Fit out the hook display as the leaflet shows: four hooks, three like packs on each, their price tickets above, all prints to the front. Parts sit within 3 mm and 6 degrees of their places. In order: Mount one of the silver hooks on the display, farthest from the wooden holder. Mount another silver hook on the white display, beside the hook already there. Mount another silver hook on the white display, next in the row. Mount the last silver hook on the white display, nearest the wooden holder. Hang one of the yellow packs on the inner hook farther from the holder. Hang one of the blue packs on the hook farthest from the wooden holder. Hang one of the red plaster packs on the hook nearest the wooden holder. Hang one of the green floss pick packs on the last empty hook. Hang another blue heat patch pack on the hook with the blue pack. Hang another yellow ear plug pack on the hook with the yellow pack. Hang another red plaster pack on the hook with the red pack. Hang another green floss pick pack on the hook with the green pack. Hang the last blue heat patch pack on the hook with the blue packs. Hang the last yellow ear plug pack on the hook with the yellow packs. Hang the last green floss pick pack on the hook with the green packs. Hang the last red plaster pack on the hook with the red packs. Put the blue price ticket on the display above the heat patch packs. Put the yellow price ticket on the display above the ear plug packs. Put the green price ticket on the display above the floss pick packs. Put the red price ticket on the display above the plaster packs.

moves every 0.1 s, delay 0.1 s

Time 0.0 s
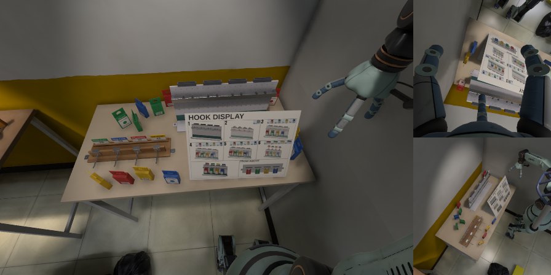C556 R592588331500600501400500506142t500418647i571541647m429541647e557507253

hold
B504502504
B515509512
B528517523
B538525532
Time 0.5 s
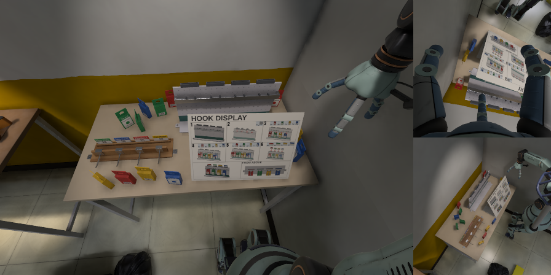C556 R592588331500600502400500506142t500418647i571541647m429541647e557508253

B544528537
B544528537
B537524532
B526517523
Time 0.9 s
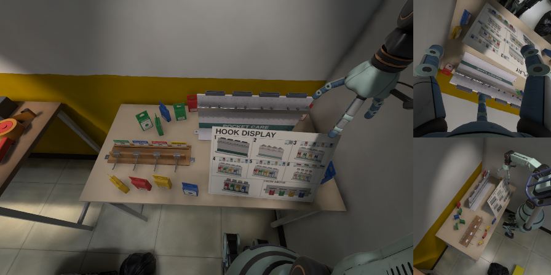C556 R592589330500600501400500506142t500418647i571541647m429541647e558507250

B513508512
hold
hold
hold
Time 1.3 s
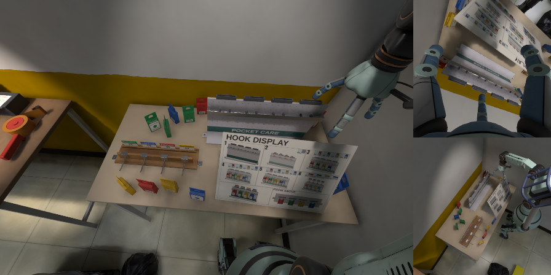C556 R592589331500600501400500506142t500418647i571541647m429541647e557507253

hold
hold
hold
hold
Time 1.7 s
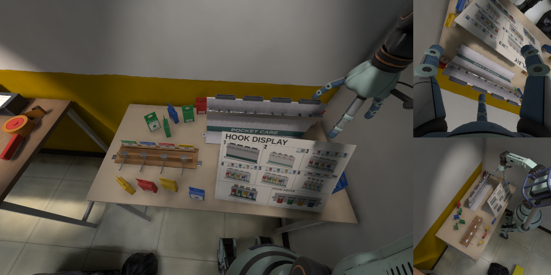C556 R592588331500600501400500506142t500418647i571541647m429541647e557507252

Rt500502501i499500500m501500500
Rt500524508i489495505m510494505
Rt500557510i469485510m529483510
Rt500584498i457479509m541476510
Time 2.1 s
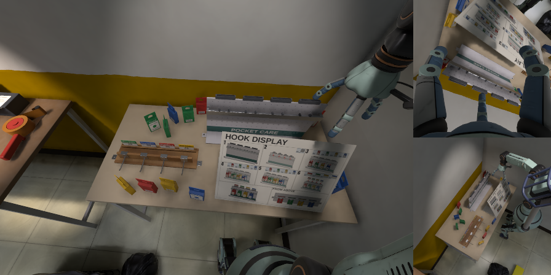C556 R592588331500600501400500506132t500431652i566539649m434538649e557507253

Rt500589477i458479505m541476505
Rt500558476i466483500m533480500
hold
Rt500507495m509494499
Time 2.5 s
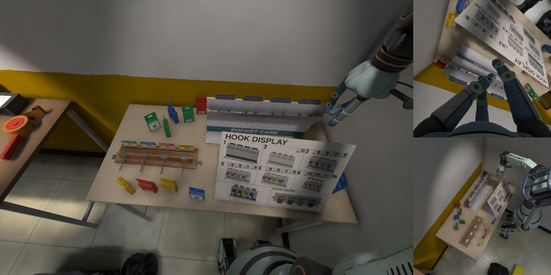C556 R592588331500600501400500506035t500526636i520516657m478512657e557507253

Rt500505496m504497499
Rt500492505m492505501
Rt500489507m492505501
Rt500488507
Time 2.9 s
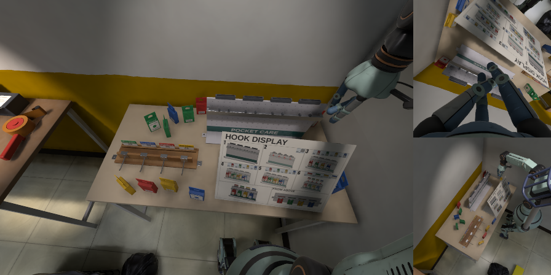C556 R592588331500600501400500506028t500527635i513512656m481510656e557507253

Rt500487507m492505500
Rt500487506m492505500
Rt500487505m492505500
Rt500487505m492505499
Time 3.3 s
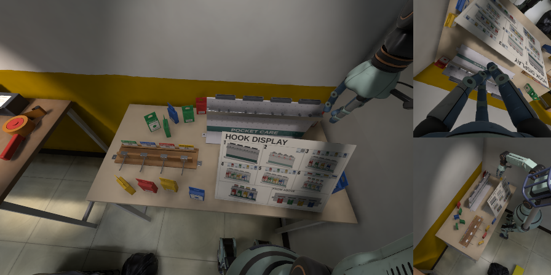C556 R592588331500600501400500506025t500510644i513512656m471516657e557507253

Rt500487504m492505499
Rt500487504m492505498
Rt500487503m492505498
Rt500487503m496503498
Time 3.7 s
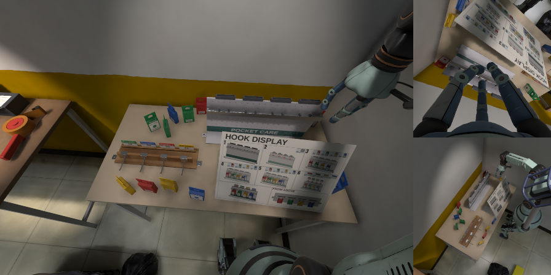C556 R592588331500600501400500506028t500494649i513512656m463521656e557507253

Rt500487502m500500498
Rt500487501m503498498
R498501500500501500500t500486500m505497498
R490503498501505500500t500487500m506497498
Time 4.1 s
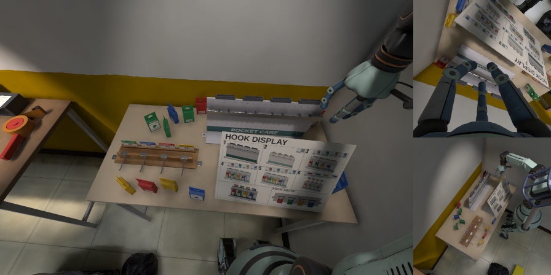C556 R592588331500600501400500506039t500478651i513512656m462522653e557507253

R480506496502511500500t500488499m506497498
R469509493502517500500t500494498m506497497
R461511491503521500500t500499498m506497497
R457512491504522501500t500504497m505497497
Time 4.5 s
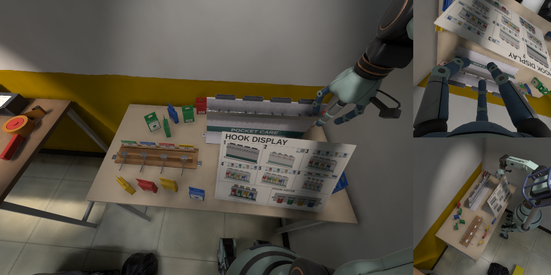C556 R581592329501600504403500526042t500466650i513512656m470518650e554506248

R457513491504523502500t500506497m505497497
R457513491503524502500t500505497m503498498
R456513491503524502500t500502499
R457512491504523503500
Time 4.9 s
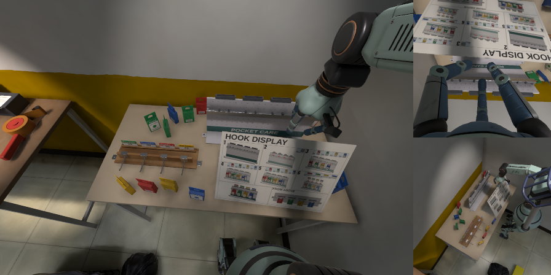C556 R562597325501600509418496558034t500472647i513512656m475515647e552505239

R456513491504523503500
R457513492504523503500
R457514493504524504500
R457515493504524504500
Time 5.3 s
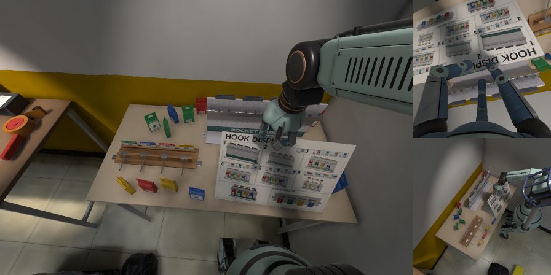C556 R543603321502599514443489582034t500471647i513512656m475514647e553504235

R456516493504523504500
R457517494504523505500
R457517495504524506500
R458517496504523506500
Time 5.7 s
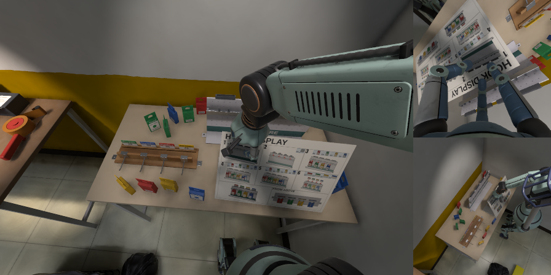C556 R524610318502598520477481595034t500471647i513512656m475514647e554505237

R458519498504523505500
R458521500504523506500
R459522504504522506500
R462525507504522506500
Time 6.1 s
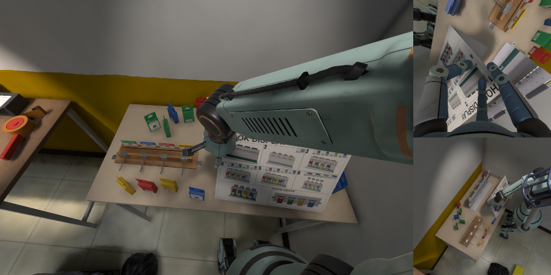C556 R506619318503597525512475596034t500471647i513512656m475514647e549506247

R465529511504522507500
R468532514504521507500
R470533515504521507500
R472535516504521507500
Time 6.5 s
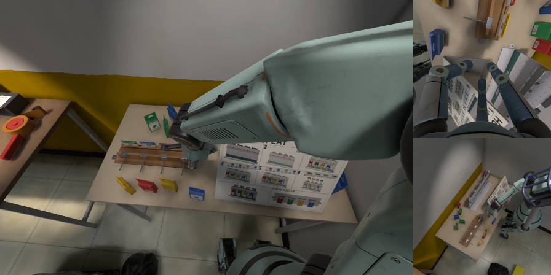C556 R491631323503596529545473585034t500471647i513512656m475514647e536510260

R474536517505520507500
R475537518505520507500
R476537517504520507500
R480535516504519507500
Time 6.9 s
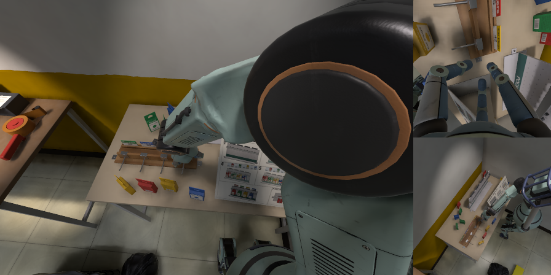C556 R479647330503594533571474565034t500471647i513512656m475514647e522520272

R484531514504516507500
R489523510503512505500
R495515506502508503500
R498507503502504502500
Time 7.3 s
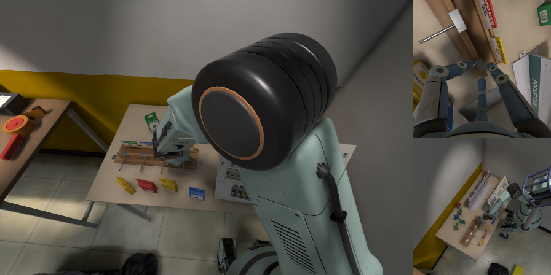C556 R473658334503593536586479547034t500471647i513512656m475514647e512529280

hold
hold
R501505501
R500509502
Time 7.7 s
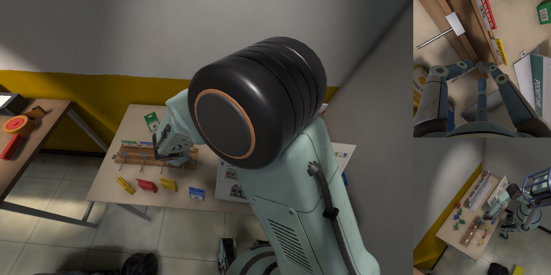C556 R473660335503593538587479545034t500471647i513512656m475514647e511531281

R500512501
R500512500
R500509500
R500505499
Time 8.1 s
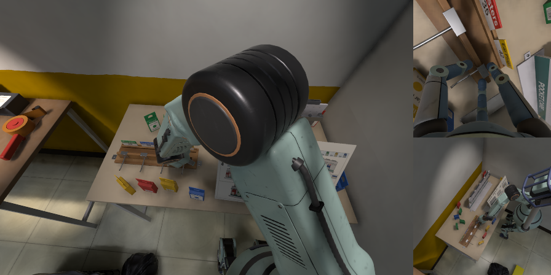C556 R473665335503593538587479545034t500471647i513512656m475514647e509534283

R500502497
R500501496
R500500496
R500500497
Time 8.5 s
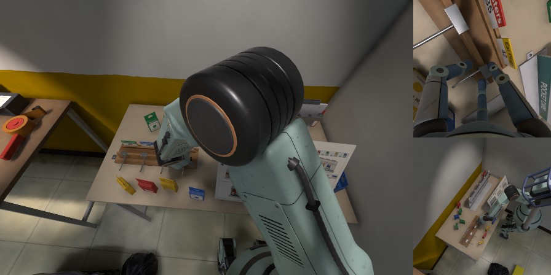C556 R473666334503593538587479545035t500471647i514513656m475514647e508534283

R499500498
hold
hold
hold
Rt500511502m508495502
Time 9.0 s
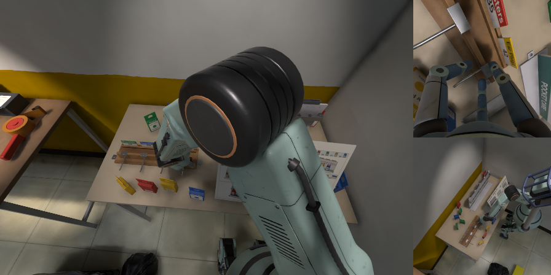C556 R473666333503593538587479545037t500472647i516515656m475514647e508534283

Rt500512501m509495501
Rt500514500m510494499
Rt500516496m513493496
Rm513493496
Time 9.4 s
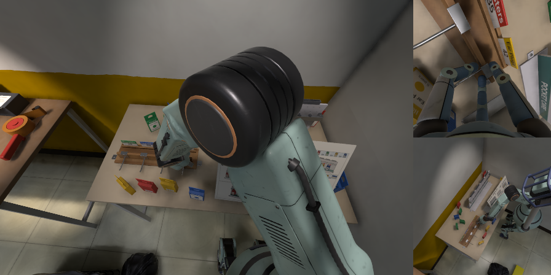C556 R473666333503593538587479545021t500485648i516515656m484509647e508534283

Rt500510497m512493496
Rt500511496m512494495
Rt500512495m514495494
Rt500510495m514495493
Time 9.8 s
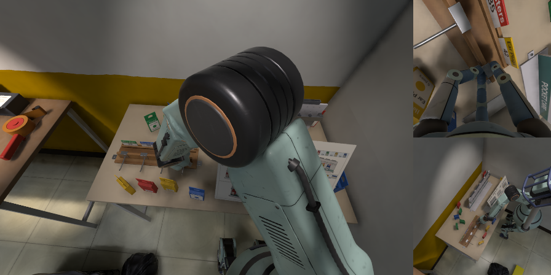C556 R473666333503593538587479545010t500495646i518516657m492504646e508534283

Rt500503498m508497496
Rt500501499m506497496
Rt500501499m506497497
Rm506498497
R500499500t500502499m506498497
hold
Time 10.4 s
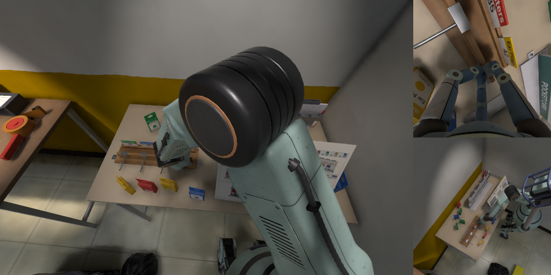C556 R473666333503593538587479545010t500494646i518516657m492503646e508534283

R500498499
R500496500
R500493500
R500491500
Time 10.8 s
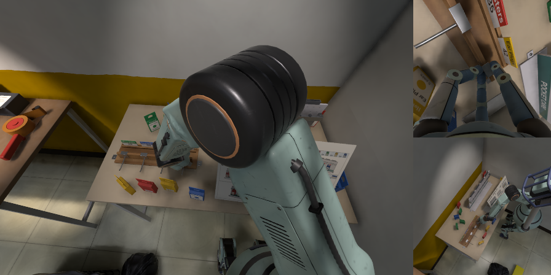C556 R473665333503593538587479545010t500493646i518516657m492503646e508533282

R500489500
R500487500
R501486500
R501486500
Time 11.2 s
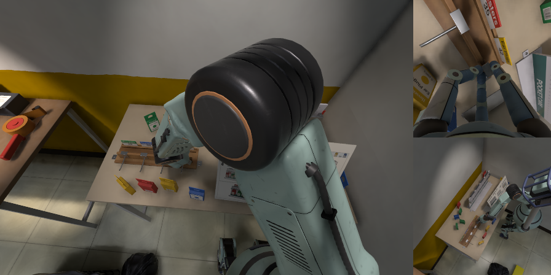C556 R472660333503593538587479545010t500493646i518516657m492503646e510530280

R500491500
hold
hold
hold
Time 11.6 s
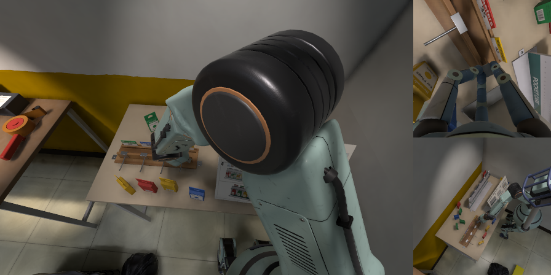C556 R473656333503593538587479545010t500493646i517516657m492503646e512528278

R505495504499500500500
R510489509499500499500
R517482515498500499500
R523476519498500499500
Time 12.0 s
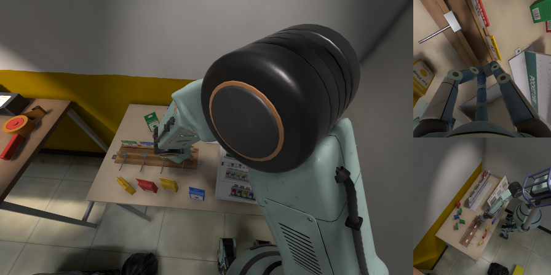C556 R476653336503593537587479545010t500493646i517516657m492503646e514527278

R529470523498499499500
R534468526498499498500
R538468526
R540469524499500499500
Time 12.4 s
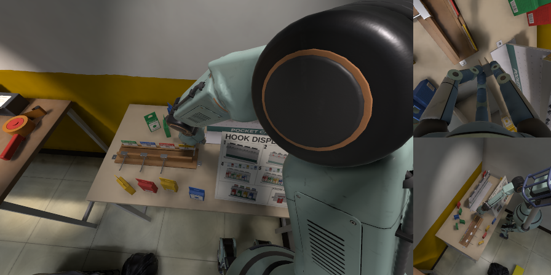C556 R489640346505594534586479547010t500493646i517516657m492503646e525522277

R544472521
R547475518
R549478513
R552481508
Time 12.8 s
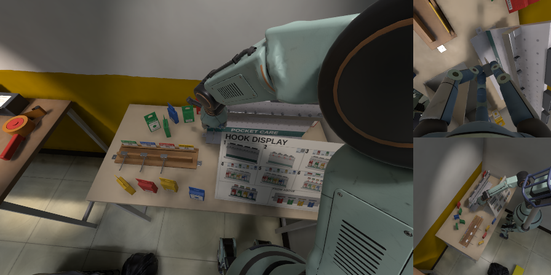C556 R509628355505594533586479547010t500493646i517516657m492503646e536517273

R553484503
R554485501
R554486499
R555487498500501500500
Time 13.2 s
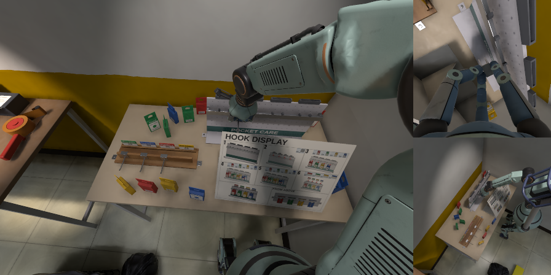C556 R532621356505594534586479547010t500493646i517516657m492503646e546512267

R554487497
R554487497
R554487498
R554489500
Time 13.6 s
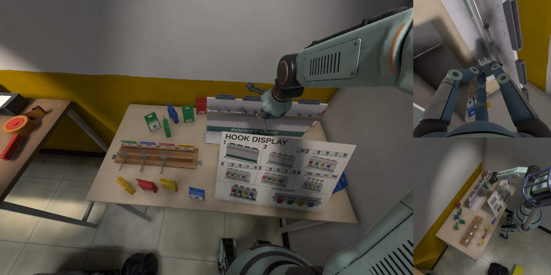C556 R556615355504594534586479547010t500493646i517516657m492503646e552510261

R556492502
R555497503500500500500
R553503507
R548510510
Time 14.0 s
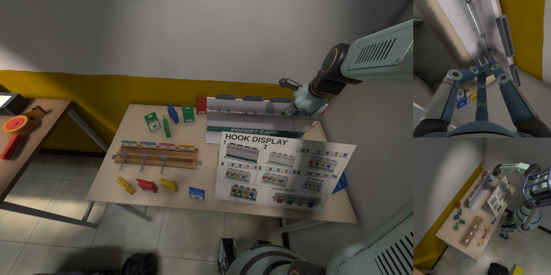C556 R581613356504594534586480547010t500493646i517516657m492503646e557510261

R538514511
R528516511
R518514509500500499500
R510510506
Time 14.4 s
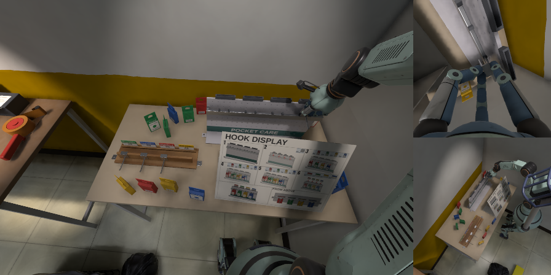C556 R596619360504594534586480547010t500493646i517516657m492503646e563514270

R504505503500500499500
hold
hold
hold
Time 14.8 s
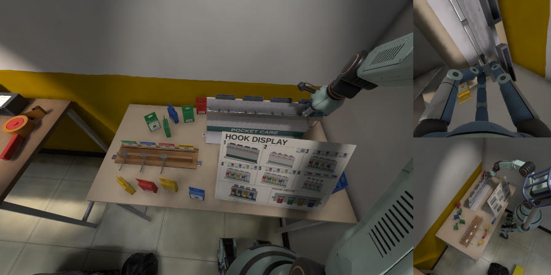C556 R598621361505594533586479547010t500493646i517516657m492503646e565516273

R500499502499499499500
R500499505497498499500
R500502505
R500505504
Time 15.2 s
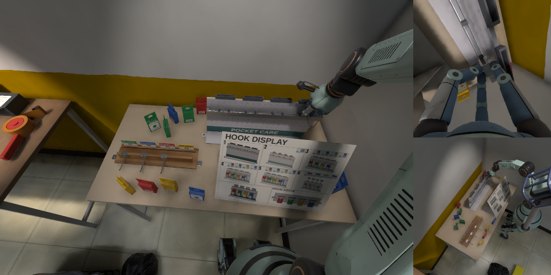C556 R598621363505595531585479549010t500493646i517516657m492503646e565517274

R500508501
R500510501
R500512501
R500512500
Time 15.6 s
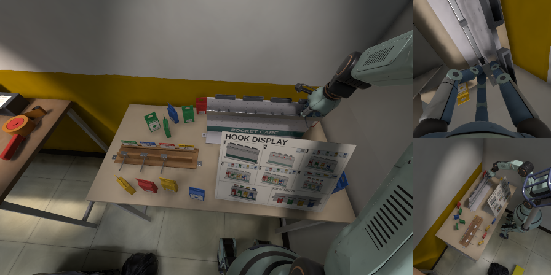C556 R598624363505595531585479549010t500493646i517515657m492503646e566518276

R500511500
R500510500
R500508500
R500505500
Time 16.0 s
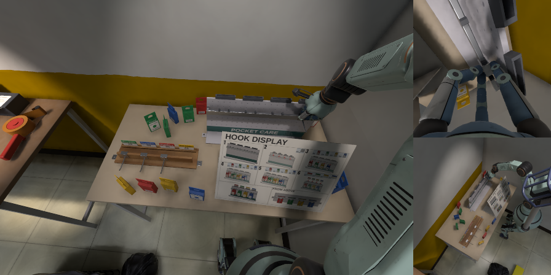C556 R598629363505595531585479549010t500493646i517516657m492503646e567519278

R500503499
hold
R500502498
hold
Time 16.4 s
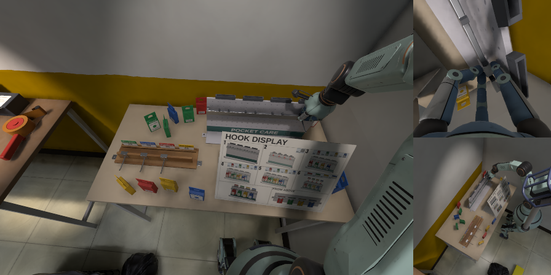C556 R598630363505595531585479549010t500493646i517516657m493503646e567520279

R500501498
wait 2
Rt500489500m491506501
Rt500489499m492505500
Rt500488500m492505500
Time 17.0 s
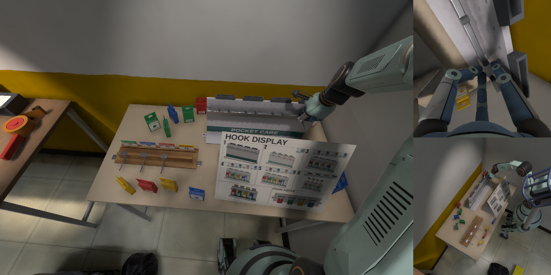C556 R598630363505595531585479549015t500489646i518517657m490506645e567520278

Rt500485501m490506501
Rm489506501
hold
Rt500498500
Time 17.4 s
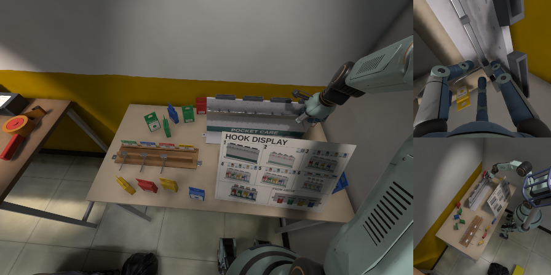C556 R598630363505595531585479549035t500473647i518517657m479512646e567520278

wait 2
R500501500500500500500
R500501502501500500500
R500500503502500500500
R500498502503500500500
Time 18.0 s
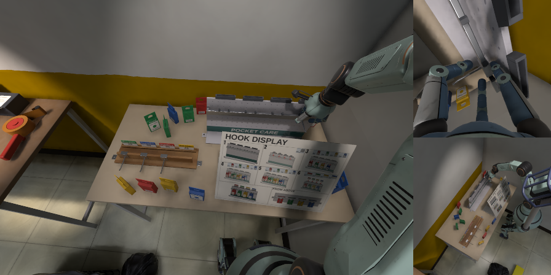C556 R598630364505595532585479549037t500472647i516516656m475514647e567520279

R500495500503500500500
R500493499504500499500
R500491498504500499500
R499489497503500500500
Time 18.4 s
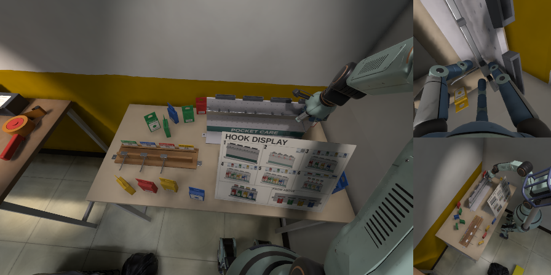C556 R598628364506593537585476547035t500472647i514514656m475514647e566519277

R499487496
R499486496501500500500
R496490496
R491494496
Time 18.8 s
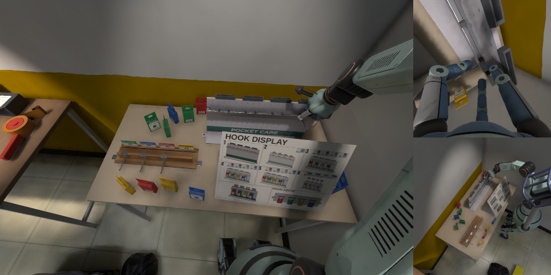C556 R598623363506592540585474547034t500472647i513513656m475514647e565516273

R484496495
R478496494
R470497492
R462496490
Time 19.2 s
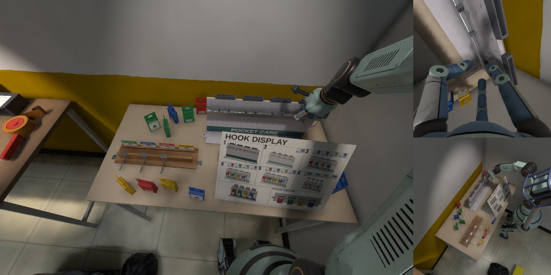C556 R591621360506592540585474546034t500472647i513513656m475514647e562514269

R453496489
R447496488
R443497488
R441498489
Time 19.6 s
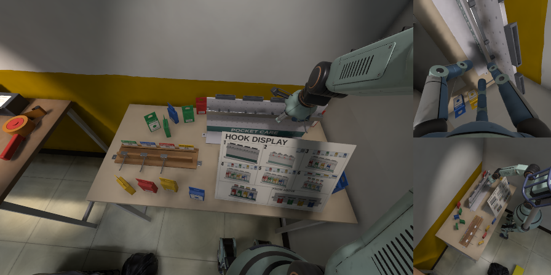C556 R571619356507592540585474546034t500472647i513513656m475514647e555510262

R439499492
R439501495499500502500
R439504500
R440507504
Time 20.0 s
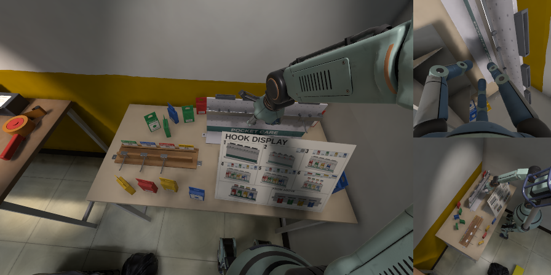C556 R545619352506592540585474546034t500472647i513513656m475514647e550509259

R440512508500501502500
R441516508499501502500
R442518504499501502500
R443519499
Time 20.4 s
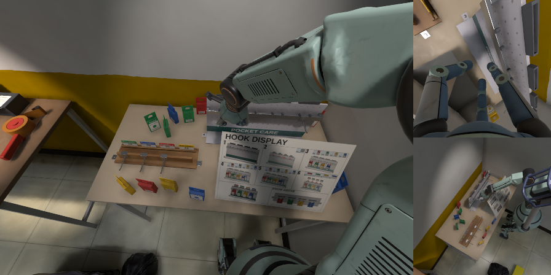C556 R519623354505592538586476546034t500472647i513513656m475514647e542513267

R444521493500500502500
R445524488
R447527485500500502500
R449529483
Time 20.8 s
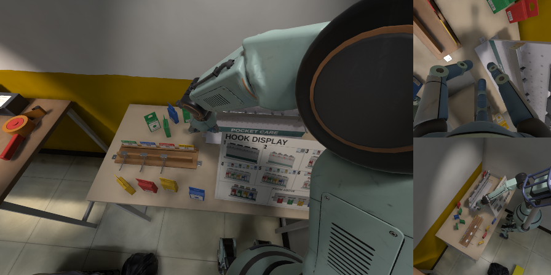C556 R494632352504592538586478545034t500472647i513513656m475514647e530518275

R450530482
R450529482
R450529482
R453529483
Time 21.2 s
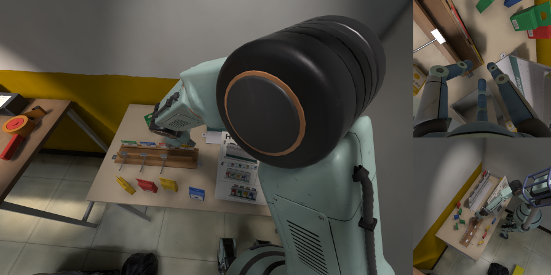C556 R471645344503593538587478545034t500472647i513513656m475514647e515527279

R460526485
R468521488
R478515492
R487510496
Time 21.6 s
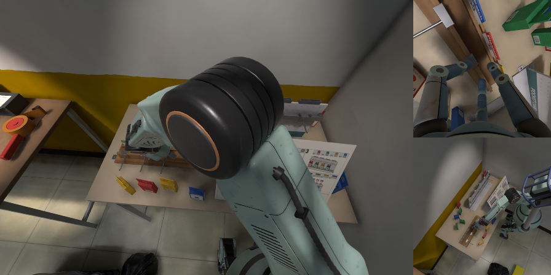C556 R454657338503593538587479545034t500472647i513513656m475514647e502536280

R494505498
hold
hold
hold
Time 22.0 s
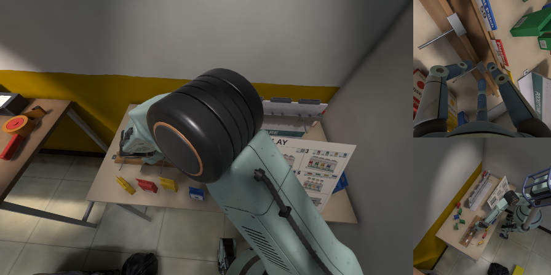C556 R450659336503593538587479545034t500472647i513513656m475514647e499539280

R501505501
R502511502
R501513501
R500512500
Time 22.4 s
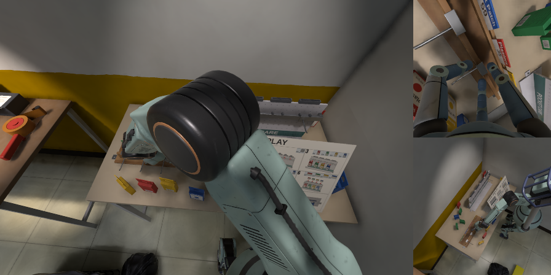C556 R450662337503593537587479545034t500472647i513513656m475514647e498540281

R500509499
R500506499
R500502498
R500500496
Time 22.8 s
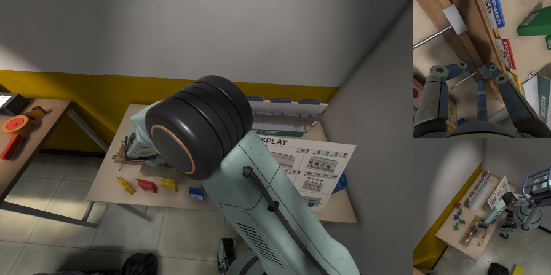C556 R450666336503593538587479545034t500472647i513513656m475514647e497543282

R500500496
R499500497
hold
hold
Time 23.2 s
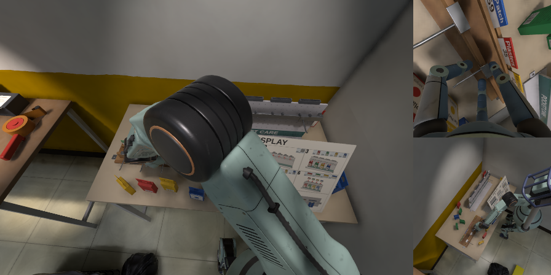C556 R450666335503593538587479545036t500472647i516515656m475514647e497542282

R500500499
hold
Rt500509500m508495500
Rt500512502m509495501
Rt500512501m509495500
Rt500515498m511494498
Rt500513497m512493497
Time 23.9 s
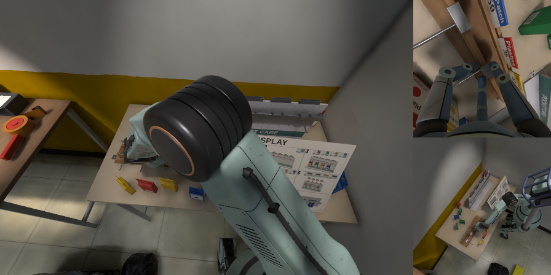C556 R450666335503593538587479545024t500483648i516515656m483510647e497542282

Rt500509497m512493496
Rt500509497m512494496
Rt500511495m513495495
Rt500511495m514496494
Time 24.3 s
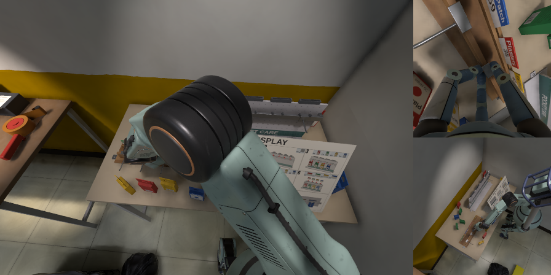C556 R450666335503593538587479545010t500493646i517516657m492503645e497542282

Rt500505497m511496494
Rt500502499m507497496
Rt500501499m506498497
Rm505498497
hold
R500500500
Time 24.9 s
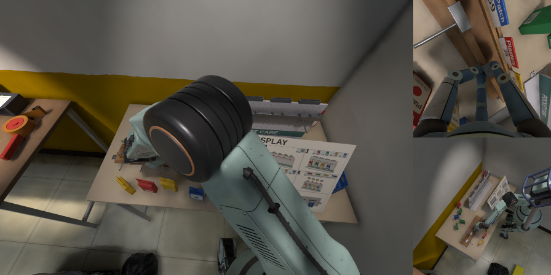C556 R450666335503593537587479545010t500493646i518516657m492503646e497542282

R500499499
R500497499
R500495500
R500493500
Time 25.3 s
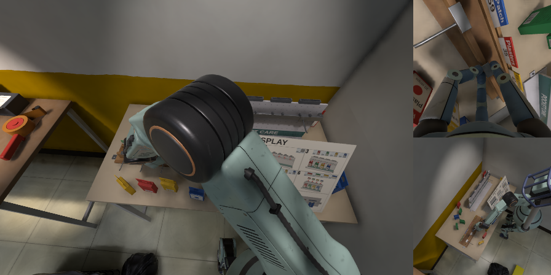C556 R450665335503593538587479545010t500493646i518516657m492503646e497542281

R500491500
R500489500
R500487500
R500486500
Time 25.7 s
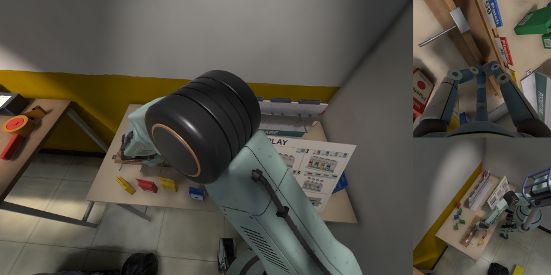C556 R450661335503593538587479545010t500493646i518516657m492503646e498539280

R500487500
R500491500
hold
hold
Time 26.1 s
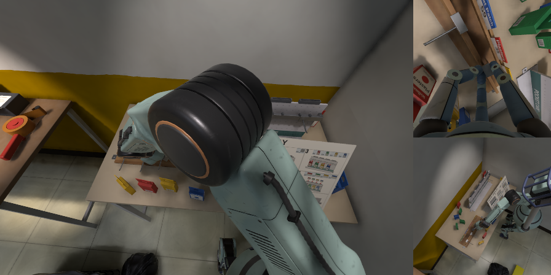C556 R450656335503593538587479545010t500493646i517516657m492503646e500537279

hold
R506496503
R514491506
R524484509499500500500
R532479512499500499500
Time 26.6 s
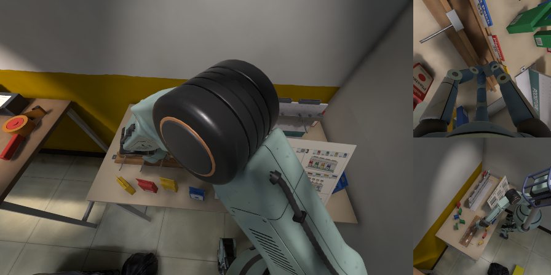C556 R453655336503593538587479545010t500493646i517516657m492503646e503535279

R540475516499500499500
R545474518498500499500
R548475518498500499500
R549476518
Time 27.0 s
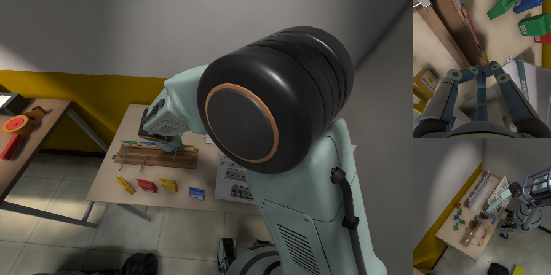C556 R470644342503593536586479546010t500493646i517516657m492503646e515526278

R549477517499500499500
R549477517498500498500
R550478516
R551479513499500499500
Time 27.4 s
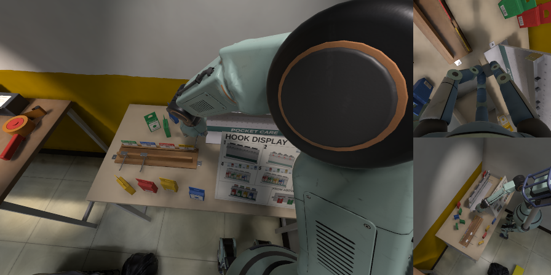C556 R491634350504594534586479547010t500493646i517516657m492503646e529519276

R552479510
R553479507
R554480505
R554480503
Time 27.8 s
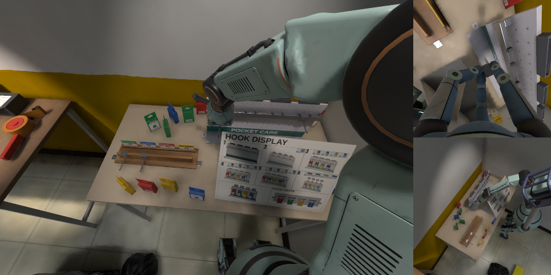C556 R514625354504594533586480547010t500493646i517516657m492503646e540514270

R554482502
R555483503
R555486504
R555489505500500500500
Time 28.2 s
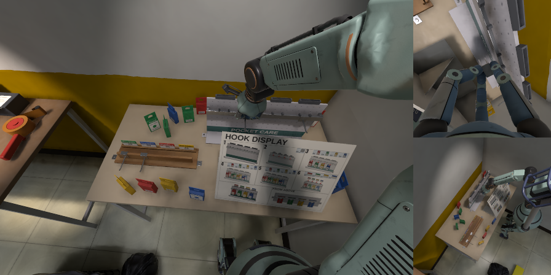C556 R538617356504594534586479547010t500493646i517516657m492503646e548511263

R553495509
R549503512
R540510514
R530513514
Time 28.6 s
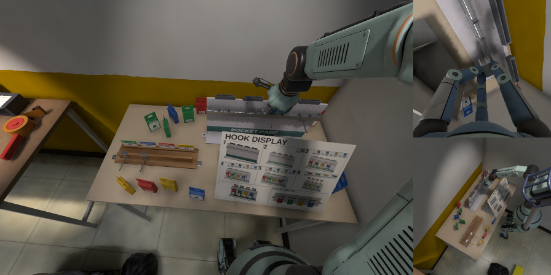C556 R561615359504594534586480547010t500493646i517516657m492503646e554511264

R518513511
R510510506
R504505503
hold
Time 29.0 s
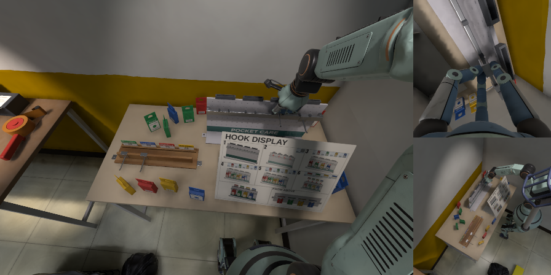C556 R571620364504594533586480547010t500493646i517516657m492503646e557514271

hold
hold
R501501501499500500500
R501501503498499501500
R501503503498499501500
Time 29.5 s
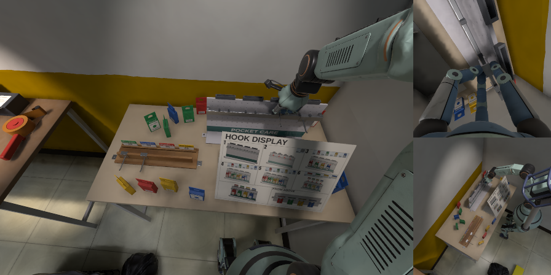C556 R571621364504594533586479547010t500493646i517516657m492503646e557514272

R501505502
R500507502
R500510501
R500512500
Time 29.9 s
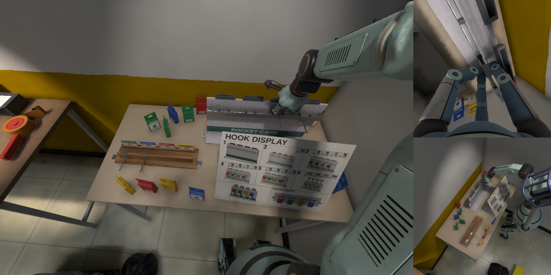C556 R571623365503595531586481548010t500493646i517516657m492503646e557516274

R500512501
R500511501
R499510500
R500508500
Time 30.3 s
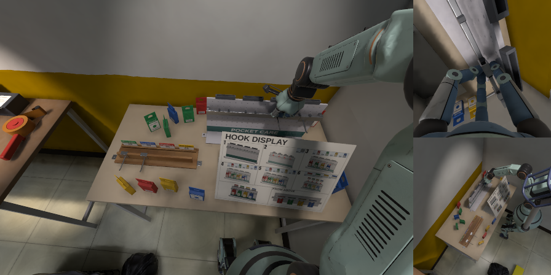C556 R571628366503595531586481548010t500493646i517515657m492503646e558517277

R500505500
R500503499
hold
R500501498
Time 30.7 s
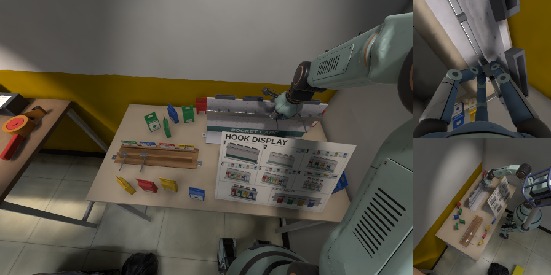C556 R571630365503595531586481548010t500493646i517516657m493503645e558518278

hold
R500500498
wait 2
Rt500489501m490506501
Rt500489499m492505500
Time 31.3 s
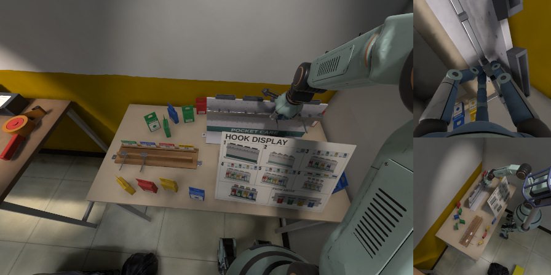C556 R571630365503595532586481548010t500493646i519516657m493504645e558518277

Rt500488500m492505500
Rt500486501m490506501
Rm489506501
hold
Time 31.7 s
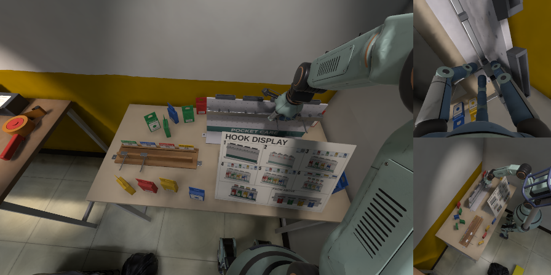C556 R571630365503595532586481548027t500479646i519516657m484509646e558518277

Rt500497500
hold
hold
R500500501
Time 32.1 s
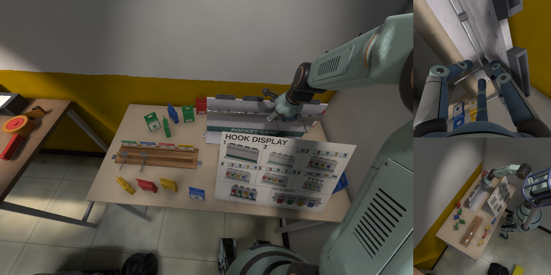C556 R571630365503595532586481548038t500472647i519516657m475514646e558518277

R500500503501500500500
R500499503502500500500
R500498501503500500500
R500495500504500499500
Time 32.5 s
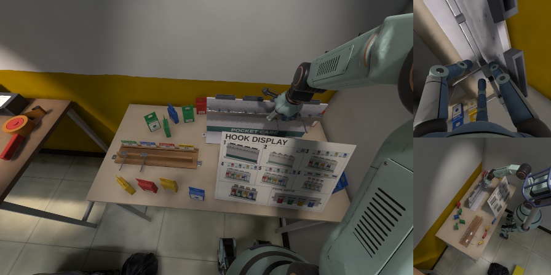C556 R571630366503594533586480548036t500472647i515514656m475514646e558518278

R500492499504500499500
R500491498503500500500
R500489498503500500500
R500487497503500500500
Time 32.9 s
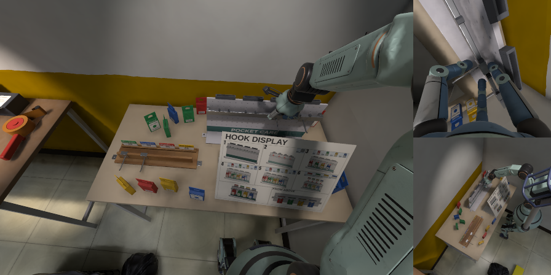C556 R571627366504592538585477547035t500472647i513513656m475514646e557516275

R499487495
R495490495
R489494496
R482496495
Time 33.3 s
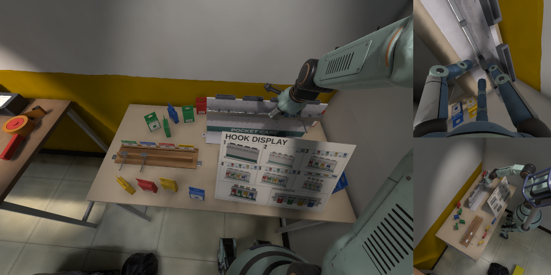C556 R570622364504591540585476546034t500472647i513513656m475514646e556514270

R476497493
R467497491
R458496489
R449497487
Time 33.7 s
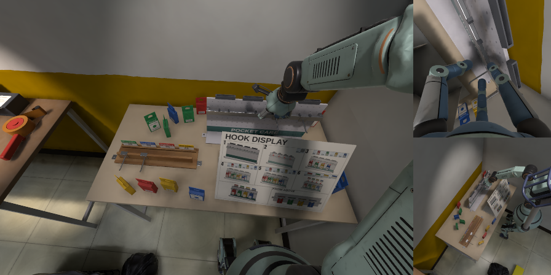C556 R557620361504591540585476546034t500472647i513513656m475514646e553512266

R443497487
R439499487
R439500488
R437502491
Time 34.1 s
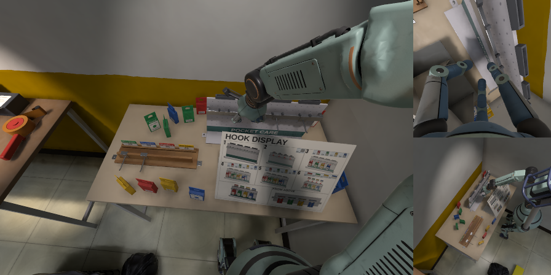C556 R532619355505591540585475546034t500472647i513513656m475514646e548510262

R438506495499501501500
R438513499
R439519501
R441522498499500501500
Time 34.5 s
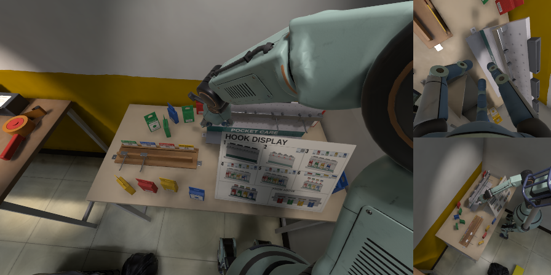C556 R505623353505592539586476545034t500472647i513513656m475514646e539513267

R442523494
R442524490500500502500
R443524488500500502500
R444525488
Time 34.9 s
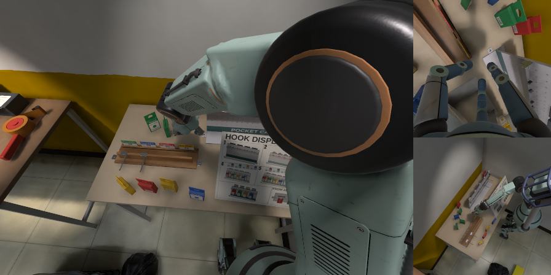C556 R479633350504592538586477545034t500472647i513513656m475514646e525521275

R443527487
R444527487
R445527487500500501500
R446527488
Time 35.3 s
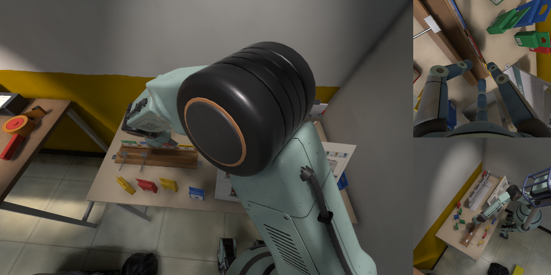C556 R454645344504592538587478545034t500472647i513513656m475514646e508531279

R448526489
R455524490
R464520492
R476514494
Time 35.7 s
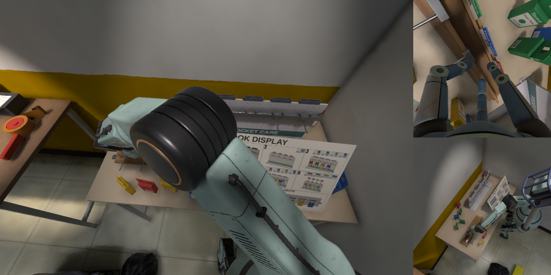C556 R433656339504593538587478545034t500472647i513513656m475514646e493545280

R486509497
R493505499
hold
hold
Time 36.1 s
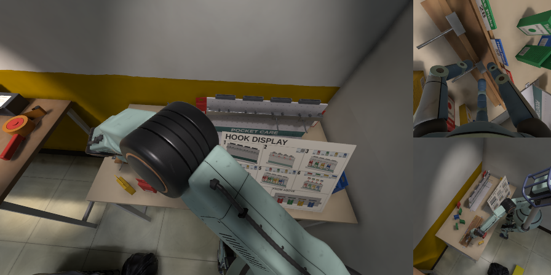C556 R428659338503592538587478545034t500472647i513513656m475514646e487551280

hold
hold
R500505500499500500500
R501510500
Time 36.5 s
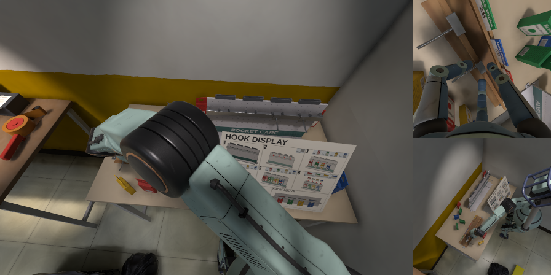C556 R428660338503593538587479545034t500472647i513513656m475514646e487551280

R501512500
R500512500
R500509500
R500506499
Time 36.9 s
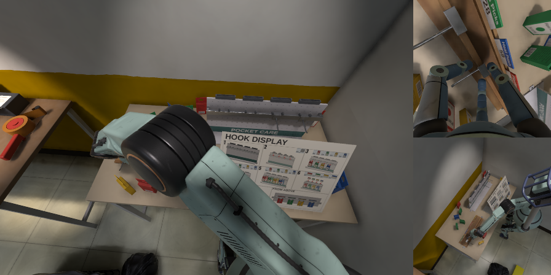C556 R428665338503593537587479545034t500472647i513513656m475514646e486554281

R500503497
R499500496
R499499497
R500500497
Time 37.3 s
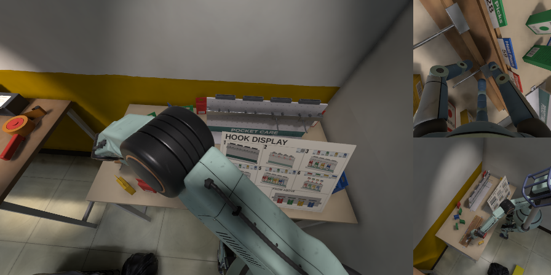C556 R428666337503593537587479545036t500472647i515514656m475514646e486554280

R500500498
hold
hold
Rt500511502m508496502
Rt500512501m509495501
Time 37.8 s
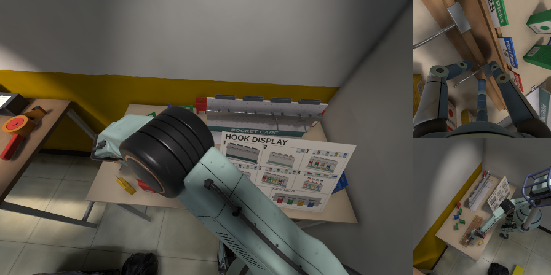C556 R428666337503593537587479545037t500472647i516515656m475514647e486554280

Rt500514500m510495500
Rt500516496m512493497
Rm512493496
Rm512493496
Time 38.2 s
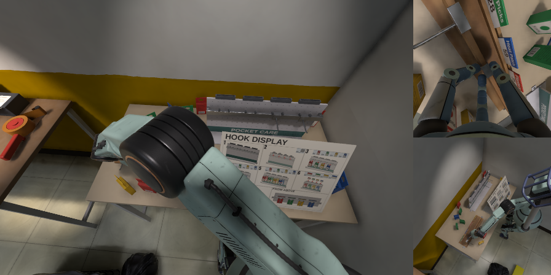C556 R428666337503593537587479545015t500490646i516515657m487507647e486554280

Rt500508497m512494495
Rt500510496m513495494
Rt500506497m515495493
Rt500503499m510496495
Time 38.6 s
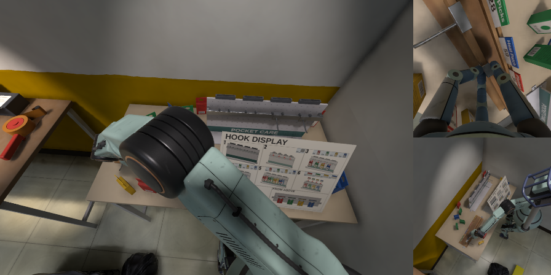C556 R428666337503593537587479545009t500495645i518516657m493504645e486554280

Rt500501499m507497496
Rm505498497
hold
R500500500
R500499500
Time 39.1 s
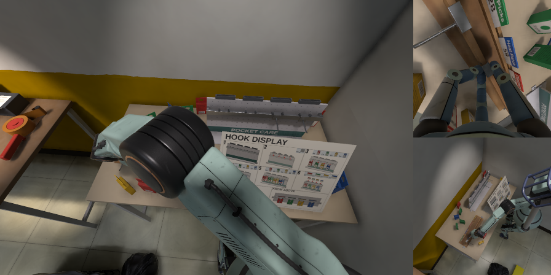C556 R428666337503593537587479545010t500493646i518516657m492503646e486554280

R500497500
R500495500
R500493500
R500492500
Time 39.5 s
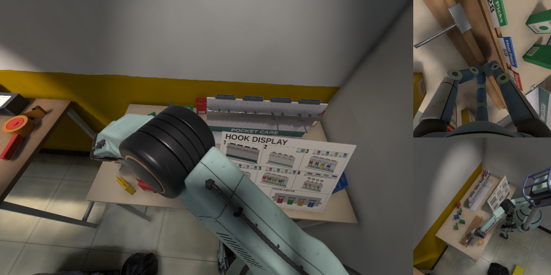C556 R428664337503593537587479545010t500493646i518516657m492503646e486553280

R500490500
R500487500
R500485500
R500486500
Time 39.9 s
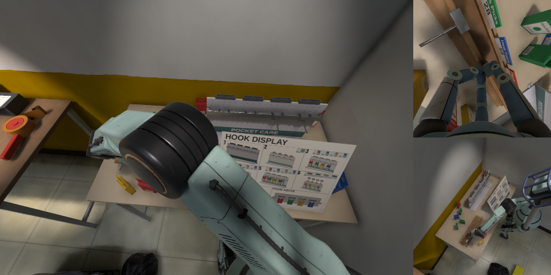C556 R428660336503593537587479545010t500493646i518516657m492503646e487551279

R500492500
hold
hold
R506496501
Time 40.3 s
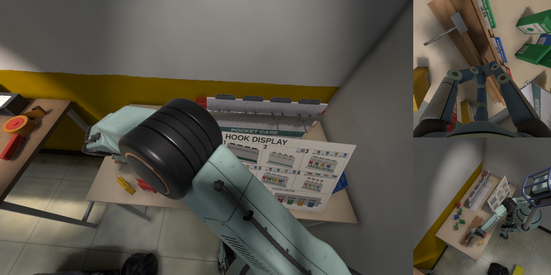C556 R428656336503593537587479545010t500493646i517516657m493503646e488549278

R514490503
R523484505
R532480507
R540478508
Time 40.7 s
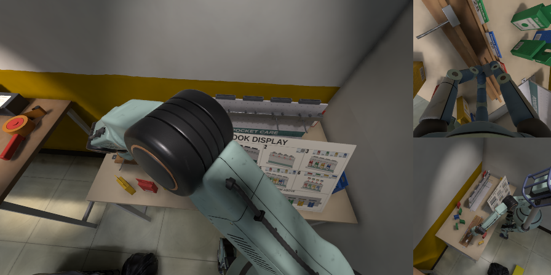C556 R433652338503593537587479545010t500493646i517516657m493503646e493544279

R546477509499500499500
R549477510
R550477510
R550478510499500499500
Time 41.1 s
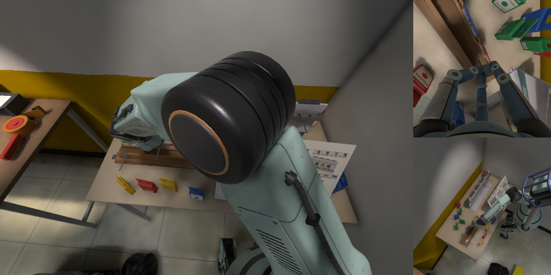C556 R453642342503593537587479546010t500493646i517516657m493503646e506531278

R550478511
R550479511499500499500
R550479510
R551479510499500499500
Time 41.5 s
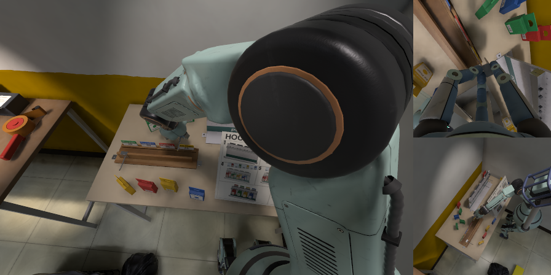C556 R475633346503593536586479546010t500493646i517516657m493503646e521522275

R550480510
R550480510499501499500
R550480511
R550480511499500499500
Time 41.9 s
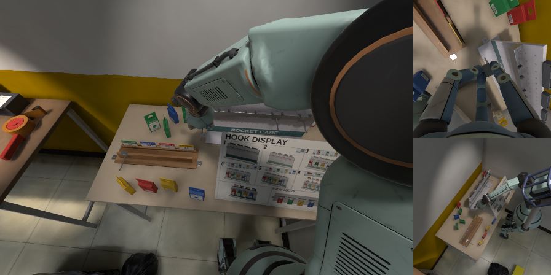C556 R497624351504594535586479546010t500493646i517516657m493503646e534515270

R550481511
R551484512
R551488513
R548494516499500499500
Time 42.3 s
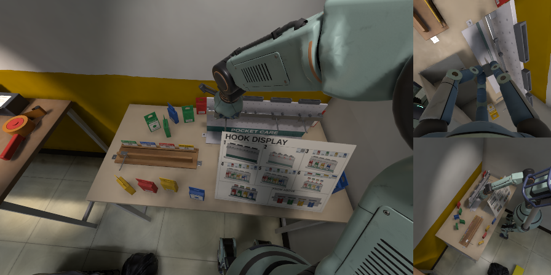C556 R519616356504594535586479547010t500493646i517516657m493503646e544512265

R545501518
R536508518
R526512516499500499500
R516512512
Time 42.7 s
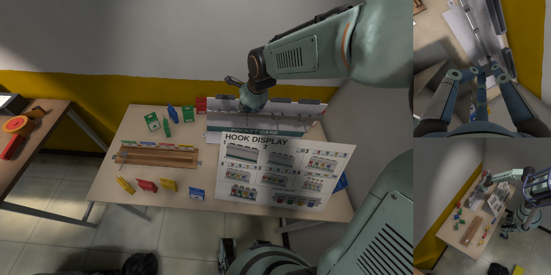C556 R538616363504594533586480547010t500493646i517516657m493503646e548513268

R509510507
R504505503
hold
hold
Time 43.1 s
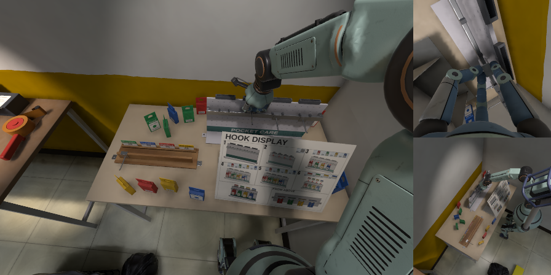C556 R544620366505594533586479547010t500493646i517516657m493503646e549515273

hold
R499500502499499499500
R499501503
R500503503
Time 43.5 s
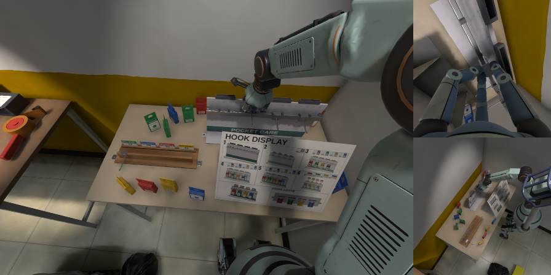C556 R543620367505595532585479548010t500493646i517516657m493503646e549515273

R500505502
R500508501
R500511501
R500512501
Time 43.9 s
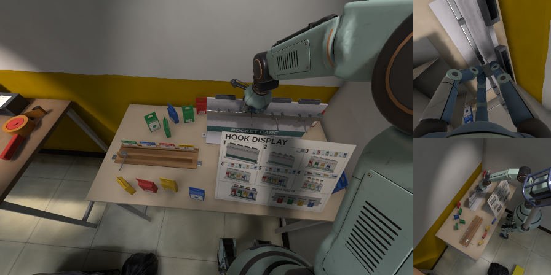C556 R543623368505595532585479548010t500493646i517516657m492503646e548516275

R500511501
R500511500
R500510500
R500508500
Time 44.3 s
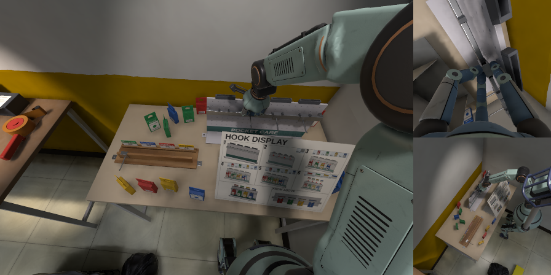C556 R543628368505595532585479548010t500493646i517516657m492503645e548518278

R500505500
R500503500
R500502499
R500501498
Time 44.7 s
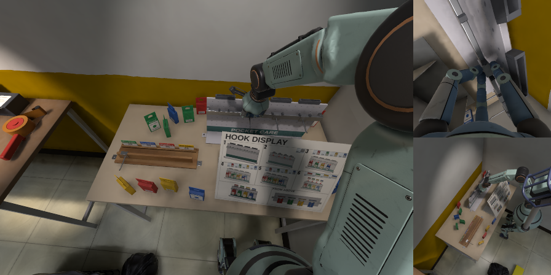C556 R543630368505595532585479548010t500493646i517516657m493503645e548518279

R500500498
R500500498
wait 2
Rt500488499m492505500
hold
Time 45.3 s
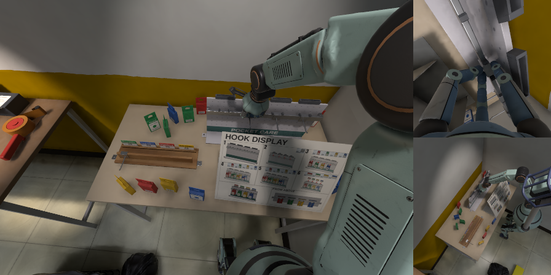C556 R543630367505595532585479548010t500493646i518516657m493504645e548518278

Rt500486500m492505500
Rt500486502m489506501
Rt500490502m489506502
hold
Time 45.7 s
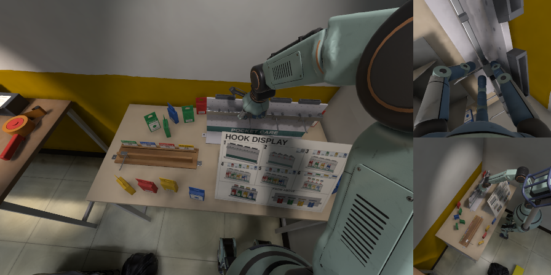C556 R543630367505595532585479548030t500475646i518516657m482510646e548518278

Rm495503501
hold
hold
R500500501
R500500502501500500500
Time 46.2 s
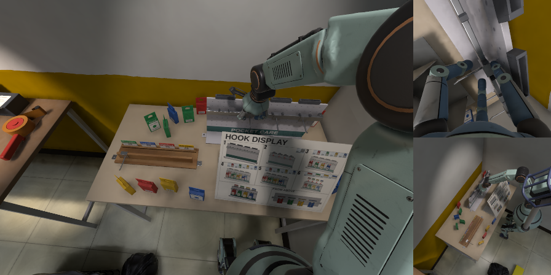C556 R543630367505595532585479548038t500472647i518516657m475514647e548518278

R500499502502500500500
R500497501503500500500
R500495501503500499500
R500492500504499499500
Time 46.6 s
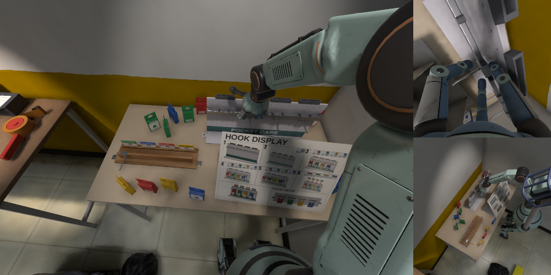C556 R543630368505594535585478547035t500472647i515514656m475514647e548518278

R500491498504500500500
R500490497503500500500
R500487497502500500500
R499486496
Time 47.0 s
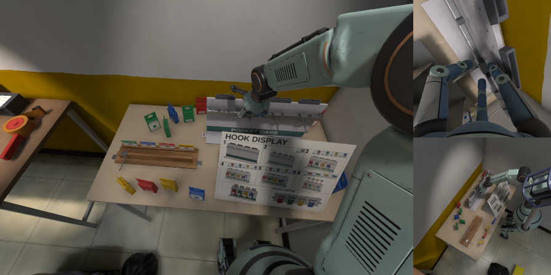C556 R543626368506592539585475547034t500472647i513513656m475514647e548516275

R495490495
R490495495
R484498494
R478498493
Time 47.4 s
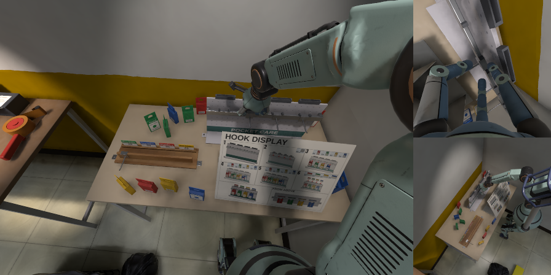C556 R541621366506591540585474546034t500472647i513513656m475514647e548514271

R470499490
R462499488
R454500486
R447501484
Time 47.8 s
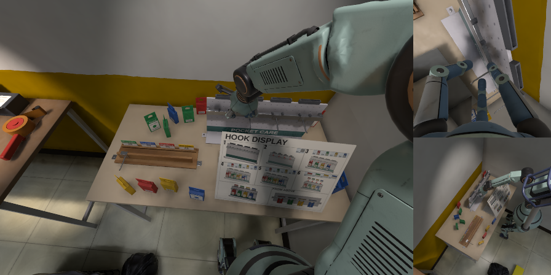C556 R528621362506591540585474546034t500472647i513513656m475514647e545513269

R443502483
R442502483
R441503483
R441505484
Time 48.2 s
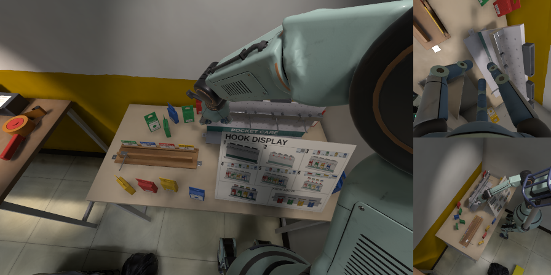C556 R504621355506591540585474546034t500472647i513513656m475514647e537514269

R440508486500500502500
R441512489499501502500
R442518492
R443522494499500502500
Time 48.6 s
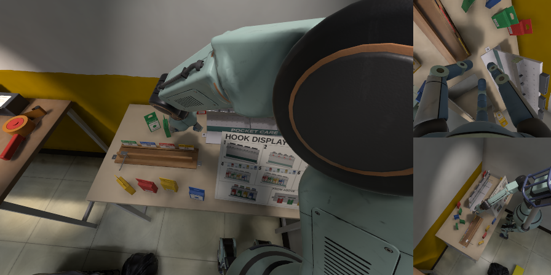C556 R478625348505592539586475545034t500472647i513513656m475514647e525519272

R444524494
R444524493
R443526493500500501500
R444527494
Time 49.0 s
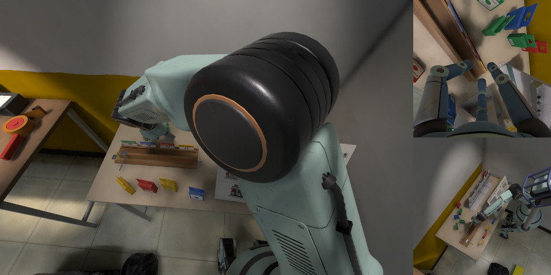C556 R453635345505592538586477545034t500472647i513513656m475514647e508530277

R445527495500500501500
R445527494500500502500
R446527494
R449526495
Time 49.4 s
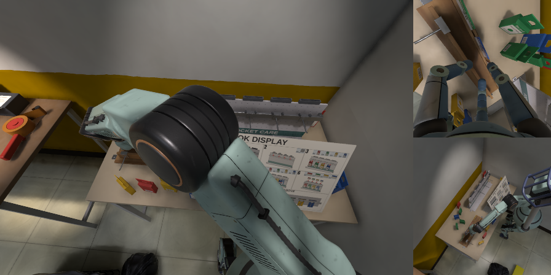C556 R429647342504593537587478545034t500472647i513513656m475514647e491546279

R456523496
R464520497
R476514499
R485510499
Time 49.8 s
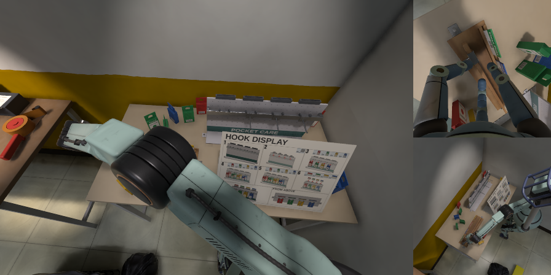C556 R409656340504593537587478545034t500472647i513513656m475514647e478566278

R493505499500500501500
hold
hold
hold
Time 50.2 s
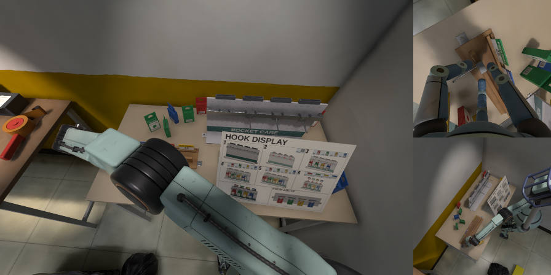C556 R405659340503593537587479545034t500472647i513513656m475514647e475572278

R501505501
R501510501
R500513500
R500512500
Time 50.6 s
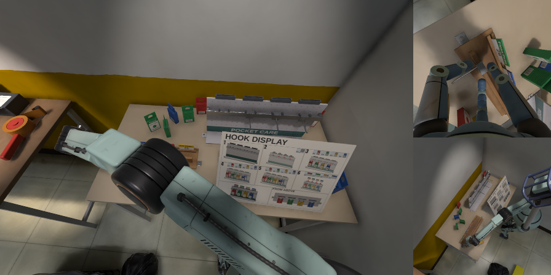C556 R406661340503593537587479545034t500472647i513513656m475514647e475573278

R500509500
R500506499
R500503498
R500501497
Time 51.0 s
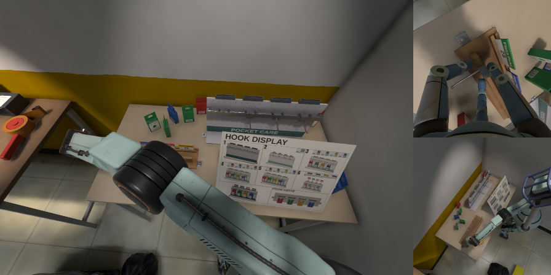C556 R405665340503593537587479545034t500472647i513513656m475514647e475575279

R499500497
R499500497
hold
hold
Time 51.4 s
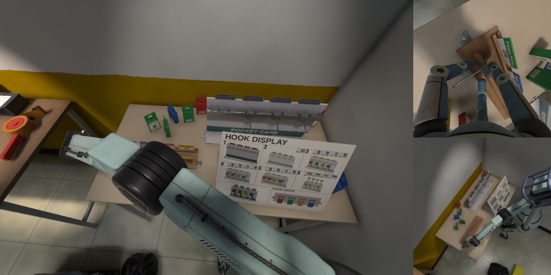C556 R405666339503593537587479545036t500472647i515515656m475514647e474575278

hold
Rt500512502m508496502
Rt500512501m509495500
Rt500515499m510494499
Rt500515496m513493496
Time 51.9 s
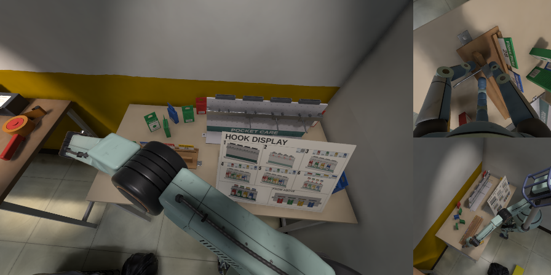C556 R405666339503593537587479545027t500480648i516515656m480512648e474574278

Rt500512497m512493496
Rt500510497m512493496
Rt500511496m512494496
Rt500513494m513495495
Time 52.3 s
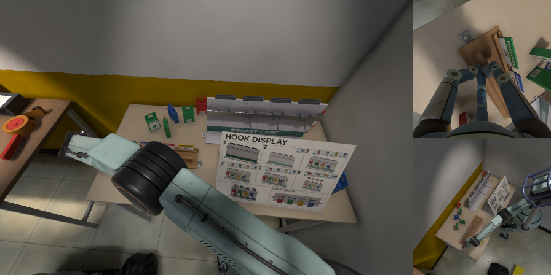C556 R405666339503593537587479545011t500493646i517516657m491504645e474574278

Rt500510495m513495494
Rt500504498m508497496
Rt500501499m506497496
Rm505498497
Rt500501499
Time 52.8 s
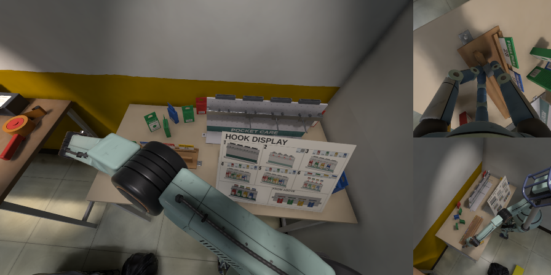C556 R405666338503593537587479545010t500494646i518516657m492503646e474574278

R500499500
hold
R500497500
R500496500
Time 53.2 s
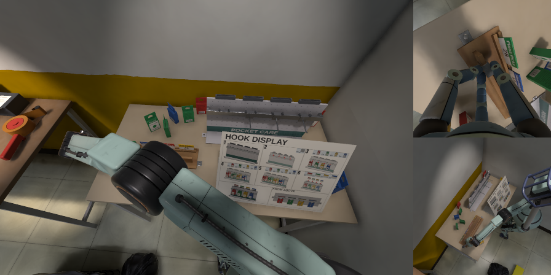C556 R405665338503593537587479545010t500493646i518516657m492503646e474574278

R500493500
R500491500
R500489500
R500487500
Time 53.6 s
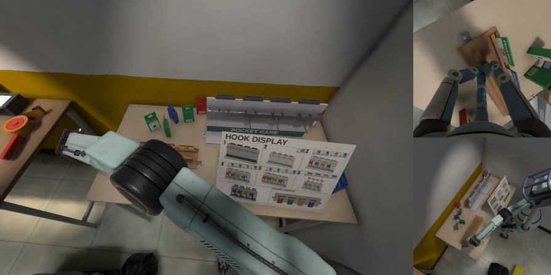C556 R405662338503593537587479545010t500493646i518516657m492503646e475572278

R500485500
R500486500
R500491500
hold
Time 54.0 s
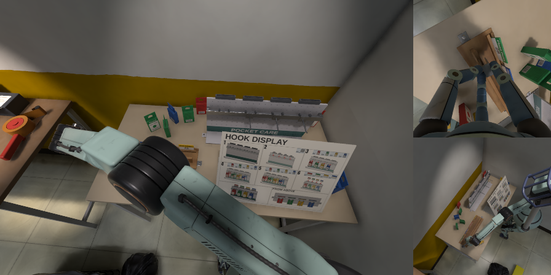C556 R405656338503593537587479545010t500493646i517516657m492503646e476569277

hold
R506497501
R513492503
R522485505
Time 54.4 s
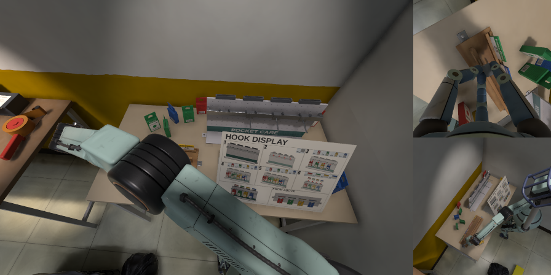C556 R407655339503593537587479545010t500493646i517516657m492503646e477567277

R530481506
R538477508499500499500
R545475509
R548476510
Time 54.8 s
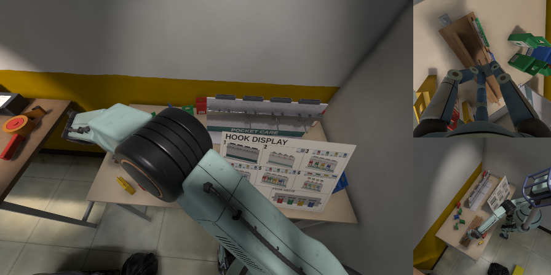C556 R421647342503593537587479545010t500493646i517516657m492503646e485553279

R548477510499500500500
R548478510
R548478510499500499500
R549479510
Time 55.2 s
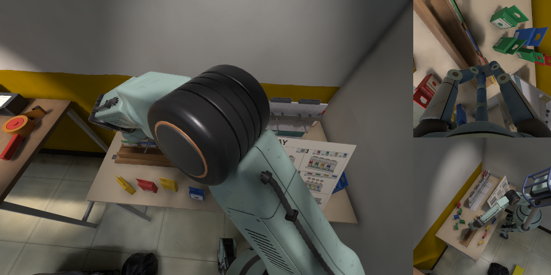C556 R442637346503593537587479546010t500493646i517516657m492503646e500537279

R548479510498500499500
R549479511
R549479511
R548479510
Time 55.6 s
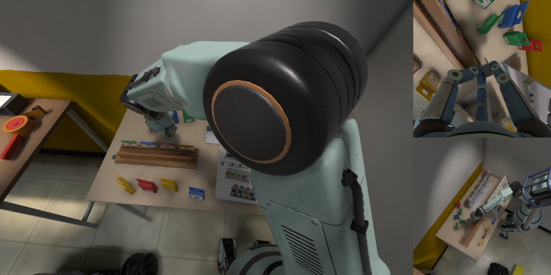C556 R464628351503594535586480546010t500493646i517516657m492503646e515526277

R548479510499500498500
R548480511
R549481513
R549485513
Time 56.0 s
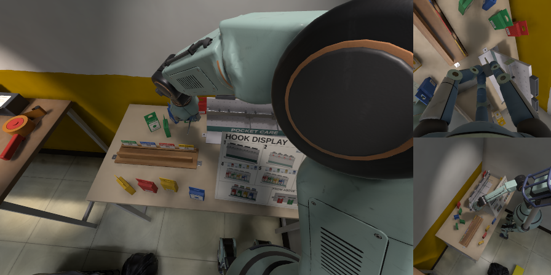C556 R485619355504594535586479547010t500493646i517516657m492503646e528519274

R548488514499501499500
R545495516
R542501519499500499500
R533508518
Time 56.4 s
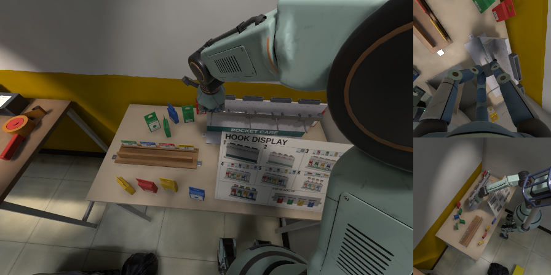C556 R506615362505594534586479546010t500493646i517516657m492503646e537516272

R525512516
R515511511
R508509507
R503505504
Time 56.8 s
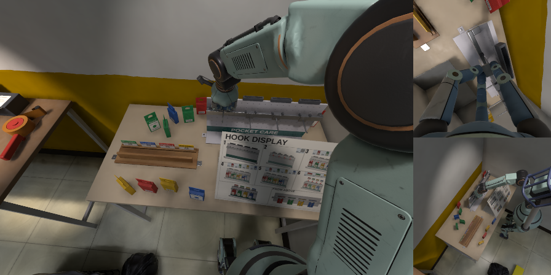C556 R515620368505594533586479547010t500493646i517516657m492503646e539518276

hold
hold
hold
hold
R500501501498498500500
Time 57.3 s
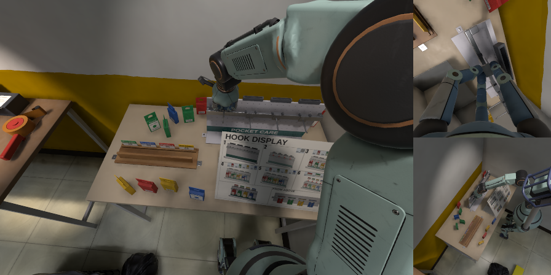C556 R516620369505594533586479547010t500493646i517516657m492503646e539518277

R500502502496497500500
R500503503
R500505503499500500500
R500507502
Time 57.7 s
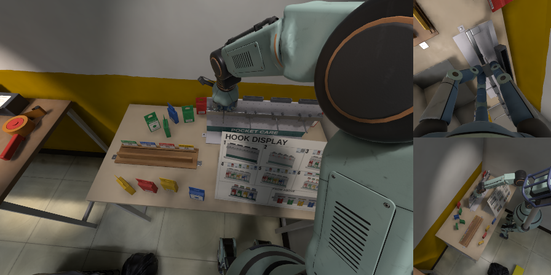C556 R516622369504595530585480550010t500493646i517516657m492503646e539519279

R500510501
R501512500
R500512500
R500510500
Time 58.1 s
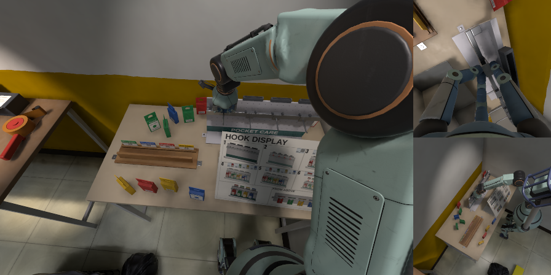C556 R516626370504595530585481549010t500493646i517515657m492503646e538521281

R500509500
R500508500
R500506500
R500503499
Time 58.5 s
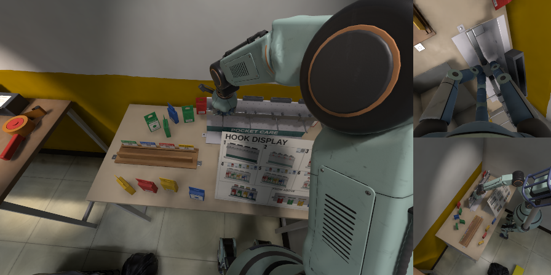C556 R516630370504595530585481549010t500493646i517516657m492503645e538522283

R500502498
hold
R500500498
R500500498
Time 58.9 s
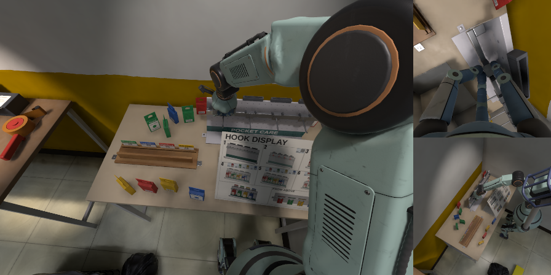C556 R516630369504595530585480549010t500493646i518516657m493504645e538522283

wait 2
Rt500489499m492505500
hold
Rt500487500m492505500
Rt500486501m489506501
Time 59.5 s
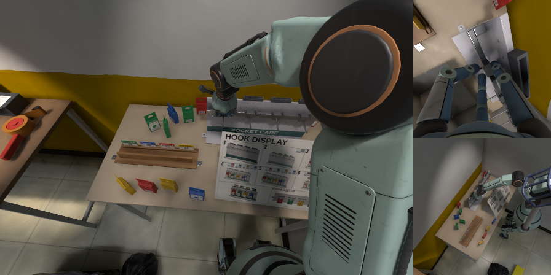C556 R516630369504595530585480549021t500484645i518517657m487507645e538522283

Rm489506501
Rt500493501
Rm495503501
hold
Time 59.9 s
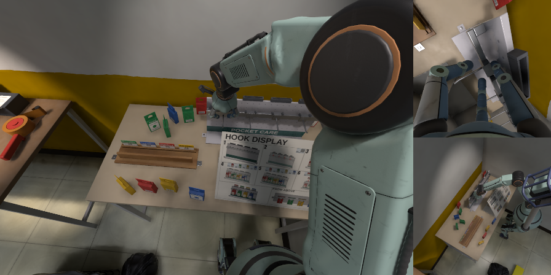C556 R516630369504595530585480549037t500472646i518517657m477513646e538522283

hold
R500500500
R500500502501500500500
R500499503502500500500
R500498502503500500500
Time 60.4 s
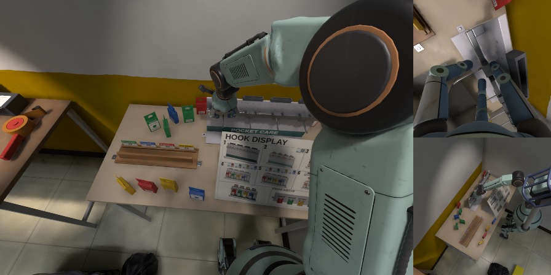C556 R516630370504595531585480549036t500472647i516515656m475514647e538522283

R500495500504500500500
R500492499504500499500
R500491498503500499500
R500490497503500500500
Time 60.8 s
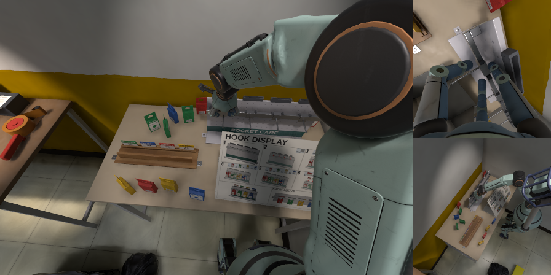C556 R516628371505593536585477548035t500472647i514514656m475514647e538521281

R499487496
R499484495501499500500
R498481492498494499500
R497478488495488497500
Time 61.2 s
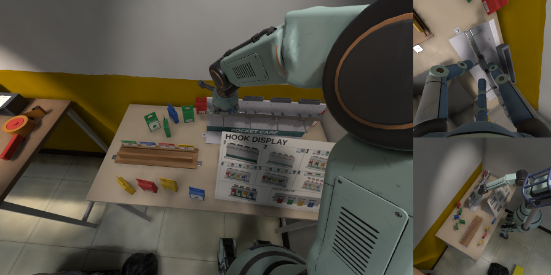C556 R516622368505592538584476549034t500472647i513513656m475514647e539518277

R494474485493483497500
R491473483491480497500
R491479486492484498500
R493485491495491499500
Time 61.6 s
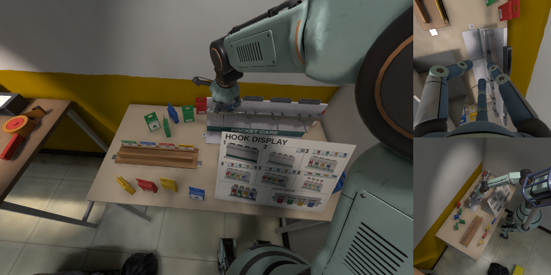C556 R512611362500596529567478571034t500472647i513513656m475514647e541514271

R497493496498496500500
hold
R500500500
hold
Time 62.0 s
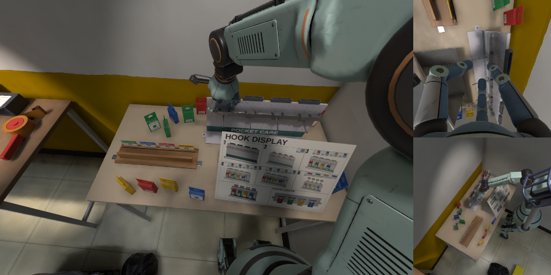C556 R511608360499596527563480575034t500472647i513513656m475514647e541514269

Ri501500500
Rt500492502i509504501m493504502
Rt500476505i529514501m478513505
Rt500460503i542520497m464521502
Rt500459499i548524491m462522498
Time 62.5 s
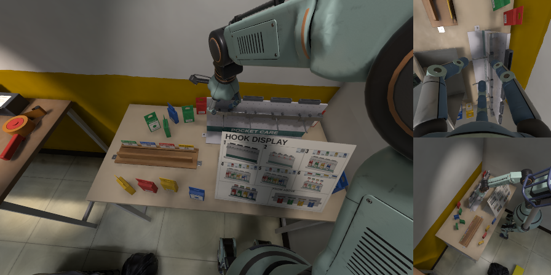C556 R511608360499596527563480575065t500456651i528520657m463522651e541514269

Rt500468495i536518490m473516495
Rt500484496i521511492m486508496
hold
hold
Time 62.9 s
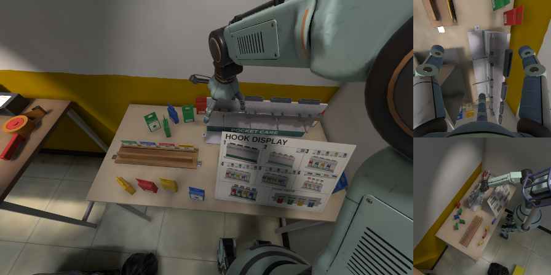C556 R511608360499596527563480575142t500419647i569540648m430540647e541514269

R497501496499494498500t500505500i496498499m504497500
R493503492499488497500t500513500i490494500m510494500
R490504489499482495500
R488505486499477494500t500509499i491495499m509495499
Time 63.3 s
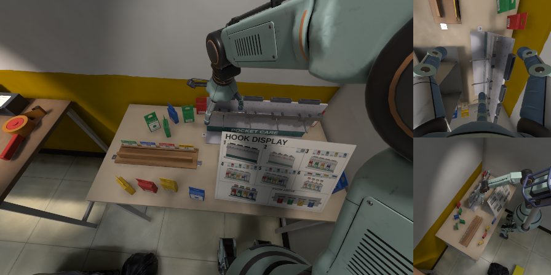C556 R509609358499597526553479582130t500427647i563537647m437536647e541513269

R487506485498476494500t500506499i491495499m509495499
R486506485498476494500t500505500i491494500m509495500
R487506486498476495500t500505500i490494500m510494500
R486506486498475495500t500507500i489494500m511494500
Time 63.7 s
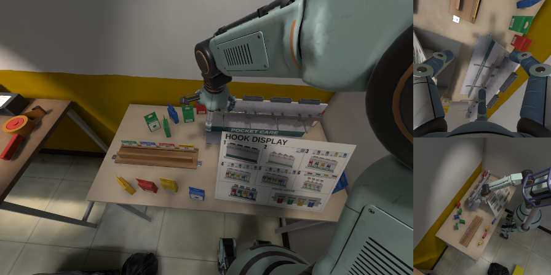C556 R503611351500597523518477596108t500436647i553530647m447530647e540513267

R486506485498475495500t500508500i490494500m510494500
R486507485498476495500t500508500i490494500m510494500
R487506485498476495500t500508500i490494500m510494500
R487506486498476495500t500508500i490494500m510494500
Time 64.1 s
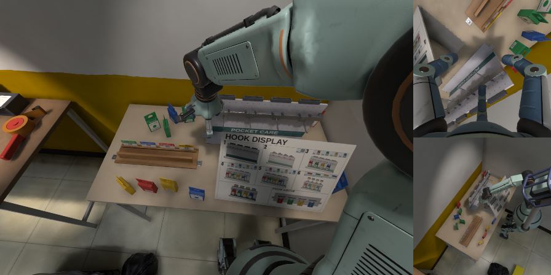C556 R497614345499598521480480596083t500445647i541523647m459523647e538513266

R487506486498476495500t500508500i490494500m511494500
R486507485497475495500t500511500i490494500m511494500
R486507485497475496500t500512500i489494500m511494500
R487506486498476496500t500512500i490494500m510494500
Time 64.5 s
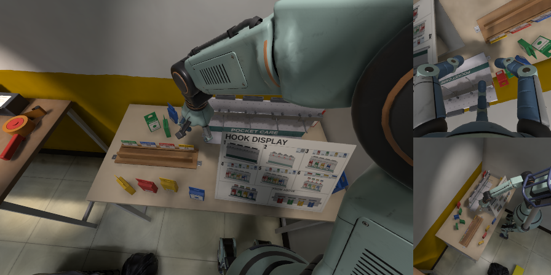C556 R491617338500599517445486582057t500456647i529516647m472516647e536513266

R487506486498476496500t500512500i495498500m505497500
R487506485498475497500t500513500i496498500m504498500
R487507486498475497500t500507500
R487507486498476497500t500503499i493496498m507496498
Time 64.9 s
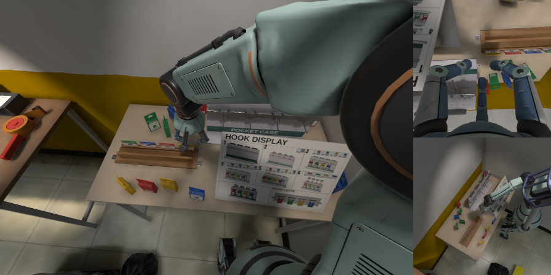C556 R486620332499599515418491556035t500472647i521513647m479512647e534513265

R486507486498476497500t500504500i499499500m501500500
R486506486498476497500t500505499i496498498m504497498
R487506486498475497500t500503501i502501501m498501501
R487507486498475497500t500501500
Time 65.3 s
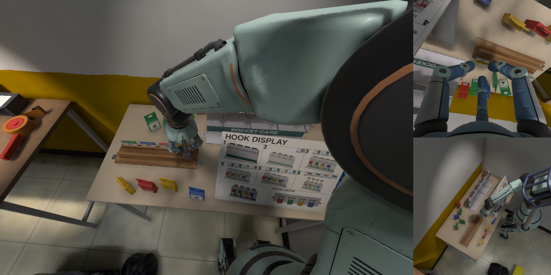C556 R480623325500599512403497522026t500477646i517510646m483510646e531514265

R486507485498476497500m497502501
R486507485498476498500
R487508486498475498500
R487508486498475498500
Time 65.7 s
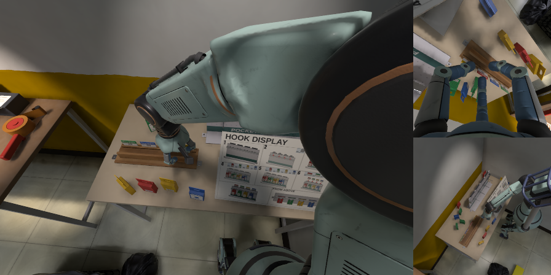C556 R474626319500600509401501485029t500477647i519511647m480511647e528515265

R487508486498475498500
R488509487498475498500
R489511488497475499500
R489511489497475499500
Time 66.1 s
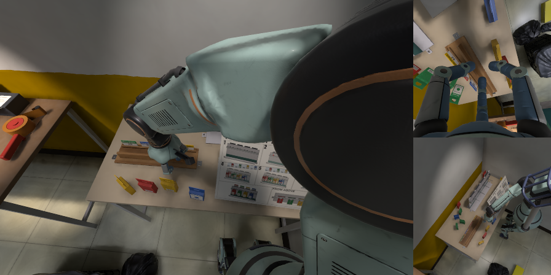C556 R468630313500600507414504449030t500477647i519511647m480512647e524516266

R490512490498475499500
R491513491498475499500
R492514491498475499500
R492515492498475500500
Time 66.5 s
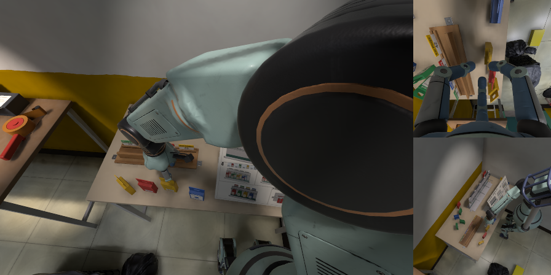C556 R464635309500600503440503420030t500477647i519511647m480512647e520518267

R493515493498476500500
R494514493498477500500
R496511495498481500500
R498508498499487500500
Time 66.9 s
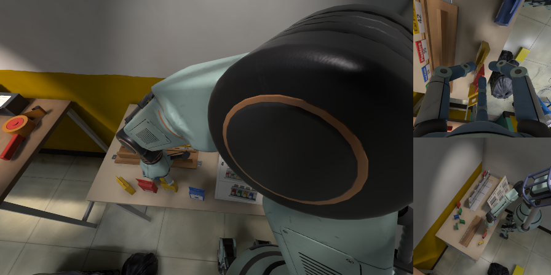C556 R461642305500600501471501404030t500477647i519511647m480512647e516521269

R499504500500493500500
R500501500
hold
hold
R501506500500501500500t500505500i495497500m505497500
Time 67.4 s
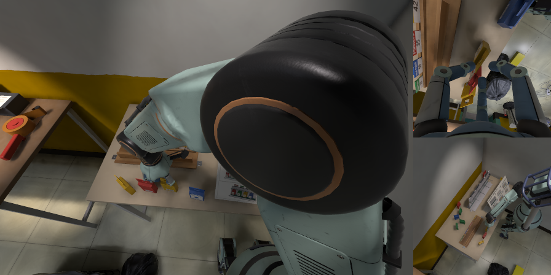C556 R461643305500600500480500402030t500477647i519511647m480512647e514522270

R502512500500502501500
R501513500t500505500i495497500
R501511501t500505500i495497500m505497500
R500508500t500505500i495497500m505497500
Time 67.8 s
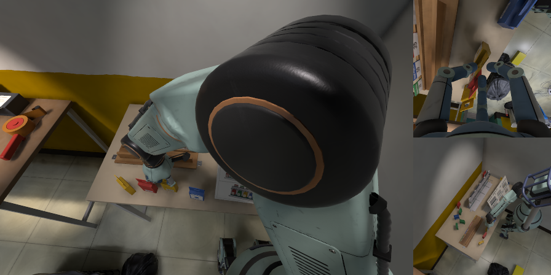C556 R461647305499600500478500402020t500482647i515509647m484509647e513523271

R500504500t500505500i495497500m505497500
R500502500t500505500i495497500m505497500
Rt500505500i495497499m505497499
R500500500t500505500i495497499m505497499
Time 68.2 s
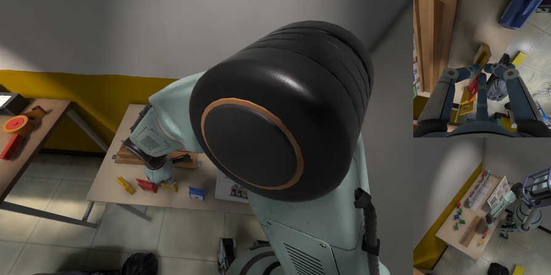C556 R461650305499600500478500402008t500488647i510506647m490506647e512524272

Rt500500499i499499500m505497500
Rt500499500m505497500
Rt500506497i494496496m505497496
Rt500511495i489493493m509494493
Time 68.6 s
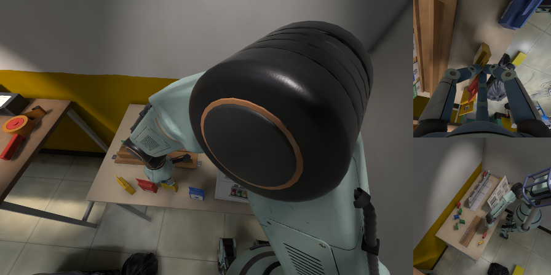C556 R461650305499600500478500402003t500488647i508505647m494504648e512524272

Rt500513494i485491490m512492490
hold
hold
R500498500
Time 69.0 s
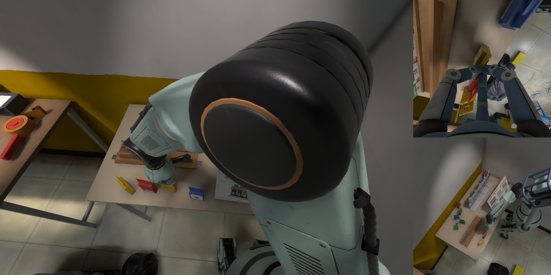C556 R461650305499600500478500402000t500491646i506504646m495504646e512524272

R500495500
R500490500
R501486501500501500500
R505481505500509500500
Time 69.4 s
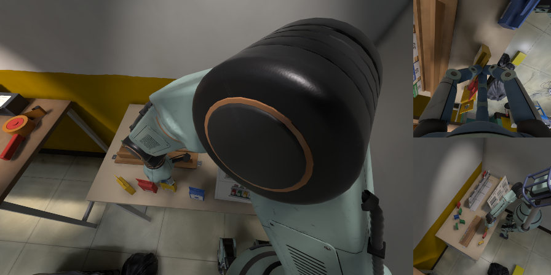C556 R461647305499600500478500402000t500491646i506504646m495504646e513523271

R510476510499518500500
R518469518499526500500
R524465524500531499500
R528464528500532499500
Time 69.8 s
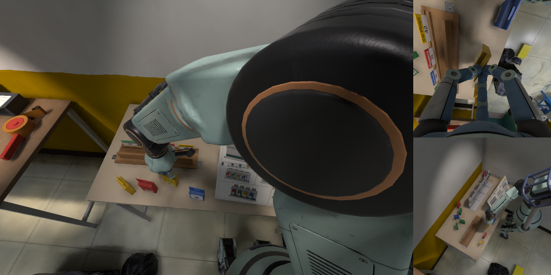C556 R466637310499600500455499411000t500491646i506504646m495504646e520519269

R530465530499533499500
R532466531499534499500
R532466532500533499500
R533468533500532499500
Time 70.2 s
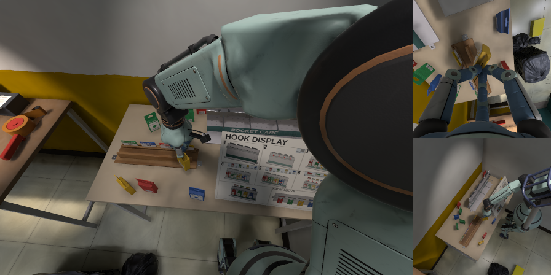C556 R479621322499600499417499444000t500491646i506504646m495504646e530515267

R535471534499533499500
R537474533500533499500
R539476531500533499500
R543478527500533499500
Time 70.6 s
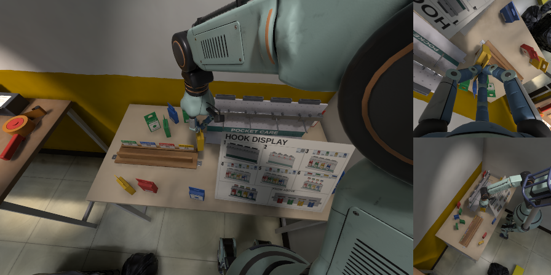C556 R494608337499600499400499490000t500491646i506504646m495504646e537514268

R547481522499533499500
R550486513499533498500
R554490506500534498500
R555495499500533498500
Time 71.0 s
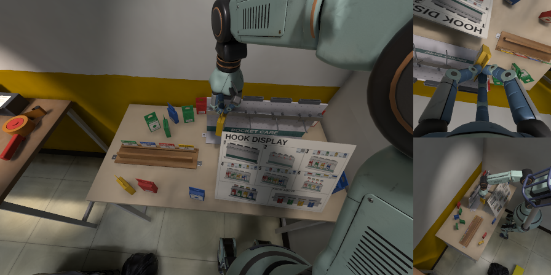C556 R515600346499600497408500539000t500491646i506504646m495504646e543513269

R555502494499533499500
R553511492500532499500
R550519492500531498500
R547527493499531498500
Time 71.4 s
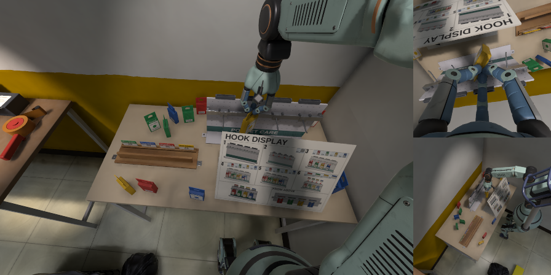C556 R539601345498600498439501579000t500491647i506504646m495504646e549511264

R544534495499531498500
R539537499499529498500
R535537503500527498500
R529534506500521498500
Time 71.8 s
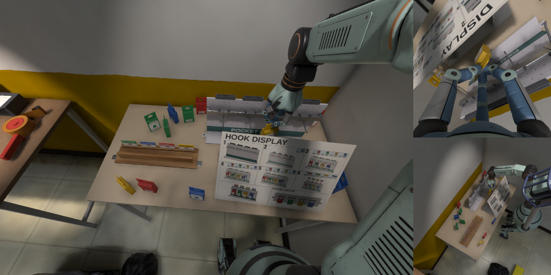C556 R558614343498600497481503598000t500491647i506504646m495504646e554512268

R523531508500516499500
R516524508500510499500
R510516506500505499500
R505508503
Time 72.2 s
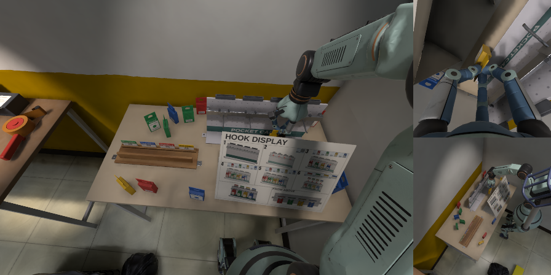C556 R569628346499600496506504600000t500491647i506504646m495504646e558517276

R501502501
hold
hold
R500501501501500501500
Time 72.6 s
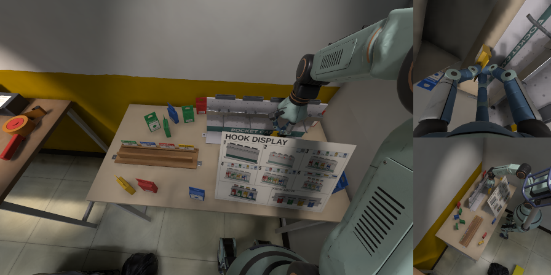C556 R570630347499600496508504600000t500491647i506504646m495504646e558518278

R501502502501500502500
R502502506501501502500
R501501509
R501501509
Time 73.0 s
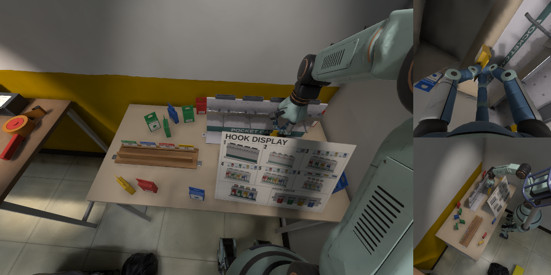C556 R570630348497600498509502600000t500491647i506504646m495504646e559519279

R501501508
R501500508
R501500510
R501501512
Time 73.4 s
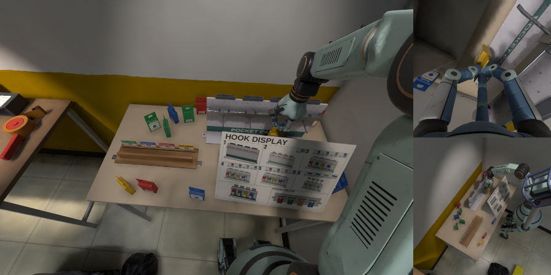C556 R571631352497600498509502600000t500491647i506504646m495504646e559520282

R501501513
R501501513
R501501512
R501500511
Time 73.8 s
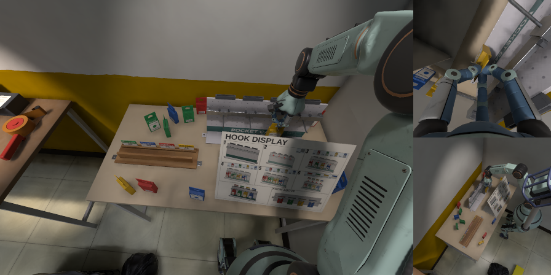C556 R571631357497600498509503600000t500491647i506504646m495504646e560523286

R500500509
R500501506
R500501503
hold
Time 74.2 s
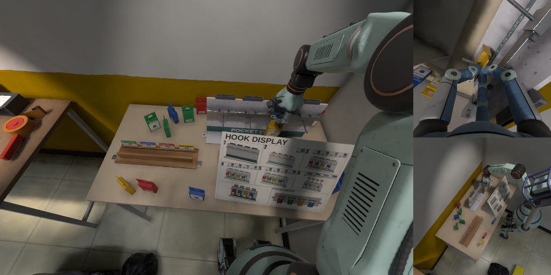C556 R571631361497600498509502600000t500491647i506504646m495504646e560525288

hold
hold
Rt500506497i493496496m506496496
Rt500501500i499500500m501500500
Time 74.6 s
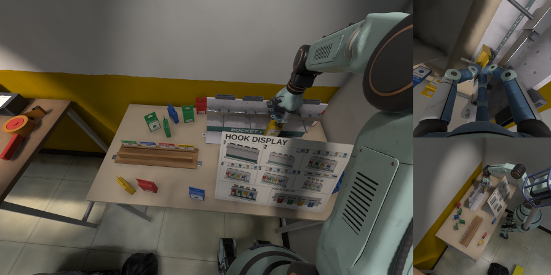C556 R571631361497600498509502600000t500491647i506504646m495504646e560525288

Rt500498500i502501500m498501500
Rt500496500i504502500m497502500
Rt500493499i507503499m493503499
Rt500493499i506503500m493503500
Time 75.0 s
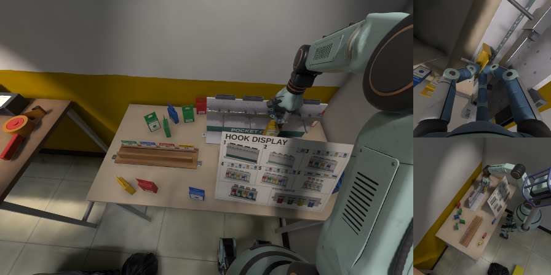C556 R571631361497600498509502600006t500487647i509506646m492506646e560525288

Rt500497500
hold
Ri501500500
Ri501500500
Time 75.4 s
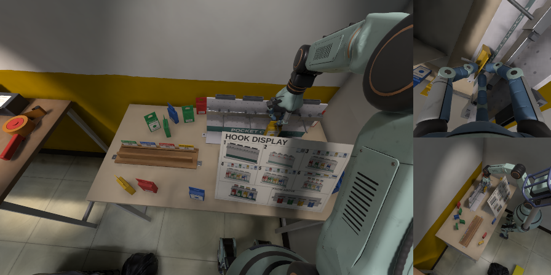C556 R571631361497600498509502600017t500483647i514508646m486508646e560525288

hold
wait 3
R500499501t500494500i505503500m494503500
R500497501
R500494500
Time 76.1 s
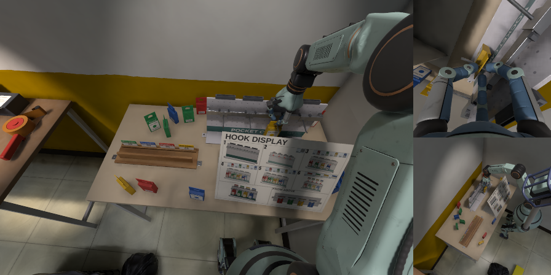C556 R571631361497600498509502600019t500482647i515509646m485509646e560525288

R501491500
R501488500
R501485499500499500500
R504485495500496500500
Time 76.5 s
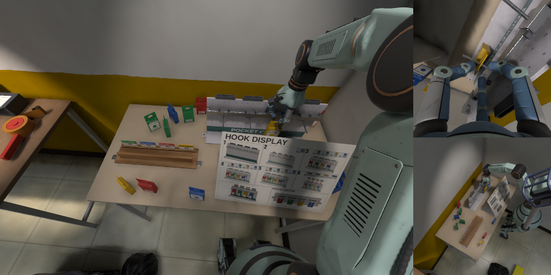C556 R571627361497600498509502600029t500477647i519511647m480511646e560524287

R510486490501492500500
R519484482501488500500
R527480474501486500500
R533477468501484500500
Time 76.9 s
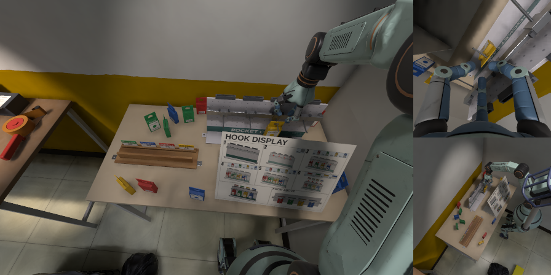C556 R576621357497600499497501600029t500477647i519511647m480511646e561520281

R537476465501482500500
R538477463501482500500
R539478463501481500500
R540481463501480499500
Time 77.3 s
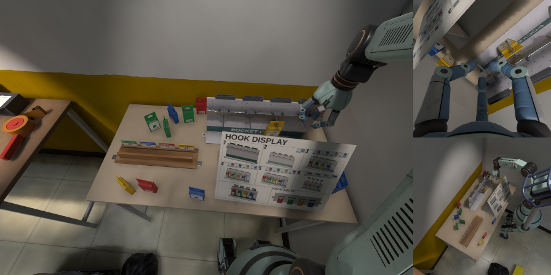C556 R592610342497600501472498596030t500477647i519511647m480511646e563513268

R541485462501480499500
R542493462501478499500
R542502464501476498500
R538515467501475498500
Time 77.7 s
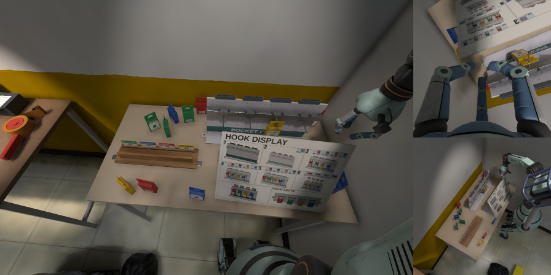C556 R609604326497600503444496583030t500477647i519511647m480511646e564510259

R532527471501475498500
R524539477501476498500
R516547482501476498500
R510549487501475497500
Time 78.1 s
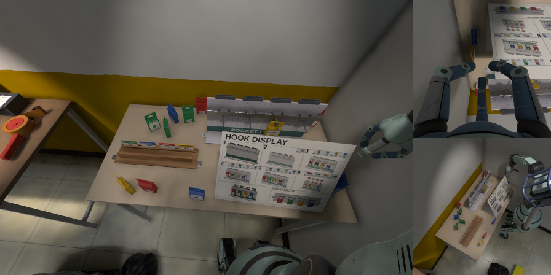C556 R623615313498600505417496556030t500477647i519511647m480511646e569510258

R506547491501475497500
R503542494501478498500
R502536496502481498500
R501526497501486498500
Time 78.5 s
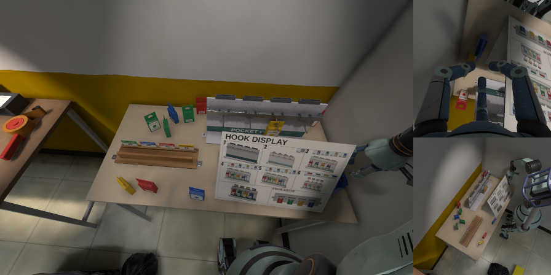C556 R627635309499600506403498523030t500477647i519511647m480511646e577515264

R501516498501491499500
R500508499500495499500
hold
hold
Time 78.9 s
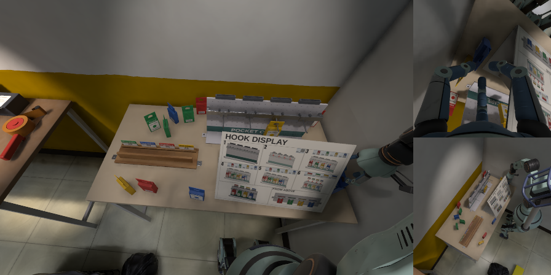C556 R627643308500600507400500508030t500477647i519511647m480511646e580517267

hold
R501506499501504500500t500505500i496498500m504498500
R502511498501507500500
R502513498500506500500t500505500i496498500m504498500
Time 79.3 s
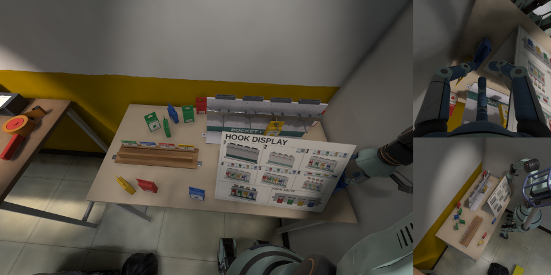C556 R627644308501600507400500510028t500478647i519511647m480511646e581517268

R501511499500503500500t500505500i496497500m504498500
R500507500t500505500i496497500m504498500
R500504500t500505500i496497500m504498500
R500502500t500505500i495497500m504498500
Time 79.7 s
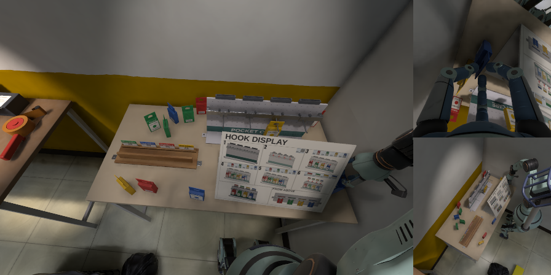C556 R628649307501600507401500515016t500485647i514508647m485509647e583519269

Rt500505500i495498500m504498500
Rt500505500i495497500m504497500
Rt500501500i495497500m504497500
Ri500499499m505497499
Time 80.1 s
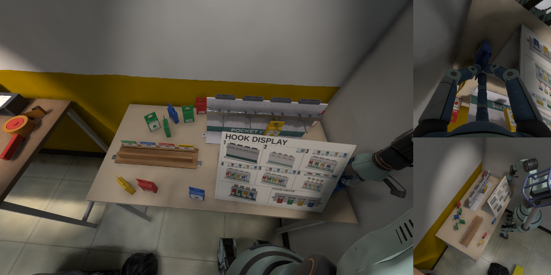C556 R628649307501600507401500515006t500490647i509506647m489507647e583520270

Rm505497499
Rm505497499
Rt500506497i493496497m504497497
Rt500510495i488493494m509494494
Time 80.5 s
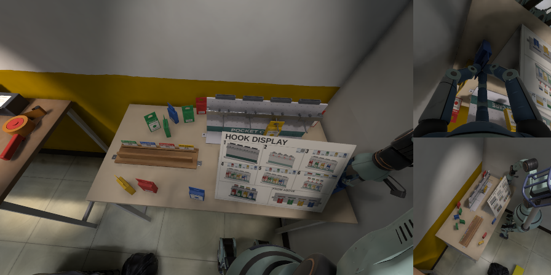C556 R628649307501600507401500515004t500489648i509505646m493505647e583519270

Rt500513493i484491491m512492491
Rt500512494
R500498500
R500496500
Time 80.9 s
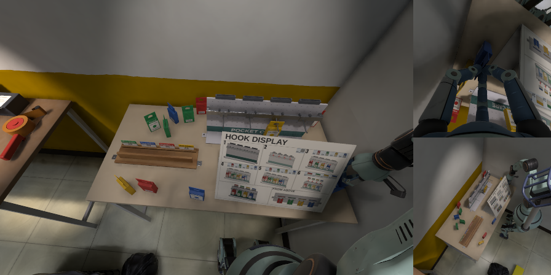C556 R628649307501600507401500515000t500491647i506504646m494504646e583520270

R500491499
R500485500500502500500
R498478500500509501500
R496471501500517502500
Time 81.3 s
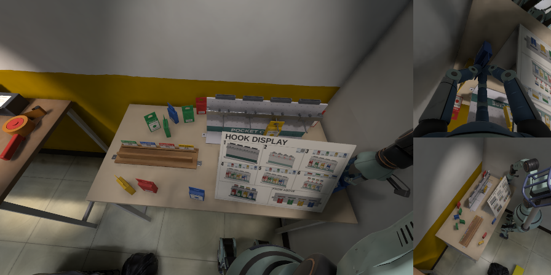C556 R628645307501600507401500516000t500491647i506504646m494504646e581518268

R495465503500524502500
R496460505499528502500
R498459510499530503500
R501460515500531503500
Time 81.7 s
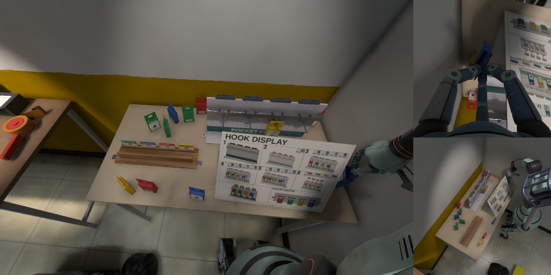C556 R626630308501600507412497548000t500491647i506504646m494504646e574513261

R504466519500531503500
R505472522499530503500
R503480524499530503500
R501486525500531502500
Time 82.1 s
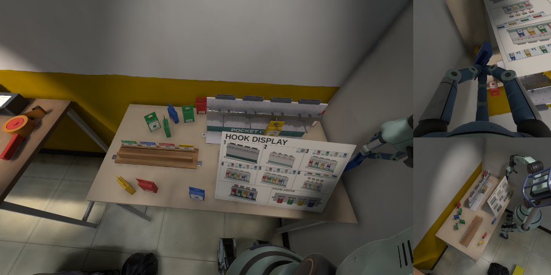C556 R627615316500600507443494582000t500491647i506504646m494504646e571512260

R498491525500532502500
R496495525500533503500
R494499526500535503500
R493503527499538502500
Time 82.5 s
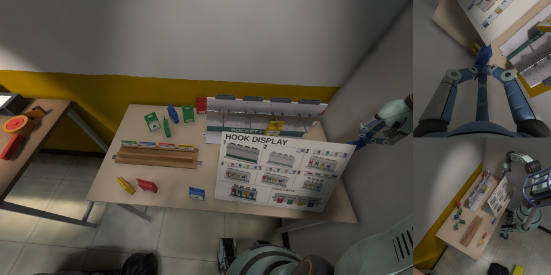C556 R626610327499600506488494599000t500491647i506504646m494504646e573514265

R491505525499540503500
R491508522500540503500
R491510519500540502500
R492512516499540502500
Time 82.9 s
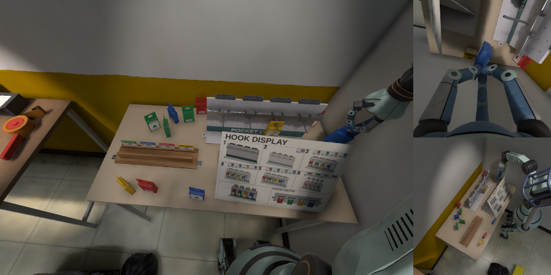C556 R623612338498600506545496589000t500491647i505504646m494504646e574517271

R493513512499541503500
R494515507499541503500
R494516502499541503500
R495516498499541502500
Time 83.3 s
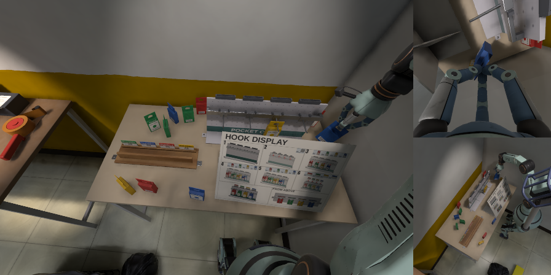C556 R619618343497600505588500547000t500491647i505504646m494504646e575520275

R495515496499541502500
R494514495498540502500
R493513495498541503500
R492511495498541502500
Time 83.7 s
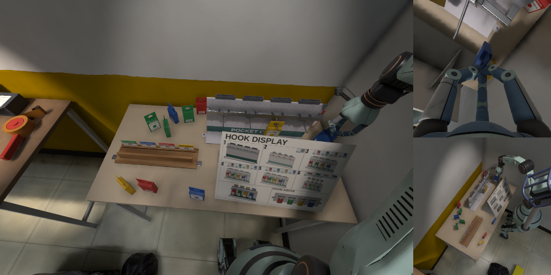C556 R617625342496600505599504487000t500491647i506504646m494504646e576521277

R490509496498540502500
R488507498498540502500
R486505500498541502500
R485503500498540502500
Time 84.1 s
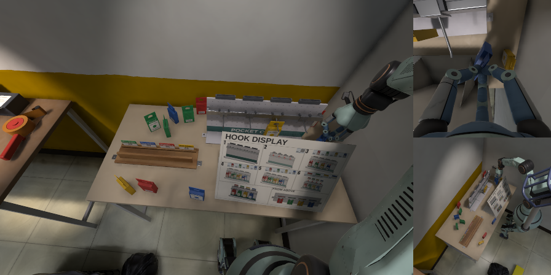C556 R613630340495600504573507432000t500491647i505504646m494504646e575520277

R483501501498539502500
R482500502498536502500
R481500503498531502500
R481499504498526502500
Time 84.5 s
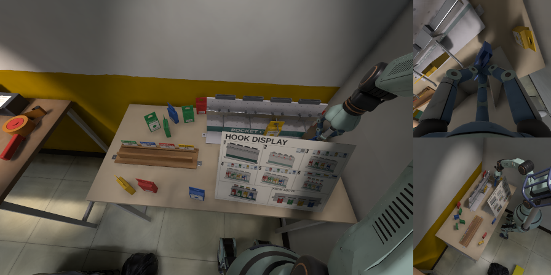C556 R605630341494600505523506403000t500491647i505504646m494504646e572519276

R483498504498518501500
R487498503499511500500
R493499501500506500500
hold
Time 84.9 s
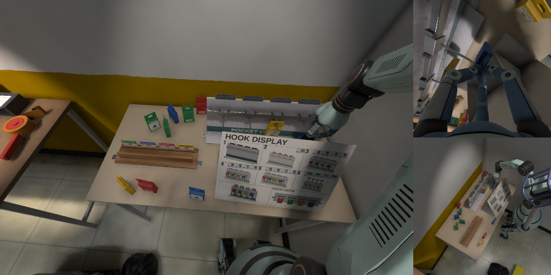C556 R598630342494600504494504400000t500491647i505504646m494504646e569519276

hold
hold
R501501501
R502501502
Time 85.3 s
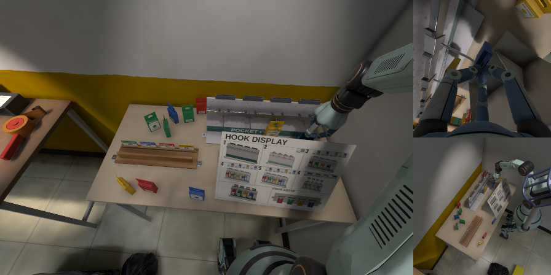C556 R598630342494600504492504400000t500491647i505504646m494504646e569518276

R502501507500501499500
R502500511
R502500510
R501500508501500500500
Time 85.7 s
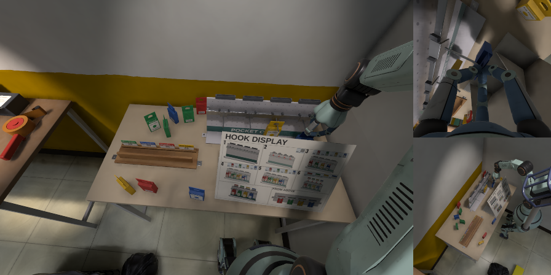C556 R598630345495600504491504400000t500491647i505504646m494504646e569520278

R501500508
R501500510
R501501511
R501501513
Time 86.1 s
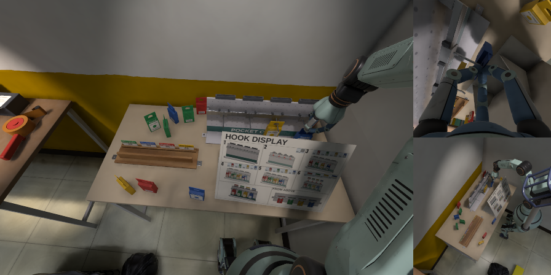C556 R599630349495600505491504400000t500491647i505504646m494504646e570521280

R501501513
R501500512
R501500508
R500501505
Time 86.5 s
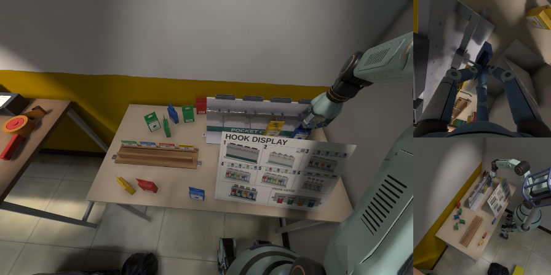C556 R599630355495600505491504400000t500491647i505504646m494504646e571524284

R500500503
R500500502
hold
hold
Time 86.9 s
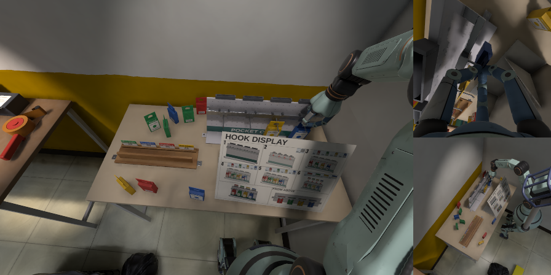C556 R599631356495600505491505400000t500491647i505504646m494504646e571525285

hold
Rt500506497i493496496m506496496
Rt500499500i499500500m501500500
Rt500498500i502501500m498501500
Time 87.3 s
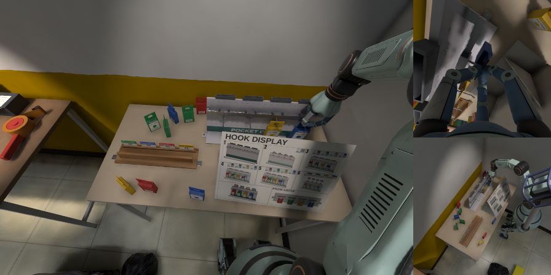C556 R599631356495600505491505400000t500491647i506504646m494504646e571525285

Rt500496500i504502500m497502500
Rt500493500i507503500m494503500
Rt500494499m494503500
R500501500t500497499i505502500
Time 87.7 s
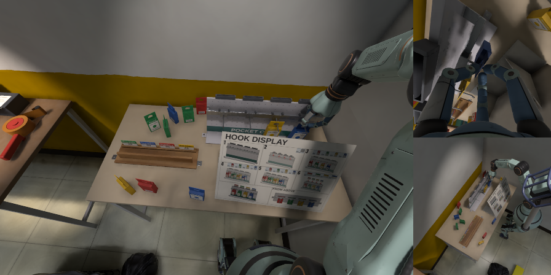C556 R599631356495600505491505400011t500484647i511507646m490507646e571525285

Ri503501500m497501500
hold
hold
hold
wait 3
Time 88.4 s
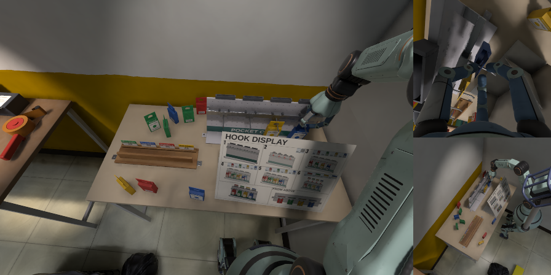C556 R599631356495600505491505400018t500483646i514508646m486508646e571525285

R500498500
R500495500
R500493500
R500491500
R500488500
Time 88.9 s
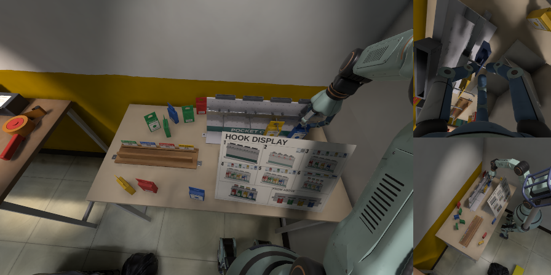C556 R599629356495600505491505400018t500483646i514508646m486508646e571524284

R500486500
R500491500
R500497500
hold
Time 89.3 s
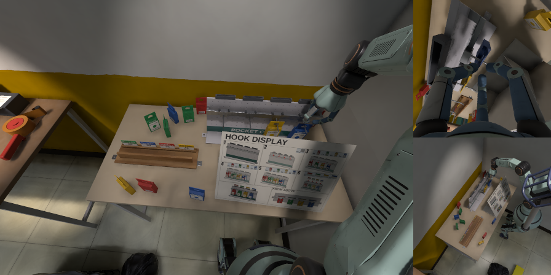C556 R599624356495600505491505400018t500483646i514508646m486508646e570523282

hold
R501500500
R502500498 B501501500
R503500496 B503503500
R504500495 B505505500
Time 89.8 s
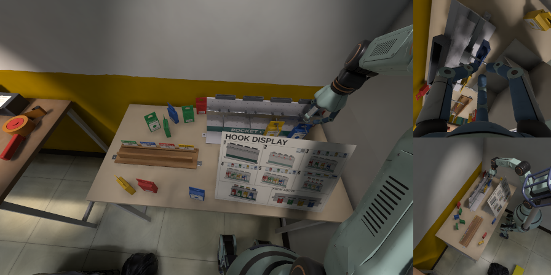C556 R600624356495600505491505400018t500483646i514508646m486508646e570523282

R506500494 B507507500
R507500492 B508508500
R508500491 B509509500
R509500490 B509510500
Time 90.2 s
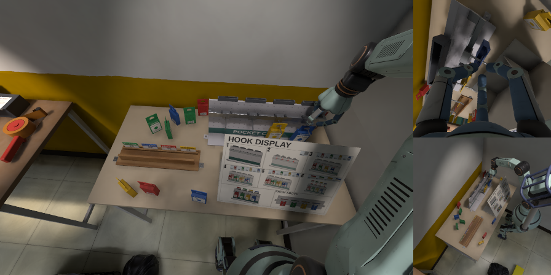C556 R602624353495600505491505401018t500483646i514508646m486508646e571522281

R510500489 B510511500
R510500489 B511511500
R510500489 B511511500
R511500490 B510511500
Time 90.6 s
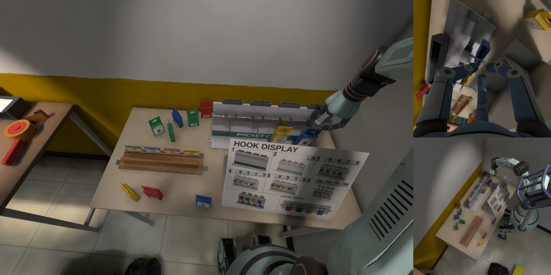C556 R607624348495600505491505400018t500483646i514508646m486508646e572521279

R510500490 B510510500
R508500490 B509509500
R508500491 B508508500
R506500493 B507507500
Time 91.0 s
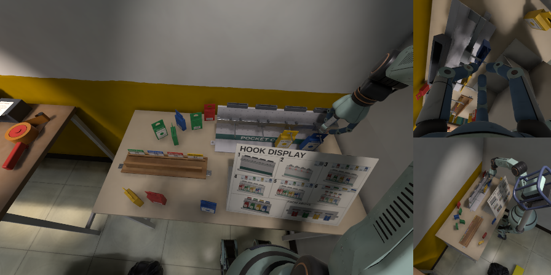C556 R611624344495600505491505401018t500483646i514508646m486508646e573520276

R505500494 B505506500
R504500496 B504504500
R502500497 B502502500
hold
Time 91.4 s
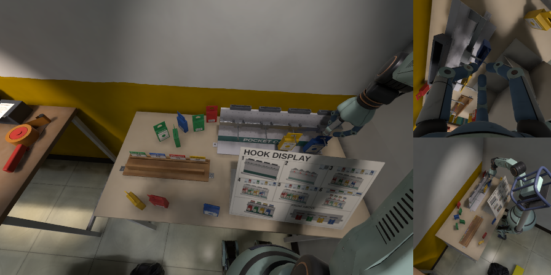C556 R613624341495600505491505400018t500483646i514508646m486508646e574519275

hold
hold
hold
R496496499500497500500t500496500i504502500m496502500
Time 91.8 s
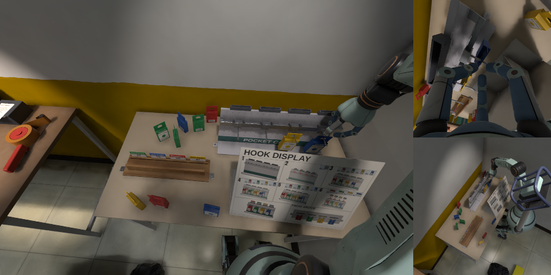C556 R613624341495600505491505400018t500483646i514508646m486508646e574519275

R491492496501493500500t500494500i505503500m495503500
R483486496501487499500m495503500
R475482498501482498500
R465480504502475498500
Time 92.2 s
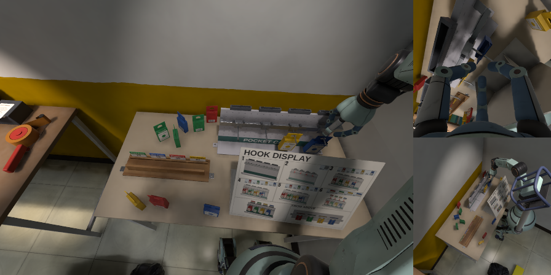C556 R609621340495600506502506400027t500478646i518510646m482511646e571517272

R459480511503469498500
R456482517503467498500
R456484520502467498500
R456486523502468498500
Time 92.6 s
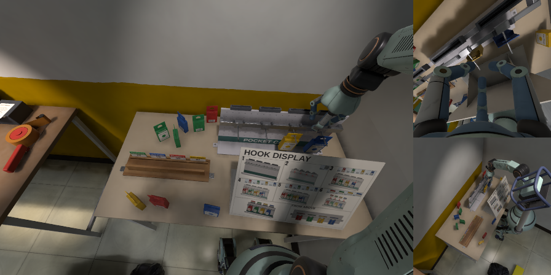C556 R592612344497600508544508411030t500477646i519511646m480511646e563513267

R456488525502468497500
R456491526502468497500
R456493528502467497500
R457495530502468498500
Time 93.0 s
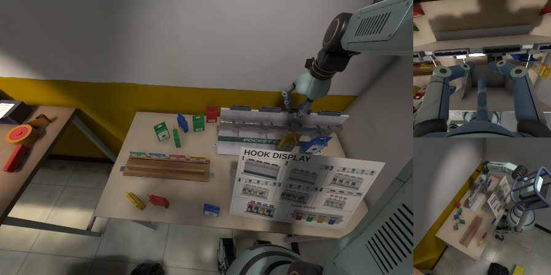C556 R573607355498600509582506442030t500477646i519511646m480511646e558514270

R457498531502469498500
R458502531503469497500
R457505530503468497500
R457508528502468496500
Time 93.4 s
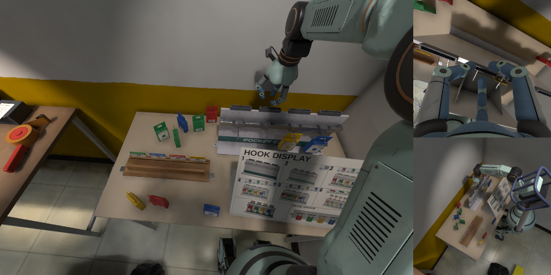C556 R554606368499599511599503488030t500477646i519511646m480511646e553518278

R456512526502467496500
R456516522502467496500
R457518518502467496500
R459521516502466496500
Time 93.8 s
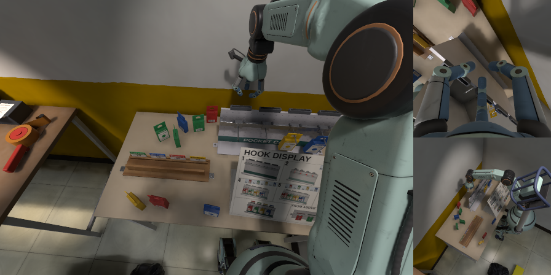C556 R535611379500599512593496536030t500477646i519511646m480511646e546525288

R460525516502466496500
R463529516502467495500
R465532517502467495500
R471534519501468495500
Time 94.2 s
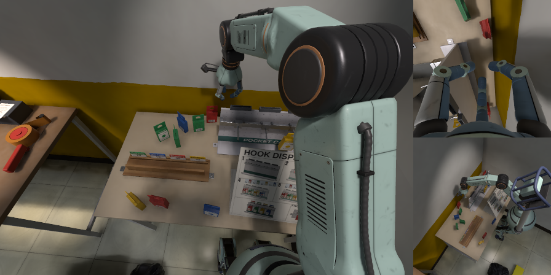C556 R517622386501599515563488577030t500477646i519511646m480511646e537534297

R478535521501471495500
R485533520501476496500
R490528518501481497500
R495521513501486498500
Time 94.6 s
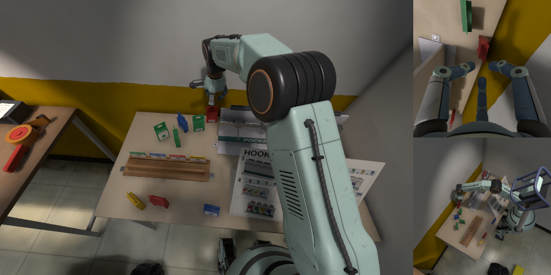C556 R507636395502599516523484596030t500477646i519511646m480511646e531548306

R498515507501490499500
R500507503
R500502501501499500500
R500500500
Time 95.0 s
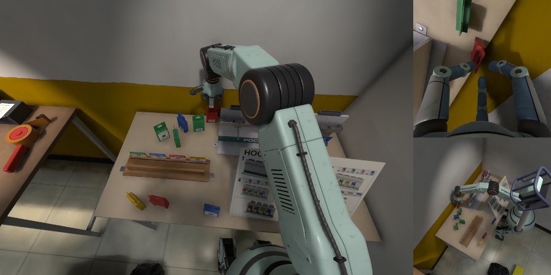C556 R505643399501599517507483598030t500477646i519511646m480511646e529554310

hold
R500500500t500504500i496498500m504498500
R500505499
R500511499500501501500i496498500m504498500
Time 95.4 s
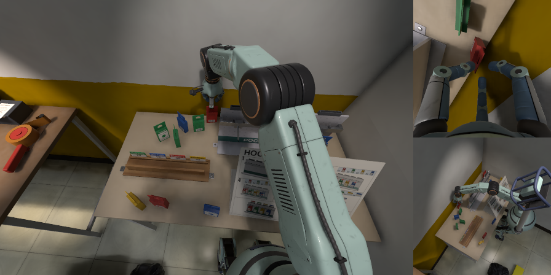C556 R505643399501598517507483598028t500478646i519511646m481511646e529554310

R500512499t500504500i496498500m504497500
R500511500i496498500m504497500
R500507500t500504500i496498500m504497500
R500504500t500504500i496497500m504498500
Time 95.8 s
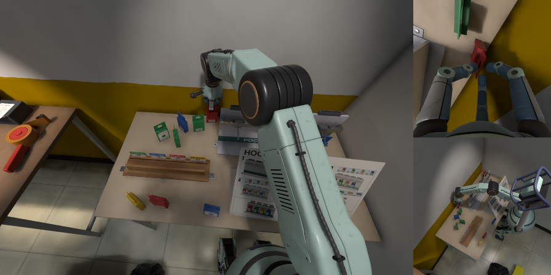C556 R505648399501598517508483598017t500483646i514508647m486508647e529555310

Rt500504500i496497500m504498500
Rt500504501i496497500m505498500
R500500500t500504501i495497500m505497500
Rt500505500i495498500m505497500
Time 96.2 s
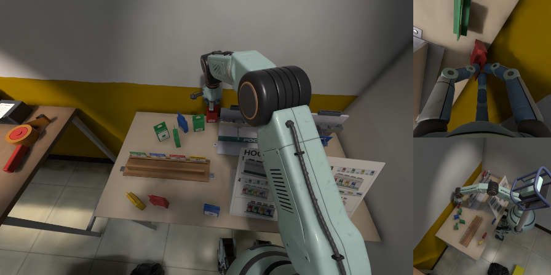C556 R505649399501598517508483598007t500488646i510505647m490506647e529556311

Rt500500499i495497500m505497500
Rt500505498i495497497m505496497
Rt500509495i491494493m510493492
Rt500513494i487492490m514492490
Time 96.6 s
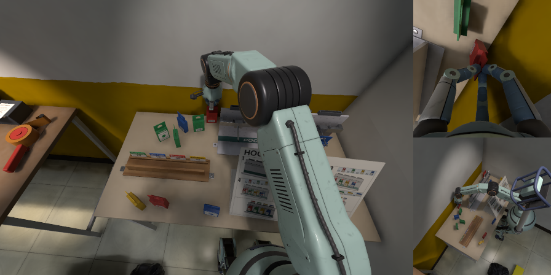C556 R505649399501598517508483598002t500489647i507504648m493504648e529556311

Rt500511494
Rt500512494m513492491
hold
R500498500
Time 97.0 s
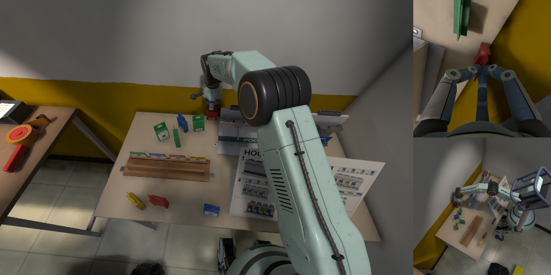C556 R505649399501598517508483598000t500490646i506503646m494504646e529556311

R500495500i487492491
R500490500
R500486499
R501483496500494499500
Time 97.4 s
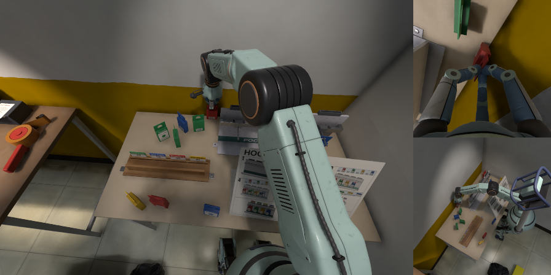C556 R505647399501598517508483598000t500491646i506503646m494504646e529555310

R502481492499486497500
R502476486498479496500
R503470481498474496500
R504466479498469495500
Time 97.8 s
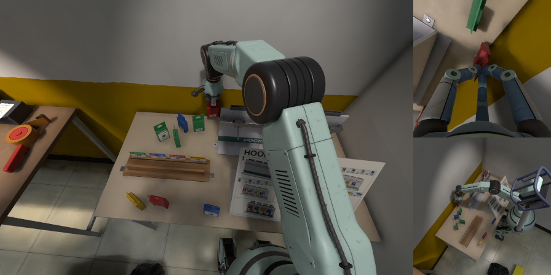C556 R506638395501599517489484598000t500491646i506503646m494504646e530548306

R503463478498464494500
R500466479497462494500
R497469479497462495500
R493474476497461495500
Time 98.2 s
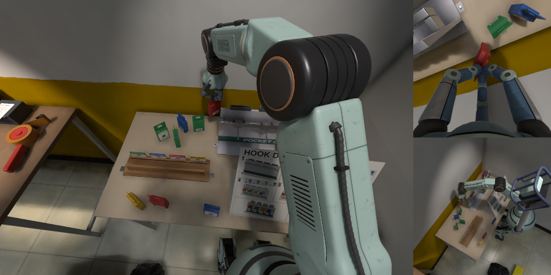C556 R507623386501599515441488580000t500491646i506503646m494504646e533536298

R490479473497461495500
R489485469497461495500
R489491465497461495500
R493499462497462496500
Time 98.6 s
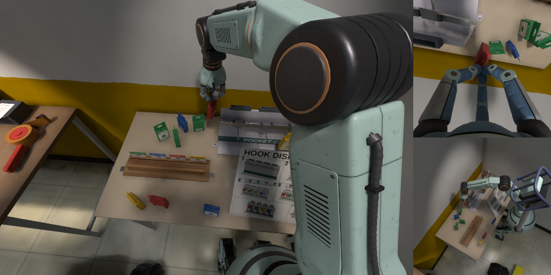C556 R503614374501599512406496534000t500491646i506503646m494504646e533527289

R497506461497462496500
R503512461497462496500
R509517461497463497500
R514520463497463497500
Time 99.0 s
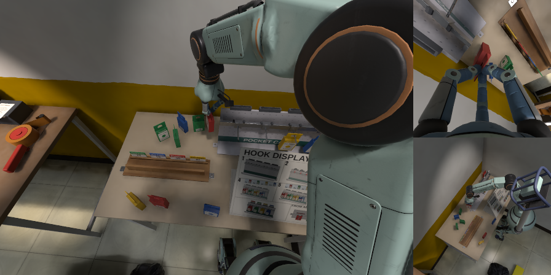C556 R502616357501600510403503476000t500491646i506503646m494504646e535520279

R517520465497463497500
R521519468497463498500
R524518472497462498500
R526514479498463498500
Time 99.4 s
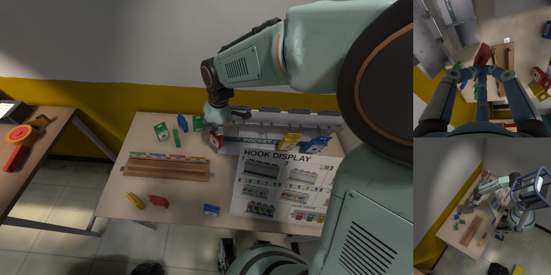C556 R509625341501600507431505428000t500491646i506503646m494504646e539515271

R528510486498465498500
R530506492498470498500
R529502496498476499500
R524500499498484499500
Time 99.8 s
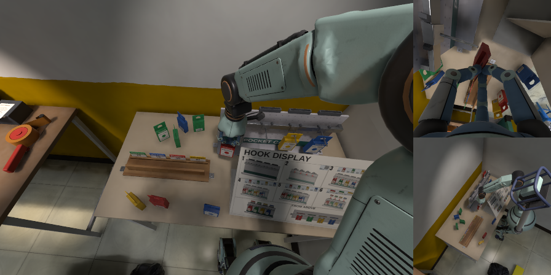C556 R521630334501600505476505403000t500491646i506503646m494504646e544513268

R517500500499491499500
R509500500
hold
hold
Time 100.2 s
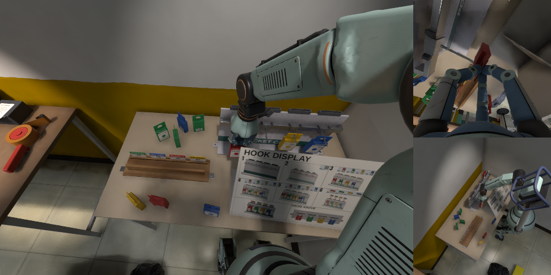C556 R529630334501600503492503400000t500491646i506503646m494504646e546512267

hold
R500500502499501501500
R501501504497503501500
R501501508497503501500
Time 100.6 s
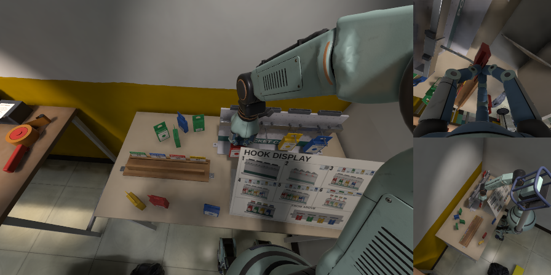C556 R529630334500600503491503400000t500491646i506503646m494504646e546512268

R501501511498502501500
R501501510
R501500508
R501501508
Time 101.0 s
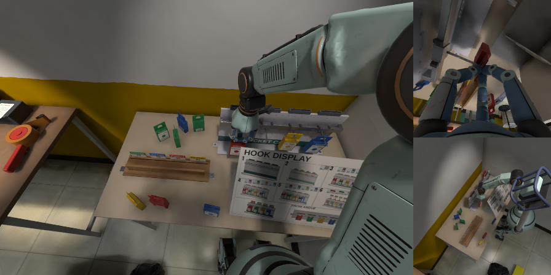C556 R530630338499600499488499401000t500491646i506503646m494504646e546514272

R501501510
R501501512
R501501513
R501501513
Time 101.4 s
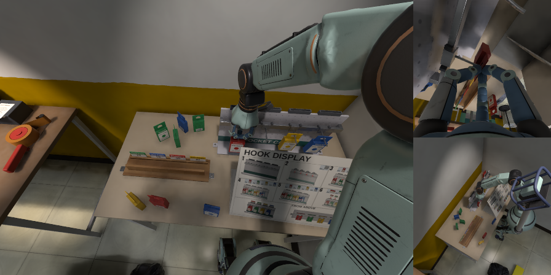C556 R530631342499600499488499401000t500491646i506503646m494504646e545516275

R501500512
R500500508
R500500504501500500500
R500501502
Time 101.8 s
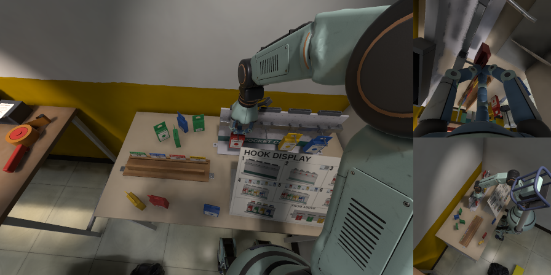C556 R530631347499600499488499401000t500491646i506503646m494504646e545518278

R500501502
hold
hold
hold
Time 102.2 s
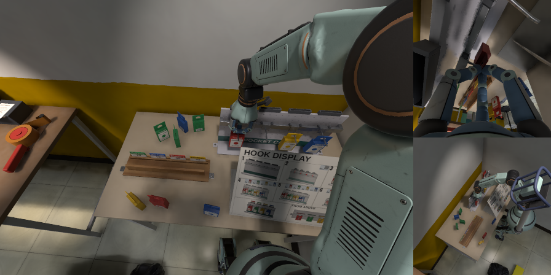C556 R530631348499600500488500401000t500491646i506503646m494504646e545518279

Rt500508496i490494494m510494494
Rt500503499i497498498m503498498
Rt500499500i501501500m499501500
Rt500497500i503501500m497501500
Rt500495500i504502500m496502500
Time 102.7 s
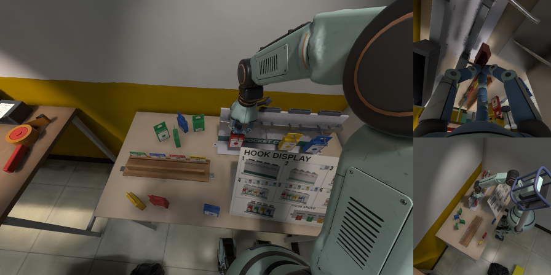C556 R530631348499600500488500401003t500489647i507505647m493505647e545518279

Rt500493499i507503500m493503500
Rt500495499i506503500
Rt500498500
hold
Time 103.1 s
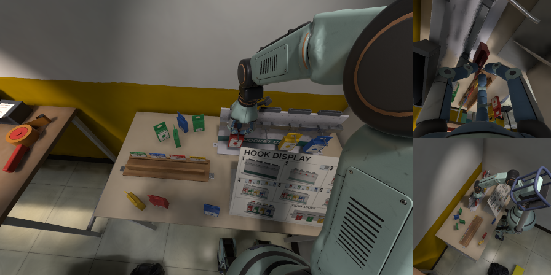C556 R530631348499600500488500401016t500482646i513507646m487508647e545518279

hold
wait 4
R500499500t500494500i506503500m495503500
R500497500
R500494500
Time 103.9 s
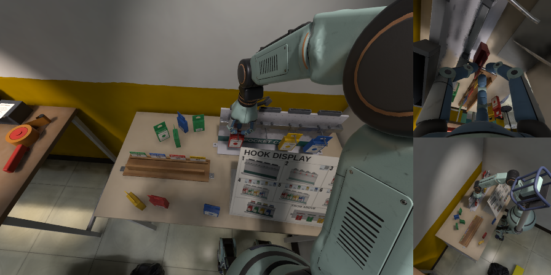C556 R530631348499600500488500401019t500482647i515508646m485509647e545518279

R500490501
R500487502t500497500
R500484502t500497500
R499486502500499500500
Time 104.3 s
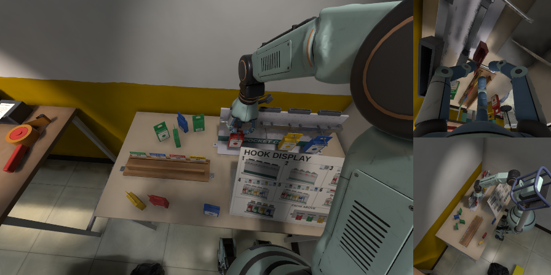C556 R530627348499600500488500401028t500479646i520511646m481511647e545517277

R498488501499498500500t500496501
R496488498499497500500t500500501
R492485498500495500500t500501500
R482481500500493500500
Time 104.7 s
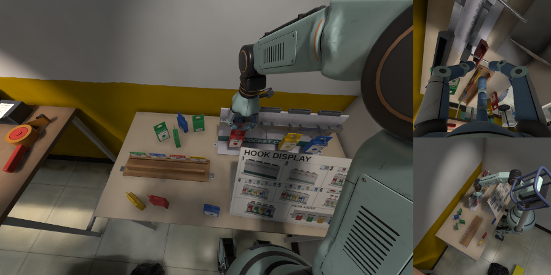C556 R529621347499600500491500400031t500475647i520511646m481511647e546516274

R471478504500491500500
R459483512500490499500
R451491521500491499500
R451503529500494500500
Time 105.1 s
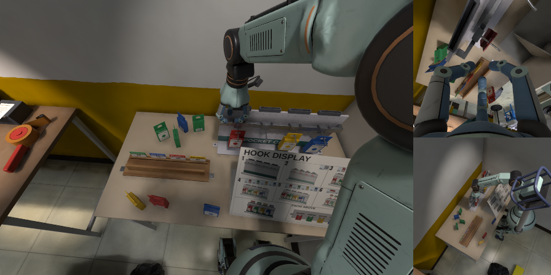C556 R517613350500600500504500400029t500477647i520511646m481511647e542516274

R454513536
R461523540
R468530542
R476538541
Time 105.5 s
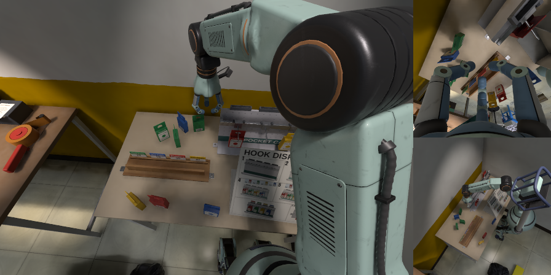C556 R498617364501600499509499400029t500477647i520511646m481511647e531528289

R483542538
R490542530501500501500
R495538521
R499528512
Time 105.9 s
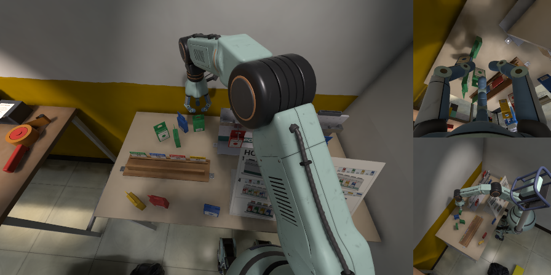C556 R489634380501600499509499400029t500477647i520511646m481511647e523548304

R500519506
R500509502
hold
hold
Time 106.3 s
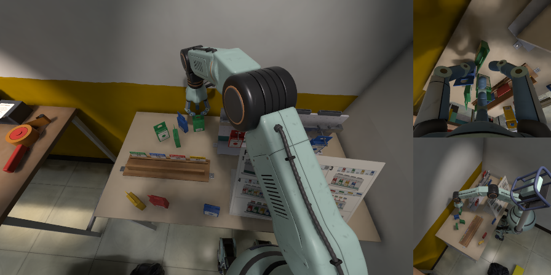C556 R489643383500600500509500400029t500477647i520511646m481511647e522555307

R501507499501501500500t500505500i496498500m505497500
R501513499501503500500
R501514500t500505500i496498500
R500511500500501500500t500505500i496498500m505497500
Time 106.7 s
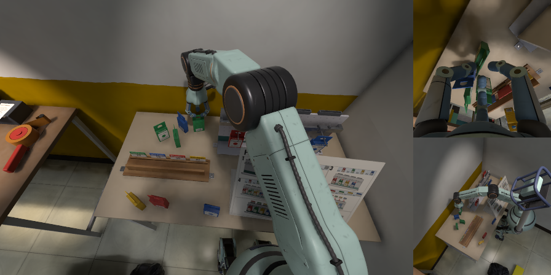C556 R489646383500600501507501400023t500480647i518510646m484509647e522555308

R500508500t500505500i496498500m505497500
R500504500t500505500i496498500m505497500
Rt500505500i496498500m505497500
R500501500t500505500i496498500m505497500
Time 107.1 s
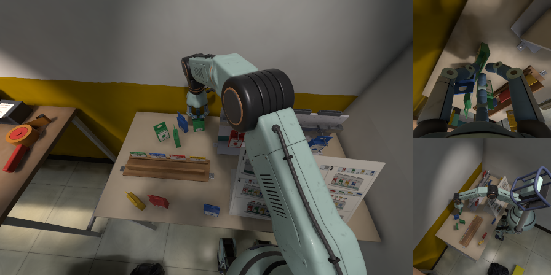C556 R489649383500600501506501400012t500486647i513508647m489506647e522556308

Rt500505500i496498500m505497499
Rt500500499i496498500m505497499
Rt500499499i496497500
Ri495497499m501498499
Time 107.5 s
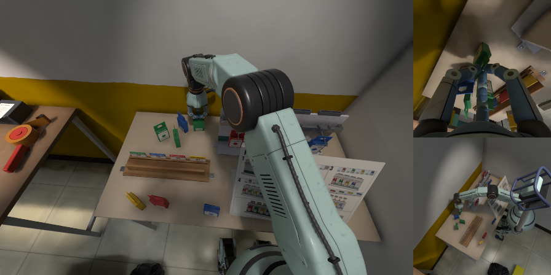C556 R489650383500600501506501400004t500490647i509506647m493505647e521556308

Ri495497499
Rt500505498i495497496m506496496
Rt500509496i490495493m512493493
Rt500512494i487493491m516491490
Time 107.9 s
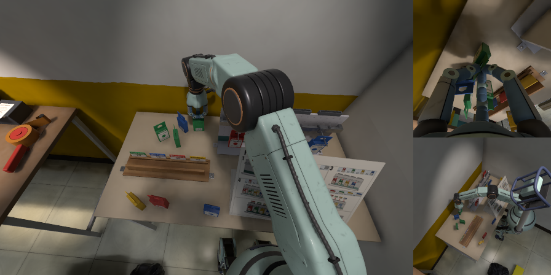C556 R489650383500600501506501400002t500488647i507504647m493503647e521556308

R500499500
R500498500
R500495500
R500490500
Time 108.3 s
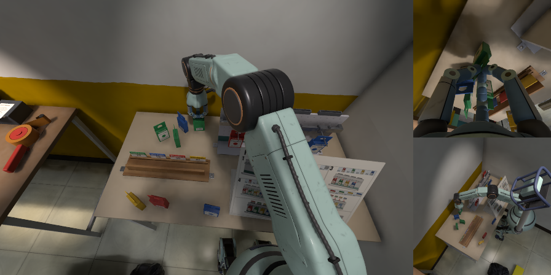C556 R489649383500600501506501400000t500490646i506503646m495503646e521556308

R500485499500502500500
R502480495500511500500
R505475490500521500500
R507469483500529500500
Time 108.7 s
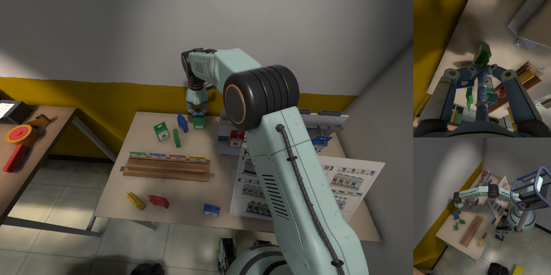C556 R489643382500600501499501400000t500490646i506503646m495503646e522553306

R509465477499534500500
R511464473499536500500
R512464470499537500500
R512466468499536500500
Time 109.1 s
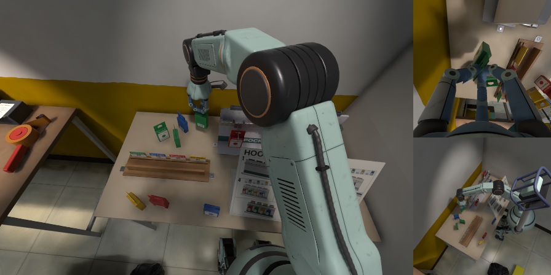C556 R493629373500600501452500412000t500490646i506503646m495503646e527538297

R513467467499537499500
R515470466498537499500
R517472465498536500500
R521474466499536500500
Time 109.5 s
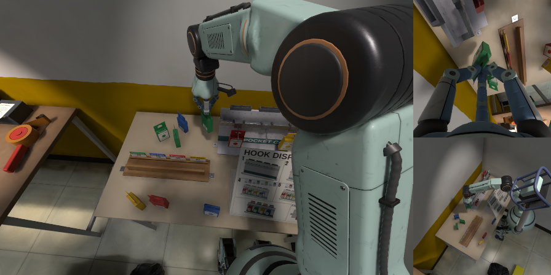C556 R499615359500600500413500451000t500490646i506503646m495503646e533524284

R525475468499537499500
R529477471498537499500
R533479473498537499500
R535484477499537499500
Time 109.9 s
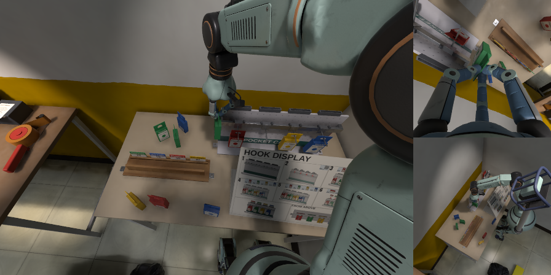C556 R509604345499600499400499504000t500490646i506503646m495503646e541514269

R538489480499537499500
R540498482498538499500
R539507484498538499500
R538517486499537498500
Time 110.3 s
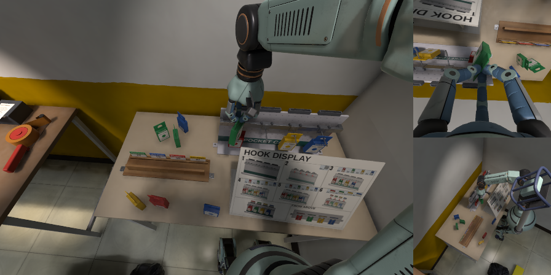C556 R526600335499600498418500557000t500490646i506503646m495503646e548509257

R537524488499536498500
R535530493499535498500
R532532497499533498500
R526531501499529498500
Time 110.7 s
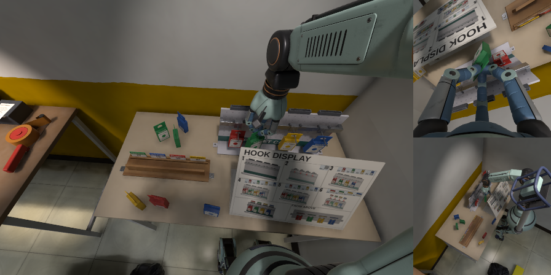C556 R542610330499600497460502592000t500490646i506503646m495503646e551508255

R522529504500525499500
R519528506500520499500
R517526507500515499500
R513521507500510499500
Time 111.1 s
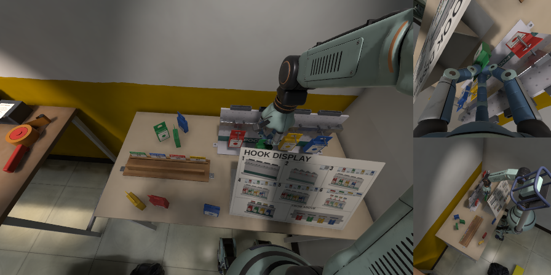C556 R552623332499600496498504600000t500490646i506503646m495503646e552510263

R508514505500505499500
R504508502501502499500
R501502500501501500500
hold
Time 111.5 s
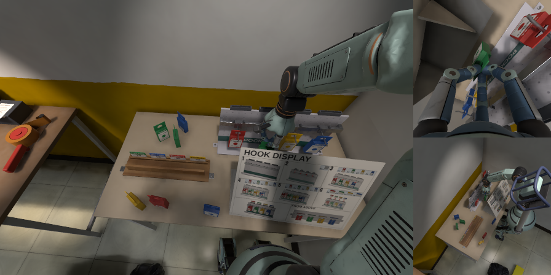C556 R556630334499600496508504600000t500490646i506503646m495503646e553513268

hold
R500501501502498498500
R500502502504497497500
R500502505504498498500
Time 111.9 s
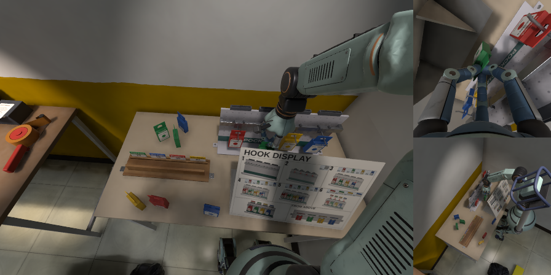C556 R556630334500600498507502600000t500490646i506503646m495503646e553513268

R501502510503499499500
R501501511
R501500509
R501500508
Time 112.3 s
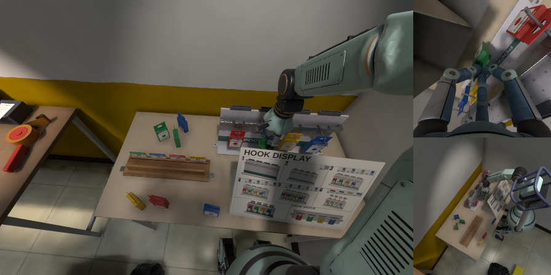C556 R557631337502600502505498600000t500490646i506503646m495503646e553513269

R501501509
R501501511
R501501513
R501501513
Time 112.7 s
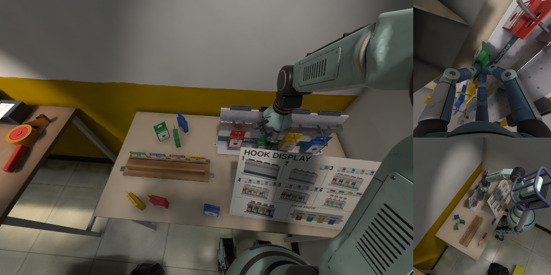C556 R557631342502600502505498600000t500490646i506503646m495503646e553515272

R501500513
R501500511
R501500508
R500500505
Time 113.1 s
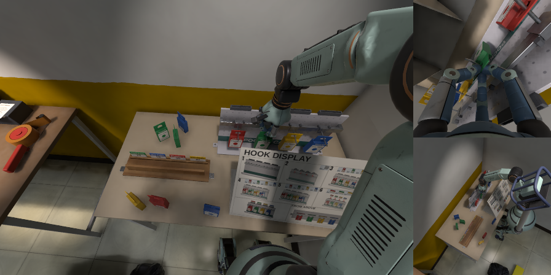C556 R558631347502600502505498600000t500490646i506503646m495503646e554517276

R500501503
hold
hold
hold
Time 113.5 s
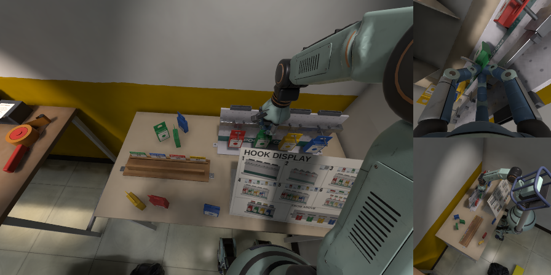C556 R558631349502600502505498600000t500490646i506503646m495503646e554517277

Rt500505498i493496496m507496496
Rt500500501i499500500m501500500
Rt500498500i502501500m498501500
Rt500496500i504502500m497502500
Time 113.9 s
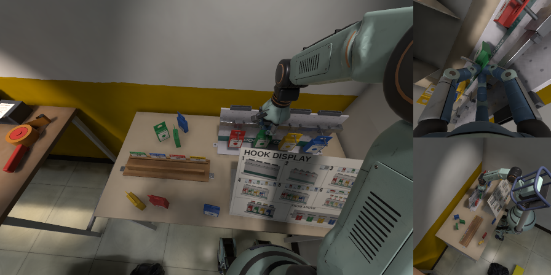C556 R558631349502600502505498600001t500489647i507504646m494503647e554517277

Rt500493499i506503499m492504499
Ri506503500
Rt500498500m494503500
Ri503502501
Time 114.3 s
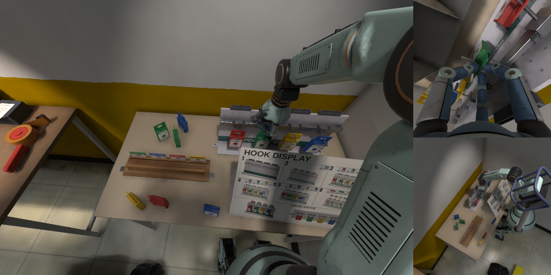C556 R558631349502600502505498600014t500482646i512506646m489506646e554517277

Rm498502500
Rt500501500m499502500
hold
Rm499501501
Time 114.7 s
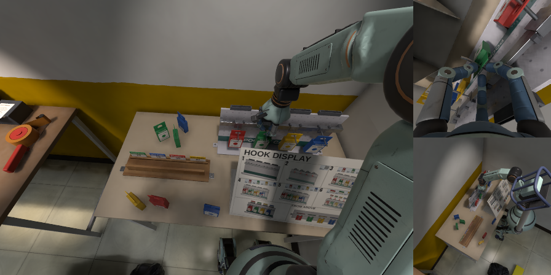C556 R558631349502600502505498600018t500483646i515508647m485509647e554517277

Rm499501501
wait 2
R500499500t500494500i505503500m494504500
R500497500
R500494500
R500491500m499501500
R500488501
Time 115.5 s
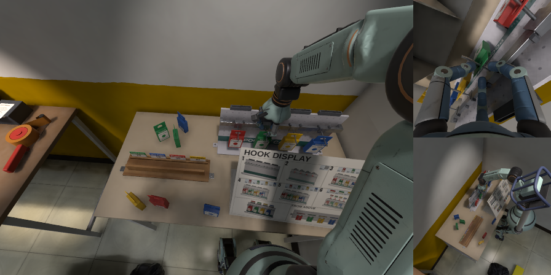C556 R558630348502600502505498600029t500478646i519511647m479512647e554517277

R499485500m501499500
R496483495
R491481489
R483476479
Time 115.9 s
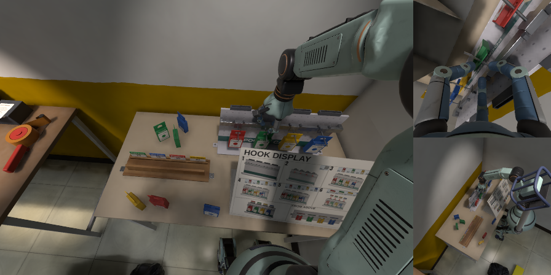C556 R557624348502600502505498600030t500477646i520511647m480512647e553515273

R475471471
R470468464499500500500
R467470461
R465475458
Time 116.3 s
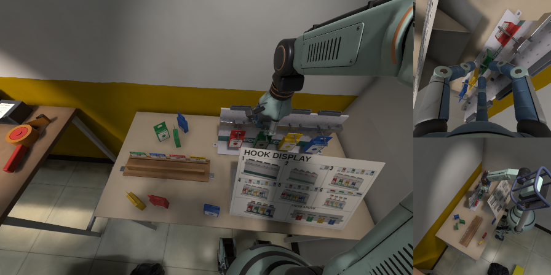C556 R547612336503600502505497600030t500477646i520511647m480511647e551509258

R463483455498500501500
R462496454
R462508455497500501500
R464520457
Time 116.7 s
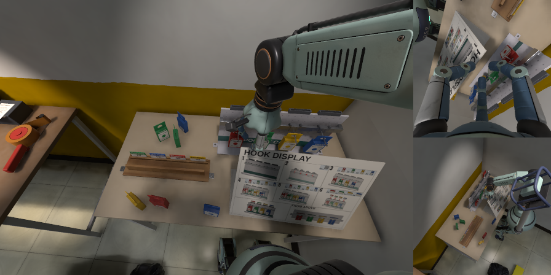C556 R531605317502600502505498600030t500477646i520511647m480511647e552505241

R466529459497500501500
R468535461497500501500
R469538463496500501500
R472541466495500502500
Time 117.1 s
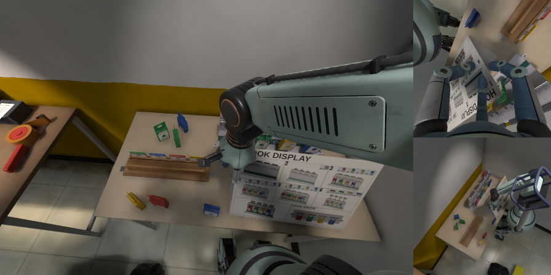C556 R516616299502600498505502600030t500477646i520511647m480511647e554505240

R475544469495501502500
R480543476495501502500
R486538483495500502500
R492529491496500502500
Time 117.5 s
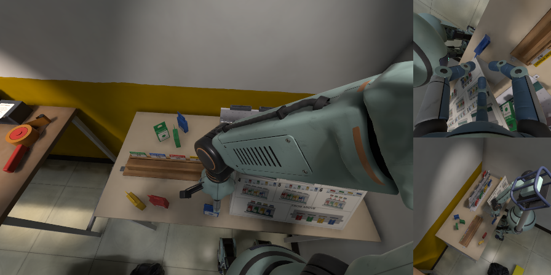C556 R505634286501600492506508599030t500477646i520511647m480511647e545507250

R497519496
R500510498
R500503499
hold
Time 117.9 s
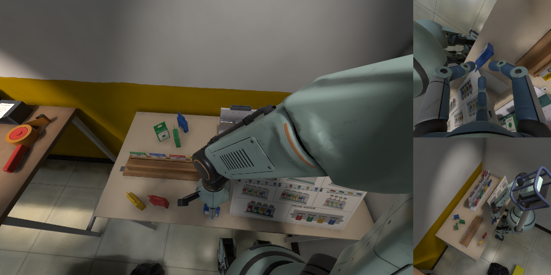C556 R503643283500599488506512599030t500477646i520511647m480511647e539509257

hold
R500506500500502501500t500505500i495498500m505497500
R499511499500504501500
R499512499500504500500t500505500i495497500m505497500
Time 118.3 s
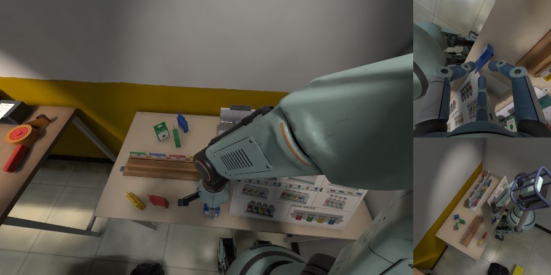C556 R503645283498599488508512599025t500480646i518510647m482510647e539510258

R499511500t500505500i495497500m505497500
R500508500t500505500i496497500m505497500
R500504500500500501500t500505500i495497500m505497500
Rt500505500i495497499m506497499
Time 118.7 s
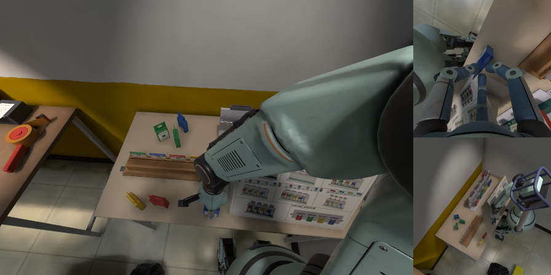C556 R503649283498599488510512599012t500486646i512507647m488507647e536511261

Rt500505500i495497499m506497499
R500500500t500505500i495497500m505497500
Rt500499500m500499500
Ri496497500
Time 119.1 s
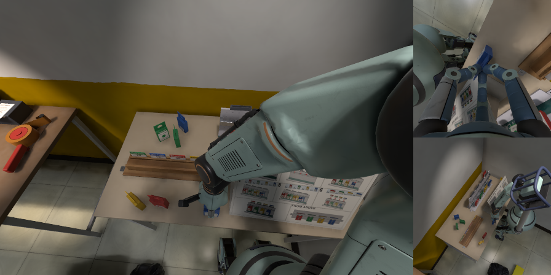C556 R503649283497599488510512599003t500490647i508505647m493505647e536511262

Rt500506497i496497496m506496496
Rt500511495i491494493m512494493
Rt500514493i487492490m516491490
Rt500512494m514491491
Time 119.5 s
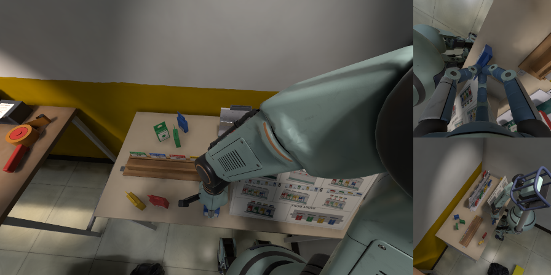C556 R503649283497599488510512599000t500490647i506504646m494504646e536511262

hold
Ri488492492
R500498500
R500495500
R500491500
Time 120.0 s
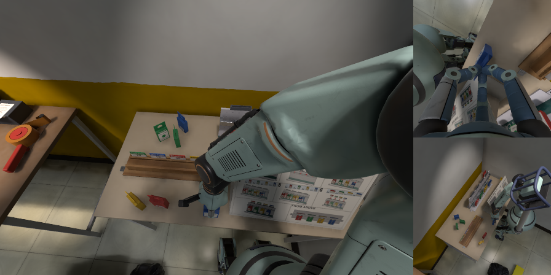C556 R503649283498599488510512599000t500491646i506504646m494504646e536511261

R500487501
R501484508
R501483517
R502478530
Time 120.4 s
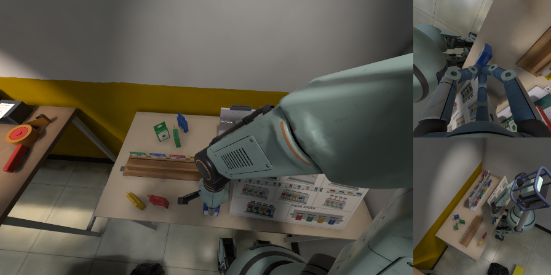C556 R503644284497599488510512599000t500491646i506504646m494504646e539509258

R504472541
R507468548
R510467551
R514468551
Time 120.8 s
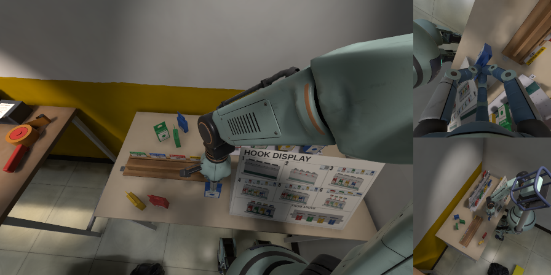C556 R505632300497599488510512599000t500491646i506504646m494504646e542509257

R519469550
R529472546
R538476540
R547483529
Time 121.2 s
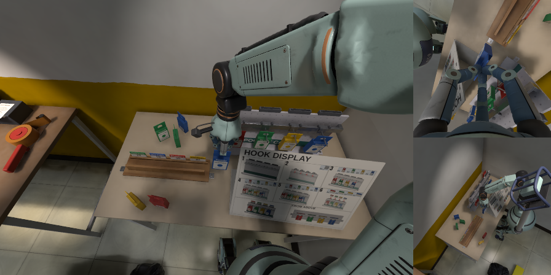C556 R514618322497599488510512599000t500491646i506504646m494504646e544510262

R555490519
R560496509
R562500502
R563504497
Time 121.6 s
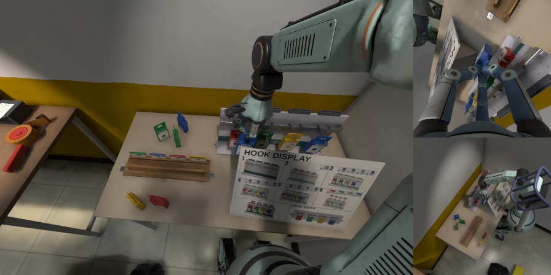C556 R537613331497599488510512599000t500491646i506504646m494504646e549510263

R562506494
R562508494
R562510494
R562514495
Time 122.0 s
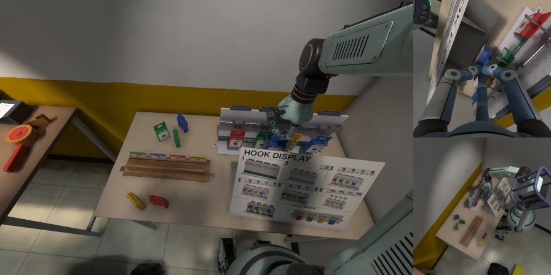C556 R564615330497599489510512599000t500491646i506504646m494504646e555510262

R561518495
R559521496501500499500
R556521497502500499500
R550520500504499498500
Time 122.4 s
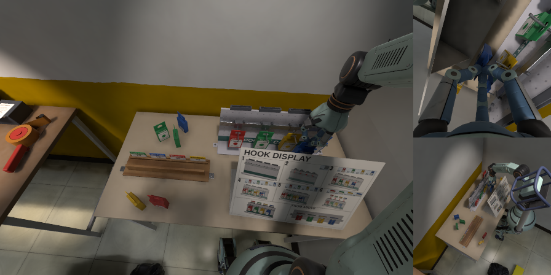C556 R590622328497599489510511599000t500491646i506504646m494504646e563513267

R541517503505498498500
R529513503505498498500
R518509503
R508505502
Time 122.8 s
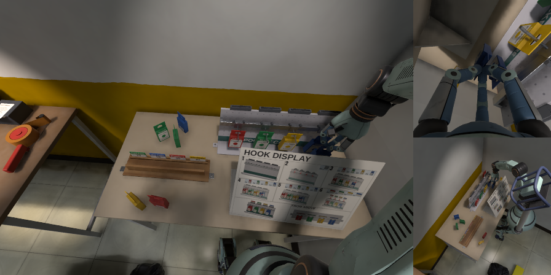C556 R609629329498600495508505600000t500491646i506504646m494504646e571517272

R503502501501500499500
R500500500
hold
hold
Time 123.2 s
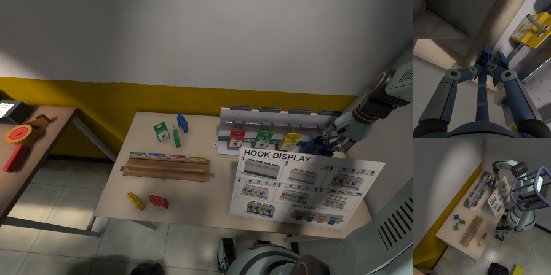C556 R611630329499600496508504600000t500491646i506504646m494504646e572517273

R501501502499501500500
R502501503497501500500
R502501506
R501501509498500500500
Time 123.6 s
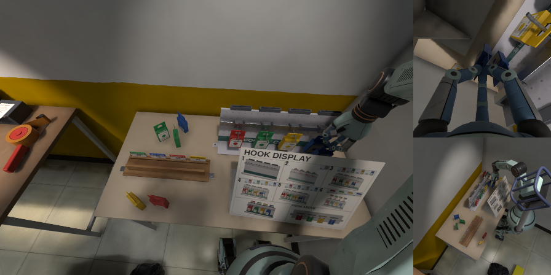C556 R612630330499600495509505599000t500491646i506504646m494504646e572518274

R500501509
R500500508
R501500508
R501501509
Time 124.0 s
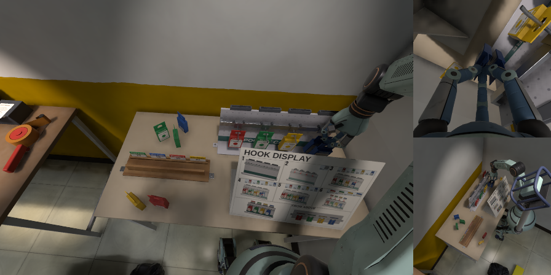C556 R612630333499600493509507599000t500491646i506504646m494504646e573520277

R501501511
R501501512
R501500512
R501500511
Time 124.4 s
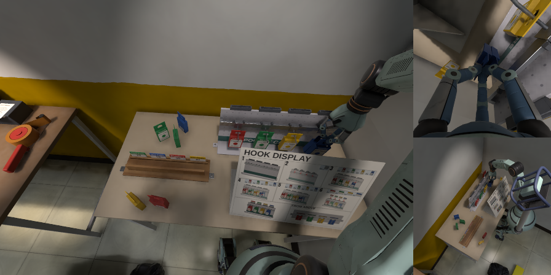C556 R612631338499600493509507599000t500491646i506504646m494504646e575522280

R501500509
R501500507
R500500505
R500500503
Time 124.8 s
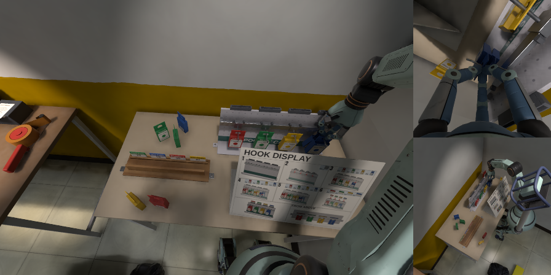C556 R613631342499600493509507599000t500491646i506504646m494504646e575524282

hold
R500500499
R500501498
hold
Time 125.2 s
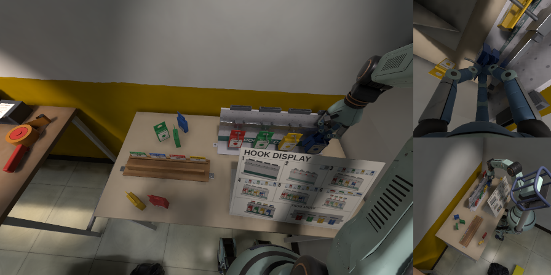C556 R613631343499600493509507599000t500491646i506504646m494504646e575524283

hold
hold
Ri488493492m513492492
Rt500505498i494496497m506496497
Rt500499500i501500500m499500500
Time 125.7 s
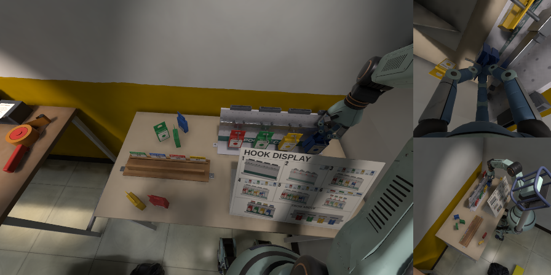C556 R613631342499600493509507599000t500491646i506504646m494504646e575524282

Rt500498500i502501500m498501500
Rt500496499i504502499m496502499
Rt500493500i506503500m493504500
Rt500494500i506503500
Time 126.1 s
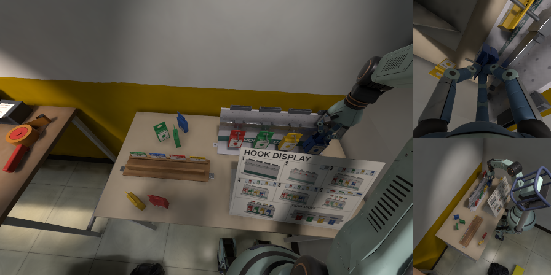C556 R613631342499600493509507599005t500488647i508505646m492505646e575524282

Rt500497500
hold
hold
Rm499500500
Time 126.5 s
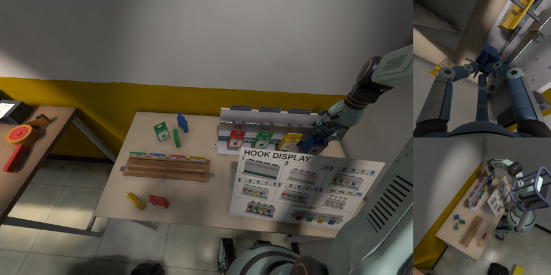C556 R613631342499600493509507599017t500483646i514508646m486508647e575524282

hold
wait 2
R500499500t500494500i506503500m494503500
R500497500
R500494500
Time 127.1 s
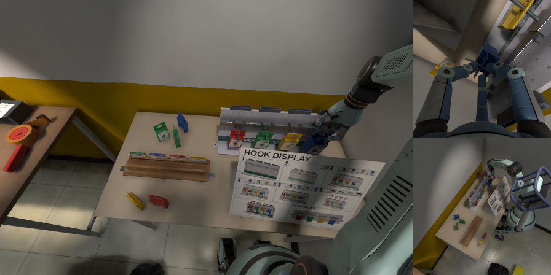C556 R613631342499600493509507599023t500480646i516509646m483510646e575524282

R500492500m498501500
R500488500
R500485499500502500500
R503483496500508499500
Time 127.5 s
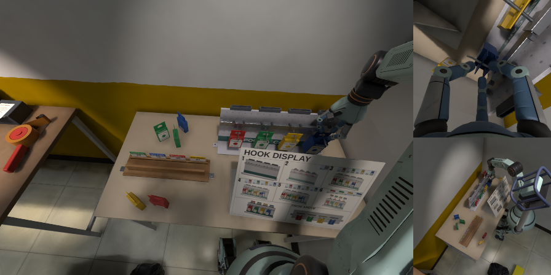C556 R613626342499600493509507599030t500477646i520511646m480511647e575523281

R507483492500516498500
R514483486501525497500
R521484480501531495500
R526491476502533495500
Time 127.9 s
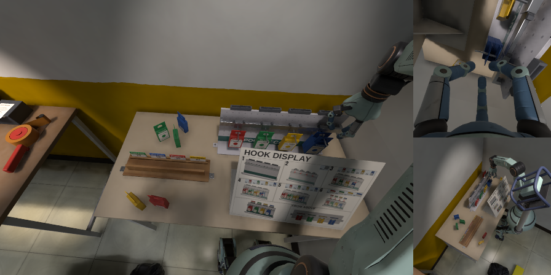C556 R617619338501600494538505593030t500477646i520511646m480511647e574520276

R531501474502534495500
R534510473502533495500
R535516473502532496500
R534521474503532496500
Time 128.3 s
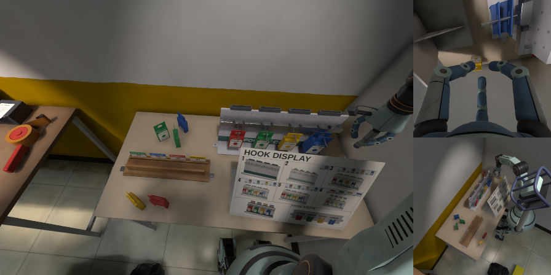C556 R631620326505600496578499563030t500477646i520511646m480511647e576518271

R531525476503532495500
R526529479503531495500
R522532481503530496500
R517530486503527497500
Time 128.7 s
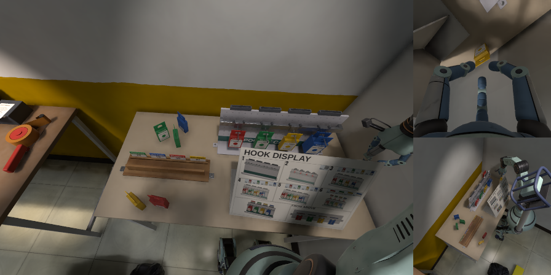C556 R644632316509600497598492519030t500477646i520511646m480511647e583520271

R511526490503522497500
R506519494503515497500
R503512497502510498500
R501506499
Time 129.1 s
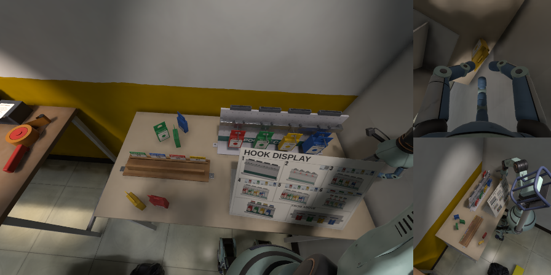C556 R649642312512599498599488489030t500477646i520511646m480511647e589524273

hold
R500500500500500500500
hold
R500501500t500505500i497498500m504498500
R500506500500502499500
R500511501500504499500i497498500m504498500
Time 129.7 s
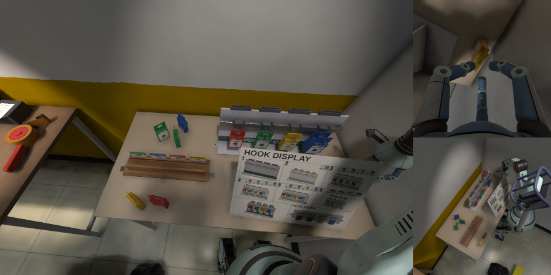C556 R649643312512599498598488487028t500478646i519511646m481511647e589524273

R501513501t500505500i496498500m504498500
R501511500500501500500m504498500
R500508500t500505500i496498500m504497500
R499504500t500505500i496498500m504497500
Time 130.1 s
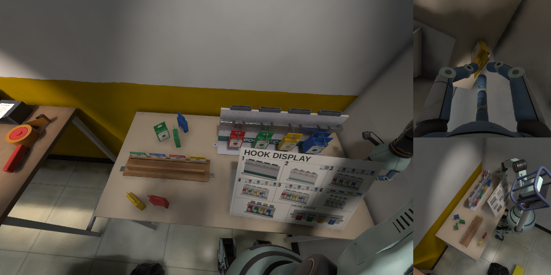C556 R649648312513599498598487483017t500484646i515509646m486508647e591526275

R500502500t500505500m504497500
Rt500505500i496498500m505498500
R500500500t500505500i496498500m505497500
Rt500499500m501500500
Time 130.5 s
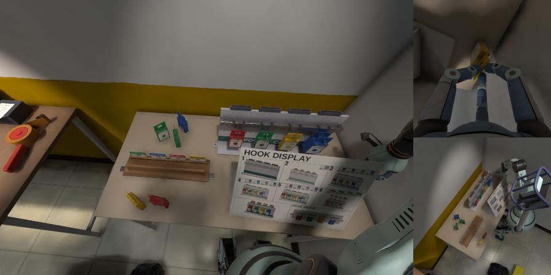C556 R649649313513599498598487483008t500490647i511507646m490506647e592527276

Ri496497500
Rt500499499i495497500m499500499
Ri495497500
Rt500503499i498498498m503498498
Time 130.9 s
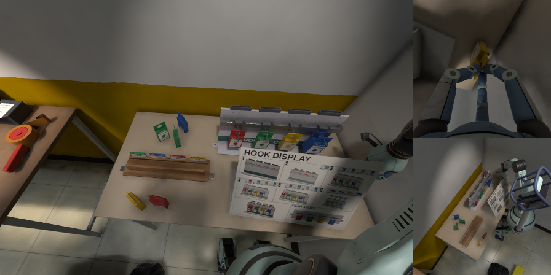C556 R649649313513599498598487483005t500489647i508505647m491506647e592527276

Rt500507497i494496495m508495496
Rt500511495i490493492m513492493
Rt500511494i488492491m514491491
Ri489492492m513492492
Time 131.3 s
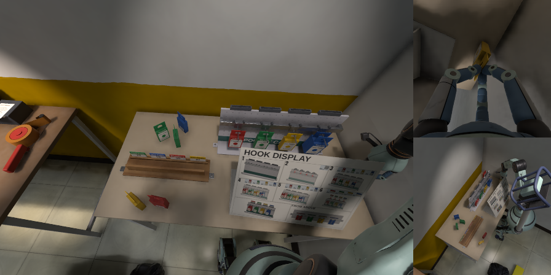C556 R649649313513599498598487483000t500490646i506504646m493505646e592527276

Ri488492492
Rt500510495
hold
hold
R501498500
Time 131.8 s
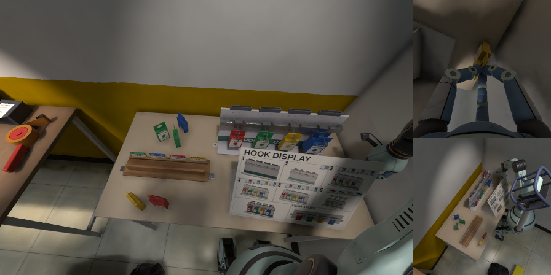C556 R649649313513599498598487483000t500491646i506504646m494504646e592527276

R501495500
R500490500
R499485501500499500500
R496480504499490501500
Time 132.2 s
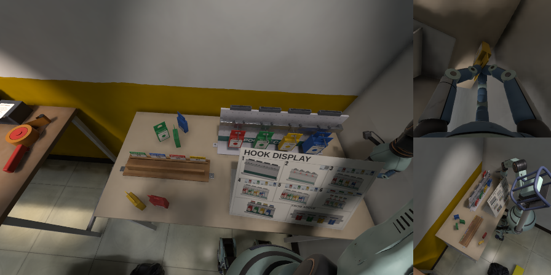C556 R649646313513599498598487483000t500491646i506504646m494504646e591526275

R492476508498479502500
R483473513497470503500
R472473516496465504500
R461480515496464504500
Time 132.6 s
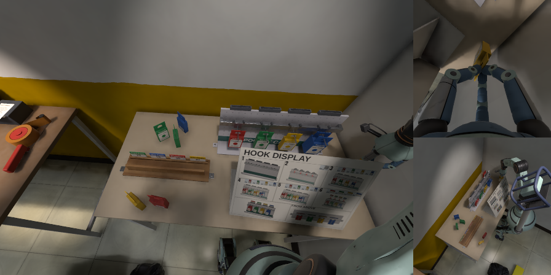C556 R643635317510599499598490518000t500491646i506504646m494504646e585522272

R453487513496464504500
R449492512497465505500
R448496510497467505500
R450498510498469504500
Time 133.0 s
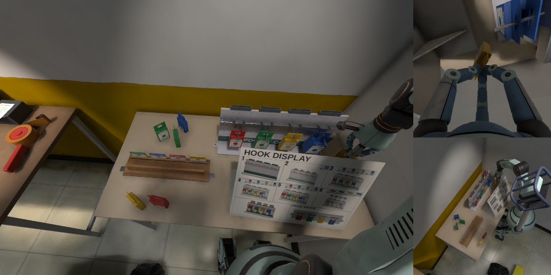C556 R623630322506600498575497566000t500491646i506504646m494504646e575517270

R452499511499470504500
R451499511499469505500
R449500510498469505500
R453500510499472504500
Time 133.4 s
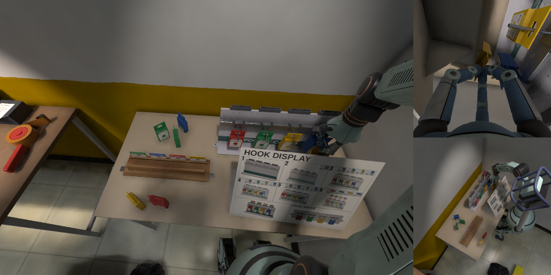C556 R601630327502600497537502593000t500491646i506504646m494504646e567514269

R460501510500478503500
R471501509500486503500
R481501507500493502500
R491500504
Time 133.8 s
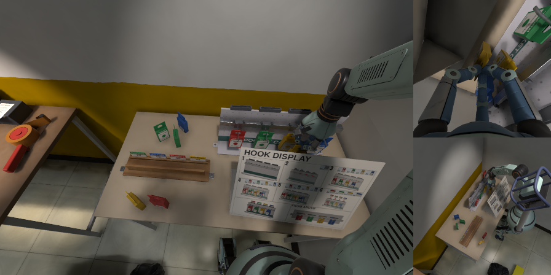C556 R585630331500600496509504600000t500491646i506504646m494504646e562514269

hold
hold
hold
R501501501502501499500
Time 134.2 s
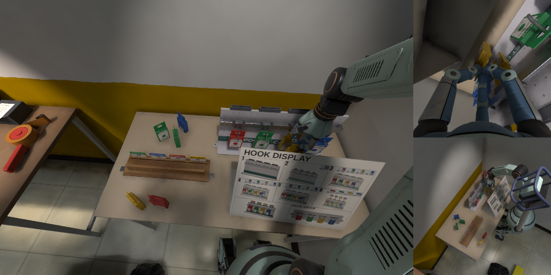C556 R584630332499600496508504600000t500491646i506504646m494504646e561514269

R501503502503503497500
R501502506502503497500
R501501509
R501501509501501499500
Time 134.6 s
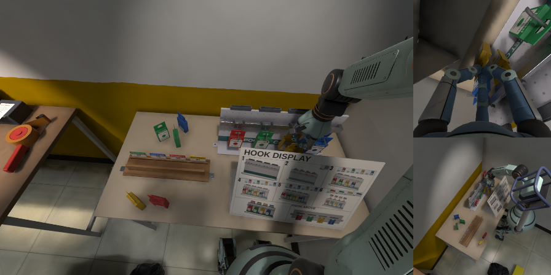C556 R584630334502600499512500599000t500491646i506504646m494504646e561514269

R501501508
R501501508
R501501509
R501501511
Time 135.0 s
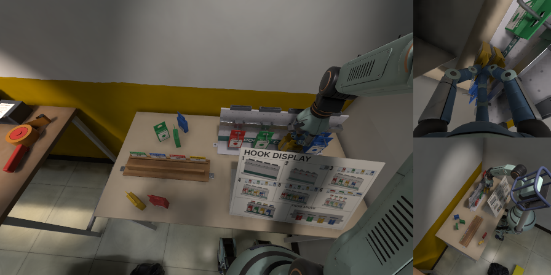C556 R585631337503600500512500599000t500491646i506504646m494504646e561515272

R501500512
R501500511
R501500511
R501500510
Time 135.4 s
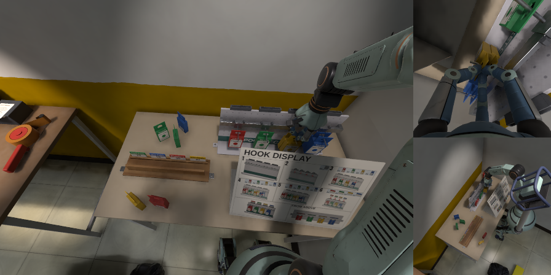C556 R585631342503600500512500599000t500491646i506504646m494504646e562517275

R501500508
R500500505
R500500503
hold
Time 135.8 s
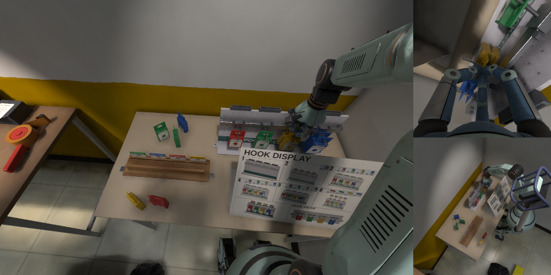C556 R585631345503600500512500599000t500491646i506504646m494504646e563518277

R500501499
R500501498
R500501498
hold
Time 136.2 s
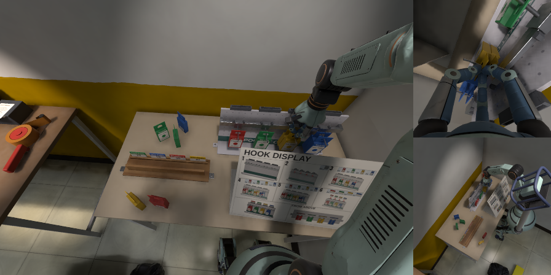C556 R585631345503600500512500599000t500491646i506504646m494504646e563518277

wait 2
Rt500509495i489493493m511493493
Rt500504498i495497497m505497497
Rt500499500i501500500m499500500
Rt500497500i502501500m498501500
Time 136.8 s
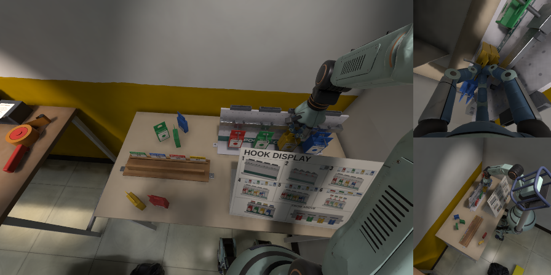C556 R585632345503600500512500599000t500490646i506504646m494504646e563518277

Rt500496500i504502500m496502500
Rt500494500i506504500m494503500
Ri506503501
Rt500498500m495502501
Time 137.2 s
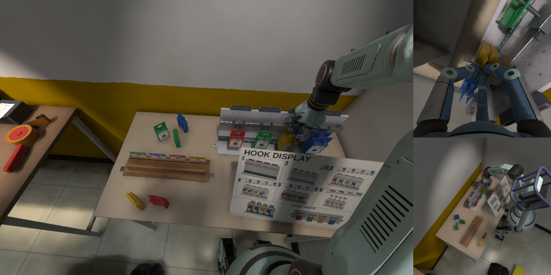C556 R585632345503600500512500599011t500484647i511507646m489507646e563518277

hold
Ri502501500
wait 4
R500499500t500494500i505503500m495503500
R500497500
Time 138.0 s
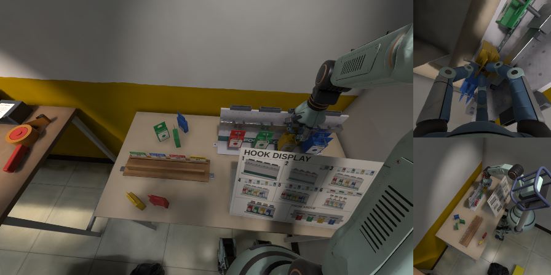C556 R585632345503600500512500599017t500483647i515508647m486508647e563518277

R500494500
R500491500
R500487499m499501500
R501483500
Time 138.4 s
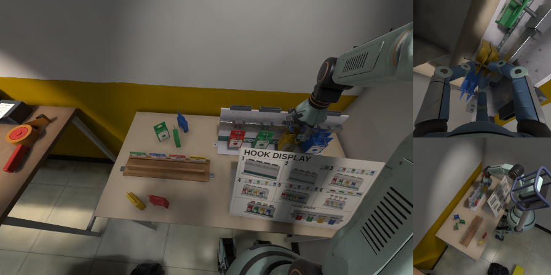C556 R585629345503600500512499599029t500478647i519511647m481511647e562517276

R505475502
R512466505
R525463512
R537464519
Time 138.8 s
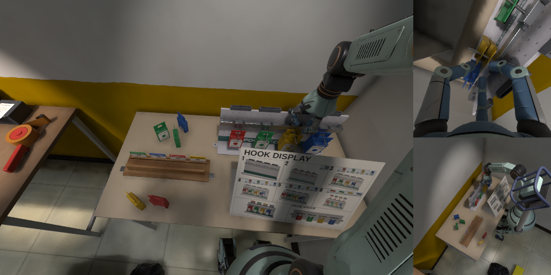C556 R588618345503600500512499599029t500477647i520511647m481511647e562515272

R544473527
R548484532
R550496535
R550505536
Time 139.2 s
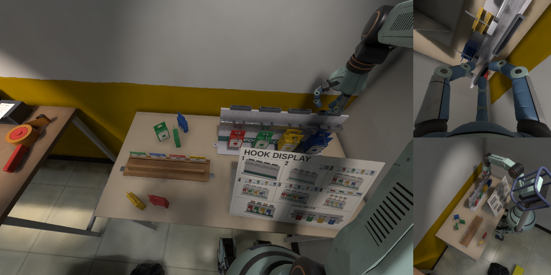C556 R606606356503600500512500599029t500477647i520511647m481511647e570521280

R550514534
R550522531
R547531526501501499500
R544539521503503499500
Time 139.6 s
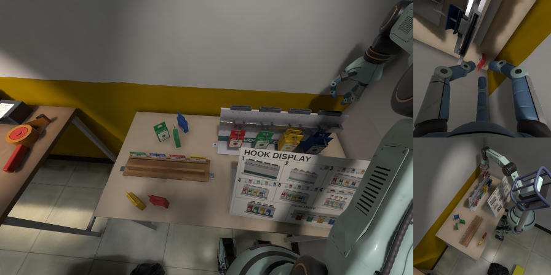C556 R627610370503600500512500599029t500477647i520511647m481511647e584539295

R538547514505505500500
R532551508506506500500
R525548503506507499500
R517541501506507499500
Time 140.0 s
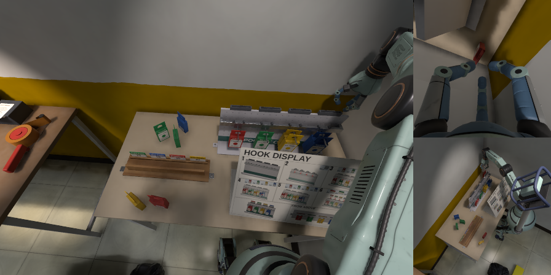C556 R644629377502600504519495598029t500477647i520511647m481511647e595557302

R511530500505506500500
R505520499504504500500
R502510499
hold
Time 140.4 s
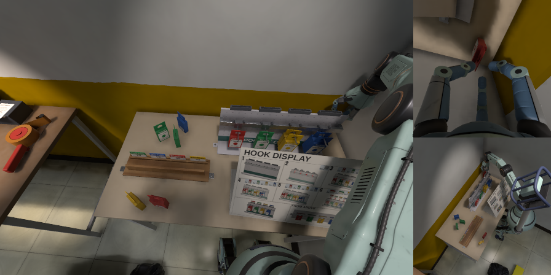C556 R649642377503599511527489596029t500477647i520511647m481511647e598560302

hold
R499507500500501500500t500505500i496497500m504497500
R498513499501501500500
R498514499t500505500i496497500m504497500
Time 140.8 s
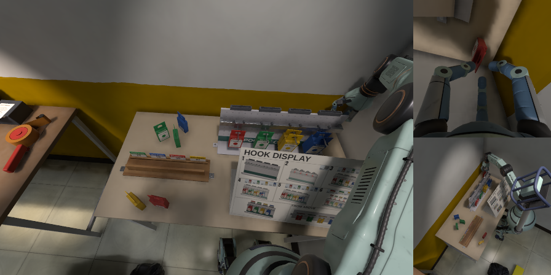C556 R649644377503599512528488595028t500478647i519511647m481511647e598560302

R499511500t500505500i495498500m505498500
R499508500t500505500i495498500m505498500
R500504500t500505500i495498500m505498500
Rt500505500i495497500m505497500
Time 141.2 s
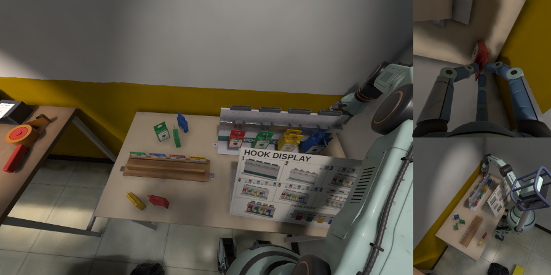C556 R649649377503599512528487595015t500485647i513508647m487508647e598561302

R500501500t500505500i495497500m505497500
Rt500505500i495497500m505497500
Rt500500499i497498500m505497500
Rt500502499i498498499m502498499
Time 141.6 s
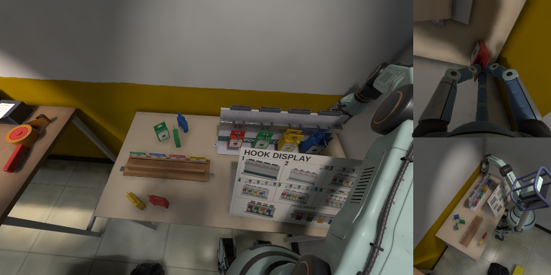C556 R649649377503599513528487595004t500490647i508506647m492506647e598561302

Rt500506497i493495495m506495495
Rt500511495i489493492m510493492
Rt500512494i487491491m513491491
Rm512492492
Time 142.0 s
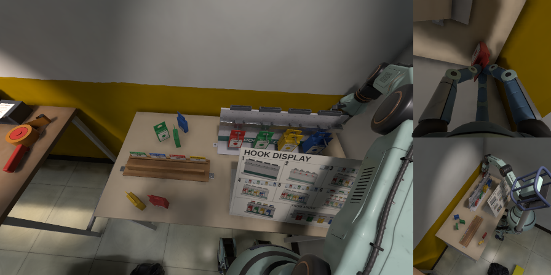C556 R649650377503599512528487595001t500491647i506504646m494505646e598561302

hold
R500499500i489492492
R500498500
R500495500
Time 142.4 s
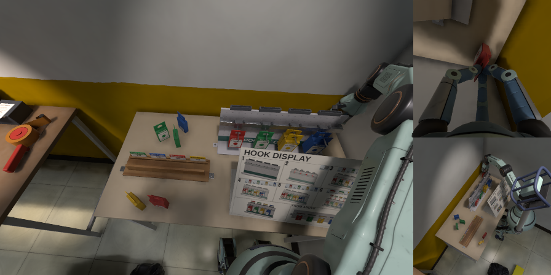C556 R649649377503599512528487595000t500491646i506504646m494504646e598561302

R500490500
R499485500500501499500
R494481501
R487476501500500500500
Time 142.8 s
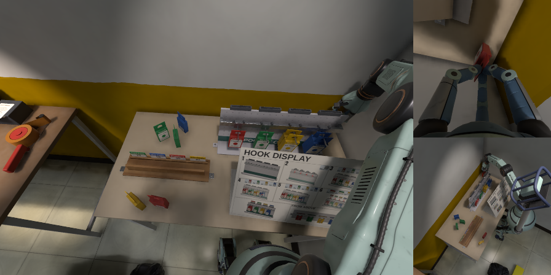C556 R649645377504599513528487595000t500491646i506504646m494504646e597559301

R478466501
R470458501t500512494i490491493m512492492
R466454501
R464453500
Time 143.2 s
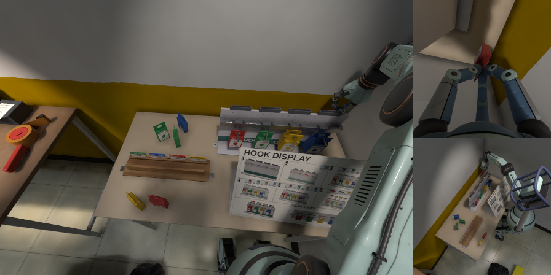C556 R640631377504599513528486595000t500491646i506504646m494504646e591548299

R463453498
R462452497
R461454495
R461456492
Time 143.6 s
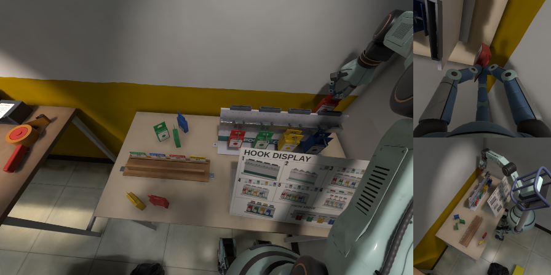C556 R623610377504599513528486595000t500491647i506504646m494505646e580535293

R460457488
R458459485
R456463481498499501500
R455469477497498501500t500511494i490491493m512491491
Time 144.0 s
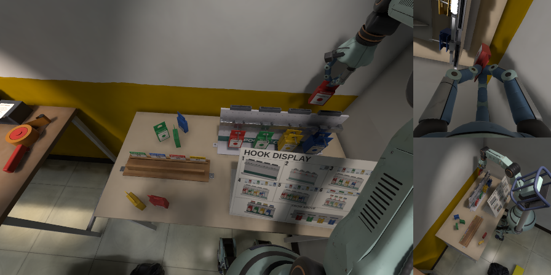C556 R605592372504599513528486595000t500491647i506504646m494505646e570524283

R453476473497497501500
R452485470496496501500
R451495468495494501500
R451505468494493502500
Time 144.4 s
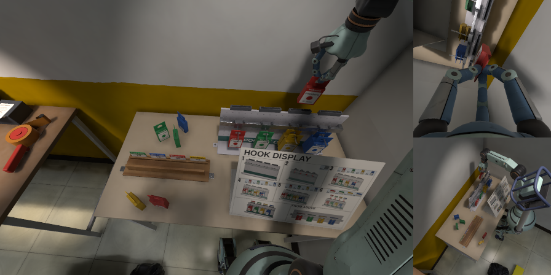C556 R585581360503599509524490596000t500491647i506504646m495504646e560514271

R452514468493493502500
R454521469494493502500
R456528471495494502500
R458532472495495502500i491491494m511490492
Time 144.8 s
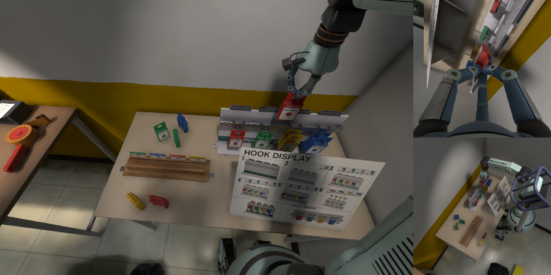C556 R564586346501600502514498599000t500491647i506504646m495504646e554509260

R460536475496496502500
R462539478
R466542484499499501500
R469543490
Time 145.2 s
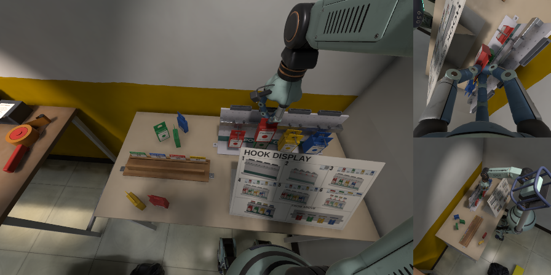C556 R546602335500600497509503600000t500491647i506504646m494504646e551508256

R473541497
R477537502
R482532506
R486528508
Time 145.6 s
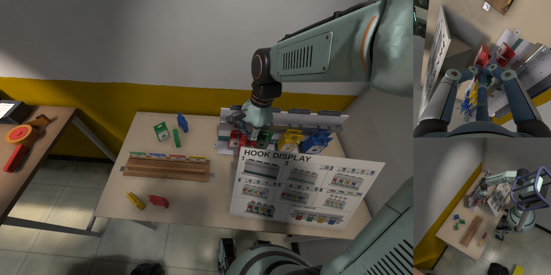C556 R534620333500600496508504600000t500491647i506504646m494504646e548511263

R489521507
R493515505m511489491
R496507502
R499502501
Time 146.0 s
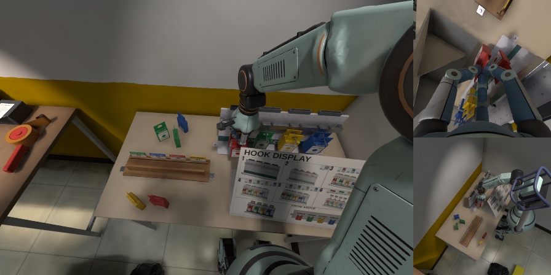C556 R529629336499600496508504600000t500491647i506504646m494504646e546514271

R500500500
hold
hold
R500501501501500501500
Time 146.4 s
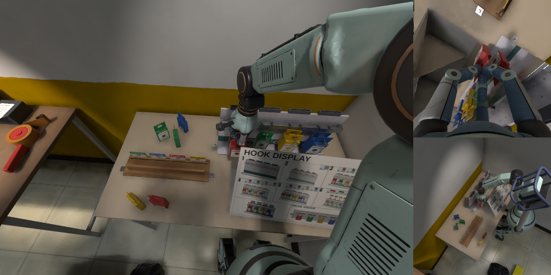C556 R529630336499600496508504600000t500491647i506504646m494504646e545514272

R501502502501501502500
R501502506500501502500t500512493i492492494
R501501509
R501500509500500501500
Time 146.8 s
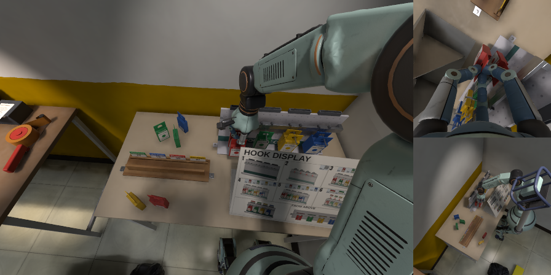C556 R529631338497600497509504600000t500491647i506504646m494504646e546515273

R500500507
R500501507
R501501509
R501501511
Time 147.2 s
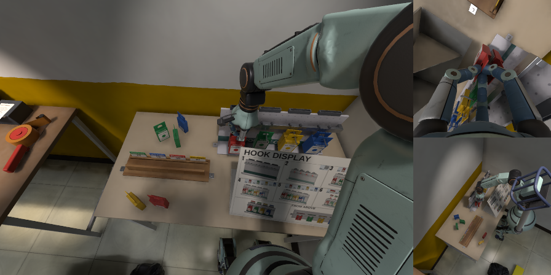C556 R529631342496600497509504600000t500491646i506503646m494504646e546516275

R501500512
R501500512
R501500511i493492495m511489491
R501500509
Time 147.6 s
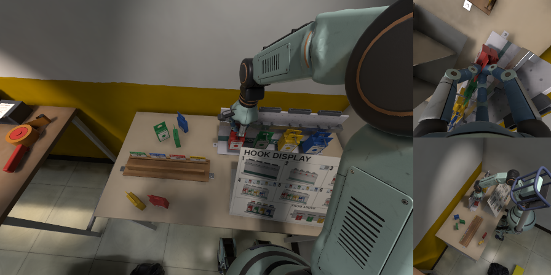C556 R530631347496600497509504600000t500491646i506503646m494504646e545518278

R501500508
R501500505
R500500503
hold
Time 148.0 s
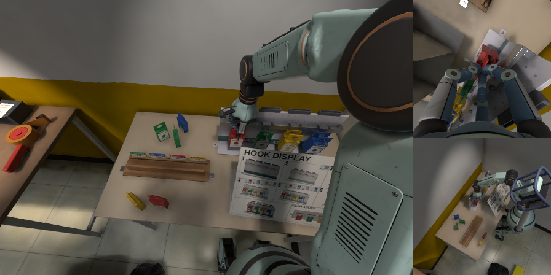C556 R530631349496600497509504600000t500491646i506503646m494503646e545520281

R500501500
R500501499
R500501498
hold
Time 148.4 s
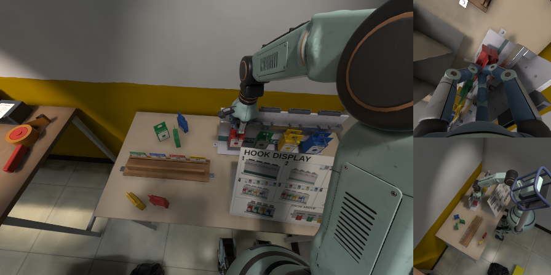C556 R530631349496600497509504600000t500491646i506503646m494503646e545520281

hold
hold
Ri494493496m511490492
Rt500506497i497497498m505495496
Rt500499500i500500499m499500500
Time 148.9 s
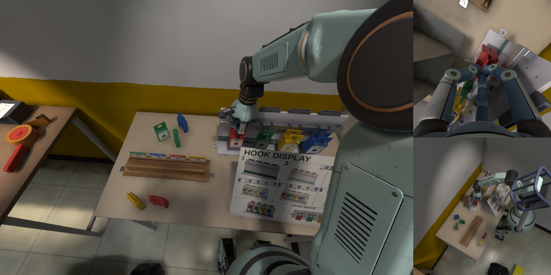C556 R530632349496600497509503600000t500491646i507503646m494503646e545520281

Rt500498500i502501500m498501500
Rt500496500i504502500m496502500
Rt500494499i507504500m493504500
Rt500494499m493504500
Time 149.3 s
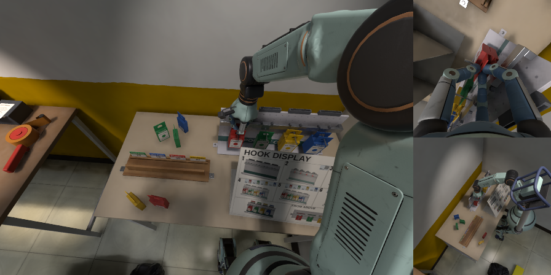C556 R530631349496600497509503600005t500487647i508505646m492505646e545520281

Rt500497500m495503501
hold
hold
hold
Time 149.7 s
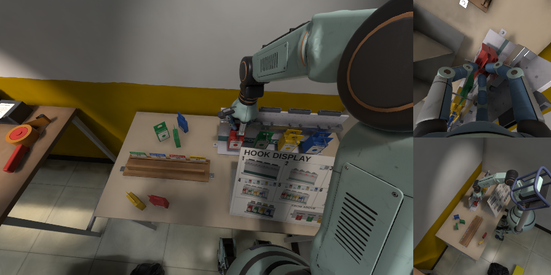C556 R530631349496600497509503600018t500482646i514508646m486508646e545520281

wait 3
R500499500t500495500i505503500m495503500
R500497500
R500494500
R500491500t500498500
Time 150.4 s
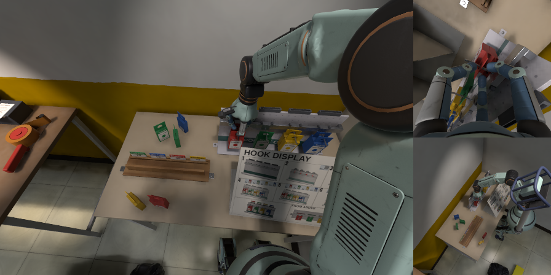C556 R530631349496600497509503600025t500479647i517510646m483510646e545519280

R500488500
R499484500500499500500m499500500
R493479500501494500500
R485475500501488499500
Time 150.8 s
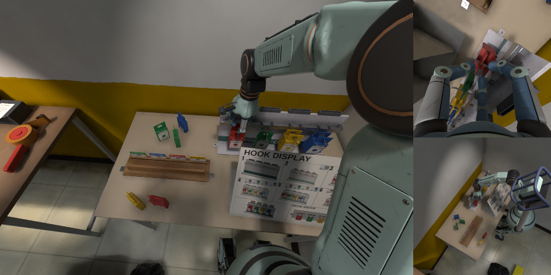C556 R530626349496600497509503600029t500477647i519511646m481511647e546518278

R471476501501484499500
R457480503501482499500
R447490507501483499500
R442500509501485500500
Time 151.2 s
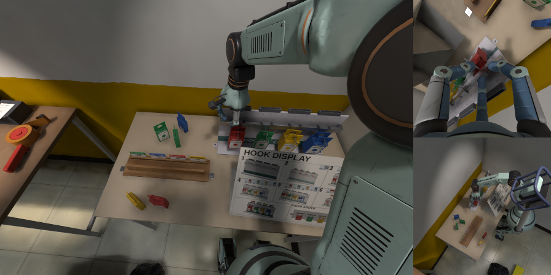C556 R518615350498600499486501599029t500477647i519511646m480511647e542517275

R441510512500487500500
R441517515500490500500
R443523518501493500500
R445526519501494501500
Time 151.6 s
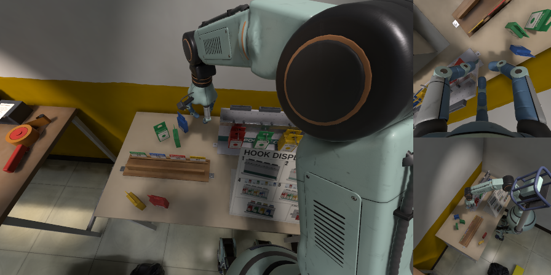C556 R492618355500600498467501594029t500477647i519511646m480511647e530525284

R446527518501494501500
R447527518501495501500
R447528519501495500500
R448528519501495500500
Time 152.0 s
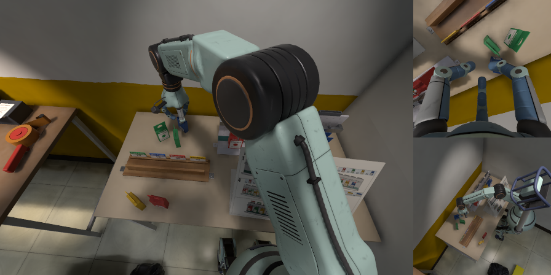C556 R468629362500600499459501591029t500477647i519511646m480511647e515541294

R454526516501496501500
R463522513501496501500
R475516510501497501500
R485512506501498501500
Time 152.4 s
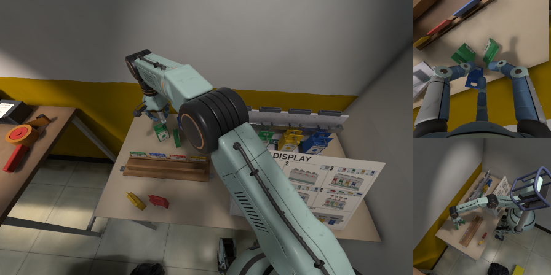C556 R449640369501600499452501588029t500477647i519511646m480511647e501565301

R493506503
R498502501
R500500500500500500500
hold
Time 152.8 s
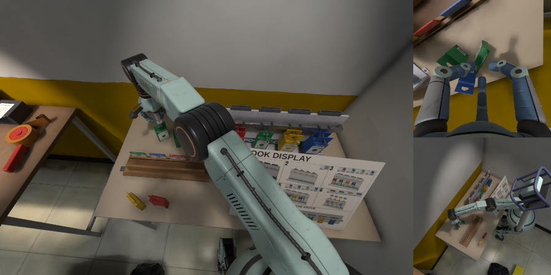C556 R444643371500600500451500587029t500477647i519511646m480511647e498573302

hold
R499506500501495500500t500505500i496498500m504498500
R499512499501490500500
R499513499501492500500t500505500m504498500
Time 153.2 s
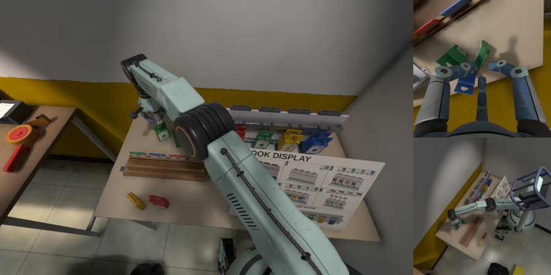C556 R444644371500600500448500586028t500478647i519511646m481511647e498573302

R500510499500496501500t500505500i496498500m505497500
R500507499t500505500i496498500
R500505500t500505500i496498500m505497500
Rt500505500i496498500m505497500
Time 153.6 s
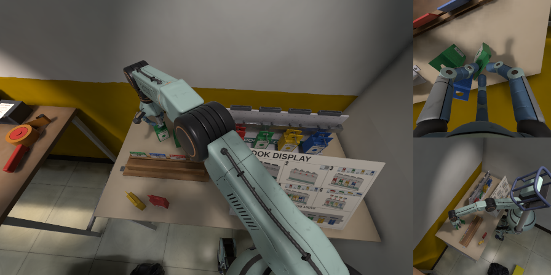C556 R444649370499600501441499581016t500485647i514508646m486508647e498572302

Rt500505500i496497500m505497500
Rt500505500i496497500m505497500
Rt500501500i496497500m505497500
Ri495497499m500500499
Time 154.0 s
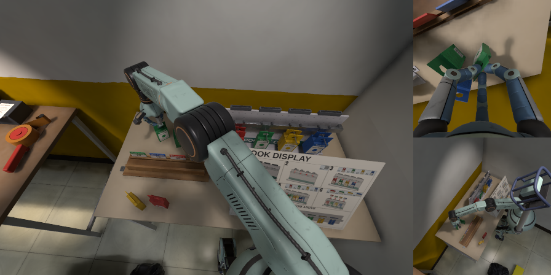C556 R444649370499600501442499581006t500490647i510506647m491506647e498573303

Rt500500499i495496499
Rt500504498i497498498m504497498
Rt500509496i494496496m510493495
Rt500513494i490493493m515490492
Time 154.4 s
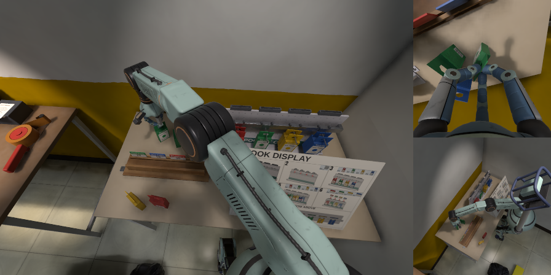C556 R444649370499600501442499581003t500489647i507504647m492505647e498573302

Rt500513494i488492492m514490491
hold
R500498500i487492491
R500495500
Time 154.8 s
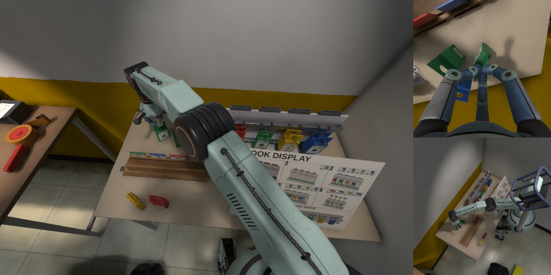C556 R444649370499600501442499581000t500491647i507504646m495504646e498573302

R500490500
R501485500
R502476495500505500500
R503467489500510500500
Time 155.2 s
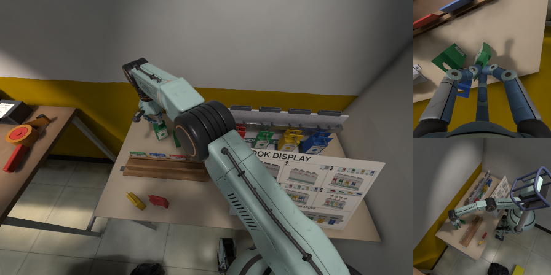C556 R444645370499600501442499581000t500491647i506504646m495504646e498571302

R508457481499513500500
R514452475498515499500
R522452472498517499500
R529459472499516500500t500512493m512490492
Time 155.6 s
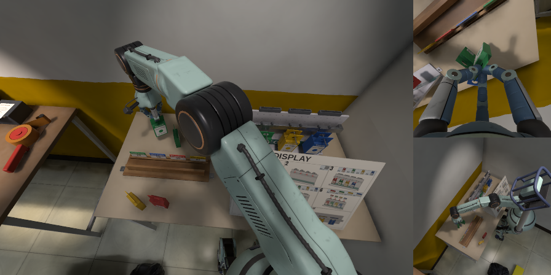C556 R448628363499600500458500591000t500491647i506504646m495504646e503553296

R539467472499515500500
R547477473498514499500
R553485476498513499500
R556491477498512500500
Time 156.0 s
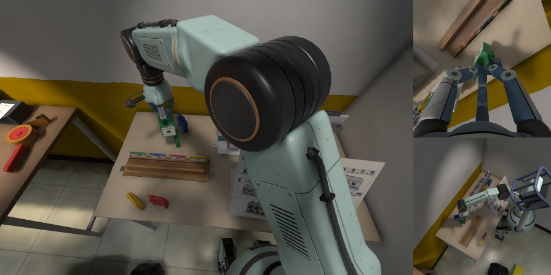C556 R463614351499600499480501598000t500491647i506504646m495504647e517531285

R558495478498511500500
R559496479499509499500
R559498480499508499500
R560499481498508499500
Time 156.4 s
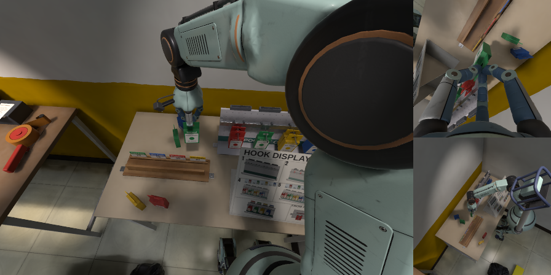C556 R488611341498600498496502600000t500491647i506504646m495504647e532517273

R560500484498507499500
R560502487499505499500
R562506490499503499500
R560509494499502499500
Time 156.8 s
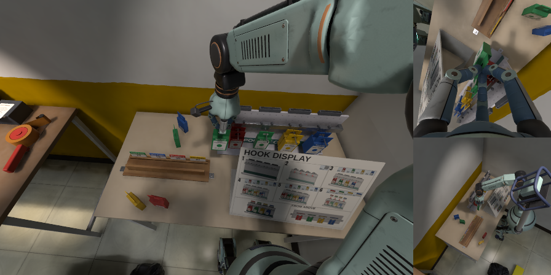C556 R514611333498600497506503600000t500491647i506504646m495504647e544511263

R557514498
R553519501m514491491
R545522503
R536523504
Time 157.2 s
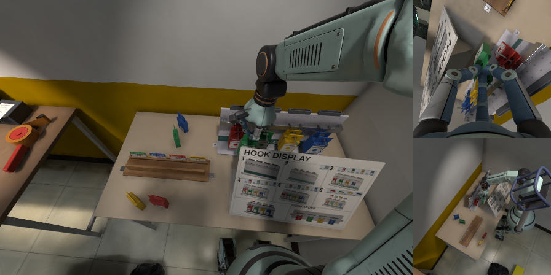C556 R539617332498600496508504600000t500491647i506504646m495504647e550509260

R530523504
R525521504
R519517503
R513512502
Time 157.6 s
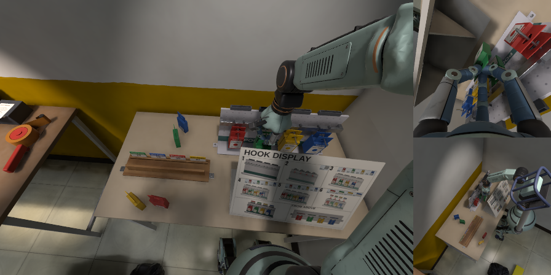C556 R553627333499600496508504600000t500491647i506504646m495504647e553512266

R507506501
R502502501
hold
hold
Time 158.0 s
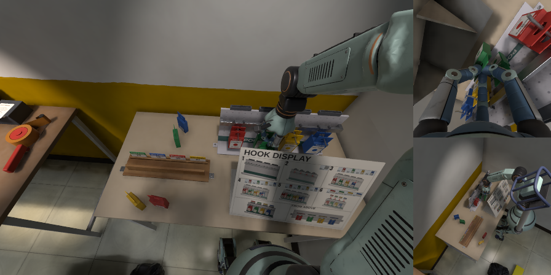C556 R556630334499600496508504600000t500491647i506504646m495504647e553513269

R500501501501501498500
R499503502502502497500
R499503505502502497500
R500502508
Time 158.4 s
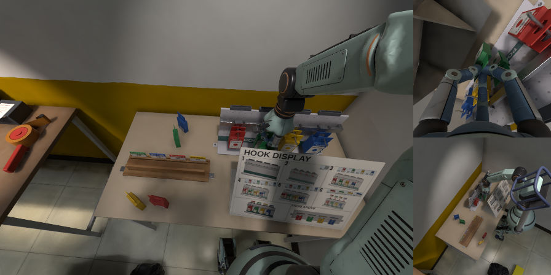C556 R556630335501600498509502600000t500491647i506504646m495504647e553513269

R501500509
R501500508
R501500508
R501501509
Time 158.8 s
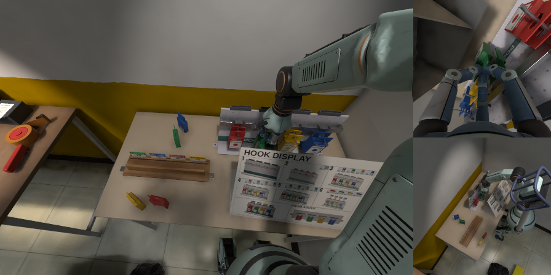C556 R556631338503600498510501599000t500491647i506504646m495504647e553514271

R501501510
R501501511
R501500512
R501500511
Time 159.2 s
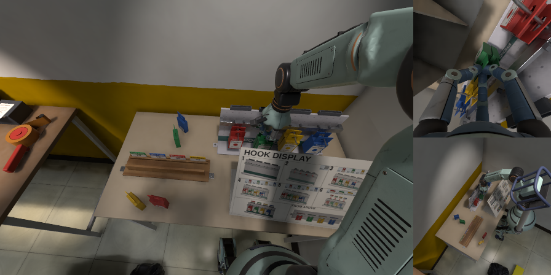C556 R557631342503600498510501599000t500491647i506504646m495504647e553516275

R500500510
R500500508
R500500505
R501500503
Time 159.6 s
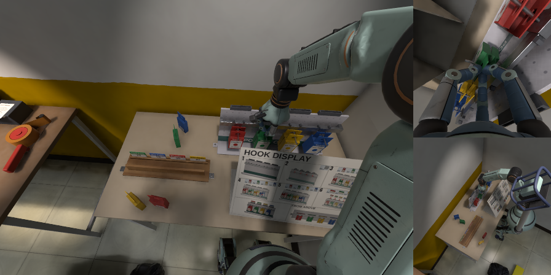C556 R557631347503600498510501599000t500491647i506504646m495504647e553518278

R500500501
R500500499
R500501498
hold
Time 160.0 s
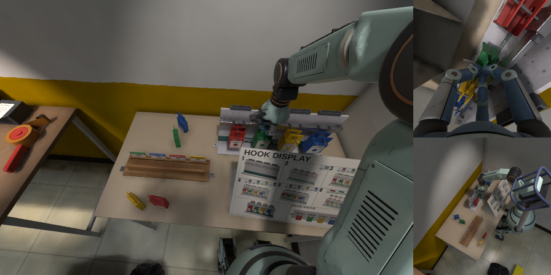C556 R557631347503600498510501599000t500491647i506504646m495504647e553518278

hold
hold
Rt500506497i493496496m507495496
Rt500499500i499500500m501500500
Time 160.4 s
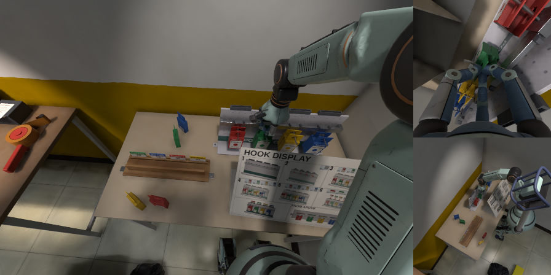C556 R557632347503600499510501599000t500491647i506504646m495504647e553518278

Rt500498500i502501500m498501500
Rt500496500i503502500m496502500
Rt500493499i506503499m492504499
Rt500493499i506503500
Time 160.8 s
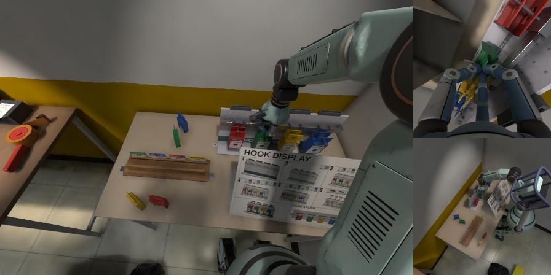C556 R557632347503600499510501599005t500488647i508505647m493506647e553518278

Rt500497500
hold
hold
hold
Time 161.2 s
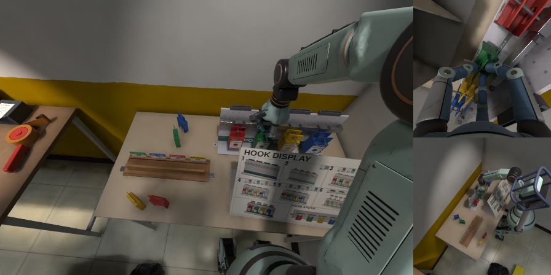C556 R557632347503600499510501599017t500483647i514508646m486509646e553518278

Rm499500500
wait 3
R500499499t500494500i506503500m495503500
R500497499
R500494500
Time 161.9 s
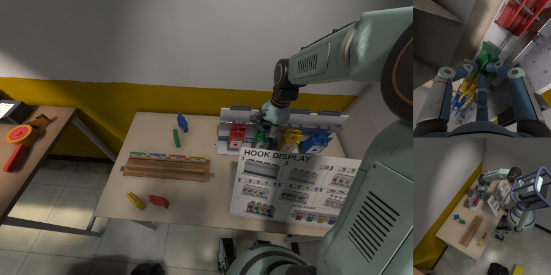C556 R557631347503600499510501599023t500480647i516509646m484510646e553518278

R500491500
R500488500
R499484501500499500500
R494478501500492500500
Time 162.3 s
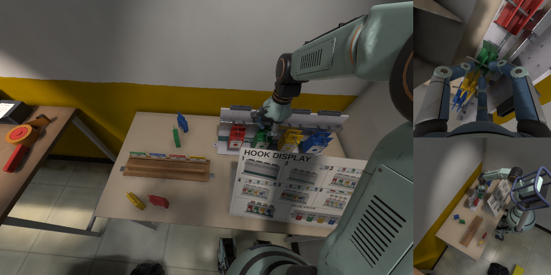C556 R557627347503600499510501599030t500477647i520511647m481512646e553516276

R486473501499483500500
R474470504499475500500
R463469508499470501500
R455474512499468501500
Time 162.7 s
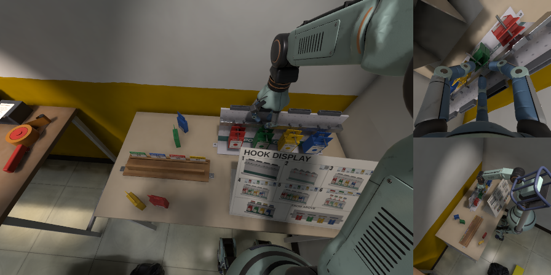C556 R549615348503600499481502598030t500477647i520511647m481512646e551514271

R450481515499467501500
R446488517499468502500
R445493519499469502500
R446499520499469501500
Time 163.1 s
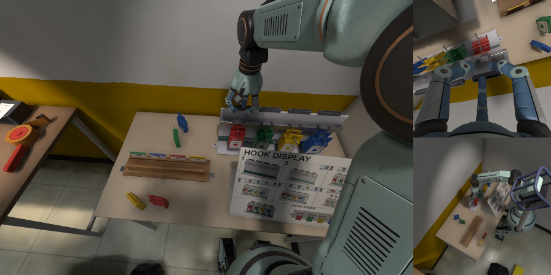C556 R526607355502600499437502578030t500477647i520511647m481512646e545516274

R446504520500468501500
R447510522500468502500
R450515523500468502500
R453522524500468501500
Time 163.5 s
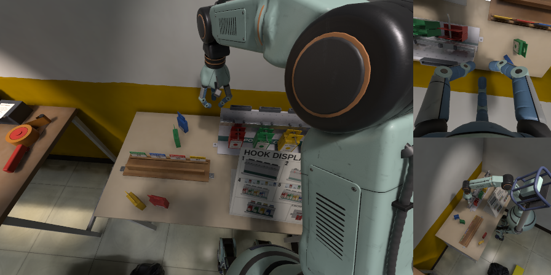C556 R503609364502600499408502539030t500477647i520511647m481512646e535524285

R455527526500468501500
R458531525500469502500
R461535524500468502500
R465539523500467502500
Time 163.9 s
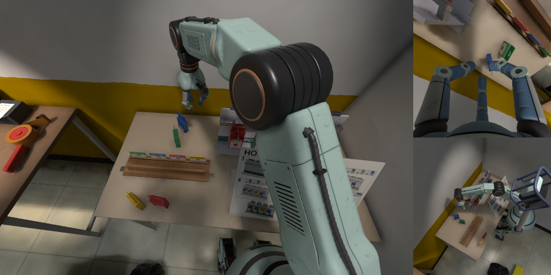C556 R484621374501600499400501492030t500477647i520511647m481512646e523540297

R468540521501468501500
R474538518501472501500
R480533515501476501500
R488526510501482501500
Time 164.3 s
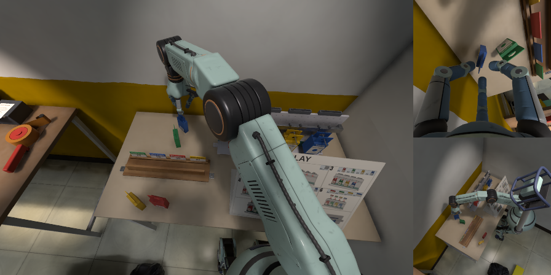C556 R471637382501600499414500449030t500477647i520511647m481512646e513561307

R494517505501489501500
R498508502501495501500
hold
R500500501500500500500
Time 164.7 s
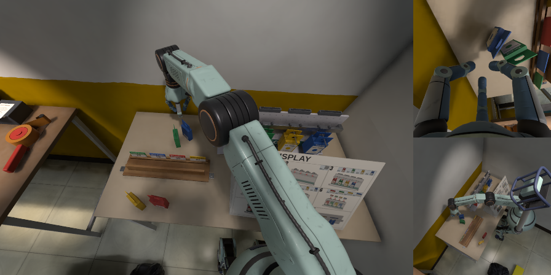C556 R468643384500600500423500436030t500477647i520511647m481512646e510570309

hold
hold
R503497494
R507493487
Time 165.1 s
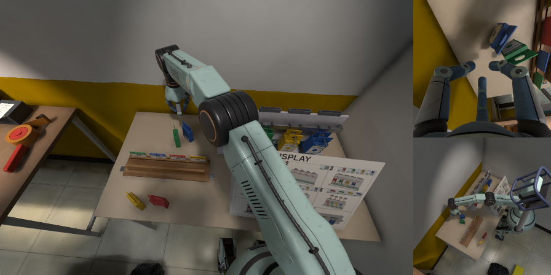C556 R468643384500600500423500436030t500477647i520511647m481512646e510570309

R510489479500499500500
R513489473
R513495473500498500500
R512503478500497500500
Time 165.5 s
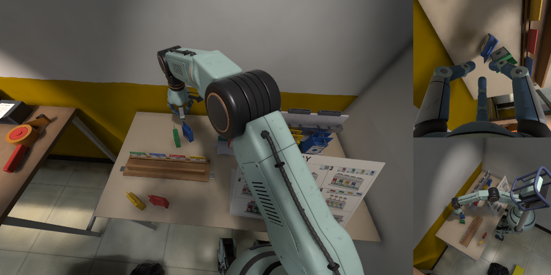C556 R473639375500600500424500435030t500477647i520511647m481512646e514554304

R508509487
R503511495499499500500
R501507499
hold
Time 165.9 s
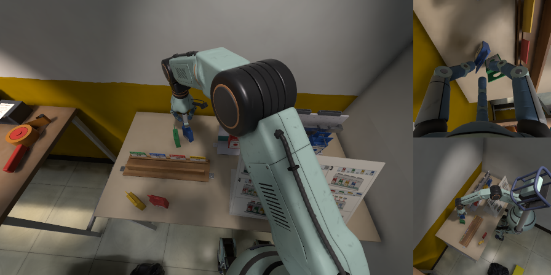C556 R475643370500600500425500433030t500477647i520511647m481512646e516547300

hold
hold
R499507500t500506500i496498500m503498500
R499513499501500501500
R500514499t500506500i496498500m503498500
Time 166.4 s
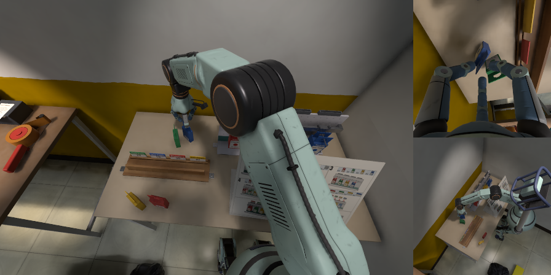C556 R475644370500600500425500433028t500478647i519511647m481511646e516548301

R500510500t500506500i495498500m503498500
R500508500t500506500i496498500m503498500
R500505500t500506500i496497500m503498500
Rt500506500i495497500m504498500
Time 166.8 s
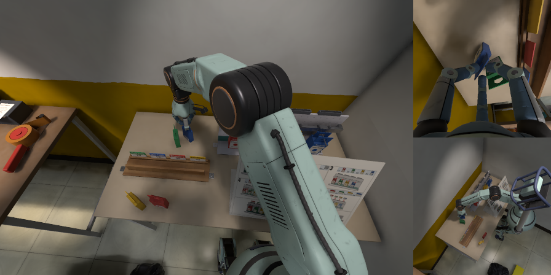C556 R475649370499600501425500433016t500487647i514508647m485509646e516550302

Rt500506500m504498500
R500500500t500506500i495497500m504498501
Rt500500499i500500499m504497500
Rm505496500
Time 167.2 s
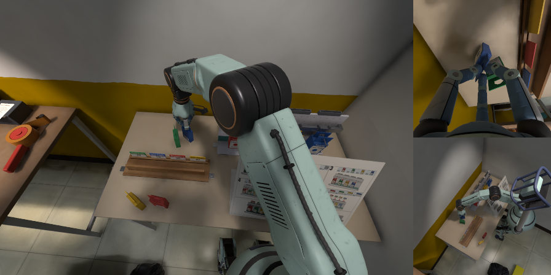C556 R475650370499600501425500433007t500492648i510507647m488508647e516550302

Rm506495499
Rm506496499
Rt500504499i498498499m503497498
Rt500509496i492495496m506495495
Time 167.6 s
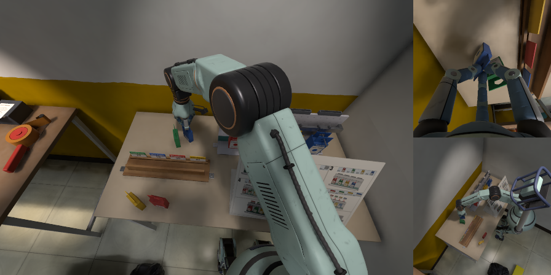C556 R475650370499600501425500433005t500490647i511507646m493505648e516550302

Rt500512494i488492493m510493492
Rt500512493i489492493m511491491
Rm511491492
Rt500512494i492493495m510491493
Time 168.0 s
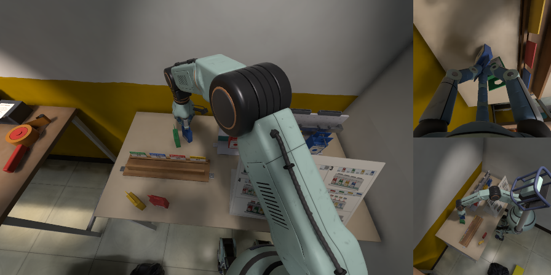C556 R475650370499600501425500433000t500492646i507506645m495505646e516550302

Rt500511494
Ri492492495
hold
hold
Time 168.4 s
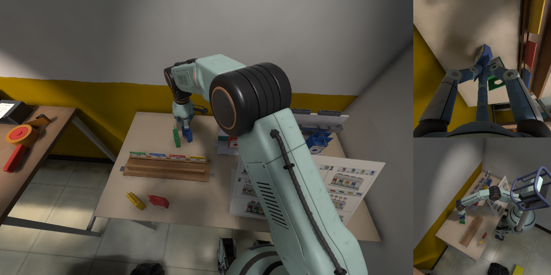C556 R475650370499600501425500433000t500492646i507505645m495505646e516550302

R500498500
R500495500m509490493
R500490500
R500485499
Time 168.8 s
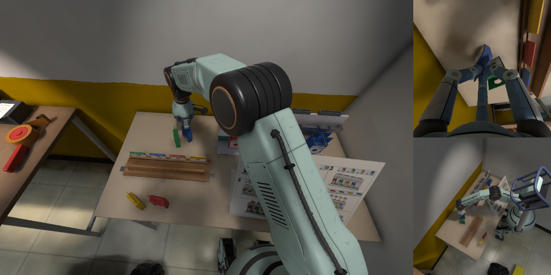C556 R475649370499600501425500433000t500492646i507505645m495505646e516549301

R505481495500506500500
R511477490499513500500
R519471483499519500500i493491495m509489493
R525465477499523499500
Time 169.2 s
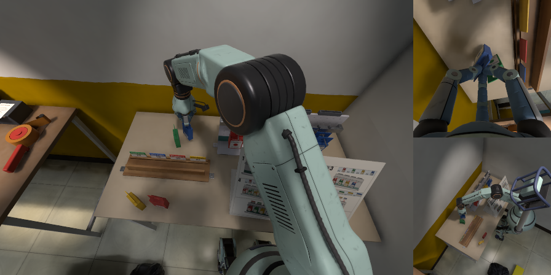C556 R478641367499600500420500441000t500492646i507505645m494504646e519543298

R530462472499525499500
R534461470499526500500
R536461470499525500500
R537462470499525499500
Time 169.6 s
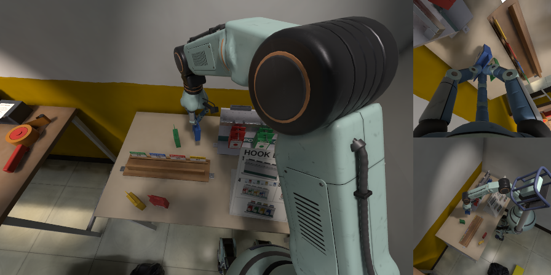C556 R490625356499600500404499473000t500491647i507504645m494504646e529527286

R538463471499526499500
R540465472498526499500t500513493m508490493
R543468474498527499500
R546472476498527499500
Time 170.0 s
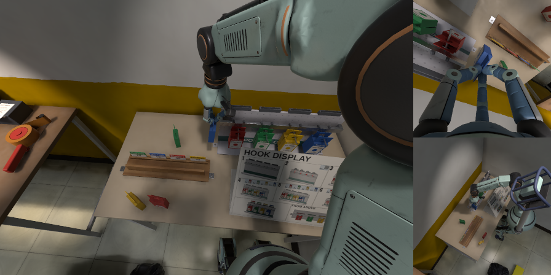C556 R507609343499600500401499511000t500491647i507504645m494504646e540514270

R550478479498527499500
R554484483499527499500
R558492486499528499500i494492495m507489494
R559498488499527499500
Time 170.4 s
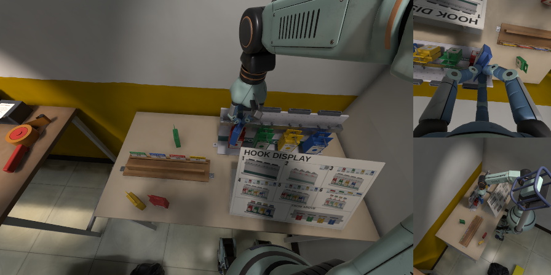C556 R528599334499600499413499550000t500491647i507504645m494504646e549508255

R559501488498527499500
R559504488498527498500
R559508488499526498500
R559511489499526498500
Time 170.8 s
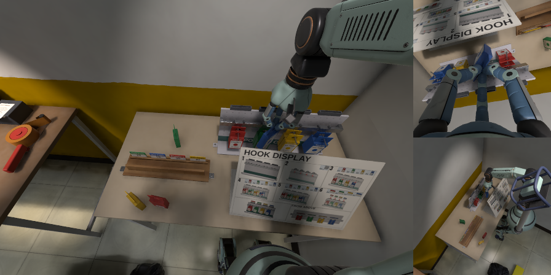C556 R553599329498600498440501580000t500491647i507504645m494504646e552506249

R558517492499525498500i495491496
R557523496499523498500
R555527499499521498500
R554531501499520498500
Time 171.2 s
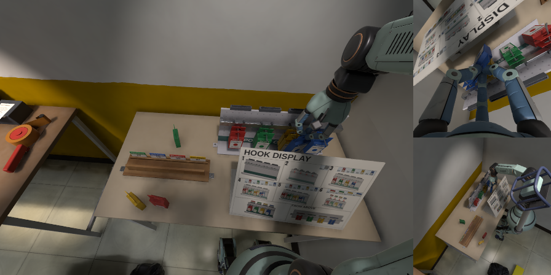C556 R578606325498600497473502596000t500491647i507504645m494504646e555507252

R551533503500518498500
R547533505500515499500
R539530507500511499500
R532527508500508498500
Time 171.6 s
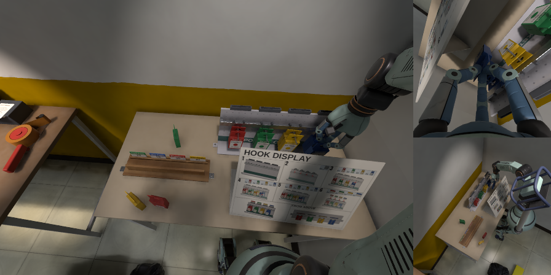C556 R600620326498600496500504600000t500491647i507504645m494504646e564512264

R523521507500505499500
R515514506
R507507503
Rt499514493i496491495m506490494
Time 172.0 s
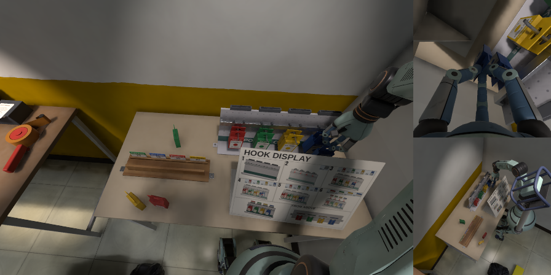C556 R611629329498600496508504600000t500491647i507504645m494504646e572517272

hold
R500500500500500499500
hold
hold
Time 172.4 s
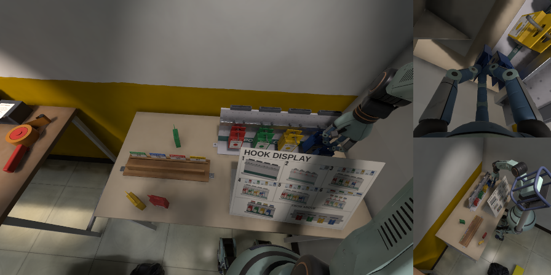C556 R611630329499600496508504600000t500491647i507504645m494503646e572517273

R501501502498499500500
R502502503496498500500
R502502507
R501502510498499501500
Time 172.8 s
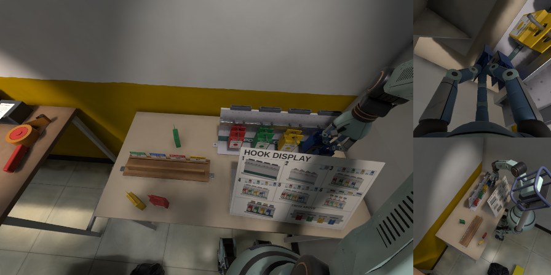C556 R612630330499600493507507600000t500491647i507504645m494503646e573518274

R500501509
R500500507
R501500507t499514492i497491496
R501501507
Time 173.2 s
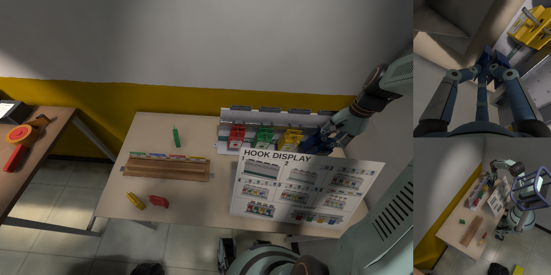C556 R612631333499600491506509599000t500491647i507504645m494503646e574521277

R501501507
R500501506
R500500505
R500500504
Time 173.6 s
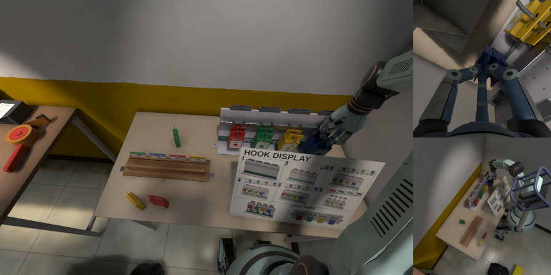C556 R612631336498600492506509599000t500491647i508504645m494503646e575522279

hold
hold
R501500499t499515491
hold
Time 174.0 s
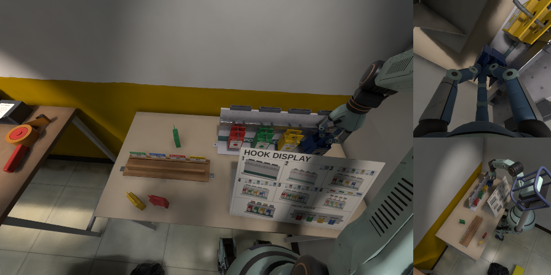C556 R612631337498600492506509599000t500491647i508504645m494503646e575523280

R500501499
hold
hold
hold
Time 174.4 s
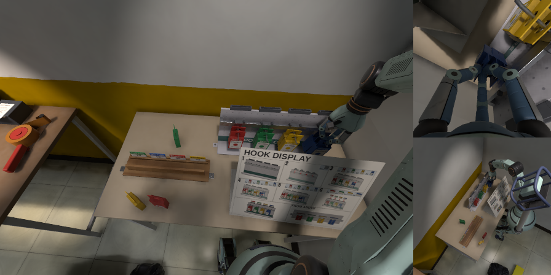C556 R612631337499600492506508599000t500491647i508504645m494504646e575522280

Rt500508496i498496498m503495497
R500499500t500500501i499500500m501500500
Rt500498500i502501500m498501500
Rt500496500i504502500m496502500
Rt500493499i507503500m492504500
Rt500494499i507504501m492504500
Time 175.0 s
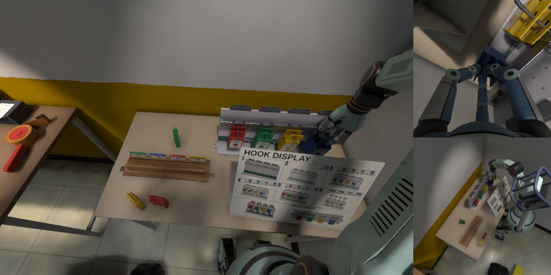C556 R612631337499600492506508599005t500488647i509505645m493505646e575522280

Rt500497499i503502501
Ri501501501m497501500
hold
R500499500
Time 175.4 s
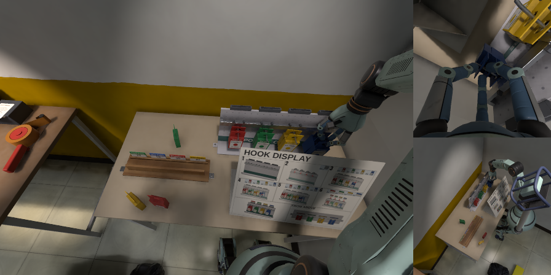C556 R612631337499600492506508599018t500483646i515508646m485509646e575522280

hold
hold
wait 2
R500501499505501499500
R500502498509501499500
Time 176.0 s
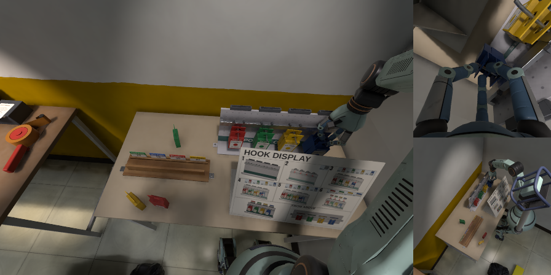C556 R612631337499600492506508599018t500483646i515508646m485509646e575522280

R499503498
R499503500502500500500
R500503501
R500502500
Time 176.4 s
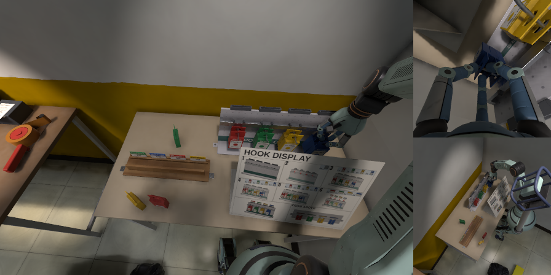C556 R612632337499600500507500600018t500483646i515508646m485509646e574520277

hold
Rt500500501
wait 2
Rt500499500i496498500m504498500
hold
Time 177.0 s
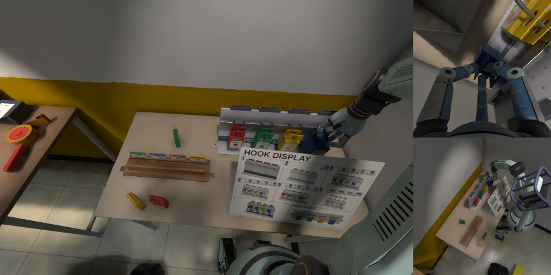C556 R612632337499600500507500600018t500484646i515508646m485509646e574520277

Ri496498500
Ri496497500m504498500
Ri496497500m504498500
Ri496497500m504498500
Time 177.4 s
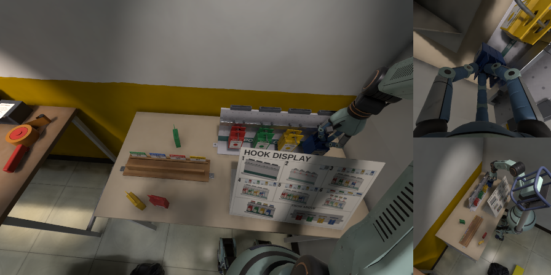C556 R612632337499600500507500600012t500483646i510506647m489506646e574520277

Ri495497500m504498500
Rt500499501i495498500m504497500
Rm504497500
Rt500502500i496498497m504498498
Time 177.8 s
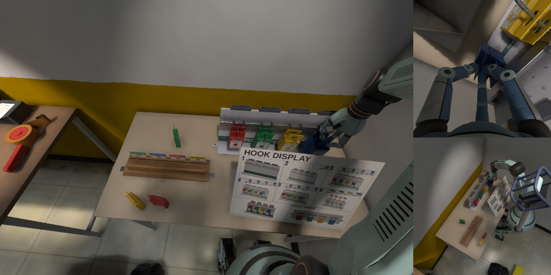C556 R612632337499600500507500600006t500483646i506503648m493504647e574520277

Rt500506498i491495494m508496494
Rt500509495i487493490m513493490
Rt500509495i486494490m513494491
Ri487495492
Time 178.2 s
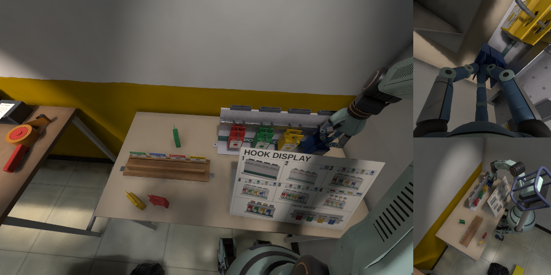C556 R612632337499600500507500600002t500485646i505500646m494501645e574520277

Rt500509496i487496492
hold
hold
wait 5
R500500504498502498500
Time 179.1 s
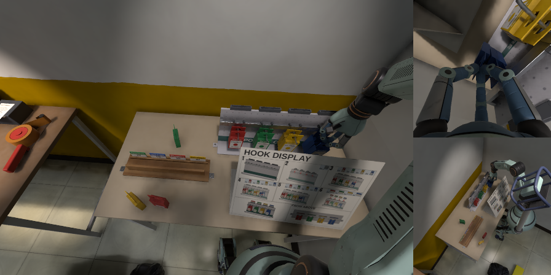C556 R612632337499600500507500600001t500485645i505499645m494500645e574520277

R500499507495504496500
R500498507495504496500t500508497i488497493m512497494
R500498506497503498500t500505498i490497495m509498495
R499498504t500505498i489496494m510497495
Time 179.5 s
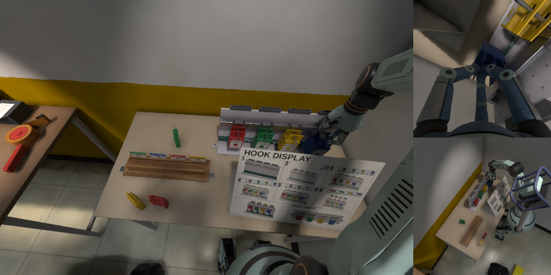C556 R612632338503600494512506599000t500486645i505500645m494501645e573522279

R500499502t500507497i487495493m512496493
Rt500508496i486495491m513495492
R500501499
R500501498
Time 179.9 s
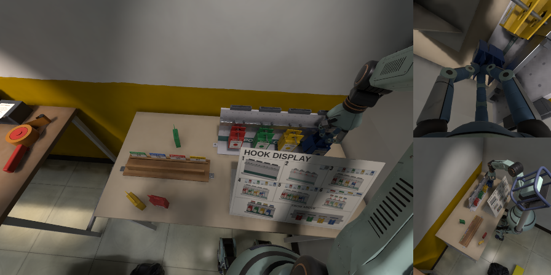C556 R612632339504600493512506599000t500487645i505500646m494501645e573522280

R500500498i486495492
R500500499
hold
hold
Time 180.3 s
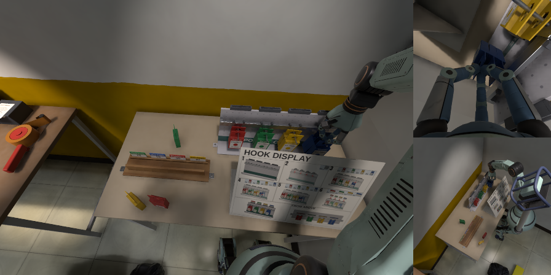C556 R612632338504600493512506599000t500487645i505500646m494501645e573522280

Rt500504498i493497496m507497496
Rt500497501i503503500m497503500
R500500500t500492502i510508501m492507501
Rt500495503i509508501
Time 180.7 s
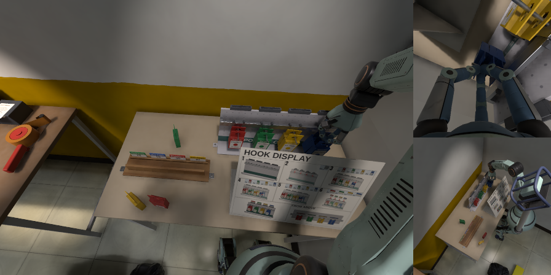C556 R612632339504600493512506599002t500488644i506500646m492502645e573522280

Rt500497502
hold
R500499500
hold
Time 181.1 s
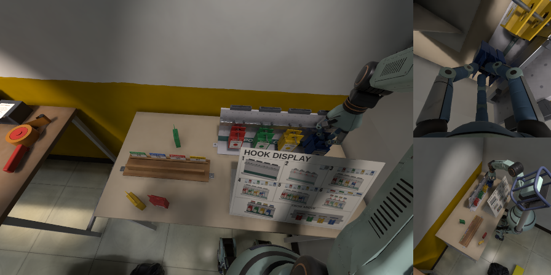C556 R612632338504600493512506599016t500483646i514507646m486507646e573522280

R500499500
hold
Rm500501500
Ri500501500
hold
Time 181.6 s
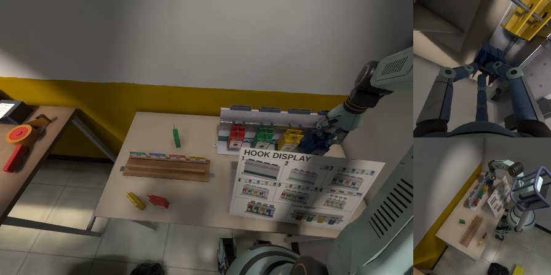C556 R612631338504600493512506599017t500483647i514507647m486508646e573522280

hold
R500499500t500494500i506504500m494503500
R500497500
R500494500i505503500
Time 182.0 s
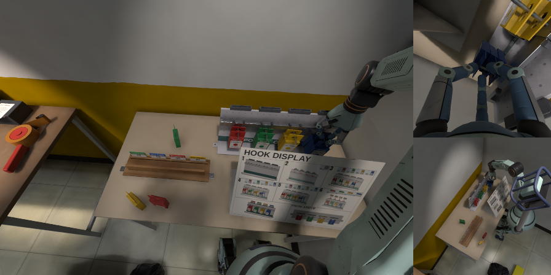C556 R612631338504600493512506599022t500481647i516509646m484509646e573522280

R500491500
R500487500
R499485500m500501500
R492488500500501500500
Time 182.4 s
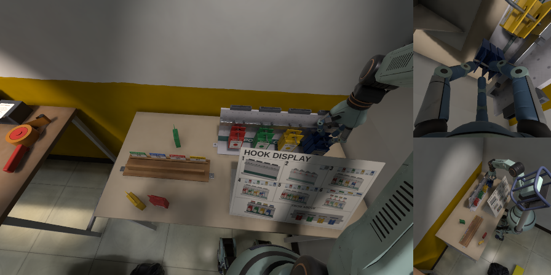C556 R612626338504600493512506599030t500478647i520511647m480511646e572520278

R482492500500503499500
R468493500500504499500
R455493500500504500500
R445492499501505501500
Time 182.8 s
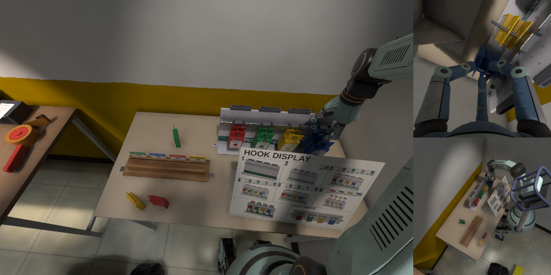C556 R602622338504600493517506598030t500477647i520511647m480512646e568518275

R440492499501506501500
R438492499501506500500
R437493499501506500500
R437493498501506501500
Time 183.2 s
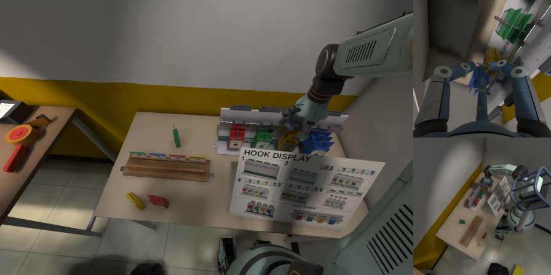C556 R575619338504600495525504597030t500477647i520511647m480512646e558513269

R437494498500506501500
R436494498501507501500
R437495497501509502500
R437498494502511502500
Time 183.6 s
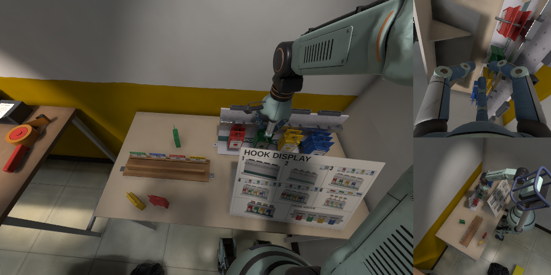C556 R548616337504600496535502594030t500477647i520511647m480512646e551511265

R438501492502512501500
R439506486502512501500
R441510481501511502500
R442512477501509502500
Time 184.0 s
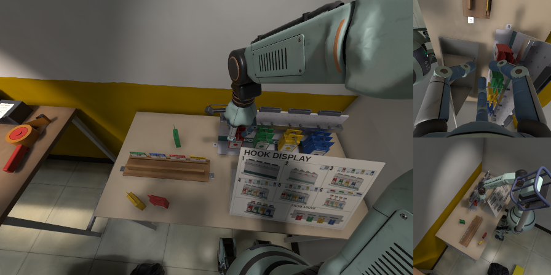C556 R521618332503600498551500586030t500477647i520511647m480512646e546511263

R442513476501507501500
R442514474501505501500
R443515474500504502500
R443516473500503502500
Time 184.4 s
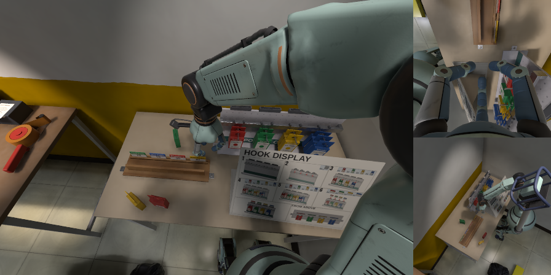C556 R496623321502600500559499581030t500477647i520511647m480512646e538512264

R445516474500502501500
R444516473
R444517473500501501500
R444518473500502501500
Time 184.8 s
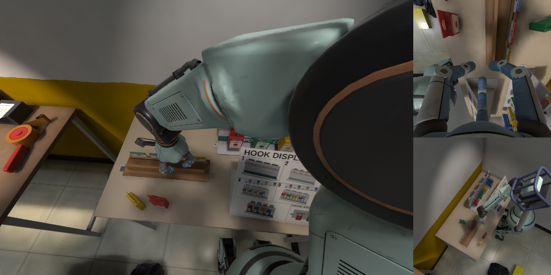C556 R471630310501600500561499579030t500477647i520511647m480512646e527515266

R444517474
R444517474500502502500
R446518475
R453516478500501501500
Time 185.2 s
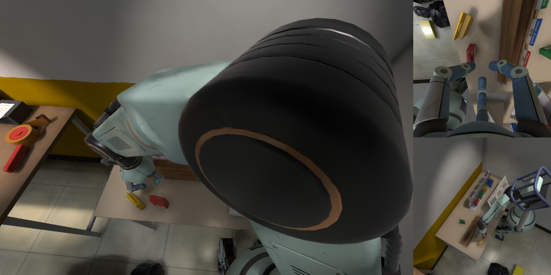C556 R447637298501600500563500577030t500477647i520511647m480512646e511522267

R462514482500501501500
R474511488500501501500
R484508493500501501500
R492504497
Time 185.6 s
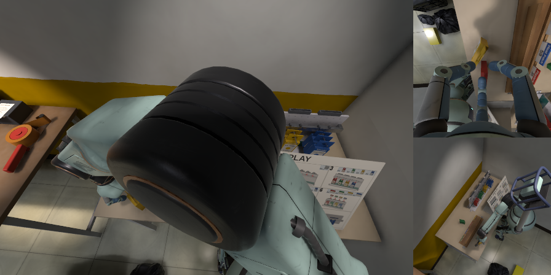C556 R433643291501600500565500576030t500477647i520511647m480512646e499529265

hold
hold
hold
R500506500500499500500t500505500i496498500m504498500
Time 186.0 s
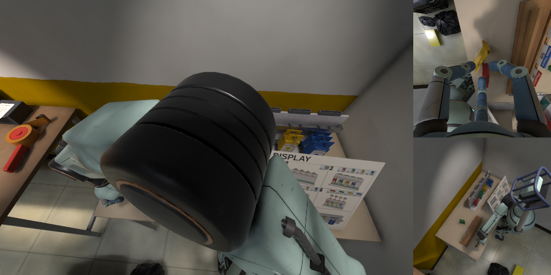C556 R431643291500600500565500576030t500477647i520511647m480512646e497530265

R500512499
R500513499500499500500t500505500i496498500m504498500
R500511500t500505500i496497500m504497500
R500507500t500505500i496497500m504497500
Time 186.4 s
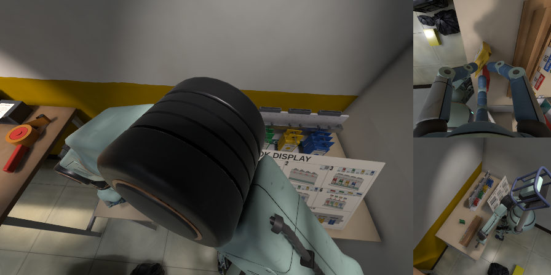C556 R431648290500600500564500577021t500483647i516509647m484510646e496532266

R500504500t500505500i496497500m504497500
R500502500t500505500i495498500m504498500
Rt500505500i495498500m504498500
Rt500505500i495498500m504498500
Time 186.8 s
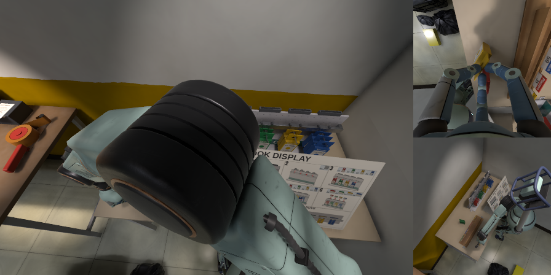C556 R431649290500600500564500577009t500489647i511507647m488507647e495533266

Rt500501500i495497500m504497500
Rt500499500i495496500m500499500
Rt500502499i498498499m501499499
Rt500508497i495496496m506496497
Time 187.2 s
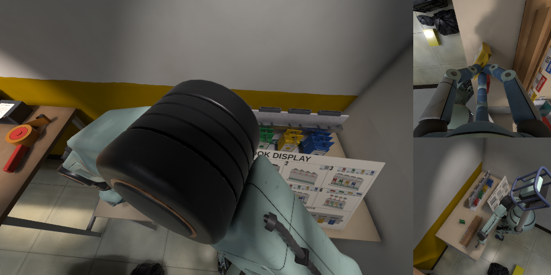C556 R431649290500600500564500577004t500489647i507505648m491506647e495533266

Rt500512494i491494493m511493493
Rt500513493i488491491m513491491
Rm511491492
hold
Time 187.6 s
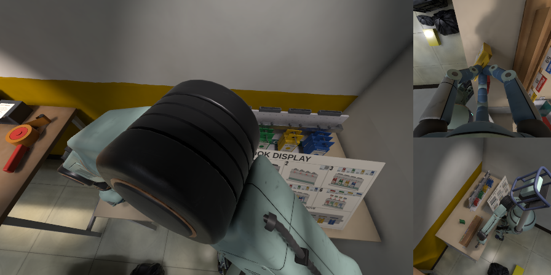C556 R431649290500600500564500577000t500492646i506505646m494505646e495533266

R500498500
R500496500
R500491500
R500485501501499500500
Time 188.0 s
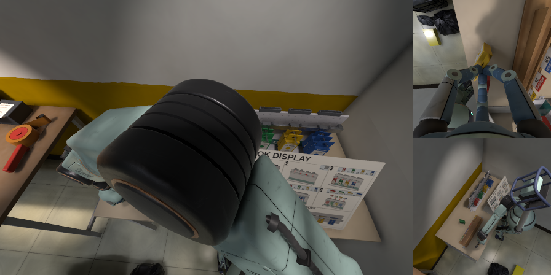C556 R431648290500600500564500577000t500492646i506505646m494505646e495532266

R502480507500498500500
R505477514499496500500
R512470523499494500500i490490492m509491493
R520463530500492500500
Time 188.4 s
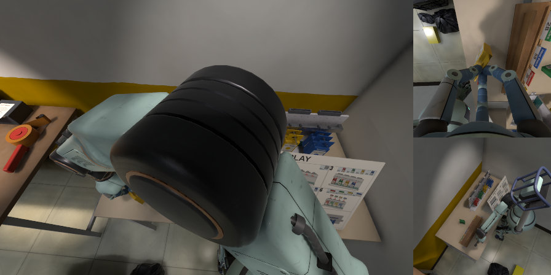C556 R433639295500600500560500580000t500492646i506505646m494505646e499529266

R530462533500490500500
R538467532499490500500
R546473528499490500500
R553479524499489499500
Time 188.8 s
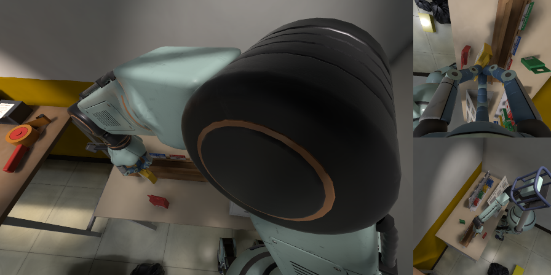C556 R447624308499600499548501588000t500492647i506505646m493505645e511522268

R558484520499489499500
R560488518499489500500i491490493m508490494
R561491516500490500500i488492492m512492493
R562492515500491499500
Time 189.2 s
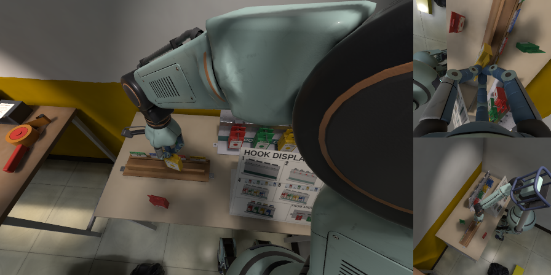C556 R473617317498600498533502594000t500492647i506504646m493504646e527515266

R562492515499491499500
R561491515499491499500
R561491515499491499500
R561491514500492499500
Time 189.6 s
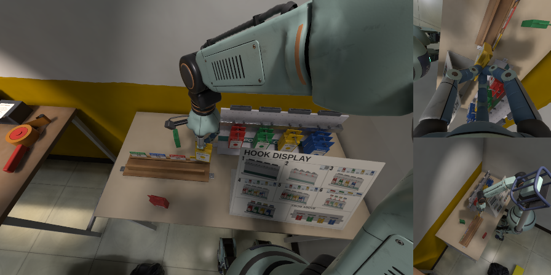C556 R499613324498600497520503598000t500492647i505505646m494505646e540510261

R562492513500494499500
R563494511499495499500
R563499507
R563503504500498499500
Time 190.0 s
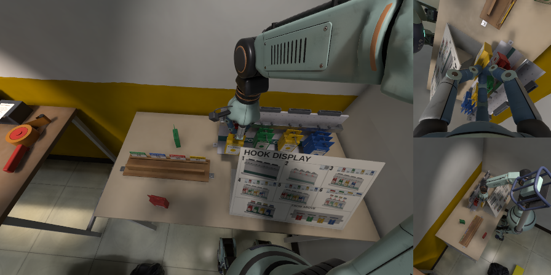C556 R527610329498600496511504599000t500492647i505505646m494505646e548508257

R563507501500498499500
R563511500
R561516501
R557520501500500499500
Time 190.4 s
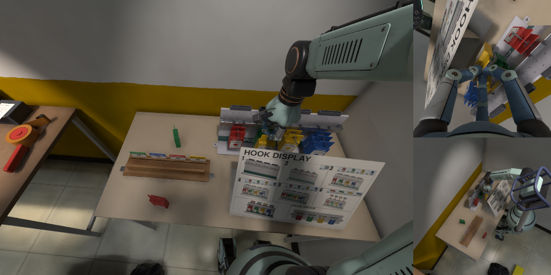C556 R554613329498600496508504600000t500492647i505505646m494505646e552508256

R551523502
R544525503
R536524504
R529522505
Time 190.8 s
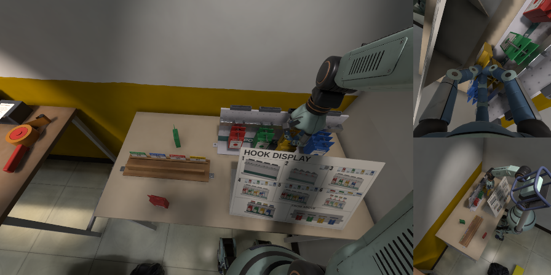C556 R575623330498600496508504600000t500492647i505505646m494505646e557510263

R521518504
R514513503
R508506502
hold
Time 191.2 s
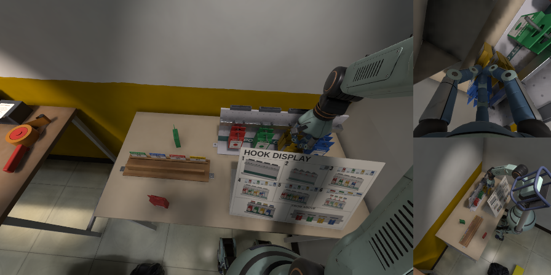C556 R584630332499600496508504600000t500492647i505505646m494505646e561514269

R500500500
Rt500511494i489491492m512491491
hold
R500501501500500499500
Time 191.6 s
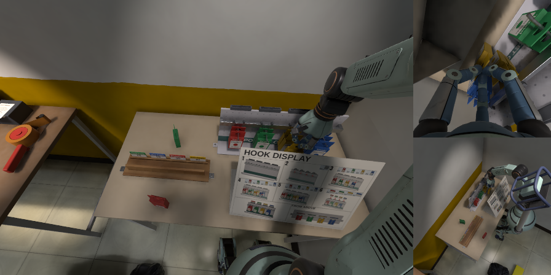C556 R584630332499600496508504600000t500492647i506505646m494505646e562514270

R500502502500500497500i488492492m511492493
R500502505
R501502507500500498500
R501501508
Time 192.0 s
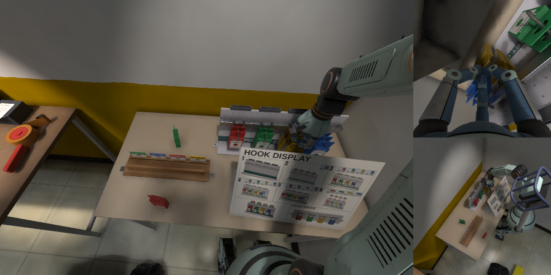C556 R584631333502600496509503600000t500492647i505505646m494505646e561514271

R501500507
R501500507
R501501507
R500501506
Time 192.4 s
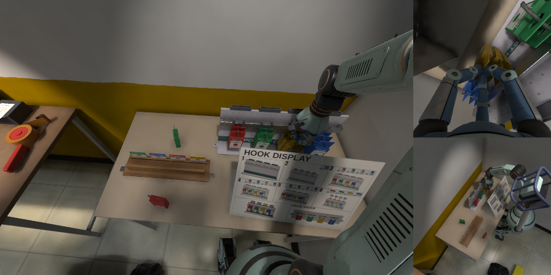C556 R585631337503600496509503600000t500492647i505505646m494505646e562515273

R500501506
R500500505
R500500504
hold
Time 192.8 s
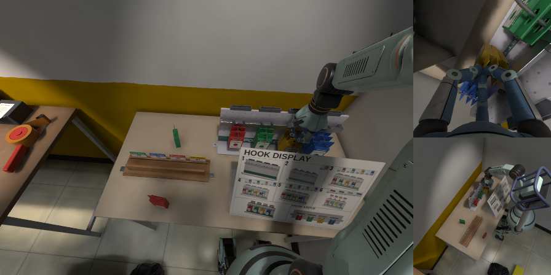C556 R585631339503600496509504600000t500492647i505505646m494505646e562517275

hold
R500501499
hold
hold
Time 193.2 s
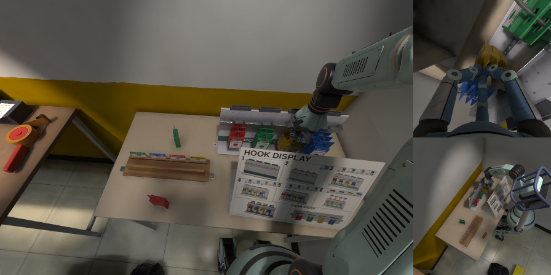C556 R585631339503600496509503600000t500492647i505505646m494505646e562517275

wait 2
Rt500506497i494496496m506496496
Rt500501500i499500500m501500500
Rt500498500i502501500m498501500
Rt500496500i503502500m496502500
Rt500492499i507503499m494502499
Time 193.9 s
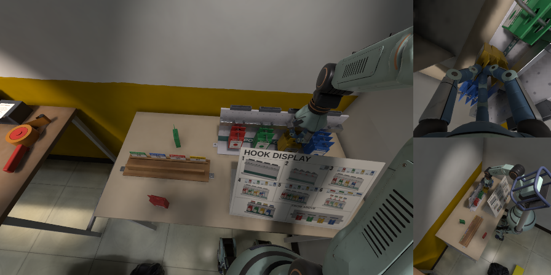C556 R585631339503600496509503600003t500490647i507506647m493506646e562517275

Rt500493499i506502500m494502500
Rt500496500i505502501
Ri503501501m497501501
R500499500
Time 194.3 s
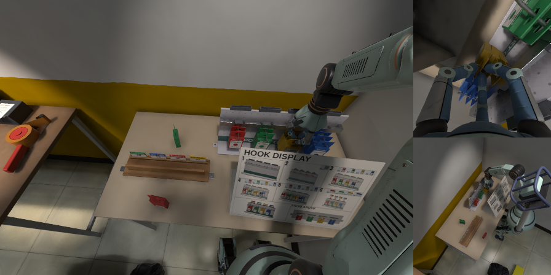C556 R585631339503600496509503600016t500483646i513508646m487508646e562517275

Ri501500500
R500499500
hold
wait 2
R501498500t500494500i506503500m495503500
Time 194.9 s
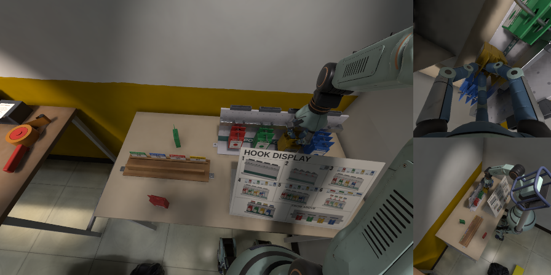C556 R585631339503600496509503600018t500483647i514509647m486508646e562517275

R501496500
R500494500
R500491500i502501500
R500487500
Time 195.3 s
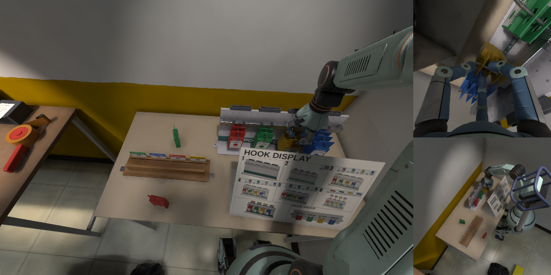C556 R585630339503600496509503600028t500477647i519511647m481511646e562516274

R499486500500499500500
R492489500500494501500
R482494500500488501500
R468497501500483501500
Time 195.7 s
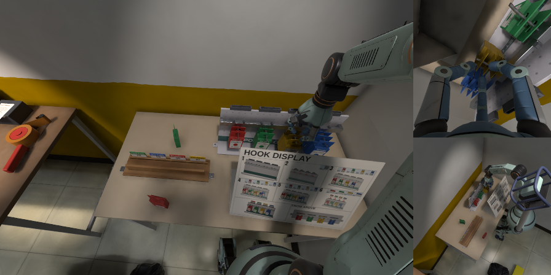C556 R583624339503600497505503600029t500477647i520512647m481511646e561515271

R455497502500479501500
R447498502500477501500
R444499502499476501500
R441499502499476502500
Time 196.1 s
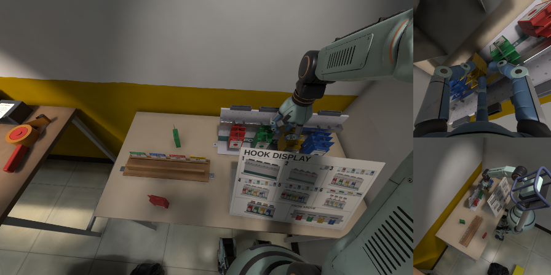C556 R566623340503600498475503597029t500477647i520511647m481511646e555513269

R441499502500477502500
R441500502500477502500
R441500502500477502500
R441502503500477502500
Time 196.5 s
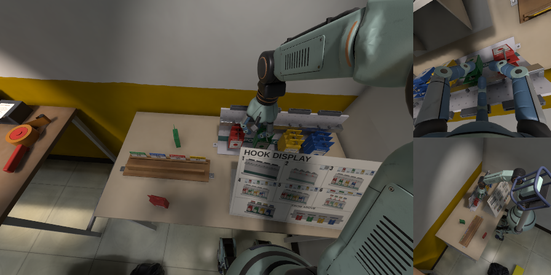C556 R540622340503600498443503582029t500477647i520511647m481511646e548513269

R442504505500477502500
R442506509500477502500
R444508513500477502500
R445513517500477502500
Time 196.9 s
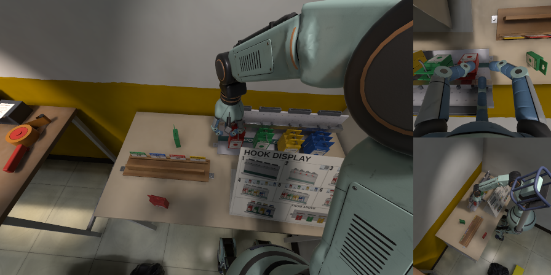C556 R514624343502600499418502557029t500477647i520512647m481511646e540516275

R446517521500477502500
R448520522500477501500
R449521523501477501500
R449521523501477502500
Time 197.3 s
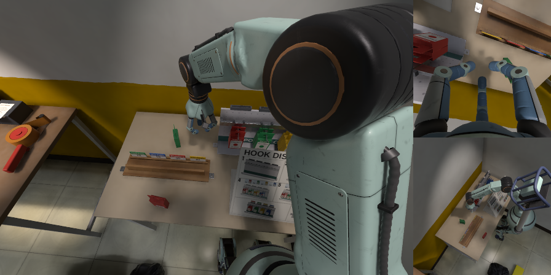C556 R490630351502600498403502525029t500477647i520511647m481511646e528527285

R452521522501478502500
R458520520501480501500
R467517516501483501500
R478513511501487501500
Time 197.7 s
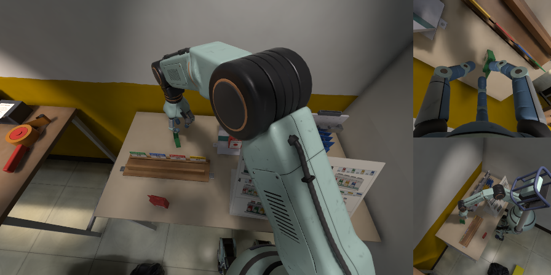C556 R470639360501600499400501492029t500477647i520511647m481511646e514542295

R487509507501491501500
R494504503500495501500
R499502501
hold
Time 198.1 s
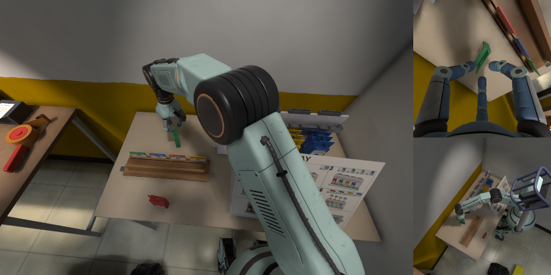C556 R463643363500600500403500477029t500477647i520511647m481511646e510549298

hold
R500505500t500505500i496497500m504498500
R499511499501501500500
R499513499t500506500i496497500m504498500
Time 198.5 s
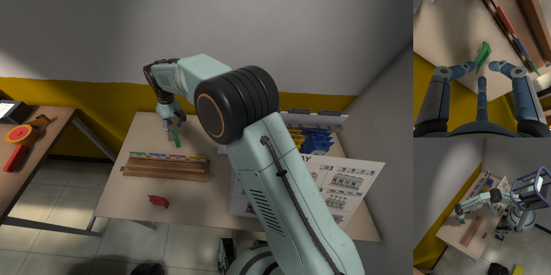C556 R463644363500600500403500477028t500478647i519511647m481511646e510549298

R500511499t500506500i495498500m504497500
R500508500t500505500i495498500m504497500
R500504500t500505500i495498500m504497500
R500502500t500506500i495497500m504498500
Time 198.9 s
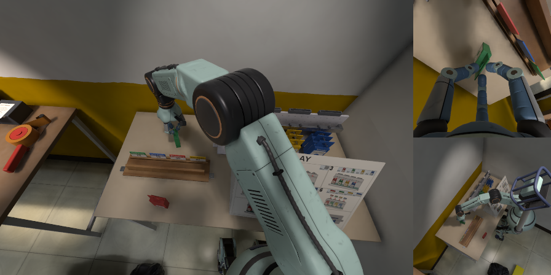C556 R462649363500600500402500478015t500486647i513508647m486508647e509551299

Rt500505500i495497500m504498500
Rt500506500i495497500m505498500
Rt500500499i495496500m505497500
Rt500503499i498498499m502498499
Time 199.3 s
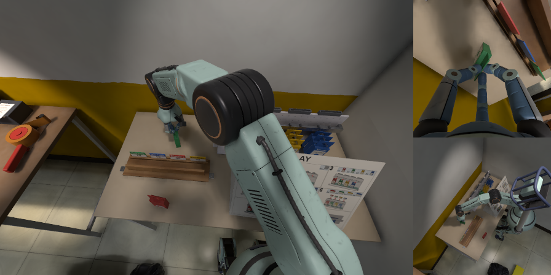C556 R462649363500600501402500478005t500491648i509506648m490506647e509551299

Rt500507496i493495495m505496496
Rt500512494i490493492m509494493
Rt500513493i487491491m512492492
Ri489491492m511492493
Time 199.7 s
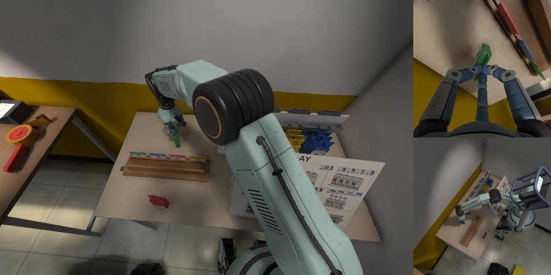C556 R462649363500600501402500478001t500491647i506505646m493505646e509551299

hold
Ri488491492m511492493
R500498500
R500495500
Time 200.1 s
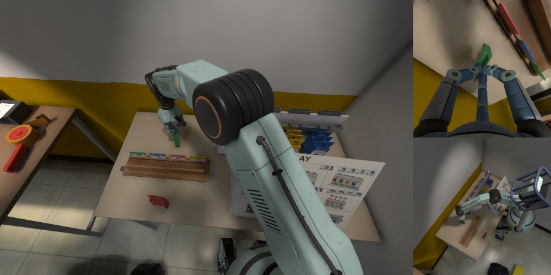C556 R462649363500600500402500478000t500492647i505505646m494505646e509551299

R500490500
R501486499500502500500
R505482497500508500500
R511479494500515500500
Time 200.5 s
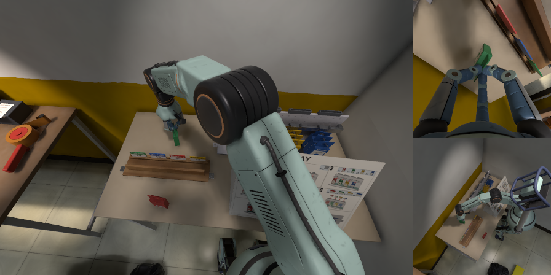C556 R463644362500600501402500481000t500492647i505505646m494505646e510549298

R520475488499523500500
R529473483499529500500
R536476479499530500500
R542481476499530500500
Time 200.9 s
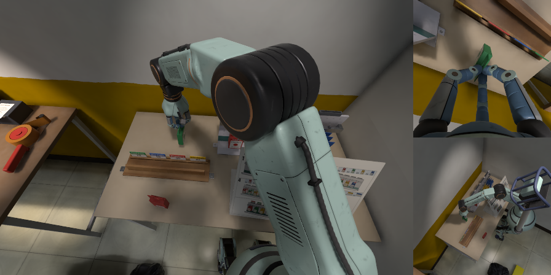C556 R473634357500600500402500517000t500492647i505505646m494505646e517538292

R545487474499530499500
R547492473499529499500
R548496473499528499500
R550499474498528499500
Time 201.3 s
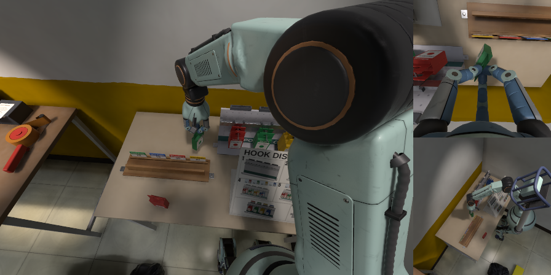C556 R493629345499600500419500558000t500492647i505505646m494505646e529524282

R550501477498527499500
R549502480499527499500
R543502486499524499500
R539501491499520499500
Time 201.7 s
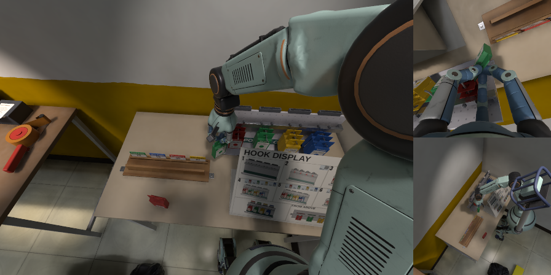C556 R514629336499600498449501586000t500492647i505505646m494505646e540516273

R535500495499516499500
R533499498499514499500
R535499500499515499500
R538499500499517499500
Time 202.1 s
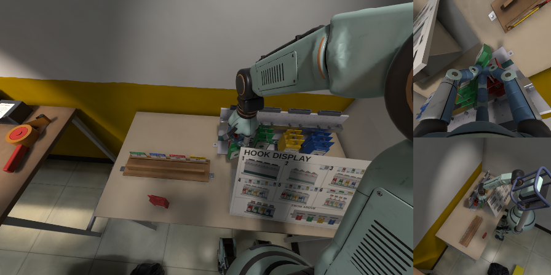C556 R529629334499600497471502596000t500492647i505505646m494505646e546513269

R541500500499519499500
R541501500500519499500
R536501500500515499500
R529500500500511499500
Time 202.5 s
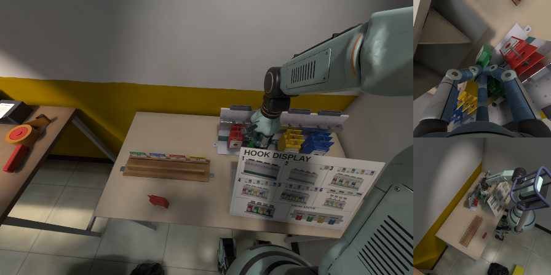C556 R547630334498600497499503600000t500492647i505505646m494505646e551513268

R522500500500507499500
R516500500500504499500
R509501500
hold
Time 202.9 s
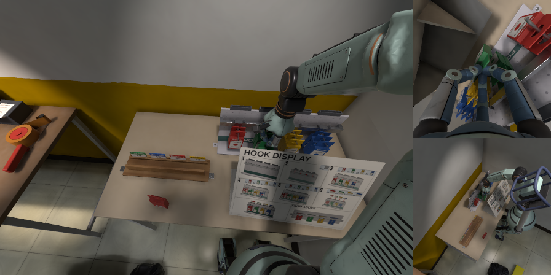C556 R556630334498600497508503600000t500492647i505505646m494505646e553513268

R500500500
hold
hold
R500501501
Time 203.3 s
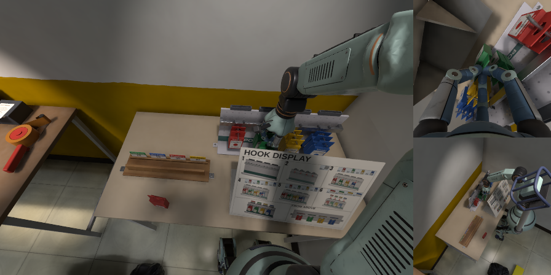C556 R556630334499600497508503600000t500492647i505505646m494505646e554513268

R501502502
R501502505
R501501508
R500500508
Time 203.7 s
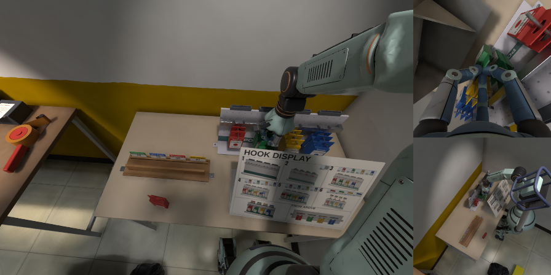C556 R556631336499600497508503600000t500492647i505505646m494505646e554513270

R500500507
R501500507
R501501507
R501501506
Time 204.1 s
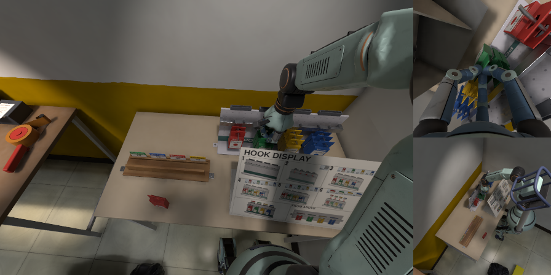C556 R557631339499600497508503600000t500492647i505505646m494505646e554514272

R500501506
R500500506
R500500504
hold
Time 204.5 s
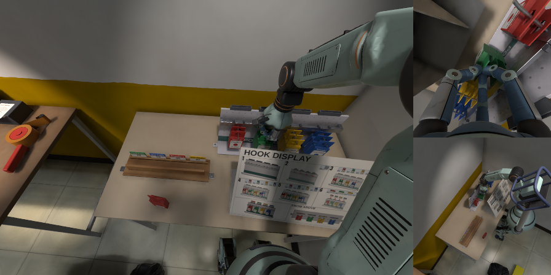C556 R557631341499600497508503600000t500492647i505505646m494505646e554516274

hold
R500501499
hold
hold
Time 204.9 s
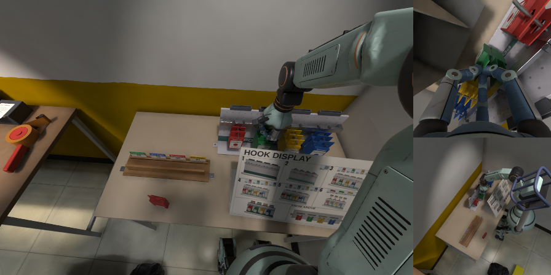C556 R557631341499600497508503600000t500492647i505505646m494505646e554516275

hold
Rt500506497i494496496m506496496
Rt500500499i499500500m501500500
Rt500498500i502501500m498501500
Rt500496500i504502500m496502500
Rt500493500i507503500m494503500
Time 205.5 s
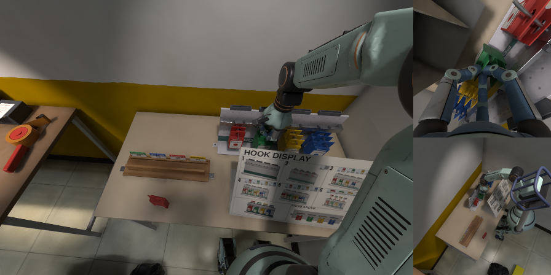C556 R557631341499600497508503600003t500490647i506506647m493506646e554516274

Rt500493499i507503500
Rt500496500m496501501
Ri503501500
hold
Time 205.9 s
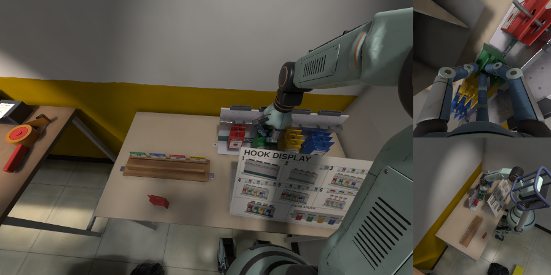C556 R557631341499600497508503600016t500483646i513509646m487508646e554516274

R500499500m499500500
hold
R500499500
Ri500499500
hold
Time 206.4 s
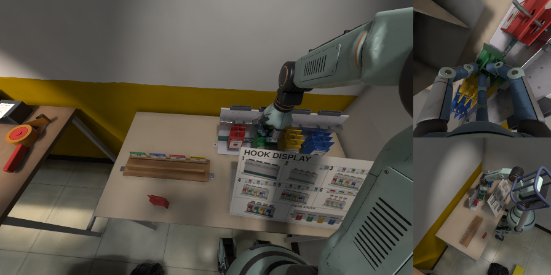C556 R557631341499600497508503600018t500483647i515508646m486508647e554516274

hold
R500499500t500494500i505503500m495503500
R500497500
R500494500m495503500
R500491500
R500487500
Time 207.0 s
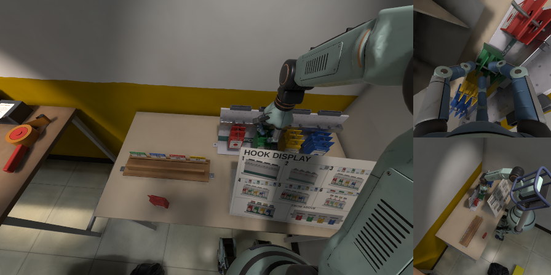C556 R557629341499600497508503600029t500477647i519511646m481511647e554515273

R499485500500498500500
R493487499500491500500
R484490497500482500500
R472490495500474501500
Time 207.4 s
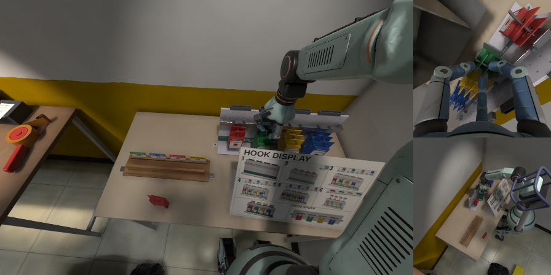C556 R555623341499600497498503600030t500477647i519511646m480512647e553514270

R462489493500468501500
R456489492500465501500
R454490491500465501500
R453491489500465502500
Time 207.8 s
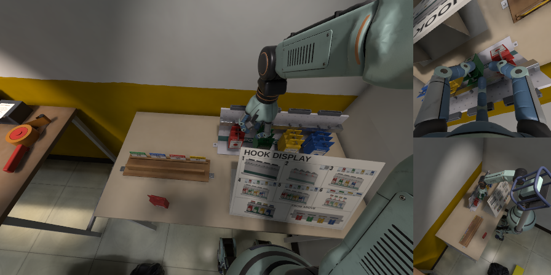C556 R538619338500600497452503588030t500477647i519511646m480512647e549512266

R452492488500465502500
R452495485500466502500
R452499483500467501500
R453504479500467501500
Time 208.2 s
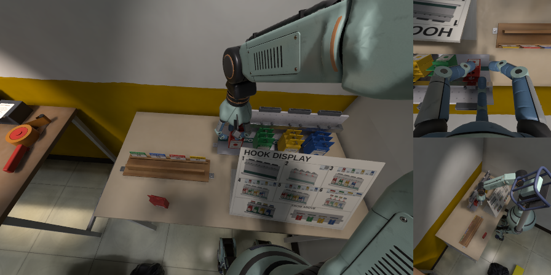C556 R517616332500600498414501551030t500477647i519511646m480512647e545511263

R454508475500467502500
R456510473500468502500
R456510472500467501500
R456510471500467501500
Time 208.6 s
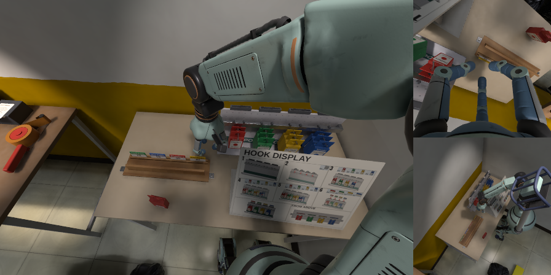C556 R497619321501600499400501504030t500477647i519511646m480512647e540511262

R457510470500468502500
R458511469500468501500
R458513469500468501500
R460516470499468501500
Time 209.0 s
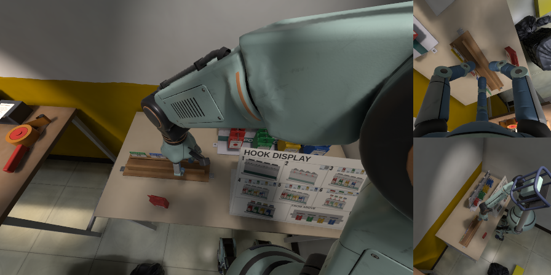C556 R477624307501600500410501456030t500477647i519511646m480512647e533512261

R462520471499467501500
R464524473499466501500
R468527476500466501500
R475527481500470501500
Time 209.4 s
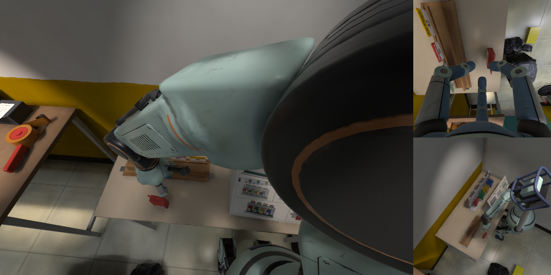C556 R461633295501600500443500418030t500477647i519511646m480512647e522515262

R482524486500475501500
R489518492500482501500
R494511496500489501500
R498505498499495501500
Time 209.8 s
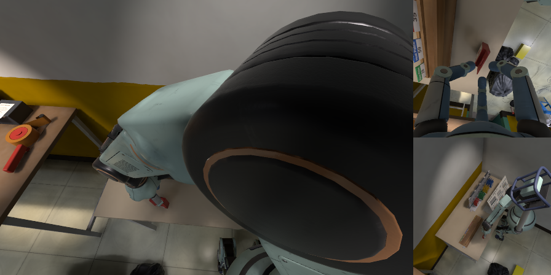C556 R454642290500600500474500403030t500477647i519511646m480512647e512520264

hold
R500500500500500500500
R500500501
hold
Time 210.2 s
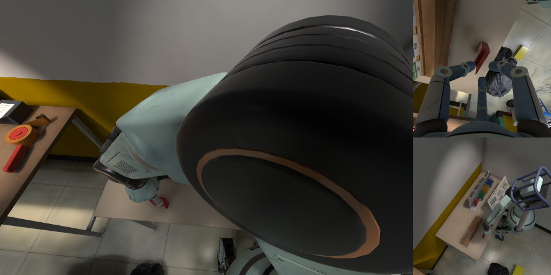C556 R454643289500600500477500403030t500477647i519511646m480512647e511521264

hold
hold
R500506499500499500500t500506500i496498500m504497500
R499511499500498501500
R499512500t500506500i496498500m504497500
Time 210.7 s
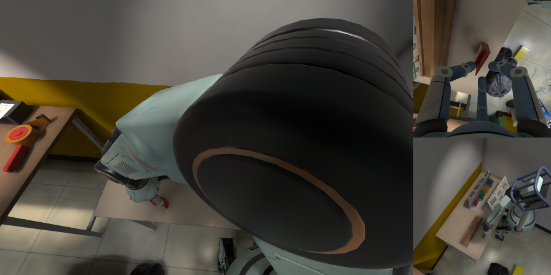C556 R454645289500600500478500402026t500480647i518511647m481510647e510521264

R500510500t500506500i496497500m505498500
R500508500t500505500i496497500m505498500
R500505500t500506500i496497500m505498500
Rt500506500i496498500m505497500
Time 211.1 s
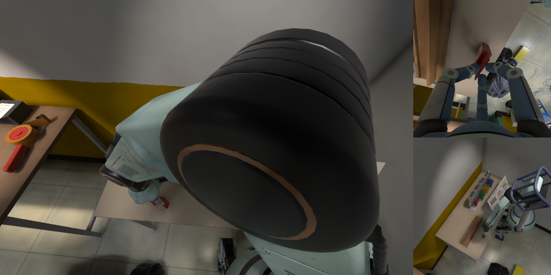C556 R453649289499600500479500402013t500487647i513508647m487508647e508523266

Rt500506500i496498500m505497500
Rt500506500i495498500m505497500
Rt500500499i495497499m501499499
Rt500504498i497498498m503497498
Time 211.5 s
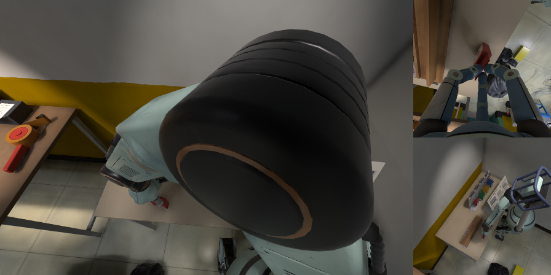C556 R453649289499600500479500402005t500492648i510507647m491506648e508523266

Rt500508496i494495496m508494495
Rt500513493i491493493m512491492
Rt500513493i489491493m513490492
Ri490491493m511491492
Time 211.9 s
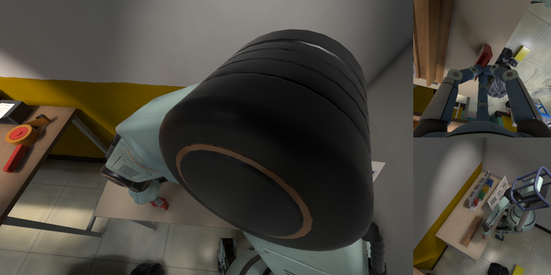C556 R453649289499600500479500402000t500493647i507506646m494506646e508523266

hold
Rm510490493
R500498500
R500495500
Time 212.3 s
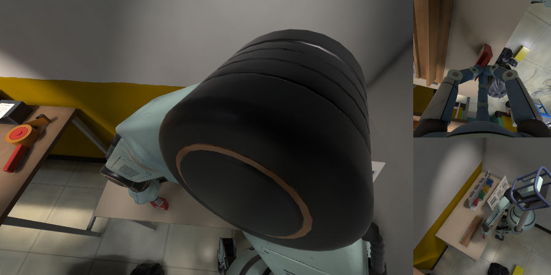C556 R453649289499600500479500402000t500493647i507506646m494505646e508523266

R500490500
R501486500499501500500i492490494m509490493
R504484503499511499500
R507484506500522499500
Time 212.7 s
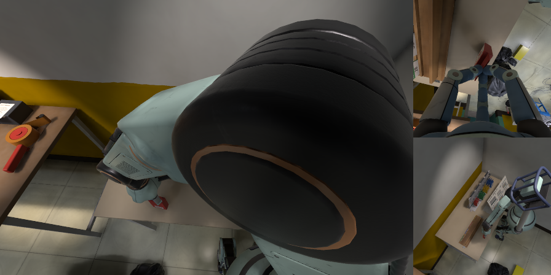C556 R454644289499600499476499403000t500493647i507505646m494505646e510521265

R512482510500531500500i489492493m512491492
R518480514500537500500
R522481518499539499500
R524484520499540499500
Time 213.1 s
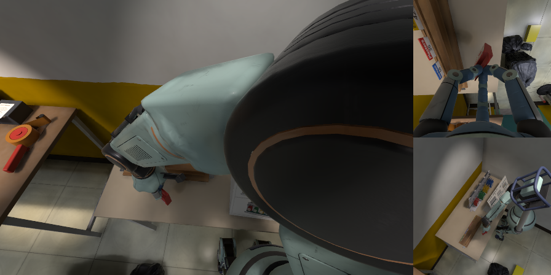C556 R460636294499600499433499426000t500493647i507505646m494505646e517517263

R527488522500539499500
R530491523500538499500
R532494525500538499500
R533497526499538499500
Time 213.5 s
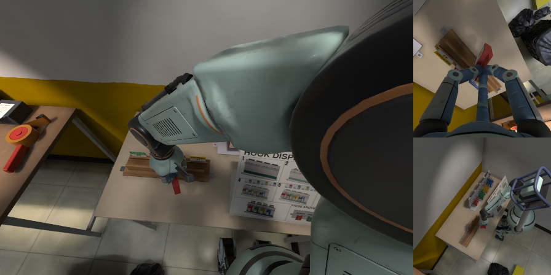C556 R472631304499600498403498476000t500493647i507505646m495505646e526515264

R534498525499538499500
R533498525500538498500
R533498525500538498500
R533498524500538498500
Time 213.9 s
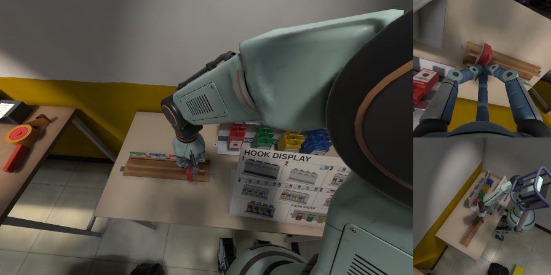C556 R487630315499600497406500533000t500493647i507505646m495505646e532514266

R535499524500539498500
R535499523500538498500
R536499521500538498500
R536500519500538499500
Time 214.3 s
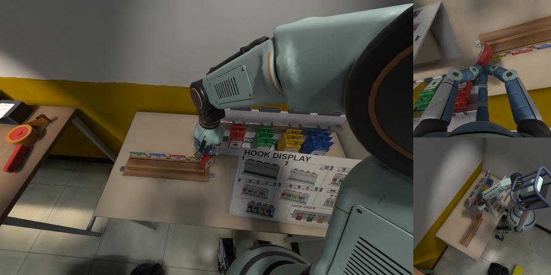C556 R502630326499600497439502580000t500493647i507505646m495505646e537514268

R537500517500537499500
R537500515500535498500
R536500513500529498500
R533501510500522498500
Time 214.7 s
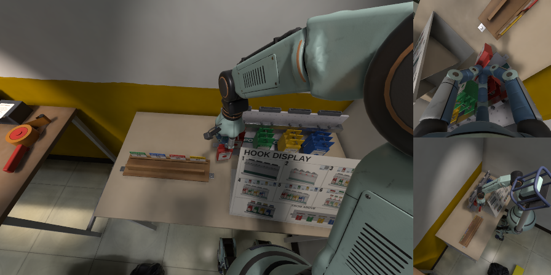C556 R519630333499600497490503599000t500493647i507505646m495505646e542514270

R525501507500513499500
R517500505500507499500
R508500503
hold
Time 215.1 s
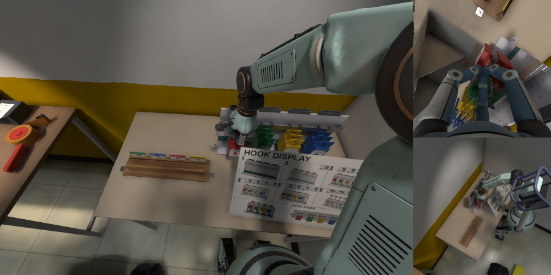C556 R529630336499600497508504600000t500493647i507505646m495505646e545514271

R500500500
hold
hold
R500501501499500500500
R500501502499501499500
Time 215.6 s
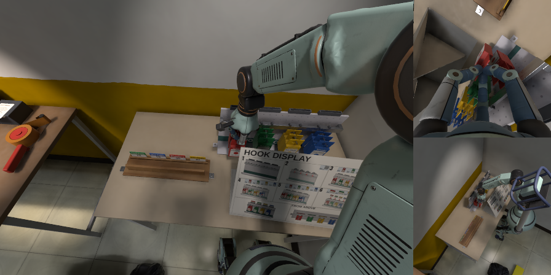C556 R529630336499600496508504600000t500493647i507505646m495505646e545514271

R501501505499501499500
R501501507
R501500508
R501500508
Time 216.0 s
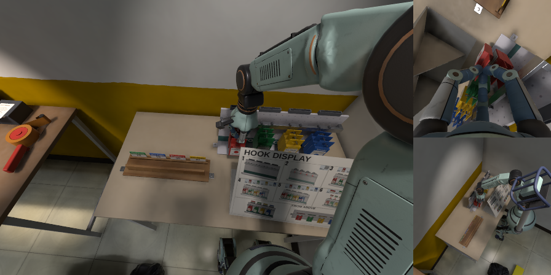C556 R529630338500600495509505599000t500493647i507505646m495505646e545515274

R500501507
R500501506
R501500506
R501500507
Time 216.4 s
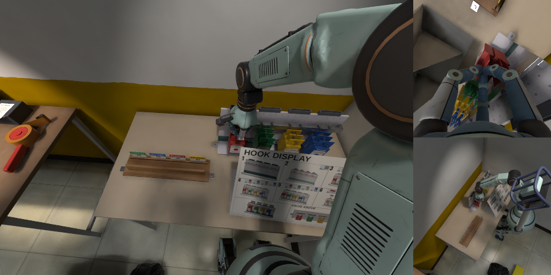C556 R529631341500600495509505599000t500493647i507505646m495505646e545517276

R501501506
R500501504
hold
R500500500
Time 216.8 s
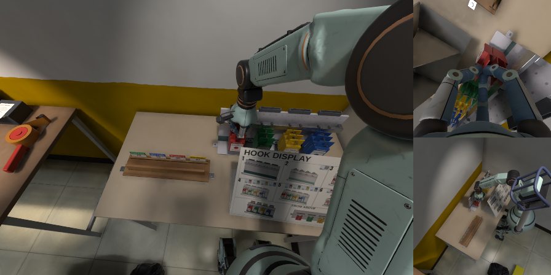C556 R530631343500600495509505599000t500493647i507505646m495505646e545518278

hold
R500501499
hold
hold
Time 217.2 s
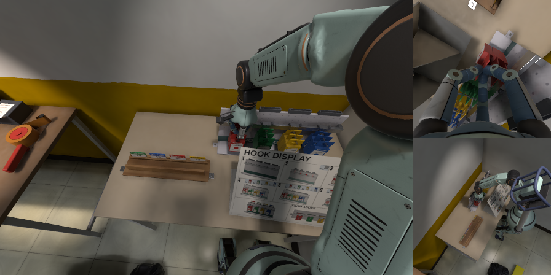C556 R530631343500600495509505599000t500493647i507505646m495505646e545518278

hold
Rt500506497i494496496m506495496
R500499500t500499500i499500500m501500500
Rt500498500i502501500m498501500
Rt500496500i504502500m496502500
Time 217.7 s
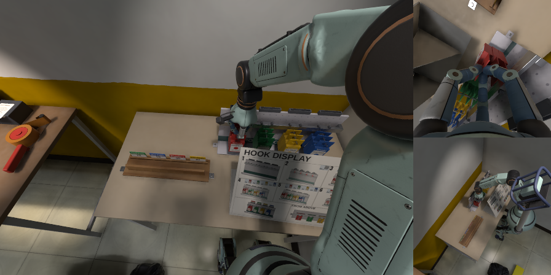C556 R530631343500600495509505599001t500491647i507506646m494506646e545518277

Rt500492499i506503500m494503500
Rt500492499i505502500m493502500
Rt500495500i504501501
Rt500499500
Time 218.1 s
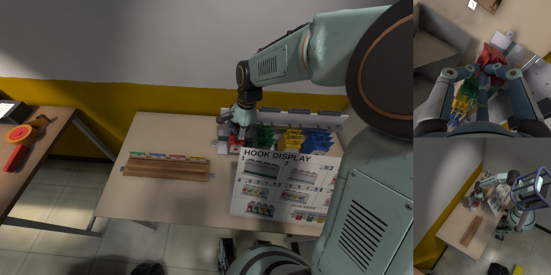C556 R530631343500600495509505599014t500484647i512508646m489508646e545518277

hold
R500499500i501500500
hold
hold
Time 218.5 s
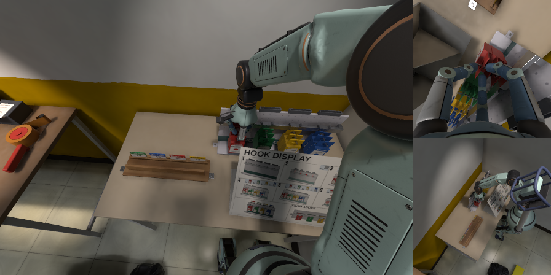C556 R530631343500600495509505599018t500483647i514509647m486509646e545518277

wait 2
R500498500t500494500i505503500m494503500
R500497500
R500494500
R500492500t500499500
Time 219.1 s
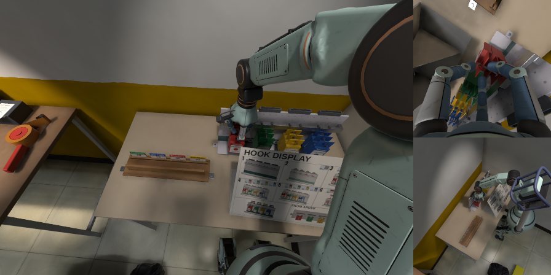C556 R530630343500600495509505599027t500478647i518511646m481511646e545517277

R500488500
R499484500i501500500
R494481500
R487480500
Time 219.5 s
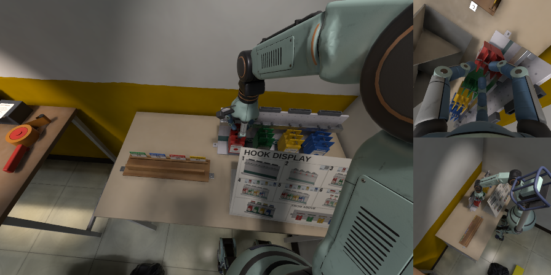C556 R529624343500600495509505599030t500477647i519511646m480512646e545516274

R473480500501500500500
R460481499
R451490498501500500500
R447502498
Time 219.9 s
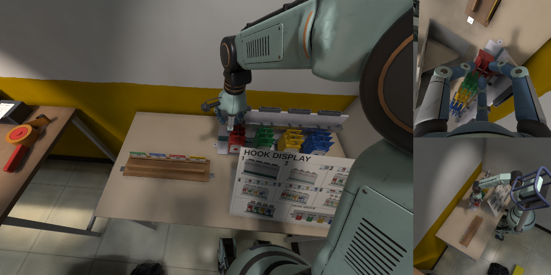C556 R516615343500600497509503600030t500477647i520511646m480512646e543515272

R445512499
R444519499
R445523499501499501500
R446526498
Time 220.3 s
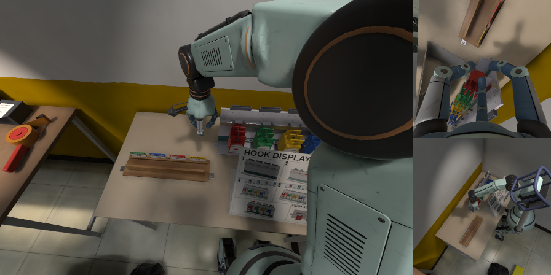C556 R492621342501600497509503600030t500477647i520511646m480512646e533519277

R447527498
R448528498501500501500
R449529498
R451531498501500501500
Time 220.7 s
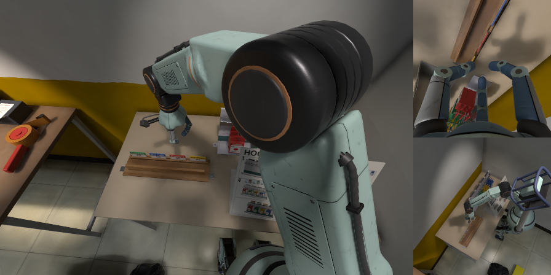C556 R468633341501600498508502600030t500477647i520511646m480512646e519528283

R453535499
R458538500501500501500
R467538499502500501500
R478534499
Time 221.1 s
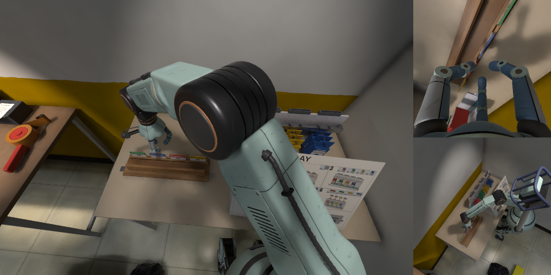C556 R449648341501600498508502600030t500477647i520511646m480512646e505542288

R488525500
R495518501
R498509501
R500503500
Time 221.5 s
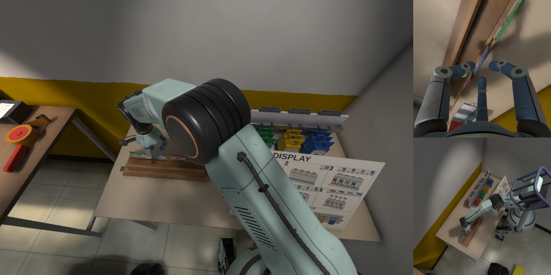C556 R444658340500600499508501600030t500477647i520511646m480512646e499550290

hold
hold
R499506500501500501500t500505500i496498500m504498500
R499512499502500501500
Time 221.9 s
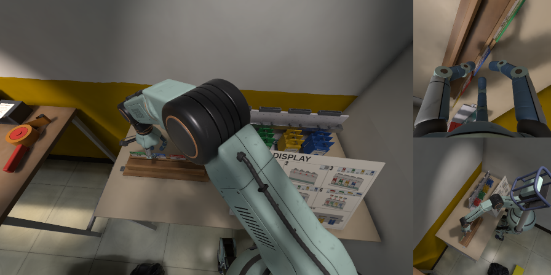C556 R444658341500600500508500600030t500477647i520511646m480512646e499550291

R500514498t500505500i496498500
R500511499501500501500t500505500i496497500m504498500
R500507500t500505500i496498500m504498500
R500505500t500505500i496497500m504498500
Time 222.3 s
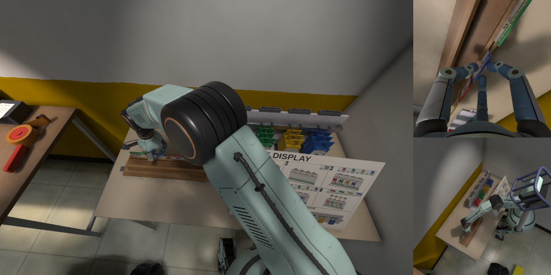C556 R444663340498600502508498600018t500484647i515509647m485509646e498551291

Rt500505500i495498500m504497500
Rt500505500i495497500m504497500
Rt500505500i495497500m504497500
Rt500500499i499499500m504497500
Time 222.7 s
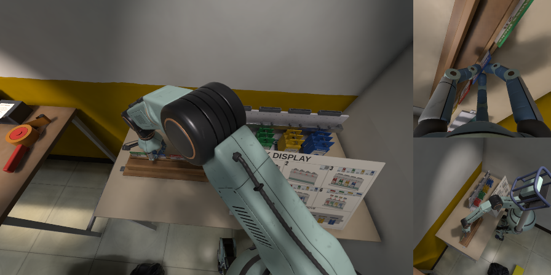C556 R444664340498600502508498600008t500490647i510506647m489507647e498552291

Rt500500499m505497500
Rm505497499
Rt500504499i496497498m502498498
Rt500508496i491494495m506495495
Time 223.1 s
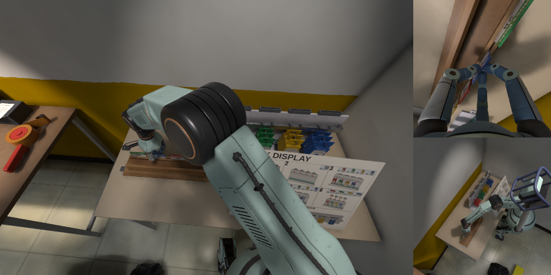C556 R444664340498600502508498600005t500489647i510506647m493505647e498552291

Rt500512494i487492492m510493493
Rt500512494i487491492m512492492
hold
R500498500
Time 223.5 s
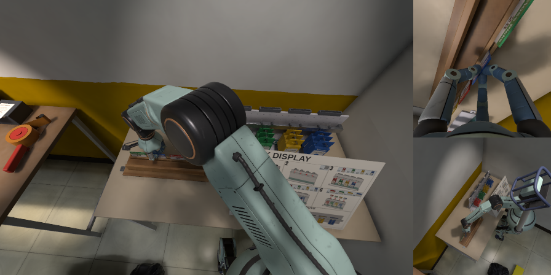C556 R444664340498600502508498600001t500491646i506505646m494505646e498552291

R500496500
R500493500
R500489500
R500485500
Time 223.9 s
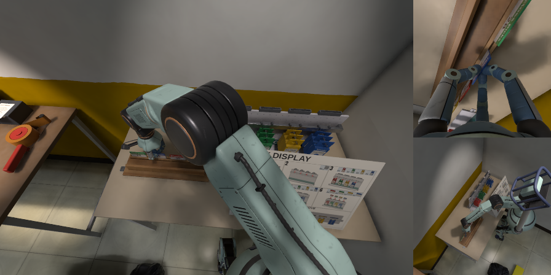C556 R444662340498600502508498600000t500490647i506505646m494505646e498551291

R501481500
R505474501
R512465501
R525461502
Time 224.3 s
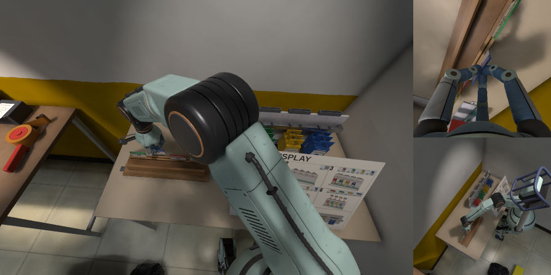C556 R445652340498600502508498600000t500491647i506505646m494505646e501546289

R537461504
R545464505499500499500
R550467505499500498500
R553470505
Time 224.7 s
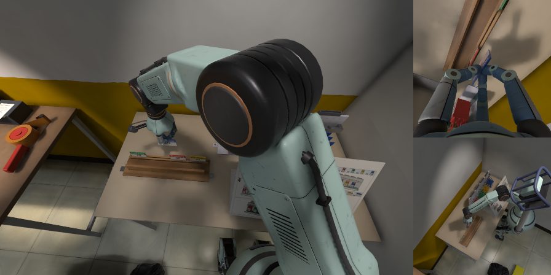C556 R462636342498600502508498600000t500491647i506505646m494505646e512533285

R555473505499500498500
R556476505499500497500
R557478505499500497500
R557479505499500497500
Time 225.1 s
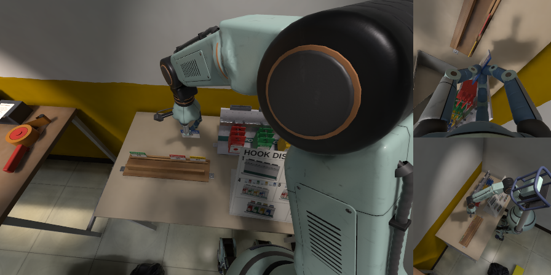C556 R486624344501600501508499600000t500491647i506505646m494505646e527523280

R558480506
R558480506500500498500
R558479505499500498500
R556477505499500498500
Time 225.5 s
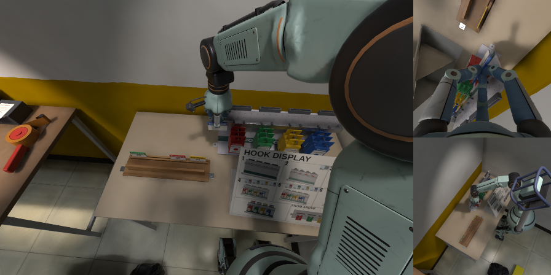C556 R511615346503600501508499600000t500491647i506505646m494505646e538516274

R556476505
R555475505
R556475505
R557480505
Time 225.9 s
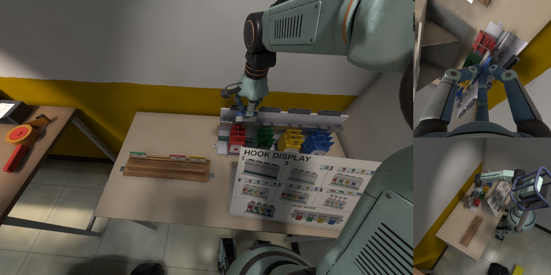C556 R536604348503600500508499600000t500491647i506505646m494505646e547513268

R558485507500500498500
R560490508
R560494508499500498500
R561497509
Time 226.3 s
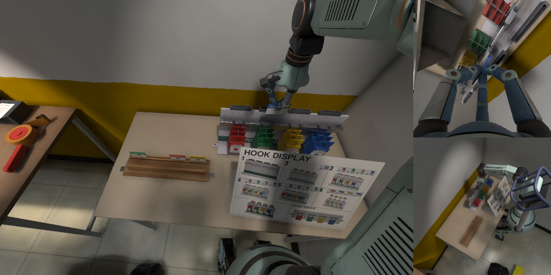C556 R561598351504600501508499600000t500491647i506505646m494505646e553512267

R561499509500500497500
R560501509500500497500
R559502509
R556504509500500498500
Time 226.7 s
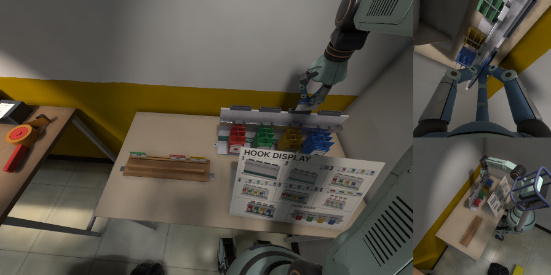C556 R588598354507600500508500600000t500491647i506505646m494505646e560515272

R552504508500500497500
R543504507
R533504506500500498500
R523504504
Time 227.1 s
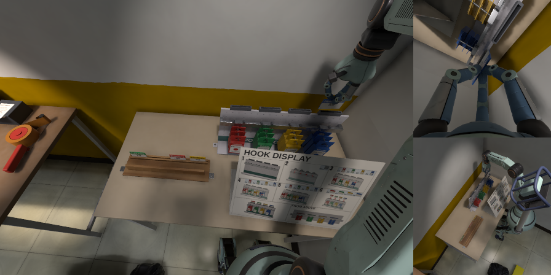C556 R608599358509600500508500600000t500491647i506505646m494505646e568520279

R514504502500500498500
R507503501
hold
hold
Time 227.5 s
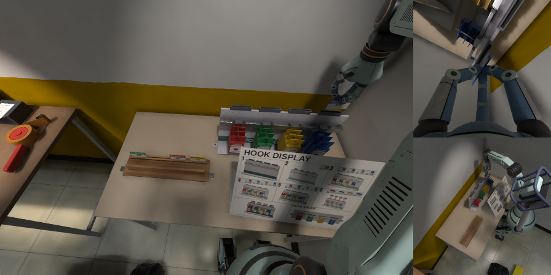C556 R614601358510599499508500600000t500491647i506505646m494505646e571523282

hold
R498501500498501500500
R498504500496502500500
R499506501
R499508501
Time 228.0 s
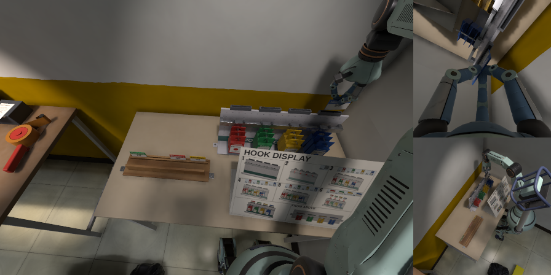C556 R613601358511599496509503600000t500491647i506505646m494505646e571524283

R499506500
R499505499
R498503500
R497502501500500501500
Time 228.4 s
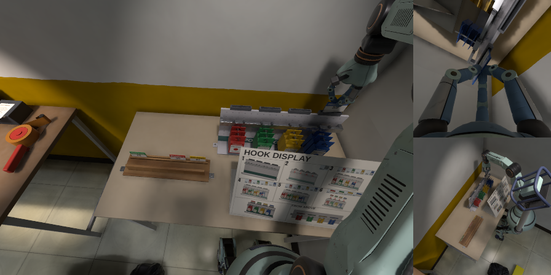C556 R613604358511599496510503599000t500491647i506505646m494505646e572524284

R496501500500500502500
R497501500500500504500
R500502500500500506500
R504504500500500507500
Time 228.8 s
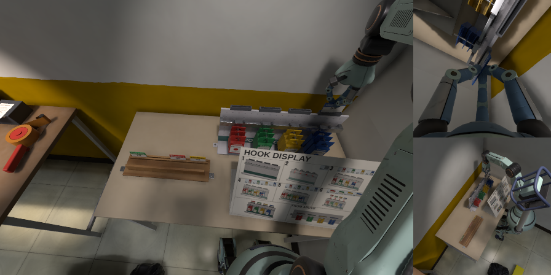C556 R612605359507600496510504599000t500491647i506505646m494505646e572524284

R504506500501500506500
R503506500501500504500
R502505499500500502500
R502504500500500501500
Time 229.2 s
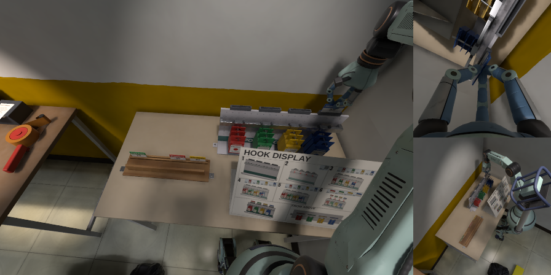C556 R613607359499600496509504600000t500490647i506505646m494505646e575526285

R501503500
hold
hold
hold
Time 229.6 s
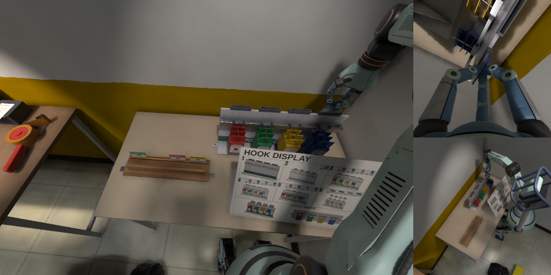C556 R613608358498600496509504600000t500491647i505505646m494505646e575527286

Rt500506497i494496496m506496496
Rt500499500i499500500m501500500
Rt500498500i502501500m498501500
Rt500496500i504502500m496502500
Rt500494500i507503500m494503500
Rt500494499
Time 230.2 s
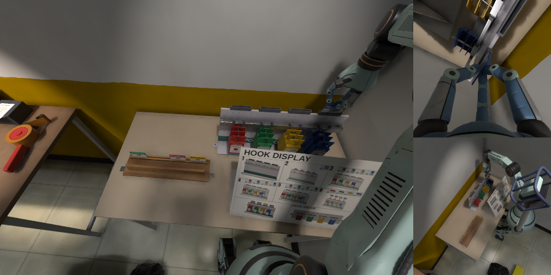C556 R613608358498600496509504600005t500488647i507506646m492506646e575527286

Rt500497500i505502501m496502501
Rm497501501
hold
Ri501500500
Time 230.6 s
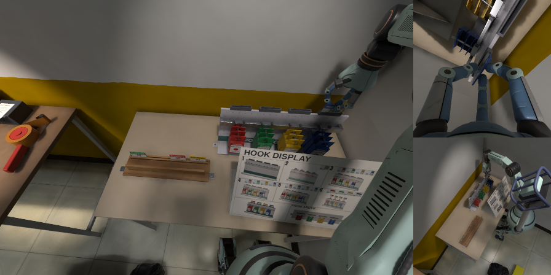C556 R613608358498600496509504600017t500483647i513508646m487509646e575527286

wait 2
R500498500t500494500i506503500m495503500
R500496500
R500493500m495502500
R500490500
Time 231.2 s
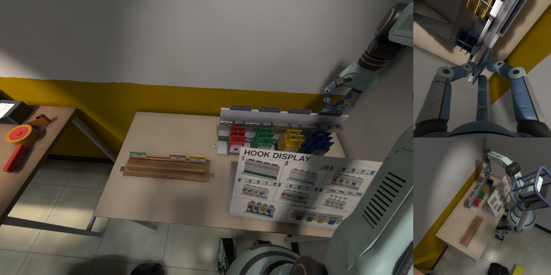C556 R613607358498600496509504600025t500479647i518510646m483510647e575527285

R501487500
R499484500
R493488499
R485493498
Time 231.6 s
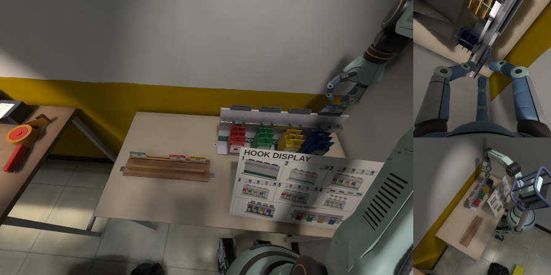C556 R613602358498600496509504600030t500477647i520511647m480511647e575526284

R473496497
R462496496
R453497494
R446498493
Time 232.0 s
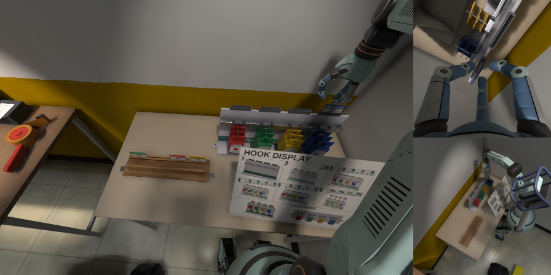C556 R602599357499600496509504600030t500477647i520511647m480511647e569522281

R441499492500500500500
R440501492
R438503492
R438505492
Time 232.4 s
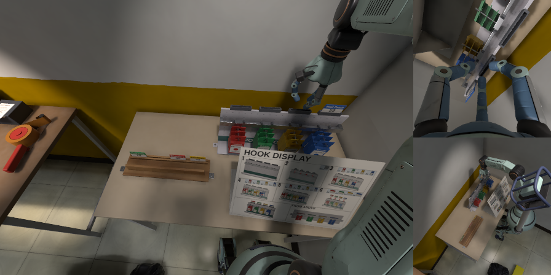C556 R577599354499600497509503600030t500477647i520511647m480511647e559516274

R439509491501500501500
R440514491
R442521490
R444528490500499500500
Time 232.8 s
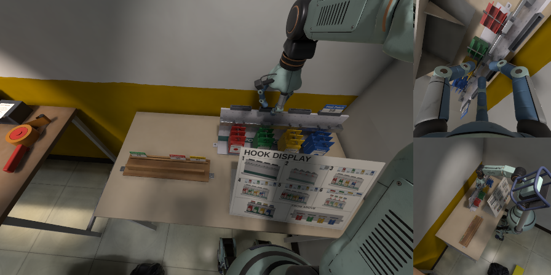C556 R550603350499600497509503600030t500477647i520511647m480511647e552513269

R447532490501499500500
R447535490
R448535489501500501500
R449535489
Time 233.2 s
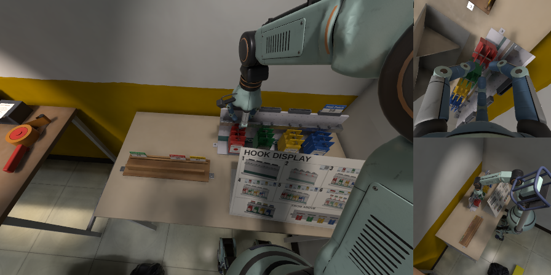C556 R526617345500600498508502600030t500477647i520511647m480511647e545515272

R452539490501500500500
R456544490501500500500
R460548491
R464549492501500501500
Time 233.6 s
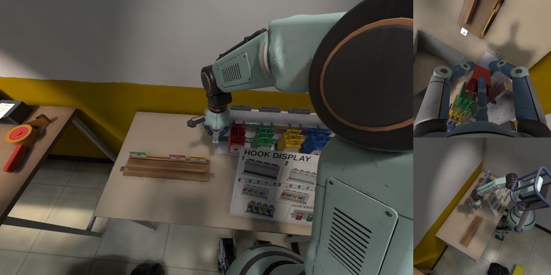C556 R505634341501600499508501600030t500477647i520511647m480511647e535520279

R470545493
R475539494
R483528496
R491518498
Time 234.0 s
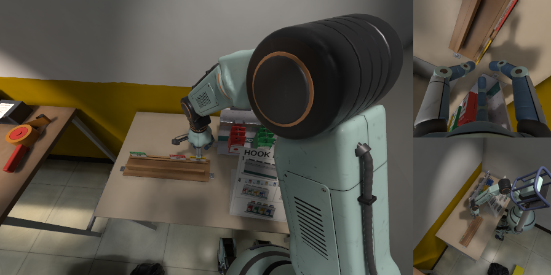C556 R491653338501600500509500600030t500477647i520511647m480511647e525529287

R496509499
hold
hold
hold
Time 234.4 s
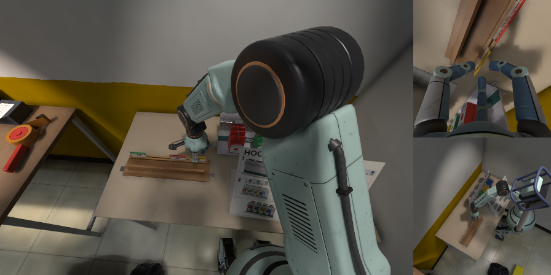C556 R489658337500600500509500600030t500477647i520511647m480511647e522531289

R500506500501500501500t500505500i496498500m505497500
R500512499502500501500
R500513499t500505500i496497500m505497500
R500511499t500505500i496497500m505497500
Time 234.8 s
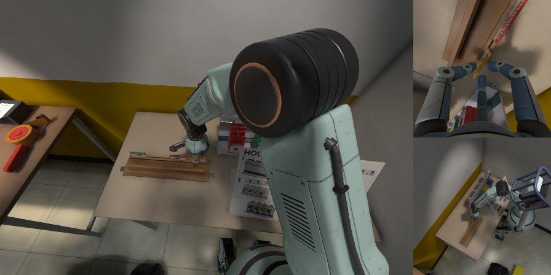C556 R489661337499600501509499600022t500481647i517510647m484509647e522532290

R500508500t500505500i496497500m505497500
R500505500t500505500i495498500m505497500
Rt500505500i495498500m506497500
R500501500t500505500i495498500m506497500
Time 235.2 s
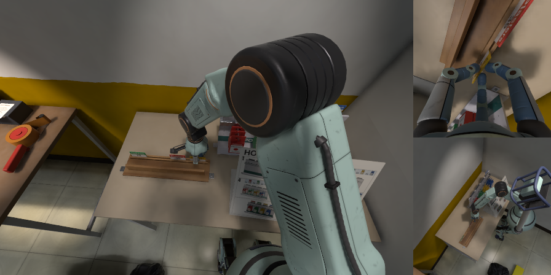C556 R489664337499600502509498600011t500487647i512507647m489506647e521534291

Rt500505500i495497500m506497500
Rt500500499i495497500m501499499
Ri495496499
Rt500505498i497497498m506495497
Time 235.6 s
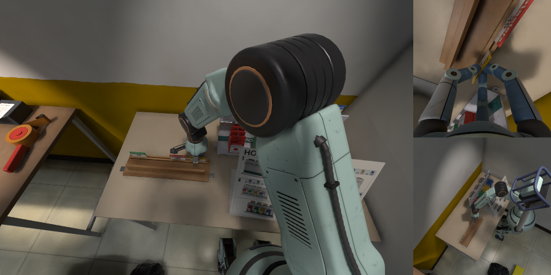C556 R489664337499600502509498600004t500488647i508505648m493505648e521534291

Rt500511496i493495495m511493494
Rt500514494i489493492m516490491
Rt500514493i487492491m515490490
Rm514489490
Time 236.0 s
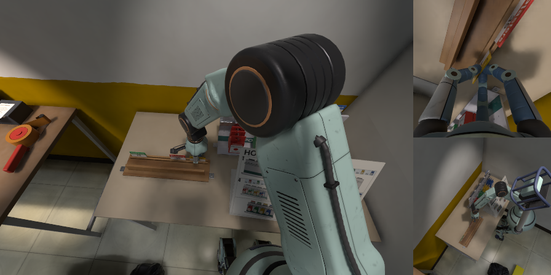C556 R489664337499600502509498600000t500490647i507505647m495505647e521534291

Rt500512494i487492491
R500498500
R500496500
R500492500
R500489500
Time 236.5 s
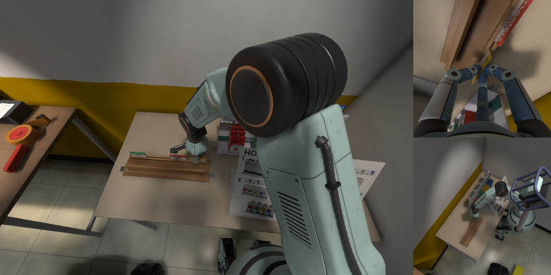C556 R489664337499600502509499600000t500490647i506504646m495504647e521534291

R500485500
R501483500
R506478500
R513472500500500499500m513488490
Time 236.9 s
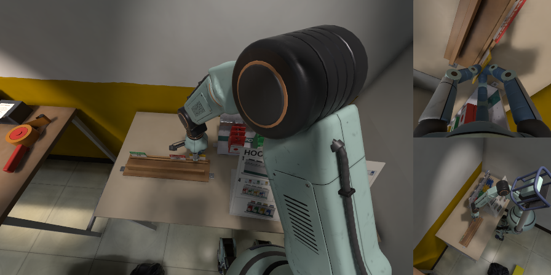C556 R489657337499600502509498600000t500490647i506504646m495504647e523530288

R523462501
R530454501499500498500
R535450501499500498500
R537450502
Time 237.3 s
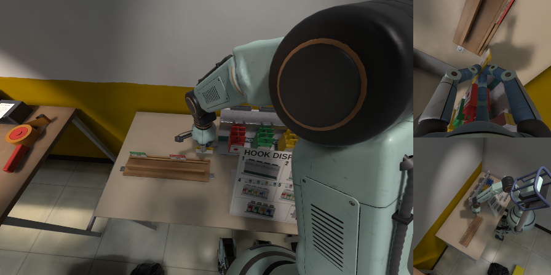C556 R498641337501600502508498600000t500490647i506504646m495504647e531522280

R541451504499500498500
R544453507
R547458510
R551464513500500500500
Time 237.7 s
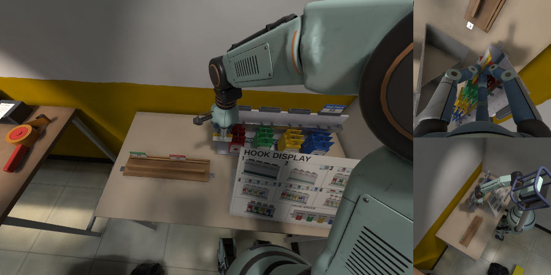C556 R516620339502600501508499600000t500490647i506504646m495504647e542513268

R553467516
R554469517500501501500
R554471518t501512494m513487490
R555473518500500500500
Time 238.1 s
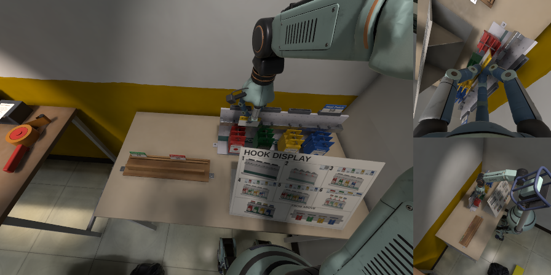C556 R538605345500600502509498600000t500490647i506504646m495504647e549511264

R556476519
R557480520
R556487520499500498500
R554495519499500496500
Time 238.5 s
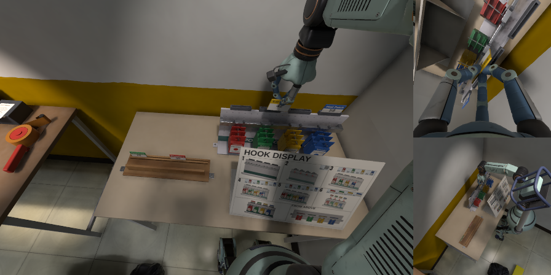C556 R563594353500600502508498600000t500490647i506504646m495504647e555512267

R547508516499500494500
R537518513499500493500
R523520509499500494500
R511516505499500495500
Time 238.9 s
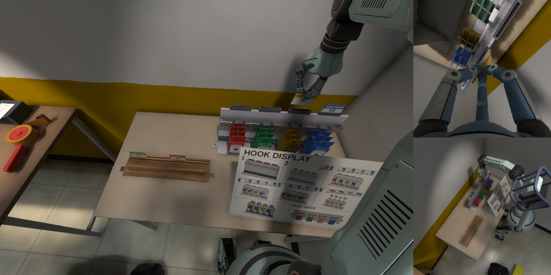C556 R583596359506600500508500600000t500490647i506504646m495504647e560517277

R504509501t501512494m512486490
hold
hold
hold
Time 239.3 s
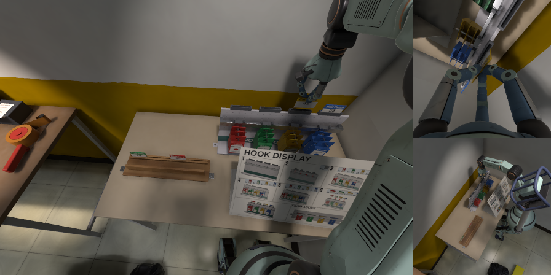C556 R587601360510599499508501600000t500490647i506504646m494503647e561519279

R499503501498498498500
R498505502495498496500
R499507502496499497500
R500507501
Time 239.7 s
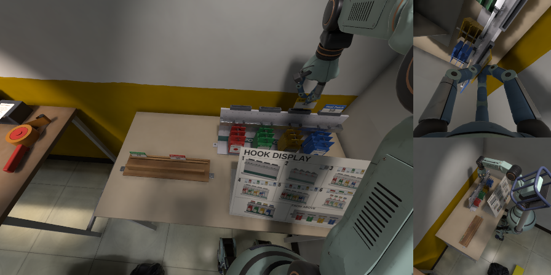C556 R586602361513599495507504600000t500490647i506504646m494503647e560520281

R500507500
R499505500
R498503500
R497501500500500501500
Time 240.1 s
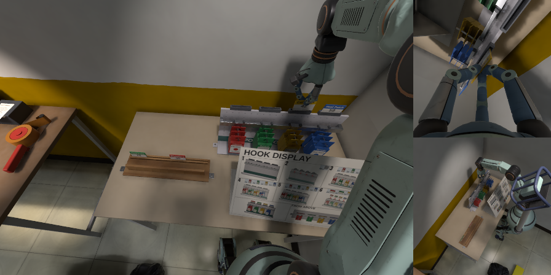C556 R586604361514599494506505600000t500490647i506504646m494503647e560521282

R496501500501500502500t501513494
R497501501501500504500t501513494
R500503500500500506500t501513494m512486490
R503505500500500507500t501513493
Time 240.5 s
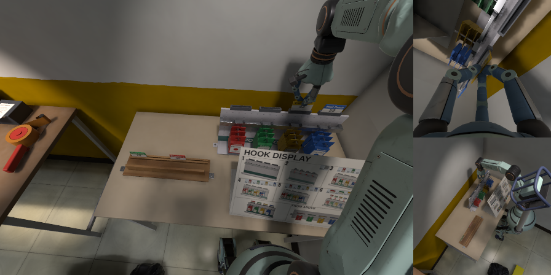C556 R585605361511599495506504600000t500490648i506504646m494503647e561521282

R504505500501500506500t501513493
R504505500501500504500t501513493
R503506500t501513493
R501505500500500501500t501513493
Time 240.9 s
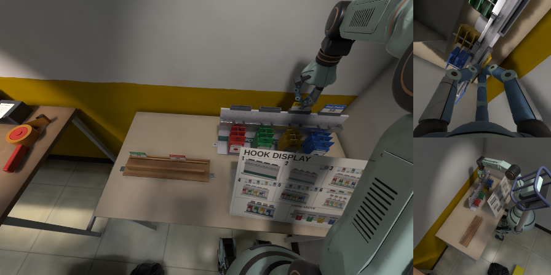C556 R586607361503600496506504600000t500490648i506504646m494503647e563522283

R500503500t501513493
Rt501513493
R500503500t501513493
Rt501513493
R500500500t501513494
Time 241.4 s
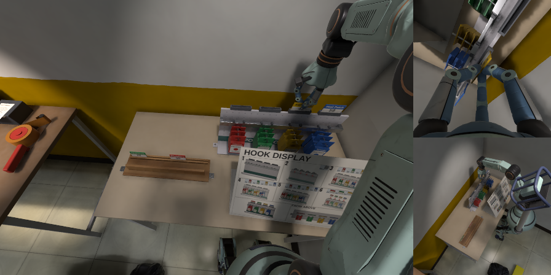C556 R586608361502600496506504600000t500490647i505504646m494503647e563522283

Rt502513494
Rt502513493
Rt502513493
Rt501511494i490494493m511490492
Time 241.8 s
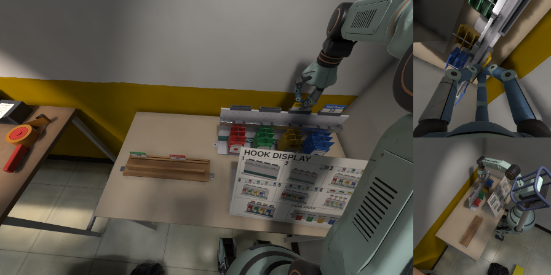C556 R586608361502600496506504600000t500489647i506504646m494503647e563522283

Rt501505498i496497498m504495497
Rt500499500i501500500m499500500
Rt500497500i503501500m497501500
Rt500496500i505502500m495502500
Rt500493499i506504500m491505499
Ri506503501
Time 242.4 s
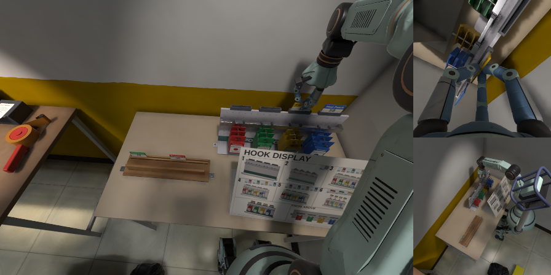C556 R586608361502600496506504600006t500486648i508505646m492504647e563522283

Rt500498499m495503500
Rm499501500
Rt500502500i501501500
hold
hold
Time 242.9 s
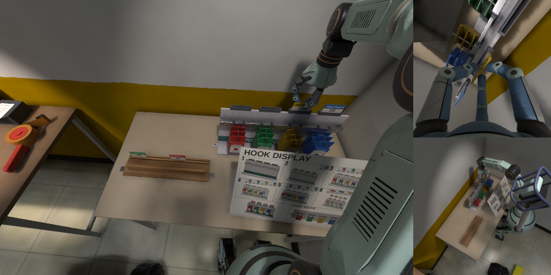C556 R586608361502600496506504600018t500483647i514508646m485508646e563522283

Rt500495500i506503500m495503500
R500499500
R500495500
R500491500t500498500
R500487500
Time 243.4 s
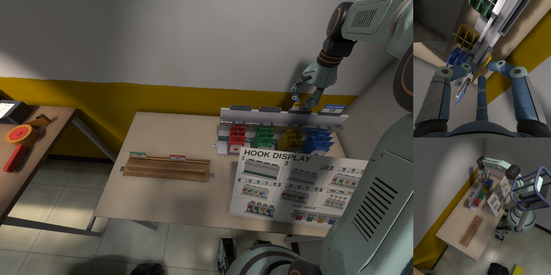C556 R586607361502600495506504600028t500478647i519511646m481510646e563522283

R499485500
R494488500
R486494500
R475497499
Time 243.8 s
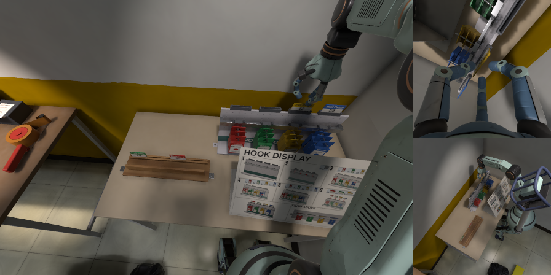C556 R585601361502600496506504600030t500477647i520511647m480511646e562521282

R466499498
R457500498
R450500498
R445501498
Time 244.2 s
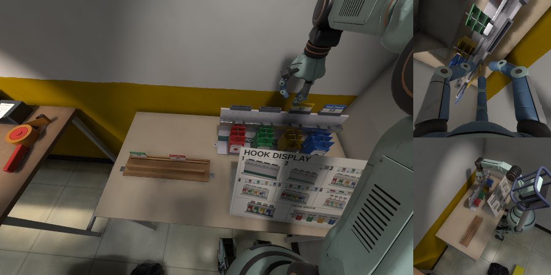C556 R571601360502600496506504600030t500477647i520511647m480511646e557519279

R443502497
R442503497501500500500
R441504497
R440505496
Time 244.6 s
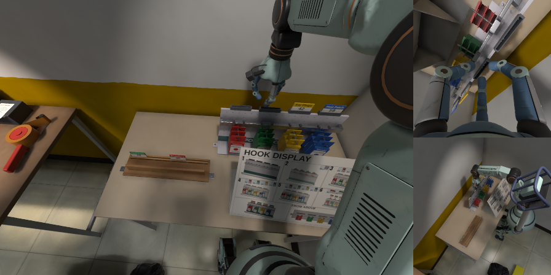C556 R546601359503600496506504600030t500477647i520511647m480511646e550518278

R440508495
R441512495
R443517494501501502500
R446523492
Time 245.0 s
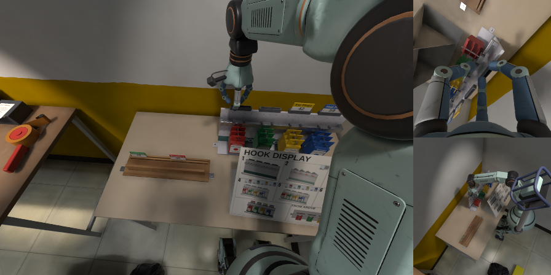C556 R520605357503600496506504600030t500477647i520511647m480511646e541519279

R448528490501500501500
R449530490
R448530490501500501500
R447528491
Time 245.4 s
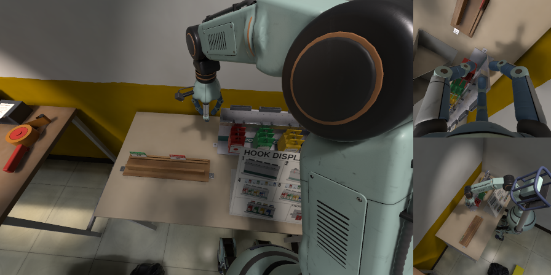C556 R497616353502600497507503600030t500477647i520511647m480511646e532523282

R447527492
R447528492501501501500
R447528492
R447529492
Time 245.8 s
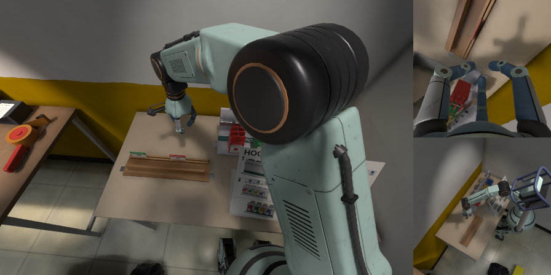C556 R473629349502600498507502600030t500477647i520511647m480511646e519531287

R449529493
R448530493501500501500
R448530492
R449529492
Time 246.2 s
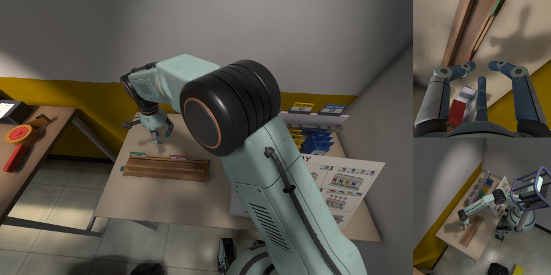C556 R450641346502600499508501600030t500477647i520511647m480511646e504544290

R451529493
R457526494
R465522495501500502500
R476516497
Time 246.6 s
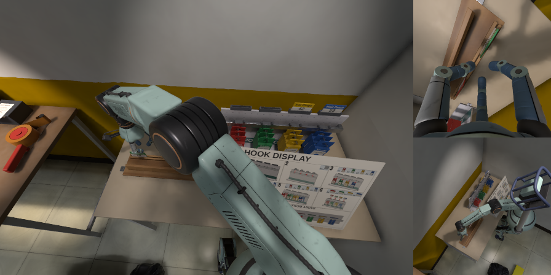C556 R429653342502600499508501600030t500477647i520511647m480511646e490561291

R485511499
R493506500
hold
hold
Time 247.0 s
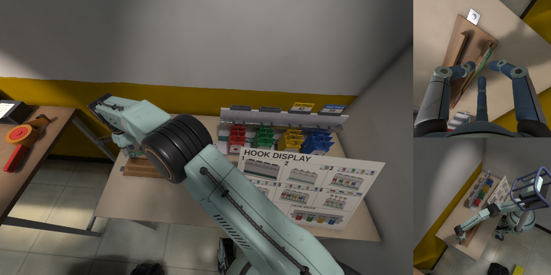C556 R421659342500600499508501600030t500477647i520511647m480511646e486569290

hold
R500506502t500506500i496498500m504498500
R500512503500501501500
R500514502t500506500i496498500m504498500
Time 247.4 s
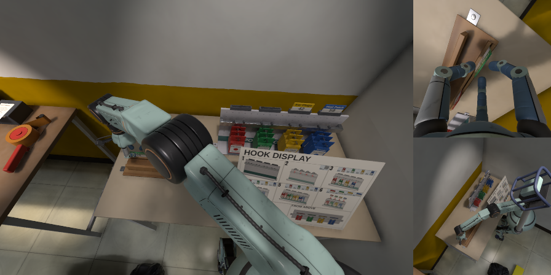C556 R421660342500600500508500600028t500478647i519511647m481511646e486570290

R501512500499500501500t500506500i496498500m504498500
R500508500t500505500i496498500m504498500
R500505500t500506500i496498500m504498500
Rt500506500i495497500m505498500
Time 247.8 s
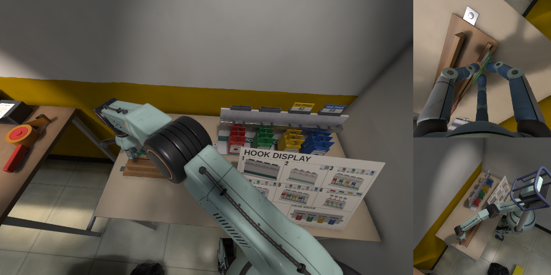C556 R421665342499600499508501600015t500486647i514508647m486508647e485572291

Rt500506500i495497500m504498500
Rt500501500i495497500m505497500
Rt500500499i500500499m505496499
Rm505496499
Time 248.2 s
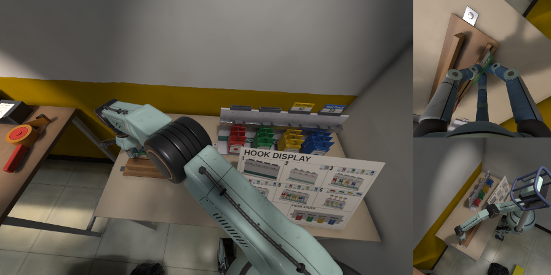C556 R421665342498600499508501600007t500491648i510507648m490507647e485572291

Rm505496499
Rt500506497i494496497m504497497
Rt500511495i488493495m509494494
Rt500514493i485491492m512491491
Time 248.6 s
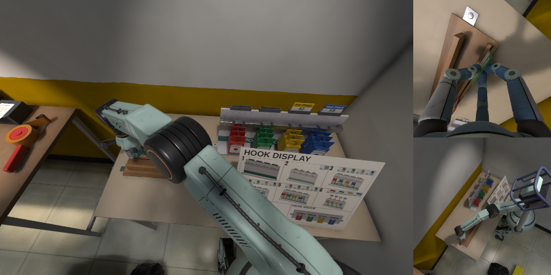C556 R421665342499600499508501600005t500489647i510506646m494505647e485572291

Ri489492494
hold
R500498500t500511494
R500496500i491491493
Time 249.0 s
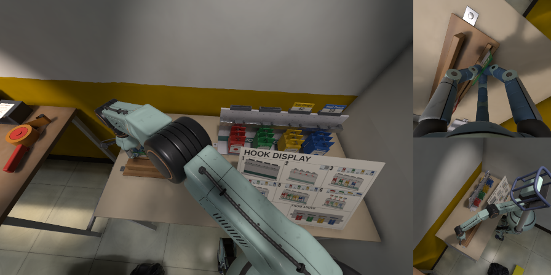C556 R421665342499600499508501600000t500491647i506505645m494505646e485572291

R500492500
R500489500m510490492
R500485500t500512494i489492493m512492492
R501483500
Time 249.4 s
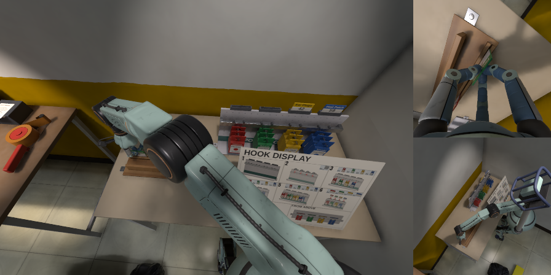C556 R421661342498600499508501600000t500491647i506505645m494505646e486571291

R507483501
R515483502500500499500
R528478503
R538472503500500499500
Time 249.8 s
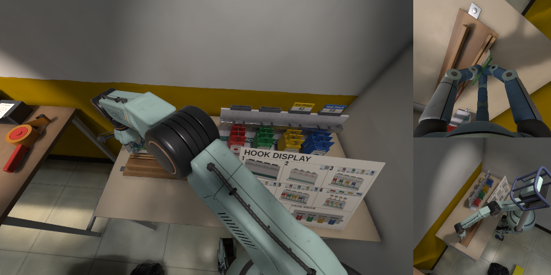C556 R426654343499600499508501600000t500491647i506505645m494505646e489564291

R545467503
R548465504500500498500
R550465505
R550465504499500498500
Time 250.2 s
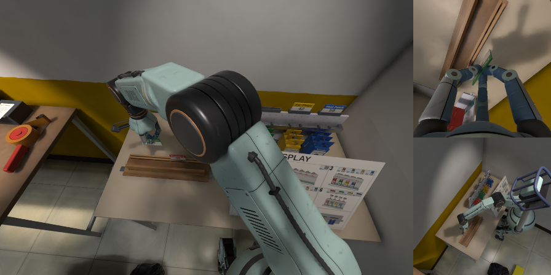C556 R446639344500600500508500600000t500491647i506505645m494505646e501545289

R550465504499500498500
R550465505
R551466505500500498500
R551466505
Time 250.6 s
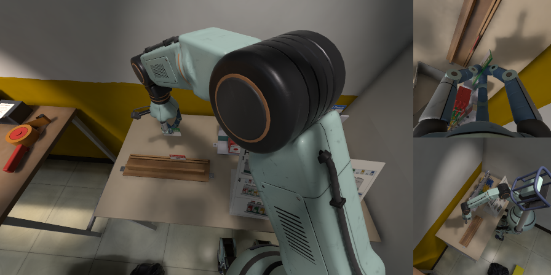C556 R468624346501600500508500600000t500491647i506505645m494505646e516531285

R550465504499500498500
R549464504499500497500
R551467505
R553471507500500498500
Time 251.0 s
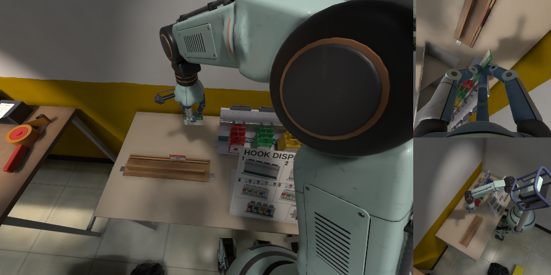C556 R490609348504600499508500600000t500491647i506505645m494505646e529521278

R556478509500500498500
R558484511499500497500
R558490513
R558494514500500498500
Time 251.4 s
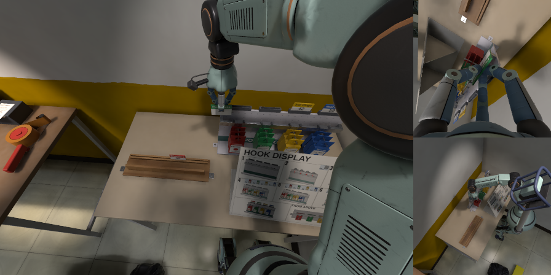C556 R514601352506600499508501600000t500491647i506505645m494505646e539516274

R558496514500500498500
R558498514500500497500
R555500513
R549500512500500498500
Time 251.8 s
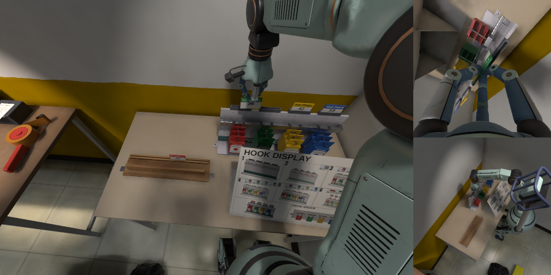C556 R539599358508600499508500600000t500491647i506505645m494505646e546516275

R541501511
R532502509500500498500
R522503506
R514503503
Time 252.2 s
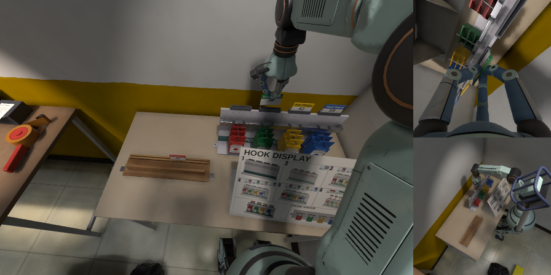C556 R556600362510600499508501600000t500491647i506505645m494505646e551518278

R507501501501500499500
hold
R499500500
hold
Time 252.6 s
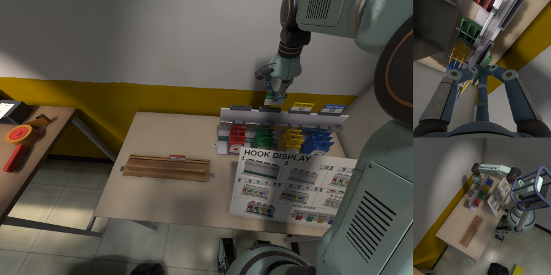C556 R559600362510599499508500600000t500491647i506505645m494505646e552518278

hold
hold
R500503501497500500500
R500507502494500499500
R500508503495500499500
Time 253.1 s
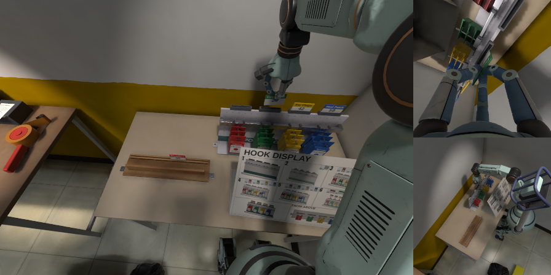C556 R559601363511599498508501600000t500491647i506505645m494505646e552519280

R500508501
R500506499
R499505499
R497503501500500501500
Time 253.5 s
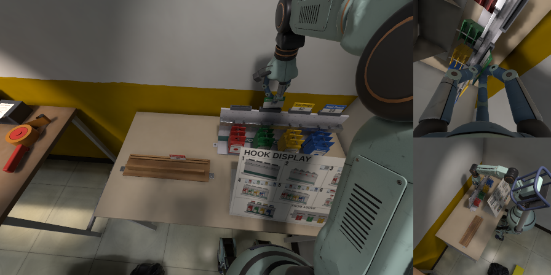C556 R559604363511599493508506600000t500491647i506505645m494505646e552521283

R497502501
R497501500501500502500
R497501500501500504500
R500502500500500506500
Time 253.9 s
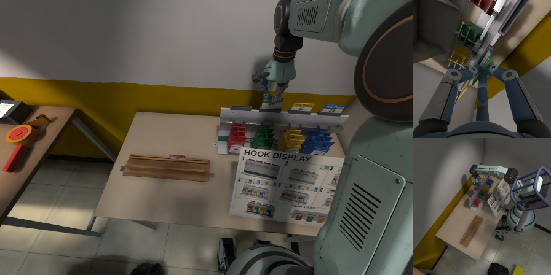C556 R558605363510599494508505600000t500491647i506505645m494505646e552521283

R503505500500500507500
R504506500501500506500
R503505499501500504500
R502505499500500502500
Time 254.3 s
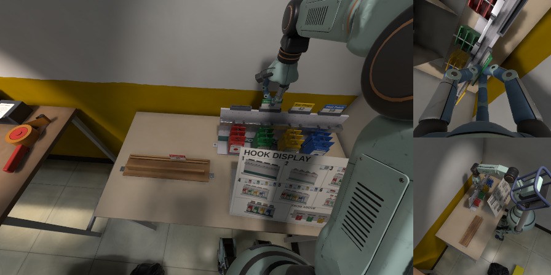C556 R558607363501600495508505600000t500491647i506505645m494505646e554521283

R502505500
hold
hold
hold
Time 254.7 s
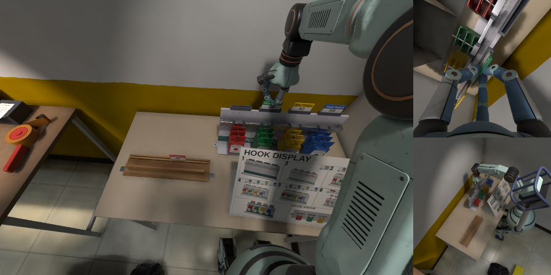C556 R559609363499600495507505600000t500491647i506505645m494505646e555521283

Rt500506497i494496496m506496496
Rt500499500i499500500m501500500
Rt500498500i502501500m498501500
Rt500496500i504502500m496502500
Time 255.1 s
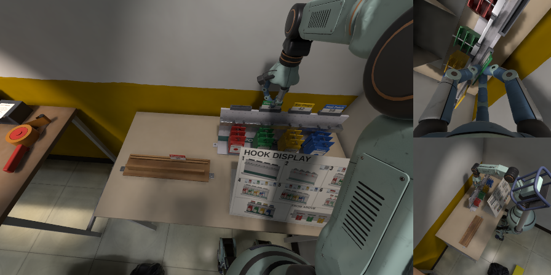C556 R559609363499600495507505600002t500490647i506506646m494506646e555521283

Rt500494499i506502500m493503499
Rt500494499m494502500
Rt500497500i505501501
Ri503501501m497501501
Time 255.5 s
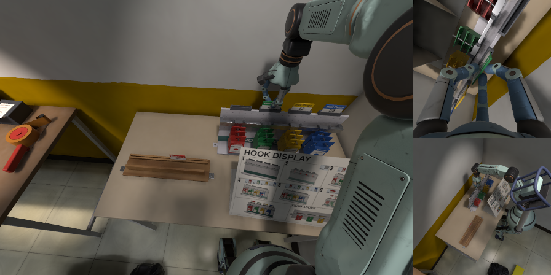C556 R559609363499600495507505600013t500484646i511508646m488508646e555521283

hold
Rm499500500
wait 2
R500499500t500494500i506503500m495503500
R500497500
R500494500
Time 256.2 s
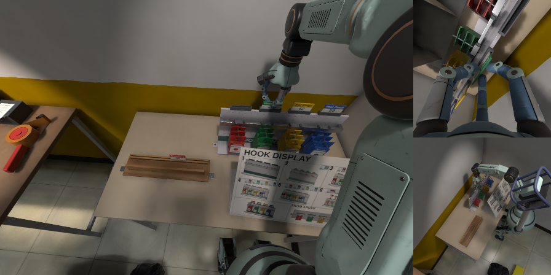C556 R559608363499600495507505600019t500482647i515509647m485509646e555521283

R500490500
R500486500
R499483500m499500500
R493481499
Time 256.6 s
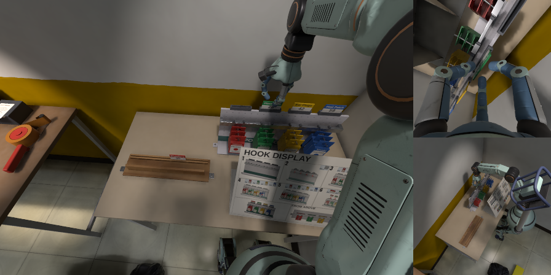C556 R559604363499600495507505600029t500477647i520511647m481511647e554520282

R485479496
R473482493501500500500
R462487490
R454500488501500500500
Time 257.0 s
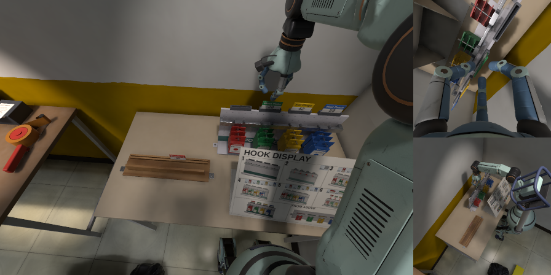C556 R552596361499600496507505600030t500477647i520511647m480511647e552518279

R449513487
R448522486
R448528486501500500500
R450532487
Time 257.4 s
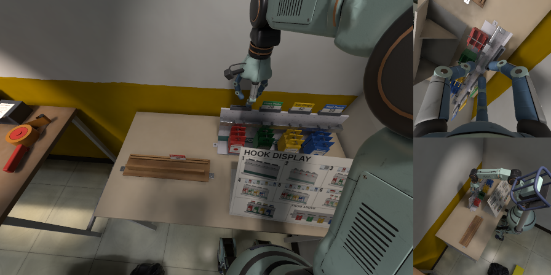C556 R531600356500600496508504600030t500477647i520511647m480511647e546516275

R451534487
R453537488501500501500
R454540488
R455541487501500500500
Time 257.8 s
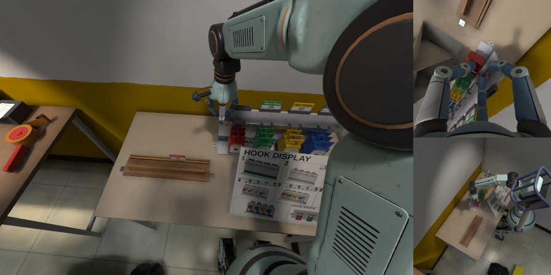C556 R509615350500600498508502600030t500477647i520511647m480511647e538518277

R456541488
R457542489501500501500
R458542489
R458542489501500501500
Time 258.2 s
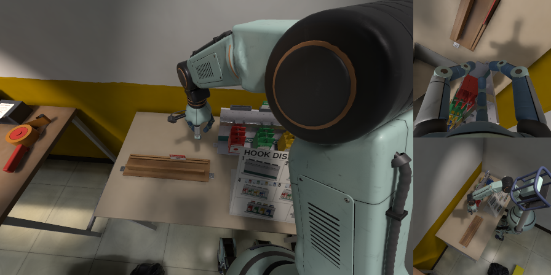C556 R490633345501600499508501600030t500477647i520511647m480511647e528525283

R460541490
R464538491
R471531493501500501500
R480523494
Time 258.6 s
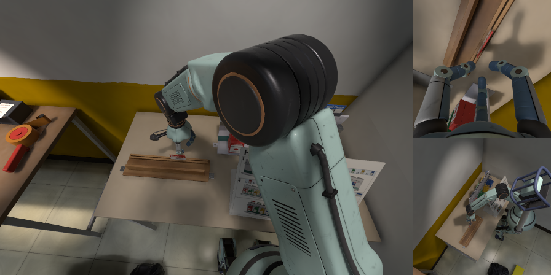C556 R472651341501600499508501600030t500477647i520511647m480511647e516534288

R488515497
R495507499
hold
hold
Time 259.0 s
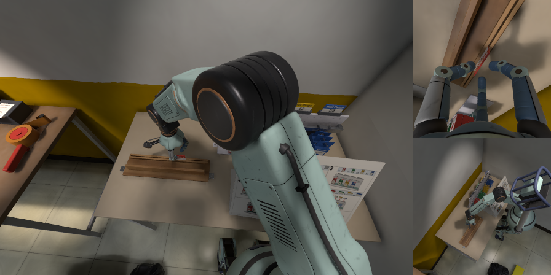C556 R466658339500600500508500600030t500477647i520511647m480511647e511539290

hold
R500500500
R500504500t500506500i496498500m504498500
R500511500
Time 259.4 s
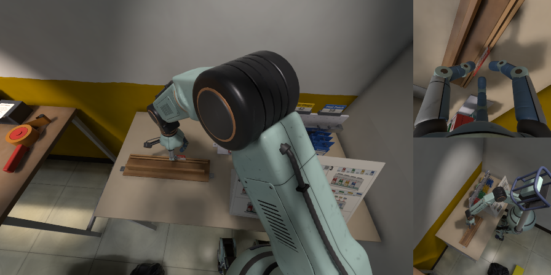C556 R466658339500600500508500600030t500477647i520511647m480511647e511539290

R500515500t500506500i496498500m504498500
R500514500t500506500i496497500m505498500
R500511500t500505500i496497500m504498500
R500507500t500506500i496497500m504497500
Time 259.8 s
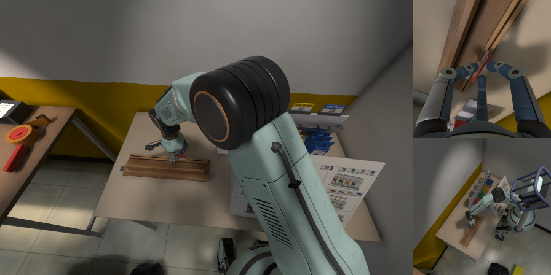C556 R466663339500600500508500600018t500484647i516509647m484509647e509542292

R500504500t500506500i495498500m505497500
Rt500506500i495498500
Rt500501500i497499500m505497500
Rt500503499i498498499m502498499
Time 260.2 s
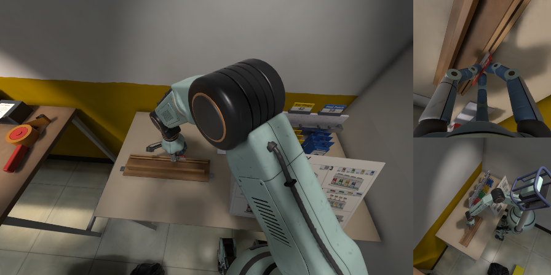C556 R466665339500600500508500600008t500491648i511507647m489507647e509543293

R500501500499500499500t500507496i494495496m507495496
Rt500512494i489492493m510493493
R500500500500500500500t500513493i488491492m512491492
hold
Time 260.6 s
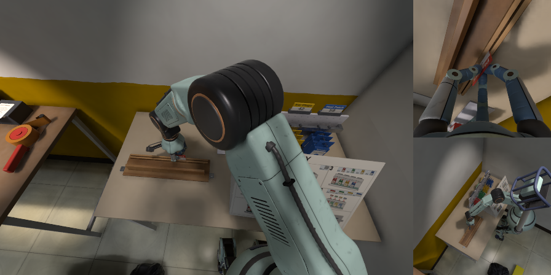C556 R466666339501600499508501600003t500491647i508506646m493506646e508544293

Ri492491493m509491493
Ri492491494m508491494
R500500500
R500499500
R500497500
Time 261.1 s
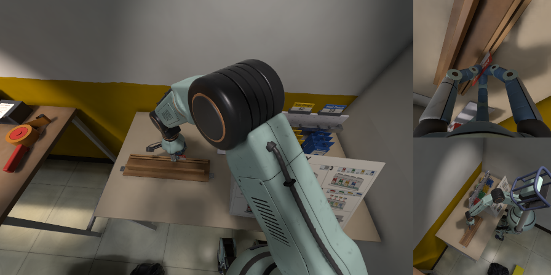C556 R466665339500600499508501600001t500492647i507506645m494506645e509543293

R500494500i493491494m507490494
R500491500
R500488500
R500484500
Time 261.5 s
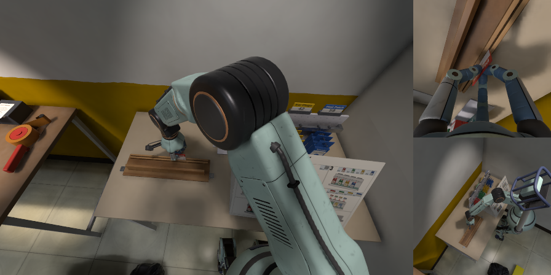C556 R466662339500600499508501600001t500492647i507506645m494505645e509542292

R503480501i494490495
R510476504
R518468508
R526459511i490493493m510492493
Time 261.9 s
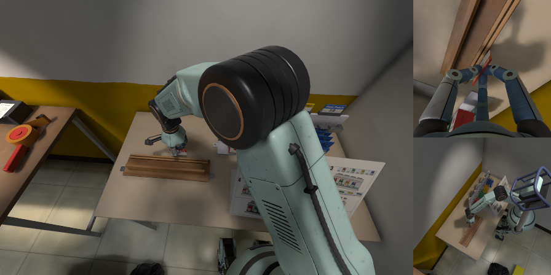C556 R469653340500600500508500600001t500492647i507505645m494505645e513537289

R532452513500500499500
R534449514
R535448514
R536448515
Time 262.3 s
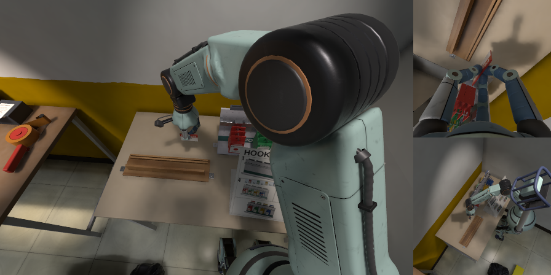C556 R483632346500600500508500600001t500492647i506506645m494506645e523527284

R537449516
R539451516
R541453517
R544456518499501500500
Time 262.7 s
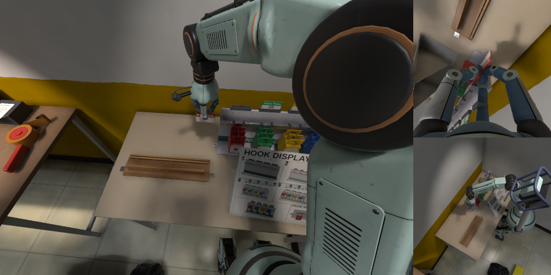C556 R500609352500600500508500600001t500492647i506506645m494506645e534520278

R547463519499501499500
R549472521500500498500
R546486519500500496500
R540502516500500493500
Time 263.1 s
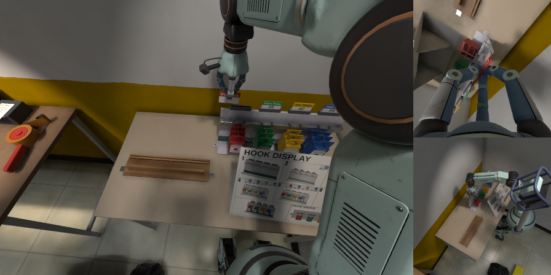C556 R520595360501600500508500600001t500492647i506506645m494506645e541518278

R528512512500500493500
R515516507500500495500
R506513503500500496500
hold
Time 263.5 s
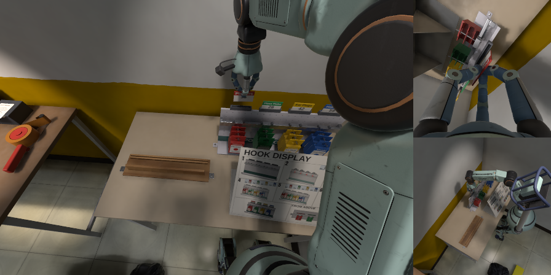C556 R531600365509600499508500600001t500492647i506506645m494506645e543521282

R500501500
hold
hold
R498503500496500497500i491491494
R497507500492500495500
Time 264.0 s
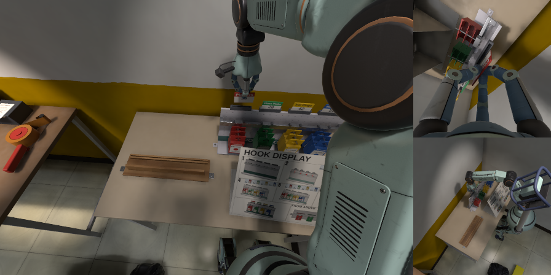C556 R531600365511599499509500600001t500492647i506506645m494506645e543521282

R497509501494500497500
R499508500
R501506499
R500504499
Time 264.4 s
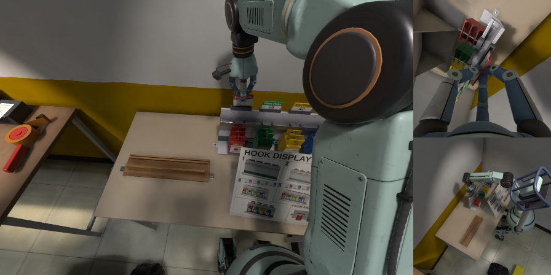C556 R531604364515599492509507599001t500492647i506506645m494506645e541525287

R498503500
R496502501500500501500
R496501501500500502500
R497501500500500504500
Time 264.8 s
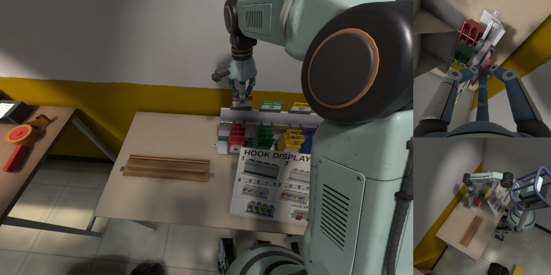C556 R530605365514599492509507599001t500492647i506506645m494506645e541525287

R500503500500500506500i490492493m510492493
R504504500501500507500
R504505499501500506500
R503505499500500504500
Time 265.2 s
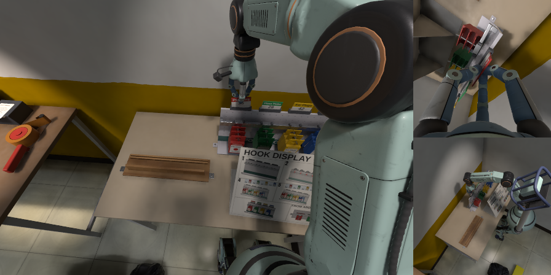C556 R530606365507599492508507599001t500492647i506506645m494506645e542524287

R502505500500500502500
R501505500500500501500
R501503500
hold
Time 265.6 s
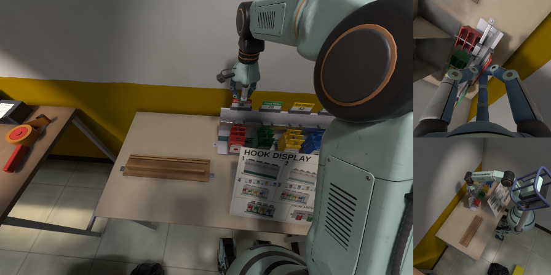C556 R531608365503600493508507599001t500492647i506506645m494506645e544524287

hold
hold
Rt500506497i495496497m505496497
Rt500500501i499500500m501500500
Rt500498500i502501500m498501500
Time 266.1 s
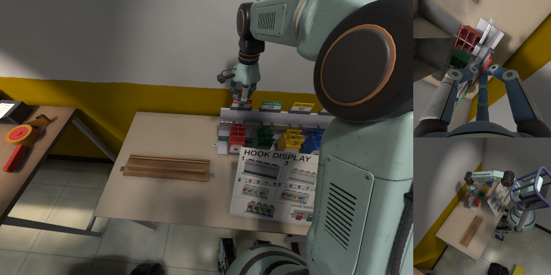C556 R531609365503600492508507599001t500491647i506506645m494506645e544524287

Rt500496500i504502500m496502500
Rt500492499i506502500m494502500
Rt500492499i506502501
Rt500496499m496501501
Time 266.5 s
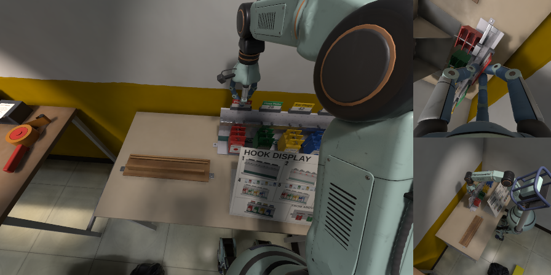C556 R531609365503600492508507599012t500485647i510508645m489508646e544524287

Ri503500501m497500501
Rt500501500
hold
hold
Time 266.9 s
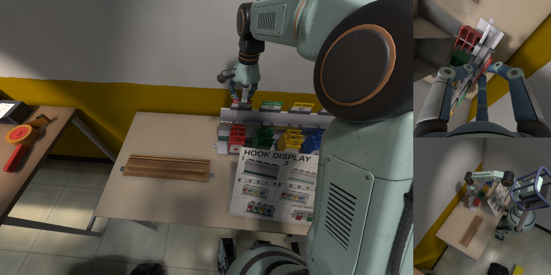C556 R531609365503600492508507599017t500483647i514508647m486508647e544524287

hold
R500499500t500488500i511506500m489506500
R500497500t500476500i521512500m479512500
R500493500t500478500i520511500m480512500
R500490500
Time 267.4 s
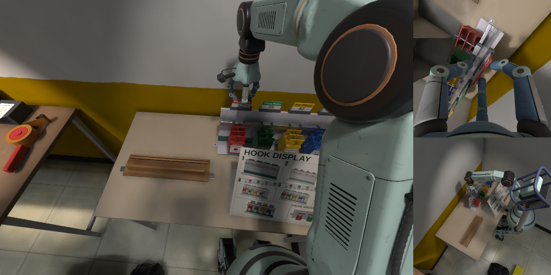C556 R531608365503600492508507599047t500467647i527515647m473515647e544524287

R500487500
R499483499
R494478494i501501500
R487474487
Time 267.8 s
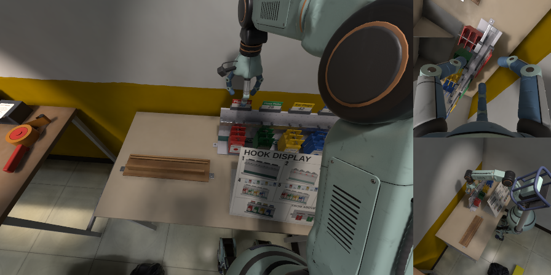C556 R530601364503600492508507599066t500459647i536520647m464521647e544523285

R478479478
R472487470
R470493467
R471497469
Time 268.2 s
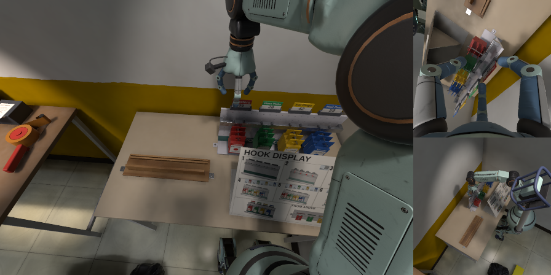C556 R520593354503600493508507599067t500459647i536521647m464521647e542518277

R477500477
R485500485
R493500492
hold
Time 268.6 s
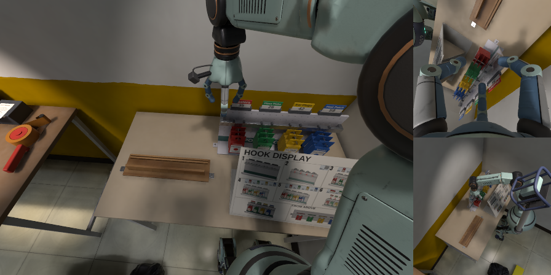C556 R512593344503600493508507599067t500459647i536521647m464521647e541514270

hold
hold
hold
hold
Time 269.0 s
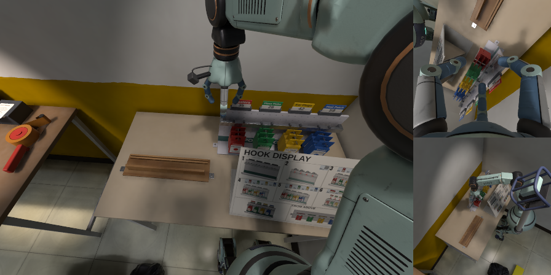C556 R512593344503600492508507599067t500459647i536521647m464521647e541514270

hold
hold
hold
hold
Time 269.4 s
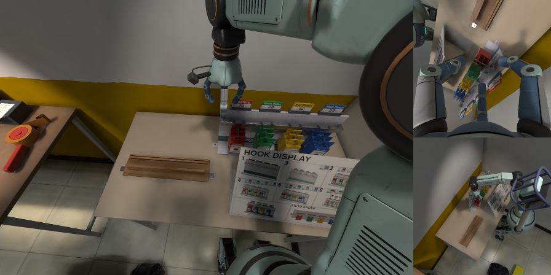C556 R512593344503600492508507599067t500459647i536521647m464521647e541514270

hold
hold
hold
hold
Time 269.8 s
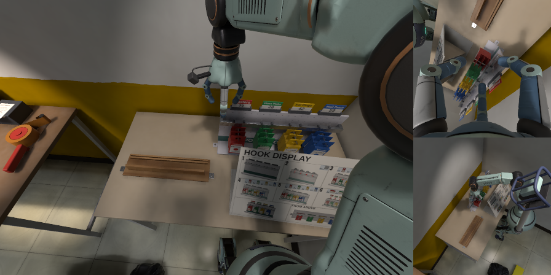C556 R512593344503600492508507599067t500459647i536521647m464521647e541514270

done
